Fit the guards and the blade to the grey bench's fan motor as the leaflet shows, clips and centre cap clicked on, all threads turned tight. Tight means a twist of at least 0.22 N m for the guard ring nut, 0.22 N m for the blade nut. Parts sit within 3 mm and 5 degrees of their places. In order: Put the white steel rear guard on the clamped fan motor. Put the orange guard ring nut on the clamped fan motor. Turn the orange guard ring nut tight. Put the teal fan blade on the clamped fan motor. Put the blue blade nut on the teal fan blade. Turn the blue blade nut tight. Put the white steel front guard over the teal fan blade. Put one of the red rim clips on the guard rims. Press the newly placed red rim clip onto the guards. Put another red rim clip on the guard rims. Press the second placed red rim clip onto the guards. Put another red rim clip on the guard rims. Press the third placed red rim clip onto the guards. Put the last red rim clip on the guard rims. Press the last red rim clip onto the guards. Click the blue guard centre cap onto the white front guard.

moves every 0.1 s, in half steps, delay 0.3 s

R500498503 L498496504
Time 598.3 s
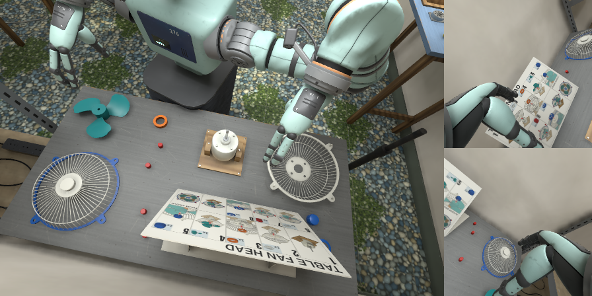C565 R437584333500600500453500412081t513490603i518589604m503590605e384540393 L534583294500600500547500588081t513510603i518411604m503410605e591588344

hold
R504502502502500496500 L500496503
R511510500503500489500e500504494
R518518499506500480500e499506493
R528524498510500472500e498510489
R541528500513504464500e499510487
R551528502516508455500e501510486
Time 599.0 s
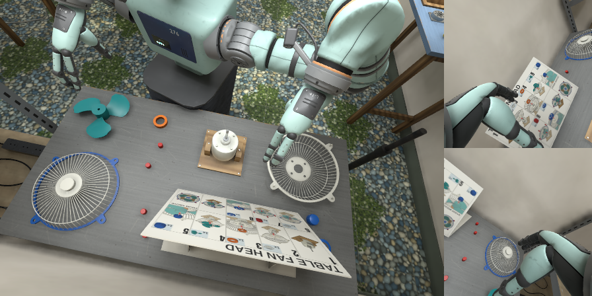C565 R439585332504600502453503412081t513490603i518589604m503590605e384541393 L534583294500600500547500588081t513510603i518411604m503410605e591588344

R561522507520514448500e499512484
R569512513525524439500e501512486
R577502516532534432500e500510489
R580490516540544428500e503508489
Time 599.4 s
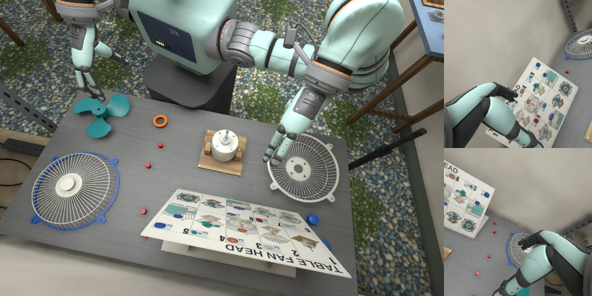C565 R448591332530595511454524415081t513490603i518589604m503590605e384542391 L534583294500600500547500588081t513510603i518411604m503410605e591588344

R582476512547554424500e503506489
R578462504555562421500e503506489
R570450493564570422500e503504492
R559444478574578421500e506506489
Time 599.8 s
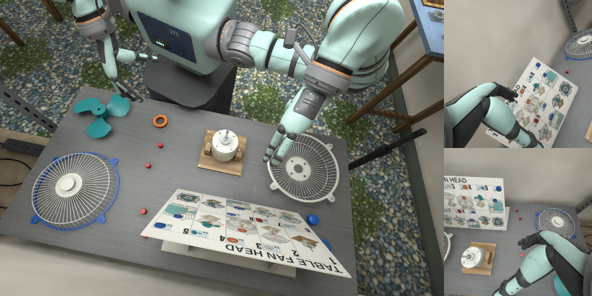C565 R467592335574565517457565437081t513490603i518589604m503590605e385544388 L534583294500600500547500588081t513510603i518411604m503410605e591588344

R544444459581582420500e505508487
R525448444587584420500e505508487
R504458431591588421500e506506489
R486472423596590422500e506506489
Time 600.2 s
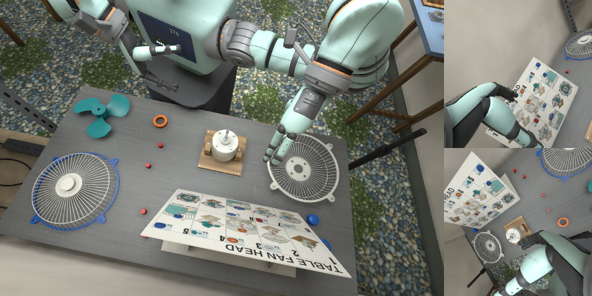C565 R483580332599510487489599495081t513490603i518589604m503590605e387544386 L534583294500600500547500588081t513510603i518411604m503410605e591588344

R469490422599590422500e505506490
R453512426599588425500
R444530434598588429500
R438544448593588430500
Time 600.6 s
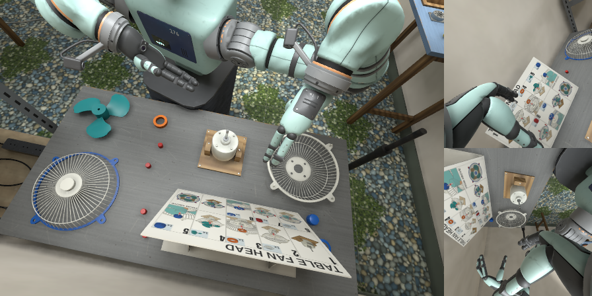C565 R485571314567490426558569543081t513490603i518589604m503590605e388545384 L534583294500600500547500588081t513510603i518411604m503410605e591588344

R436556464589586434500
R437566479583584439500e507506490
R444566495577582445500e506508489
R449566509571576450500e507504490
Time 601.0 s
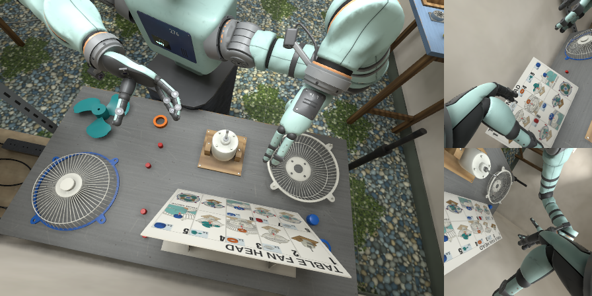C565 R470581297507543410600492504081t513490603i518589604m503590605e390546382 L534583294500600500547500588081t513510603i518411604m503410605e591588344

R455562520564570460500e509502492
R464556526556564467500e510504490
R471548530548558472500e507504493
R476538530540550479500e506502495
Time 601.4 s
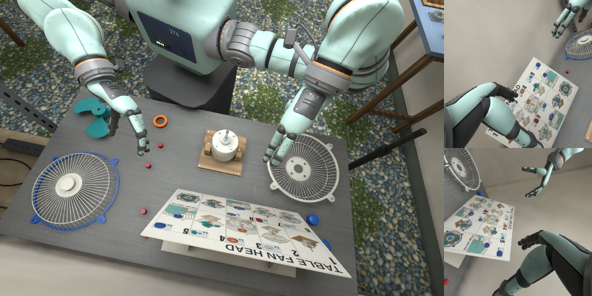C565 R458596297490583445578472444081t513490603i518589604m503590605e391547381 L534583294500600500547500588081t513510603i518411604m503410605e591588344

R483530529533540483500e506502495
R488522525526532487500e506502495
R491514519520522492500e503504494
R495506513512512495500
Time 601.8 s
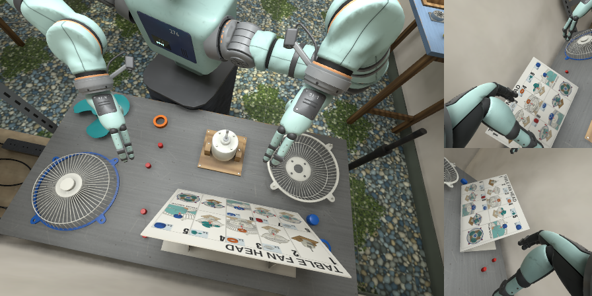C565 R452608303494598484540487409081t513490603i518589604m503590605e392547380 L534583294500600500547500588081t513510603i518411604m503410605e591588344

R498500507504506499500
hold
hold
R500498503
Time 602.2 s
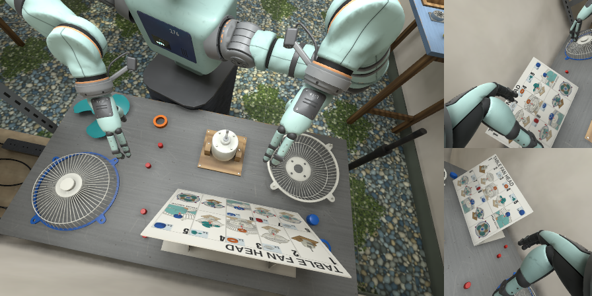C565 R450612308500600500522500403081t513490603i518589604m503590605e392547380 L534583294500600500547500588081t513510603i518411604m503410605e591588344

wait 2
L497498503
L494502500501500501500
L490504498e496508490
L485508495501500504500e493508487
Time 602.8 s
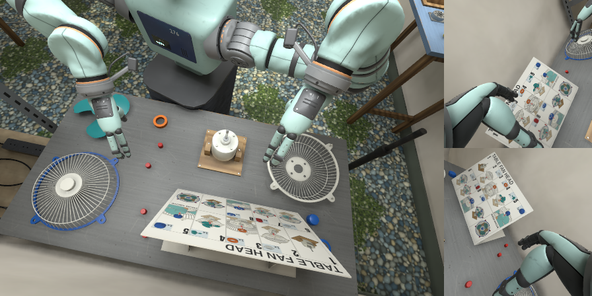C565 R450612308500600500521500402081t513490603i518589604m503590605e393547380 L534583294500600500547500588081t513510603i518411604m503410605e591588344

L479512492503500506500e492508486
L475514491504500504500e491510481
L469516490505500506500e487514474
L464518490504500507500e485516473
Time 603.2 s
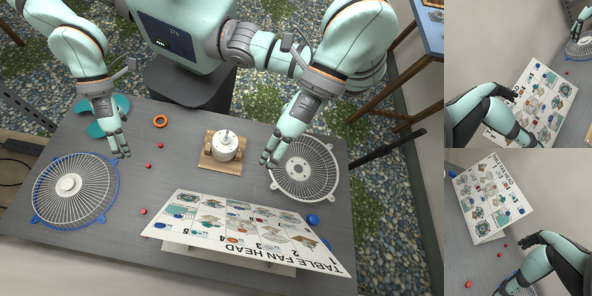C565 R450612308500600500521500402081t513490603i518589604m503590605e393547380 L532584293498600501547500588081t513510603i518411604m503410605e590589342

L457520488504500507500e483510472
L448518488505502506500e480508470
L444518489505502506500e477508467
L440516491504502504500e472502464
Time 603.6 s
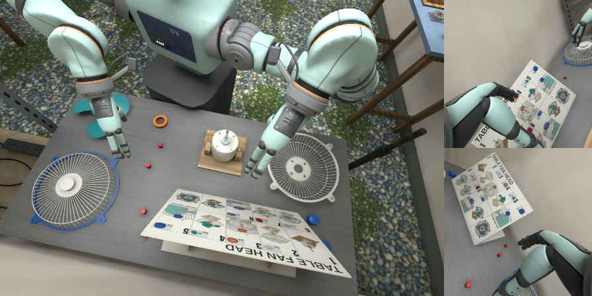C565 R450612308500600500521500402081t513490603i518589604m503590605e393547380 L526589290494600505547498588081t513510603i518411604m503410605e588592337

L435514495503502503500e469496463
L432512497503504503500e467498462
L431508499e466492463
L433506502499504501500e464484468
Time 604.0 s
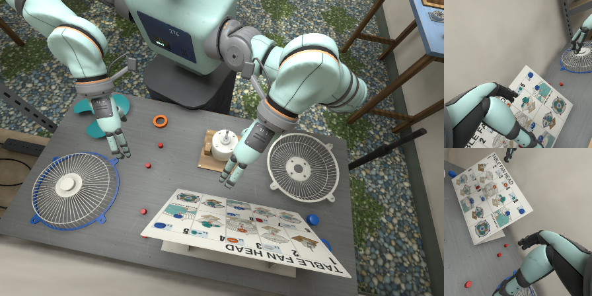C565 R450612308500600500521500402081t513490603i518589604m503590605e393547380 L513594286491599510548496587081t513510603i518411604m503410605e583592330

L435506506500504500500e464480470
L437504506499502499500e466474475
L443500506496502498500e470468482
L450500508494500497500e469466485
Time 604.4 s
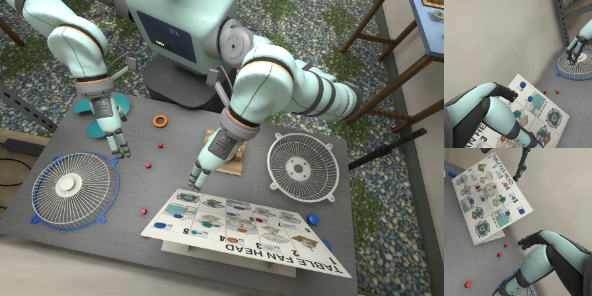C565 R450612308500600500521500402081t513490603i518589604m503590605e393547380 L499597285490599511551495586081t513510603i518411604m503410605e576589323

L457498510494500497500e471462489
L464496509493500495500e475462493
L473496509493498495500e477466496
L479496506493496495500e483468499
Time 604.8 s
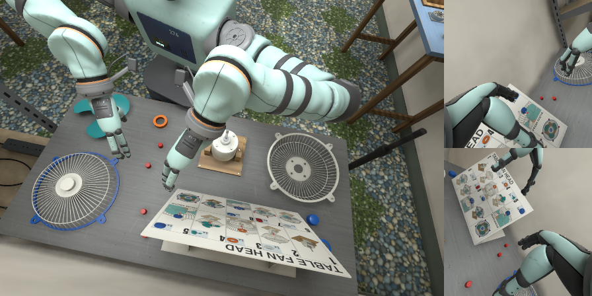C565 R450613308500600500521500402081t513490603i518589604m503590605e393547380 L486598286493599510551495586081t513510603i518411604m503410605e568582318

L484494504494496497500e487468504
L487494504494496497500e487470504
L493496504494498497500e491476505
L494494503494498497500e493480504
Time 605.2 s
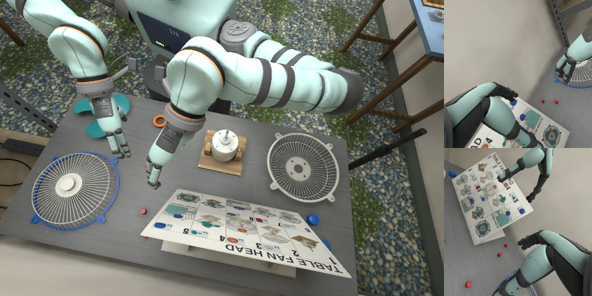C565 R450612308500600500521500402081t513490603i518589604m503590605e393547380 L480598287497600505550497587081t513510603i518411604m503410605e564574318

Le493488501
L497494503499498499500
L498496504
hold
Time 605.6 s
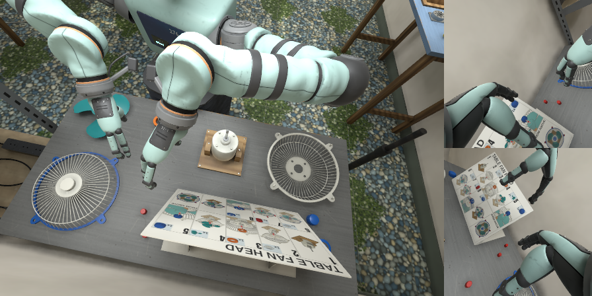C565 R450612308500600500521500402081t513490603i518589604m503590605e393547380 L478598286499600501548500588081t513510603i518411604m503410605e562568319

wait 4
L500494506
L498492507
L498494504
hold
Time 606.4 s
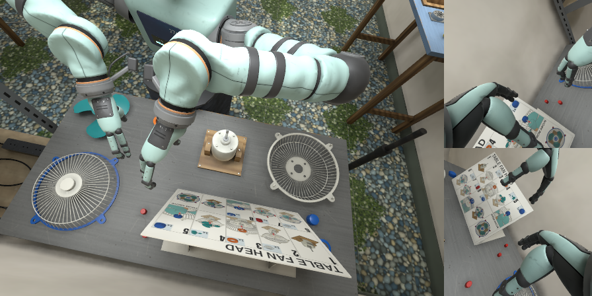C565 R450612308500600500521500402081t513490603i518589604m503590605e393547380 L478597287500600500547500588081t513510603i518411604m503410605e562567319

hold
hold
B497504507
B490510520
B482518534
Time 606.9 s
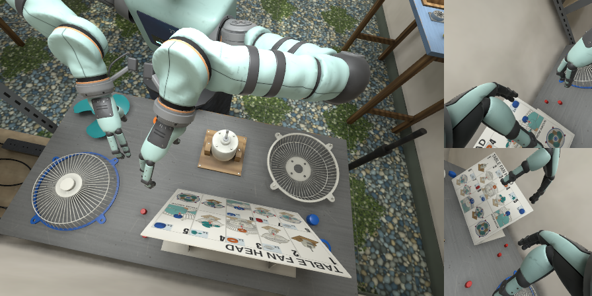C565 R450612308500600500521500402081t513490603i518589604m503590605e393547380 L478597287500600500547500588081t513510603i518411604m503410605e562567319

B475525547
B470530557
B465533565
B462536570
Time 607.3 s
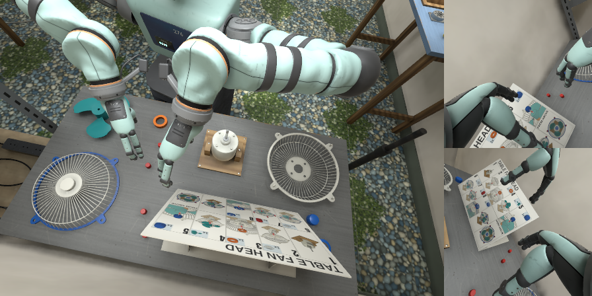C565 R460613307501600500527500404081t513490603i518589604m503590605e401547377 L489597288501600501542499591081t513510603i518411604m503410605e574567326

B462536571
B463534569
B466532564
B471528555
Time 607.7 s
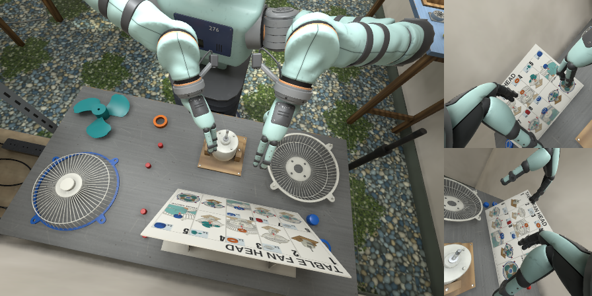C565 R504612313499600500545500411081t513490603i518589604m503590605e431547369 L537597300500600500524500597081t513510603i518411604m503410605e610567352

B478522544
B485516530
B492509516
hold
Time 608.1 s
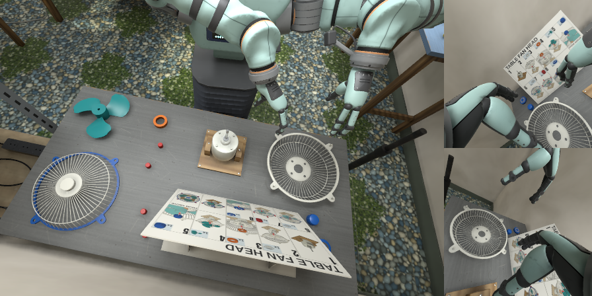C565 R545612327499600500561500421081t513490603i518589604m503590605e461547368 L579597321499600500505500600081t513510603i518411604m503410605e640567385

hold
hold
hold
hold
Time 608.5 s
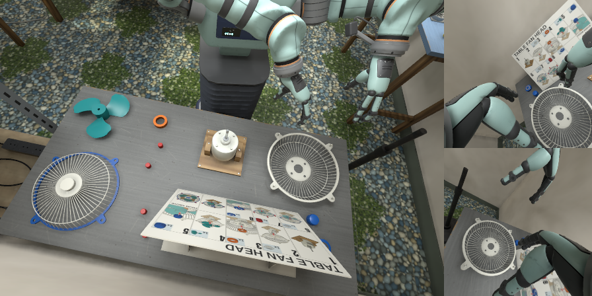C565 R556612332500600500566500425081t513490603i518589604m503590605e471547368 L591597328500600500499500600081t513510603i518411604m503410605e648567396

hold
hold
hold
R497506500t500503501i500497501m500497500 L499502496500496500500t500497501i500503501m500503500
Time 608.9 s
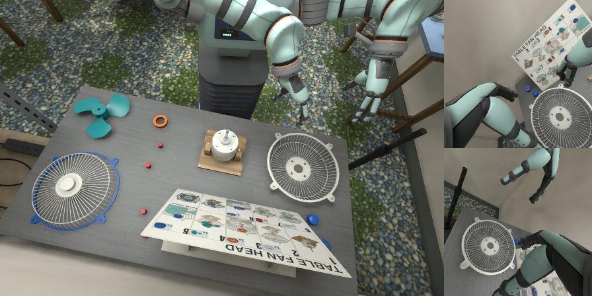C565 R556612332500600500566500425081t513490603i518589604m503590605e471547368 L590597328500600500499500600081t513510603i518411604m503410605e648567397

R501516501499496499500t500509501i500491501m500491500 L503510492500492500500t500492501i500509501m500509500
R506534497499494499500t500512501i500489501m500488500 L509524483500486500500t500488501i500511501m500512500
R509552495497492497500t500512500i500488500m500488500 L514536474501480501500t500488500i500512500m500512500
R510572490496488496500t500511500i500489500m500488500 L518550461501474501500t500489500i500511500m500512500
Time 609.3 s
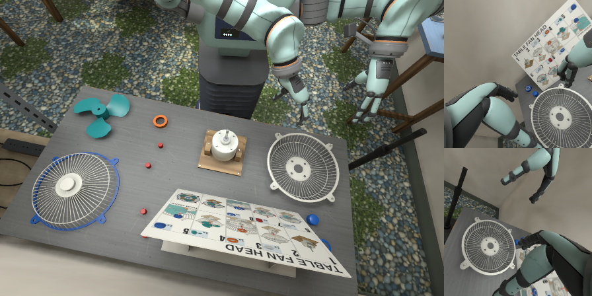C565 R556613332500600500566500425081t513490603i518589604m503589605e471547368 L591597327500600500498500600081t513510603i518411604m503411605e648567396

R512588489496486496500t500511500i500489500m500488500 L522562450501466501500t500489500i500511500m500512500
R512592489496486496500t500513500i500489500m500488500 L523568446501464501500t500487500i500511500m500512500
R512588492496488496500t500502500i500499500m500498500 L525570447501462501500t500498500i500501500m500502500
R510574496497490497500t501514498i500492499m500496499e517558474 L526570449503462500500t501486498i500508499m500504499
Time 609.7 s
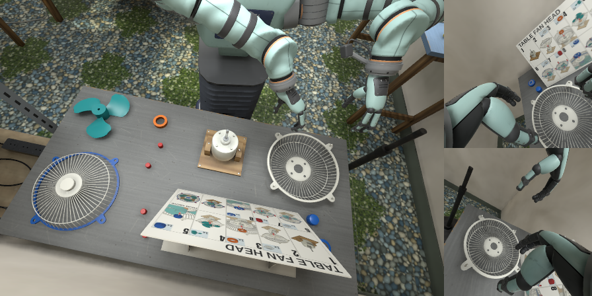C565 R558625331502600498571497429058t513504605i518574605m503575605e473554363 L594606321499600502483498599058t513496605i518426605m503425605e647569392

R506556497497492497500t500501500i500497500m500498500e512544481 L527570447501462499500t500500499i500503500m500502500
R501536499t500503500i500495500m500495500e505534487 L526570446500462500500t500497500i500505500m500505500e481518468
R500518500t500501500i500498500m500499500 L525570447501462501500t500497500i500503500m500501500e464528446
Rt502522494i500485496m500493498 L523568449503464500500t502476494i500516496m500507498
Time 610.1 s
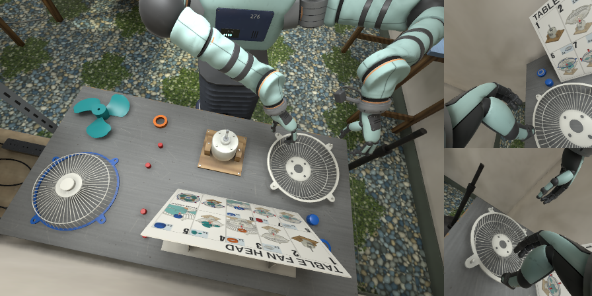C565 R561644328504600496577494436040t513514605i518566606m503566605e476567356 L600622309497600504456495590040t513487605i518434606m503434605e643574383

Rt500501500i500499500m500498500 L522566453501466499500t499500500i500501500m500502500
Rt500509498i500494499m500496499 L518552464500474500500t499504501
R498498504t499490502i500507501m500501501 L512542475500482500500
Ri500505501 L506528486499488499500
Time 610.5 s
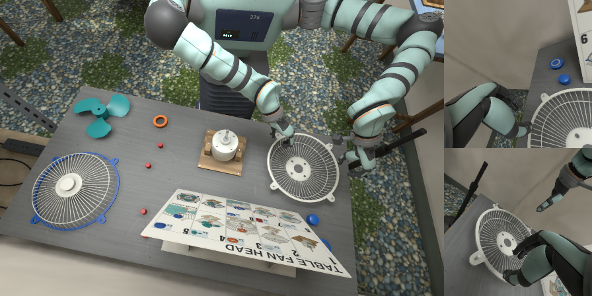C565 R562650328505600496578493438026t513522604i518558605m504562605e477572354 L606638297495600505433493574025t513478603i518443605m504438605e636580373

L502516496499494499500
Li500499500
L499498501
hold
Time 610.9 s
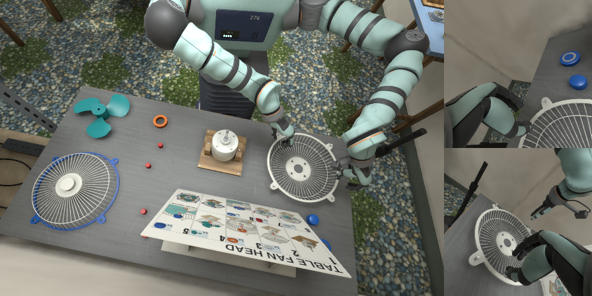C565 R562650327505600495578493438025t513522604i518558605m504560605e477572354 L609649290494600505422492563028t512481604i518440605m504440605e631586367

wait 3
R497496503
R497494506
R497494506
hold
hold
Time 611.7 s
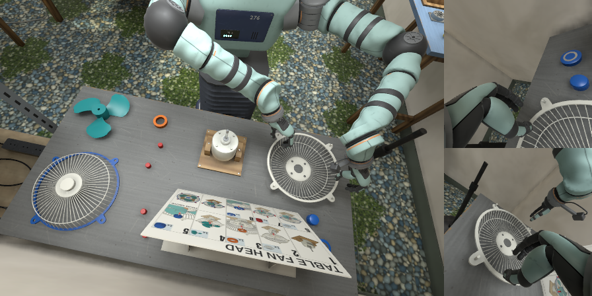C565 R562650327505600496578493438029t513519604i518561606m504560605e477572354 L610650290494600505422493562029t512481604i518439605m504440605e631586366

R499504501 L497502503
R499514501 L499512501
R500528503 L500528503
R500540503 L500540503
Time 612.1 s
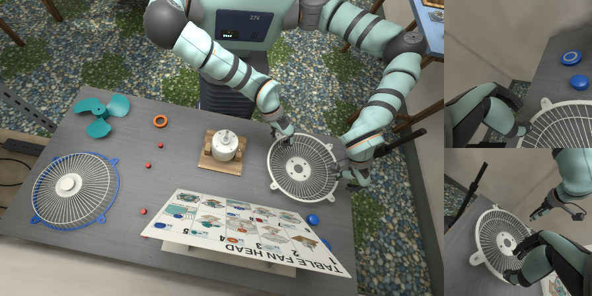C565 R562650328505600495578493438029t513519604i518561606m504560605e477571354 L610650290494600505422493562029t512481604i518439605m504440605e631586366

R499546501 L498546504
R497546503 L498544504
R497538503 L499536501
R497526503 L497526503
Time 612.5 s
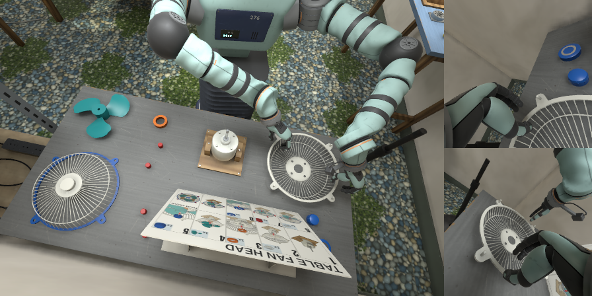C565 R562657328505600496578493438029t513519604i518561606m504560605e477576353 L610658290494600505422493562029t512481604i518439605m504440605e631589366

R498516504 L498514504
R498508504 L500506503
L499500501
hold
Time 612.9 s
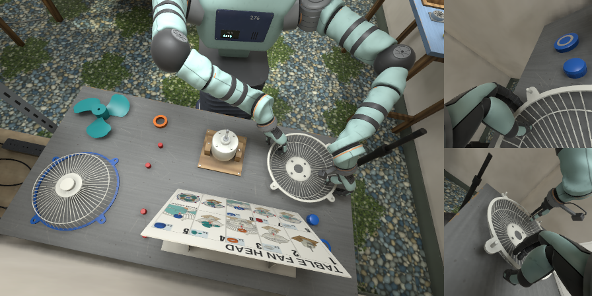C565 R562665328505600496578493438029t513519604i518561606m504560605e478584351 L610666290494600505422493562029t512481604i518439605m504440605e630594365

hold
Rt500502500i500496500m500498500 Lt500497500i500503500m500502500
Rt500505500i500494500m500495500 Lt500495500i500505500m500505500
Ri500494500 Li500505500
Rt500504500i500494500m500495500 Lt500495500i500505500m500505500
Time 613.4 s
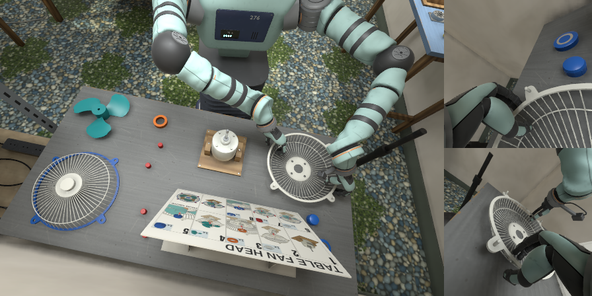C565 R562666328505600496578493438029t513519604i518561606m504560605e478586351 L610666290494600505422493562029t512481604i518439605m504440605e630595364

Rt500503500i500494500m500495500 Lt500496500i500505500m500505500
Rt500503500i500494500m500495500 Lt500496500i500505500m500505500
Rt500503500i500494499m500495500 Lt500496500i500506500m500505500
Rt500503500i500494499m500495500 Lt500496500i500506500m500505500
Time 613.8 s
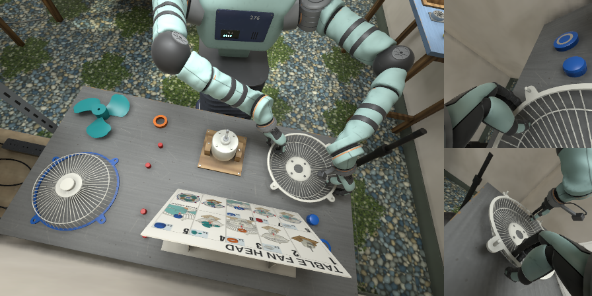C565 R562666328505600496578493438018t513523604i518553606m504555605e478586351 L610666290494600505422493562018t513476604i518445605m504445605e630595364

Rt500504500i500499500m500495500 Lt500496500i500506500m500505500
Rt500504500m500495500 Lt500495500i500506500m500505500
Rt499504500m500495500 Lt500501500i500506500m500505500
Rm500500499 Lt500498500i500503499m500501500
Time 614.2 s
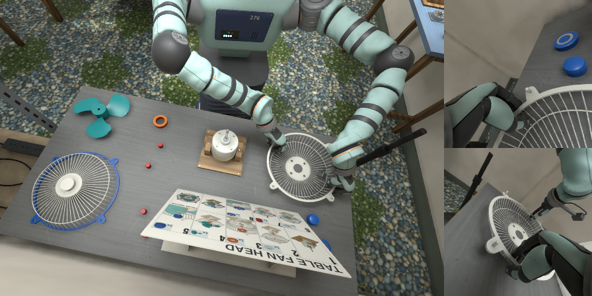C565 R562666328505600496578493438009t513526604i518547605m504549605e478586351 L610666290494600505422493562007t513472605i518452606m504451605e630595364

Rt500507498i500494498m500497498 Lt501490497i499508497m500501499
Rt502516494i499489496m500496497 Lt502480492i499512494m500503497
Rt503521491i499486494m500493497 Lt503474489i498515492m500505496
R497490503t502517493i499490496m500494497 L496490504t503476490m500504498
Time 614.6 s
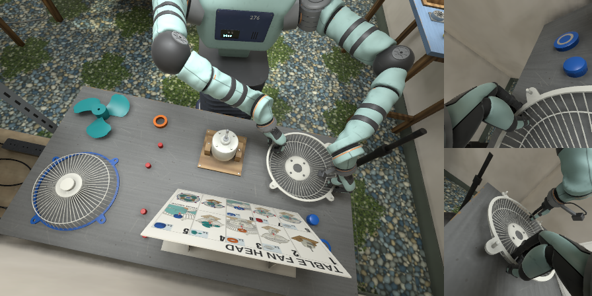C565 R562666328505600495578493438006t512528605i518548606m503546605e478586351 L610666290494600505422493562005t512473605i518454606m504456605e630595364

R493480504t502517493i499489495m501492496 L493478504i496514494m500504499
R481466506t502519492e490468507 L484464506
R467452509e476456509 L471450510
R454438512e461440514 L454436512t504479491i493515493m501505497
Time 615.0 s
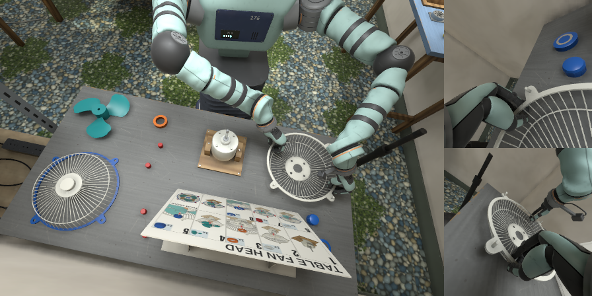C565 R562665328506600495578493438003t513530604i518545605m503546605e477586351 L609666290494600505422492562000t513469604i523458604m503458603e630595364

R443430515 L443428515
R431422517 L433420516t506480492m501508495
R424420518i500493497m500491496 L426416517i499514494
R421418521 L421416518
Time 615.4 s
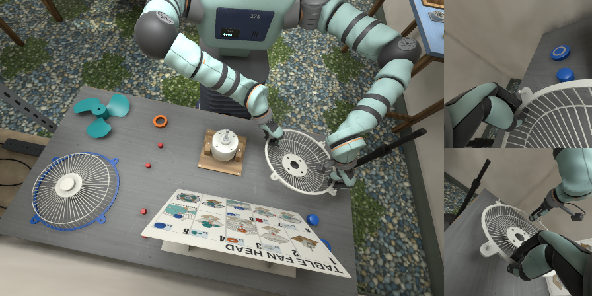C565 R554654329506600495578492438002t511530604i517543604m504546605e471576352 L602655292494600505422492562000t511467604i519457605m503456605e628589364

R421418521 L420418520
R419422521 L417420520t509480491i502513494
R416426521t505519492m499490495e427446568 L416426521
R411436522 L413436521
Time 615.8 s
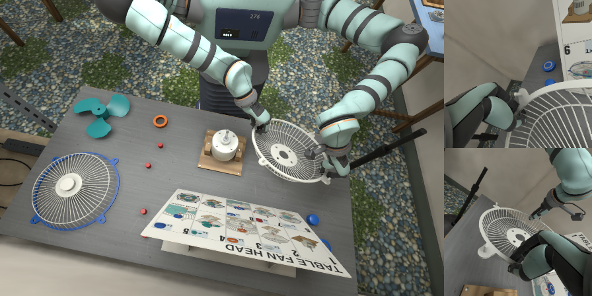C565 R538637333506600495578492438002t511530604i518542604m505547605e455562360 L586637295494600505422492562000t509468604i514457605m504456605e622579363

R410444523 L409446522
R403458525 L404458523
R399470523 L401470523
R407484521t507520492i499494497 L409482522t508480492i494512494m500509494
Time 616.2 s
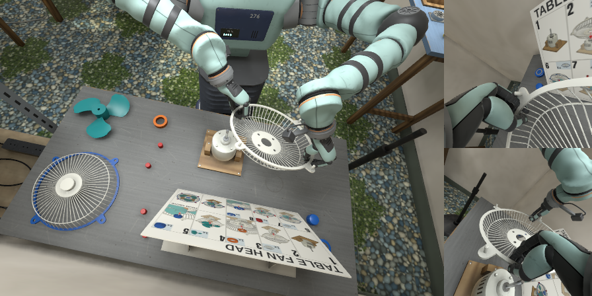C565 R520623337506600495578492438002t511530604i518542604m503547605e437551374 L567623299494600505422492562000t511467604i522460604m504456605e610569360

R420494520 L420494520
R439502516 L441502516
R459504511 L461502511t510480492i498511495m502510494
R479504506 L480504508
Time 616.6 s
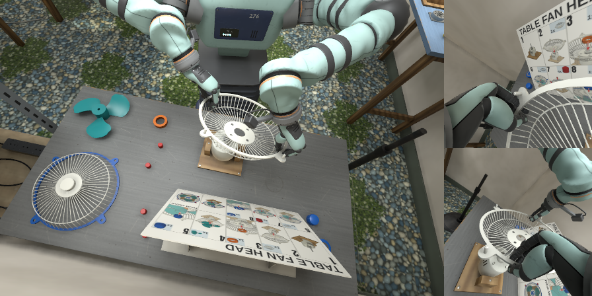C565 R497618342507600495578491438002t511530604i518542603m503546605e413558393 L544618304494600505422492562000t510467603i519459605m502456605e590564359

R490504504t507520492i499495498 L493506504i500510496
R497502503
hold
R501498501 Li496513493m502511493
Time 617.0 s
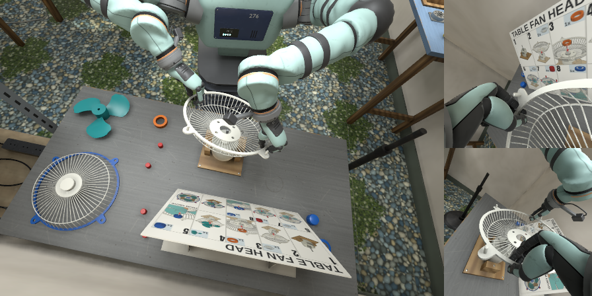C565 R490619343506600495578492438002t511529604i518542603m503547605e409561397 L538619305494600505422492562000t510468604i515458605m502456605e585564358

hold
hold
Lt511479491i497510495
L506498503
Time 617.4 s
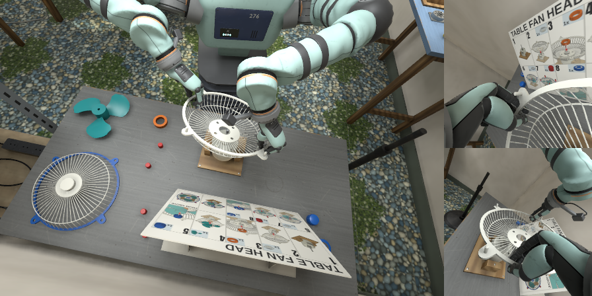C565 R490620343506600495578492438002t511530604i517542604m503547605e409562398 L538620305494600505422492562000t511468604i520459604m502456605e585564358

R504496502503502503500 L508498503
Rt508520492m501489494 Li496511495m503512492
hold
hold
hold
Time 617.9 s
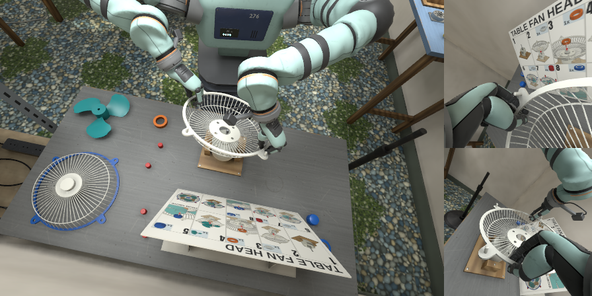C565 R490620343506600496578493438002t511530604i517542604m503547605e409562397 L538620305494600505422492562000t511468604i521460604m501456605e586564358

R501496504503502500500 L503498500502500496500t511479491i498511495
R504496504507504496500 L501498499507502493500
R504496504514508492500 L499500496512506489500
R504498504519510491500 L496506493516508488500
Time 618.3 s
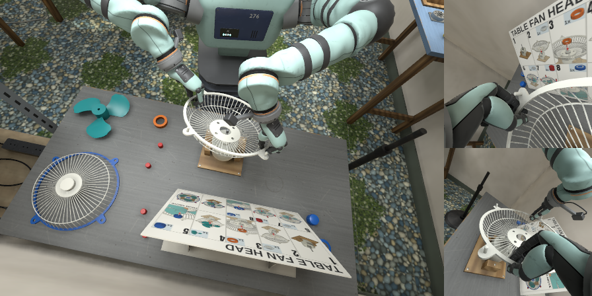C565 R490620343506600496578493438002t512530604i518542604m504547605e409562397 L538620305494600505422492562000t511468604i518459605m504456605e586564358

R504508504519508491500 L496516493516506488500
R504522504516506494500e508500485 L499528496512504489500
R504542504509504497500e505504482 L501544499
R504554504i499495498m501488493e507508478 L503556500500502497500
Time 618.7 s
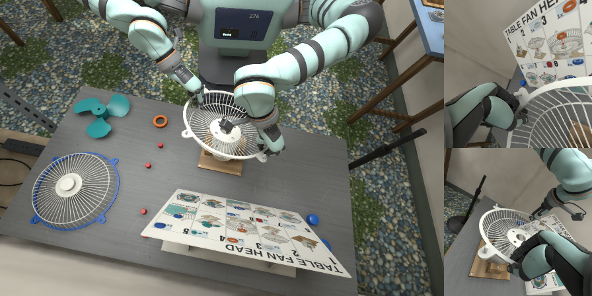C565 R491620343511599505575494434002t512530604i518542604m504547605e409562397 L538621304500599515424490565000t512468604i518459605m504456605e580567357

R501554504e508508476 L503554503
R501546504e507510478 L503544503
R501534504e506508480 L503532503
R501524504m497488494e509502483 L503524503
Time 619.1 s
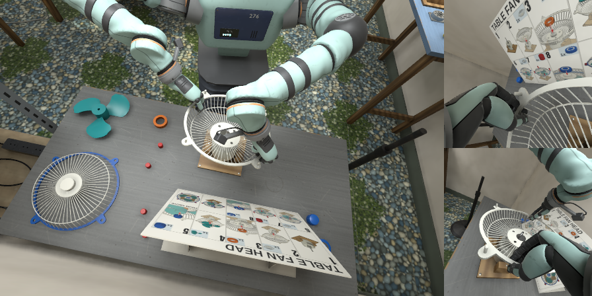C565 R492629344515598511573496432002t512530604i517543604m504547605e410564393 L537631303505598521425489566000t512468604i518459605m504456605e577574355

R501520504e506502486 L503518503
R503516503e505504487 L501518501
R500512503e506502489 L501512501
R499514501e505502490 L501514501
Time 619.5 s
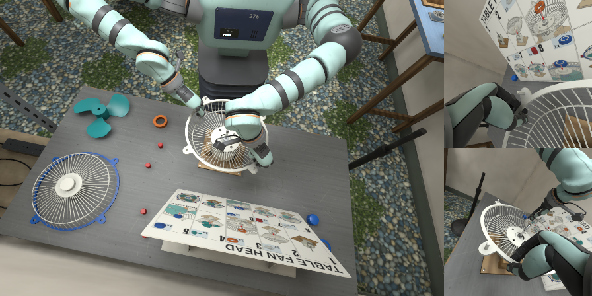C565 R492637344515598511573496432002t513530604i517544604m507546604e411565390 L537639303505598521425489566000t511468604i518458605m504457604e577578354

Re505502490
Rt502519492i500490495m498493498 Lt504479491i498513494m500504498
hold
hold
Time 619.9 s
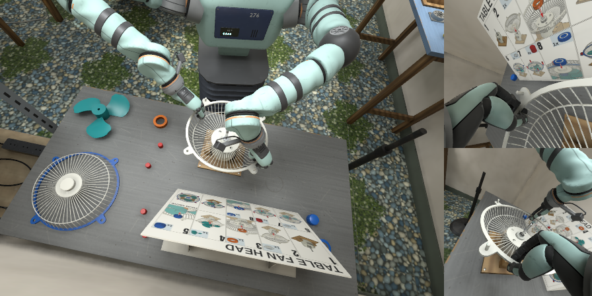C565 R492639344516598510573495432002t513530604i517543604m506546604e411565389 L538641304505598521426490566000t511468604i518458605m504457603e577579353

R501500504t505518493m500491496 L501500499
R500492506 L503490503
R501480504t506518493m500489495 L503478503
R503466506 L503466503
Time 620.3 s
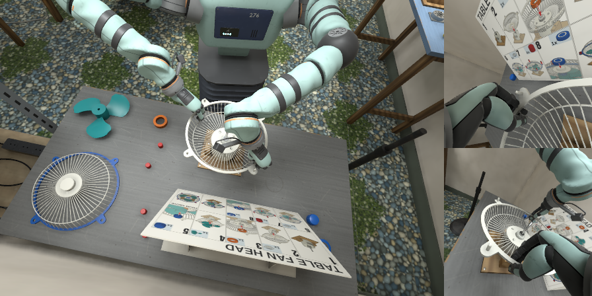C565 R492640343516598511573496432002t510531604i517543604m504548605e411566389 L537642303505598521425490566000t509468604i518458605m503457604e577580353

R501468507 L501466504t507479491m501506497
R500478506 L501474504
hold
hold
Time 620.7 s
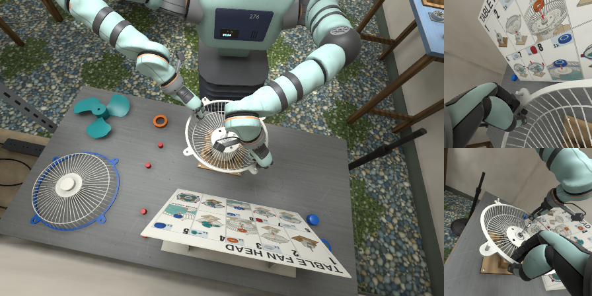C565 R492636343515598511573496432002t511531604i517543604m504548606e411565391 L537638303505598521425490566000t509468604i518458605m503457604e577577354

hold
Rt505519492i500491496m501489494 L504496502
hold
R501498504504500499500 L503496503500498497500
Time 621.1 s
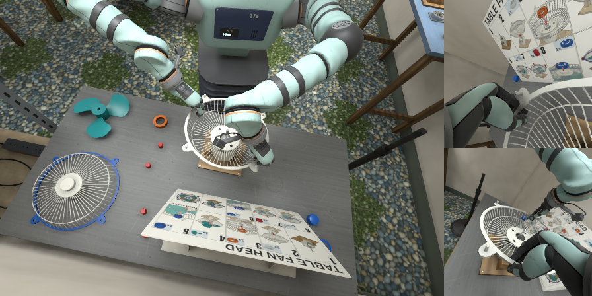C565 R492634344515598511573496432002t511530604i517543604m504548606e410564392 L537636303505598521425490566000t510468604i518458605m504457604e577576354

R500498500506500495500 L504496502503498494500t507479491
R497500497509498492500 L504498502506498492500
R496504496512496489500 L504500502508496488500
R496510496512496489500 L504504502509496486500
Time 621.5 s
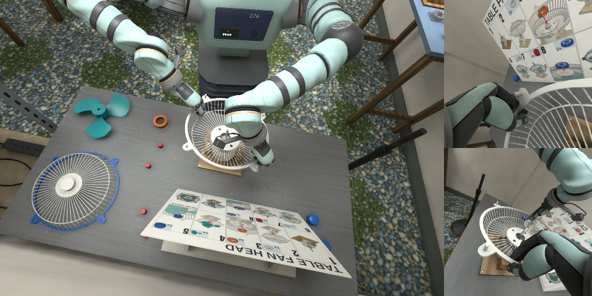C565 R492634344516598512573496432002t512531604i519543604m506547605e410565392 L537636303506597522425490565000t510468604i518458605m504457604e576576354

R496514496510496490500 L504506502509498489500m500507495
R499516499507498496500 L504512502506498492500
R501518501504500499500 L504516502
R503516503 L504514502
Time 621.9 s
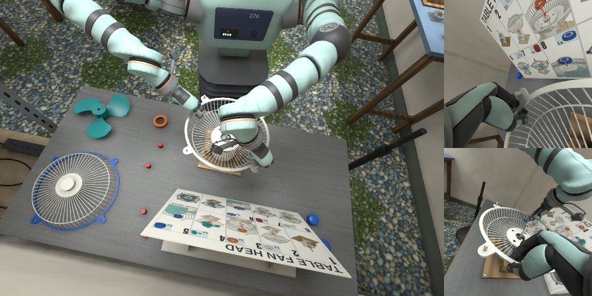C565 R491635343524595519574495433002t513531604i519543604m506547605e408569391 L538636303512595529422491562000t510468604i518458605m504457605e570578355

R503514503 L504510502
R500510503 L503508503
L504504502
R503500503t505518493i498490496 L504500502t508479491i498512494
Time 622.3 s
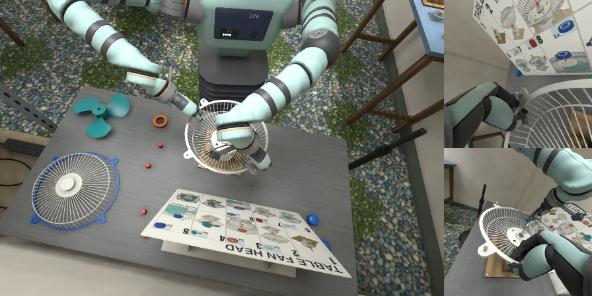C565 R491639342526594522575494434002t513531604i519543604m506547605e408572389 L538640303515594532421492561000t511468604i518458605m505457604e567582355

hold
hold
hold
R501498501500498500500t502510497i498495498m499495498 Lt504489497i499506498m500504498
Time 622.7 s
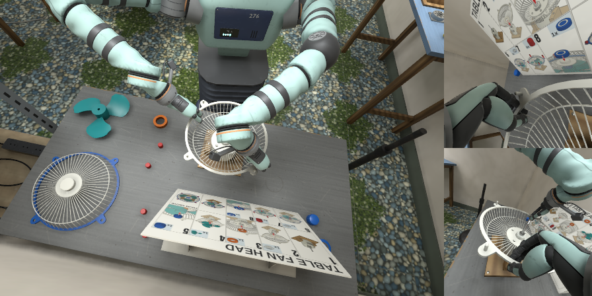C565 R491641342526594522575494434002t513531604i519543604m506547605e408572389 L538642303515594532421492561000t511468604i518459605m505457604e567583354

R501498501500496500500t500501500i499500500m500500501 Lt500499500i501500500m500501500
Rt500499500i500501500m500501500 L504498502500498500500t500501500i500499500m500499500
R503498503501498501500t500499500i501502500m501502500 Lt501501500i500499500m500498500
Rt500498499i501502499m501503499 L503498503499498499500t501501500i500498500m500497500
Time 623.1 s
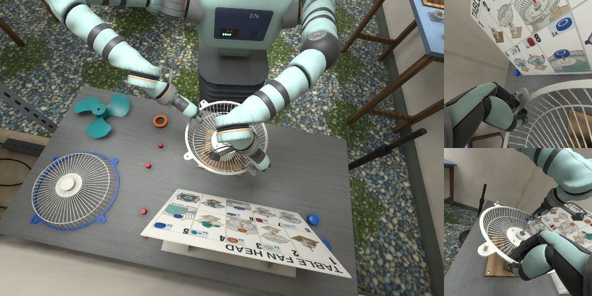C565 R491641342527594522575494434002t513530604i519543604m506547605e408573388 L538641303515594532421492561000t511468604i517458605m505457604e567583354

R503496503499498501500i501503500m501504500 L503496503499498499500t501502500i500497500m500497500
R503488503499498501500t500492500i501512500m499509500 L504490504t502508499i500489500m500491500
R500480503t500487501i500518501m498514501 L504480504499500501500t503514499i500484500m500486500
R493472507499498501500t500483501i499520501m498517500 L511464509497502503500t502510500m499487501
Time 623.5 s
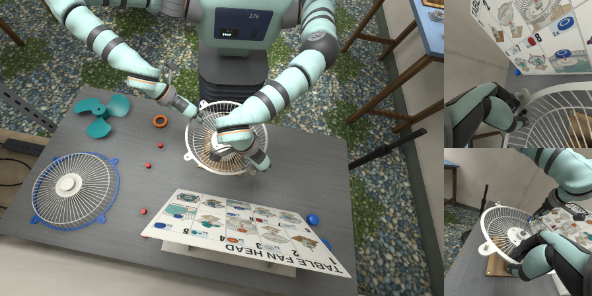C565 R491641342526594523576495436006t513528604i520545604m506549605e408573388 L538642303515594532420492560003t510471605i518457605m505455604e567583355

R481466512496498504500t500481500i498520501m498518500 L519448515496506504500t501505500
R465468518491498508500t500485500i498515500m499514500 L532432522493512507500
R451478524491498511500m499509500 L544422527491516508500t500499500
R435498530488496514500t500496500 L557416535488520511500e600440517
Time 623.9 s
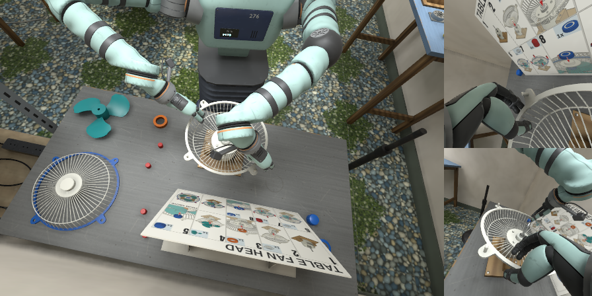C565 R490638342525594523577494437033t513517605i520562605m505562606e407572390 L539638304514594531421492560027t512482604i518443605m505442605e569580355

R424518532485496516500 L565416538485522511500e614450526
R421536535484494518500 L569416539485524511500e618460536
R421550535485494519500 L571416541487524512500
R430558530488496517500 L569420539487524512500
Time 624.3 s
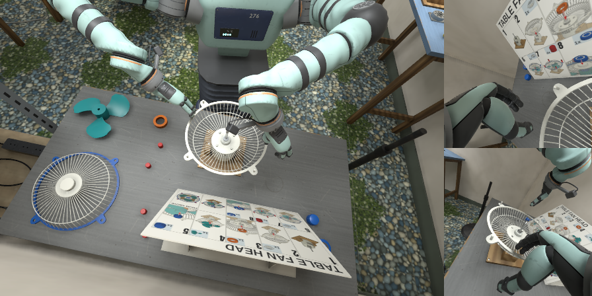C565 R478634347518597515579495439062t512502605i518576605m504576605e402573403 L548622309512597522429493570030t513482604i518440605m504439605e587565358

R444556525490498512500 L565426538485522511500
R460548518493498510500 L555438530488518508500
R471538513494498508500 L543450523493514507500
R484526506 L528466515496510504500
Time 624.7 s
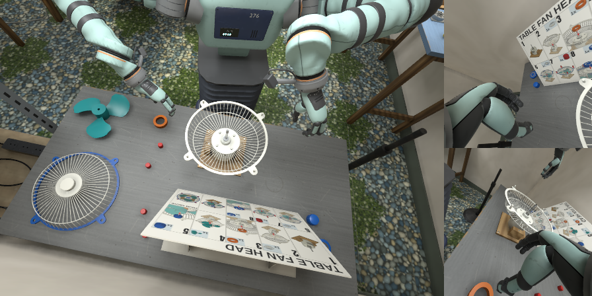C565 R461645353505600504581498442062t512502605i518576605m504577605e397578418 L562605317506599509444496582030t513482604i518440605m504439605e613557368

R494514503 L518478511497506503500
hold
hold
hold
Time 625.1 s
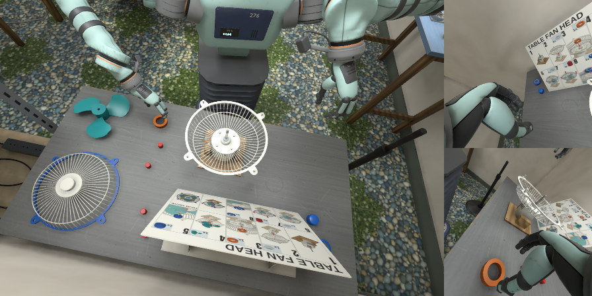C565 R454654356500600500582500443062t512502605i518576605m504577605e396579422 L571594322501600501453500588030t513482604i518440605m504439605e626557377

hold
hold
L500496503
hold
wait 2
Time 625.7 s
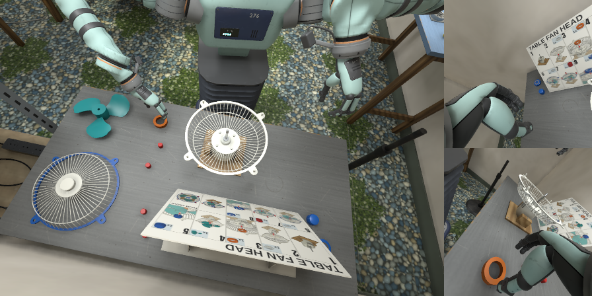C565 R454655355500600500582500443062t512502605i518576605m504577605e396579421 L572593322500600500454500589030t513482604i518440605m504439605e628557378

R503508503
R501522504
R500540503
R501554501
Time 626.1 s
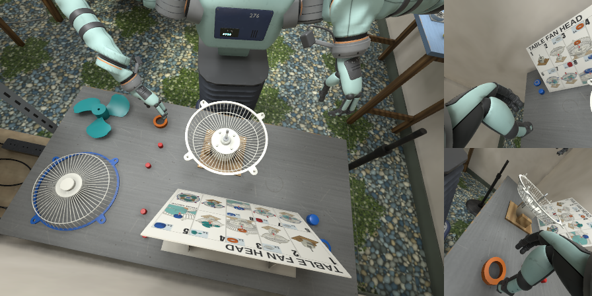C565 R454655355500600500582500443062t512502605i518576605m504577605e396579421 L572593322500600500454500589030t513482604i518440605m504439605e627556378

R503554503
R501542501
R501526501
R503514503
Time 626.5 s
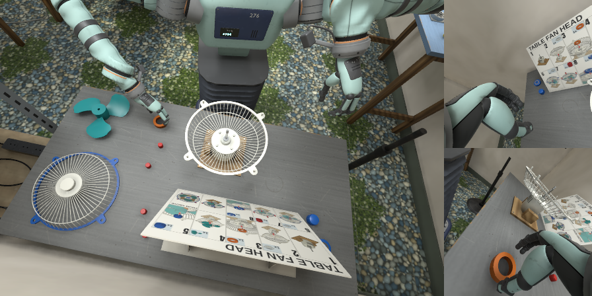C565 R454666356500600500582500443062t512502605i518576605m504577605e397580416 L572593322500600500454500589030t513482604i518440605m504439605e627556378

hold
hold
hold
Rt500505500i499494500m500494500
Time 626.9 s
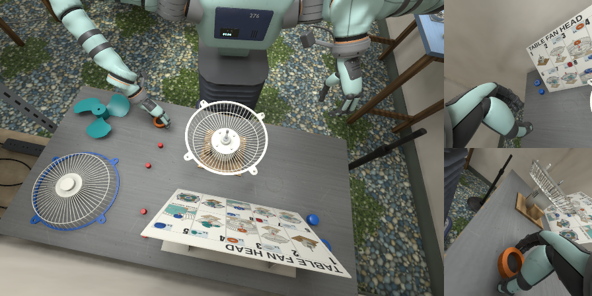C565 R454672356500600500582500443062t512502605i518576605m504577605e397581411 L572593322500600500454500589030t513482604i518440605m504439605e627556378

R501498501t500510500m500490500
Rt500510500i500494500m500495500
Rt500503500i500494500m500495500
Ri500498500m500499500
Rt500506499i500495500m500496499
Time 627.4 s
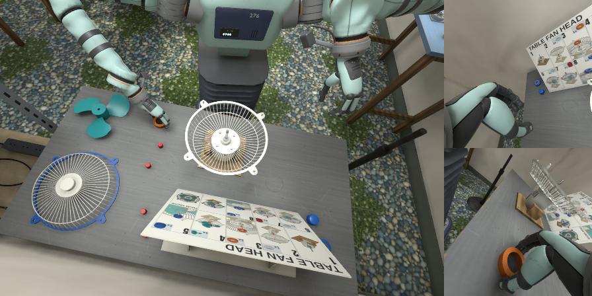C565 R454672356500600500582500443049t513509605i517571605m504570605e397581410 L572593322500600500454500589030t513482604i518440605m504439605e627556378

Rt501513499i500493500m500496499
Rt501515498i500492499m500495499
R501492501t501516498i500490499m500493499
R503484500
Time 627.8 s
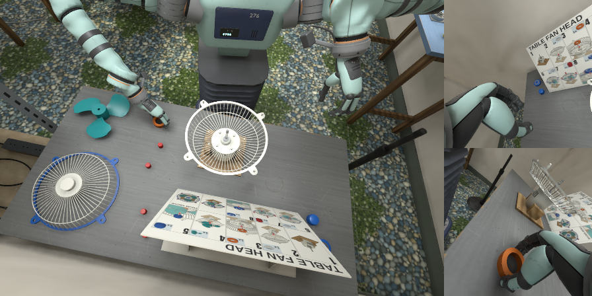C565 R454672356500600500582500443048t513509605i518569605m504569605e397581410 L572593322500600500454500589030t513482604i518440605m504439605e627556378

R510472499500496500500
R517456495500494500500i499490499
R526438490500492500500
R536424486500488500500 L503498503
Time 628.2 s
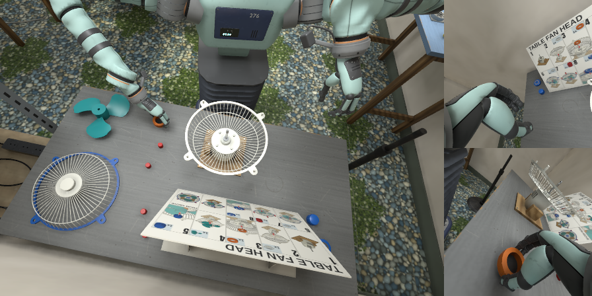C565 R454670355500600500582500443046t513510604i518569605m503568605e397581411 L571593322500600500454500589030t513482604i518440605m504439605e627556378

R545414480500484500500
R552408476500482500500
R559408473500478500500
R565414470500476500500
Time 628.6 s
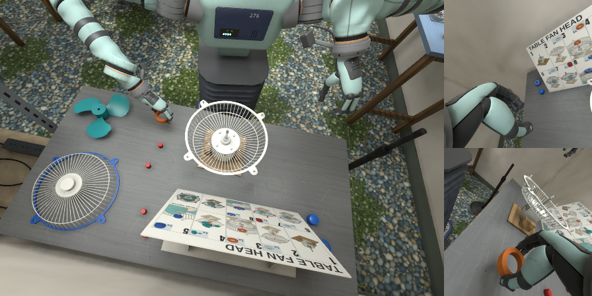C565 R460656352500600500586500450046t513510604i517569605m503568605e397579413 L572593322500600500454500589030t513482604i518440605m504439605e627556378

R569426466499476499500
R576436462499472499500
R584446461500470500500e553472410
R591458457500468500500e564476405
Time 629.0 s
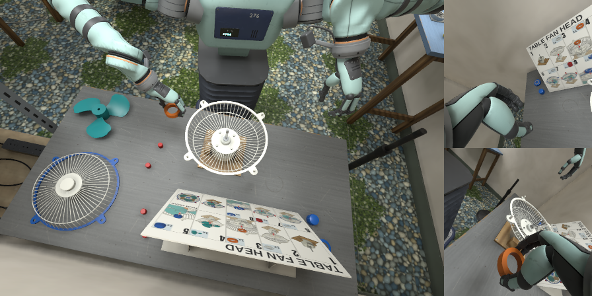C565 R473637346499600500594501465046t513510604i517569605m503568605e401575404 L572593322500600500454500589030t513482604i518440605m504439605e627557378

R594466454499466499500e573486405
R595470455499466499500
R588476459499468499500
R575486463499472499500e566526430
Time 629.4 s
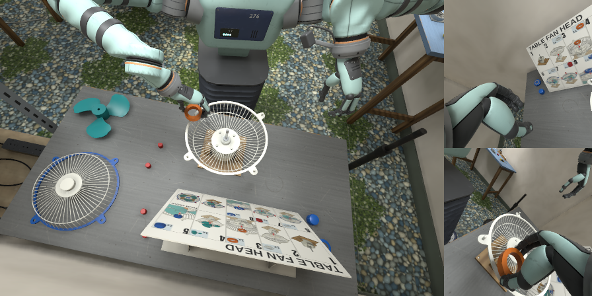C565 R492627336499600501599501488046t513510604i517569605m503568605e412569385 L572593322500600500454500589030t513482604i518440605m504439605e627557378

R559496473499478499500e552542441
R542502480499486499500e537540460
R525506488499492499500e522534474
R510508496497496500500e509526486
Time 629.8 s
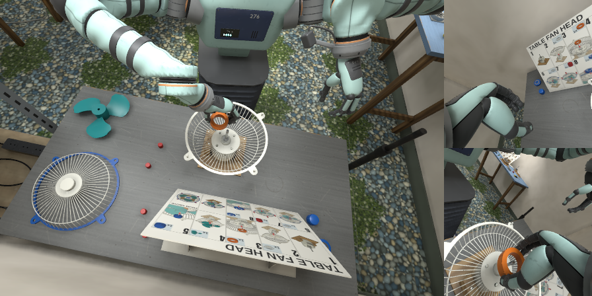C565 R510623328500600501599500512046t513510604i517569605m503568605e428570368 L572593322500600500454500589030t513482604i518440605m504439605e628557378

R503506500e503520492
Re502510496
Rt499516498i500490499
hold
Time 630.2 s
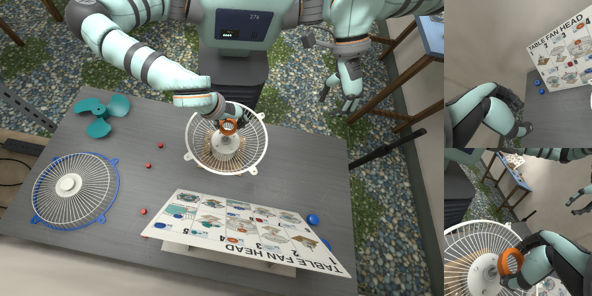C565 R515624325500600500598500518046t513510604i517569605m503568605e434577361 L572593322500600500454500589030t513482604i518440605m504439605e628557378

hold
hold
hold
R497498503
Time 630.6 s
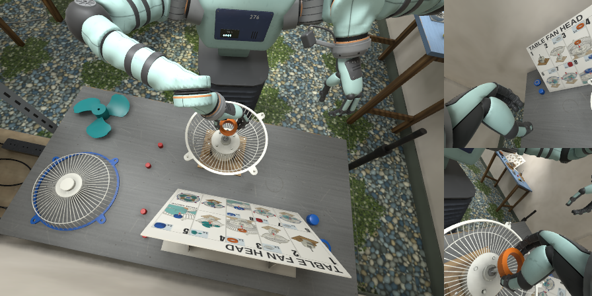C565 R515625325500600499598500518046t512510604i518569605m503568605e434578361 L572593322500600500454500589030t513482604i518440605m504439605e628557378

hold
Rt502516498
hold
R500496503
R500498503
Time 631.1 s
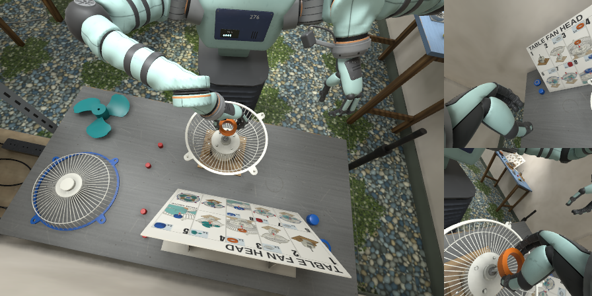C565 R515625325500600499598500517046t511510604i518568605m503568605e434578361 L572593322500600500454500589030t513482604i518440605m504439605e628557378

R501506504
R501516504
R501532504
R503548503
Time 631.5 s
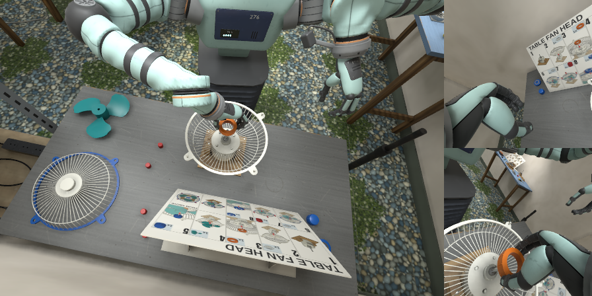C565 R515625325500600499598500517046t512510604i518568605m503568605e434578361 L572593322500600500454500589030t513482604i518440605m504439605e628557378

R501554501e503530492
R500552503e506524492
R500542503
R500530503500500500500
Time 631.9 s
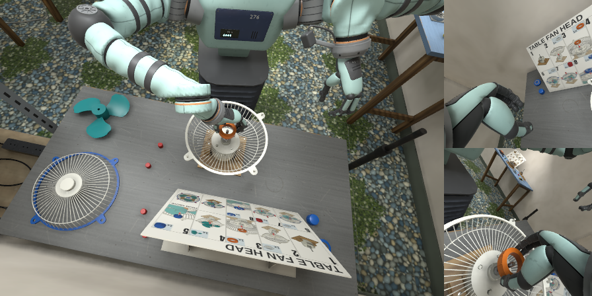C565 R515632325500600500598500517046t512510604i518568605m503568605e433582360 L572593322500600500454500589030t513482604i518440605m504439605e628557378

R499516501
R499508501
hold
hold
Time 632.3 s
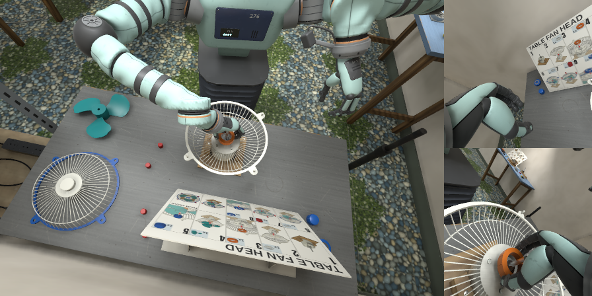C565 R515642325500600500598500517046t512510604i518568605m503568605e434587359 L572593322500600500454500589030t513482604i518440605m504439605e628556378

hold
R498496504500510500500
R500496503500526500500
R500496503500544500500
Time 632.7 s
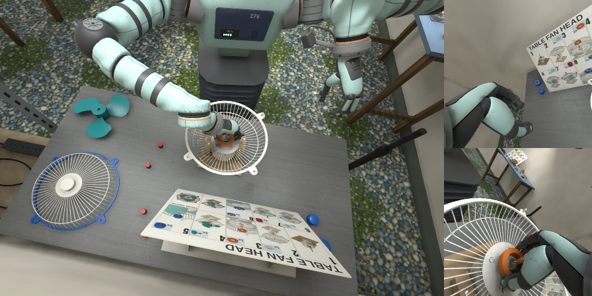C565 R515644325500600500598500517046t512510604i518568605m503568605e434588359 L572593322500600501454500589030t513482604i518440605m504439605e628556378

R498496504500558500500
R498498504499568501500e504434516
R500498503499576501500t503515498e525412515
R498496504500578500500e542410513
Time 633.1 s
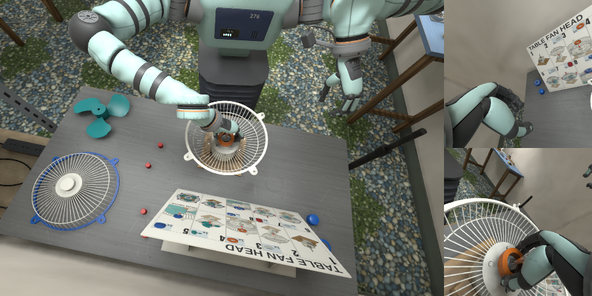C565 R515644325500600500600500493046t512510604i518569605m503569605e432585361 L572593322500600501454500589030t513482604i518440605m504439605e628556378

R498498504500576500500
R498498504500576500500e524486494
R498496504500586500500
R500496503500598500500
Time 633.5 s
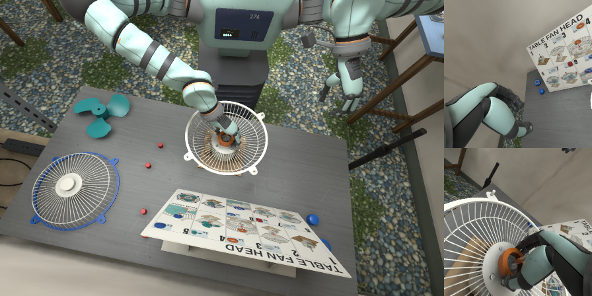C565 R515644325500600500581500441046t512510604i518569605m503569605e435568365 L572593322500600501454500589030t513482604i518440605m504439605e628557378

R500496503499606501500
R501496504499610501500
R501498504500610503500e626460495
R501496504500610503500
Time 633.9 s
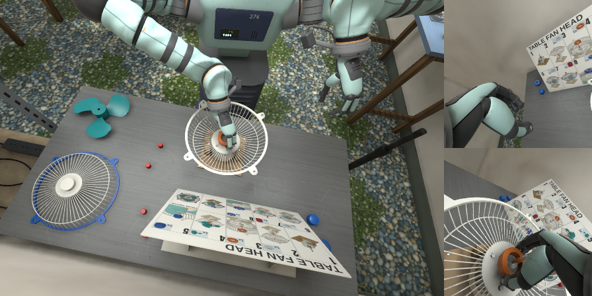C565 R515644325501600501526501403046t513511604i518569605m503569605e443564363 L572593322500600501454500589030t513482604i518440605m504439605e628557378

R500496503500610503500
R500496503500610503500
R501496504500598500500
R501496504500574500500e577502516
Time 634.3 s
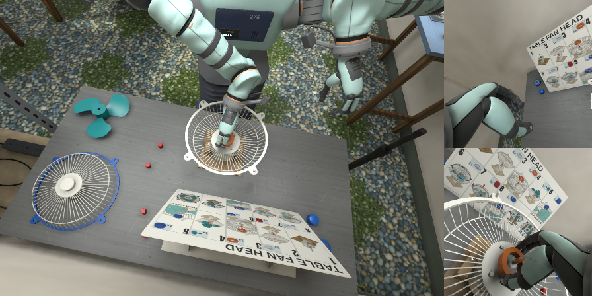C565 R515644325500600500446500416046t513510604i518569605m503569605e468555362 L572593322500600501454500589030t513482604i518440605m504439605e627557378

R501496504500550500500e567498520
R503496503500534500500e555500518
R503496503500524500500
hold
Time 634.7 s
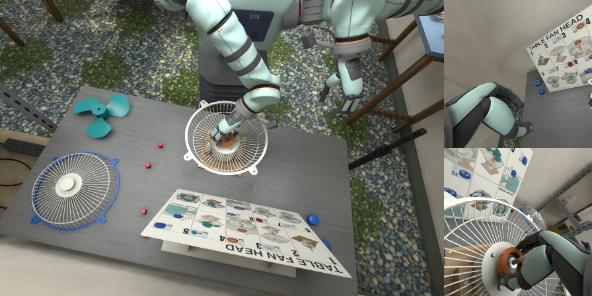C565 R515644325500600500406500465046t513510604i518569605m503569605e488554365 L572593322500600501454500589030t513482604i518440605m504439605e627557378

hold
hold
hold
R501496504500494500500t501508499i499494499m500495499
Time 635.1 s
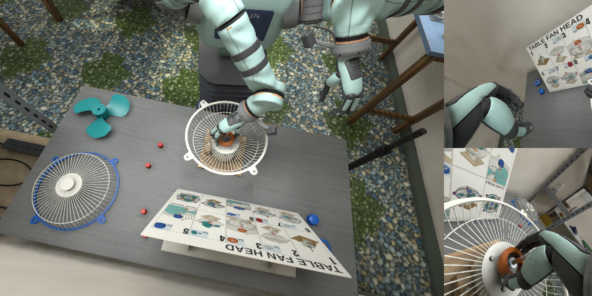C565 R515644325500600500402500479046t513511604i518569605m503569605e495554368 L572593322500600500454500589030t513482604i518440605m504439605e628556378

R501496504500486500500t500501500i500499500m500499500
R501496504501472499500t500499500i500501500m500501500
R501496504501456499500t499498500i500501500m500502500
R500496503500428500500t499498500i500501500m500502500
R500496503500404500500t499497500i500502500m500502500
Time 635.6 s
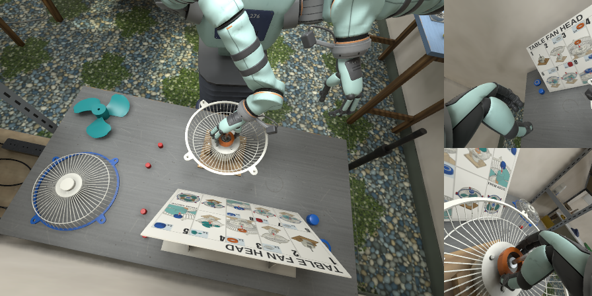C565 R515644325500600500403500474047t513510604i517570605m503569605e494553368 L572593322500600501454500589030t513482604i518440605m504439605e628556378

R497498503500394500500t500497500i500503500m500503500
R497498503500390500500t500497500
R497496503500390500500i500501500m500501500
R497498503500392497500i500499500
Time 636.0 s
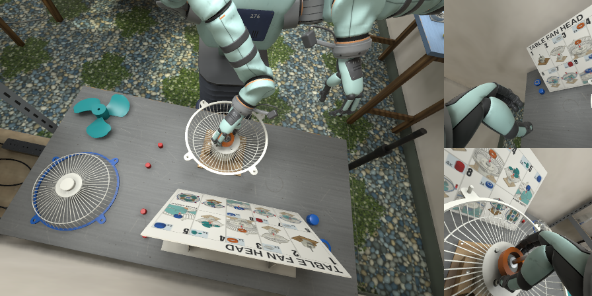C565 R516644325500600500429500430052t513508604i518573605m503572606e485549368 L572593322500600500454500589030t513482604i518440605m504439605e628556378

R497498503500392497500e380538494
R496496501499396499500
R496496498499418499500
R497498500500442500500
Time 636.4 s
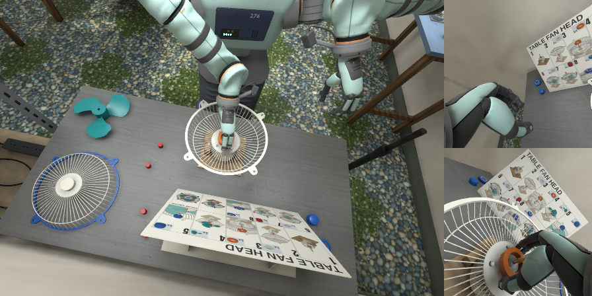C565 R516644325500600501504501400056t513505604i518575605m503574606e460552365 L572593322500600500454500589030t513482604i518440605m504439605e628557378

R499498501500454500500e504488507
R500498503500456500500
R500498500500456500500e525482504
R501496499500456500500
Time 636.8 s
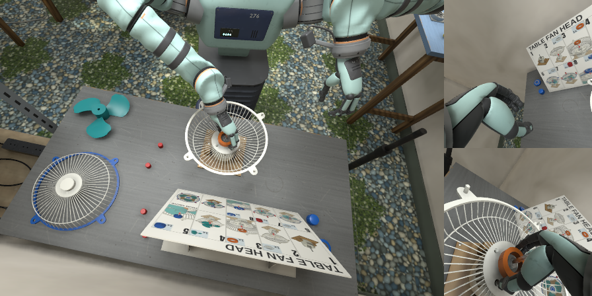C565 R515644325499600500566500424056t513505604i518574605m503574606e446555367 L572593322500600500454500589030t513482604i518440605m504439605e628556378

R500498500499458499500
R494498503500456500500
R494498503500456500500
R498498504500450500500
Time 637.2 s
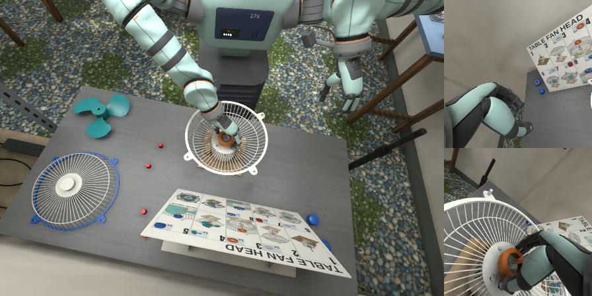C565 R516644325499600500584500446056t513505604i518574605m503574606e446555367 L572593323500600500454500589030t513482604i518440605m504439605e628557378

R500498503500426500500
R501496501500406500500
R501496501500410497500
R501498501500426497500e534568472
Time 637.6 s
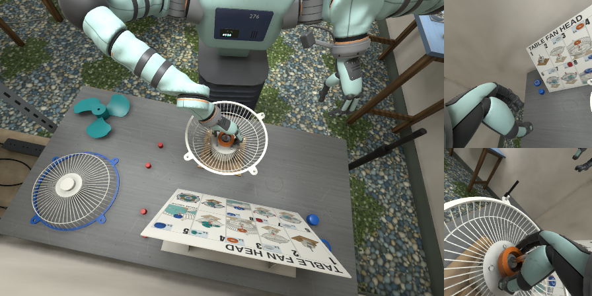C565 R515644325499600500598501478056t513505604i518574605m503574606e434573363 L572593322500600500454500589030t513482604i518440605m504439605e628557378

R500498503500444500500e533562477
R498498504499460501500
R500496503499480501500
R500498503
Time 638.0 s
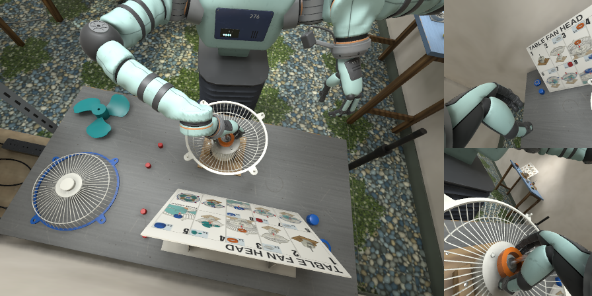C565 R515644325501600500591499540056t513505604i518574605m503574606e438590357 L572593322500600500454500589030t513482604i518440605m504439605e628557378

hold
hold
R499496501500502500500t500504500i500496500m501497500
R500496503500504500500t500505500i500494500m501495500
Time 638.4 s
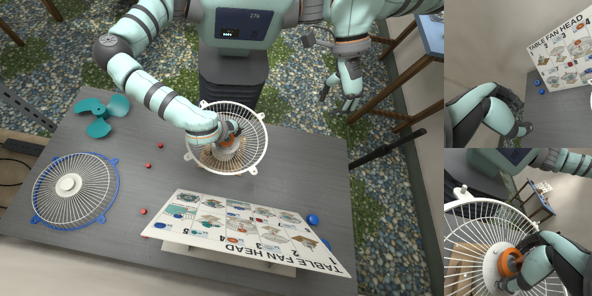C565 R515644325500600500582500557056t513505604i518574605m503574606e441594355 L572593323500600500454500589030t513482604i518440605m504439605e628556378

R500496503500506500500t500505500m500495500
R500498503500510500500t500501500i500499500m500500499
R500498503500522500500t500506500i500496500m500499499
R500498503500540500500t501512499i500493499m500498499
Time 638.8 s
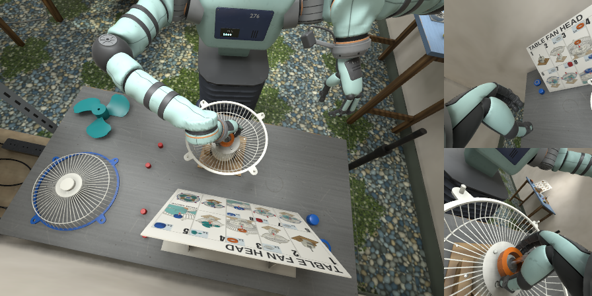C565 R515644325500600500584500555050t513508604i518570605m504571606e441594355 L572593322500600501454500589030t513482604i518440605m504439605e628556378

R498498504500570500500t501516499i500490500m500496500
R497498503499596501500
R500498503499606501500t502516498i499488499m500495500
R501498501500608500500m500494499e498414521
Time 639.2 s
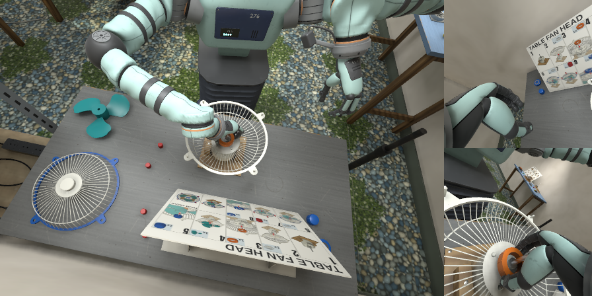C565 R515644325500600500594500533047t512510604i518569605m504570605e437593357 L572593322500600501454500589030t513482604i518440605m504439605e628556378

R500498503499600499500t502514498
R501498504500590500500t502515498
R501498504500592500500
R500498503500602500500e556468484
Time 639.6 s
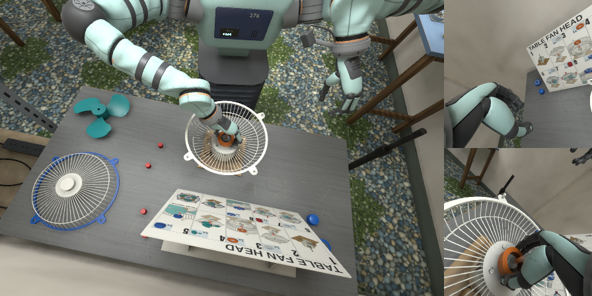C565 R515644325499600500590501456046t513511605i518569605m503569605e431579363 L572593323500600500454500589030t513482604i518440605m504439605e628556378

R500498503499608501500
R501496501499610501500
R501498501499610501500
R500498503500610503500e632450498
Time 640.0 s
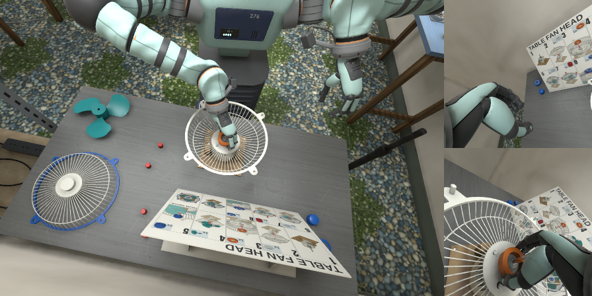C565 R515644325500600501538501407046t512511605i518569605m503569605e438569362 L572593322500600501454500589030t513482604i518440605m504439605e628556378

R500496503500610503500
R501496501500610503500
R500498503501602504500
R498498504501586504500e601492521
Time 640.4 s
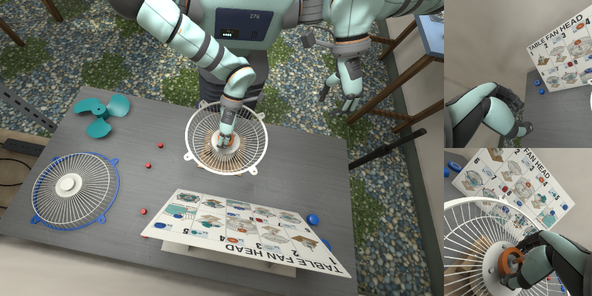C565 R516644325501600501458501409046t513511605i518569605m503569605e461559360 L572593322500600501454500589030t513482604i518440605m504439605e627557378

R500496503501568501500e595488529
R501496501500552500500e575496526
R501496504500534500500e548502516
R501496504500514500500
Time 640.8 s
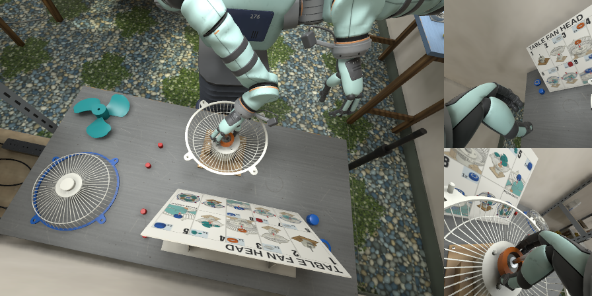C565 R516645325500600501409500459046t513511605i518569605m503569605e485555364 L572593322500600501454500589030t513482604i518440605m504439605e627557378

hold
hold
hold
R500496503500492500500t501507500i499494500m500497500
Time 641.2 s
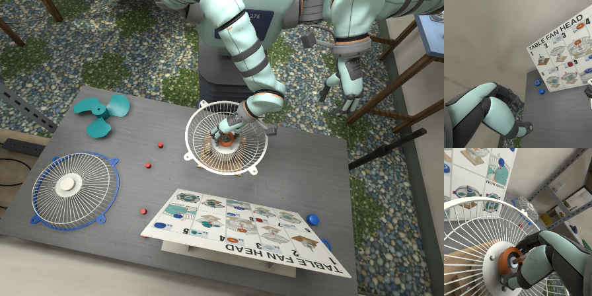C565 R516644325500600500402500479046t513511605i518569605m503569605e495554368 L572593322500600501454500589030t513482604i518440605m504439605e628556378

R500496503500484500500t500499500i500499500m500499500
R501496504500472500500i500501500m500501500
R500498503501456501500t500499500i500501500m500502500
R498498504500428500500t500498500i500502500m500502500
R497498503500404500500t500497500i500502500m500503500
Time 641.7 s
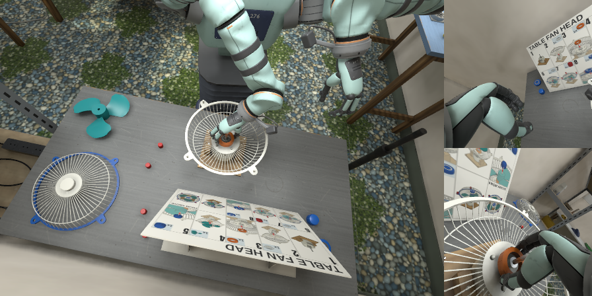C565 R516644325500600500403500474047t513510605i518570606m503570605e495553368 L572593322500600500454500589030t513482604i518440605m504439605e628556378

R498496504500394500500t499497500i500503500m500503500
R498498504500392500500t500496500
R497498503501392499500t500498500i500501500m501500500
R497498503501392499500t500499500i500499500
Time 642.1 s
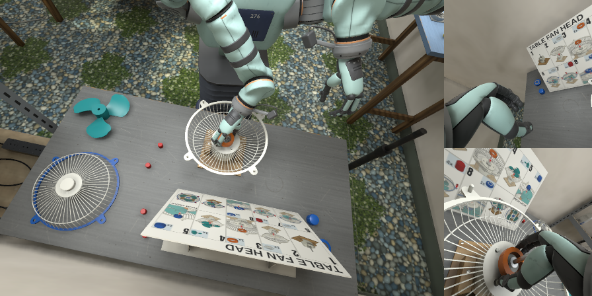C565 R516644325499600500429500430052t513508605i518573605m503572605e486549368 L572593322500600500454500589030t513482604i518440605m504439605e628556378

R496498501499390499500
R494496500499396499500
R494496500499420499500
R497498500500444497500e473506506
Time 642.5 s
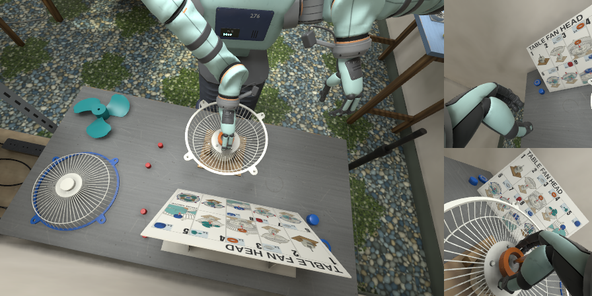C565 R516644325499600501503501400056t513505605i518574605m504574605e462551365 L572593322500600500454500589030t513482604i518440605m504439605e628557378

R500498500501456499500
R500498503501458501500
R500498503501458501500
R500498500499460499500e509498497
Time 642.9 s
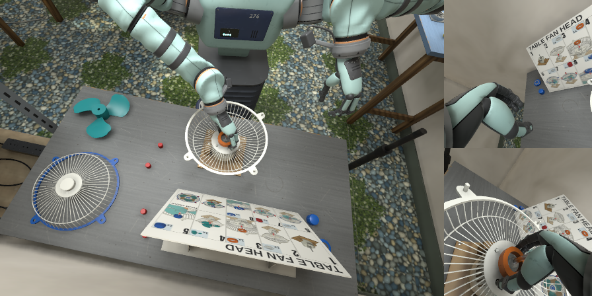C565 R515645325500600500561500421056t513505605i518573605m504574605e446556366 L572593322500600500454500589030t513482604i518440605m504439605e628557378

R501496499496462498500
R498498504500462500500
R493498501500462500500
R496498501500462500500
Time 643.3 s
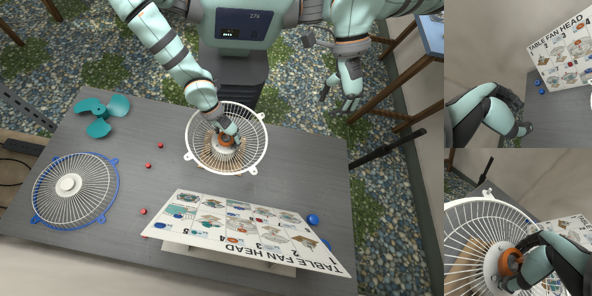C565 R516644325500600500583500444056t513505605i518573605m504574605e450552368 L572593322500600500454500589030t513482604i518440605m504439605e628556378

R500498503500458500500
R501496504500434500500
R500496503500410500500
R500498500500410497500
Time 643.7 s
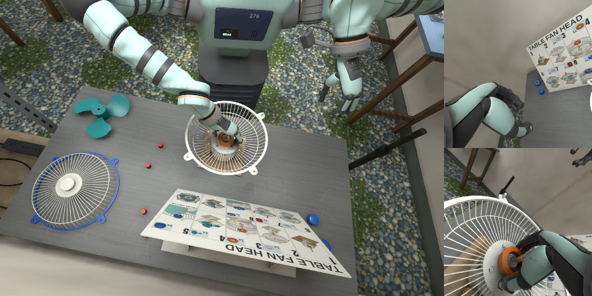C565 R515645325499600500595501469056t513505605i518573605m504574605e436569364 L571593322500600501454500589030t513482604i518440605m504439605e628556378

R501498501500424497500e537568469
R501498504500442500500e532564476
R498498504499458501500
R500496503499478501500
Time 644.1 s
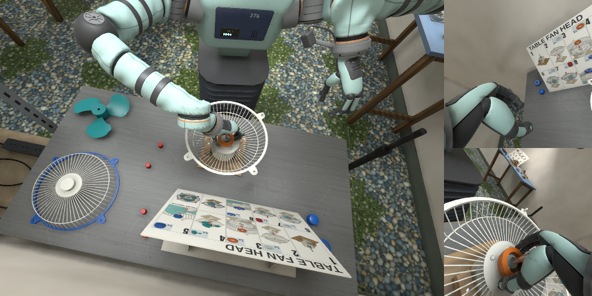C565 R515644325500600500596500526056t513505605i518573605m504574605e436586358 L572593322500600500454500589030t513482604i518440605m504439605e628556378

R500496503
hold
hold
Rt500502500i500498500m500497500
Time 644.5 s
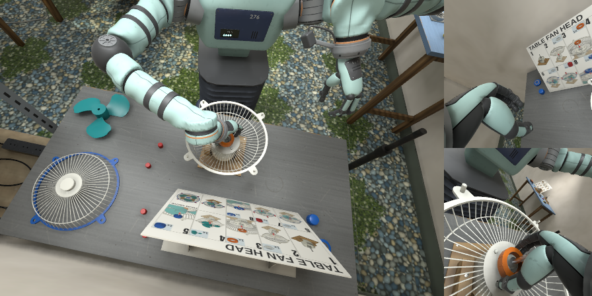C565 R515644325501600500583500556056t513505605i518573605m504574605e441594355 L572593322500600500454500589030t513482604i518440605m504439605e628557378

R499498501500504500500t500504500i500496500m500495500
R500496503500508500500i500496500
R500496503500510500500t500504500i500496500m500496500
R499498501500522500500t500504500i500497500m500501500
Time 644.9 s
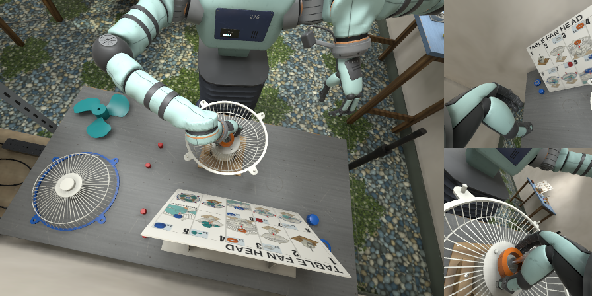C565 R515644325500600500583500556054t513506605i518573605m504572605e441594355 L572593322500600500454500589030t513482604i518440605m504439605e628557378

R499498501500540500500m500499500
R498498504500570500500t501509499i499494499m500496499
R498498504499596501500t502514498i499490499m500494499
R500498503499606501500
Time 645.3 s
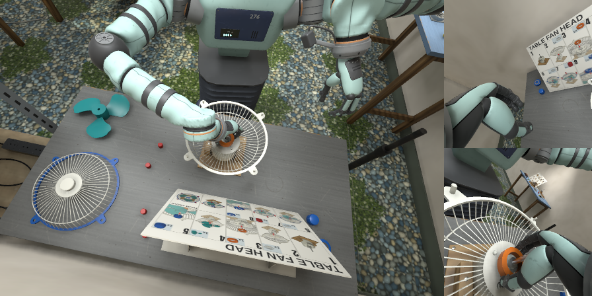C565 R515645325500600500590500544049t513509605i518570606m504570605e439593356 L572593322500600500454500589030t513482604i518440605m504439605e628557378

R500498503499608499500t502515498i499488499m500493499e499410523
R501496504500600497500
R500496506501590499500
R501498504500592500500
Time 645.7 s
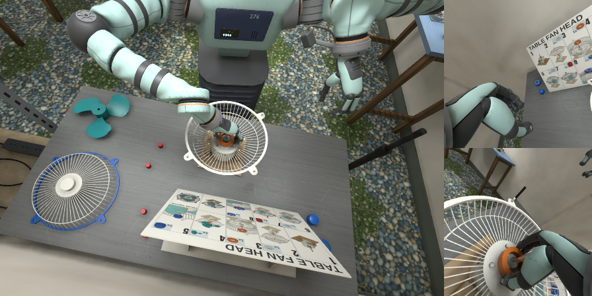C565 R515645325498600500597501474046t513510604i518569605m504569605e430585362 L572593323500600501454500589030t513482604i518440605m504439605e628557378

R501496504499602501500
R501496504499608501500e577466477
R503496503499610501500
R503496503499610501500
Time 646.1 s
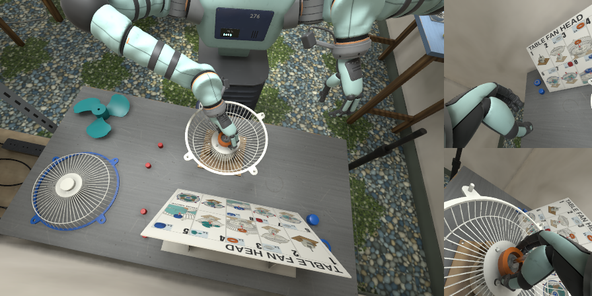C565 R515645325500600501556501417046t512511604i518569605m503569605e435571363 L572593322500600501454499589030t513482604i518440605m504439605e628556378

R503496503500610503500e632450498
R500496503500610503500
R500496503498610504500
R501496501500602503500
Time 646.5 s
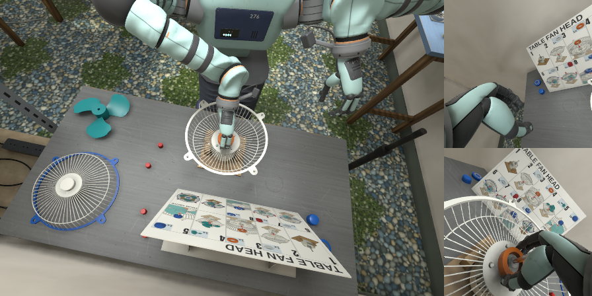C565 R516645325501600501477501403046t512511604i518569605m503569605e454563359 L572593322500600501454500589030t513482604i518440605m504439605e628557378

R500498503500586503500e600490522
R500496503499568501500e595486532
R501494501499552501500e578494528
R501496501500534500500e548502516
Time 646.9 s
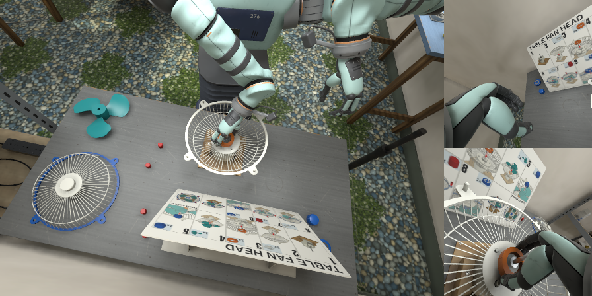C565 R515645325500600501415501447046t513510604i518569605m503569605e479556362 L572593322500600501454500589030t513482604i518440605m504439605e628556378

hold
hold
R500496503500500500500
hold
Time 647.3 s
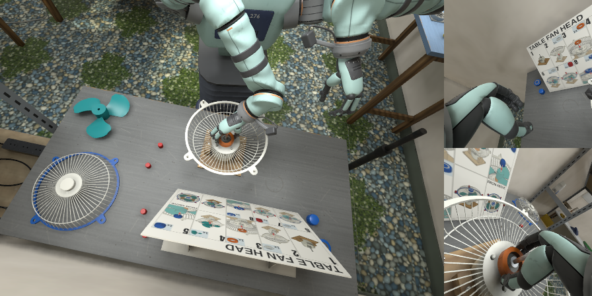C565 R516645325500600500402500479046t512511604i518569605m503569605e495554368 L572593322500600500454500589030t513482604i518440605m504439605e628556378

R501496501500496500500t501507500i500494500m500497500
R500496503500490500500t499500500i500499500m500499500
R500496503500480500500t500499500i500501500m500501500
R500496503501466501500t500498500i500501500m500502500
R500496503501442501500t500498500i500502500m500502500
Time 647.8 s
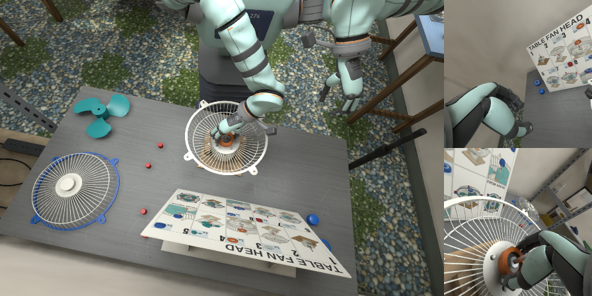C565 R516645325500600500403500477046t513510604i518570606m503569605e495554368 L572593322500600500454500589030t513482604i518440605m504439605e628556378

R499496501500414500500t500497500i500502500m500503500
R498498504499396499500t500497500i500503500m500503500
R497498506500392500500t500497500i500502500
R497498503501392499500i500501500m500501500
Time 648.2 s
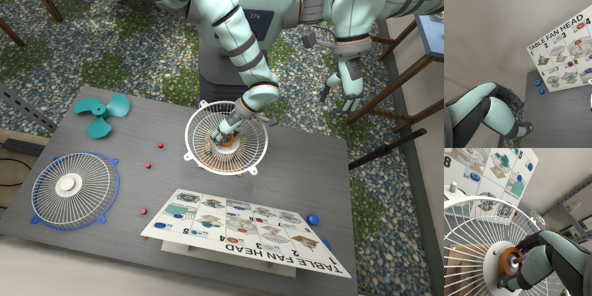C565 R516645325499600500416500445051t513508605i518572606m503572606e492551369 L572593322500600501454500589030t513482604i518440605m504439605e628556378

R497498500501392499500i500499500
R496498501499392499500
R496496501499392499500
R496496501499404499500
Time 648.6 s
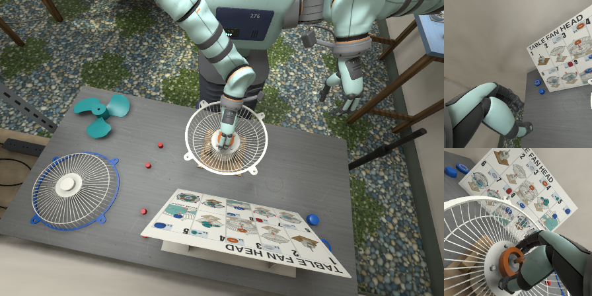C565 R516645325499600501483501401056t513505605i518574606m503574605e472549366 L572593323500600500454500589030t513482604i518440605m504439605e628556378

R496498501499428499500e457512507
R497498500501446499500
R499498501503452500500
R500498500500452500500e527480505
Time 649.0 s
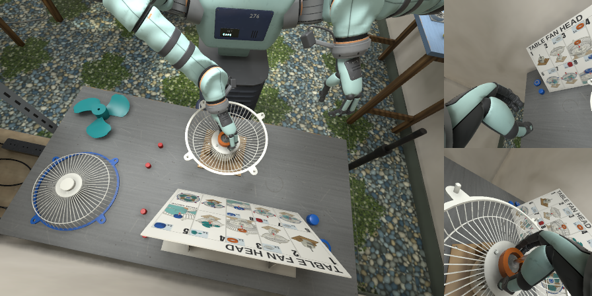C565 R515645325500600500555500416056t513505605i518573606m503574605e448556365 L572593322500600500454500589030t513482604i518440605m504439605e628557378

R501496499499458499500
R501498501499462499500e445558482
R497500506500462500500
R494498503500464500500
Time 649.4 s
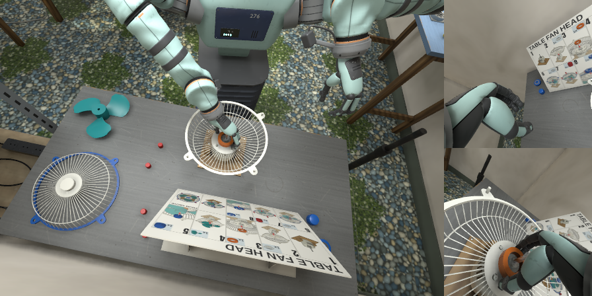C565 R515645325500600500581500442056t513505605i518573606m503574605e450552368 L572593323500600500454500589030t513482604i518440605m504439605e628557378

R497498503500464500500
R500498503500460500500
R501498501499434501500
R501496501500408500500
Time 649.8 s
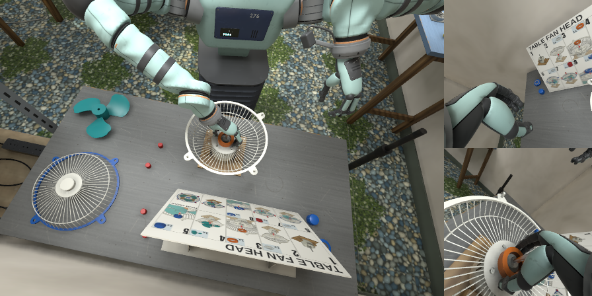C565 R515645325500600500594500466056t513505605i518573606m503574605e438565364 L572593322500600500454500589030t513482604i518440605m504439605e628556378

R499496501500410497500
R500498503500424497500e531572471
R500498503500442500500e532564476
R500498503499460501500
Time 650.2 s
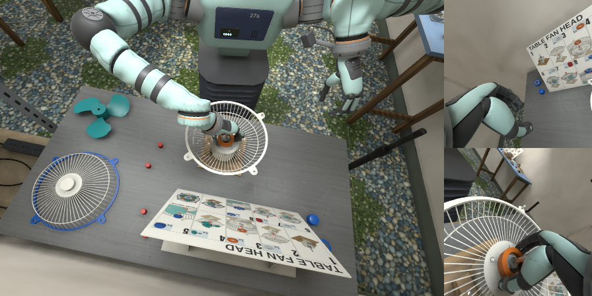C565 R515645325500600500598500519056t513505605i518573606m503574605e435582360 L572593322500600500454500589030t513482604i518440605m504439605e628556378

R500496503499478501500
hold
hold
hold
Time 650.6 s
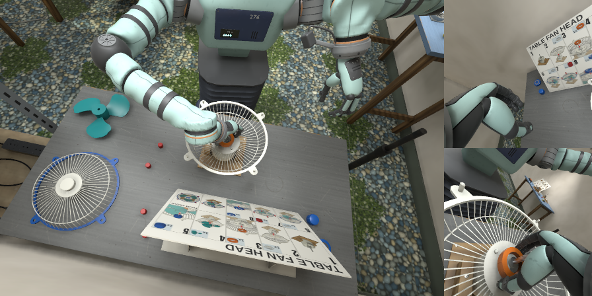C565 R515645325500600500583500556056t513505605i518573606m503574605e441594355 L572593322500600500454500589030t513482604i518440605m504439605e628557378

R499498501500502500500t500503500i500498500m501497500
R500498503500504500500t500505500i500496500m501495500
R500496503500508500500m500495500
R500496503500512500500t500504500i500496500m500495500
R500496503500522500500i500499500m500499500
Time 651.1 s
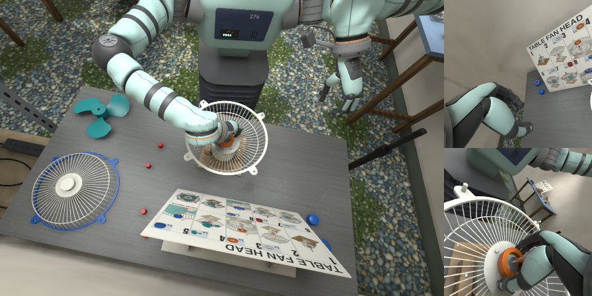C565 R515645325500600500583500556055t513505605i518573606m503574606e441594355 L572593322500600500454500589030t513482604i518440605m504439605e628557378

R499496501500538500500t501509499i500495499m500498499
R499498501500568500500t501514499i500492500m500496499
R499498501499596501500t501515498i499491499
R498498504499608501500t501516498i499489499m500493499
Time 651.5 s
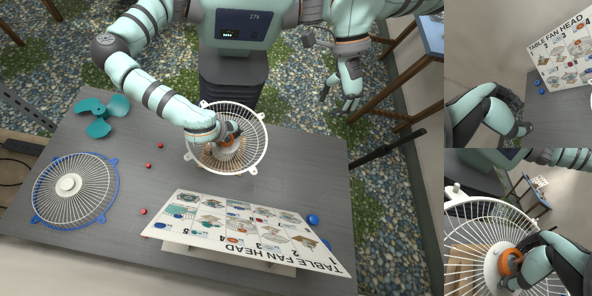C565 R515645325500600500588500547049t512508605i518570606m504569606e439593356 L572593322500600500454500589030t513482604i518440605m504439605e628557378

R500498503499608499500t501515498e495414524
R500496503499598499500t501514498
R501496504500590500500
R501498504500592500500
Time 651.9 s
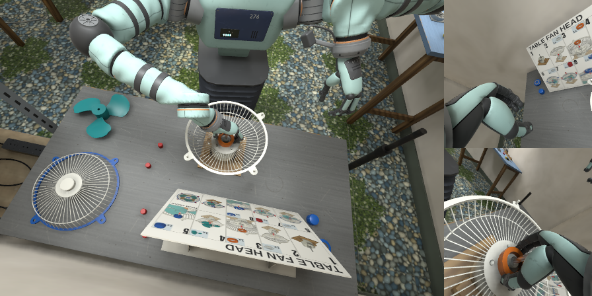C565 R515645325499600500599501484046t513511604i518570605m503570605e430585362 L572593323500600500454500589030t513482604i518440605m504439605e628557378

R500496503500602500500e557472482
R500496503500608500500
R500496503499610501500
R501496501497610503500
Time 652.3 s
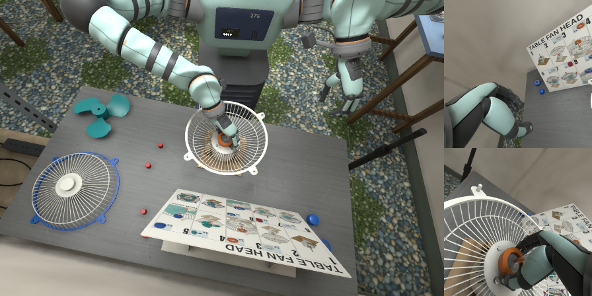C565 R515645325499600501564501423046t512511604i518570605m503570605e435571363 L572593322500600501454499589030t513482604i518440605m504439605e628556378

R501496501498610504500e633450497
R500496503500610503500
R500496503500610503500
R500496503500602503500
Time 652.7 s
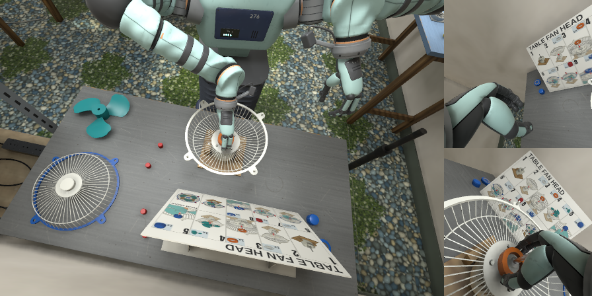C565 R516645325501600500487501401046t513511604i518570605m503569605e454563359 L572593322500600501454500589030t513482604i518440605m504439605e628556378

R498496504501586501500e602486525
R500496503501568501500e596484533
R501494504500550500500e577494527
R501494504500532500500
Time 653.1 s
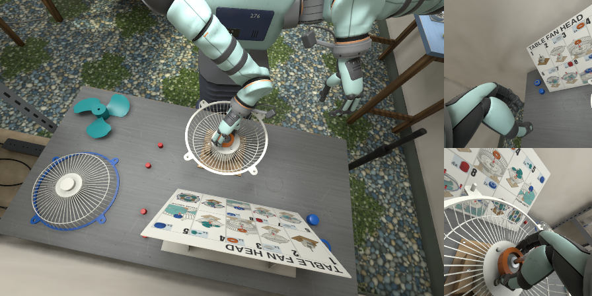C565 R516645325500600500419500441046t513511604i518570605m503569605e479557362 L572593322500600501454500589030t513482604i518440605m504439605e627556378

R501494504500514500500
hold
hold
hold
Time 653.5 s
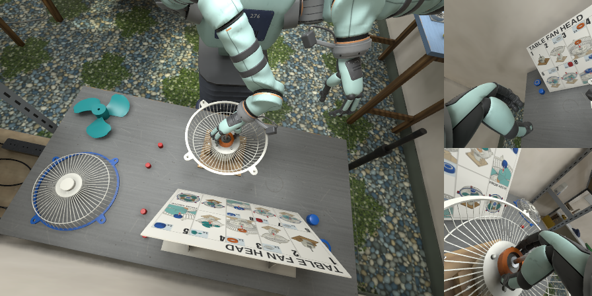C565 R516645325500600500402500479046t513511604i518570605m503569605e495554368 L572593322500600501454500589030t513482604i518440605m504439605e628556378

R501494504501494501500t500507500i499494500m500496500e504502502
R501496504501486501500t500499500i500499500m500499500
R501496504500472500500i500501500m500501500
R500496503500454500500t500498500i500501500m500502500
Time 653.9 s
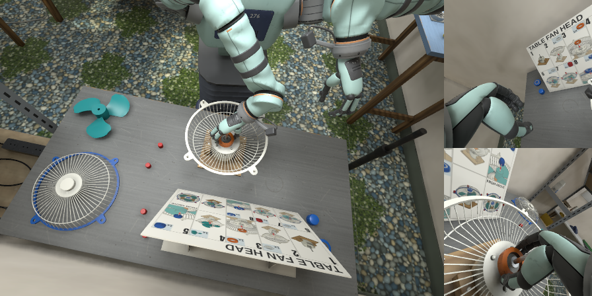C565 R516645325500600500402500479046t513511604i518570605m503569605e495554368 L572593322500600501454500589030t513482604i518440605m504439605e628556378

R498496504500426500500t500498500i500502500m500502500
R497496503500404500500t500497500i500502500m500503500
R497496503501394499500t499497500i500503500
R497498503501392499500t500497500
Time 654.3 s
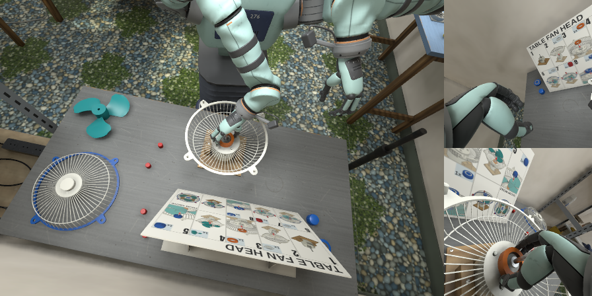C565 R516645325500600500412500453050t513509604i518572605m503571606e493552369 L572593323500600500454500589030t513482604i518440605m504439605e628557378

R498498504500390500500i500500499
R498498504500390500500t500499500i500499500
R496498501499392499500
R496496501499396499500
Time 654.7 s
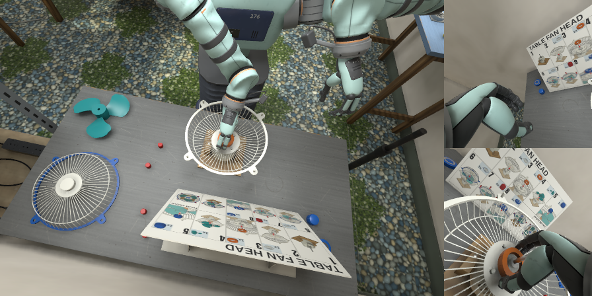C565 R516645325500600501473500404056t513506605i518575605m503574606e475548367 L572593322500600500454500589030t513482604i518440605m504439605e628557378

R496496501499416499500
R497498500501438499500e476504506
R499498501501450499500
R500498503501452499500
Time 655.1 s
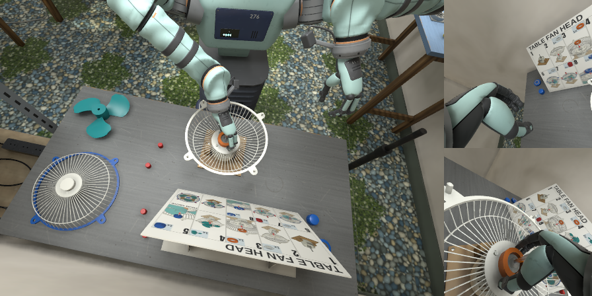C565 R515645325499600500555500416056t513505605i518574605m503574606e447556366 L572593322500600500454500589030t513482604i518440605m504439605e628557378

R500498500500456500500
R503496497497462500500e474530489
R501498501497464500500
R494498503500464500500
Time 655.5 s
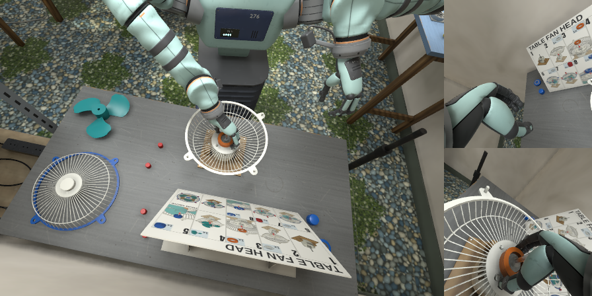C565 R515645325500600501579501438056t513505605i518574605m503574606e449553367 L572593322500600500454500589030t513482604i518440605m504439605e628557378

R494496503500466500500
R498498504500466500500
R501498504500456500500
R501498501500428500500e491582476
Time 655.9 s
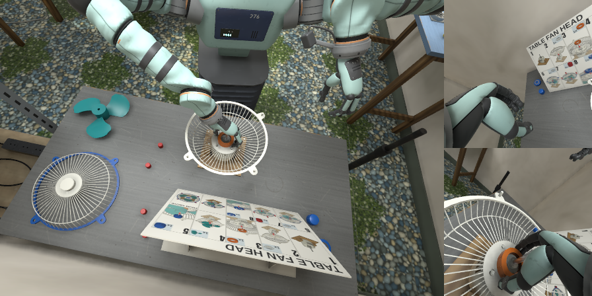C565 R515645325499600500592501462056t513505605i518574605m503574606e439563365 L572593322500600500454500589030t513482604i518440605m504439605e628557378

R500498500501408499500
R501498501500412497500e525582468
R500498503499428499500e529574473
R500496503500446500500e532558479
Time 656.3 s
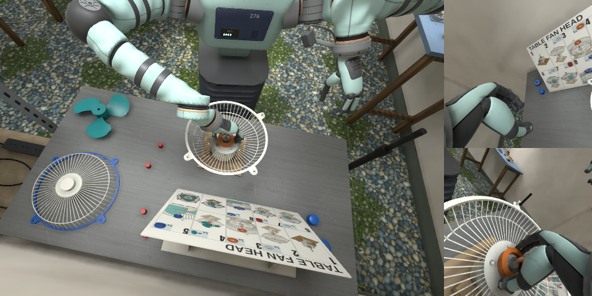C565 R515645325499600500600501505056t513505605i518574605m503574606e434578361 L572593323500600500454500589030t513482604i518440605m504439605e628557378

R500496503500462500500
R498498504499482501500
hold
hold
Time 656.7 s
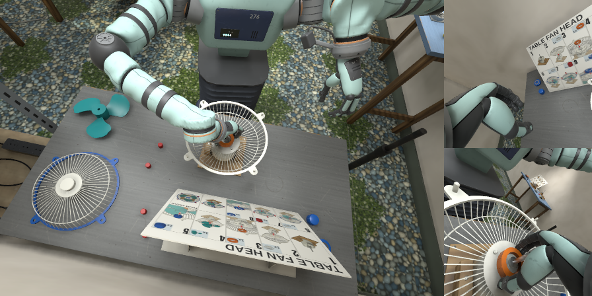C565 R515645325501600500585499552056t513505605i518574605m503574606e439593356 L572593322500600500454500589030t513482604i518440605m504439605e628557378

R499496501500502500500t500501500i500499500m500499500
R501496501500504500500t500505500i500495500m500495500
R501496501500506500500
R500498503500510500500t499505500i500495500m500495500
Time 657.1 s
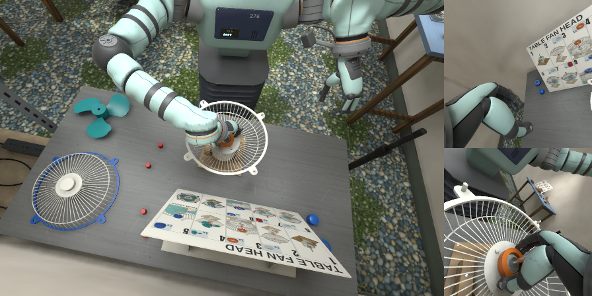C565 R515645325500600500583500556056t513505605i518574605m503574606e441594355 L572593322500600500454500589030t513482604i518440605m504439605e628556378

R498498504500524500500i500498500m500499499
R498496504500540500500t501509500i500495500m500498499
R500498503500568500500t502515499i499492499m500496499
R499498501499596501500t503515498i499491499
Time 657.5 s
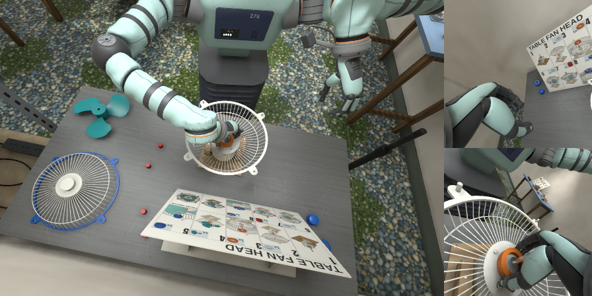C565 R515645325500600500587500550048t512508605i518569605m503569606e440594355 L572593322500600501454500589030t513482604i518440605m504439605e628556378

R498498504499608501500t503516498i499490499m501495499
R500498503500608500500i499489499m501494499e501408521
R501496504500598497500
R501496504499590499500
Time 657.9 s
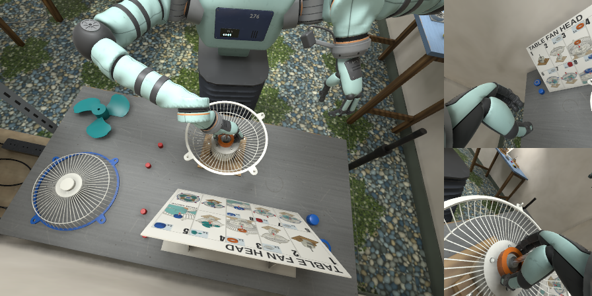C565 R515645325499600500600501494046t513511605i518570605m503569605e432589360 L572593322500600501454500589030t513482604i518440605m504439605e628556378

R501498504500592500500
R501496504500602500500
R503496503499608501500e579468476
R503496503497610503500
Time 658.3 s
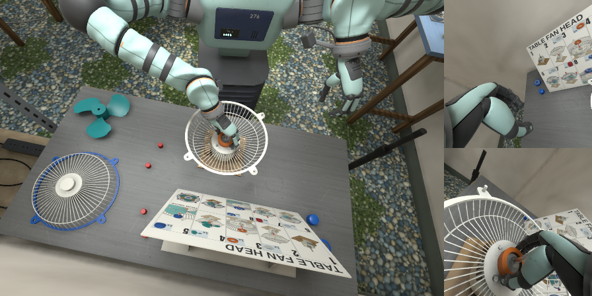C565 R515645325500600501570501428046t512511605i518569605m503569605e433572364 L572593322500600501454500589030t513482604i518440605m504439605e628557378

R503496503498610504500
R501496501500610503500e632450498
R501494501500610503500
R501494501498610504500
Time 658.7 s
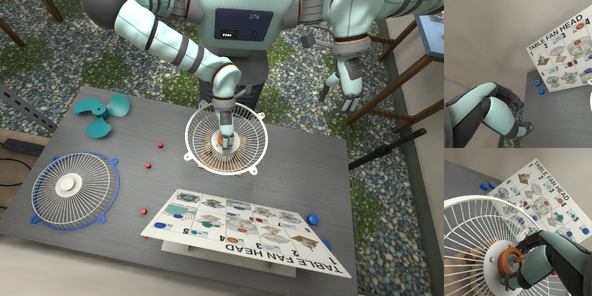C565 R515645325501600501496501400046t512511605i518570605m503569605e448565360 L572593322500600501454500589030t513482604i518440605m504439605e627557378

R501496501500600503500
R500496503500584503500e598488524
R500494503501568501500e592484532
R501494501500552500500e574494527
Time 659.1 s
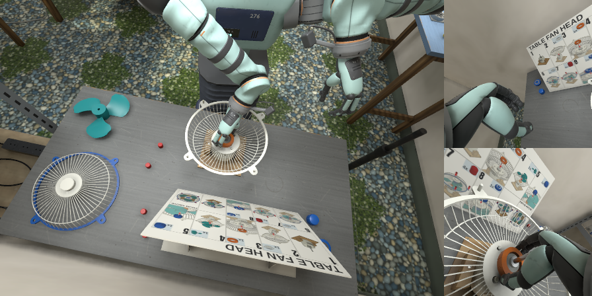C565 R516645325500600500424500435046t513511605i518570605m503569605e475557361 L572593322500600501454500589030t513482604i518440605m504439605e628557378

R501494501499532501500e549502517
R501494501499512501500
R501494501500502500500
hold
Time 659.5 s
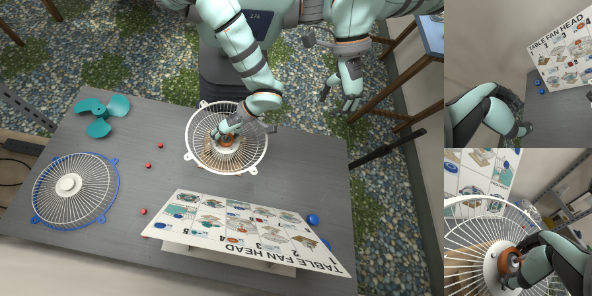C565 R516645325500600500403500476046t513511605i518570605m503569605e493554367 L572593322500600501454500589030t513482604i518440605m504439605e628556378

hold
R500494503501494501500t502507500i500494500m500497500
R500494503501486501500t501500500i500499500m500499500
R500494503500472500500t500499500i500501500m500501500
R500496503500454500500t499498500i500501500m500502500
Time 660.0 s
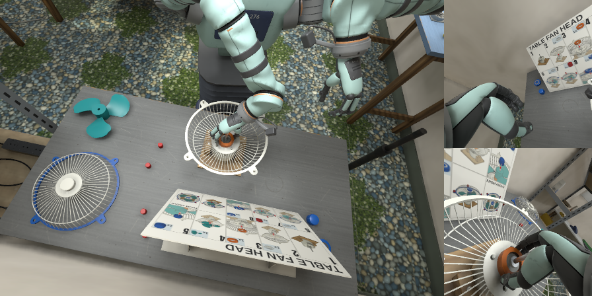C565 R516645325500600500402500479046t513511605i518570605m503569605e496554368 L572593322500600500454500589030t513482604i518440605m504439605e628557378

R499496501500426500500t499498500i500502500m500502500
R499496501500404500500t499497500i500502500m500503500
R498498504500394500500t500497500i500503500m500503500
R497498503500392500500t500497500i500501500m500502500
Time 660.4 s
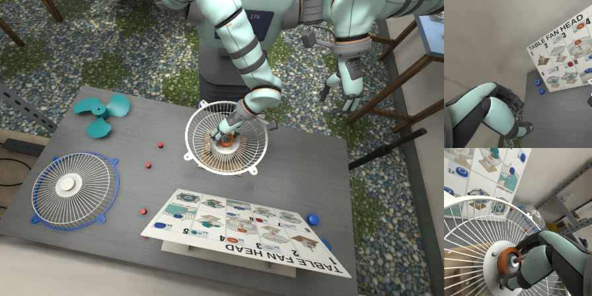C565 R516645325500600500409500459049t513509605i518572605m503571606e493552368 L572593322500600500454500589030t513482604i518440605m504439605e628557378

R497498503501392499500
R497498503500392497500
R496496501499390499500
R496496501499394499500e401532502
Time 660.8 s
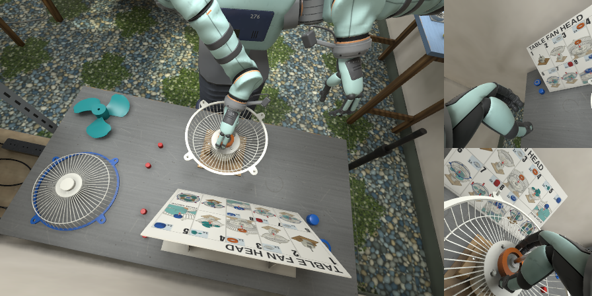C565 R516645325499600500463500407055t513506605i518574606m503574606e475549367 L572593322500600500454500589030t513482604i518440605m504439605e628557378

R496496501499416499500
R497498503500440500500
R499500501503450500500
R499498501503450500500
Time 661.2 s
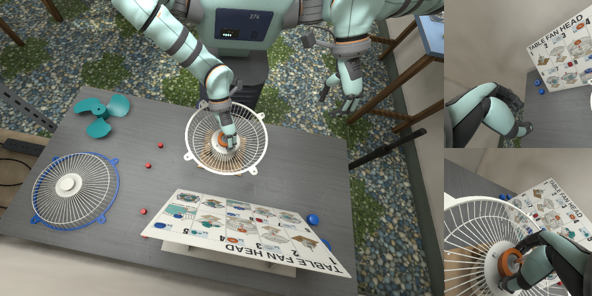C565 R516645325499600500543500410056t513505605i518574606m503574606e450555365 L572593322500600500454500589030t513482604i518440605m504439605e628557378

R499496499499456499500e518488502
R501496499496462498500e464538487
R500500503499464499500
R497498503500464500500
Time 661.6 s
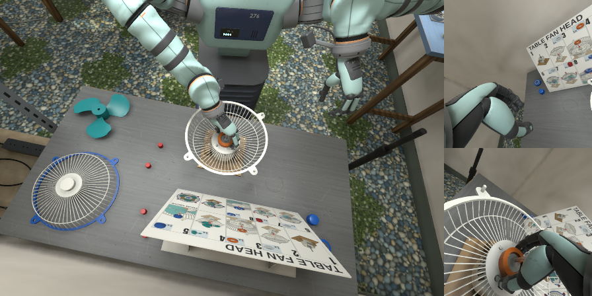C565 R515645326499600501577502436056t513505605i518574606m503574606e450551368 L572593322500600501454500589030t513482604i518440605m504439605e628556378

R496496501500466500500
R498498504500466500500
R501498504500456500500
R501498501500428500500e491582476
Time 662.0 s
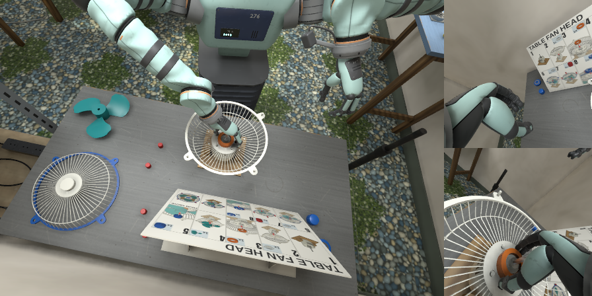C565 R515645325500600500591500459056t513505605i518574606m503574606e439563365 L572593322500600500454500589030t513482604i518440605m504439605e628557378

R500498503500404500500
R501498501501392499500e535602462
R501496501501394499500e558602460
R499498501500406500500e568572467
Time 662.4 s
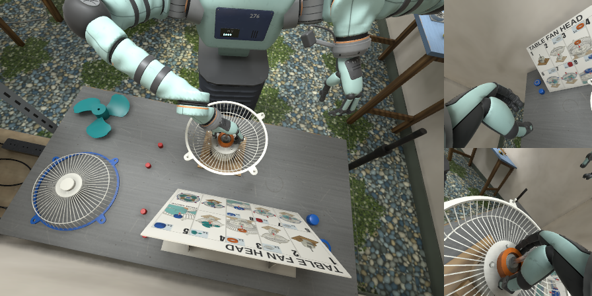C565 R515645325499600500600501496056t513505605i518574606m503574606e434578361 L572593323500600500454500589030t513482604i518440605m504439605e628557378

R500498503499420501500e567544476
R501498504499438501500
R501498501499456501500e549520488
R500498503497476503500
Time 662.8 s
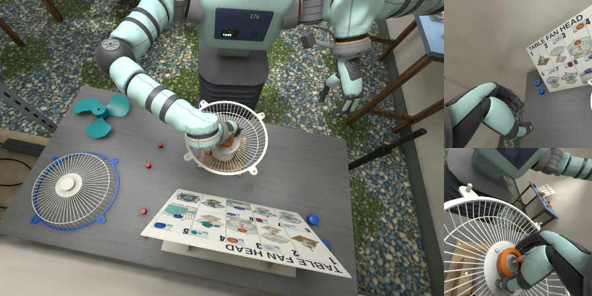C565 R515645325501600501575499567056t513505605i518574606m503574606e444597354 L572593322500600501454500589030t513482604i518440605m504439605e628557378

R500498503
hold
hold
R500496503500502500500t500503500i500497500m500496500
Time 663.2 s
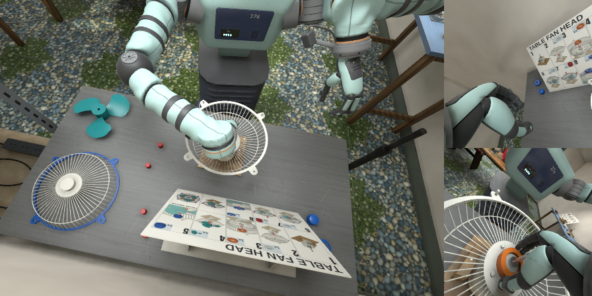C565 R515645325501600500547500588056t513505605i518574606m503574606e453601351 L572593322500600500454500589030t513482604i518440605m504439605e628557378

Rt500508500i500491500m500490500
R498498504500504500500t500502500i500499500m500499500
Rt500509499i500495500m500498499
R499498501500508500500t501518498i500490499m501496499
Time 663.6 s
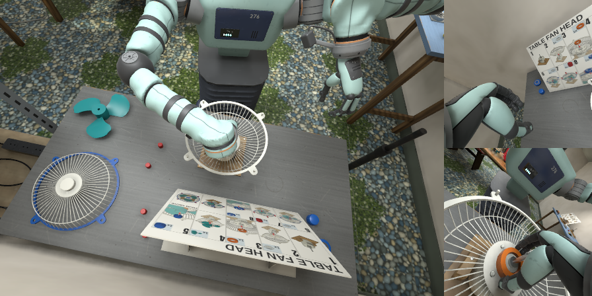C565 R515645325500600500548500588053t513506605i518572606m503572606e453601351 L572593322500600500454500589030t513482604i518440605m504439605e628557378

R499498501500514500500t502524495i500485498m501493498
R498496504500526500500t502522496
R498496504500544500500t503525495i499482497m500490498
R498496504500572500500
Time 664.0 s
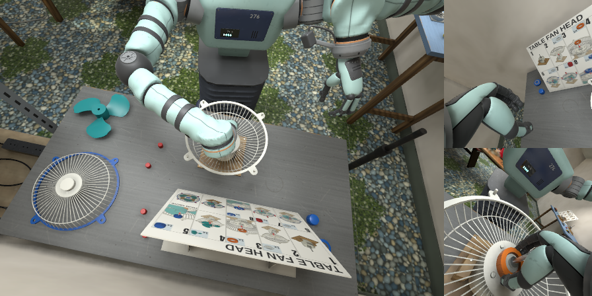C565 R515645325500600500552500585046t512511605i518570606m503569605e452601351 L572593322500600501454500589030t513482604i518440605m504439605e628557378

R498496504500596500500
R498496504500606500500t504525494
R498496504499608499500
R498496504499610499500
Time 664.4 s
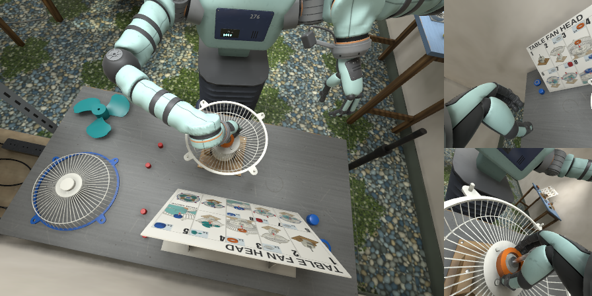C565 R515645325499600500583501556045t512511605i518569605m503568605e443602354 L572593322500600501454500589030t513482604i518440605m504439605e628557378

R498496504499610499500
R500496506500608500500
R500496506500608500500
R501496504499610499500
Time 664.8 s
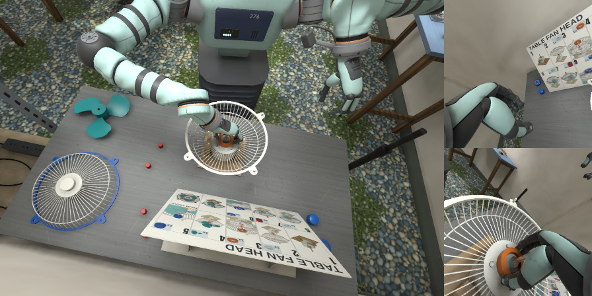C565 R515645325499600500597501477045t512511604i518569605m503568605e429597361 L572593322500600501454500589030t513482604i518440605m504439605e628557378

R501494504499606499500t505524495
R501494504497586500500
R503494503499564501500
R503494503499554501500
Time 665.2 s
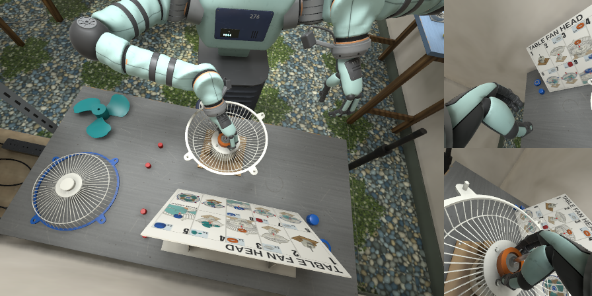C565 R515645325500600501550501413045t512512604i518569605m503569605e430588361 L572593322500600501454500589030t513482604i518440605m504439605e628557378

R503494503499550501500e556472484
R503494503500550503500
R503494503501552501500
R503494503500552500500
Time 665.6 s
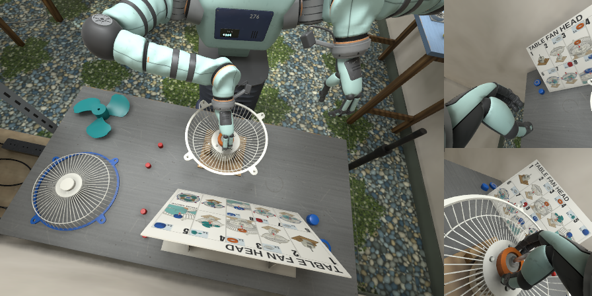C565 R515645325501600500503500400045t512511604i518569605m503569605e441583357 L572593322500600501454500589030t513482604i518440605m504439605e628557378

R503494503499552501500t507525495
R501494501499552501500
R500494503499550501500t511524495
R500494503501538501500
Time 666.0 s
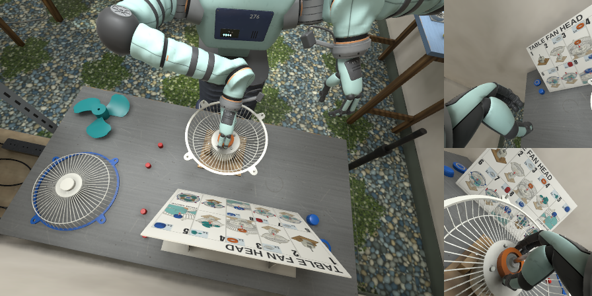C565 R516645325501600500466501406044t509512604i519569605m503569605e452577355 L572593322500600501454500589030t513482604i518440605m504439605e628557378

R501496501500486500500t515524495i496482497m500490498
R500496503
Rt516524495
hold
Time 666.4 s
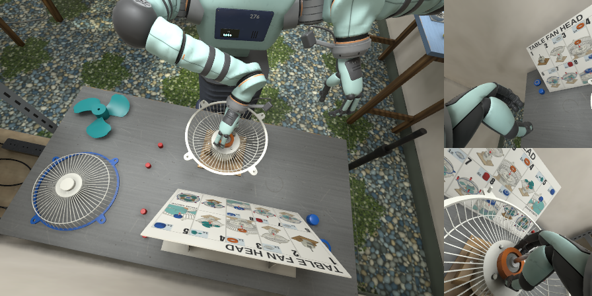C565 R516645325500600500443500418044t506513604i520569605m503569605e462571355 L572593322500600500454500589030t513482604i518440605m504439605e628557378

hold
Rt508515498i498489499m500495499
Rt502503500i500498500m500499500
Rt500499500i500501500m500501500
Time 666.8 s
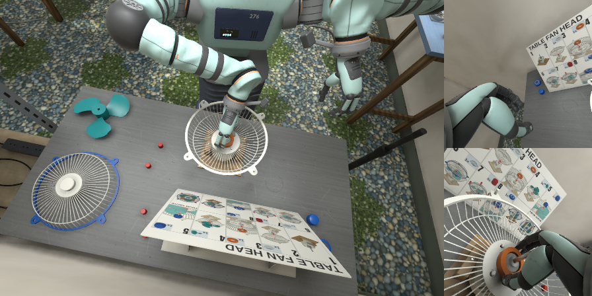C565 R515645325500600500452500412044t510512604i518569605m503568605e458573354 L572593322500600500454500589030t513482604i518440605m504439605e628557378

Rt500499500i500501500m500501500
Rt501498500i500502500m500502500
Rt501498500i500502500m500502500
Rt502493500i500505500m501505500
Rt502495500i499504500m501505500
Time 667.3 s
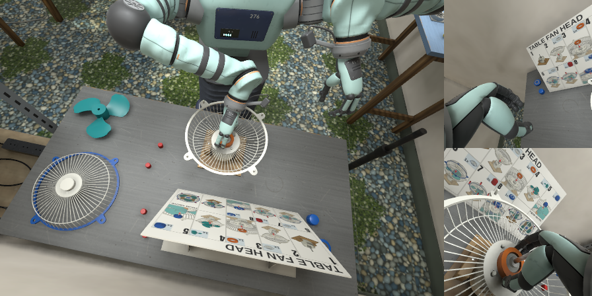C565 R516645325500600500451500413048t509510604i519571605m502570605e458573354 L572593322500600501454500589030t513482604i518440605m504439605e628557378

Rt502497500i499501500m501503500
Ri499498500m500499500
hold
Ri500499500
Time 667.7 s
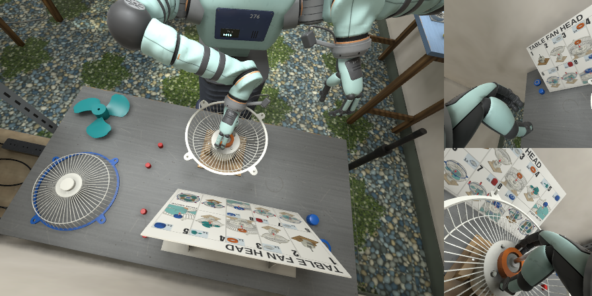C565 R516645325500600500451500413058t511505604i518576605m503575605e459573354 L572593322500600500454500589030t513482604i518440605m504439605e628557378

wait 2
R499486501t501499500i500501500m500501500 L508496503
R497474503 L520496504
R493456504 L537498504
R483446508 L551498502
R463446516 L557496502
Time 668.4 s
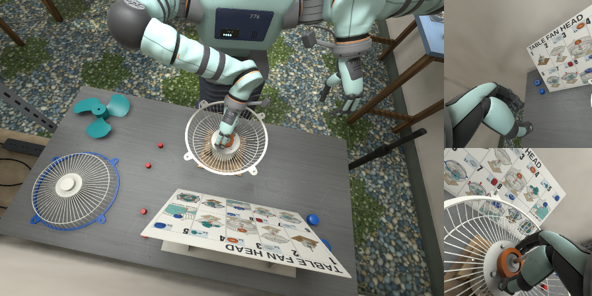C565 R516644325500600500451500413057t512505604i518574605m503574605e458572355 L573593322500600500454500589030t513482604i518440605m504439605e628557378

R441454522 L555496504
R417472528 L539498504
R400488533e404506540 L524498502
R391500535
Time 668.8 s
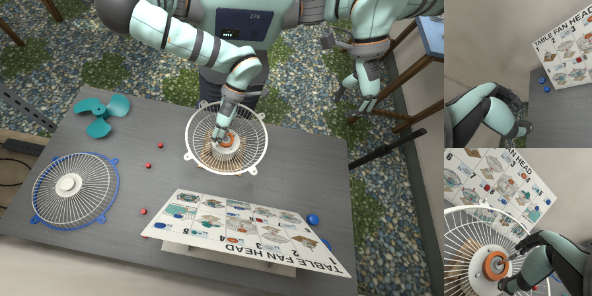C565 R511634326500600499451500413058t513504604i518574605m503574605e453566358 L583593323500600500454500589030t513482604i518440605m504439605e635560383

R391504535501500501500
R392506537501498501500
R392510537 L500496503
R392514537
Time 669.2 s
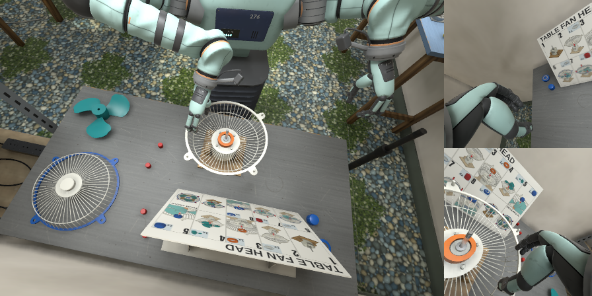C565 R491631333501600499451500413058t513504604i518574605m503574605e432565368 L590594323500600501454499589030t513482604i518440605m504439605e639562386

R400514536
R425508525e456508576
R456504514e487478548
R471502510e506456533
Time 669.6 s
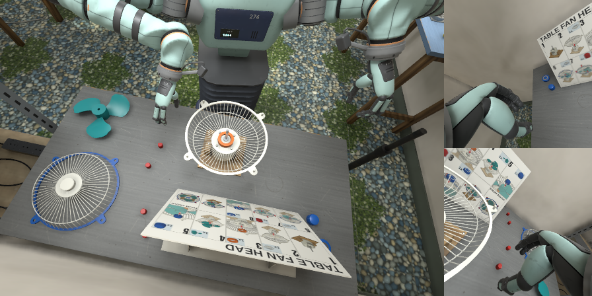C565 R468634340501600500452500412058t513504604i518574605m503574605e411571386 L589593323500600501454500589030t513482604i518440605m504439605e639562386

R473502512e509456533
R468500513e502472534
R466502513e492494532
R454504515e474530546
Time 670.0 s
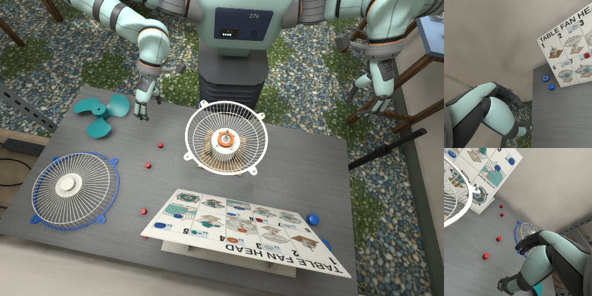C565 R455636344501600500452500412058t513504604i518574605m503574605e405568400 L589593323500600501454500589030t513482604i518440605m504439605e639562386

R427508527
R405512533500498500500
R397516539e478626627
R392516540e504580616
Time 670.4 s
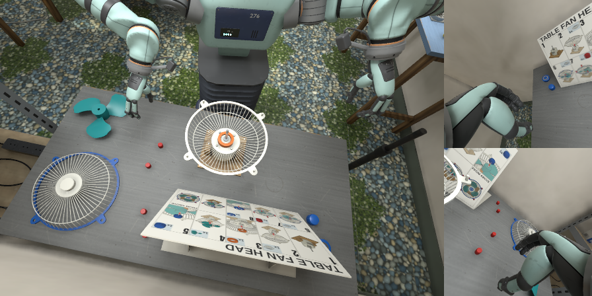C565 R446637347501600500452500412058t513504604i518574605m503574605e398575416 L589593323500600501454500589030t513482604i518440605m504439605e639562386

R391514538e516538605
R397514536e521514587
R404514535501500504500e520490569
R414520531e517478547
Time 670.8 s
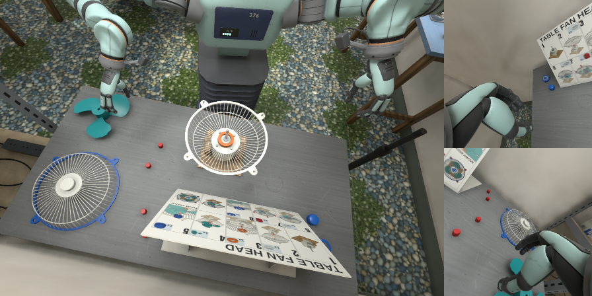C565 R426641353502600500453501412058t513504604i518574605m503574605e395594437 L589593323500600500454500589030t513482604i518440605m504439605e639562386

R434522523e512476527
R457522515e505480512
R480516508e501484501
R494510503e497488494
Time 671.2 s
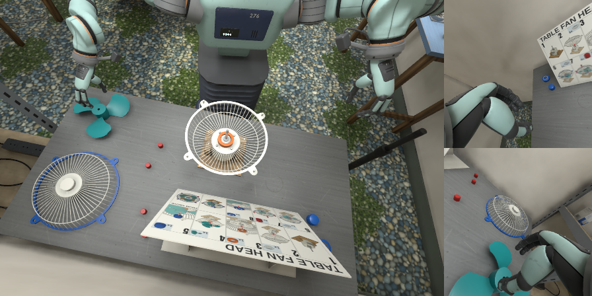C565 R404645360500600500453501411058t513504604i518574605m503574605e400594454 L589593323500600500454500589030t513482604i518440605m504439605e639562386

R500504503e499494496
hold
hold
hold
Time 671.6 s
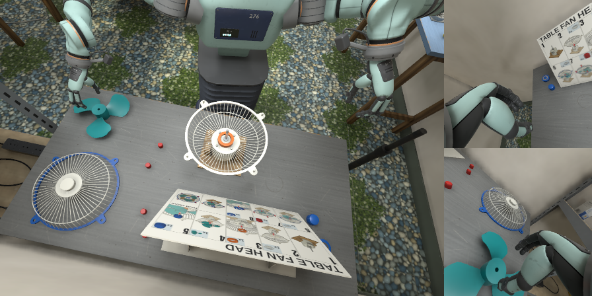C565 R398650362500600501453501412058t513504604i518574605m503574605e401591455 L589593323500600501454500589030t513482604i518440605m504439605e639562386

hold
hold
R503496500
hold
hold
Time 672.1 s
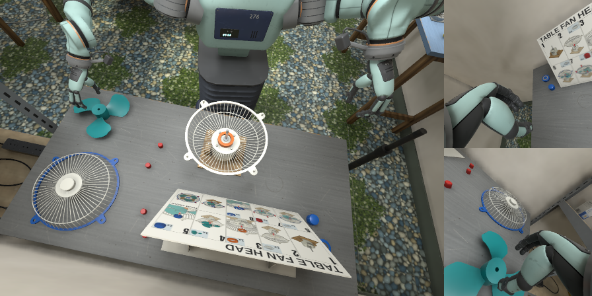C565 R398650362500600500453500412058t513504604i518574605m503574605e401591455 L589593323500600500454500589030t513482604i518440605m504439605e639562386

R503508503
R501522504e496490490
R498538504e494478481
R500552503e490472468
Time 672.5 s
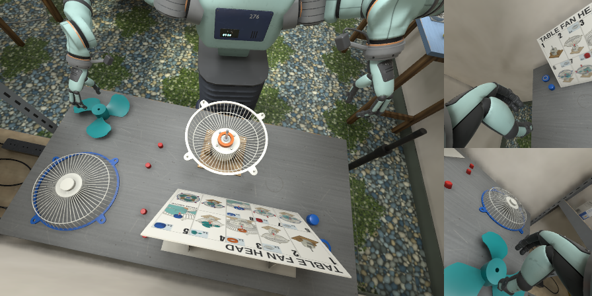C565 R398650362500600500453500412058t513504604i518574605m503574605e401591455 L589593323500600501454500589030t513482604i518440605m504439605e639562386

R501552501e490476466
R501542501e491482467
R501528501e492488477
R500512503e495490483
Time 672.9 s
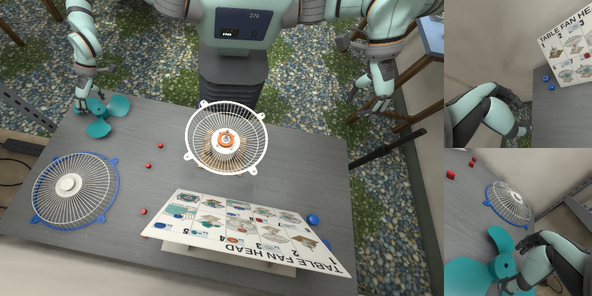C565 R398660362500600501453500412058t513504604i518574605m503574605e399587451 L589593323500600500454500589030t513482604i518440605m504439605e639562386

R501502504
hold
hold
hold
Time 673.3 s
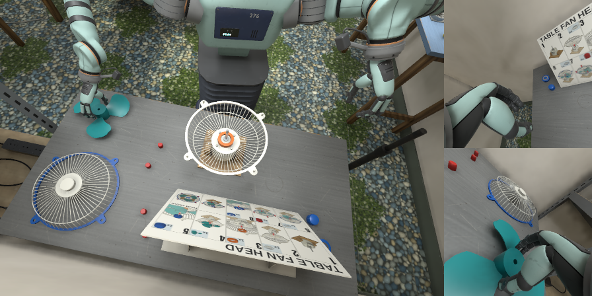C565 R398666362500600501453500412058t513504604i518574605m503574605e398584446 L589593323500600500454500589030t513482604i518440605m504439605e639562386

Rt500507500i500495500m500494500
Rt500511500i500490500m500489500
Rt500504500i500499500m500499500
Rt500509500i500495500m500498500
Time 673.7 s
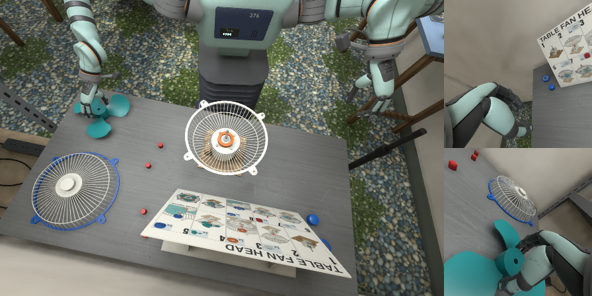C565 R398666362500600501453500412058t513504604i518574605m503574605e398584446 L589593323500600501454500589030t513482604i518440605m504439605e639562386

Rt501516498i500491499m500496499
Rt501520496i500487498m501493498
hold
Rt501519496i499487498m500492499
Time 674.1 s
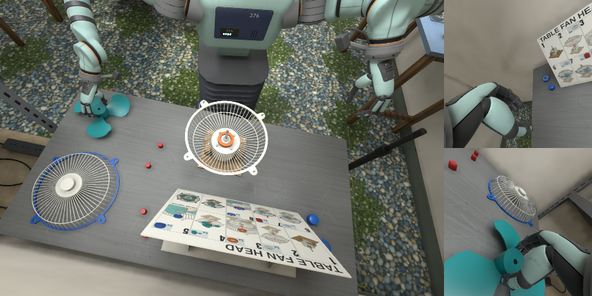C565 R398666362500600500453500412043t513513605i518568606m503569605e398584446 L589593323500600500454500589030t513482604i518440605m504439605e639562386

R503494500
R507488499
R519478496e500486492
R536468491e500484489
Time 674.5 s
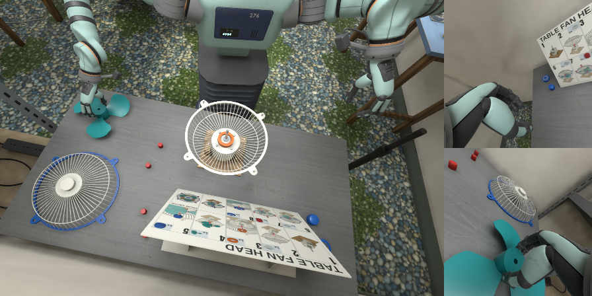C565 R398666362500600500453500412041t513514604i518567605m503568605e398584446 L589593323500600501454500589030t513482604i518440605m504439605e639562386

R554458485500502500500
R570450479
R583446475500502500500
R592446472500504500500
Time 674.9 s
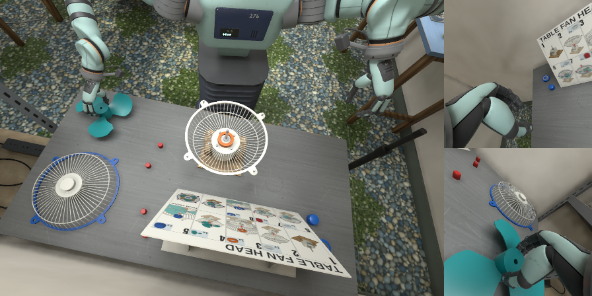C565 R403661360500600500453500412041t513514604i517567605m503568605e398582445 L589593323500600501454500589030t513482604i518440605m504439605e639562386

R583452475
R563464483499502499500e492506453
R546472488e493522463
R541474489e493526463
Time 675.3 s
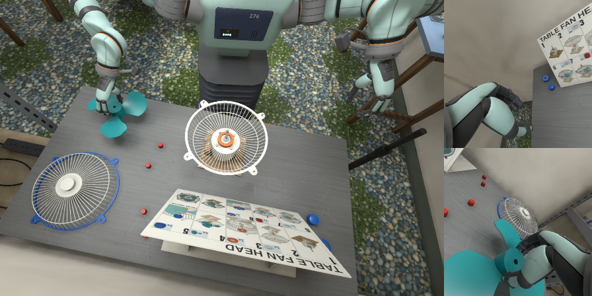C565 R422650354500600501451500413041t513514604i517567605m503568605e397580437 L589593323500600500454500589030t513482604i518440605m504439605e639562386

R544472489e498510453
R563462480500500500500e511458421
R585450471500502500500e535394391
R596446471500504500500e561372386
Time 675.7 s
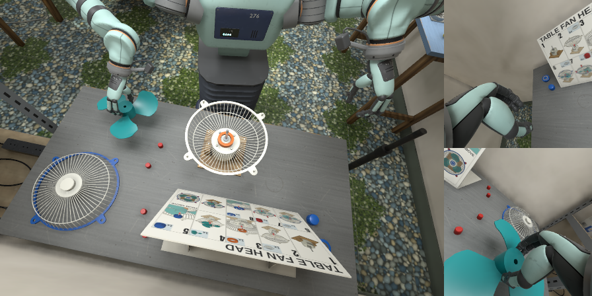C565 R432645351500600500450500413041t513514604i517567605m503568605e395584428 L589593323500600500454500589030t513482604i518440605m504439605e639562386

R597444473e573392399
R600450473499502499500e574426407
R599454471500502497500e577448412
R600460470500502497500e587452420
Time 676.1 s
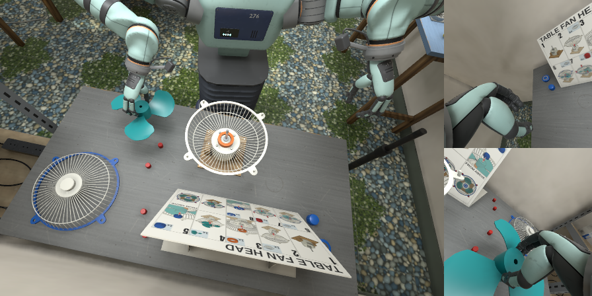C565 R450635345499600500448500414041t513514604i517567605m503567605e403566408 L589594322500600501454500589030t513482604i518440605m504439605e639562386

R605464469500502497500e596454427
R606468467499502499500
R605470469499502499500
R606472470499502499500
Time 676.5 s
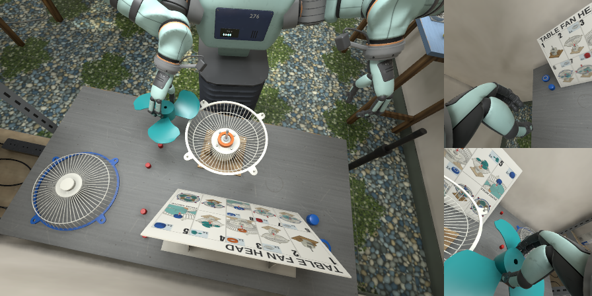C565 R472626339499600500446500416041t513514604i517567605m503567605e421552390 L589593323500600500454500589030t513482604i518440605m504439605e639562386

R605474469500502497500
R597480470500502497500
R589486472
R570490479
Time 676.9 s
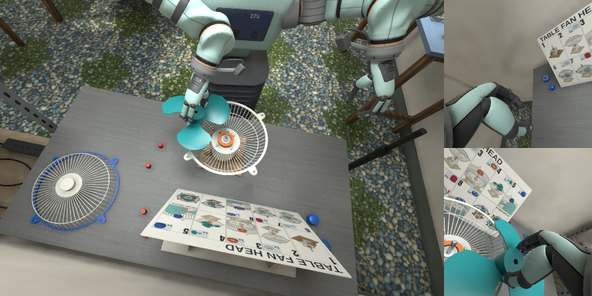C565 R495620332499600500444500417041t513514604i517567605m503567605e444543378 L590593323500600501454500589030t513482604i518440605m504439605e639562386

R550496484499502499500e556504489
R529500490
R513500496
R503500500
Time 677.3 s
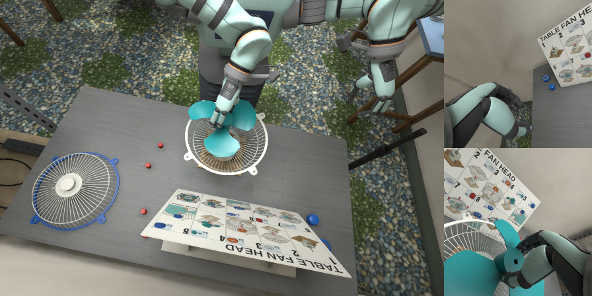C565 R513619326499600501443500418041t513514604i517567605m503567605e463542373 L590594323500600501454500589030t513482604i518440605m504439605e639562386

R499498501
hold
R499496501499500499500t500519496i500487498
hold
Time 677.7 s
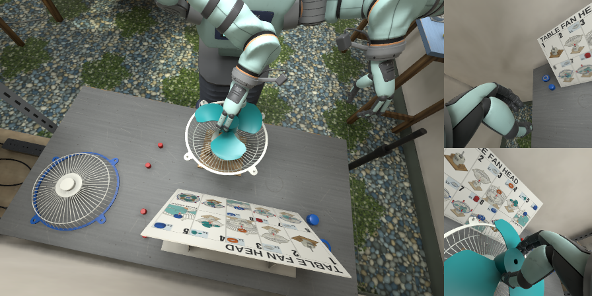C565 R516619325499600500442500418041t513514604i517567605m503567605e468542372 L590593323500600500454500589030t513482604i518440605m504439605e639562386

hold
R497498503500498500500
R496502501500496500500
R496506501500494500500
R496510501500492500500
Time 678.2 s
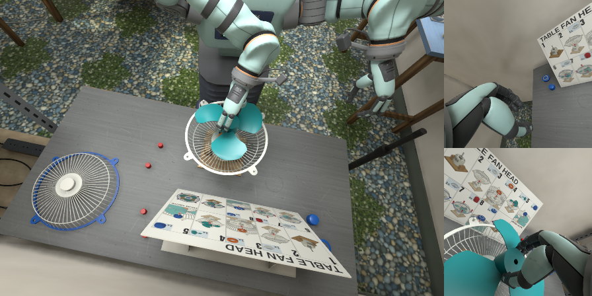C565 R516619325500600500443500418041t512514604i518567605m503568605e468542372 L590593323500600501454500589030t513482604i518440605m504439605e639562386

R496518501
R497524503
R498532504
R497542503
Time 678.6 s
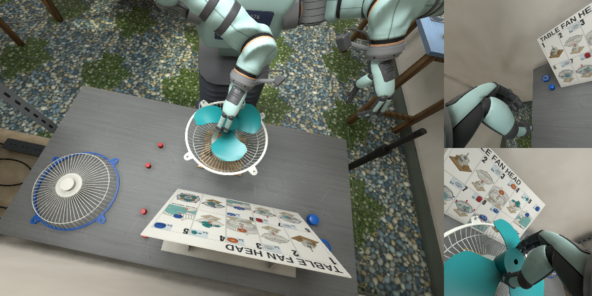C565 R516622325500600500447500415041t512514604i518567605m503568605e467544371 L590593323500600500454500589030t513482604i518440605m504439605e639562386

R499542501
R499536501
R497524503
R498512504
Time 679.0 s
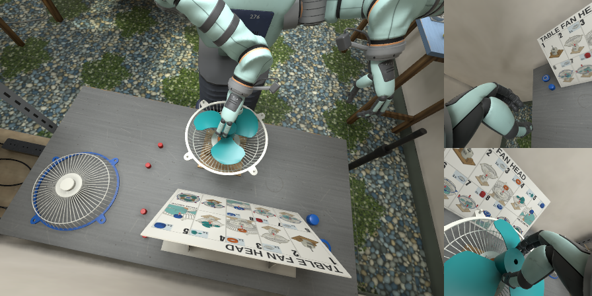C565 R516629325500600500447500415041t512514604i518567605m503568605e468547368 L590593323500600500454500589030t513482604i518440605m504439605e639562386

R498504504
hold
hold
hold
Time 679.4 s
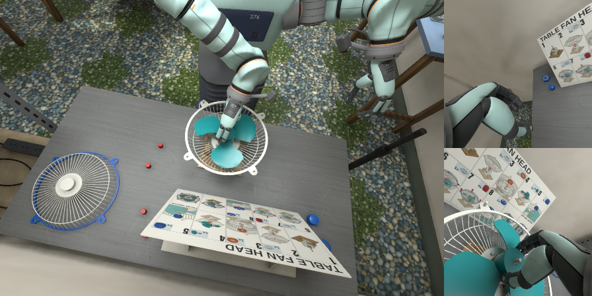C565 R516635325500600500447500415041t512514604i518567605m503568605e470550366 L590593323500600501454500589030t513482604i518440605m504439605e639562386

hold
R494498503
hold
hold
hold
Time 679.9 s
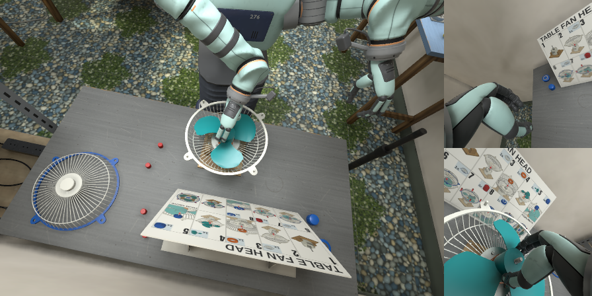C565 R516636325500600500447500415041t512514604i518567605m503568605e470550366 L590593323500600501454500589030t513482604i518440605m504439605e639562386

R497498503500498500500t501515498i500490499m500494499 L497504494t500503500i500497500m500498500
Rt500506500i500496500m500498500 L498516483500502500500t500507500i500493500m500493500
R497498503500498500500t500499500i500501500m500501500 L497536465500506500500
R497498503500498500500i500501500 L498552448500510500500
R497498503500496500500t499498500i500502500m500502500 L498566433499510499500
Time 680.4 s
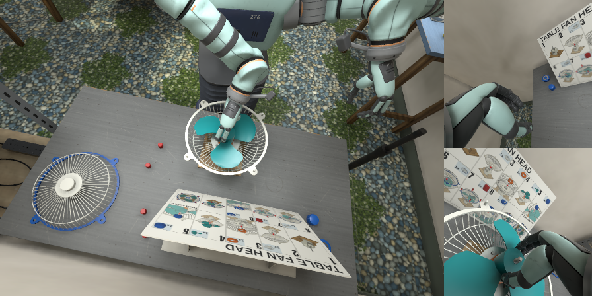C565 R515636325500600500447500415041t513514604i518567605m503568605e469550366 L590594322500600500454500589031t513482604i518439605m504439605e639562386

Rt499498500i500502500m500502500 L499574425497510500500
R499488501t499494500i500505500m500505500 L500576424499512501500
R496476501t499491500i500506500m500506500 L500576424500512500500
R489462502t500493500i500504500m500504500 L500576424497512500500
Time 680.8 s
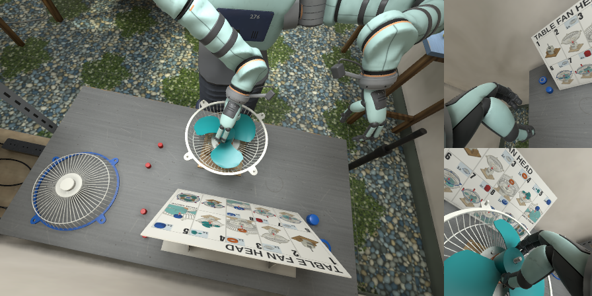C565 R515636325499600500449500414045t513512605i518569605m503569605e469550366 L590605311500600501459499591043t512489604i518433605m504432605e638569380

R476454503t500497500 L499576425497512500500
R455452501 L499576425497512500500
R434460499 L500576424497512500500
R411474498 L500576424497512500500
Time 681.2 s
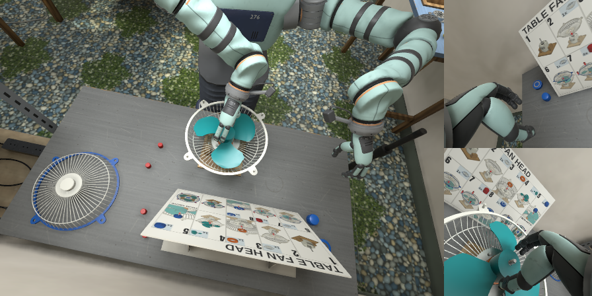C565 R514631325500600500449500414058t512504605i518575605m503575605e467548368 L590623293500600502468499595044t513489604i518433605m504432605e634580370

R395488499500502500500 L499576425497510500500
R390494499 L498570436497508500500
R388498497 L499558455497508500500
R387498499 L500540473
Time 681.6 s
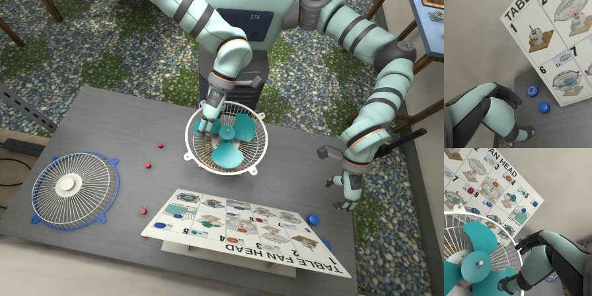C565 R501624324500600500449500414058t513504605i518575605m503575605e452545373 L591640276500600502476498597044t513489604i518433605m504432605e626593362

R388498500500502500500 L499522487
R390498499 L500508497
R390496499500502503500
R391498497500502503500e430554548
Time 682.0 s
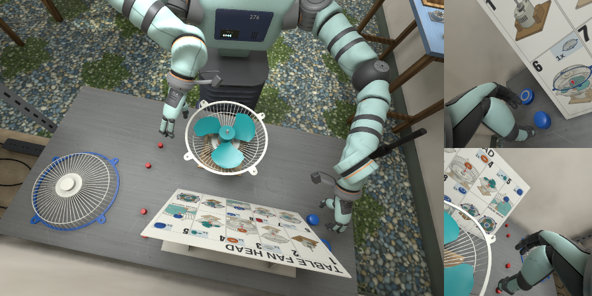C565 R476623323500600500449500414058t513504605i518575605m503575605e430550381 L591654265500600501482499598044t513489604i518433605m504432605e616602357

R394498497
R408498498 L500498503
R426496500499502501500
R452496501
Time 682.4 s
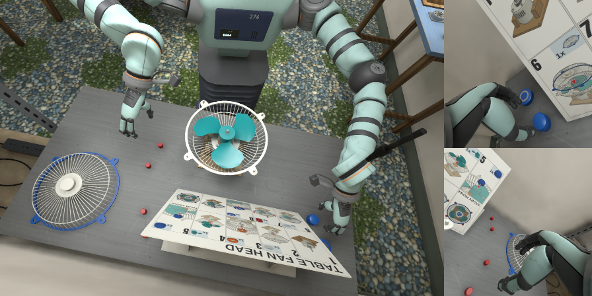C565 R449623322500600500448501415058t513504605i518575605m503575605e409563397 L591655264500600501482499598044t513489604i518433605m504432605e615603356

R473496500
R490496501
R499496501
hold
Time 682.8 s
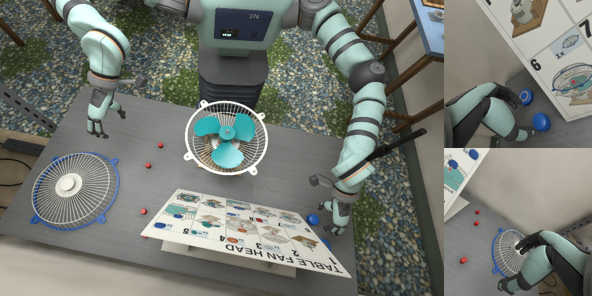C565 R435624321500600500447500415058t513504605i518575605m503575605e404567402 L591655264500600501482499598044t513489604i518433605m504432605e614603356

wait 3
R504496502
R506496503
hold
hold
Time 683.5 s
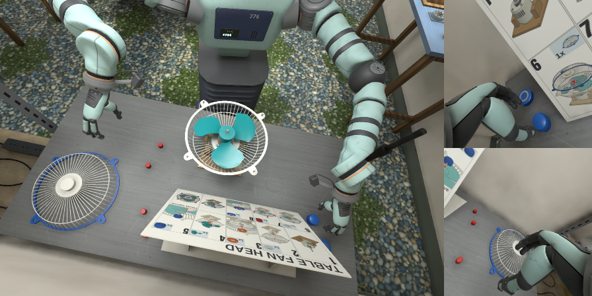C565 R433623321500600500447500415058t513504605i518575605m503575605e404567403 L591655264500600501482499598044t513489604i518433605m504432605e614603356

R501496501
hold
L500502503
L500510503
L500526503
L500544503
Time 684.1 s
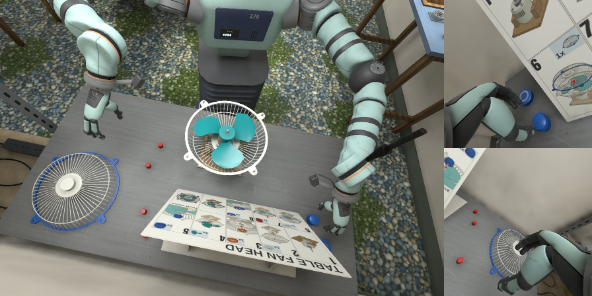C565 R434623321500600500447500415058t513504605i518575605m503575605e404567403 L591655264500600501482499598044t513489604i518433605m504432605e614603356

L501552504
L501548504
L501536504
L501520504
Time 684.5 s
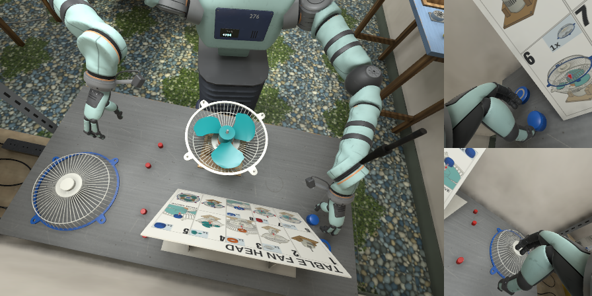C565 R434623321500600500447500415058t513504605i518575605m503575605e404567403 L591662264500600501482499598044t513489604i518433605m504432605e613607356

L498508504
hold
hold
hold
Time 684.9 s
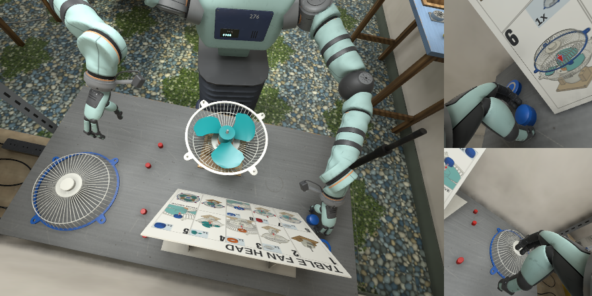C565 R434623321500600500447500415058t513504605i518575605m503575605e404567403 L591670264500600501482499598044t513489604i518433605m504432605e612611356

Lt500494501i500505501m500505500
Lt500489501i500510501m500511500
Lt500497500i500501500m500501500
Lt501492498i500505499m500503499
Lt501488497i500507498m500504499
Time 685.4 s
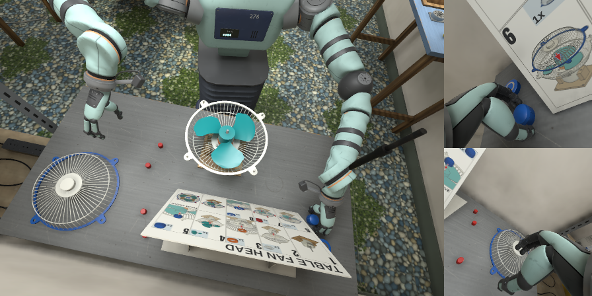C565 R434623321500600500447500415058t513504605i518575605m503575605e404567403 L590671264500600501482499598039t513486605i518435605m504434605e611612356

Lt501487497i499509498m500506499
L501492504
L498486507
L490474512e504482499
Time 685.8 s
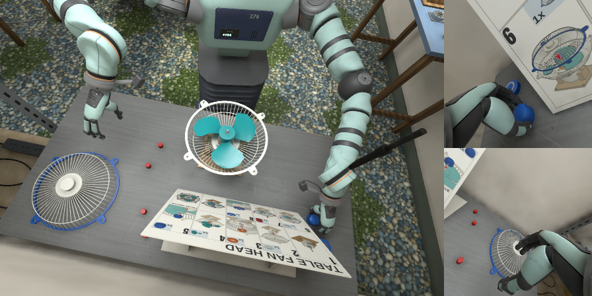C565 R434623321500600500447500415058t513504605i518575605m503575605e404567403 L590671264500600501482499598029t513480604i518439605m504439605e611612356

L479458519
L468442530
L455434542500502500500
L443430550
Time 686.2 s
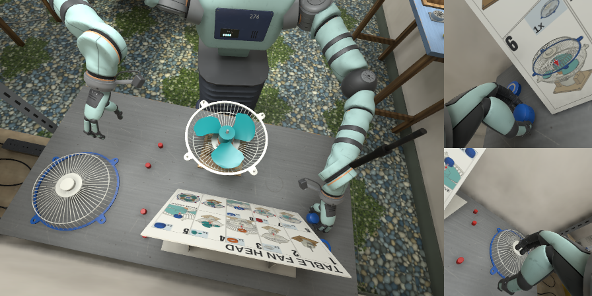C565 R434623321500600500447500415058t513504605i518575605m503575605e404567403 L589667265500600500482500598028t513480604i517439605m503439605e613609356

L433434557
L427440562
L424444565e489460497
L422446566e480458494
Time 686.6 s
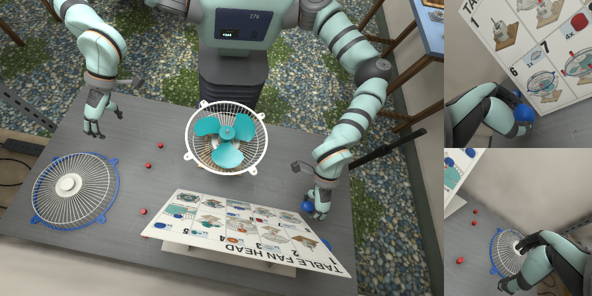C565 R434623321500600500447500415058t513504605i518575605m503575605e404567403 L578654274500600500482500598028t513480604i517439605m503439605e618601358

L422448566
L421450568
L421450568
L421452568
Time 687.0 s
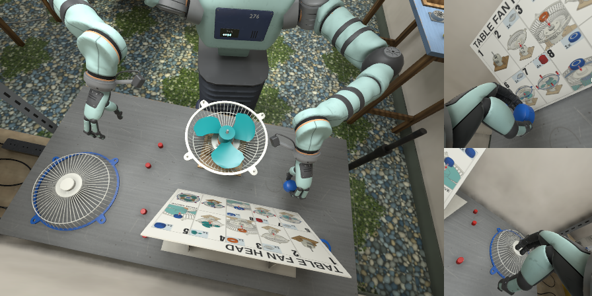C565 R434623321500600500447500415058t513504605i518575605m503575605e404567403 L561642288500600500482500598028t513480604i517439605m503439605e617592358

L420456569
L418460570
L418462570
L421466568
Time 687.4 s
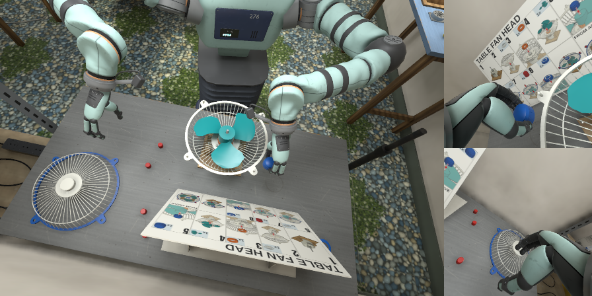C565 R434623321500600500447500415058t513504605i518575605m503575605e404567403 L544632302500600500482500598028t513480604i517439605m503439605e610584356

L427472562
R503496503 L437478556
L453486544t500489498i500508499
L468494530
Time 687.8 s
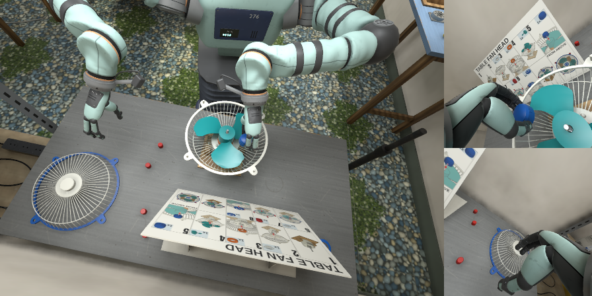C565 R434623321500600500447500415058t513504605i518575605m503575605e404567403 L525625316501600500482500598028t513480604i517439605m503439605e596574355

L484500518
L494500508
hold
hold
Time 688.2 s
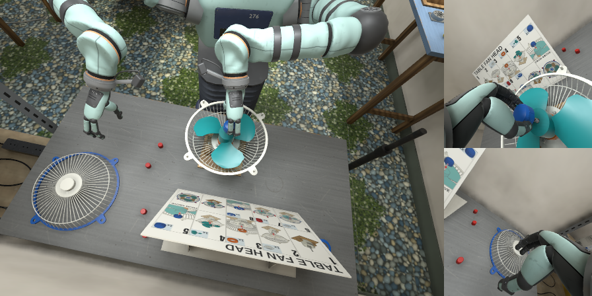C565 R434623321500600500447500415058t513504605i518575605m503575605e404567402 L515623325501600500482500598028t512480604i518440605m503439605e586569356

L503502503
L503506503
L503512503
L503516503
L503518503
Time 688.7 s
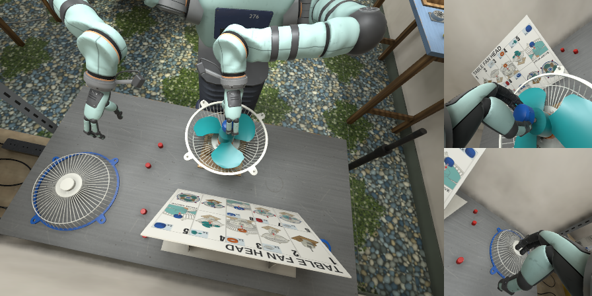C565 R434623321500600500447500415058t513504605i518575605m503575605e404567402 L515624325500600500482500598028t512480604i518440605m503439605e585569356

L503516503
L503510503
L503504503
hold
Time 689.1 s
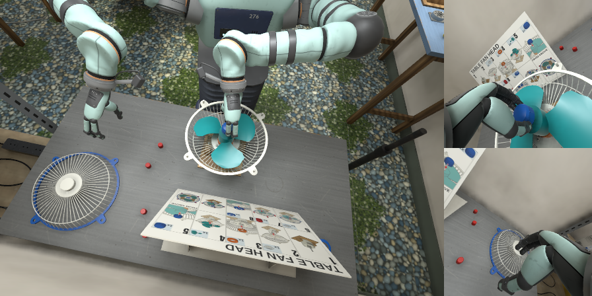C565 R434623321500600500447500415058t513504605i518575605m503575605e404567402 L515628325500600500482500598028t512480604i518440605m503439605e585571355

hold
hold
hold
L501496501500510500500
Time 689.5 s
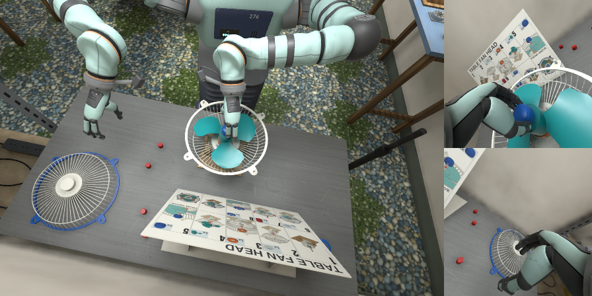C565 R434623321500600500447500415058t513504605i518575605m503575605e404567403 L515630325500600500482500598028t512480604i518439605m503439605e585572355

L503496503500526500500
L503498503501544501500
L503498503501560501500
L503498503500582500500
L503498503500600500500
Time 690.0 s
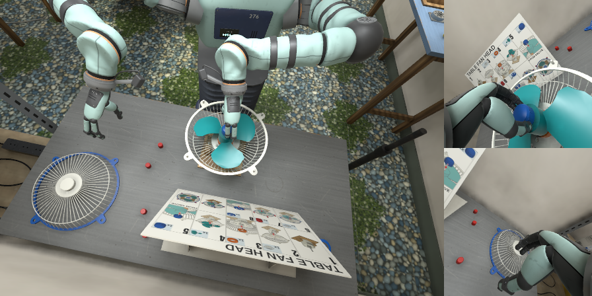C565 R434623321500600500447500415058t513504605i518575605m503575605e404567403 L515630325501600500491500600028t512480604i518439605m503439605e587574354

L504498502500606500500
L504498502500608500500
L504498502500610500500
L503498500500610500500e489560497
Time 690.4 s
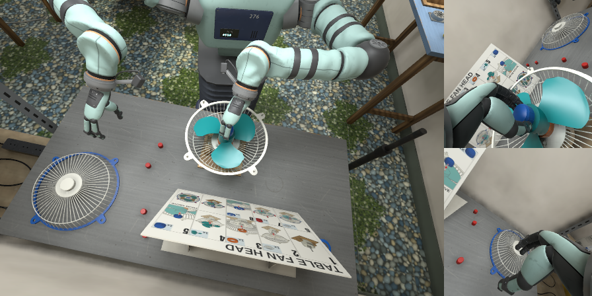C565 R434623321500600500447500415058t513504605i518575605m503575605e404567403 L515630325501600500549499587028t512480604i518439605m503439605e601587353

L503498500501610501500
L503498500503610500500
L501498501501610499500
L501496501500608500500
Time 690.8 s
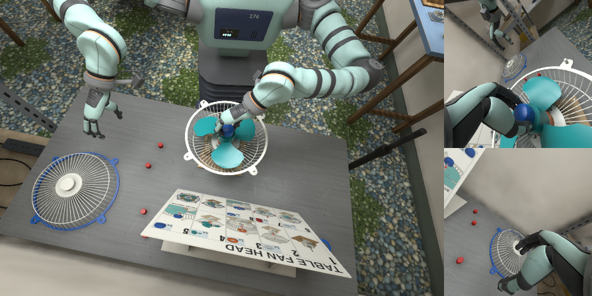C565 R434623321500600500447500415058t513504605i518575605m503575605e404567403 L516630325501600499597499524028t513480604i518439605m503440605e606600353

L503496503500596500500
L503496503499582499500
L503496503499564499500
L501496504499546499500e436498507
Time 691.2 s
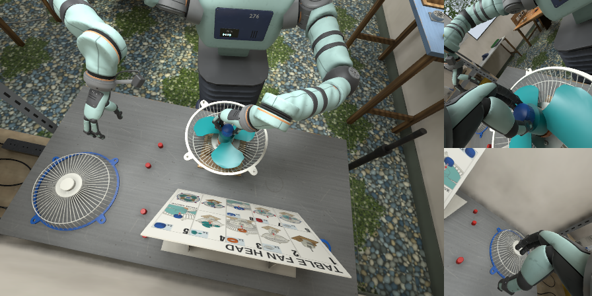C565 R434623321500600500447500415058t513504605i518575605m503575605e404567403 L516630325499600500584501446028t513480604i518439606m503439605e591603351

L503496503499526499500
hold
hold
L503496503499494499500t500492499i500506499m500503499
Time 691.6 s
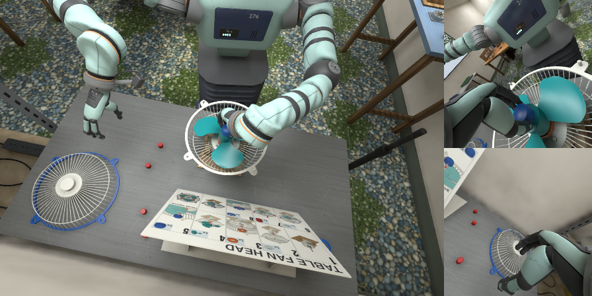C565 R434623321500600500447500415058t513504605i518575605m503575605e404567403 L516630325499600500548501412028t513480604i518439606m503439605e576600351

L503496503499486499500t500497500i500502500m500501500e506514500
L503496503500472500500t500501500i500499500m500499500
L503498503500456500500i500498500m500499500
L503498503500428500500t501502500i500498500m500498500
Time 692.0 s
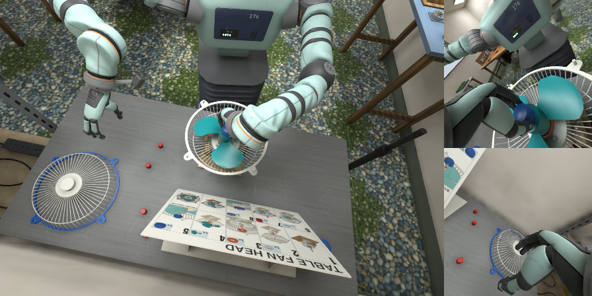C565 R434623321500600500447500415058t513504605i518575605m503575605e404567403 L516630325500600500547500412029t513480605i518439606m503439605e575602351

L503498503500404500500t501502500i500498500m500497500
L504496504499394501500t501502500i500498500m500498500
L504496504499392501500
L501498504499392501500t500502500e560504509
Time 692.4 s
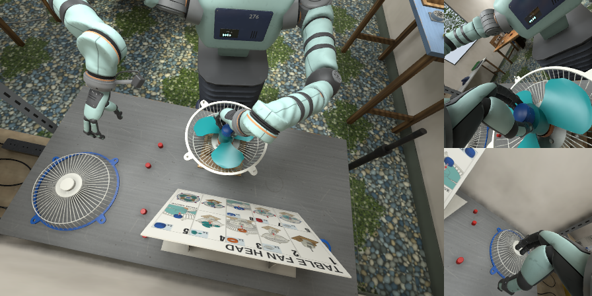C565 R434624321500600500447500415058t513504605i518575605m503575605e404567403 L516630324501600500574499433032t512482605i518437606m503438605e584607351

L500498503500392503500i500501500
L500498503501390501500
L500496503501392501500e503456497
L500496503499392501500
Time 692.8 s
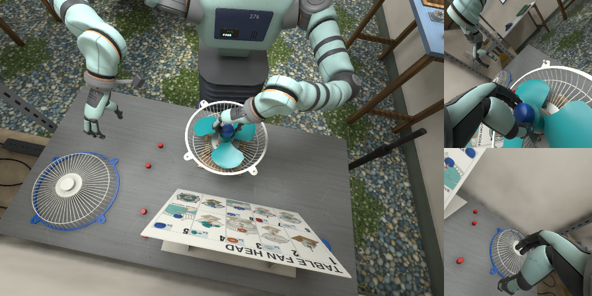C565 R434623321500600500447500415058t513504605i518575605m503575605e404567403 L516630325501600499600499507036t513484605i518435606m503436605e601610353

L500496503500390500500
L500496503500390500500
L501496501500390500500
L501496501500390500500
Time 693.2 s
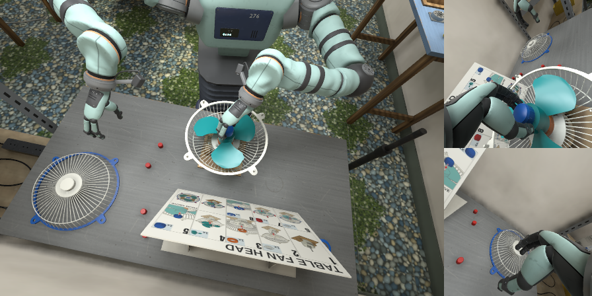C565 R434623321500600500447500415058t513504605i518575605m503575605e404567403 L516630325501600500562499578036t513485605i518436606m503436605e602600352

L501494501500394500500
L501494501499410499500
L500494503499430499500
Re503500494 L503496503500448500500e444460525
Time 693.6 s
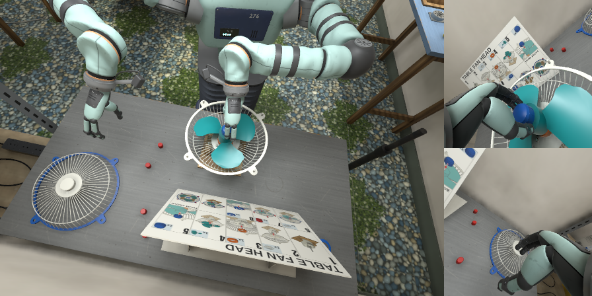C565 R434623321500600500447500415058t513504605i518575605m503575605e404567402 L515630325500600501485499599036t513485605i518436606m503436605e587582352

L503496503500462500500
L503494503500480500500e471484513
L501496501500494500500
hold
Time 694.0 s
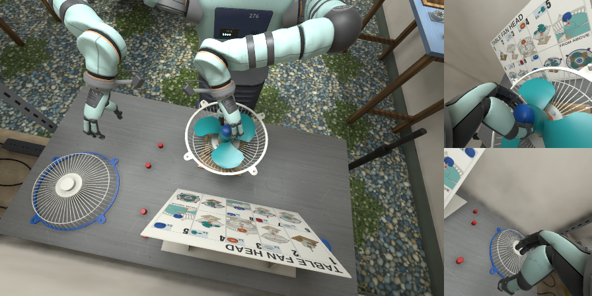C565 R434624321500600500447500415058t513504605i518575605m503575605e404567402 L515630325500600500435500576036t513485605i518436606m503436605e571569358

L503498503
Lt500496500i500504500m500503500
L503496503500502500500t500494500i500506500m500505500
L503496503500504500500m500505500e498492504
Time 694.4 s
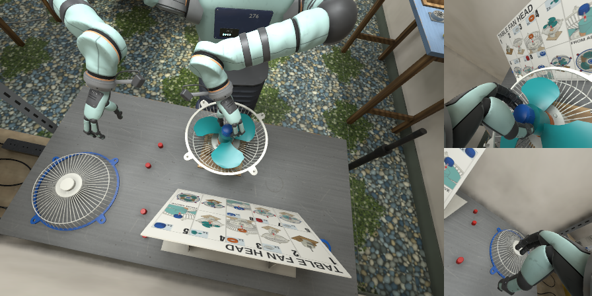C565 R434623321500600500447500415058t513504605i518575605m503575605e404567402 L515630325500600500428500569036t513485605i518436606m503436605e568566360

L501496501500506500500t500497499i499503499m500500499e500490506
L501496501499510501500t500492498i499505498m500500499e503498500
L503498503500524500500t501489497i499507498m500501499
L503496503500540500500
L503496503501568501500t500492499m500502500
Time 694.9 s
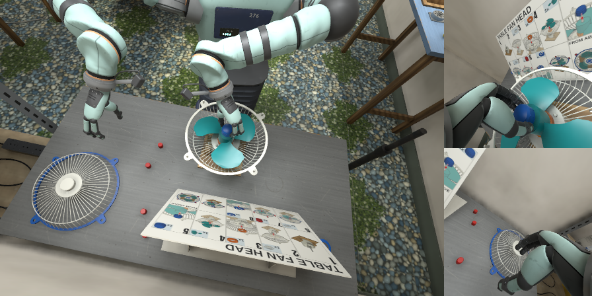C565 R434623321500600500447500415058t513504605i518575605m503575605e404567402 L515630325501600501430500571031t513483605i518439606m503440606e568564360

L503498503501596501500
L503498503500606500500t500491499e607586466
L504496502499608501500t500490498i500508498m500503499
L504496502501608501500t500489497i500509498
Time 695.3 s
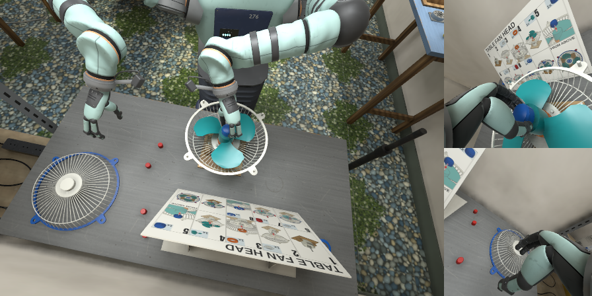C565 R434623321500600500447500415058t513504605i518575605m503575605e404567402 L515630325501600501456500590029t513481604i517439605m503439605e577567357

L503498503500610500500t499488497
L503498503499610501500
L504496502501608501500
L503496500501608501500
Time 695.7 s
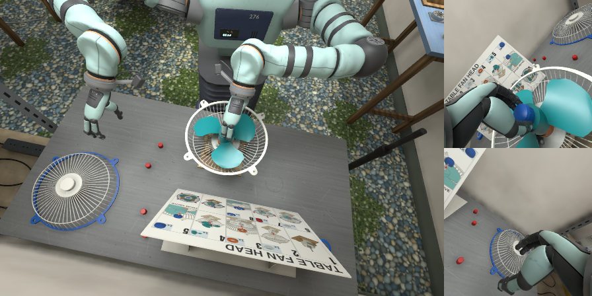C565 R434623321500600500447500415058t513504605i518575605m503575605e404567403 L515630325501600501535499594029t514481605i517440605m503440605e598585353

L501498501501608501500
L501498501501610501500e455544493
L501496501501610501500
L501496501500610500500
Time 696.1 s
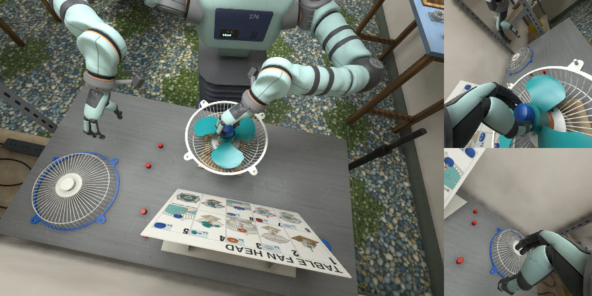C565 R434623321500600500447500415058t513504605i518575605m503575605e404567403 L516630325501600500593499538028t513480604i518439605m503440605e606599353

L500496503500606500500
L500496503500590500500
L503496503500572500500
L501496504499556499500
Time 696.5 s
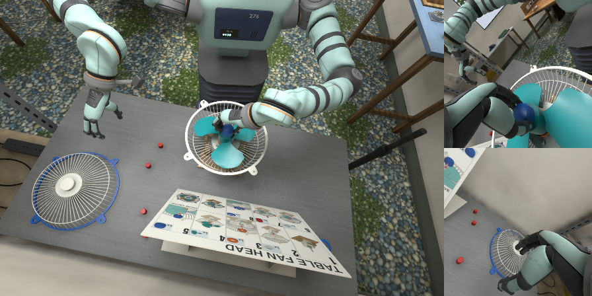C565 R434623321500600500447500415058t513504605i518575605m503575605e404567403 L516630325500600500590500457028t513480604i518439605m503440605e594604351

L501496504499540499500t499492498m501503499e443498506
L503496503499520499500t499493499i500508499
L503496503499506499500t499492498
Lt499493499i500507499m500502500
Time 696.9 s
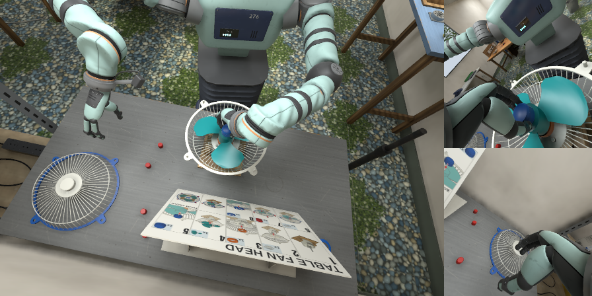C565 R434623321500600500447500415058t513504605i518575605m503575605e404567403 L516630324499600500553500415028t513480604i518439605m503440605e578600351

hold
hold
Lm500502499
L503498503500496500500t500496499i500504499m500501499
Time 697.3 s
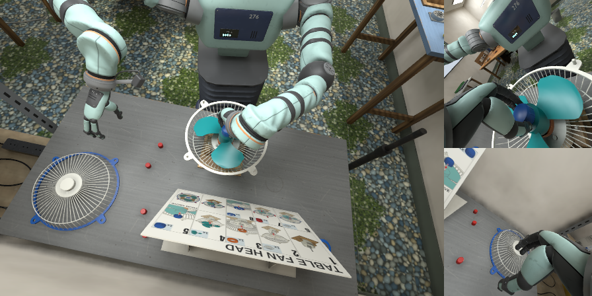C565 R434623321500600500447500415058t513504605i518575605m503575605e404567403 L515630324500600500544500410028t512481604i518439606m503440605e574601351

L503496503500492500500t500500499i499500500m501500500
L503496503500480500500t500501500i500499500m500499500
L503498503499466501500t500501500i500498500m500498500
L503498503499444501500t500502500i500498500m500498500
L503496503500416500500i500498500m500497500e571544503
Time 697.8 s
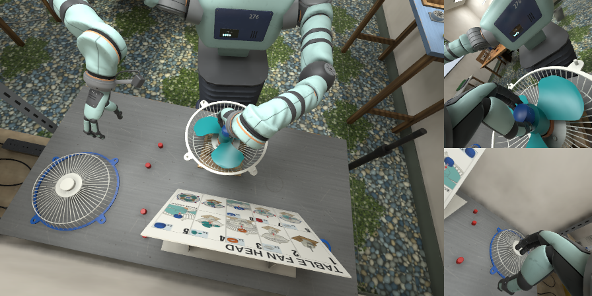C565 R434623321500600500447500415058t513504605i518575605m503575605e404567403 L515630325500600500547500412030t512482604i518439606m503440605e575601351

L503496503500396500500m500499500
L503496503501392501500t501501500i500499500
L503498503500392503500
L501498504499392501500i500500499
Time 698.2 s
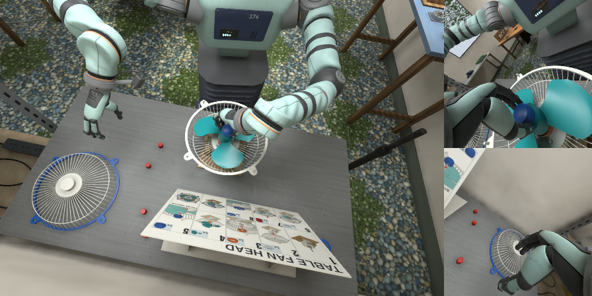C565 R434623321500600500447500415058t513504605i518575605m503575605e404567403 L515630325501600499580499440034t511484604i518436606m504437605e587607351

L501498504500392500500e537478504
L501496504501392501500i500501500
L500496503500390503500
L501496501499390501500
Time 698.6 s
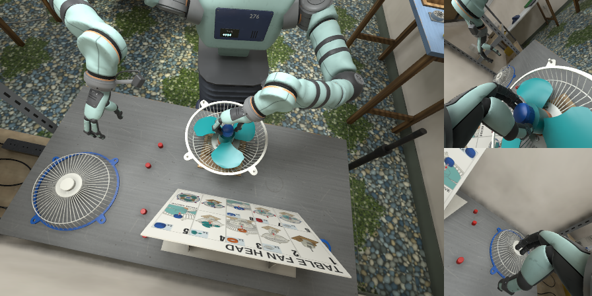C565 R434623321500600500447500415058t513504605i518575605m503575605e404567403 L516630325501600499598499518036t512484604i518436605m503437605e602609353

L501496501500390500500
L499496501500392500500
L499496501500392500500
L501496501500390500500
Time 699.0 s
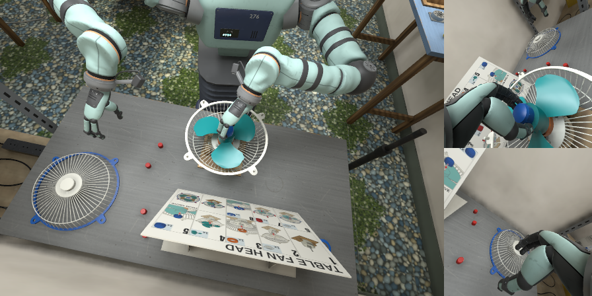C565 R434623321500600500447500415058t513504605i518575605m503575605e404567403 L516630325501600500554499584035t512485604i518436605m503437605e602597352

L503494503500400500500
L501494504500418500500
L500494503499438499500
L501496501500456500500e447464525
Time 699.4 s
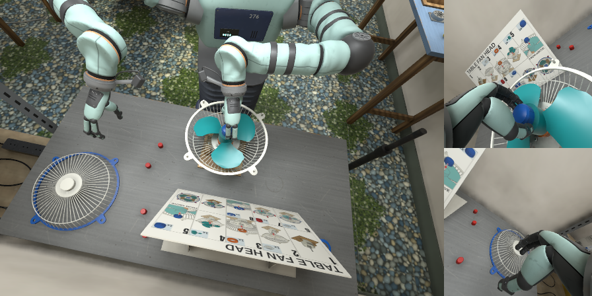C565 R434623321500600500447500415058t513504605i518575605m503575605e404567402 L515630325500600501475499597035t512485604i518437605m503437605e584578353

L503496503500472500500
hold
L503498503500498500500
hold
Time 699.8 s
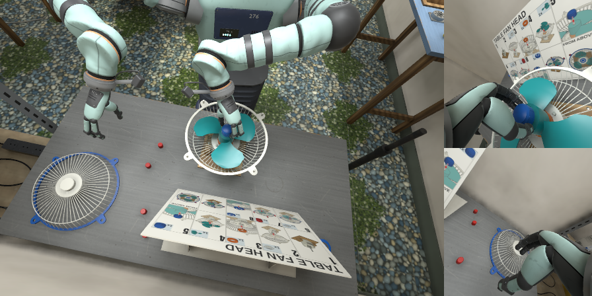C565 R434623321500600500447500415058t513504605i518575605m503575605e404567402 L515630325500600501432500573035t512485604i518437605m503437605e570567359

hold
L501496501500502500500t501495500i500505500m500504500
L501496501500504500500e496494504
L503498503500506500500i500505500m500504500e500490506
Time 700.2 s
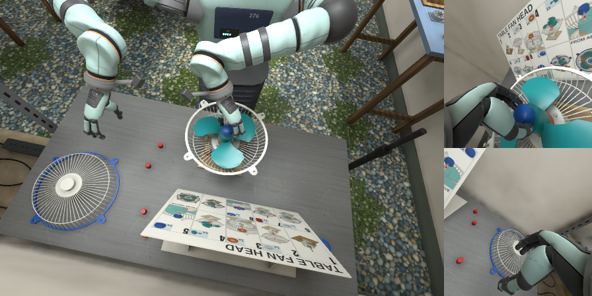C565 R434623321500600500447500415058t513504605i518575605m503575605e404567402 L515630325500600500428500569035t512485604i518436605m503437605e568566360

L503496503500510500500t500499500i500502499m500499500e503498500
L503496503500522500500t500494499i499505499m500501500e519504494
L501498504500540500500t500489498i499508498m500502499
L503498503501570501500t500488497m500503499
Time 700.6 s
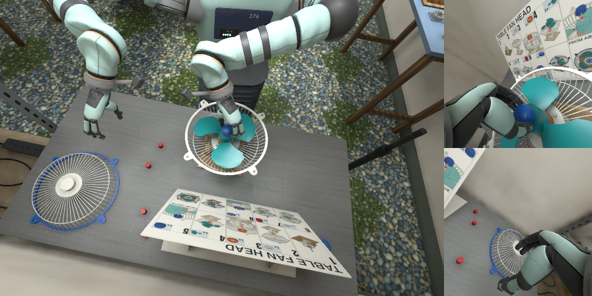C565 R434623321500600500447500415058t513504605i518575605m503575605e404567402 L515630325500600501430500571030t513482604i518439606m503440605e568564361

L503498503501596501500i500509498m500504499
L504498504499606501500e606590464
L506498503499608501500t499489498
L504498502501608501500t499490498
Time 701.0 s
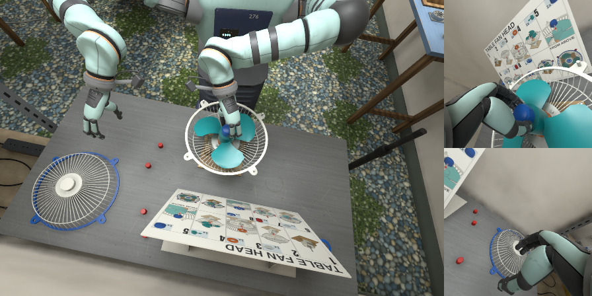C565 R434623321500600500447500415058t513504605i518575605m503575605e404567402 L515630325501600501456499590028t514481604i518439605m503440605e577567358

L504498502501610501500
L504498502499610501500
L504498502499608501500
L503498500501608501500
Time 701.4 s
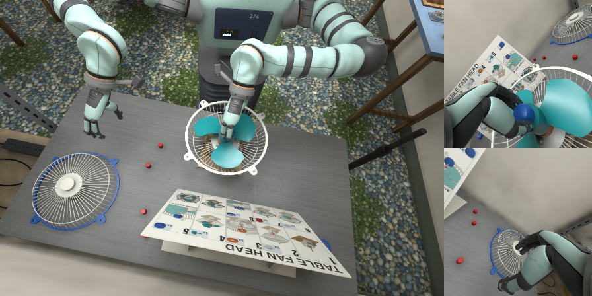C565 R434623321500600500447500415058t513504605i518575605m503575605e404567403 L515630325501600501545499589028t514481604i518440605m503440605e602589353

L504498499501610501500
L503498500501610501500
L503498500501610501500t498489497
L503498500501610501500
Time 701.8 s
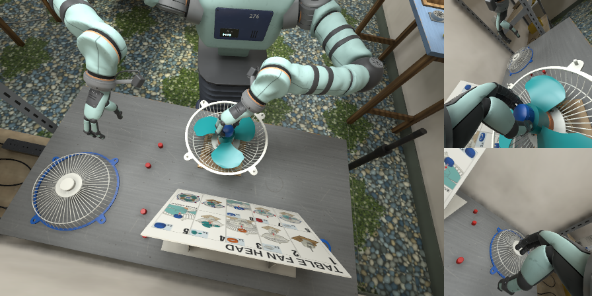C565 R434623321500600500447500415058t513504605i518575605m503575605e404567403 L515630325501600500593499538028t514481604i518440605m503440605e606599353

L501496501500606500500
L500496500500592500500
L500498500501574499500t497490498m501505499
L500496503499554499500
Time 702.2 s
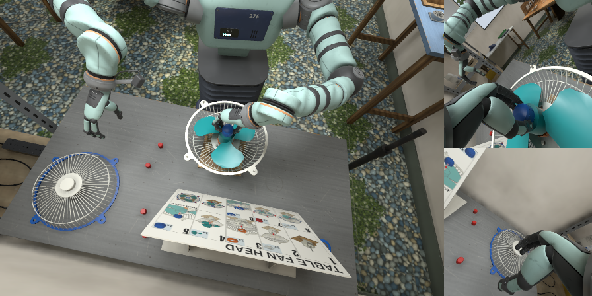C565 R434623321500600500447500415058t513504605i518575605m503575605e404567403 L516630325500600499590500457028t514480604i518439605m503440605e595604351

L500496503499540499500e443502506
L501498501501522499500
hold
L501496501499502499500
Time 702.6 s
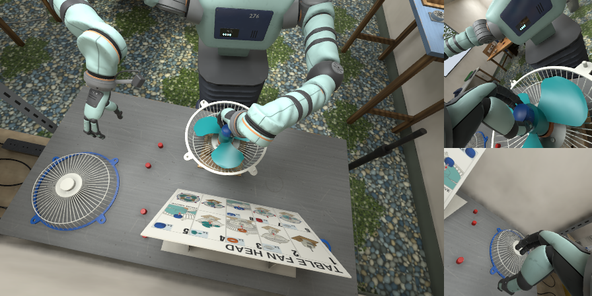C565 R434623321500600500447500415058t513504605i518575605m503575605e404567402 L516630325499600499553500415028t513480604i518440605m504440605e579600351

hold
L503498503500500500500
hold
hold
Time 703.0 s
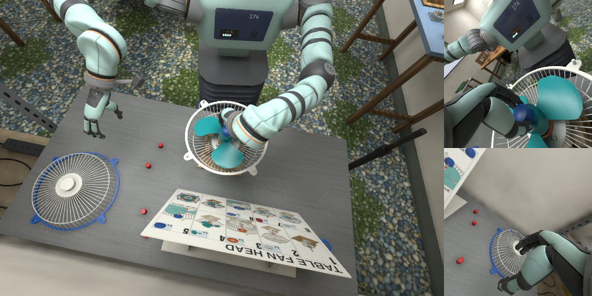C565 R434623321500600500447500415058t513504605i518575605m503575605e404567403 L516630325500600500544500410028t513480604i519440605m504440605e574601351

hold
L500496503500494500500t499491498i499508499m500504499
L500496503500486500500t500496499i500503499m500502499
L501498501500472500500t500501500i500499500m500499500
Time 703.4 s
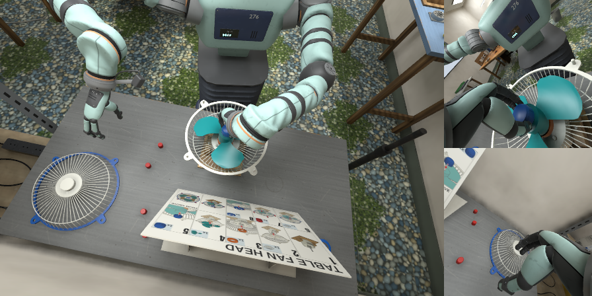C565 R434623321500600500447500415058t513504605i518575605m503575605e404567403 L516630325500600499544500410028t512480604i519440605m504440605e575601351

L500498503501456499500i500499500m500499500
L500496503501428499500t500502500i500498500m500498500
L501496501500402500500t500502500i500498500m500498500
L503498503499392501500
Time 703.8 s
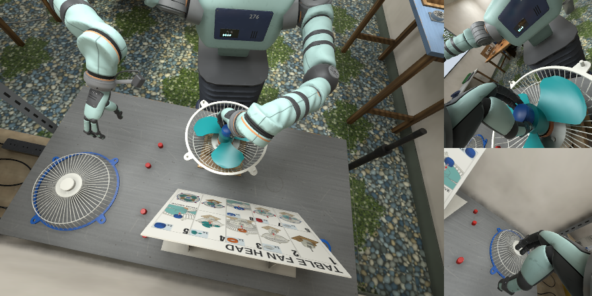C565 R434623321500600500447500415058t513504605i518575605m503575605e404567403 L516630325500600499562499421031t512482604i519438605m504438605e580604351

L504496504500390503500t500502500
L503496506501390501500t500501500
L500498506501390501500e545482507
L498498504500392503500i499501500
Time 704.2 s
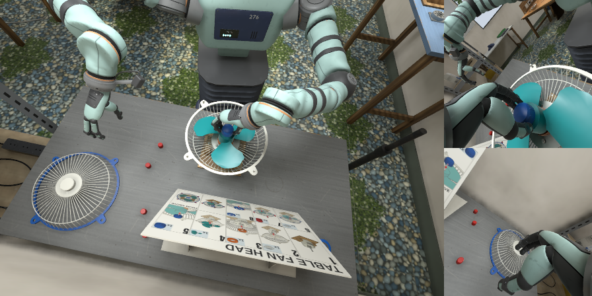C565 R434623321500600500447500415058t513504605i518575605m503575605e404567403 L516630324501600499597498477034t512483604i519436605m504436605e595608352

L500496503500392503500
L501496501501392501500t501501500
L500496503500392500500
L500496503500390500500
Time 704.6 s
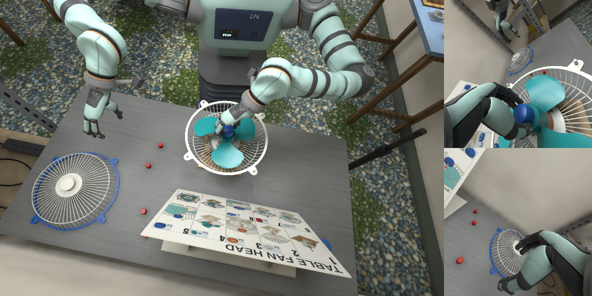C565 R434623321500600500447500415058t513504605i518575605m503575605e404567403 L516630325501600500583499556035t512484604i519436605m504436605e605604353

L500496503500390500500
L501496501500390500500
L501496501499394499500
L501494501499410499500e411448522
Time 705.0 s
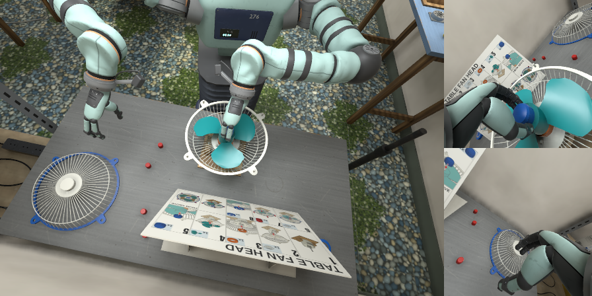C565 R434623321500600500447500415058t513504605i518575605m503575605e404567403 L515630325500600501516499599036t513485604i518437605m504436605e596588352

Re502500496 L500494503500430500500e427458524
L501496504500448500500e442462526
L503496503500462500500e454470524
L503496503500478500500
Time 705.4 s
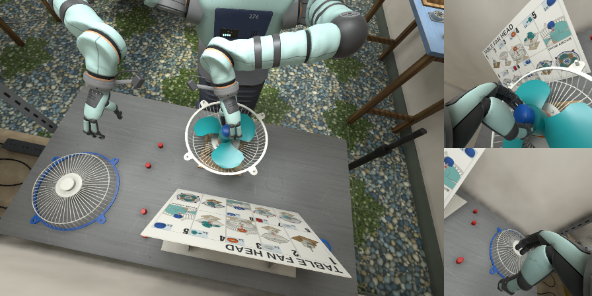C565 R434623321500600500447500415058t513504605i518575605m503575605e404567402 L515630325500600501446500584036t513485604i518437605m504436605e577572356

hold
hold
hold
L501498501500502500500t500495500i500505500m500505500e496500501
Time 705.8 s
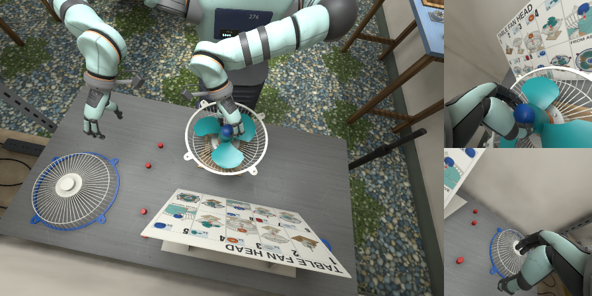C565 R434623321500600500447500415058t513504605i518575605m503575605e404567402 L515630325500600500427500569036t513485604i518437605m504436605e567565360

L501498501500506500500e497496503
L501496501500508500500i500505500m500505500e501492504
L503496503500510500500t500499500i500502500m500501500e506492503
L501496504500522500500t500494499i499505499m500502499e519504494
L501498504500540500500t500489498i499508498m500503498
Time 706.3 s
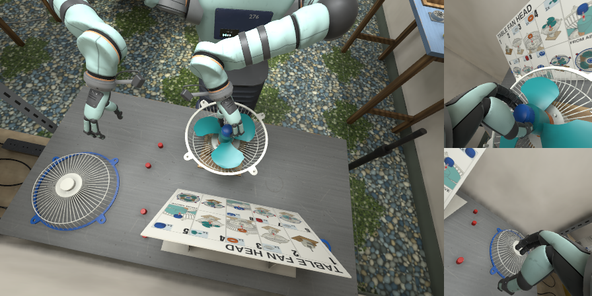C565 R434623321500600500447500415058t513504605i518575605m503575605e404567402 L515630325500600500429500570031t513482604i518438606m504439606e567564361

L503498503501570501500t500488497i499509497m500504498
L501496504501596501500t500488498i500510498m500505499
L503496503499606501500e609580465
L503496503499608501500
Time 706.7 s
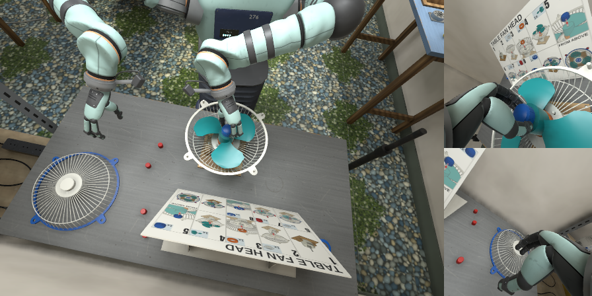C565 R434624321500600500447500415058t513504605i518575605m503575605e404568402 L515630325501600500443500582029t513481604i517439606m504440605e571564360

L503498503500608500500
L503498503500608500500
L503498503501608501500
L504498502501610501500
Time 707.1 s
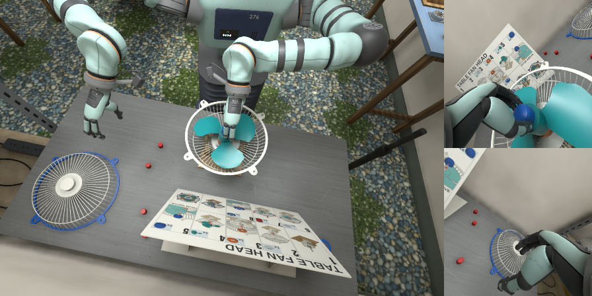C565 R434623321500600500447500415058t513504605i518575605m503575605e404567403 L515630325501600500516500599029t513481605i518439605m503440605e593578354

L504498502501610501500
L503498500501610501500
L503498500501610501500
L503498500501608499500t497489497
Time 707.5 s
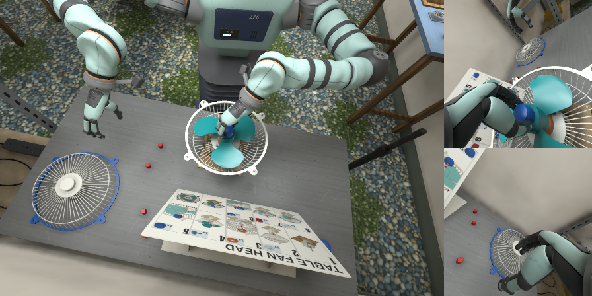C565 R434623321500600500447500415058t513504605i518575605m503575605e404567403 L515630325501600500583499556028t514481605i518439606m503440605e607594354

L501498501501610499500
L501498501501608501500
L501496501501592501500
L501496501499572499500
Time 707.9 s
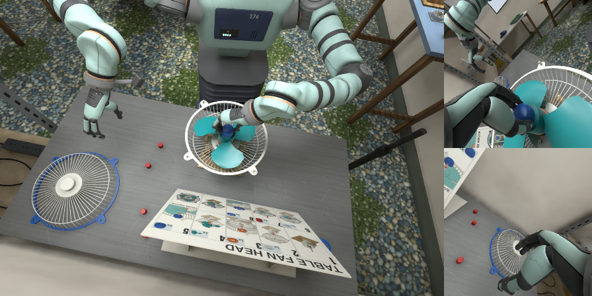C565 R434623321500600500447500415058t513504605i518575605m503575605e404567403 L516630325501600499597499477028t515480605i518439606m503440606e600602352

L500496503500554497500
L500496503500540497500e436504507
L501496501499524499500
hold
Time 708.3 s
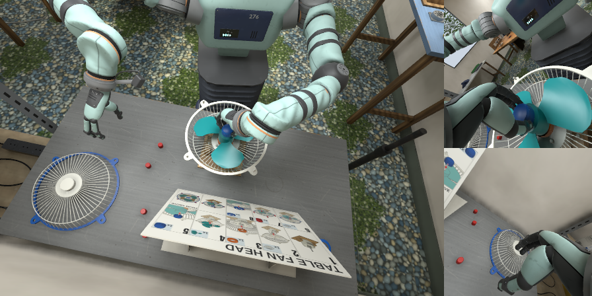C565 R434623321500600500447500415058t513504605i518575605m503575605e404567402 L516630325499600499561500421028t514480604i518439606m503440606e582600351

hold
hold
L503498503500500500500
hold
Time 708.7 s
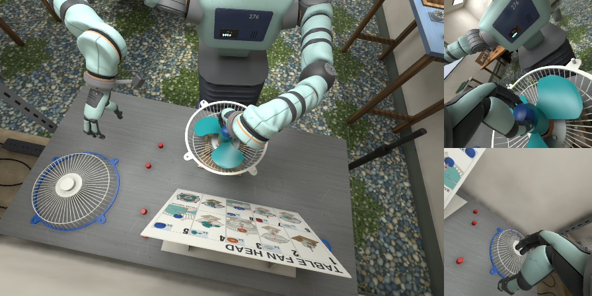C565 R434623321500600500447500415058t513504605i518575605m503575605e404567402 L516630325499600499544500410028t513480604i518439606m503440606e575601351

hold
hold
L501496501500494497500t498492498i499509498
L500496503500486497500t499497499i500504499m500502499
L500496503500472497500t500501500i500499500m500499500
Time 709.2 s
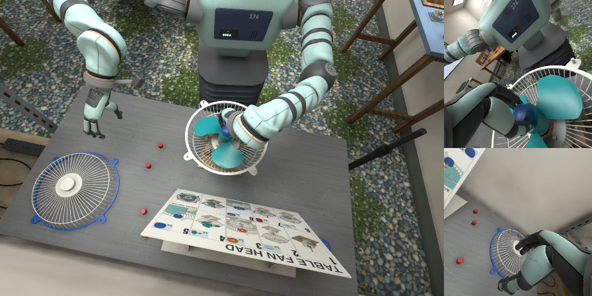C565 R434623321500600500447500415058t513504605i518575605m503575605e404567402 L516631325499600499544500410028t513480604i518439606m503440606e575601351

L500496503501456499500
L501496501500428500500t501501500i500498500m500498500
L503496503500402500500t500502500i500498500m500498500
L503496506500392500500t500503500i500498500m500498500
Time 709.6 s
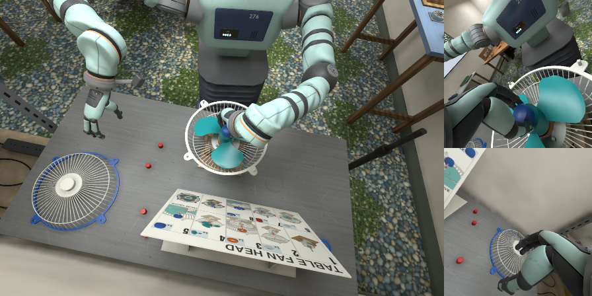C565 R434623321500600500447500415058t513504605i518575605m503575605e404567402 L516630325500600499554500416030t512481604i519438606m503439606e578602351

L500496506501390501500t500502500
L500498506501390501500
L500498506501390501500e544480506
L498498504501392501500t500501500i499501500
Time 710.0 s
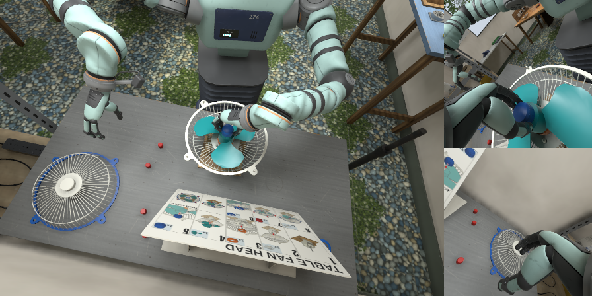C565 R434623321500600500447500415058t513504605i518575605m503575605e404567403 L516630324501600499594499466034t513483604i519435606m503436606e595608352

L500496503501392501500
L500496503499390501500m500501499
L500496503499390501500
L500496503500392500500i500501500
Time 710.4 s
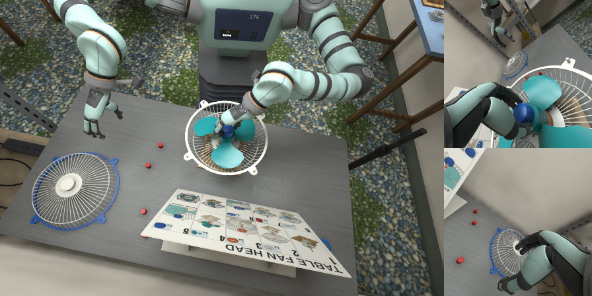C565 R434623321500600500447500415058t513504605i518575605m503575605e404568403 L516631325501600500588499547036t513484604i518435606m503436606e605603353

L500496503500392500500
L499496501500390500500
L501496501500392500500
L501494501499410499500
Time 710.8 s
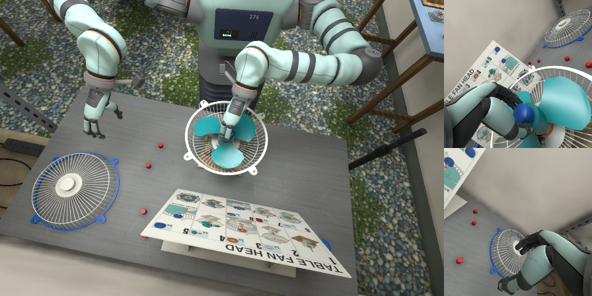C565 R434623321500600500447500415058t513504605i518575605m503575605e404568403 L515631325501600501526499597036t513484604i518436606m503437605e597587352

L501494501499430499500
L501496504500448500500
L503496503501462501500e455482517
L503496503500480500500
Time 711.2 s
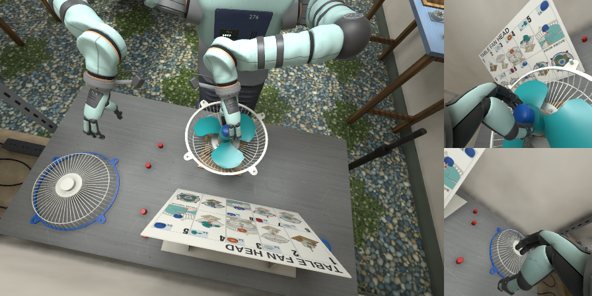C565 R434624321500600500447500415058t513504605i518575605m503575605e404568402 L515631325500600500452500588035t513484604i518436606m503437605e577571356

L501496504500494500500
hold
hold
L503498500500502500500t500496500i500506499m500504500e496500501
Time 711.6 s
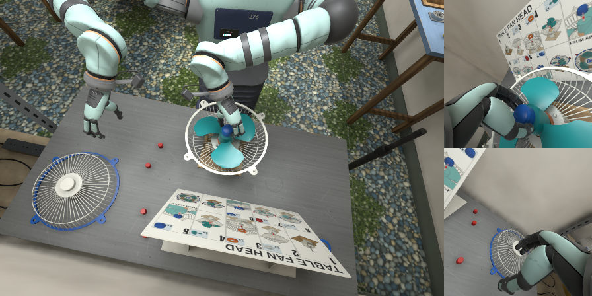C565 R434623321500600500447500415058t513504605i518575605m503575605e404567402 L515630325500600500428500569035t513484604i518436606m503437605e568566360

L501498501500504500500e496494504
L503498503500506500500t500496500m500504500e500494503
L501496504500510500500t500499500i500501500m500499500e503498500
L501496504500524500500t500494499i500504499m500501499e519504494
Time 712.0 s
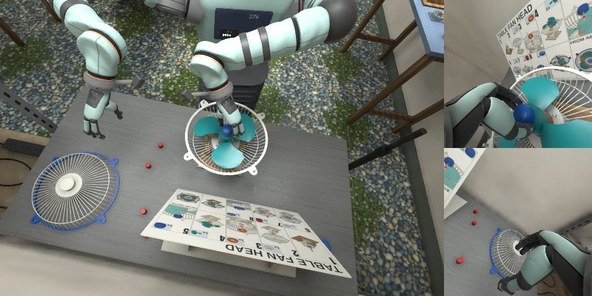C565 R434623321500600500447500415058t513504605i518575605m503575605e404568402 L515630325500600500428500570034t513484604i518437606m503437605e568565360

L503496503500540500500t500490498i500508499m500503499
L503498503500568500500t501489498i500509498
L503498503501596501500t501489498i500510498m500504499
L503496503501606501500e610588463
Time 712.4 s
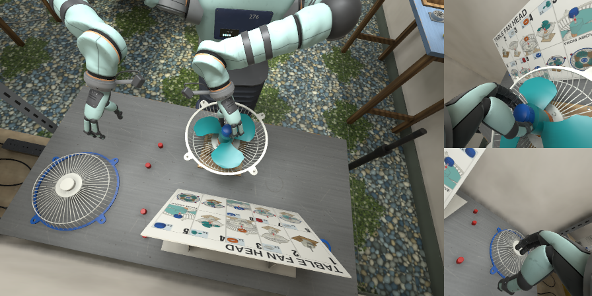C565 R434624321500600500447500415058t513504605i518575605m503575605e404567402 L515630325500600500436500577031t513482604i518438605m503438605e569564360

L503496503500608500500
L503496503499608501500
L501496504499608501500
L503498503500610500500
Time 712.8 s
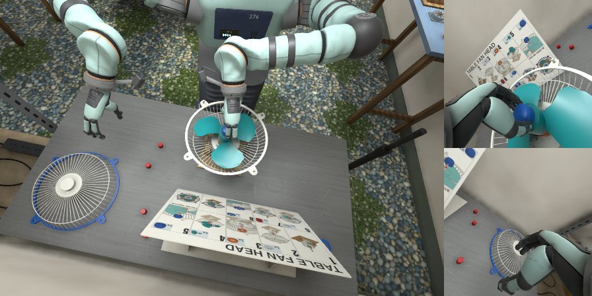C565 R434623321500600500447500415058t513504605i518575605m503575605e404567403 L515631325501600501495499600029t513481604i518439605m503439605e588575354

L503498503501610501500
L503496503501608501500
L504498502500608500500
L501496501500610500500
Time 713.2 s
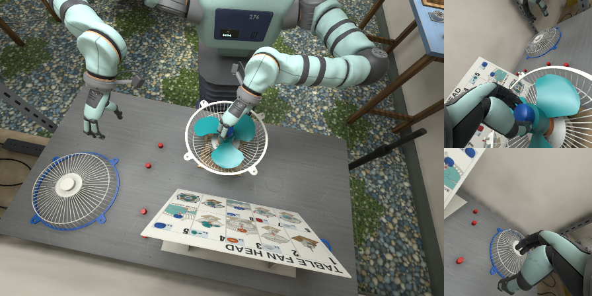C565 R434623321500600500447500415058t513504605i518575605m503575605e404567403 L515631325501600500570499571029t513481604i518439605m503439605e605592353

L503496503500612500500
L503498503500610500500
L501496501500606500500
L503496503499590501500t499490498
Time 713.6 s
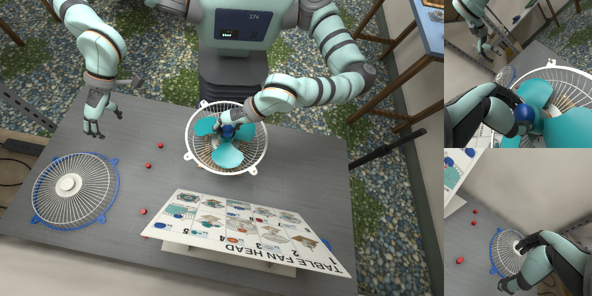C565 R434623321500600500447500415058t513504605i518575605m503575605e404567403 L515631325501600500600499498029t514481604i518439605m503440605e603602352

L503496503497572500500
L503496503499554499500
L503496503499540499500e442502508
L504496502499522499500t500491498i499509498m501503500
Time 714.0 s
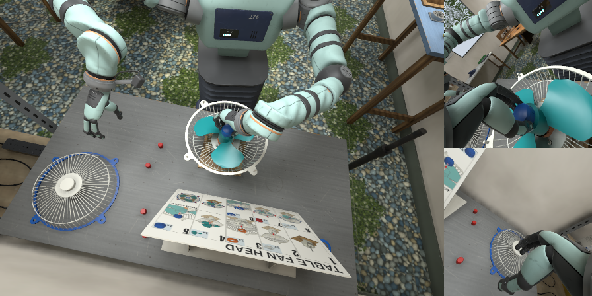C565 R434623321500600500447500415058t513504605i518575605m503575605e404567403 L515631325499600500570501429029t513481604i518439605m503439605e585602351

Lt500493499i499508499
Lt500491498i499509498
Lt500490498m500504499
Lt500492498i500508498m500503499
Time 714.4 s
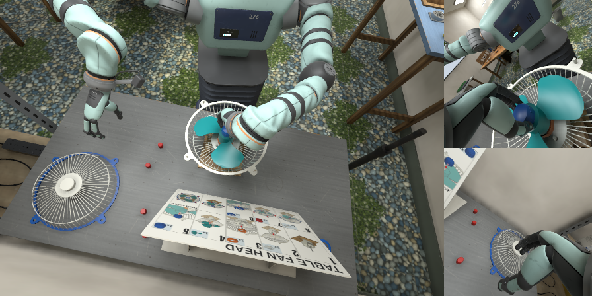C565 R434623321500600500447500415058t513504605i518575605m503575605e404567403 L515631325499600500545501410029t513481604i518439605m503439605e575601351

L503496503500494500500t500497500i500502500m500501500
L503496503500486500500t500501500i500499500m500499500
L504496502499472499500t500501500i500498500m500498500
L503498503499456499500t500502500i500498500m500498500
L503498503500428500500t500503500i500498500m500498500
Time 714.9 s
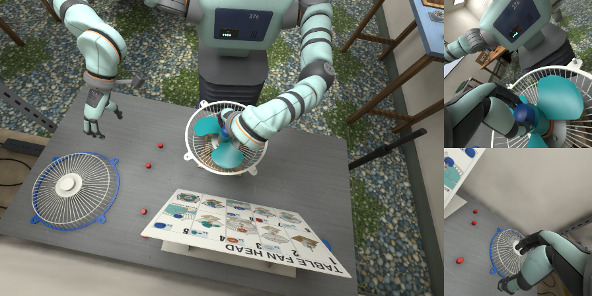C565 R434623321500600500447500415058t513504605i518575605m503575605e404567403 L515631325500600500546500411029t512481604i518439605m503439605e575601351

L503496503499404501500t500502500e582544503
L504496504499394501500t500502500
L504496504500390503500
L503498503500390503500
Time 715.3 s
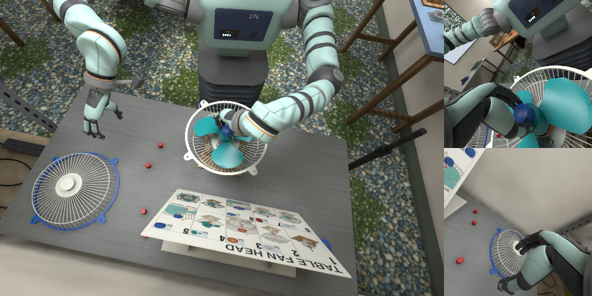C565 R434624321500600500447500415058t513504605i518575605m503575605e404567403 L515631324501600500580499440035t512484605i518436606m503437605e589608351

L500498503501392501500t501500500e544484506
L500496503501392501500i500501500
L500496503500392500500
L500496503500392500500
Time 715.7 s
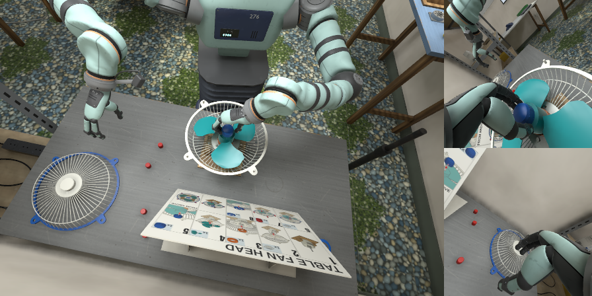C565 R434623321500600500447500415058t513504605i518575605m503575605e404567403 L516631325501600499600499508037t512485605i518436606m503436605e602609353

L500496503499390501500e454438491
L500496503499390501500
L500496503500390500500
L501496501500390500500
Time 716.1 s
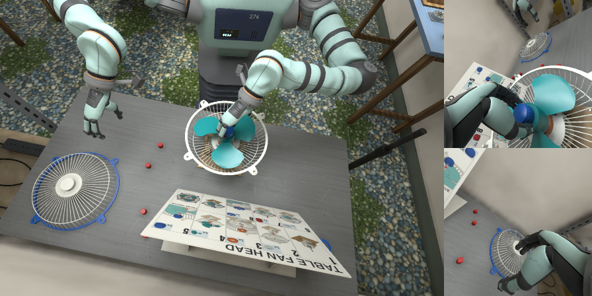C565 R434623321500600500447500415058t513504605i518575605m503575605e404567403 L515631325501600501562499578036t513485605i518436606m503436605e603598352

L501496501500394500500
L501494501500410500500
L501494501499430499500
L503496503500448500500e440460526
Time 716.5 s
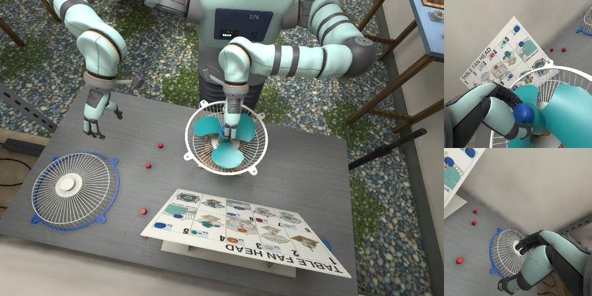C565 R434623321500600500447500415058t513504605i518575605m503575605e404567403 L515631325500600501485499599036t513485605i518436606m503436605e587581352

L503496503500462500500e454462527
L501494504500480500500
L501496504500494500500
hold
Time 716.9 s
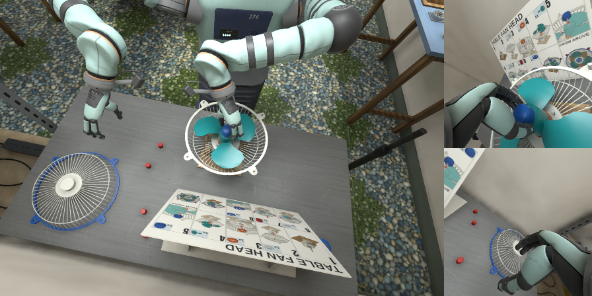C565 R434623321500600500447500415058t513504605i518575605m503575605e404567402 L515631325500600500432500573036t513485605i518437606m503436605e569566359

L503498500
Lt500497500i500504500m500503500
L501496501500502500500t500495500i500506500m500505500
L501496504500504500500t500495500m500505500e497496503
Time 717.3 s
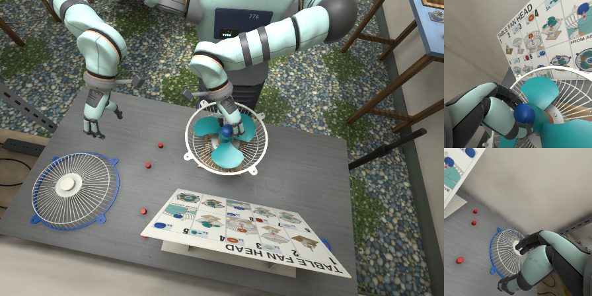C565 R434623321500600500447500415058t513504605i518575605m503575605e404567402 L515631325500600500428500569036t513485605i518436606m503436605e568565360

L503498503500506500500t500498500i500502500m500500499e500490506
L503498503500510500500t500493498i500505498m500500499e503498500
L503496503500522500500t501490498i499507498m500501499e520506492
L503496503500540500500t500492499i499506499
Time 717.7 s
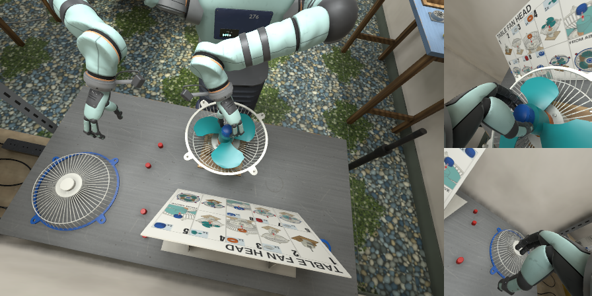C565 R434623321500600500447500415058t513504605i518575605m503575605e404567402 L515630325500600500429500570031t513483605i518439606m503440606e567565360

L503498503501570501500t500492499i500507499m500503500
L503498503501596501500
L503498503499606501500t500492498i500508498e607582466
L503498503499608501500t500490498i500509498
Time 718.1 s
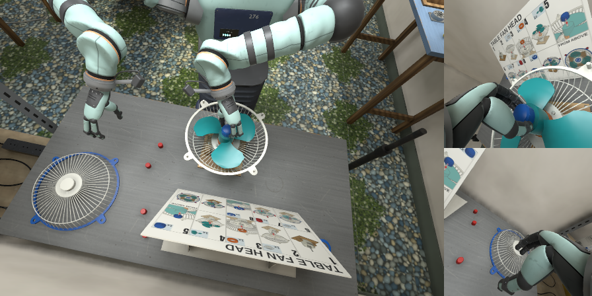C565 R434623321500600500447500415058t513504605i518575605m503575605e404567402 L515631325501600500443500582029t513481604i517440605m503439605e572565359

L503498503501608501500t500489497m500503499
L503498503500608500500i500510498
L503496503500610500500
L503496503501610501500
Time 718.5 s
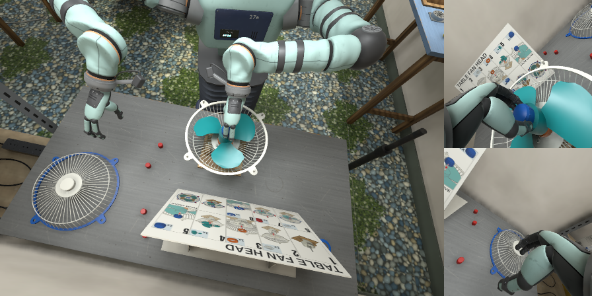C565 R434623321500600500447500415058t513504605i518575605m503575605e404568403 L515631325501600500516500599028t513481605i518440605m503440605e594579353

L503498500501608501500i499510498
L503498500501608501500
L501496501501610501500
L501496501501610501500
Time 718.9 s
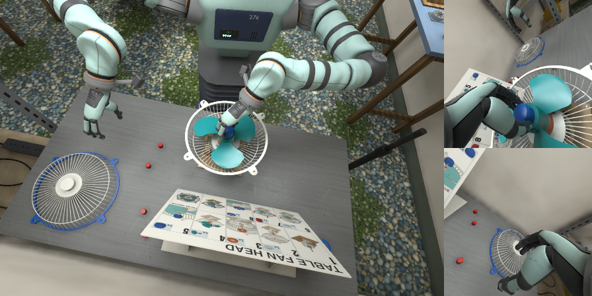C565 R434623321500600500447500415058t513504605i518575605m503575605e404568403 L515631325502600500583499555028t513481604i518440605m503440605e606595353

L501498501503610500500
L501498501501608499500
L501496501500592500500
L503496503500572500500t498490498
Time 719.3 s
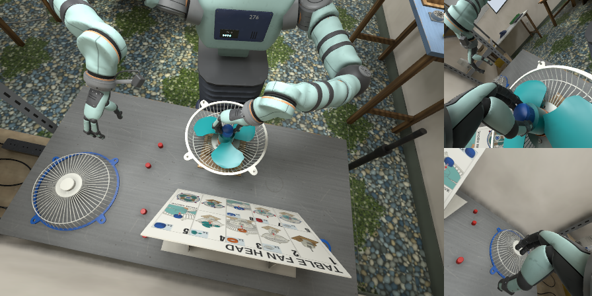C565 R434623321500600500447500415058t513504605i518575605m503575605e404568403 L516631325500600499597499477028t514481604i518440606m503440605e599603352

L503496503500554500500
L503496503499540499500t498492498i500509498e442500508
L503496503499522499500t499493499i500508498
Lt499494499
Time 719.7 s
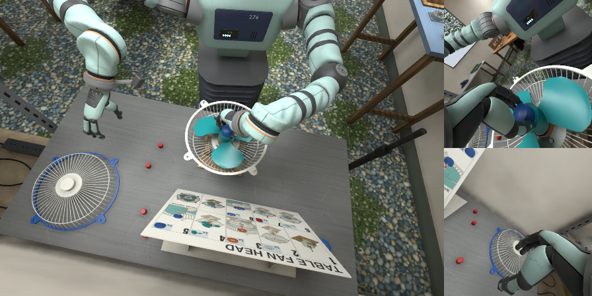C565 R434623321500600500447500415058t513504605i518575605m503575605e404568403 L516631325499600500560500420028t514480604i518439606m503440605e582601351

Lt499493499
Lt500491498i499509498m501503499
Lt500493499i499507499
L501496501499494499500t500498500i500502500m500501500
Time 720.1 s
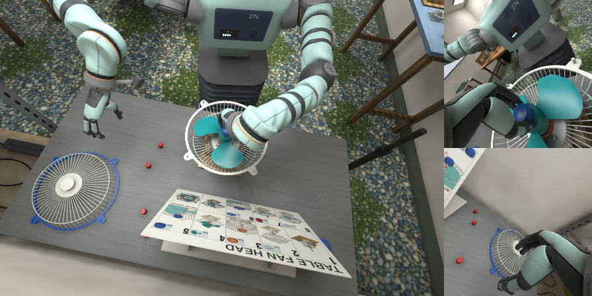C565 R434623321500600500447500415058t513504605i518575605m503575605e404567403 L516631325499600500544500410028t513481604i518440605m503440605e575601351

L501496501500486500500t500501500i500499500m499500500
L503496503500472500500t500502500i500499500m499499500
L501498504500456500500t500502500i500499500m500498500
L503498503500428500500t500502500i500498500m500497500e562538500
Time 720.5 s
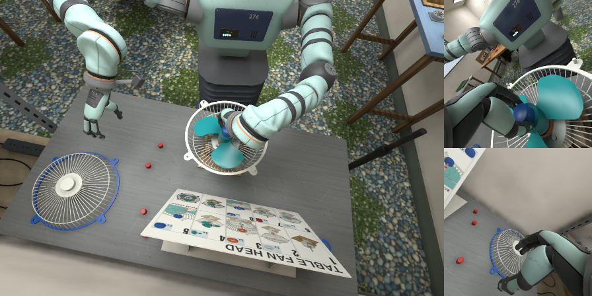C565 R434623321500600500447500415058t513504605i518575605m503575605e404567403 L515631324500600499547500412029t513481605i518439606m503440605e575601351

L504496504500404500500m500498500
L504496504500392500500
L503498503501390501500
L500498503500392503500
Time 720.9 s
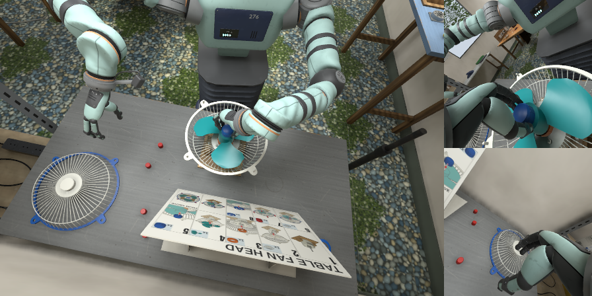C565 R434623321500600500447500415058t513504605i518575605m503575605e404567403 L515631324501600499580499440034t512484605i519436606m503437605e585606351

L500496503499392501500e546484506
L501496504499392501500
L501496504501392501500m501500500
L500496503501390501500i499501500
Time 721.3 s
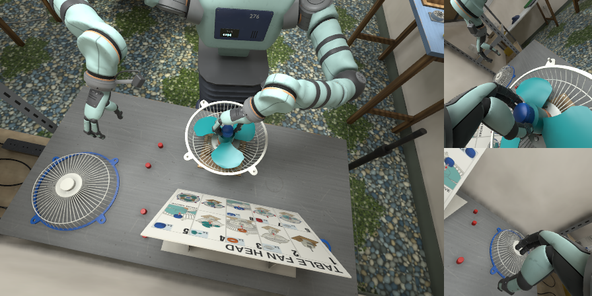C565 R434623321500600500447500415058t513504605i518575605m503575605e404567403 L516631325501600500598499518035t512484604i518436606m503437605e602608353

L500496503499390501500
L500496503499390501500
L500496503500390500500
L501496501500390500500
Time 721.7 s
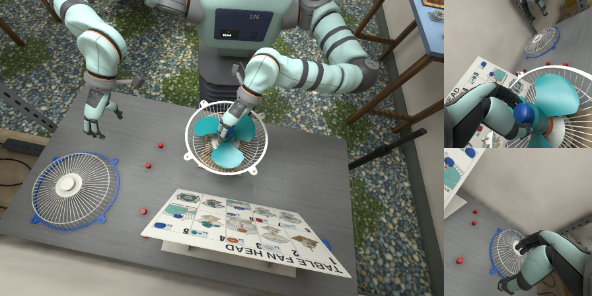C565 R434623321500600500447500415058t513504605i518575605m503575605e404567403 L516631325501600501554499584035t512484604i518436606m504437605e603598352

L501496501500394500500
L501494501500410500500
L501494501500430500500
L501496504500448500500e440462526
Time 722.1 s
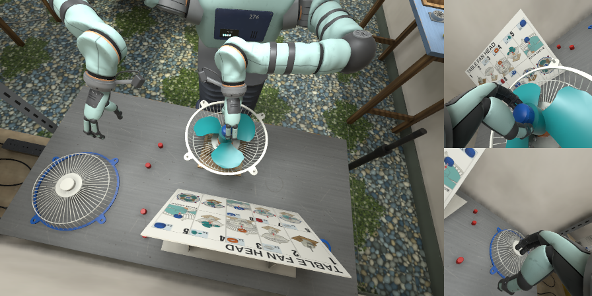C565 R434624321500600500447500415058t513504605i518575605m503575605e404567403 L515631325500600500475500597035t512484604i517437606m504437605e587580353

L503496503500462500500
L501496501500480500500
Le488496505
hold
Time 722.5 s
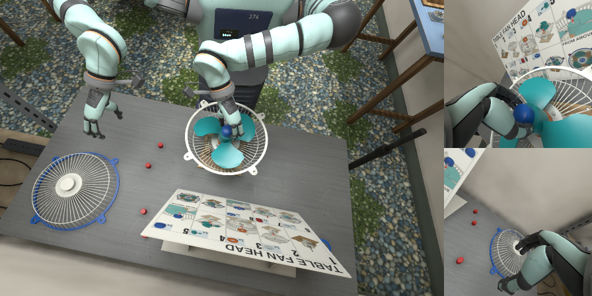C565 R434623321500600500447500415058t513504605i518575605m503575605e404567402 L515631325500600500432500573035t512484605i517437606m504437605e571568358

L503496503500500500500
hold
Lt501497500i500504500m500503500
L503496503500502500500t501495500i500506500m500505500
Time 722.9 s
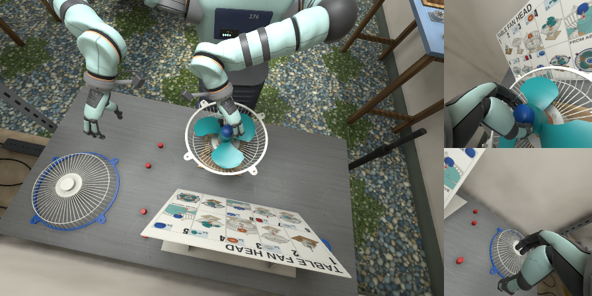C565 R434623321500600500447500415058t513504605i518575605m503575605e404567402 L515631325500600500428500569035t512484605i517437606m504437605e567565360

L503496503500504500500i500503499e496498501
L503498503500506500500t500498500i500504499m500499500e497496503
L501498504500510500500t500494499i500506499m500500499e501496501
L501496501500522500500t500490498i500508498m500502499
L503496503500540500500
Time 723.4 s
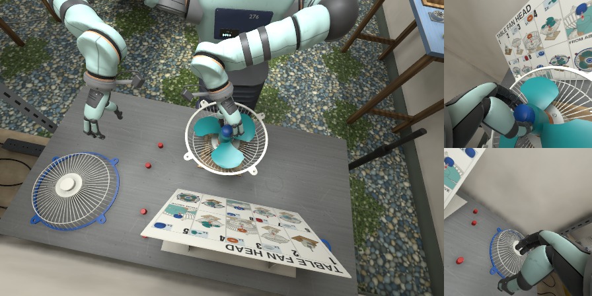C565 R434623321500600500447500415058t513504605i518575605m503575605e404567402 L515631325500600500429500571030t513482605i518438606m504440605e567564360

L504498504500570500500t500489497i500508498m500504499
L503498503501596501500t500489497i499509498
L503496503501606501500t500488497i499510498e609582465
L506496503499608501500
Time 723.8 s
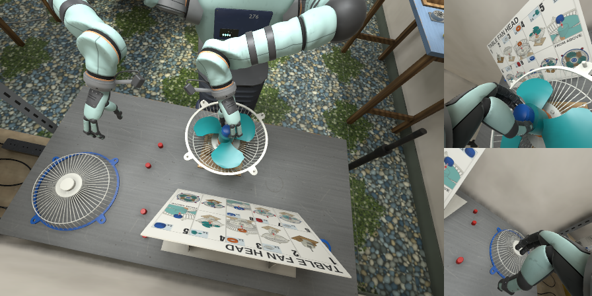C565 R434624321500600500447500415058t513504605i518575605m503575605e404567402 L515631325501600501456500590028t514481604i518440605m504440605e576566358

L504496502499610501500
L504496502500610500500
L504496502501610501500
L504498502501610501500t498488497
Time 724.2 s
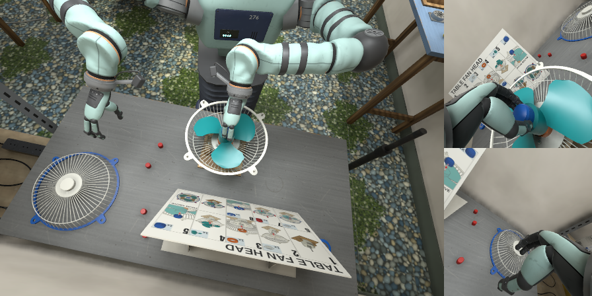C565 R434623321500600500447500415058t513504605i518575605m503575605e404568403 L515631325501600500525499597028t514481604i518440605m503440605e593579353

L506496500500610503500
L504496499500610503500
L504498499501608501500
L503496500501608501500
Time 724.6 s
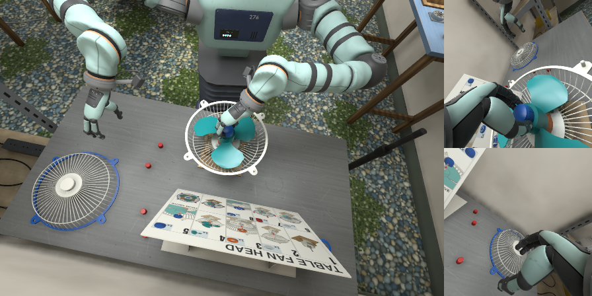C565 R434623321500600500447500415058t513504605i518575605m503575605e404568403 L515631325502600500588498547028t514481604i518440605m503440605e606594353

L501496499500610500500
L501496499500608500500
L501496501500592500500
L500496500500572500500t497489497
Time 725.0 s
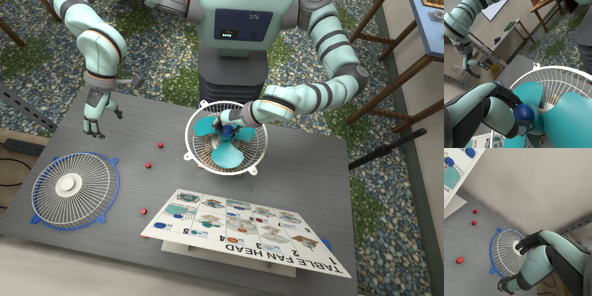C565 R434623321500600500447500415058t513504605i518575605m503575605e404568403 L516631325501600500595499467028t514480604i518440605m503440605e599603352

L501496501500556500500
L501496501500540500500e442502508
L501496501500522500500
hold
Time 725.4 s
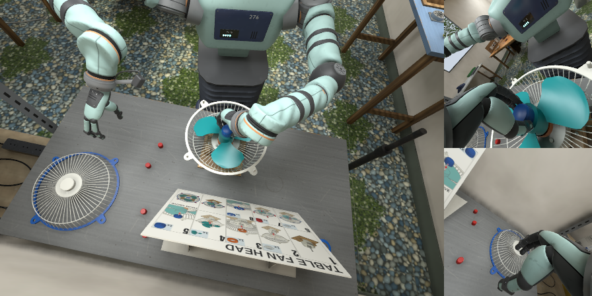C565 R434623321500600500447500415058t513504605i518575605m503575605e404568403 L516631325500600500557500418028t514480604i518440605m503440605e582601351

L500496503499502499500
hold
L503498503500500500500
hold
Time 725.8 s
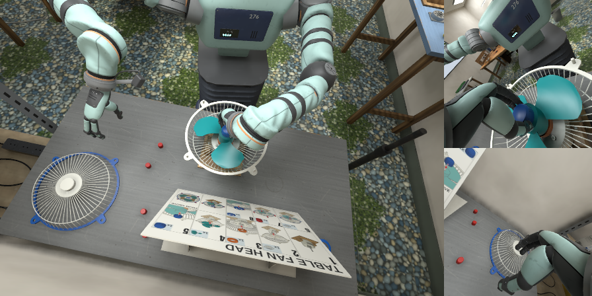C565 R434623321500600500447500415058t513504605i518575605m503575605e404567403 L516631325499600500545500410028t513480604i518440605m503439605e575601351

hold
hold
L500496503500494500500t499491498i500508498
L499496501500486500500t499496500i500503500m500502500
L499496501500472500500t500501500i500499500m500499500
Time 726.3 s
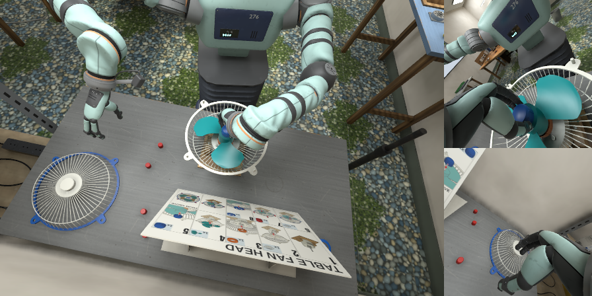C565 R434623321500600500447500415058t513504605i518575605m503575605e404567403 L516631325499600500544500410028t512480604i518440605m503439605e575601351

L500496503500456500500i499499500
L501498501500428500500t500501500i499498500m500498500
L501498501500404500500t500501500m500498500
L503496503500392500500i500499500m500498500
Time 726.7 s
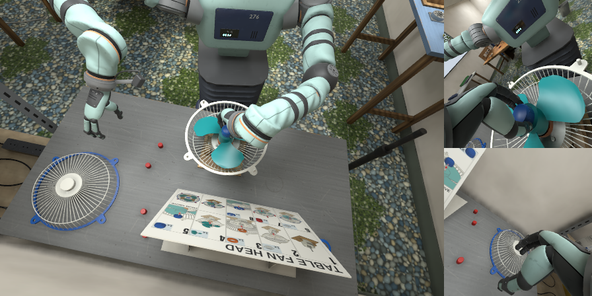C565 R434623321500600500447500415058t513504605i518575605m503575605e404567403 L516631325500600499554500416030t512481604i518439606m504439605e578602351

L504496504501390501500m500499500
L503496506500390503500
L501496504500390503500m500501500e548478507
L500496503500392503500t500501500
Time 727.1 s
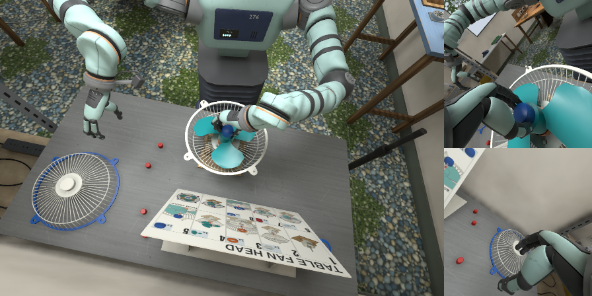C565 R434624321500600500447500415058t513504605i518575605m503575605e404567403 L515631324502600499594498467033t512483604i518437606m503437605e595608351

L500498503501392501500
L500496503501392501500m500499500
L500496503500390500500m500499500
L500496503500390500500
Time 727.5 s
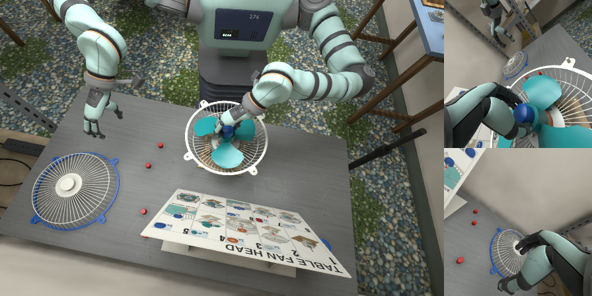C565 R434623321500600500447500415058t513504605i518575605m503575605e404567403 L516631325501600500588499547034t512483604i518436606m503437605e606602353

L500496503500390500500t501501500
L501496501500390500500
L501496501499390499500
L501496501499394499500
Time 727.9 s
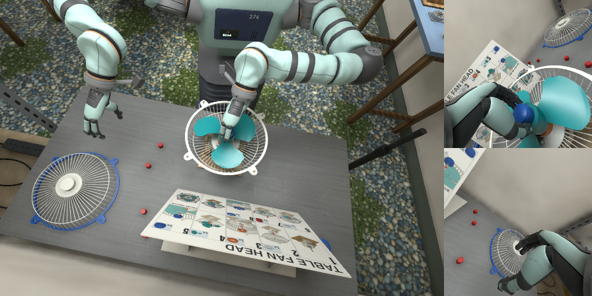C565 R434623321500600500447500415058t513504605i518575605m503575605e404567403 L515631325501600501525499597035t512484604i518436606m503436605e596587352

L501496504501402499500e391438544
L501494504500418500500e400442551
L501492501499438501500e419458548
L501494501500466500500e451482529
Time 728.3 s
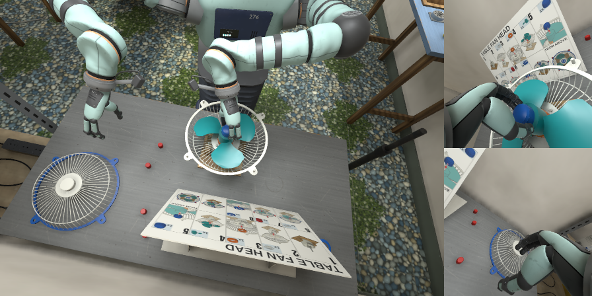C565 R434623321500600500447500415058t513504605i518575605m503575605e404567402 L515631325500600500447500585036t513485604i518436606m503436605e575570357

L503496503500488500500
hold
hold
L501498501500502500500t500498500i500504500m500502500
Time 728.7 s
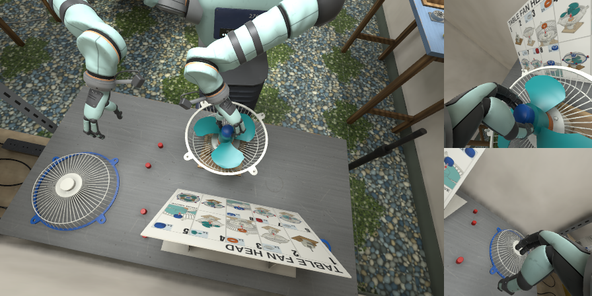C565 R434623321500600500447500415058t513504605i518575605m503575605e404567402 L515631325500600500414500551036t513485604i518436606m503436605e559560366

L500498503500504500500t500495500i500506500m500505500
Li500506500
L503498503500504500500t500496500i500501500m500505500
L503498503500508500500t500495499i500506498m500501499
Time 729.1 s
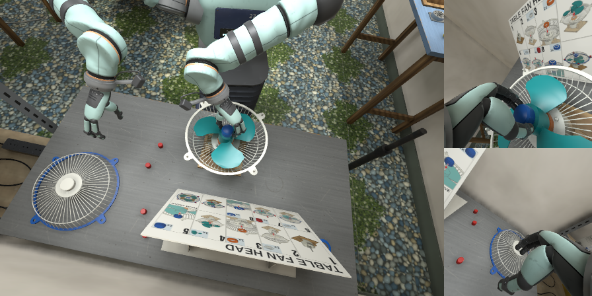C565 R434623321500600500447500415058t513504605i518575605m503575605e404567402 L515631325500600501414500551035t513485604i518437606m503437605e558560366

L503496503500514500500t501484496i499513496m500504498
L503496503500526500500t502473491i499519494m500508497
L503496503500542500500t502472490i499520494m500509497
L503496503500572500500t502472490i499521494
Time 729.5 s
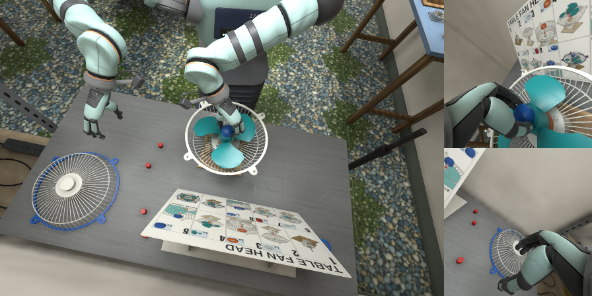C565 R434623321500600500447500415058t513504605i518575605m503575605e404567402 L515631325500600501416500554030t513482605i518440606m503440605e559560366

L503496503500596500500
L503496503500606503500i500521493
L503496503501608501500e619564461
L503496503501608501500
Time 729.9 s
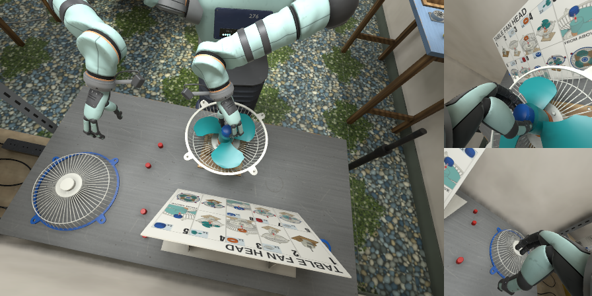C565 R434623321500600500447500415058t513504605i518575605m503575605e404567402 L515631325501600501440500580027t513480604i517440605m503441604e568559363

L503496503501608501500
L503496503500610500500
L503496503500610500500
L504496502501608501500
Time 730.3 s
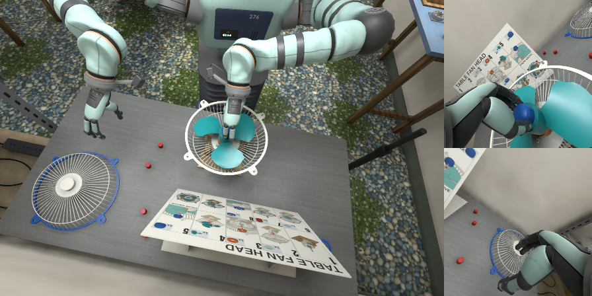C565 R434624321500600500447500415058t513504605i518575605m503575605e404567403 L515631325501600501517499599026t513480604i519441605m503441604e592571356

L504496502501604501500
L503496500500584503500
L501496501501562501500
L503496503503554500500
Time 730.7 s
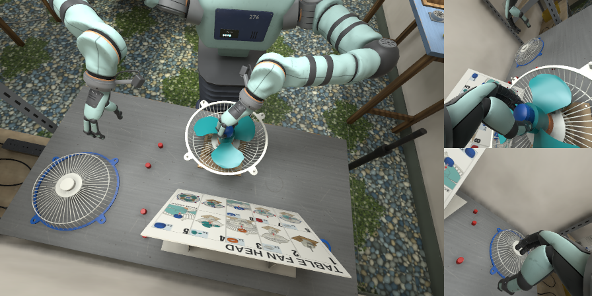C565 R434623321500600500447500415058t513504605i518575605m503575605e404567403 L515631325502600500584499555026t512480604i519441605m503441604e607587354

L503496503503552500500
L503496503500550500500
L503496503500550500500
L503496503500550500500
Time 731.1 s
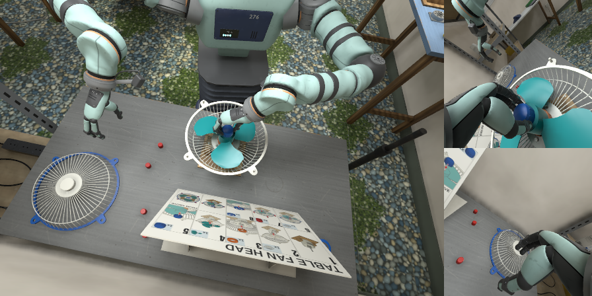C565 R434623321500600500447500415058t513504605i518575605m503575605e404567403 L516631325500600499600500504026t513480604i519441605m503442604e605596353

L503496503500550500500
L503496503499552499500
L503496503499548499500
L503496503500536500500
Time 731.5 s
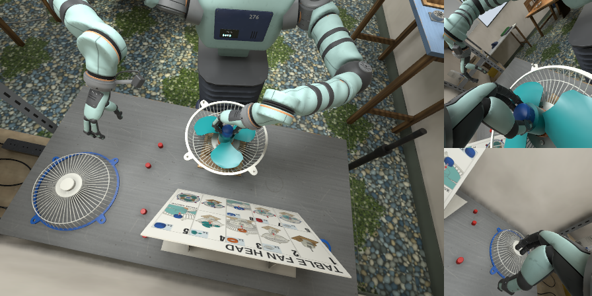C565 R434623321500600500447500415058t513504605i518575605m503575605e404567403 L516631325500600500594500467026t514480604i519440605m503442604e598599351

L504496504500524500500t497473489i499522492m502507498
L504496504499518499500
L504496504499518499500
L505496506499518499500
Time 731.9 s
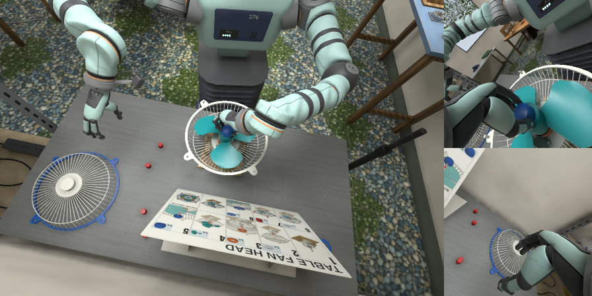C565 R434624321500600500447500415058t513504605i518575605m503575605e404567403 L515631324499600500578500437026t517480604i518440605m502443604e590600351

L504494504499518499500t495473490
L504494504499518499500
L505496506500518500500t493473490e472504502
L507496505500518500500e472504502
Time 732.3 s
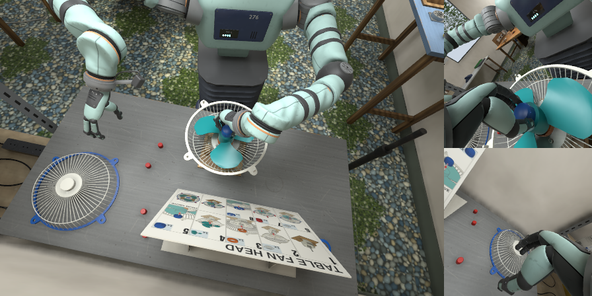C565 R434624321500600500447500415058t513504605i518575605m503575605e404567403 L515631324499600500569500428026t517479604i518440605m503442604e586599350

L507496505499518499500e473496500
L504496504500498500500e494500500
Lt492473490
hold
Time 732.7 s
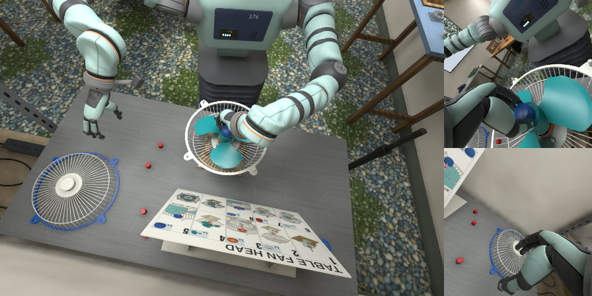C565 R434624321500600500447500415058t513504605i518575605m503575605e404567403 L515631324499600500560501420026t518479604i518440605m503442605e582600351

hold
hold
Lt493476491i499519494m501506498
Lt496490497i499508498m501502499
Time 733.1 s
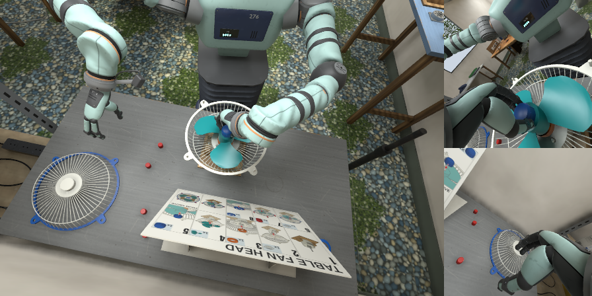C565 R434623321500600500447500415058t513504605i518575605m503575605e404567403 L515631324498600500561501421026t517480604i518440605m503442605e582600351

Lt500501500i500499500m500499500
Lm500499500
Lt500502500i501499500m500498500
Lt499502500i500499500m500498500
Lt499504500i500497500m500496500
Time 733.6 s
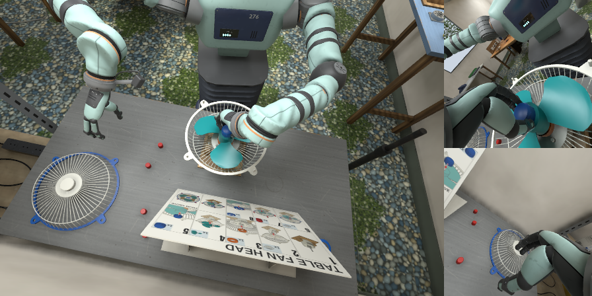C565 R434624321500600500447500415058t513504605i518575605m503575605e404567403 L515631324498600500561501421029t517481604i518438605m503441605e582600351

Li500496500m500496500
Lt500502500i500498500
Lt499501500i500501500m501500500
Lt498500500
Lt497500500
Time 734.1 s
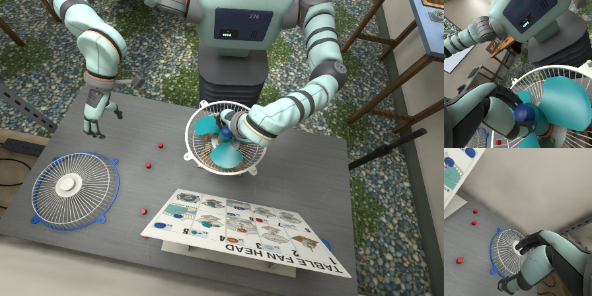C565 R434623321500600500447500415058t513504605i518575605m503575605e404567403 L515631324499600500560501420037t516485604i518435605m503436605e582599351

hold
Rt500501500i500499500m500498500 Lt498500500
R496498498t500502500m500499500 L503490503
R486502491t500508500i499495500m500497500 L503480503m500499500
R471510478500498500500t500502500i500497500 L507468502500496500500e496498501
R455518466t500506500i500496500m500497500 L513462502500490500500
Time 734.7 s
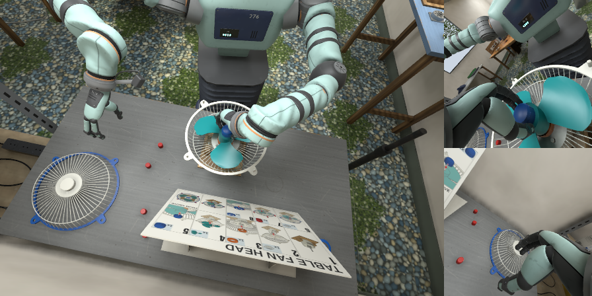C565 R434623321500600500447500415057t513504605i518575605m503574605e404567403 L515631324499600500560501420036t513485604i518436605m504437605e582599351

R438524454499496501500t500498500i500501500m500499500 L521464502500484500500
R427530445499496501500i500501500 L530468503500476500500
R422532439499496501500i500501500 L537478501500470500500
R420532438499496501500t500499500 L544490500501466501500
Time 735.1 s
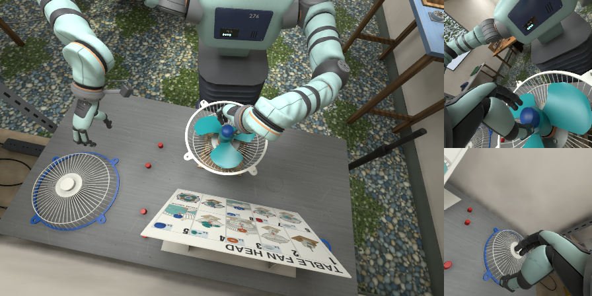C565 R426627314500600500448500414049t513509605i518571605m503571606e404568401 L517624324499600500564501423037t513485604i518436605m504436605e583598351

R419534439497496500500 L547496500501462501500
R423534443497496500500 L545498502500462500500
R435532451 L544498500500462500500
R450530464497498503500 L544498500503462500500
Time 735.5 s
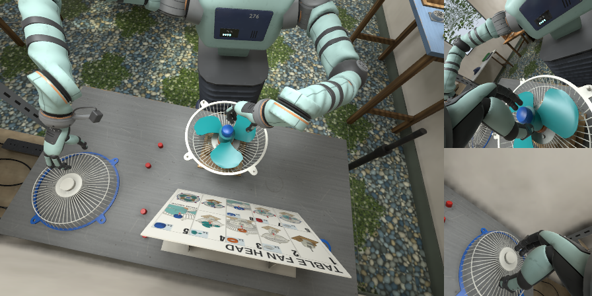C565 R408635300500600501451501413052t513507605i518572605m503571606e406571394 L525621324499600500581501441037t513485604i518436605m504436605e595598351

R471522478 L545500502503462500500
R485514490e514512476 L545500502500462500500
R496504498 L545498502500462500500
L547498500500462500500
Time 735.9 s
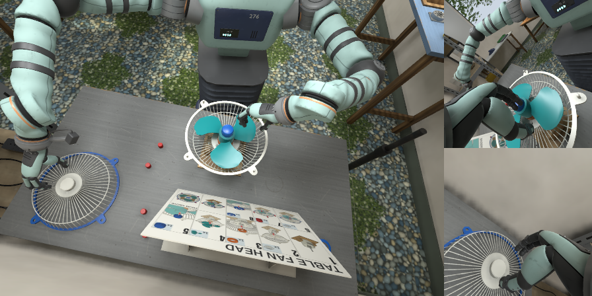C565 R395643290500600500453500412052t512507605i518572605m503571606e409577384 L534621324499600500594501467037t513485604i518436605m504436605e610600354

R503496503500500500500 L547500500501462499500
L544500500501464499500
L544500500500464500500
L544498500500462500500
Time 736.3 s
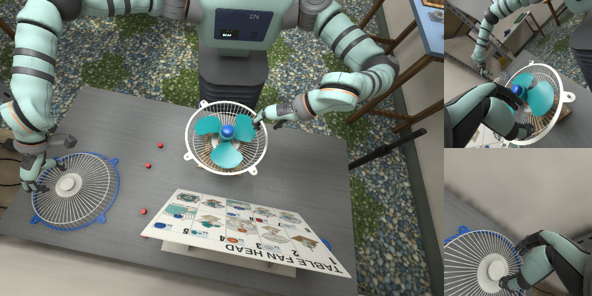C565 R394644289500600500453500412052t513507605i518572605m503571606e411578382 L544622324499600499600501496037t513485604i518436605m504436605e623600360

L544498500500462500500
L544500500500462500500
L545500502500462500500
L545500502501462499500
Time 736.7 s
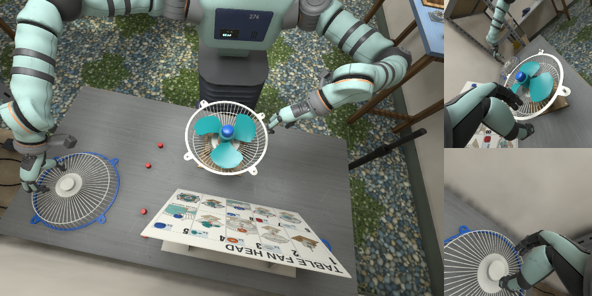C565 R394645289500600500453500412052t513507605i518572605m503571606e411579381 L553622323500600500597500525037t513485604i518436605m504436605e633598367

L544500500501462499500
L543498499500464500500
L538498500500468500500
L531498501501474499500
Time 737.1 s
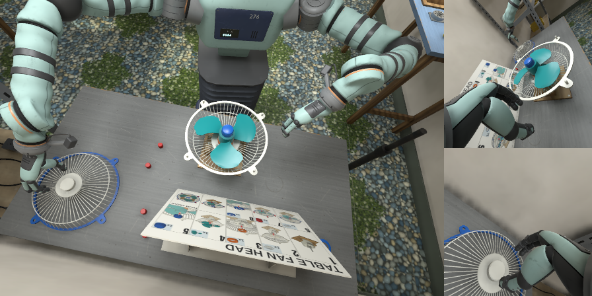C565 R394644289500600500453500412052t513507605i518572605m503571606e411579381 L563623323500600500585500552037t513485604i518436605m504436605e641596374

R500496503 L523498501500482500500
L514498501499488499500
L507498502
L503496503500498500500
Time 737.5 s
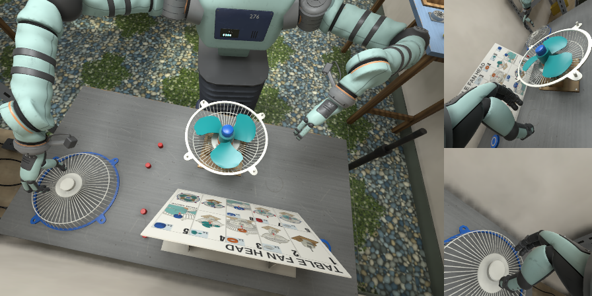C565 R394644289500600500453500412052t513507605i518572605m503571606e411579381 L571623323500600501572500570037t513485604i518436605m504436605e646593380

hold
hold
R503506503 L500498503
R503518503
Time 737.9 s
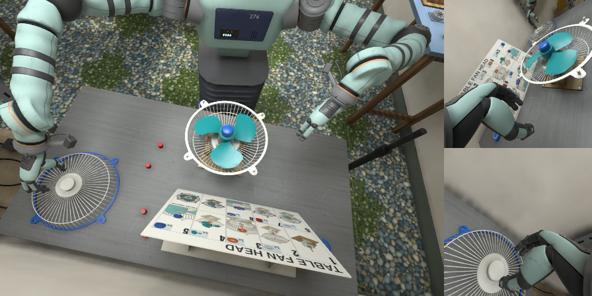C565 R394644289500600500453500412052t513507605i518572605m503571606e411579381 L572623323500600500569500573037t513485604i518436605m504436605e647592382

R501536504
R500548503
R500548503
R503540503
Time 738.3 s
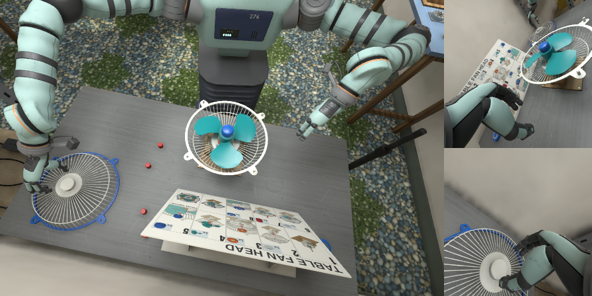C565 R394648289500600500453500412052t513507605i518572605m503571606e411580381 L572623323500600500569500573037t513485604i518436605m504436605e647592382

R503524503
R501510504
R501502504
hold
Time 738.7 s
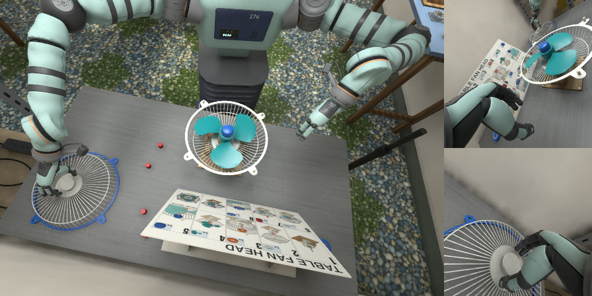C565 R394658289500600500453500412052t513507605i518572605m503571606e411584379 L572623323500600500569500573037t513485604i518436605m504436605e647592382

R501496501
hold
Rt500502500i500498500m500497500
Rt500508500i500492500m500491500
Rt500511500i500489500m500488500
Rt500511500i500489500m500495500
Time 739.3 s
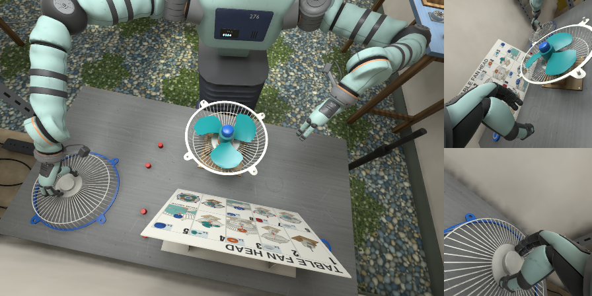C565 R394659289500600500453500412052t513507605i518572605m503571605e412585378 L572623323500600500569500573037t513485604i518436605m504436605e647592382

Rt500504500i500494500
Rt500502499i500498499m500498499
Rt501508498i499494498m501495498
Rt501512497i499492498
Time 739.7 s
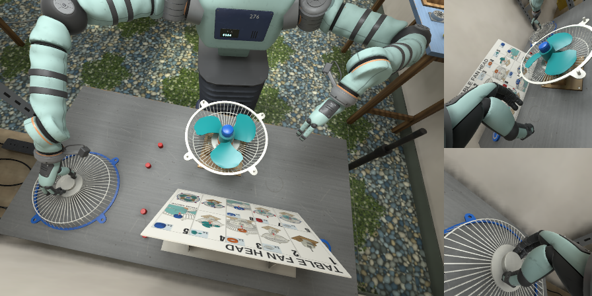C565 R394659289500600500453500412036t513515605i518563606m503563606e412585378 L572623323500600500569500573037t513485604i518436605m504436605e647592382

R503494503t501512498m500496499
R507486505
R515476508
R533462513500502500500t500512498i500492499m500496499
R552448518e504460510
R571440521500504500500t501514497i500491498m501495499e499462517
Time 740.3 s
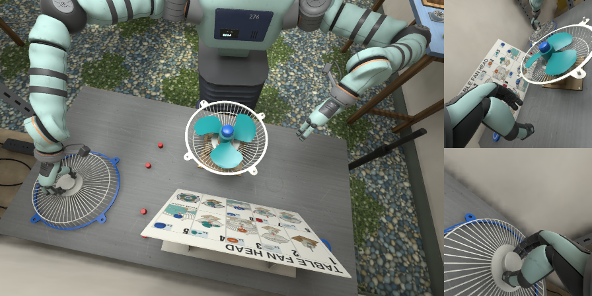C565 R395658290500600500453500412034t513515604i517562605m503562605e411584378 L572623323500600500569499573037t513485604i518436605m504436605e647592382

R584436526t501515497i500490498e496470520
R591434528500504500500t502516497i499489498m501494499
R594436528500506500500m500494499
R592434526
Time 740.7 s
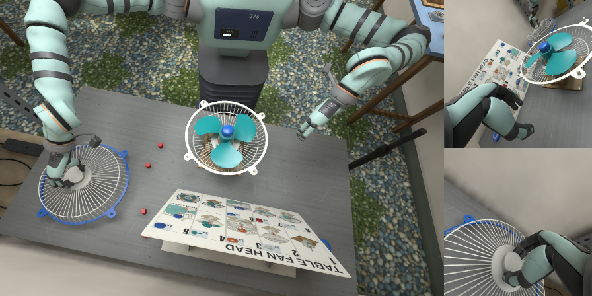C565 R407648293500600499451499413033t512516604i518562605m503562605e411577383 L572623323500600500569500573037t513485604i518436605m504436605e647592382

R592436529503504500500
R592436529503506500500
R594434528501504499500
R595438529501504499500e536456486
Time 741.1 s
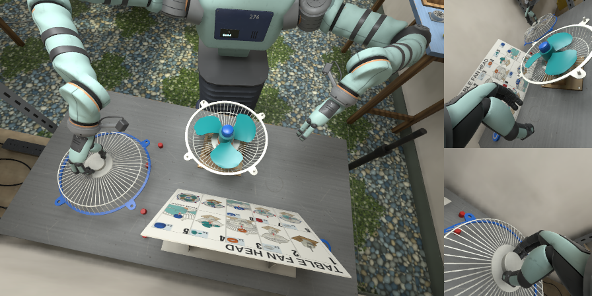C565 R427635299499600499448499414033t513516604i518561605m503561605e411570386 L572623323500600500569500573037t513485604i518436605m504436605e647592382

R595442529501506499500
R598448529
R602456531501504499500
R605464531500506500500
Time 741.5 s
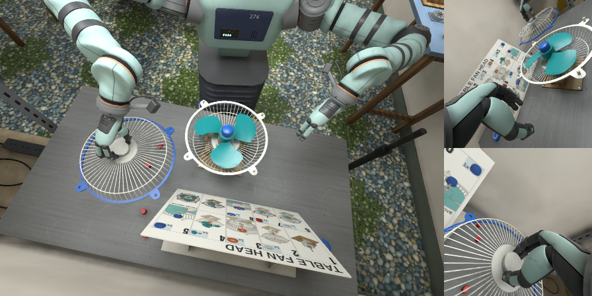C565 R447622305500600499445499417033t513516604i517561605m503561605e416562385 L572623323500600500569500573037t513485604i518436605m504436605e647592382

R605470531501506501500
R605474531503506500500
R606480532501504499500
R606490532499504499500
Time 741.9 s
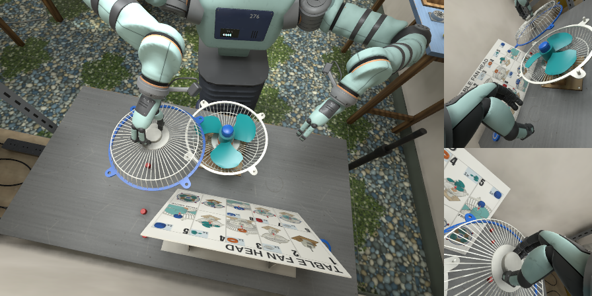C565 R469613311499600499441499419033t513516604i517561605m503561605e427552381 L572623323500600500569500573037t513485604i518436605m504436605e647592382

R605498534500506500500t500516497i500490498
R604504532501506499500
R599510531500504497500
R583514524499504499500
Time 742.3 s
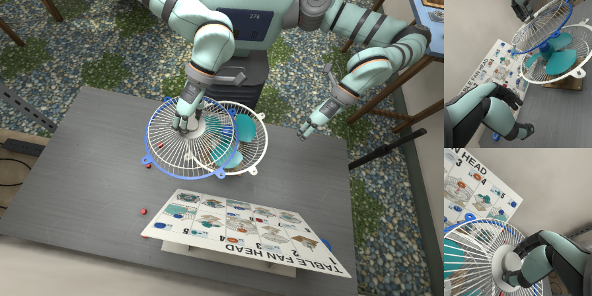C565 R492611318499600499438499421033t513516604i517561605m503561605e445544377 L572623323500600500569500573037t513485604i518436605m504436605e647592382

R563516521
R535512514501502499500
R515508508
R503504503
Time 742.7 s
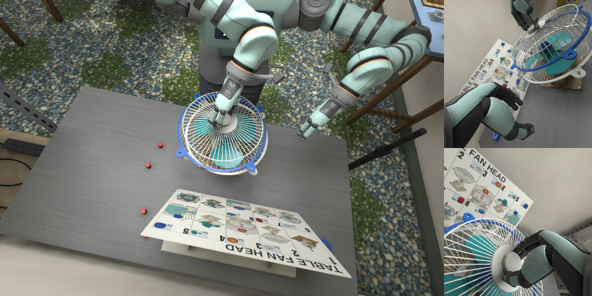C565 R513614324499600499435499424033t512516604i518561605m503561606e465541374 L572623323500600500569500573037t513485604i518436605m504436605e647592382

hold
R497496503
hold
hold
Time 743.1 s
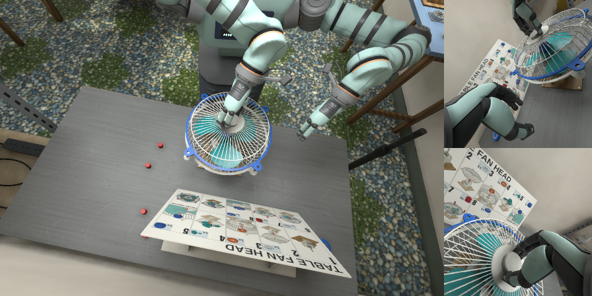C565 R517616325500600500435500424033t512516604i518561605m503561606e471541373 L572623323500600500569500573037t513485604i518436605m504436605e647592382

hold
R496496501
R493496501
hold
hold
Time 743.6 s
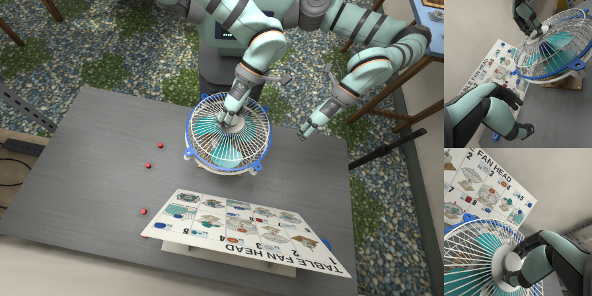C565 R517616325500600500435500424033t512516604i518561605m503561606e470541373 L572623323500600500569500573037t513485604i518436605m504436605e647592382

hold
R497500503
R496506501
R496512501
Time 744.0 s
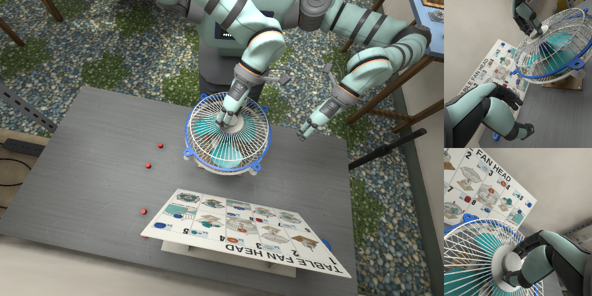C565 R516616325500600500435500424033t512516604i518561605m503561606e470541373 L572623323500600500569500573037t513485604i518436605m504436605e647592382

R496518501
R499520501
R499518501t502516496
R497514503
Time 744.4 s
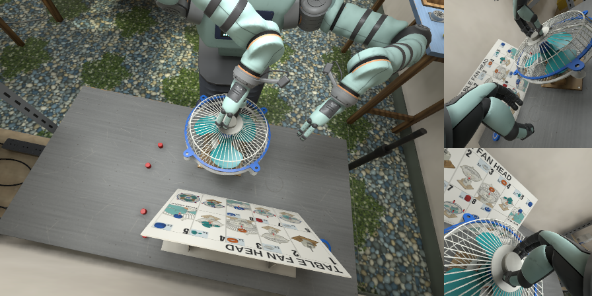C565 R516618325500600500435500424033t512516604i518561605m503561606e470542372 L572623323500600500569500573037t513485604i518436605m504436605e647592382

R497508503
hold
hold
R497498503t501512498i499492498m500496499
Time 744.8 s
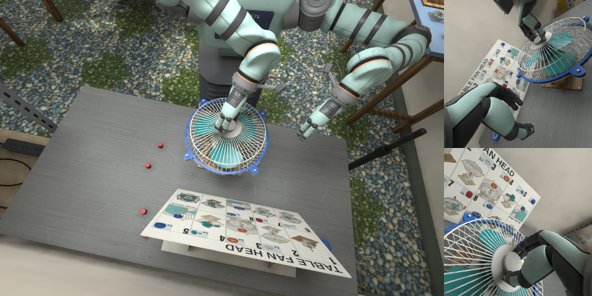C565 R516623324500600500435500424033t512516604i518562605m503561606e471544371 L572623323500600500569500573037t513485604i518436605m504436605e647592382

Rt500504500i500497500m500499500
R499498501500498500500t500499500i500501500m500501500
Rt500499500i500501500m500502500
R498498504500498500500t500499500i500502500m500502500
Rt500498500i500503500m500503500
R499488501t500495500i500507500m500507500
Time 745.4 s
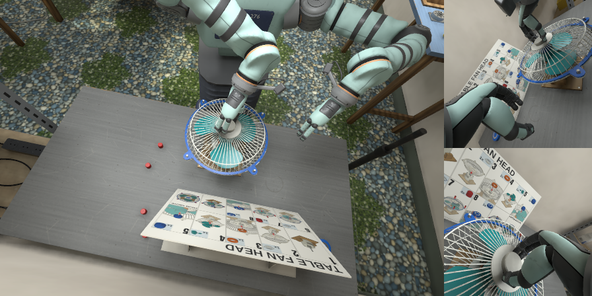C565 R516623324499600500435500424035t512514604i518562606m503562606e471544370 L572623323500600500569500573037t513485604i518436605m504436605e647592382

R496476501499498499500t500493500i500510500m500510500
R483464505499494499500t500495500i500507500m501507500
R466460507500488500500i500503500m501503500
R443468509500480500500
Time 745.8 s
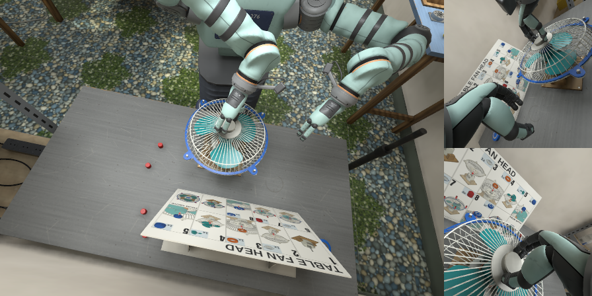C565 R516623324499600500436499423041t512512604i518566606m503566605e471544371 L572623323500600500569500573037t513485604i518436605m504436605e647592382

R422482510500474500500i500499500
R405502509500468500500
R395518510501464501500
R396532512501466501500
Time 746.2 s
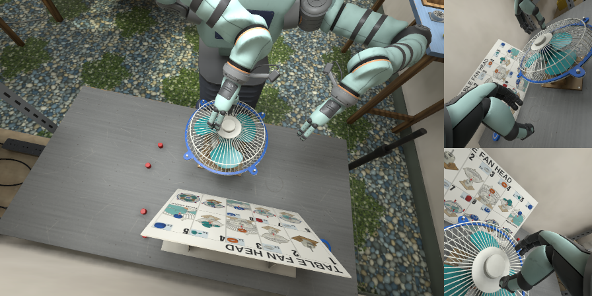C565 R509616325500600499444499417053t512507604i518573606m504572605e460541374 L572623323500600500569500573037t513485604i518436605m504436605e647592382

R403544513500468500500
R413558512500470500500
R420568511500472500500
R425578510500474500500
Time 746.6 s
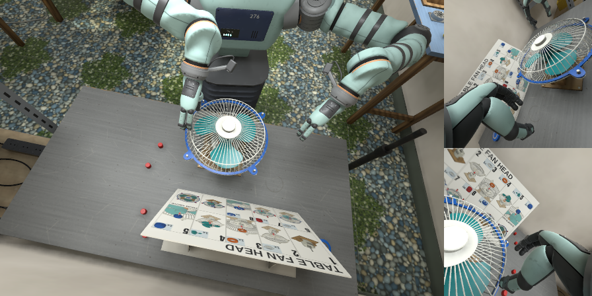C565 R487620327500600500466500406052t512507604i518572606m504572605e432549380 L572623323500600500569500573037t513485604i518436605m504436605e647592382

R429582509500476500500
R439582508500478500500
R449578507500482500500
R462570506500488500500
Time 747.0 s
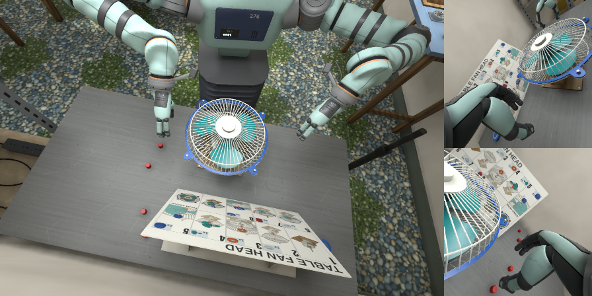C565 R469635329500600500488500401052t512507604i518572606m504572605e412565389 L572623323500600500569500573037t513485604i518436605m504436605e647592382

R477556505500492500500e496518493
R490536504
R497520503
R501508501
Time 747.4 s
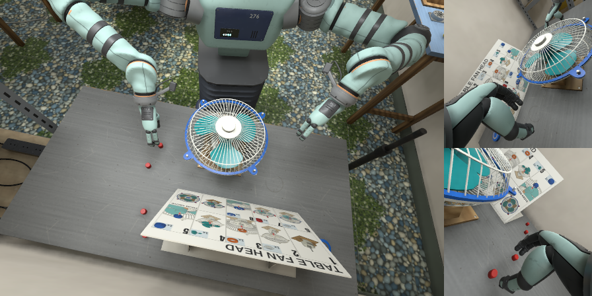C565 R458653330500600500502500400052t512507604i518572606m504572605e404575395 L572623323500600500569500573037t513485604i518436605m504436605e647592382

hold
hold
hold
hold
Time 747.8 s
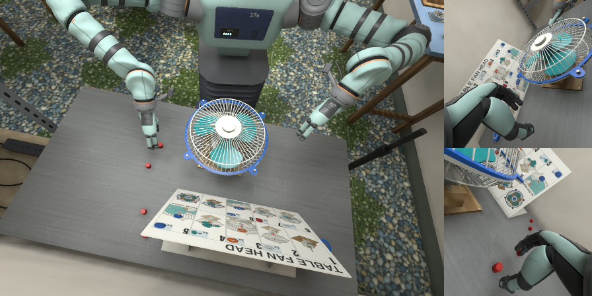C565 R456659330500600500503500400052t512507604i518572606m504572605e404576393 L572623323500600500569500573037t513485604i518436605m504436605e647592382

hold
R501496501
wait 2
R501498501
hold
Rt500503500i500498500m500497500
R500504503t500509500i500492500m500492500
R500516503t500512500i500489500m500488500
R501532501t500507500i500492500m500492500
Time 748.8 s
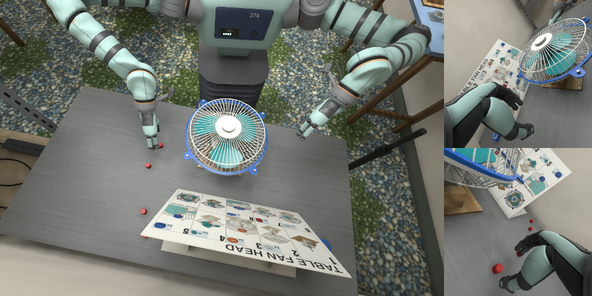C565 R457659330500600500503500400052t512507604i518572606m504572605e405576393 L572623323500600500569500573037t513485604i518436605m504436605e647592382

R501542501t501505499i500498499m500498499
R501542501t500499500i500497500m500498500
R501534501t500501500i500499500m500499500
R500522503t500504500i499495500m500497500
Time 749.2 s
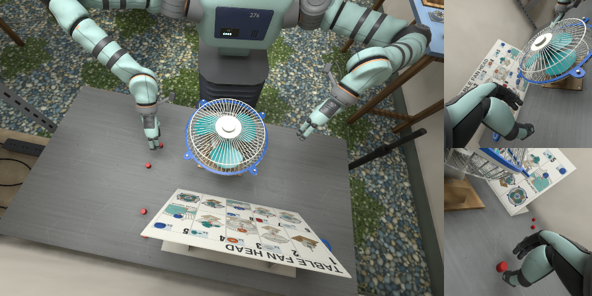C565 R457664330500600500503500400032t513517604i518562606m504562606e405578391 L572623323500600500569500573037t513485604i518436605m504436605e647592382

R500510503t500501500i500498500
Rt500502500i500498500
Rt500508498i500494498m500496499
Rt500501500i500498500m500499500
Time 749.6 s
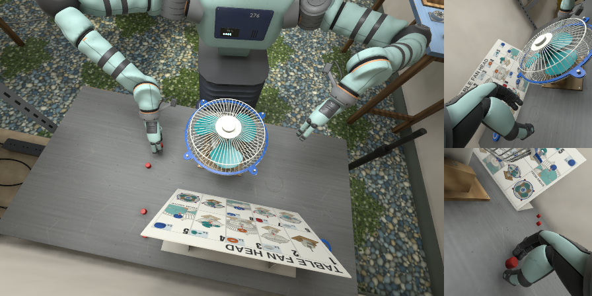C565 R457671330500600500503500400028t513519604i518559605m504560605e406582387 L572623323500600500569500573037t513485604i518436605m504436605e647591382

Ri500501500
Rt500499501i500500501m500498501
Rt500506500i500496500m500492500
Rt500509500m500495500
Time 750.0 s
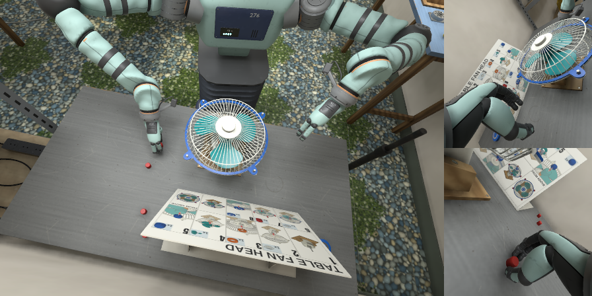C565 R457672330500600500503500400023t513522604i518556605m504558605e406583387 L572623323500600500569500573037t513485604i518436605m504436605e647591382

Rt500504500i500495500m500494500
Rt500499500i500499500m500498500
Rt501503499i500497499m500498499
Rt501510497i500494498m500498499
Rt501513496i499493497m500497498
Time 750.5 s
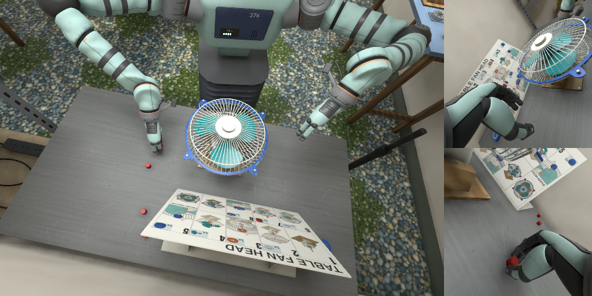C565 R457672330500600500503500400014t513526604i518554605m504552605e406583387 L572623323500600500569500573037t513485604i518436605m504436605e647591382

hold
R503490503499498501500t501512496i499492497m500495498
R504482504499494501500i500492498
R510470507500488500500m500496499e500480508
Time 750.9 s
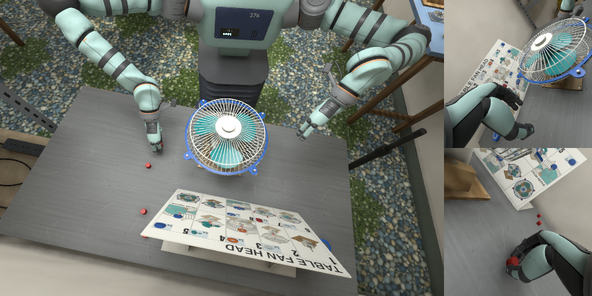C565 R457672330500600500503500400011t513527604i518552605m504551605e406583387 L572623323500600500569500573037t513485604i518436605m504436605e647592382

R517458512501484499500e501474513
R525446518500476500500
R530438521500470500500
R533430521500464500500
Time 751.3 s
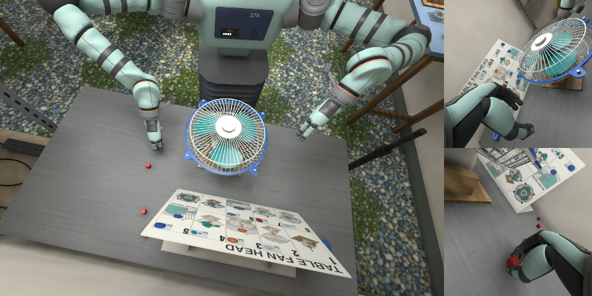C565 R458668330500600500508500400011t513528604i518552605m504550605e406580388 L572623323500600500569500573037t513485604i518436605m504436605e647591382

R536430524500462500500
R537432525500462500500
R536434524501462499500
R537434523501462499500
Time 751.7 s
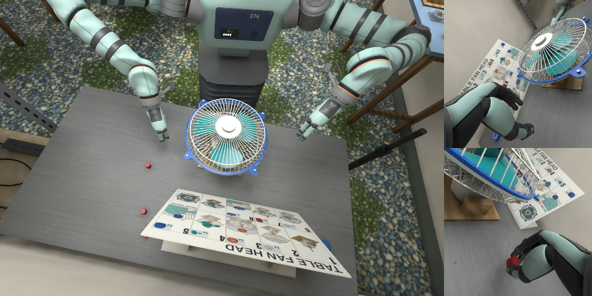C565 R464655334500600499530500405011t512528604i518552605m503550605e404575395 L572623323500600500569500573037t513485604i518436605m504436605e647592382

R537436523500460500500
R536442524500460500500
R536446524500462500500
R536456524500462500500e512482492
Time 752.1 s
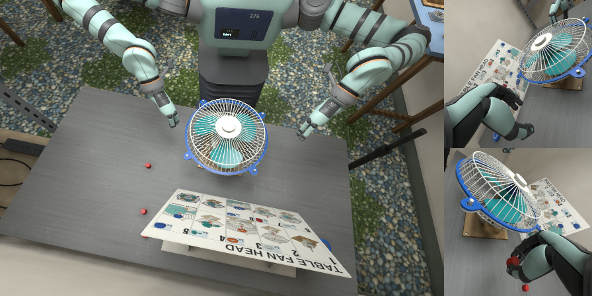C565 R472641339500600500556499417011t512528604i518552605m503550605e404570400 L572623323500600500569500573037t513485604i518436605m504436605e647592382

R536464524500462500500e515482486
R536470524501462499500
R537476525501460499500
R537480525500462500500
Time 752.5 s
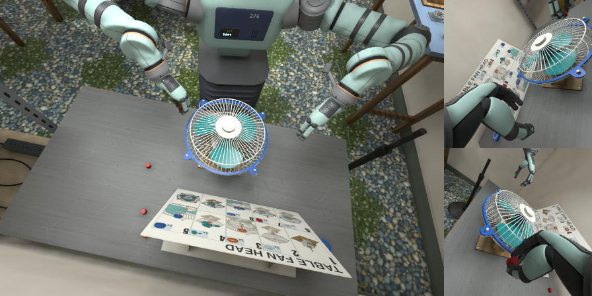C565 R480630344500600499577499437011t512528604i518552605m503550605e405567401 L572623323500600500569500573037t513485604i518436605m504436605e647592382

R536484524500462500500
R535490523500464500500
R530496521501468499500
R523500516501474499500
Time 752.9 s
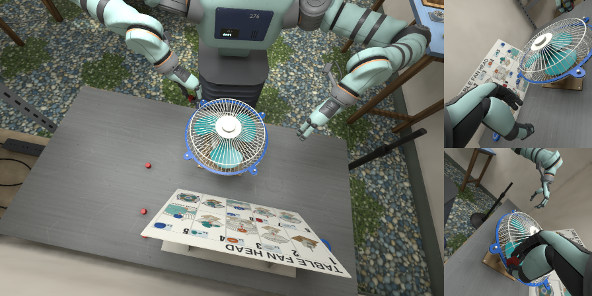C565 R488625349500600499592500462011t512528604i518552605m503550605e407564398 L572623323500600500569500573037t513485604i518436605m504436605e647592382

R517504512500482500500
R511504509500490500500
R505504506500494500500t502511497i499491497
hold
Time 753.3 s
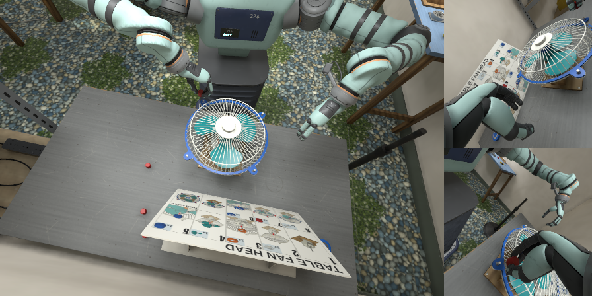C565 R494624353500600500599500485011t512528604i518552605m503550605e410564392 L572623323500600500569500573037t513485604i518436605m504436605e647592382

hold
hold
R500506503
R500516503
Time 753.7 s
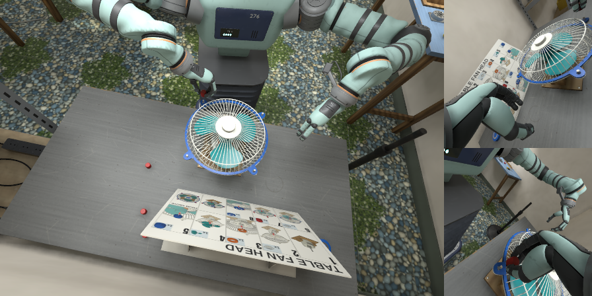C565 R496625354500600500600500491011t513528604i518552605m503550605e412564390 L572623323500600500569500573037t513485604i518436605m504436605e647592382

R500524503e506502489
R500530503
R500526503
R500518503
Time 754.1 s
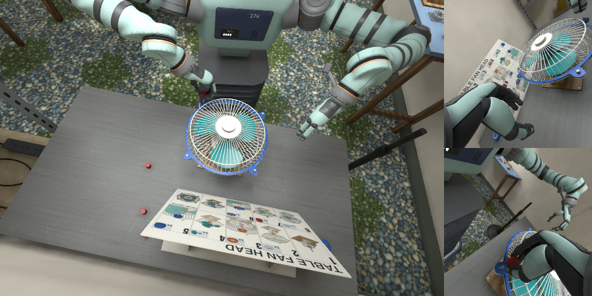C565 R496627354500600500600500491011t513528604i518552605m503550605e412564389 L572623323500600500569500573037t513485604i518436605m504436605e647592382

R500510503
R500506503
R501502501
R501500501
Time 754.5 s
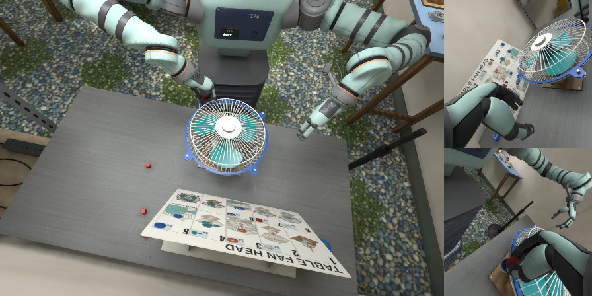C565 R496633354500600500600500491011t513527604i518552605m503550605e412565387 L572623323500600500569500573037t513485604i518436605m504436605e647592382

hold
hold
Rt501506499i500496499m500499500
Rt500501500i500500501m500501500
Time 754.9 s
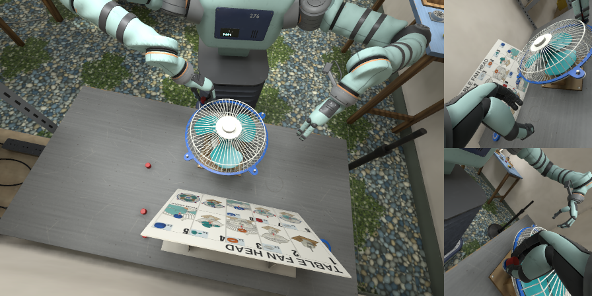C565 R496634355500600500600500491010t513527604i518551605m504549605e412566387 L572623323500600500569500573037t513485604i518436605m504436605e647592382

R501500501500498500500t500499500i500501500
Rt500499500i500502500m500502500
R500498500501498501500t500498499i500502499m500503500
Rt500498500i500503500m500505501
R501492501500502500500t500492500i500508500m500513501
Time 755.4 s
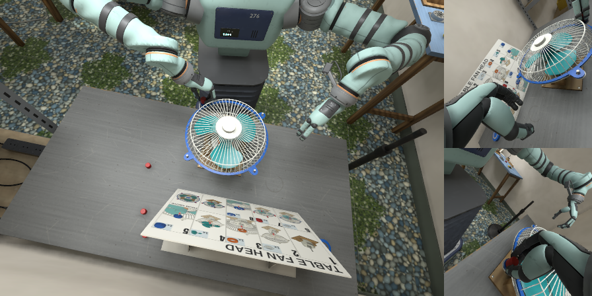C565 R496634355501600499600499492013t513525605i518552606m504549605e412566387 L572623323500600500569500573037t513485604i518436605m504436605e647592382

R501482501500504500500t500494500i500507500m500515501
R499476501m499515500
R497476500500502500500m499512500
R485484498
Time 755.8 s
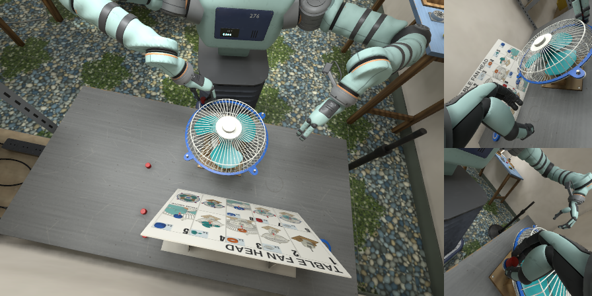C565 R496634355500600500600500492019t512522604i518556605m504552604e412566387 L572623323500600500569500573037t513485604i518436605m504436605e647592382

R475492496
R476498498m500497500
R484502501m500494500
R493510501
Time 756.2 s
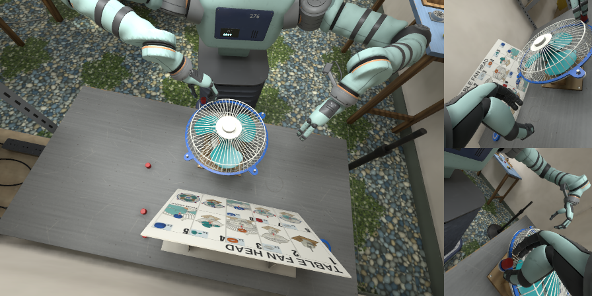C565 R494630354500600500600500491033t512518604i518561605m503567605e411565390 L572623323500600500569500573037t513485604i518436605m504436605e647592382

R499516501
R500520503m500498501
R499524501i500501501
R494524500i500502502
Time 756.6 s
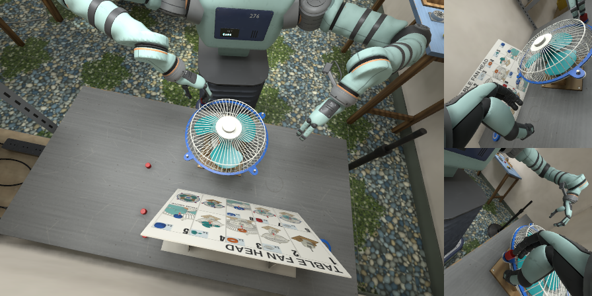C565 R491631354501600500600499491031t512518604i518561605m503563605e409567392 L572623323500600500569500573037t513485604i518436605m504436605e647592382

hold
Ri500504503
hold
R493518501t500502500i500502502m500498500
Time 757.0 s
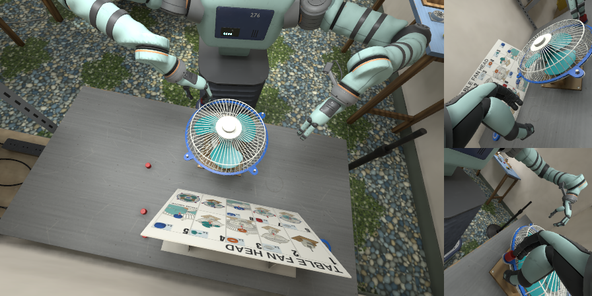C565 R492632354502600500600498490029t512518604i518559603m503561605e409568392 L572623323500600500569500573037t513485604i518436605m504436605e647592382

R493502501t501504500i500501501e506492497
R494484500t502517496i500492499m500494498e507484502
R496478498t503529489i499481494m501489496
R493478498500502503500t500497501i500501500m501500500
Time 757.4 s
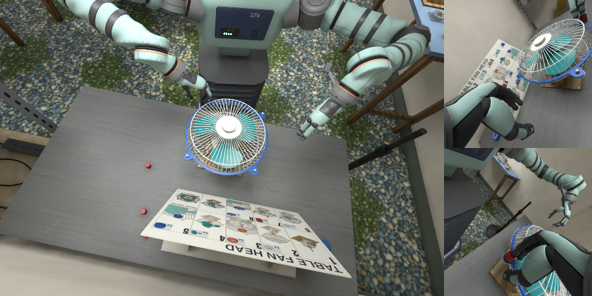C565 R491631354503600500600497490028t512519604i518559605m503560605e408568392 L572623323500600500569500573037t513485604i518436605m504436605e647592382

R481482488499506501500m500504502
R469486472499508501500
R455498454500512500500
R444510443500514500500
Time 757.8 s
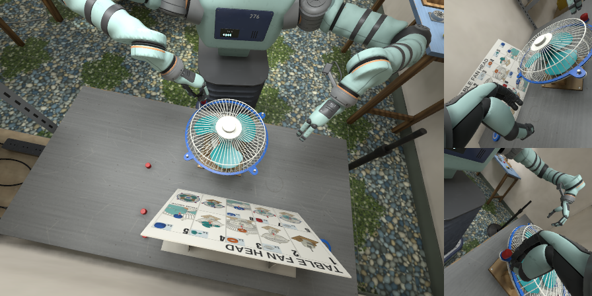C565 R489628352501600500599499489007t514533601i517551603m504554604e409566393 L572623323500600500569500573037t513485604i518436605m504436605e647592382

R436526437500516500500
R430538434499518501500
R430548434499518501500
R435554435499518501500
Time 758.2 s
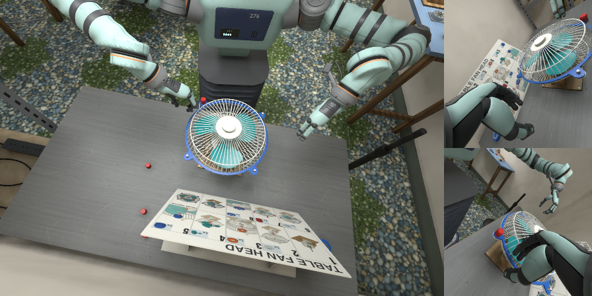C565 R479629341501600500598499480026t513520605i518559605m503559606e407568395 L572623323500600500569500573037t513485604i518436605m504436605e647592382

R435558435499518501500e510518469
R435560435499518501500e510524466
R439558440499516501500e506542465
R445554447499514501500e501552469
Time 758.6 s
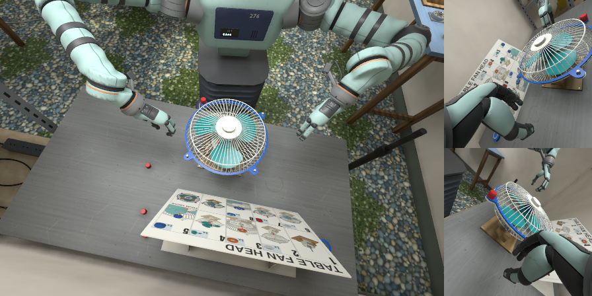C565 R464640326501600500595499467026t513520605i518559605m503559606e406573392 L572623323500600500569500573037t513485604i518436605m504436605e647592382

R458548457499512501500e502550476 Le497500497
R470538471499510501500e504540480
R484526482e503530486
R493514493497504500500e502520490
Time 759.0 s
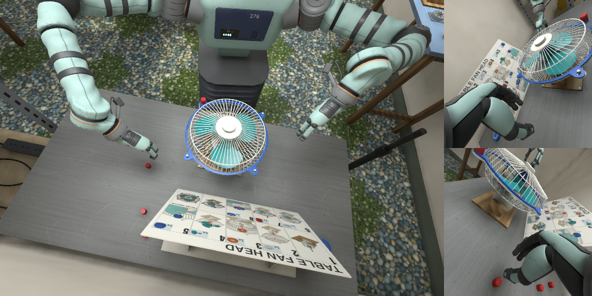C565 R451653313501600501590500457026t513520605i518559605m503559606e407581386 L572623323500600500569500573037t513485604i518436605m504436605e647592382

R499504499e502508496
R500500503499500501500e502506496
hold
R501496501
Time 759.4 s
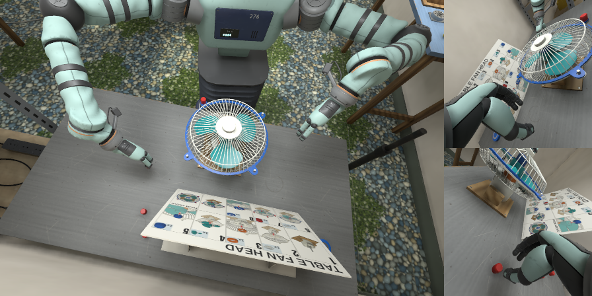C565 R448659309501600500588499453026t513520605i518559605m503559606e407588383 L572623323500600500569500573037t513485604i518436605m504436605e647592382

R501496501
R501504501
R501514501
R503530500e503528489
R503540503e502536490
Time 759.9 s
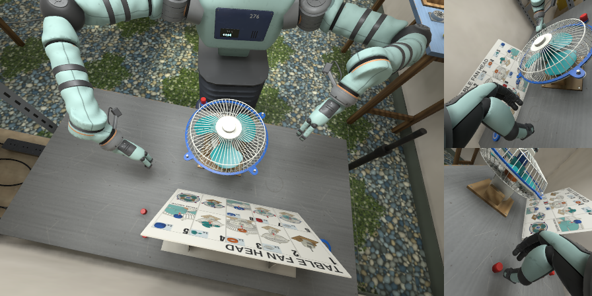C565 R448659309500600500588500453026t513520605i518559605m503559606e407588383 L572623323500600500569500573037t513485604i518436605m504436605e647592382

R503540503e503534489
R501534501e503532492
R500522503e502528493
R500510503e503514494
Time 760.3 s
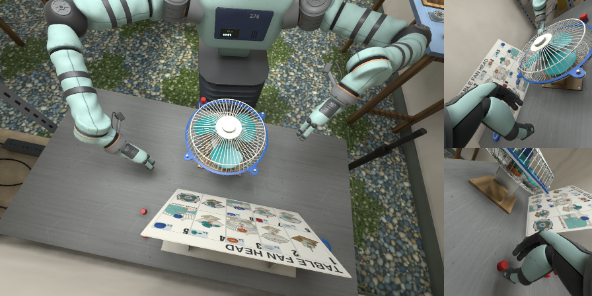C565 R448665309500600500588500453026t513520605i518559605m503559606e407593382 L572623323500600500569500573037t513485604i518436605m504436605e647591382

hold
hold
hold
hold
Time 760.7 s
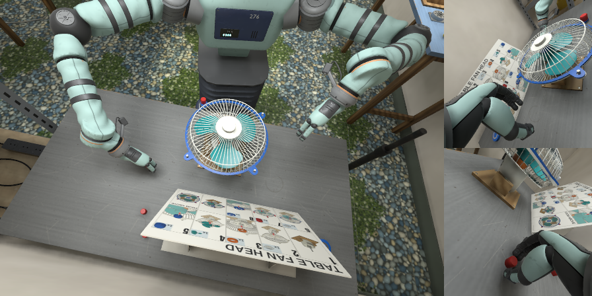C565 R448671309500600500589500453026t513520605i518559605m503559606e407597382 L572623323500600500569500573037t513485604i518436605m504436605e647592382

Rt500506500i500496501m500494500
Ri500490501
Rt500506500i500490500m500494500
Rt500505499m500494499
Rt500503499m500499499
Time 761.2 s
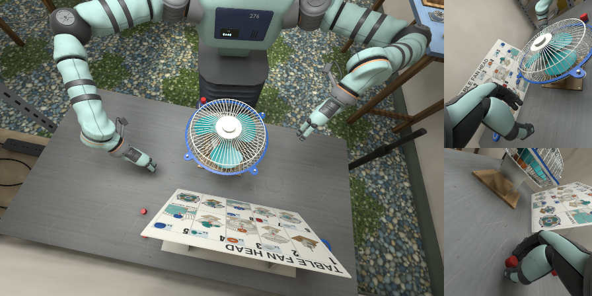C565 R448671309500600500589500453022t513522605i518557606m503556606e407597382 L572623323500600500569500573037t513485604i518436605m504436605e647591382

Rt501509498i500494498m500498499
Rt501513496i499491497m500498499
Rt502514495i499490496
R503492503t502514496i499489496m500496499
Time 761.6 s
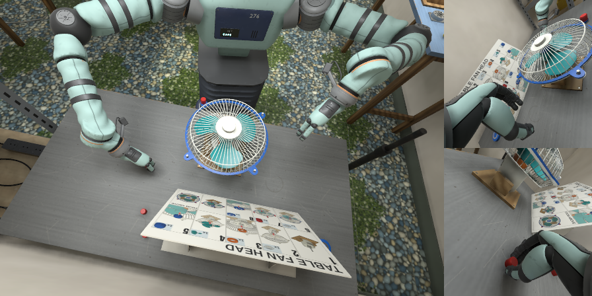C565 R448671309500600500588500453013t513525605i518552606m503551605e407597382 L572623323500600500569500573037t513485604i518436605m504436605e647591382

R506486503i500488496
R510472505
R518456508t502511497i499490497m500498499
R528440512500502500500t502509497i499492497m500499499
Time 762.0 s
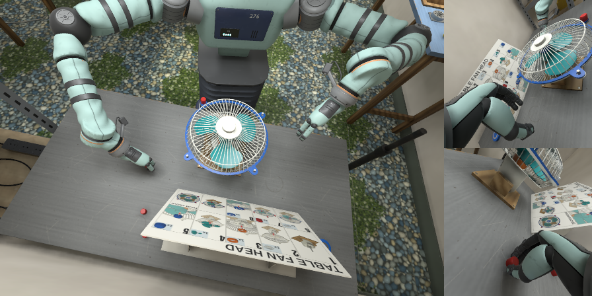C565 R448671309500600500588500453010t512527604i518551606m503549605e407597382 L572623323500600500569500573037t513485604i518436605m504436605e647591382

R539424516
R550412519500502500500t503511497i499490497
R559408522t503513496i499490497m500498499
R563408524501502499500t503514495i499489496e510454502 Le497500497
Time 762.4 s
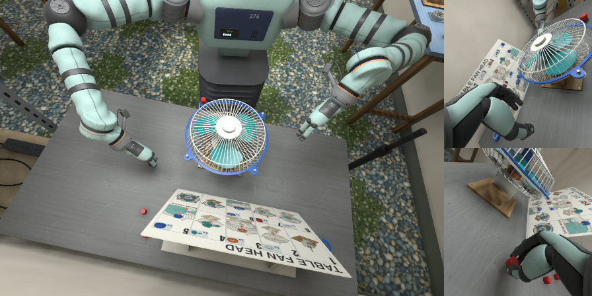C565 R454658311500600499588500452011t512527604i518551606m503549604e406590384 L572623323500600500569500573037t513485604i518436605m504436605e647591382

R563408524501502499500t503514496
R564410525500502500500
R570416525500502500500
R574426527501502499500
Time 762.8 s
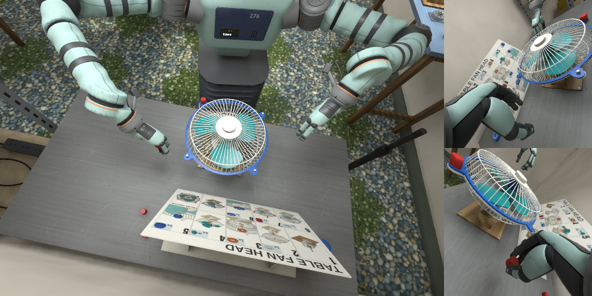C565 R466641315500600500587500451010t513527604i518551606m503549604e407582386 L572623323500600500569500573037t513485604i518436605m504436605e647591382

R581438529501504499500
R589450532e534466474
R595460535500504500500e541462470
R600472538e547466465
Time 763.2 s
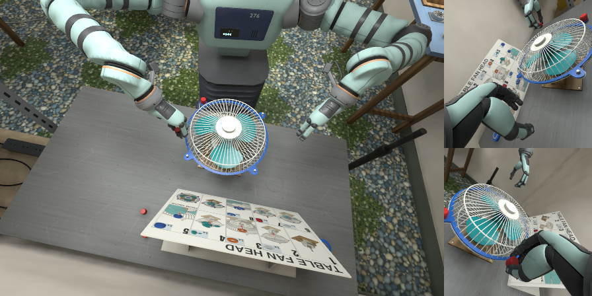C565 R484623322500600500586500449010t513527604i519551606m503549604e411572384 L572623323500600500569500573037t513485604i518436605m504436605e647591382

R603480538500504497500e555464462
R603490538500504497500e565468459
R605496539499504499500
R605502539500504500500
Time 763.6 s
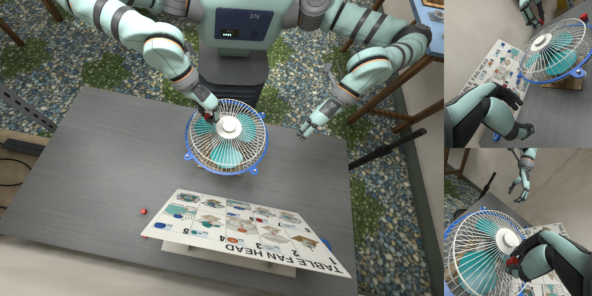C565 R503617329499600500585500447010t513527604i519551606m503549604e418566379 L572623323500600500569500573037t513485604i518436605m504436605e647591382

R600508538501504499500
R593514536500504497500
R581520531
R564522525499502499500
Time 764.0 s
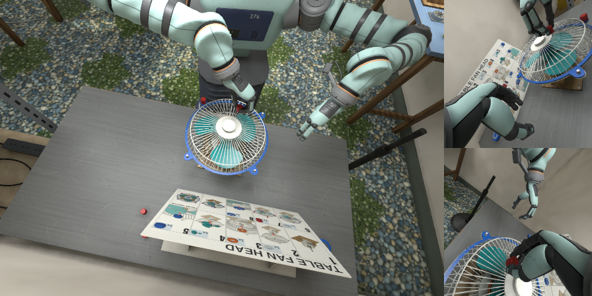C565 R526617337499600500583501444010t513527604i519551606m503549604e434558371 L572623323500600500569500573037t513485604i518436605m504436605e647591382

R546520517
R528516512
R510512507
R501508504500502500500
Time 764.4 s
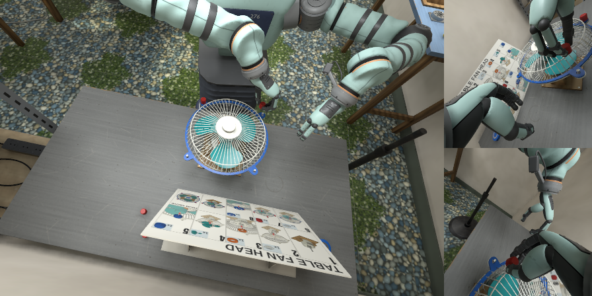C565 R542622343500600500582500443010t513527604i519551606m503549604e452555365 L572623323500600500569500573037t513485604i518436605m504436605e647591382

Re506496500
hold
hold
hold
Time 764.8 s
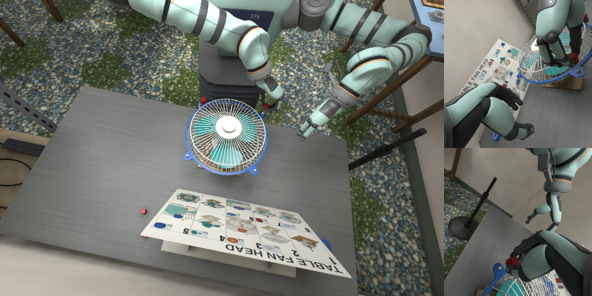C565 R545625344500600500581500442010t513527604i519551606m503549604e456555363 L572623323500600500569500573037t513485604i518436605m504436605e647591382

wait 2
R496498501
hold
R497498503
hold
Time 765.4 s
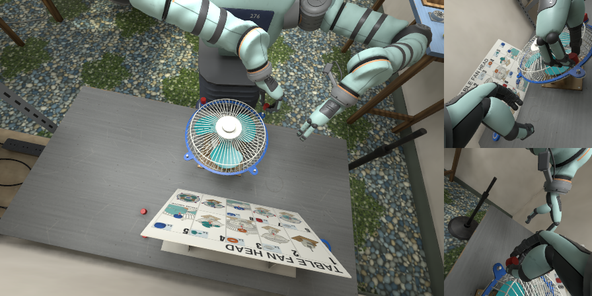C565 R545625344500600500581500442010t513527604i519551606m503549604e457555364 L572623323500600500569500573037t513485604i518436605m504436605e647591382

hold
R498506504
R498516504
R498524504
R498530504
R498528504
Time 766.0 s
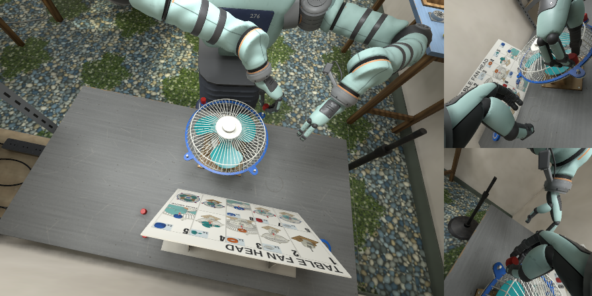C565 R545626344500600500581500442010t513527604i519551606m503549604e457556363 L572623323500600500569500573037t513485604i518436605m504436605e647591382

R498520504
R497512503
R497506503
hold
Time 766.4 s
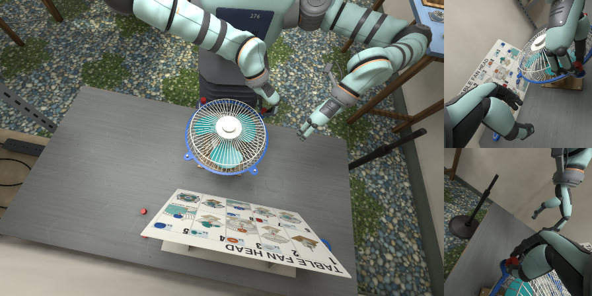C565 R545632344500600500581500442010t513527604i519551606m503549604e458558361 L572623323500600500569500573037t513485604i518436605m504436605e647591382

hold
Rt504513496i498488496m501497499
hold
Rt503510497i499491497m500498499
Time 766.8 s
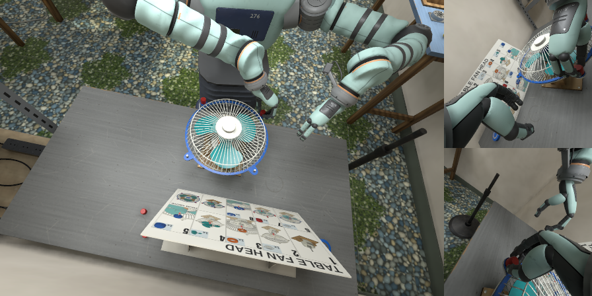C565 R545634344500600500581500442010t513528604i519551606m503549604e458560360 L572623323500600500569500573037t513485604i518436605m504436605e647591382

R499498501500498500500t500504499i500496499m500499500
Rt498500500i501500500m499501500
R497498503499498499500t499499500i501501500m500502500
Rt499498500i501502500m500503500
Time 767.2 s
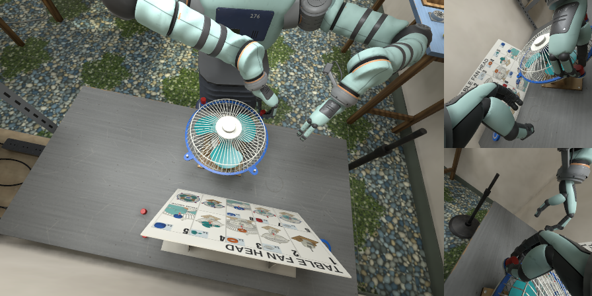C565 R545634344500600500581500442010t514527605i517552606m504549604e458560360 L572623323500600500569500573037t513485604i518436605m504436605e647591382

R499498501500498500500t500498500i500502500m500503500
R499496501t500495499i500506499m500506500
R498490504500500500500t500493500i499508500m500509501
R498482504500504500500i499506499
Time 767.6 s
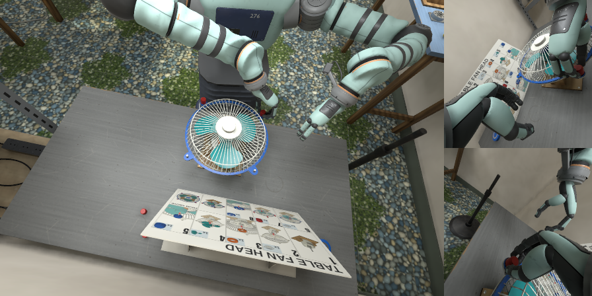C565 R545634344500600499582500443014t513525605i519553606m503551604e458560360 L572623323500600500569500573037t513485604i518436605m504436605e647591382

R499476501
R504474499
R514484492m500501500
R520494487
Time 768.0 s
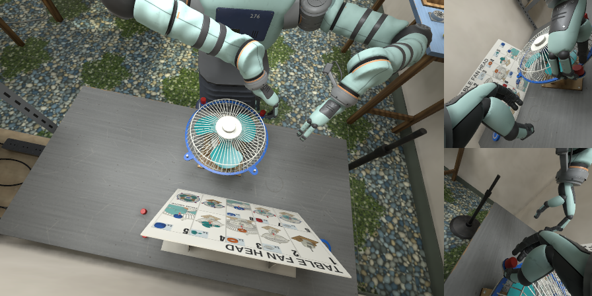C565 R545633344500600500582500443028t513519605i518560606m503559605e458559361 L572623323500600500569500573037t513485604i518436605m504436605e647591382

R519498488
R512500492
R504510499
R500516503
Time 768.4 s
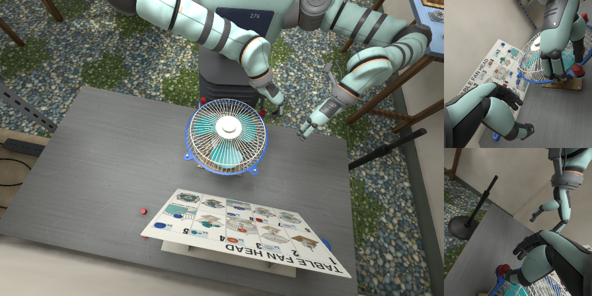C565 R548630342500600500582500442030t513518605i518561605m503561605e460558361 L572623323500600500569500573037t513485604i518436605m504436605e647591382

R497520503
R497526500
hold
hold
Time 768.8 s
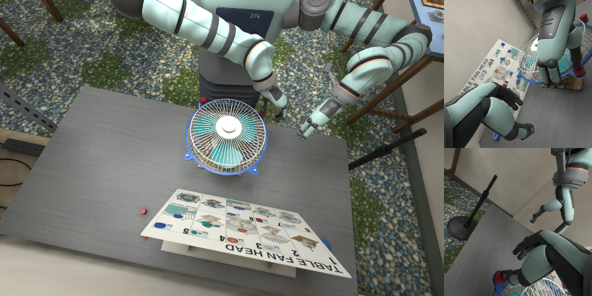C565 R550631341500600500582500442031t512518605i518561605m503561605e462559360 L572623323500600500569500573037t513485604i518436605m504436605e647591382

R497524497t502498501
hold
R496520498t501500501i500498500m500498500
R497502500t501504500i500497500
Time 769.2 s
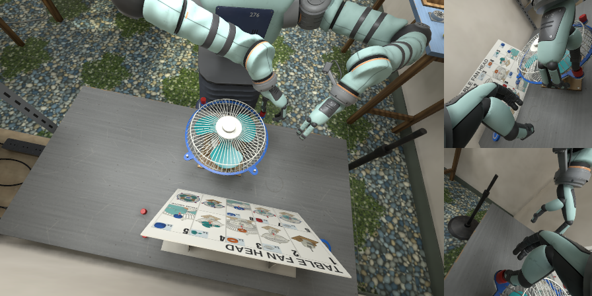C565 R550631342499600500582501442030t512519604i518561605m503561605e463559360 L572623323500600500569500573037t513485604i518436605m504436605e647591382

R497484500t502520495i500487497m501493498
R494472497497502497500t505536485i499476491m501487495
R487466495497504497500t505536482i499476490m501486495
R469462488499508499500t499485505i501510503m500505502
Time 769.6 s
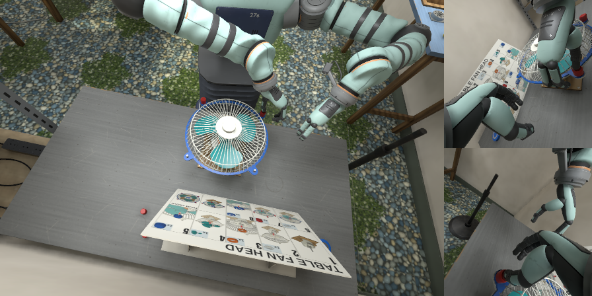C565 R550631341498600501582502442028t512519604i518560605m503560605e463559360 L572623323500600500569500573037t513485604i518436605m504436605e647592382

R451458474499512499500i501512504
R434460458499520499500t499478506i500511503e451486521
R420466446500524500500t499489502e445490523
R412472440500526500500e444498522
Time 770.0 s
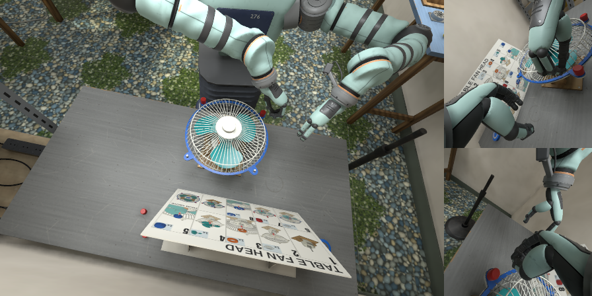C565 R547625339500600500580500440000t514542598i518548602m504549602e459556362 L572623323500600500569500573037t513485604i518436605m504436605e647591382

R409478440500528500500
R407486441500528500500
R407496441500526503500
R409506440500526503500
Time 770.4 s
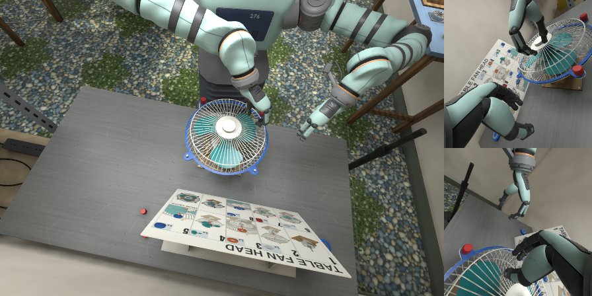C565 R531618327501600500569499427026t512520604i518559605m504559605e446554367 L572623323500600500569500573037t513485604i518436605m504436605e647591382

R409514440499528501500
R409520440499528501500
R410522441500526500500
R410522441500526500500e485520498
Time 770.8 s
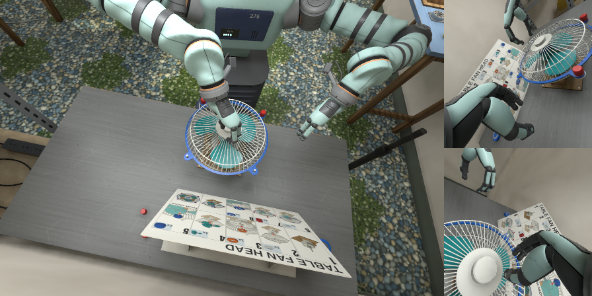C565 R511617314500600500552500415026t512520604i518559605m504559605e436557371 L572623323500600500569500573037t513485604i518436605m504436605e647591382

R412524443499528501500
R413526442499528501500
R413528442499526501500
R414532443499526501500
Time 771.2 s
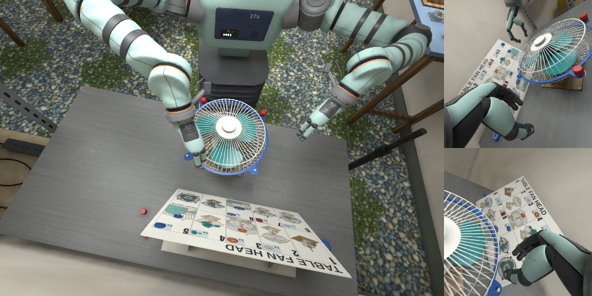C565 R491622300500600501534500406026t512520604i518559605m504559605e430562371 L572623323500600500569500573037t513485604i518436605m504436605e647591382

R417538446499524501500
R426550449497522500500
R434564455497520500500e514542471
R441574460499518501500
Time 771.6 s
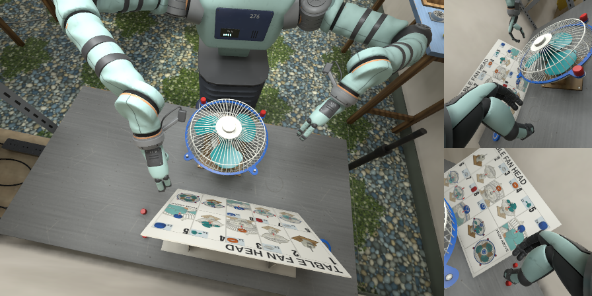C565 R472629286500600501514501401026t512520604i518559605m504559605e428568370 L572623323500600500569500573037t513485604i518436605m504436605e647591382

R449578466499516501500
R461574473499514501500
R472562482497510500500
R486542491
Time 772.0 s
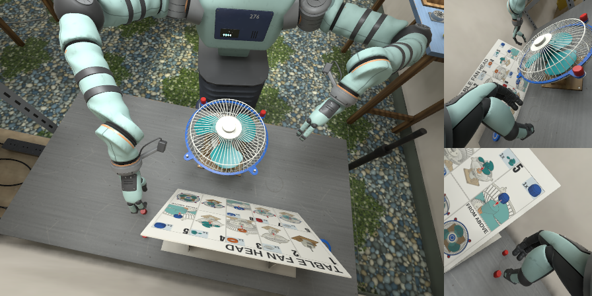C565 R456643275500600500498500400026t512520604i518559605m504559605e429576365 L572623323500600500569500573037t513485604i518436605m504436605e647591382

R497524500
R500508503500500500500
hold
hold
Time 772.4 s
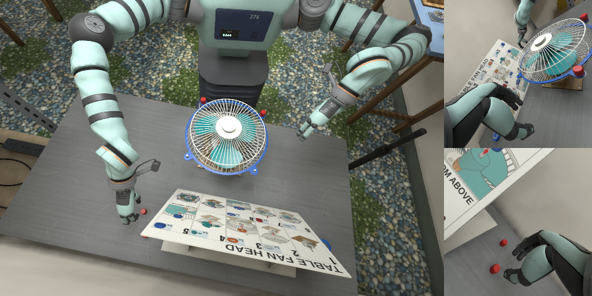C565 R449658270500600500491500400026t512520604i518559605m504559605e431586361 L572623323500600500569500573037t513485604i518436605m504436605e647591382

hold
hold
R503496503
R504496504
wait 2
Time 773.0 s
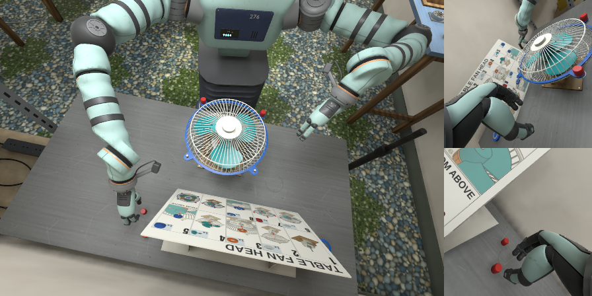C565 R449659270500600500491500400026t512520604i518559605m504559605e432587360 L572623323500600500569500573037t513485604i518436605m504436605e647591382

hold
R500506503
R500516503
R501530504
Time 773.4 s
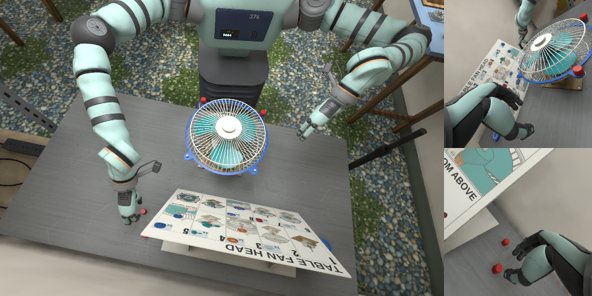C565 R450658271500600500491500400026t512520604i518559605m504559605e432587360 L572623323500600500569500573037t513485604i518436605m504436605e647591382

R501542504
R500542503e516526488
R500536503
R500522503
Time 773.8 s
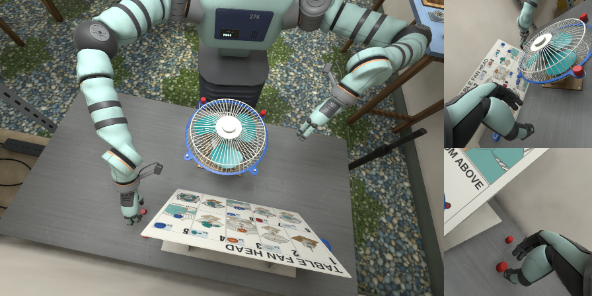C565 R450664271500600500491500400026t512520604i518559605m504559605e432589360 L572623323500600500569500573037t513485604i518436605m504436605e647591382

R498510504
hold
hold
hold
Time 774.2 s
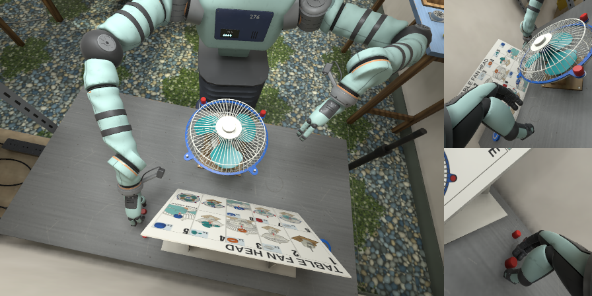C565 R450671270500600500491500400026t512520604i518559605m504559605e434593358 L572623323500600500569500573037t513485604i518436605m504436605e647591382

Rt500506500i500494500m500495500
Ri500489500m500489500
Ri500494500m500492500
Rt500504500i500494500m500495500
Rt501502499i500498499m500500499
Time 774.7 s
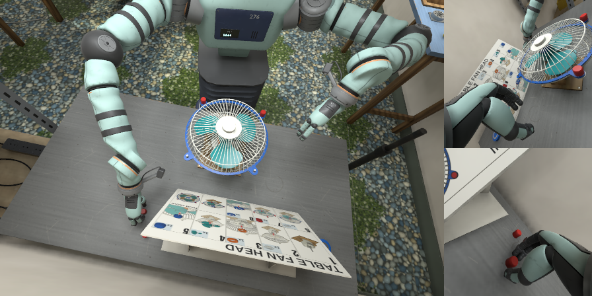C565 R450672271500600500491500400022t512522605i518556605m504556605e434593358 L572623323500600500569500573037t513485604i518436605m504436605e647591382

Rt501506498i500495498m500500499
Rt501508498i500494498m500499499
hold
R503492506i499494498
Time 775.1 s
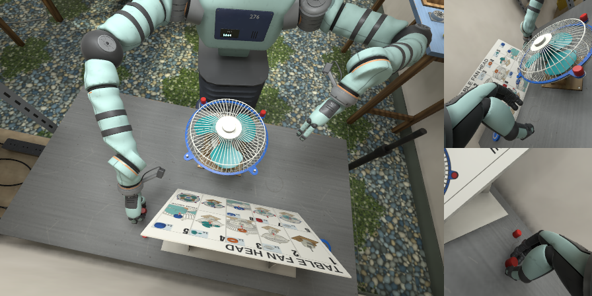C565 R450672271500600500491500400014t512525605i518551606m504550605e434593358 L572623323500600500569500573037t513485604i518436605m504436605e647591382

R507482510t501508498i499493498m500498500
R516464518500498500500i499492498
R529444531500494500500t502509498
R541432544500490500500
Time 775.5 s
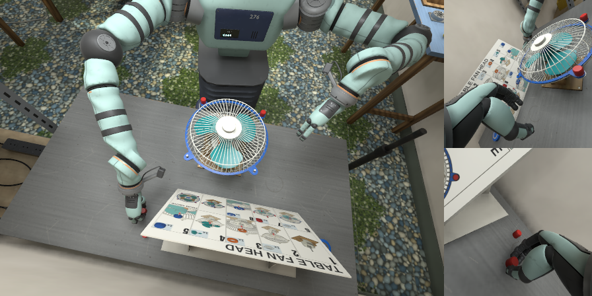C565 R450671271500600500491500400012t512526604i518551605m504550604e434593358 L572623323500600500569500573037t513485604i518436605m504436605e647591382

R552424553500488500500t502510497i499492497m500498499
R559420557500488500500t502511497i499491497
R561420560500488500500t502513496i499490496m500497498e493442525
R560422562503488500500e496446525
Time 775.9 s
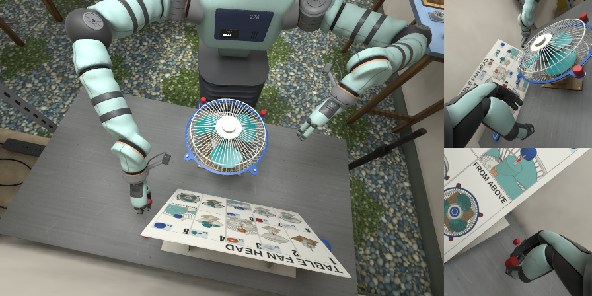C565 R457659278500600499496499400011t512526604i518551606m504549605e431583362 L572623323500600500569500573037t513485604i518436605m504436605e647591382

R559420560503488500500m500498499e499450525
R560424559501488499500e499456525
R560420559501488499500
R553430554503488500500
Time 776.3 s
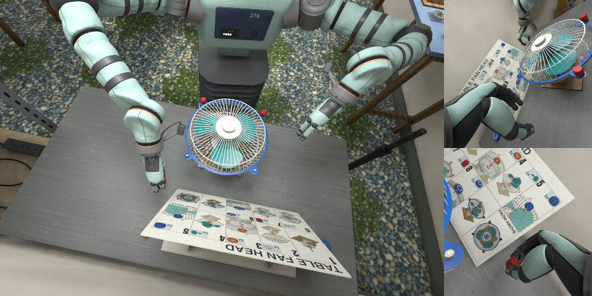C565 R470642291499600499505499400011t512526604i517550605m504548604e427570368 L572623323500600500569500573037t513485604i518436605m504436605e647591382

R545448546503490500500
R533470532500492500500
R518488519t501510497i500492498m500499500
R507498510t501508498i500493498
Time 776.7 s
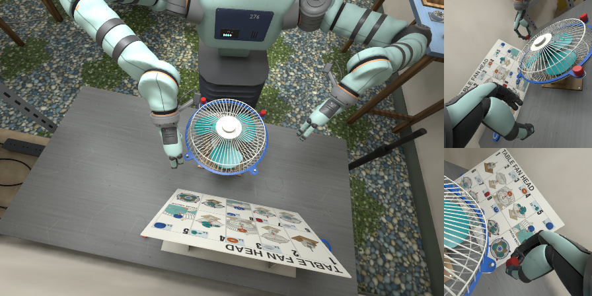C565 R482627302500600499514500401011t513526604i517550605m504548604e427561374 L572623323500600500569500573037t513485604i518436605m504436605e647591382

R501500504501500499500
hold
hold
hold
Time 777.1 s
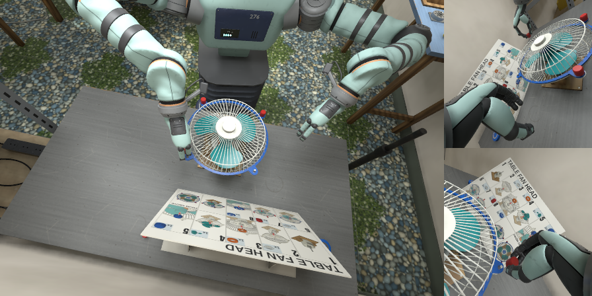C565 R486625306500600499517499401011t512526604i518551606m504549605e427558376 L572623323500600500569500573037t513485604i518436605m504436605e647592382

hold
hold
R499498501
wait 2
R499504501
R499514501
R501524501
R501530501
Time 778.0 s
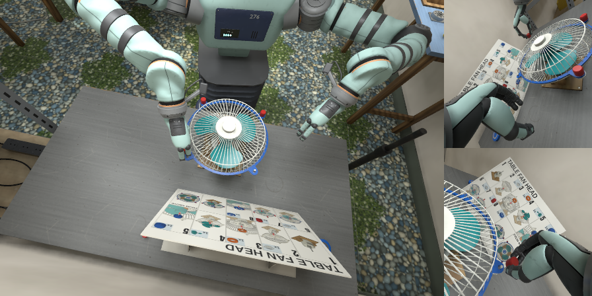C565 R486625305500600500517500401011t512526604i518551606m504549605e427559376 L572623323500600500569500573037t513485604i518436605m504436605e647591382

R500526503
R500518503
R500512503
R499506501
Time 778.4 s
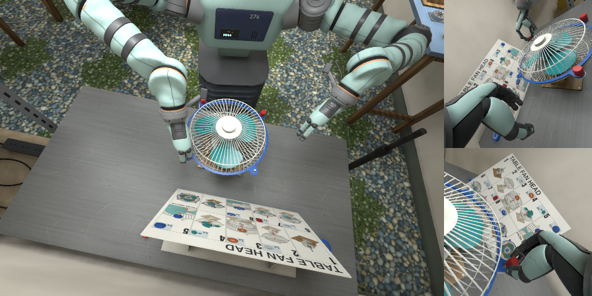C565 R486631305500600500517500401011t512526604i518551606m504549605e428561374 L572623323500600500569500573037t513485604i518436605m504436605e647591382

hold
hold
R500498503500498500500t500506498i500495498
Rt500502500i500498500m500499500
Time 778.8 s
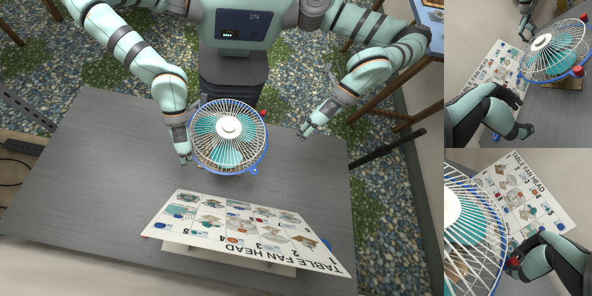C565 R486634305500600500517500401011t512526604i518551606m504549605e428562373 L572623323500600500569500573037t513485604i518436605m504436605e647591382

R499498501500498500500t500499500i500501500m500501500
Rt500499500i500501500m500502500
R500498503500498500500t500498500i500502500m500503500
R500496503t500498500i500503500m500503500
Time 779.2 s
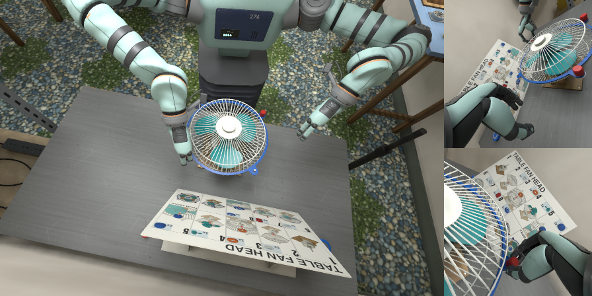C565 R486634305500600500517500402012t512526604i518551606m504549605e428562373 L572623323500600500569500573037t513485604i518436605m504436605e647591382

R497490503t500495500i500507500m500507500
R498482504500504500500t501493500i500509499m500509500
R500474506t501495500i500506500
R498474507i500503500
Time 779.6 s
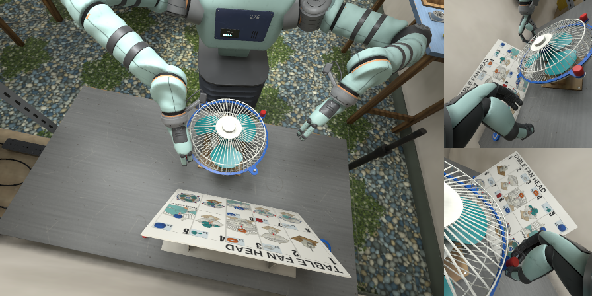C565 R486634305500600500519500402016t512524605i518553606m504552605e428563373 L572623323500600500569500573037t513485604i518436605m504436605e647591382

R494482517e497488511
R490492528
R492498527
R494502520
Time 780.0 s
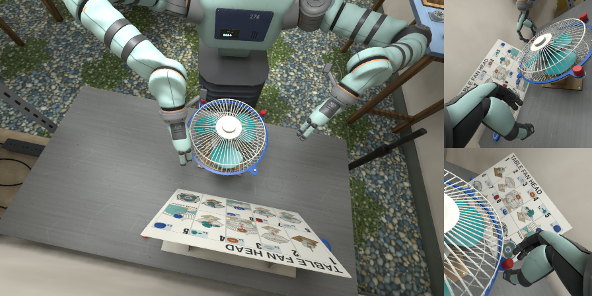C565 R485630306500600500517500401030t513518605i518561606m504560605e427561374 L572623323500600500569500573037t513485604i518436605m504436605e647591382

R495510510
R498518504
R500520503
R499524501i500501500
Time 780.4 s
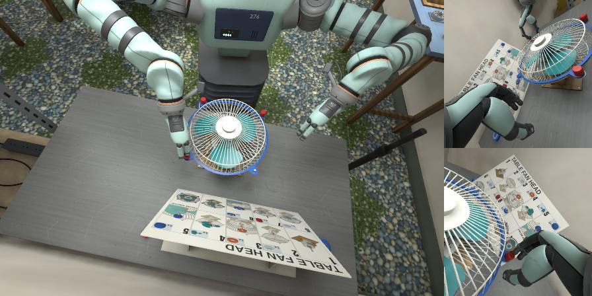C565 R484630310500600500517500401031t513518605i518561606m504561605e425559377 L572623323500600500569500573037t513485604i518436605m504436605e647591382

hold
hold
hold
R496520504i500502502
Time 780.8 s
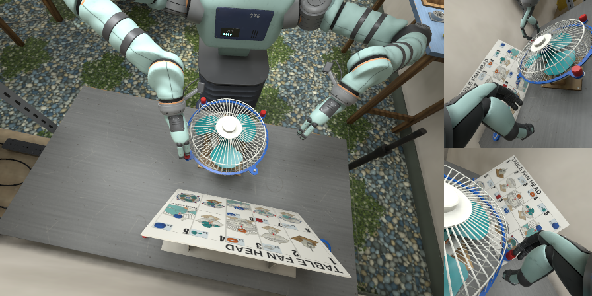C565 R484631311500600498517498401030t513518605i517560605m504561605e424560377 L572623323500600500569500573037t513485604i518436605m504436605e647591382

R496516504504500502500
R496500504i501503502
R497482503
R499474501
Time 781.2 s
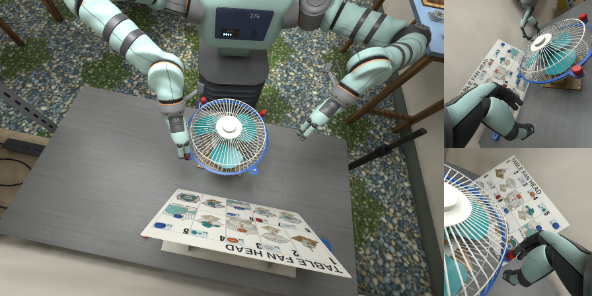C565 R484632310501600498517498401030t513517605i517560604m504561605e424561377 L572623323500600500569500573037t513485604i518436605m504436605e647592382

R500470503
R500470506i499499499
R500468506
R500472503
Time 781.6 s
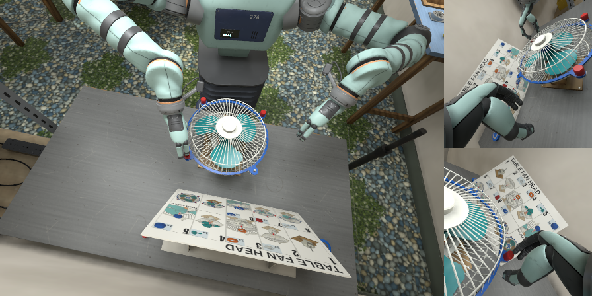C565 R484629310500600500517500401031t513517605i518562606m504561605e424560378 L572624322500600500569499573037t513485604i518436605m504436605e647592382

R500478500
R500486500
hold
hold
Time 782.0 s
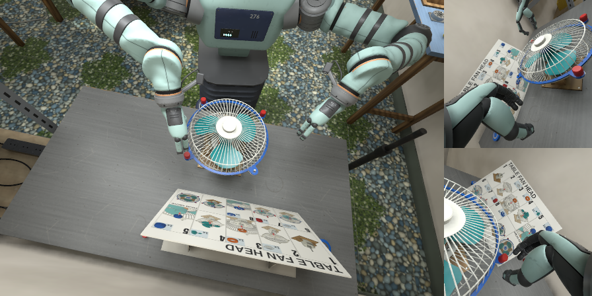C565 R484623311500600500517500401031t513517605i517561605m504561605e424558380 L572623323500600500569500573037t513485604i518436605m504436605e647591382

hold
B503503500
B512510500
B524520500
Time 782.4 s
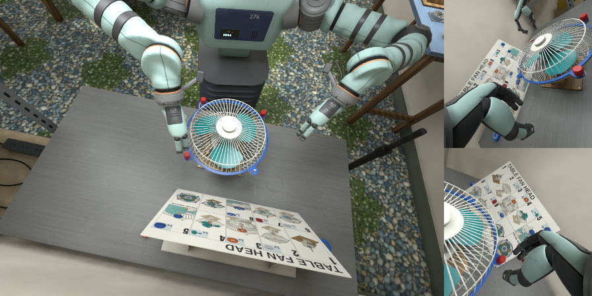C565 R484621311500600500517500401031t513517605i517561605m504561605e424557380 L572623323500600500569500573037t513485604i518436605m504436605e647591382

B534528500
B540533500
B540532500
B534528500
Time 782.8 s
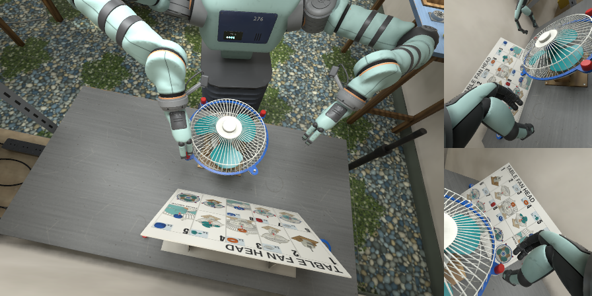C565 R488621305501600499517499401031t513517605i517561605m504561605e429557375 L577622317501600500569500573037t513485604i518436605m504436605e651592377

B524520500
B511509500
hold
hold
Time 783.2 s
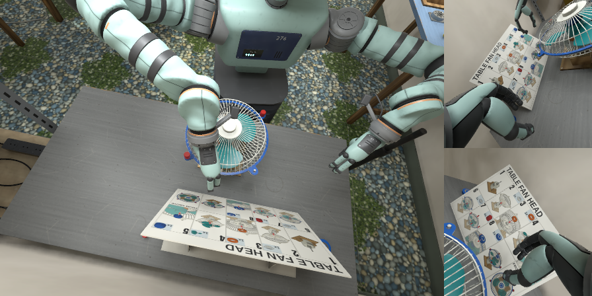C565 R505622285499600500517500401031t513517605i517561605m504561605e444557357 L593624297500600501569500573037t513485604i518436605m504436605e667591358

hold
hold
hold
hold
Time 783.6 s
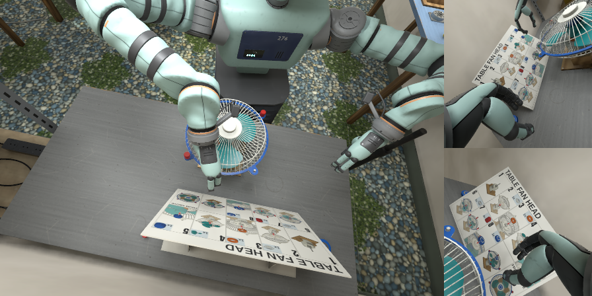C565 R503621287500600499517499401031t513517605i517561605m504561605e444557356 L592622300501600500569500573037t513485604i518436605m504436605e668591358

hold
hold
hold
R489498502t500502500i500499500m500499500
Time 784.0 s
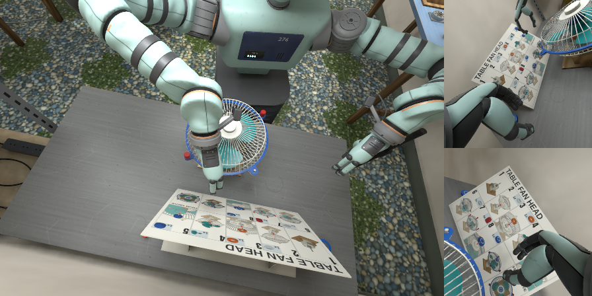C565 R504622286500600500517500401031t513517605i517561605m504561605e444557356 L593623298500600500569500573037t513485604i518436605m504436605e668591358

R476496501t500505499i500498500
R455494501t501518496i500490498m500495499
R434492499t500503500i500499500m500500501
R412490494t501513497i500492498m500495499
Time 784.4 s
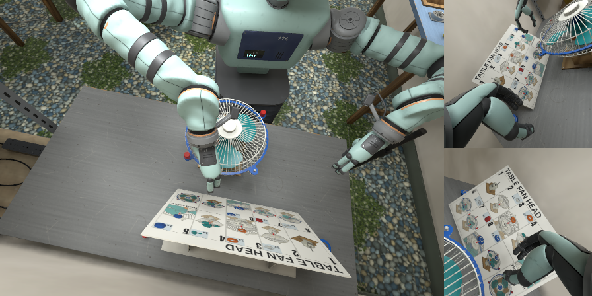C565 R502621286500600500517500401030t513518605i517561605m504560605e444557356 L593623298500600500569500573037t513485604i518436605m504436605e668591358

R399490485t499492502i500503501m500501501
R399490471
R404492458
R416498447m500501500e500512489
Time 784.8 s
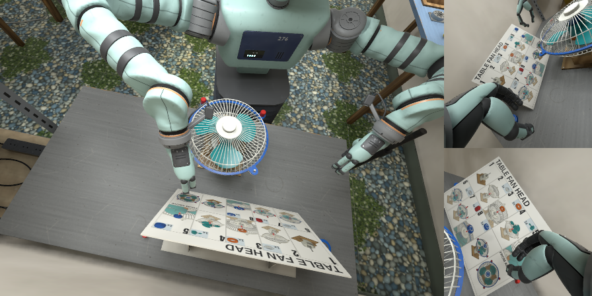C565 R487620285500600500517500401014t513529603i517554604m504557605e436561363 L593623298500600500569500573037t513485604i518436605m504436605e668591358

R427512442
R443534444
R457556447
R469576452
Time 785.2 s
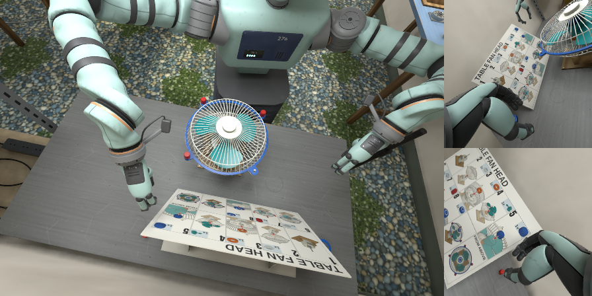C565 R467620274501600500517500401025t512521605i517558605m504559605e432566365 L592623298500600500569500573037t513485604i518436605m504436605e668591358

R479590457
R482596460
R484594463e526556449
R490582468
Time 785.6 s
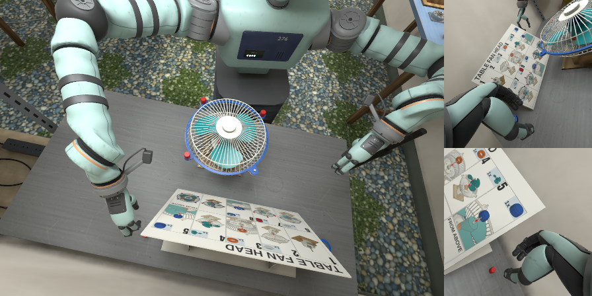C565 R457634262500600500517500401025t512520605i517558605m504559605e434572356 L592623298500600500569500573037t513485604i518436605m504436605e668591358

R495564477
R498542489
R500524497
R501508501
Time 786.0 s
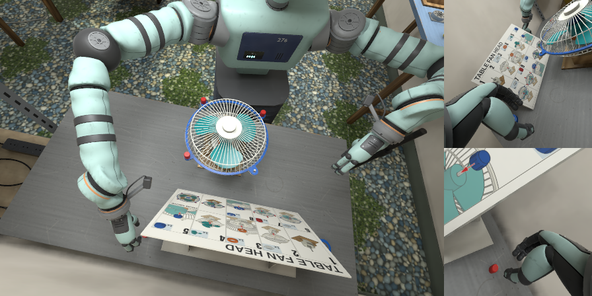C565 R454654254500600500517500401025t512520605i517558605m504559605e439584347 L592623298500600500569500573037t513485604i518436605m504436605e668592357

hold
hold
hold
hold
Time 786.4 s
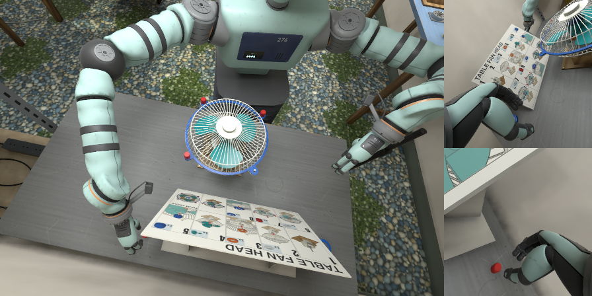C565 R453659253500600500517500401025t512520605i517558605m504559605e440589344 L592623298500600500569500573037t513485604i518436605m504436605e668592358

R503496503
R506496503
hold
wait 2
R500504503
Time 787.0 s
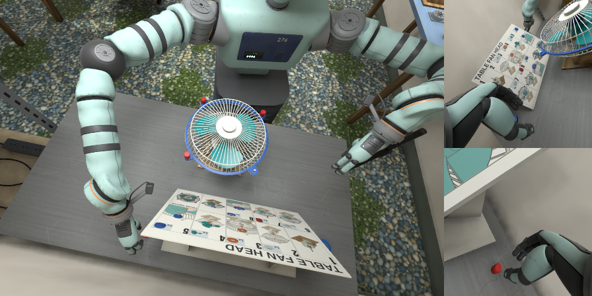C565 R454659253500600500517500401025t512520605i517558605m504559605e440589344 L592623298500600500569500573037t513485604i518436605m504436605e668592357

R500514506
R500530506
R501542504
R501542504
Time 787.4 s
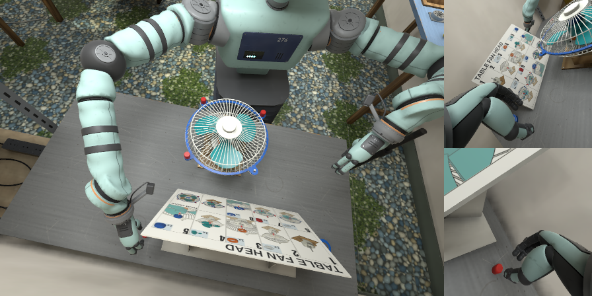C565 R454660253500600500517500401025t512520605i517558605m504559605e440589344 L592623298500600500569500573037t513485604i518436605m504436605e668592357

R500534503
R500520503
R501508504
R503500503
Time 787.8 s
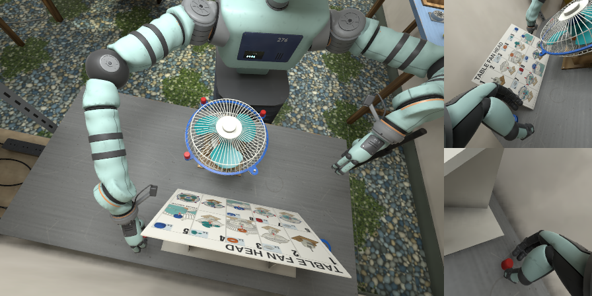C565 R454669253500600500517500401025t512520605i517558605m504559605e441594343 L592623298500600500569500573037t513485604i518436605m504436605e668592357

hold
hold
R500496503
Rt500505500i500498500m500497500
Rt500507500i500492500m500492500
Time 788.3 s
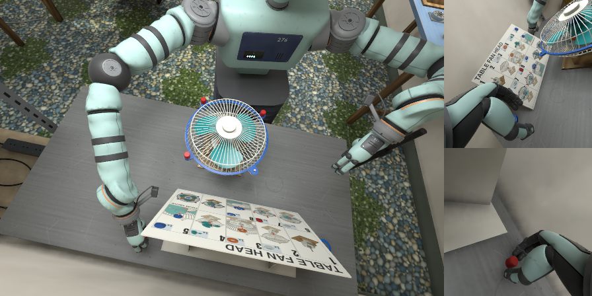C565 R454671253500600500517500401025t512520605i517558605m504559605e441596342 L592623298500600500569500573037t513485604i518436605m504436605e668592357

Ri500490500
Rt500506500i500495500
Rt501502500i500499500m500500499
Rt501508497i500497498m500499499
Rt502512496i500493497m500498499
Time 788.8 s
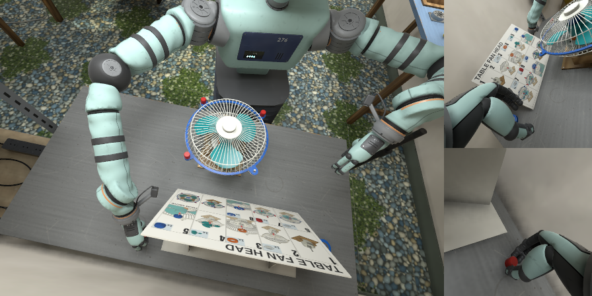C565 R454671253500600500517500401014t512525605i517552606m504552605e441596342 L592623298500600500569500573037t513485604i518436605m504436605e668592357

Rt502514495i500491497m500497499
Rt502512496i499490497
R501486504i499489496m500498499
R501470504
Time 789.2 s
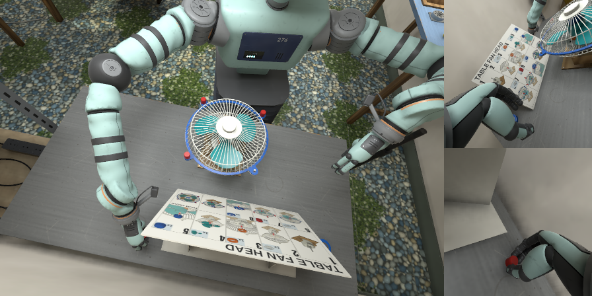C565 R454671253500600500517500401011t512528604i518553605m504550604e441596342 L592623298500600500569500573037t513485604i518436605m504436605e668592357

R504448507500502500500e501466504
R507428510
R509406513500502500500
R512394516500504500500
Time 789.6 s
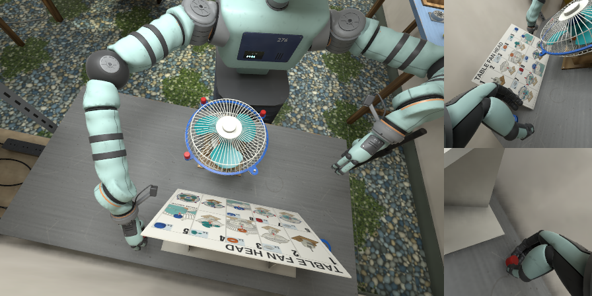C565 R454668253500600500517500401010t512529604i518553605m503549604e441594343 L592623298500600500569500573037t513485604i518436605m504436605e668592357

R513388517500504500500
R512388519500504500500e499444523
R513388520501504499500e502448520
R515386522501506499500e503452521
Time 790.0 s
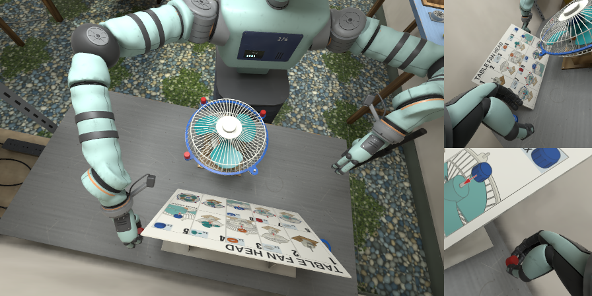C565 R456647256500600499514499401010t512528604i518553605m503549604e439582347 L592623298500600500569500573037t513485604i518436605m504436605e668592358

R517392525500506500500
R523400528501508501500
R534418537501512501500
R546444550500514500500
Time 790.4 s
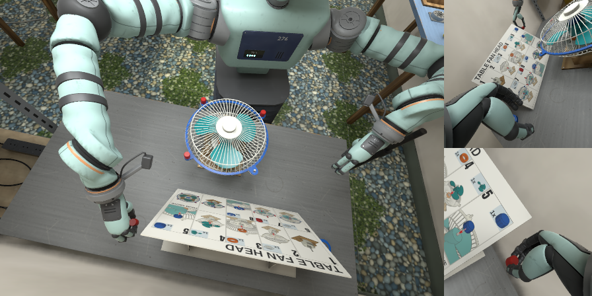C565 R459623260500600499510499401010t512528604i518553605m503549604e438570354 L592623298500600500569500573037t513485604i518436605m504436605e668591358

R563474562500520500500
R577496568501524499500
R584508567501526499500e522462507
R590516564501526499500e533466491
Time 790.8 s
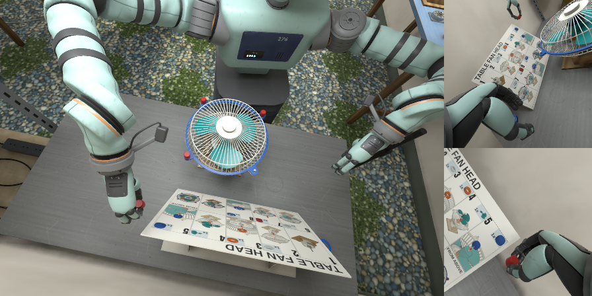C565 R467608269500600499501499400010t512528604i518553605m503549604e437561361 L592623298500600500569500573037t513485604i518436605m504436605e668592358

R597518557503526500500e542472478
R599518550501528499500
R602518542500528500500
R603518538500526500500
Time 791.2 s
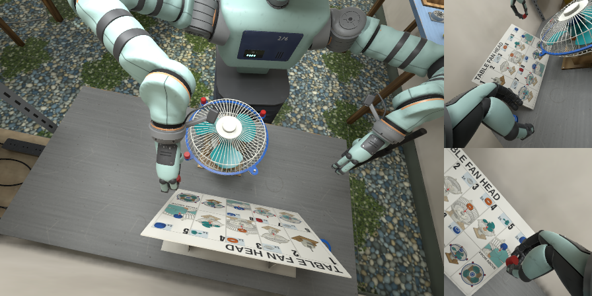C565 R486611283500600499481499402010t512528604i518553605m503549604e441554363 L592623298500600500569500573037t513485604i518436605m504436605e667591358

R605516531501526499500
R607516524501526499500
R603520517500524497500
R594522511500522497500
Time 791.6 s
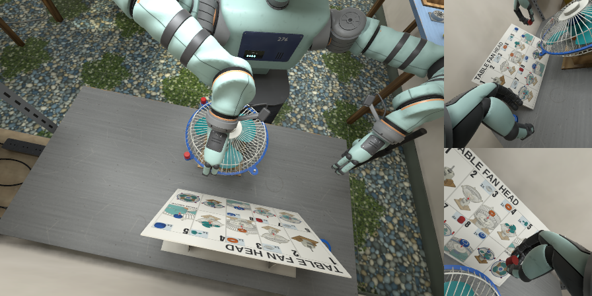C565 R508615292499600499462499408010t512528604i518553605m503549604e457545356 L593623298500600500569500573037t513485604i518436605m504436605e667592357

R572522507500518500500
R549524506500512500500
R525520504
R507514502
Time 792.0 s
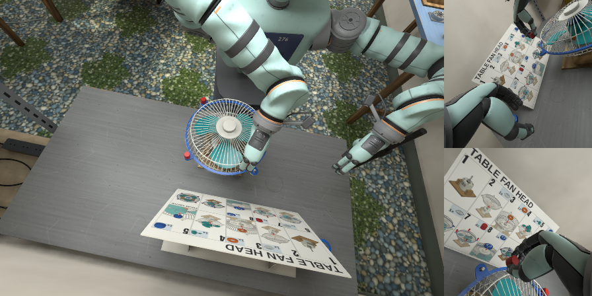C565 R530621295499600500446500416010t512528604i518553605m503549604e483541350 L593623298500600500569500573037t513485604i518436605m504436605e667592357

R499506501499500499500
hold
hold
hold
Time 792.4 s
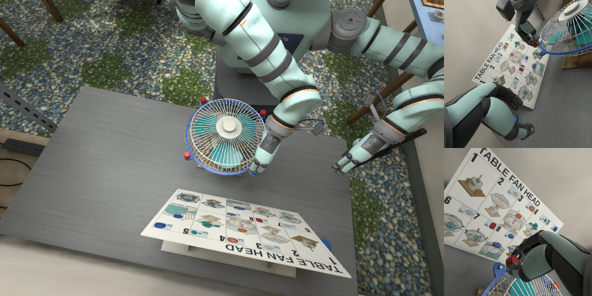C565 R535625295499600500443500418010t512528604i518553605m503549604e492543347 L593623298500600500569500573037t513485604i518436605m504436605e667592357

hold
R496496501
hold
R496498501
hold
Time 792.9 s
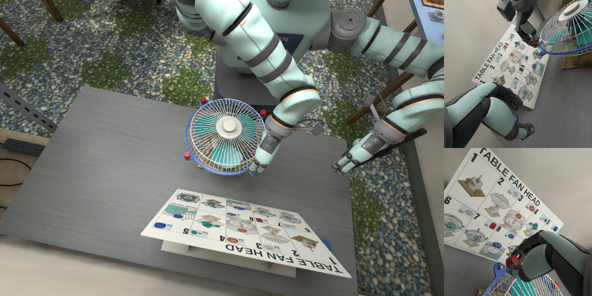C565 R535625295499600500443499418010t512528604i518553605m503549604e492543347 L593623298500600500569500573037t513485604i518436605m504436605e668592358

hold
hold
R498506504
R497516506
R496526504
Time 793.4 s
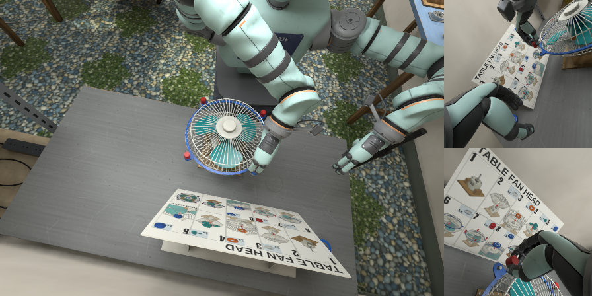C565 R535625295500600500443499418010t512528604i518553605m503549604e492543347 L593623298500600500569500573037t513485604i518436605m504436605e668592358

R497532503
R500528503
R500518503
R497510503
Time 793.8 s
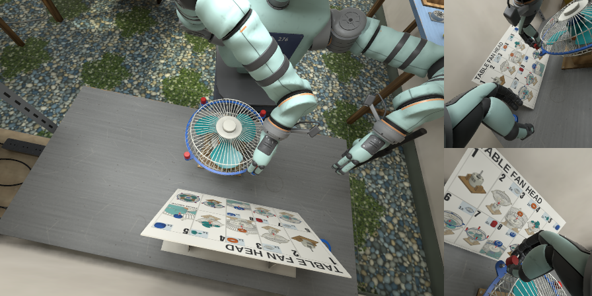C565 R535629296499600500442499418010t512528604i518553605m503549604e493544346 L593623298500600500569500573037t513485604i518436605m504436605e668592358

R497506503
hold
hold
hold
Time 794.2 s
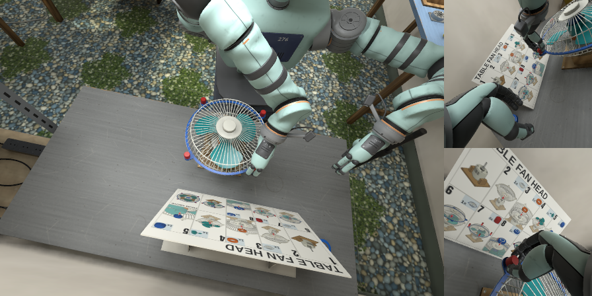C565 R535634296499600500443499418010t512528604i518553605m503549604e494547344 L593623298500600500569500573037t513485604i518436605m504436605e668592358

Rt501506499i500494499
Rt501500500i500499500m500499500
R497498503500498500500t500499500i500501500m500501500
Rt500499500i500502500m500502500
R499498501500496500500t500498500i500502500m500503500
R499496501t500497500i500503500m500504500
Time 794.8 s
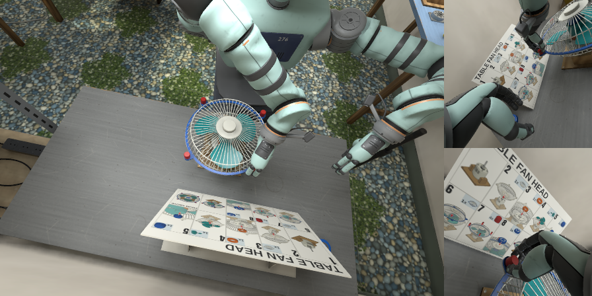C565 R535634296499600500443499418011t512528604i518553605m503549604e494547344 L593623298500600500569500573037t513485604i518436605m504436605e668592358

R498490504500502500500t500492500i500507500m500509501
R498482504499506499500i500505500
R497476500m500507501
R494474497
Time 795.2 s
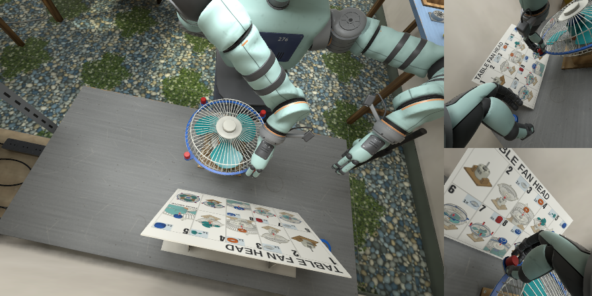C565 R535635295499600500444499417016t512525604i518556605m503552604e494547344 L593623298500600500569500573037t513485604i518436605m504436605e668592357

R489480485
R484492477t501499500
R484500480
R489502485500500500500
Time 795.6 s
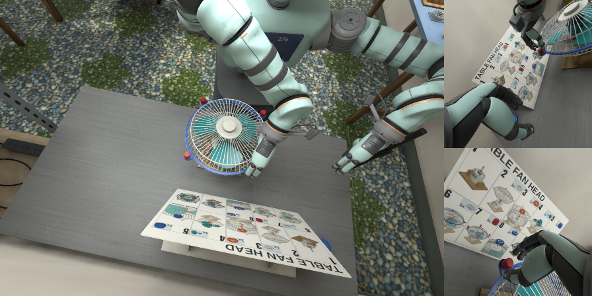C565 R534630295500600499442499418029t512519604i518561605m503560605e493545345 L593623298500600500569500573037t513485604i518436605m504436605e668592358

R496508496
R499516501
R497522503
R497530503
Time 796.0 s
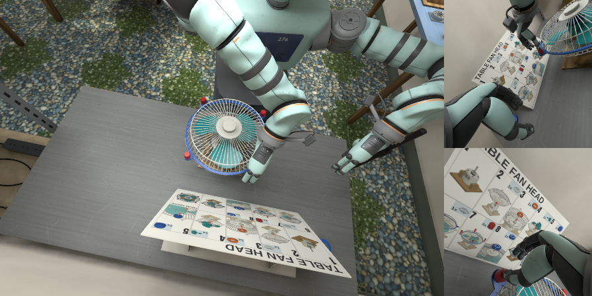C565 R532630290500600500442500418030t513518604i518561605m503561605e491547344 L593623298500600500569500573037t513485604i518436605m504436605e668592357

R496530501t500498501
hold
Rt499495502
Rt499495502
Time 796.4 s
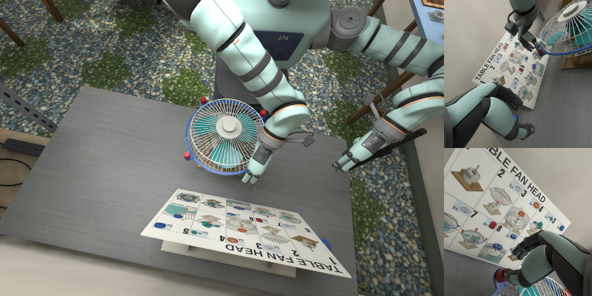C565 R532631291501600499442500418028t513520603i518561605m503561605e491548343 L593623299500600500569500573037t513485604i518436605m504436605e667592357

R494524500t499495503 L497498497t500503500i499497500m500497500
R494504500t500494503 L498502489500498500500t500509500i499491500m500491500
R494484500 L498506480500494500500t500513500i500487500m500487500
R491476503 L499514463500486500500
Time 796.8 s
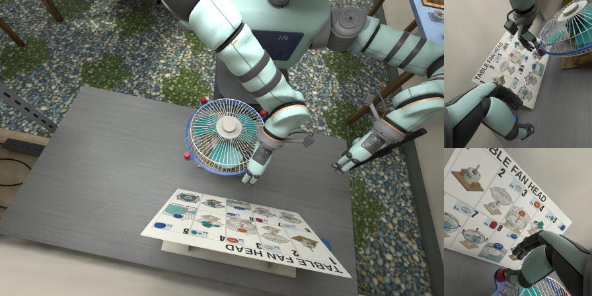C565 R532631291502600500442501418028t513520603i518561605m503561605e490548343 L593623299500600500569500573037t513485604i518436605m504436605e667592357

R486470508t499499500 L500522450499480499500
R470462512t500503499 L500532435499476499500t500503500
R453452514 L500542418500470500500
R434444512 L498548407497466500500
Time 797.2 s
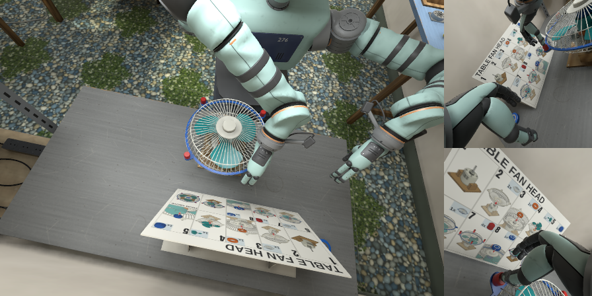C565 R531629290500600500442501418034t513514606i518561605m503561605e490547344 L593626293500600501565499576059t513496604i518424606m504424605e666593355

R422436513t500501499e415490529 L499552402497466500500
R415430514e404500532 L499552402499466499500
R413428515e404510535 L501550404499466499500
R413430515e411516539 L501552409497468500500
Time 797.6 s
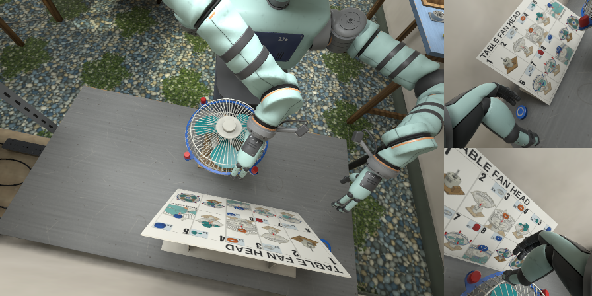C565 R522620292500600499442499418031t513517605i518561605m503561605e480542350 L593635276500600501547499588064t513499604i518423606m504423605e658599346

R416432515e419522537 L500550418496470498500
R429440514e437520532 L501544434496476498500
R442450511 L502534452497482500500
R461466508 L502524473499488499500
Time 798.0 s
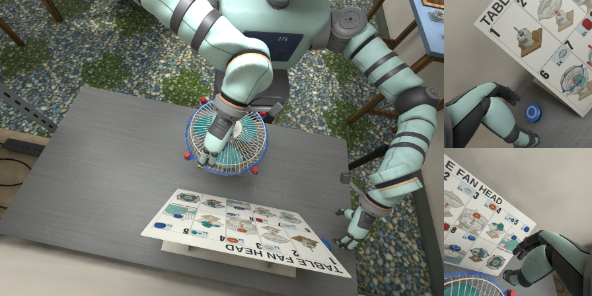C565 R503605294500600499442499418030t513518604i518561605m503561605e458542359 L594647254499600502524498597064t513499604i518423605m504423605e644605336

R479478506 L502514487
R490488504 L502506496497498500500
hold
hold
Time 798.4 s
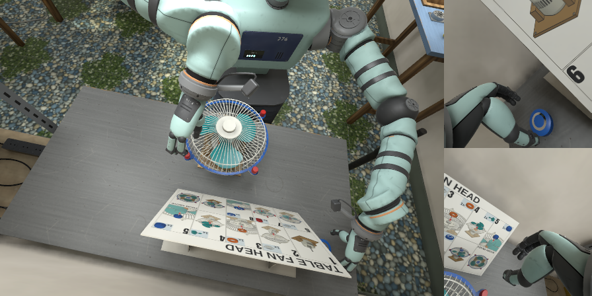C565 R490594296500600499443500418030t513518604i518561605m503561605e447545366 L594655243500600501510499599064t513499604i518423605m504423605e632609331

hold
hold
R503498503
hold
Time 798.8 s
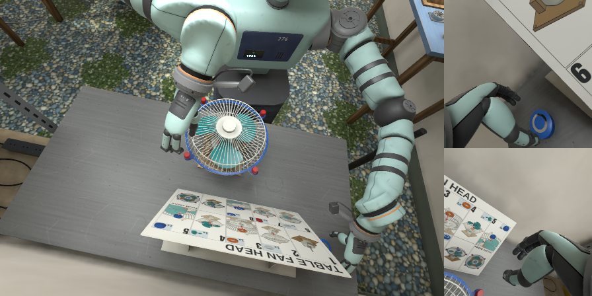C565 R489593297500600500442500418030t513518604i518561605m503561605e446546367 L594656242500600500509500600064t513499604i518423606m504423605e632609331

R503498503
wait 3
L501508504
L503522506
L500540506
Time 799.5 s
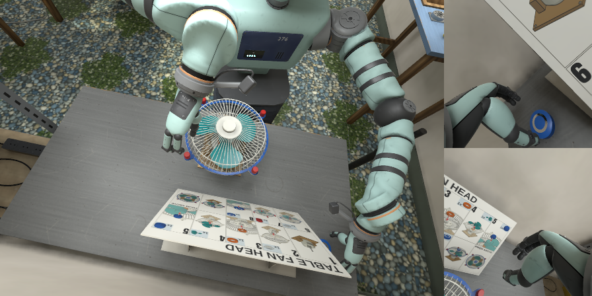C565 R489593297500600500442500418030t513518604i518561605m503561605e446545366 L594656242500600500509500600064t513499604i518423606m504423605e632609331

L500552506
L501550504
L500542503
L500526503
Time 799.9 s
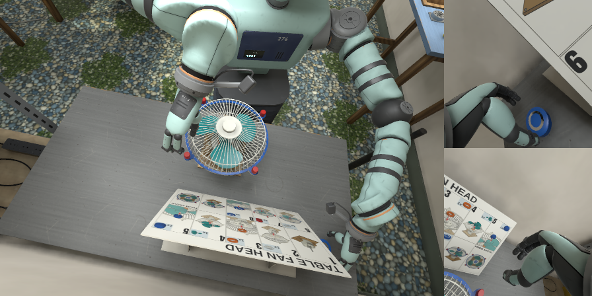C565 R489593297500600500442500418030t513518604i518561605m503561605e446545366 L594661242500600500509500600064t513499604i518423605m504423605e631612332

L500514506
hold
L500498503
hold
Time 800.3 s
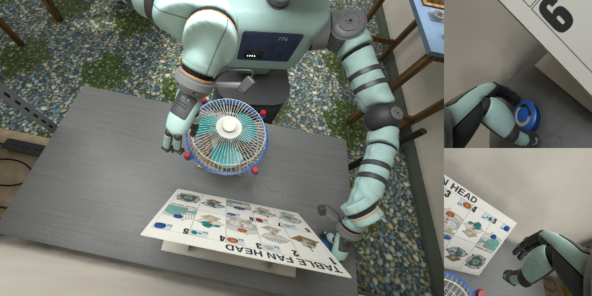C565 R489593297500600500442500418030t513518604i518561605m503561605e446545366 L594671242500600500509500600064t513499604i518423606m504423605e630617332

hold
hold
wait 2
L500494503
hold
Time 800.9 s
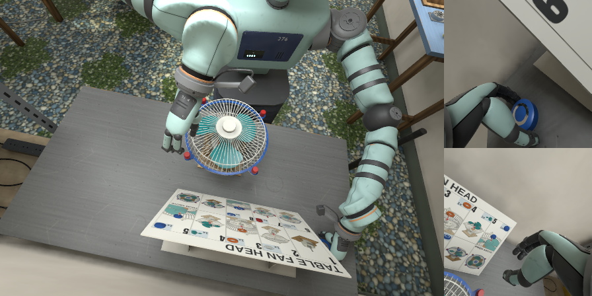C565 R489593297500600500442500418030t513518604i518561605m503561605e446545366 L594672243500600500509500600064t513499604i518423605m504423605e630618332

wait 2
Lt500494500i500505500m500506500
Lt500489500i500510500m500511500
Lt500495500i500502500m500501500
Li499500500m500501500
Lt500498500i500501500m500501500
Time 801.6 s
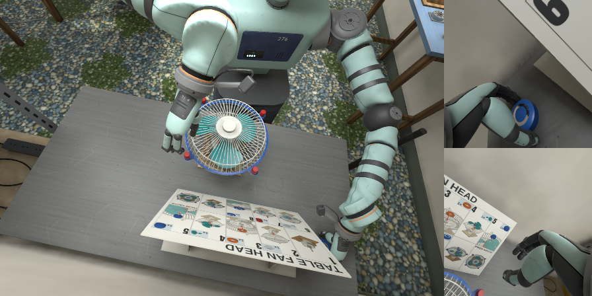C565 R489593297500600500442500418030t513518604i518561605m503561605e446545366 L594672243500600500509500600062t513498604i518424606m504424605e629617332

Lt500493500i500506500m500505500
Lt500487499i500509499m500506499
Lt501486499i500509499
L500490506t501486498i500509499m500506499
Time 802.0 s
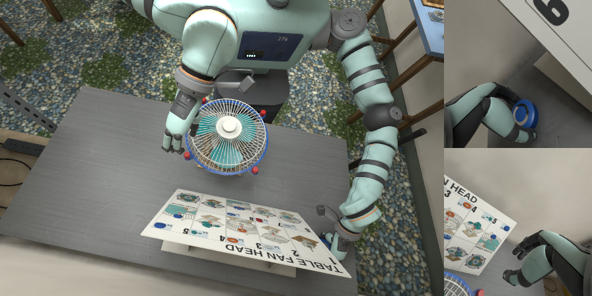C565 R489593297500600500442500418030t513518604i518561605m503561605e446545366 L594672243500600500509500600052t513493604i518428606m504428605e629617332

L500478506t501485498i500509499
L495458507500502500500
L490434512500504500500t501486499
L486414521500506500500
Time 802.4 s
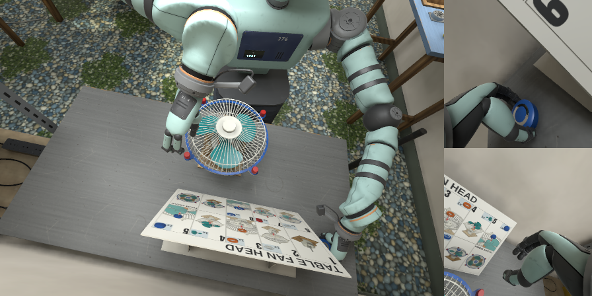C565 R489593297500600500442500418030t513518604i518561605m503561605e446545366 L594671243500600500509500600047t513491604i518431605m504430605e630617332

L481400526500508500500e517450498
L478392526500508500500
L476390527501510499500
L475392529503510500500
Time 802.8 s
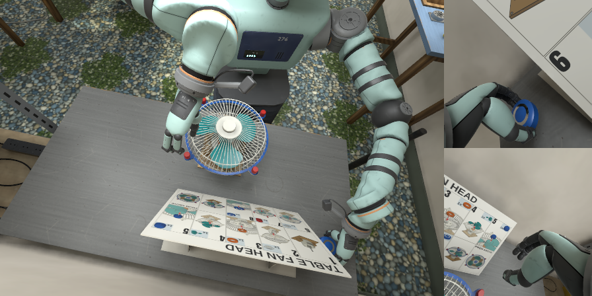C565 R489593297500600500442500418030t513518604i518561605m503561605e446545366 L592659245500600500512500599047t513491604i518431605m504431605e634612332

L472394531501510501500
L466406540500514500500
L457424551500518500500
L445444562501522501500
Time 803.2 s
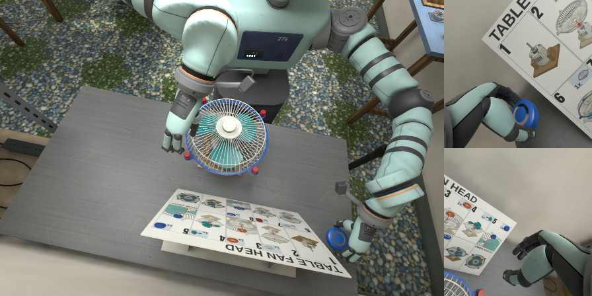C565 R489593297500600500442500418030t513518604i518561605m503561605e446545366 L587636250500600500519500598047t513491605i518431605m504431605e636600332

L434464572501526501500
L428480578500528500500
L426486582500528500500
L425486583503530500500
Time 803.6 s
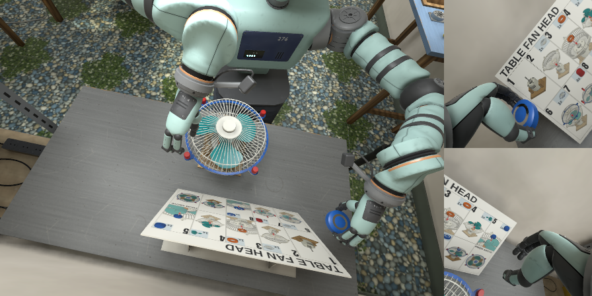C565 R489593297500600500442500418030t513518604i518561605m503561605e446545366 L577619260500600500531500595047t513491605i518431605m504431605e637592333

L422488583503530500500
L422488583501530501500
L423488585501530501500
L423488585501530501500
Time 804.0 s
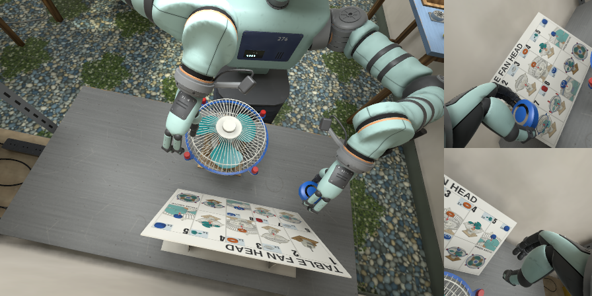C565 R489593297500600500442500418031t513518604i518561605m503561605e446545366 L561616277501600500551500586047t513491605i518431605m504431605e636590333

L425488583501530501500
L425488583501530501500
L425486583501530501500
L426488582500530500500
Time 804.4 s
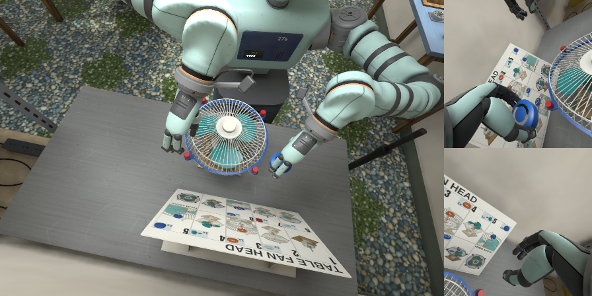C565 R489593297500600500442500418031t513518604i518561605m503561605e446545366 L544613295501600500569500572047t513491605i518431605m504431605e630588331

L428490578500528500500
L438498568501524501500
L454508553501518501500
L473514533501512501500
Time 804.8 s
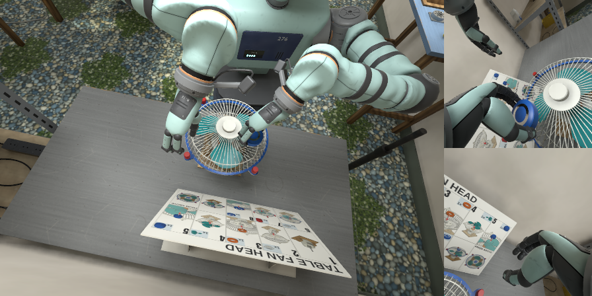C565 R489593297500600500442500418031t513518604i518561605m503561605e446545366 L527611313501600499584500555047t513491605i518431605m504431605e618585328

R504496502 L489514518
L498508507500502500500
hold
L503498503
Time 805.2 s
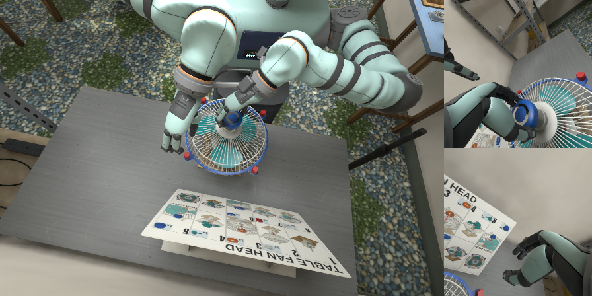C565 R489593297500600500442500418031t513518604i518561605m503561605e446545366 L516613324501600500591499543047t513491605i518431605m504431605e609586327

L503498503
hold
hold
hold
L503498500
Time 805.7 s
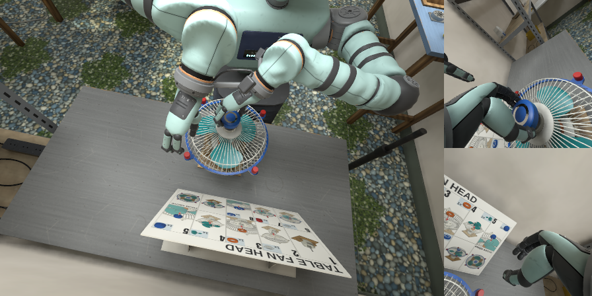C565 R489593297500600500442500418031t513518604i518561605m503561605e446545366 L516615325501600500591499542047t513491605i518431605m504431605e608586327

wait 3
L503502503t502485498i499509499
L504510504
L504518504
L503524503
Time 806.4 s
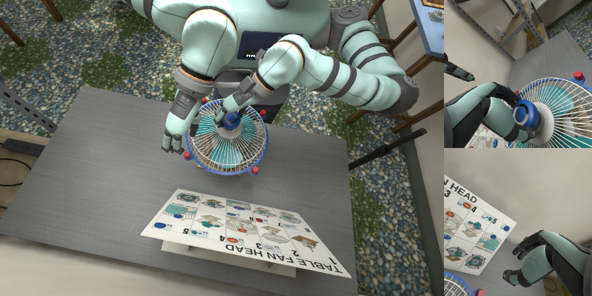C565 R489593297500600500442500418031t513518604i518561605m503561605e446545366 L516615325501600500591499542047t513491605i518431605m504431605e609587327

L501524501
L500518503
L501512504
L503508503
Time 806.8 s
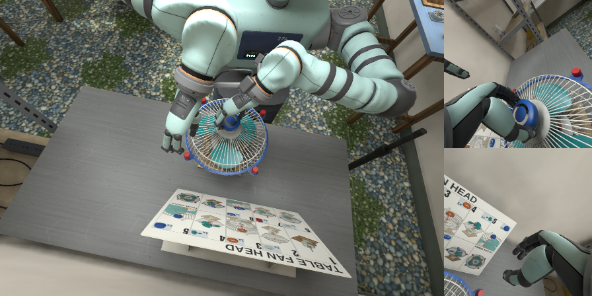C565 R489593297500600500442500418031t513518604i518561605m503561605e446545366 L516619325501600500591499542047t514490604i517431605m504431605e609589327

hold
hold
Lt500486499
hold
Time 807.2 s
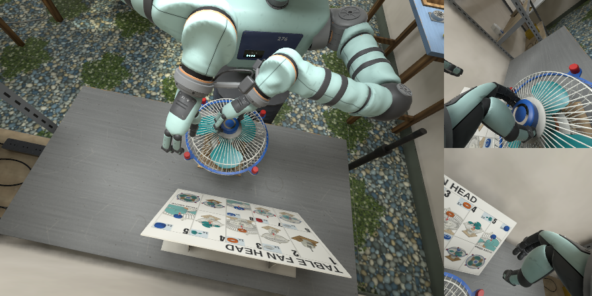C565 R489593296500600500442500418031t513518604i518561605m503561605e446545366 L516623325501600500591499542047t514490604i517430605m504431605e609592326

Lt500489499i500507500m500504500
Lt500496500i500502500m500501500
L503496503500498500500t501500500i500499500m500499500
Lt500501500i500499500m500499500
L501498501499498501500t500502500i500498500m500498500
L501498501499496501500t500502500i500498500m500498500
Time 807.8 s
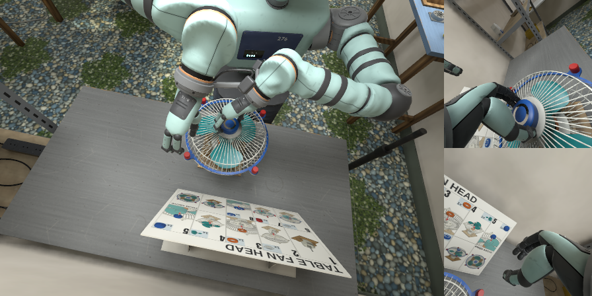C565 R489593297500600500442500418031t513518604i518561605m503561605e446545366 L516623325501600500591499542048t514491605i517430605m504430605e609592326

L503496503t500506500i500495500m500495500
L503488503500502500500t499505500i500497500m500496500
L503482503500506500500t499503500i500498500
L504478504
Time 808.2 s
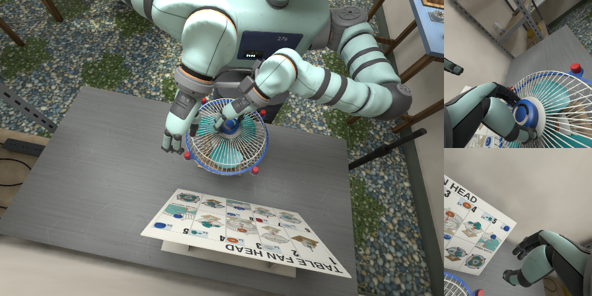C565 R489593297500600500442500418031t513518604i518561605m503561605e446545366 L516623325500600500590500544052t514493605i518428605m504428605e609592327

L508478506
L526484514
L540492520
L537498520
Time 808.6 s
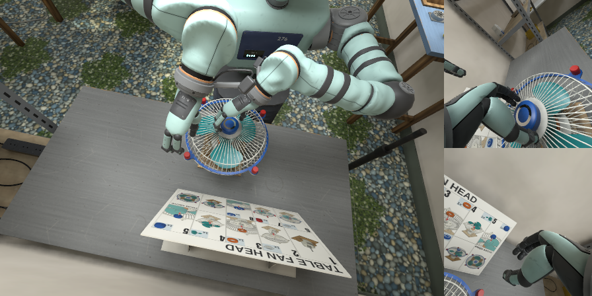C565 R489593296500600500442500418031t513518604i518561605m503561605e446545366 L516620325500600500591500542060t513497605i518425605m504424605e610590327

L526502514
L512510508
L503518503
L500520503
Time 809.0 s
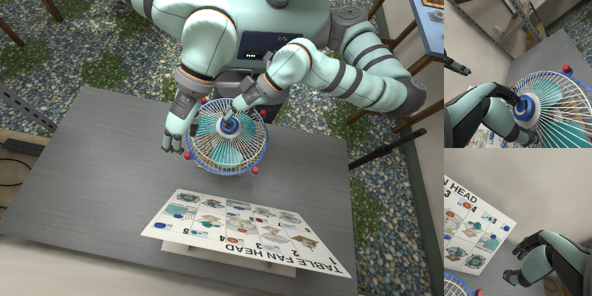C565 R489593297500600500442500418031t513518604i518561605m503561605e446545366 L522619328500600500591500542060t513497605i518425605m504424605e616588327

L501526501
L501526501
Lm500500502
hold
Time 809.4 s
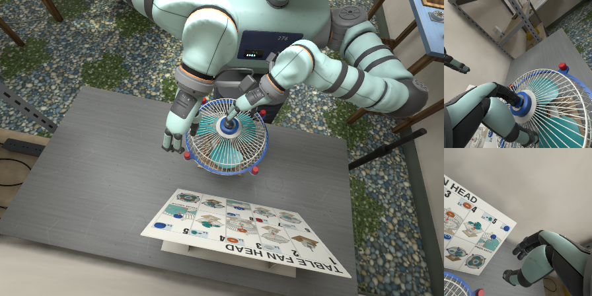C565 R489593297500600499442499418031t513518604i518561605m503561605e446545366 L524620329499600499591502542060t513497605i517425605m503425604e618590327

L497524500i501501501
Rt500497500i500503500m500503500 L497520500t500503500i501497501m501498502
Rt500491500i500509500m500509500 L500502500t500505500i501494501m501494502
Rt500486500i500514500m500514500 L500482500i501493500m501493502
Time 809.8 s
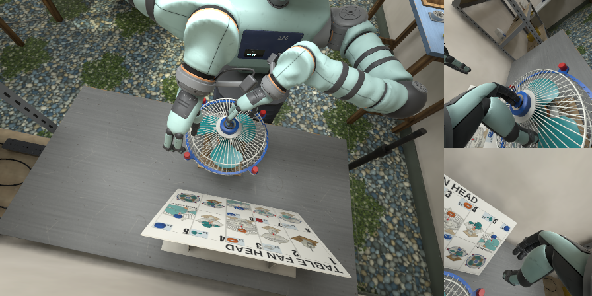C565 R490593297500600499442499418031t513518604i518561605m503561605e447545366 L524620329496600498591504542061t513497605i517424605m503424604e618591327

Rt500483500i500517500m500517500 L504474502m500493502
Rm500512500 L517472509i500500499m500498500
L538466517i500501500m499501499
L559456519e550482513
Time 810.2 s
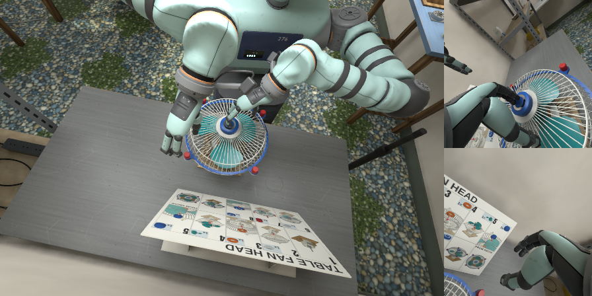C565 R489594296500600500442500418051t513508605i518571606m503571605e447546366 L524618329499600500591501542071t513502605i518419606m504419606e618589328

L578450523m500501499
L588448525
L584450523
L571456521
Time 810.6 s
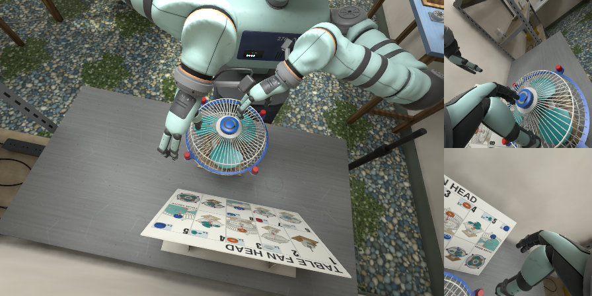C565 R489593297500600499442500418070t513498604i518580606m503580605e446545366 L534611332500600499591500542071t513502605i518419605m503419606e624584330

L549468515
L529480508
L513490505
hold
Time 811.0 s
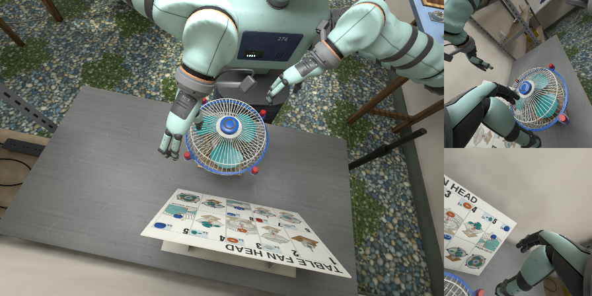C565 R489593297500600500442500418070t513498604i518580606m503580605e446545366 L550601336500600499591501542071t513502605i518419605m504419605e641578338

L501496501
hold
hold
hold
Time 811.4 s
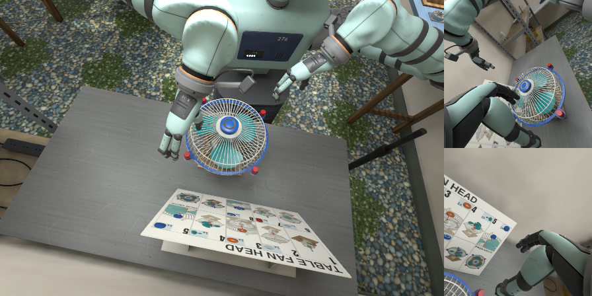C565 R489593296500600500442500418070t513498604i518580606m503580605e446545366 L553600337500600500591500542071t513502605i518419605m504419605e644577340

L500498503
hold
hold
hold
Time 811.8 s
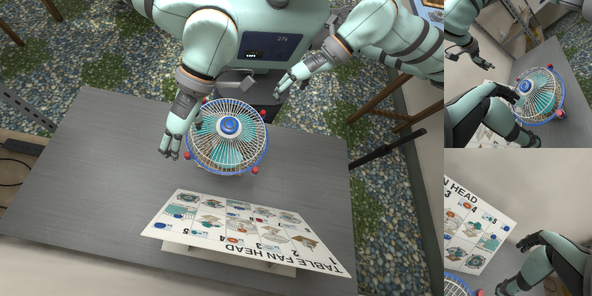C565 R489593297500600500442500418070t513498604i518580606m503580605e446545366 L553600337500600500591500542071t513502605i518419605m504419605e645577340

hold
hold
hold
hold
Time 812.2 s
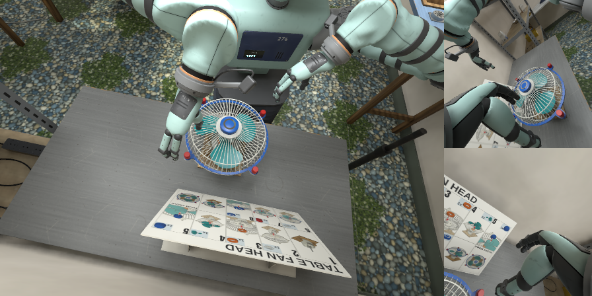C565 R489593297500600500442500418070t513498604i518580606m503580605e446545366 L553600337500600500591500542071t513502605i518419605m504419605e644577340

done
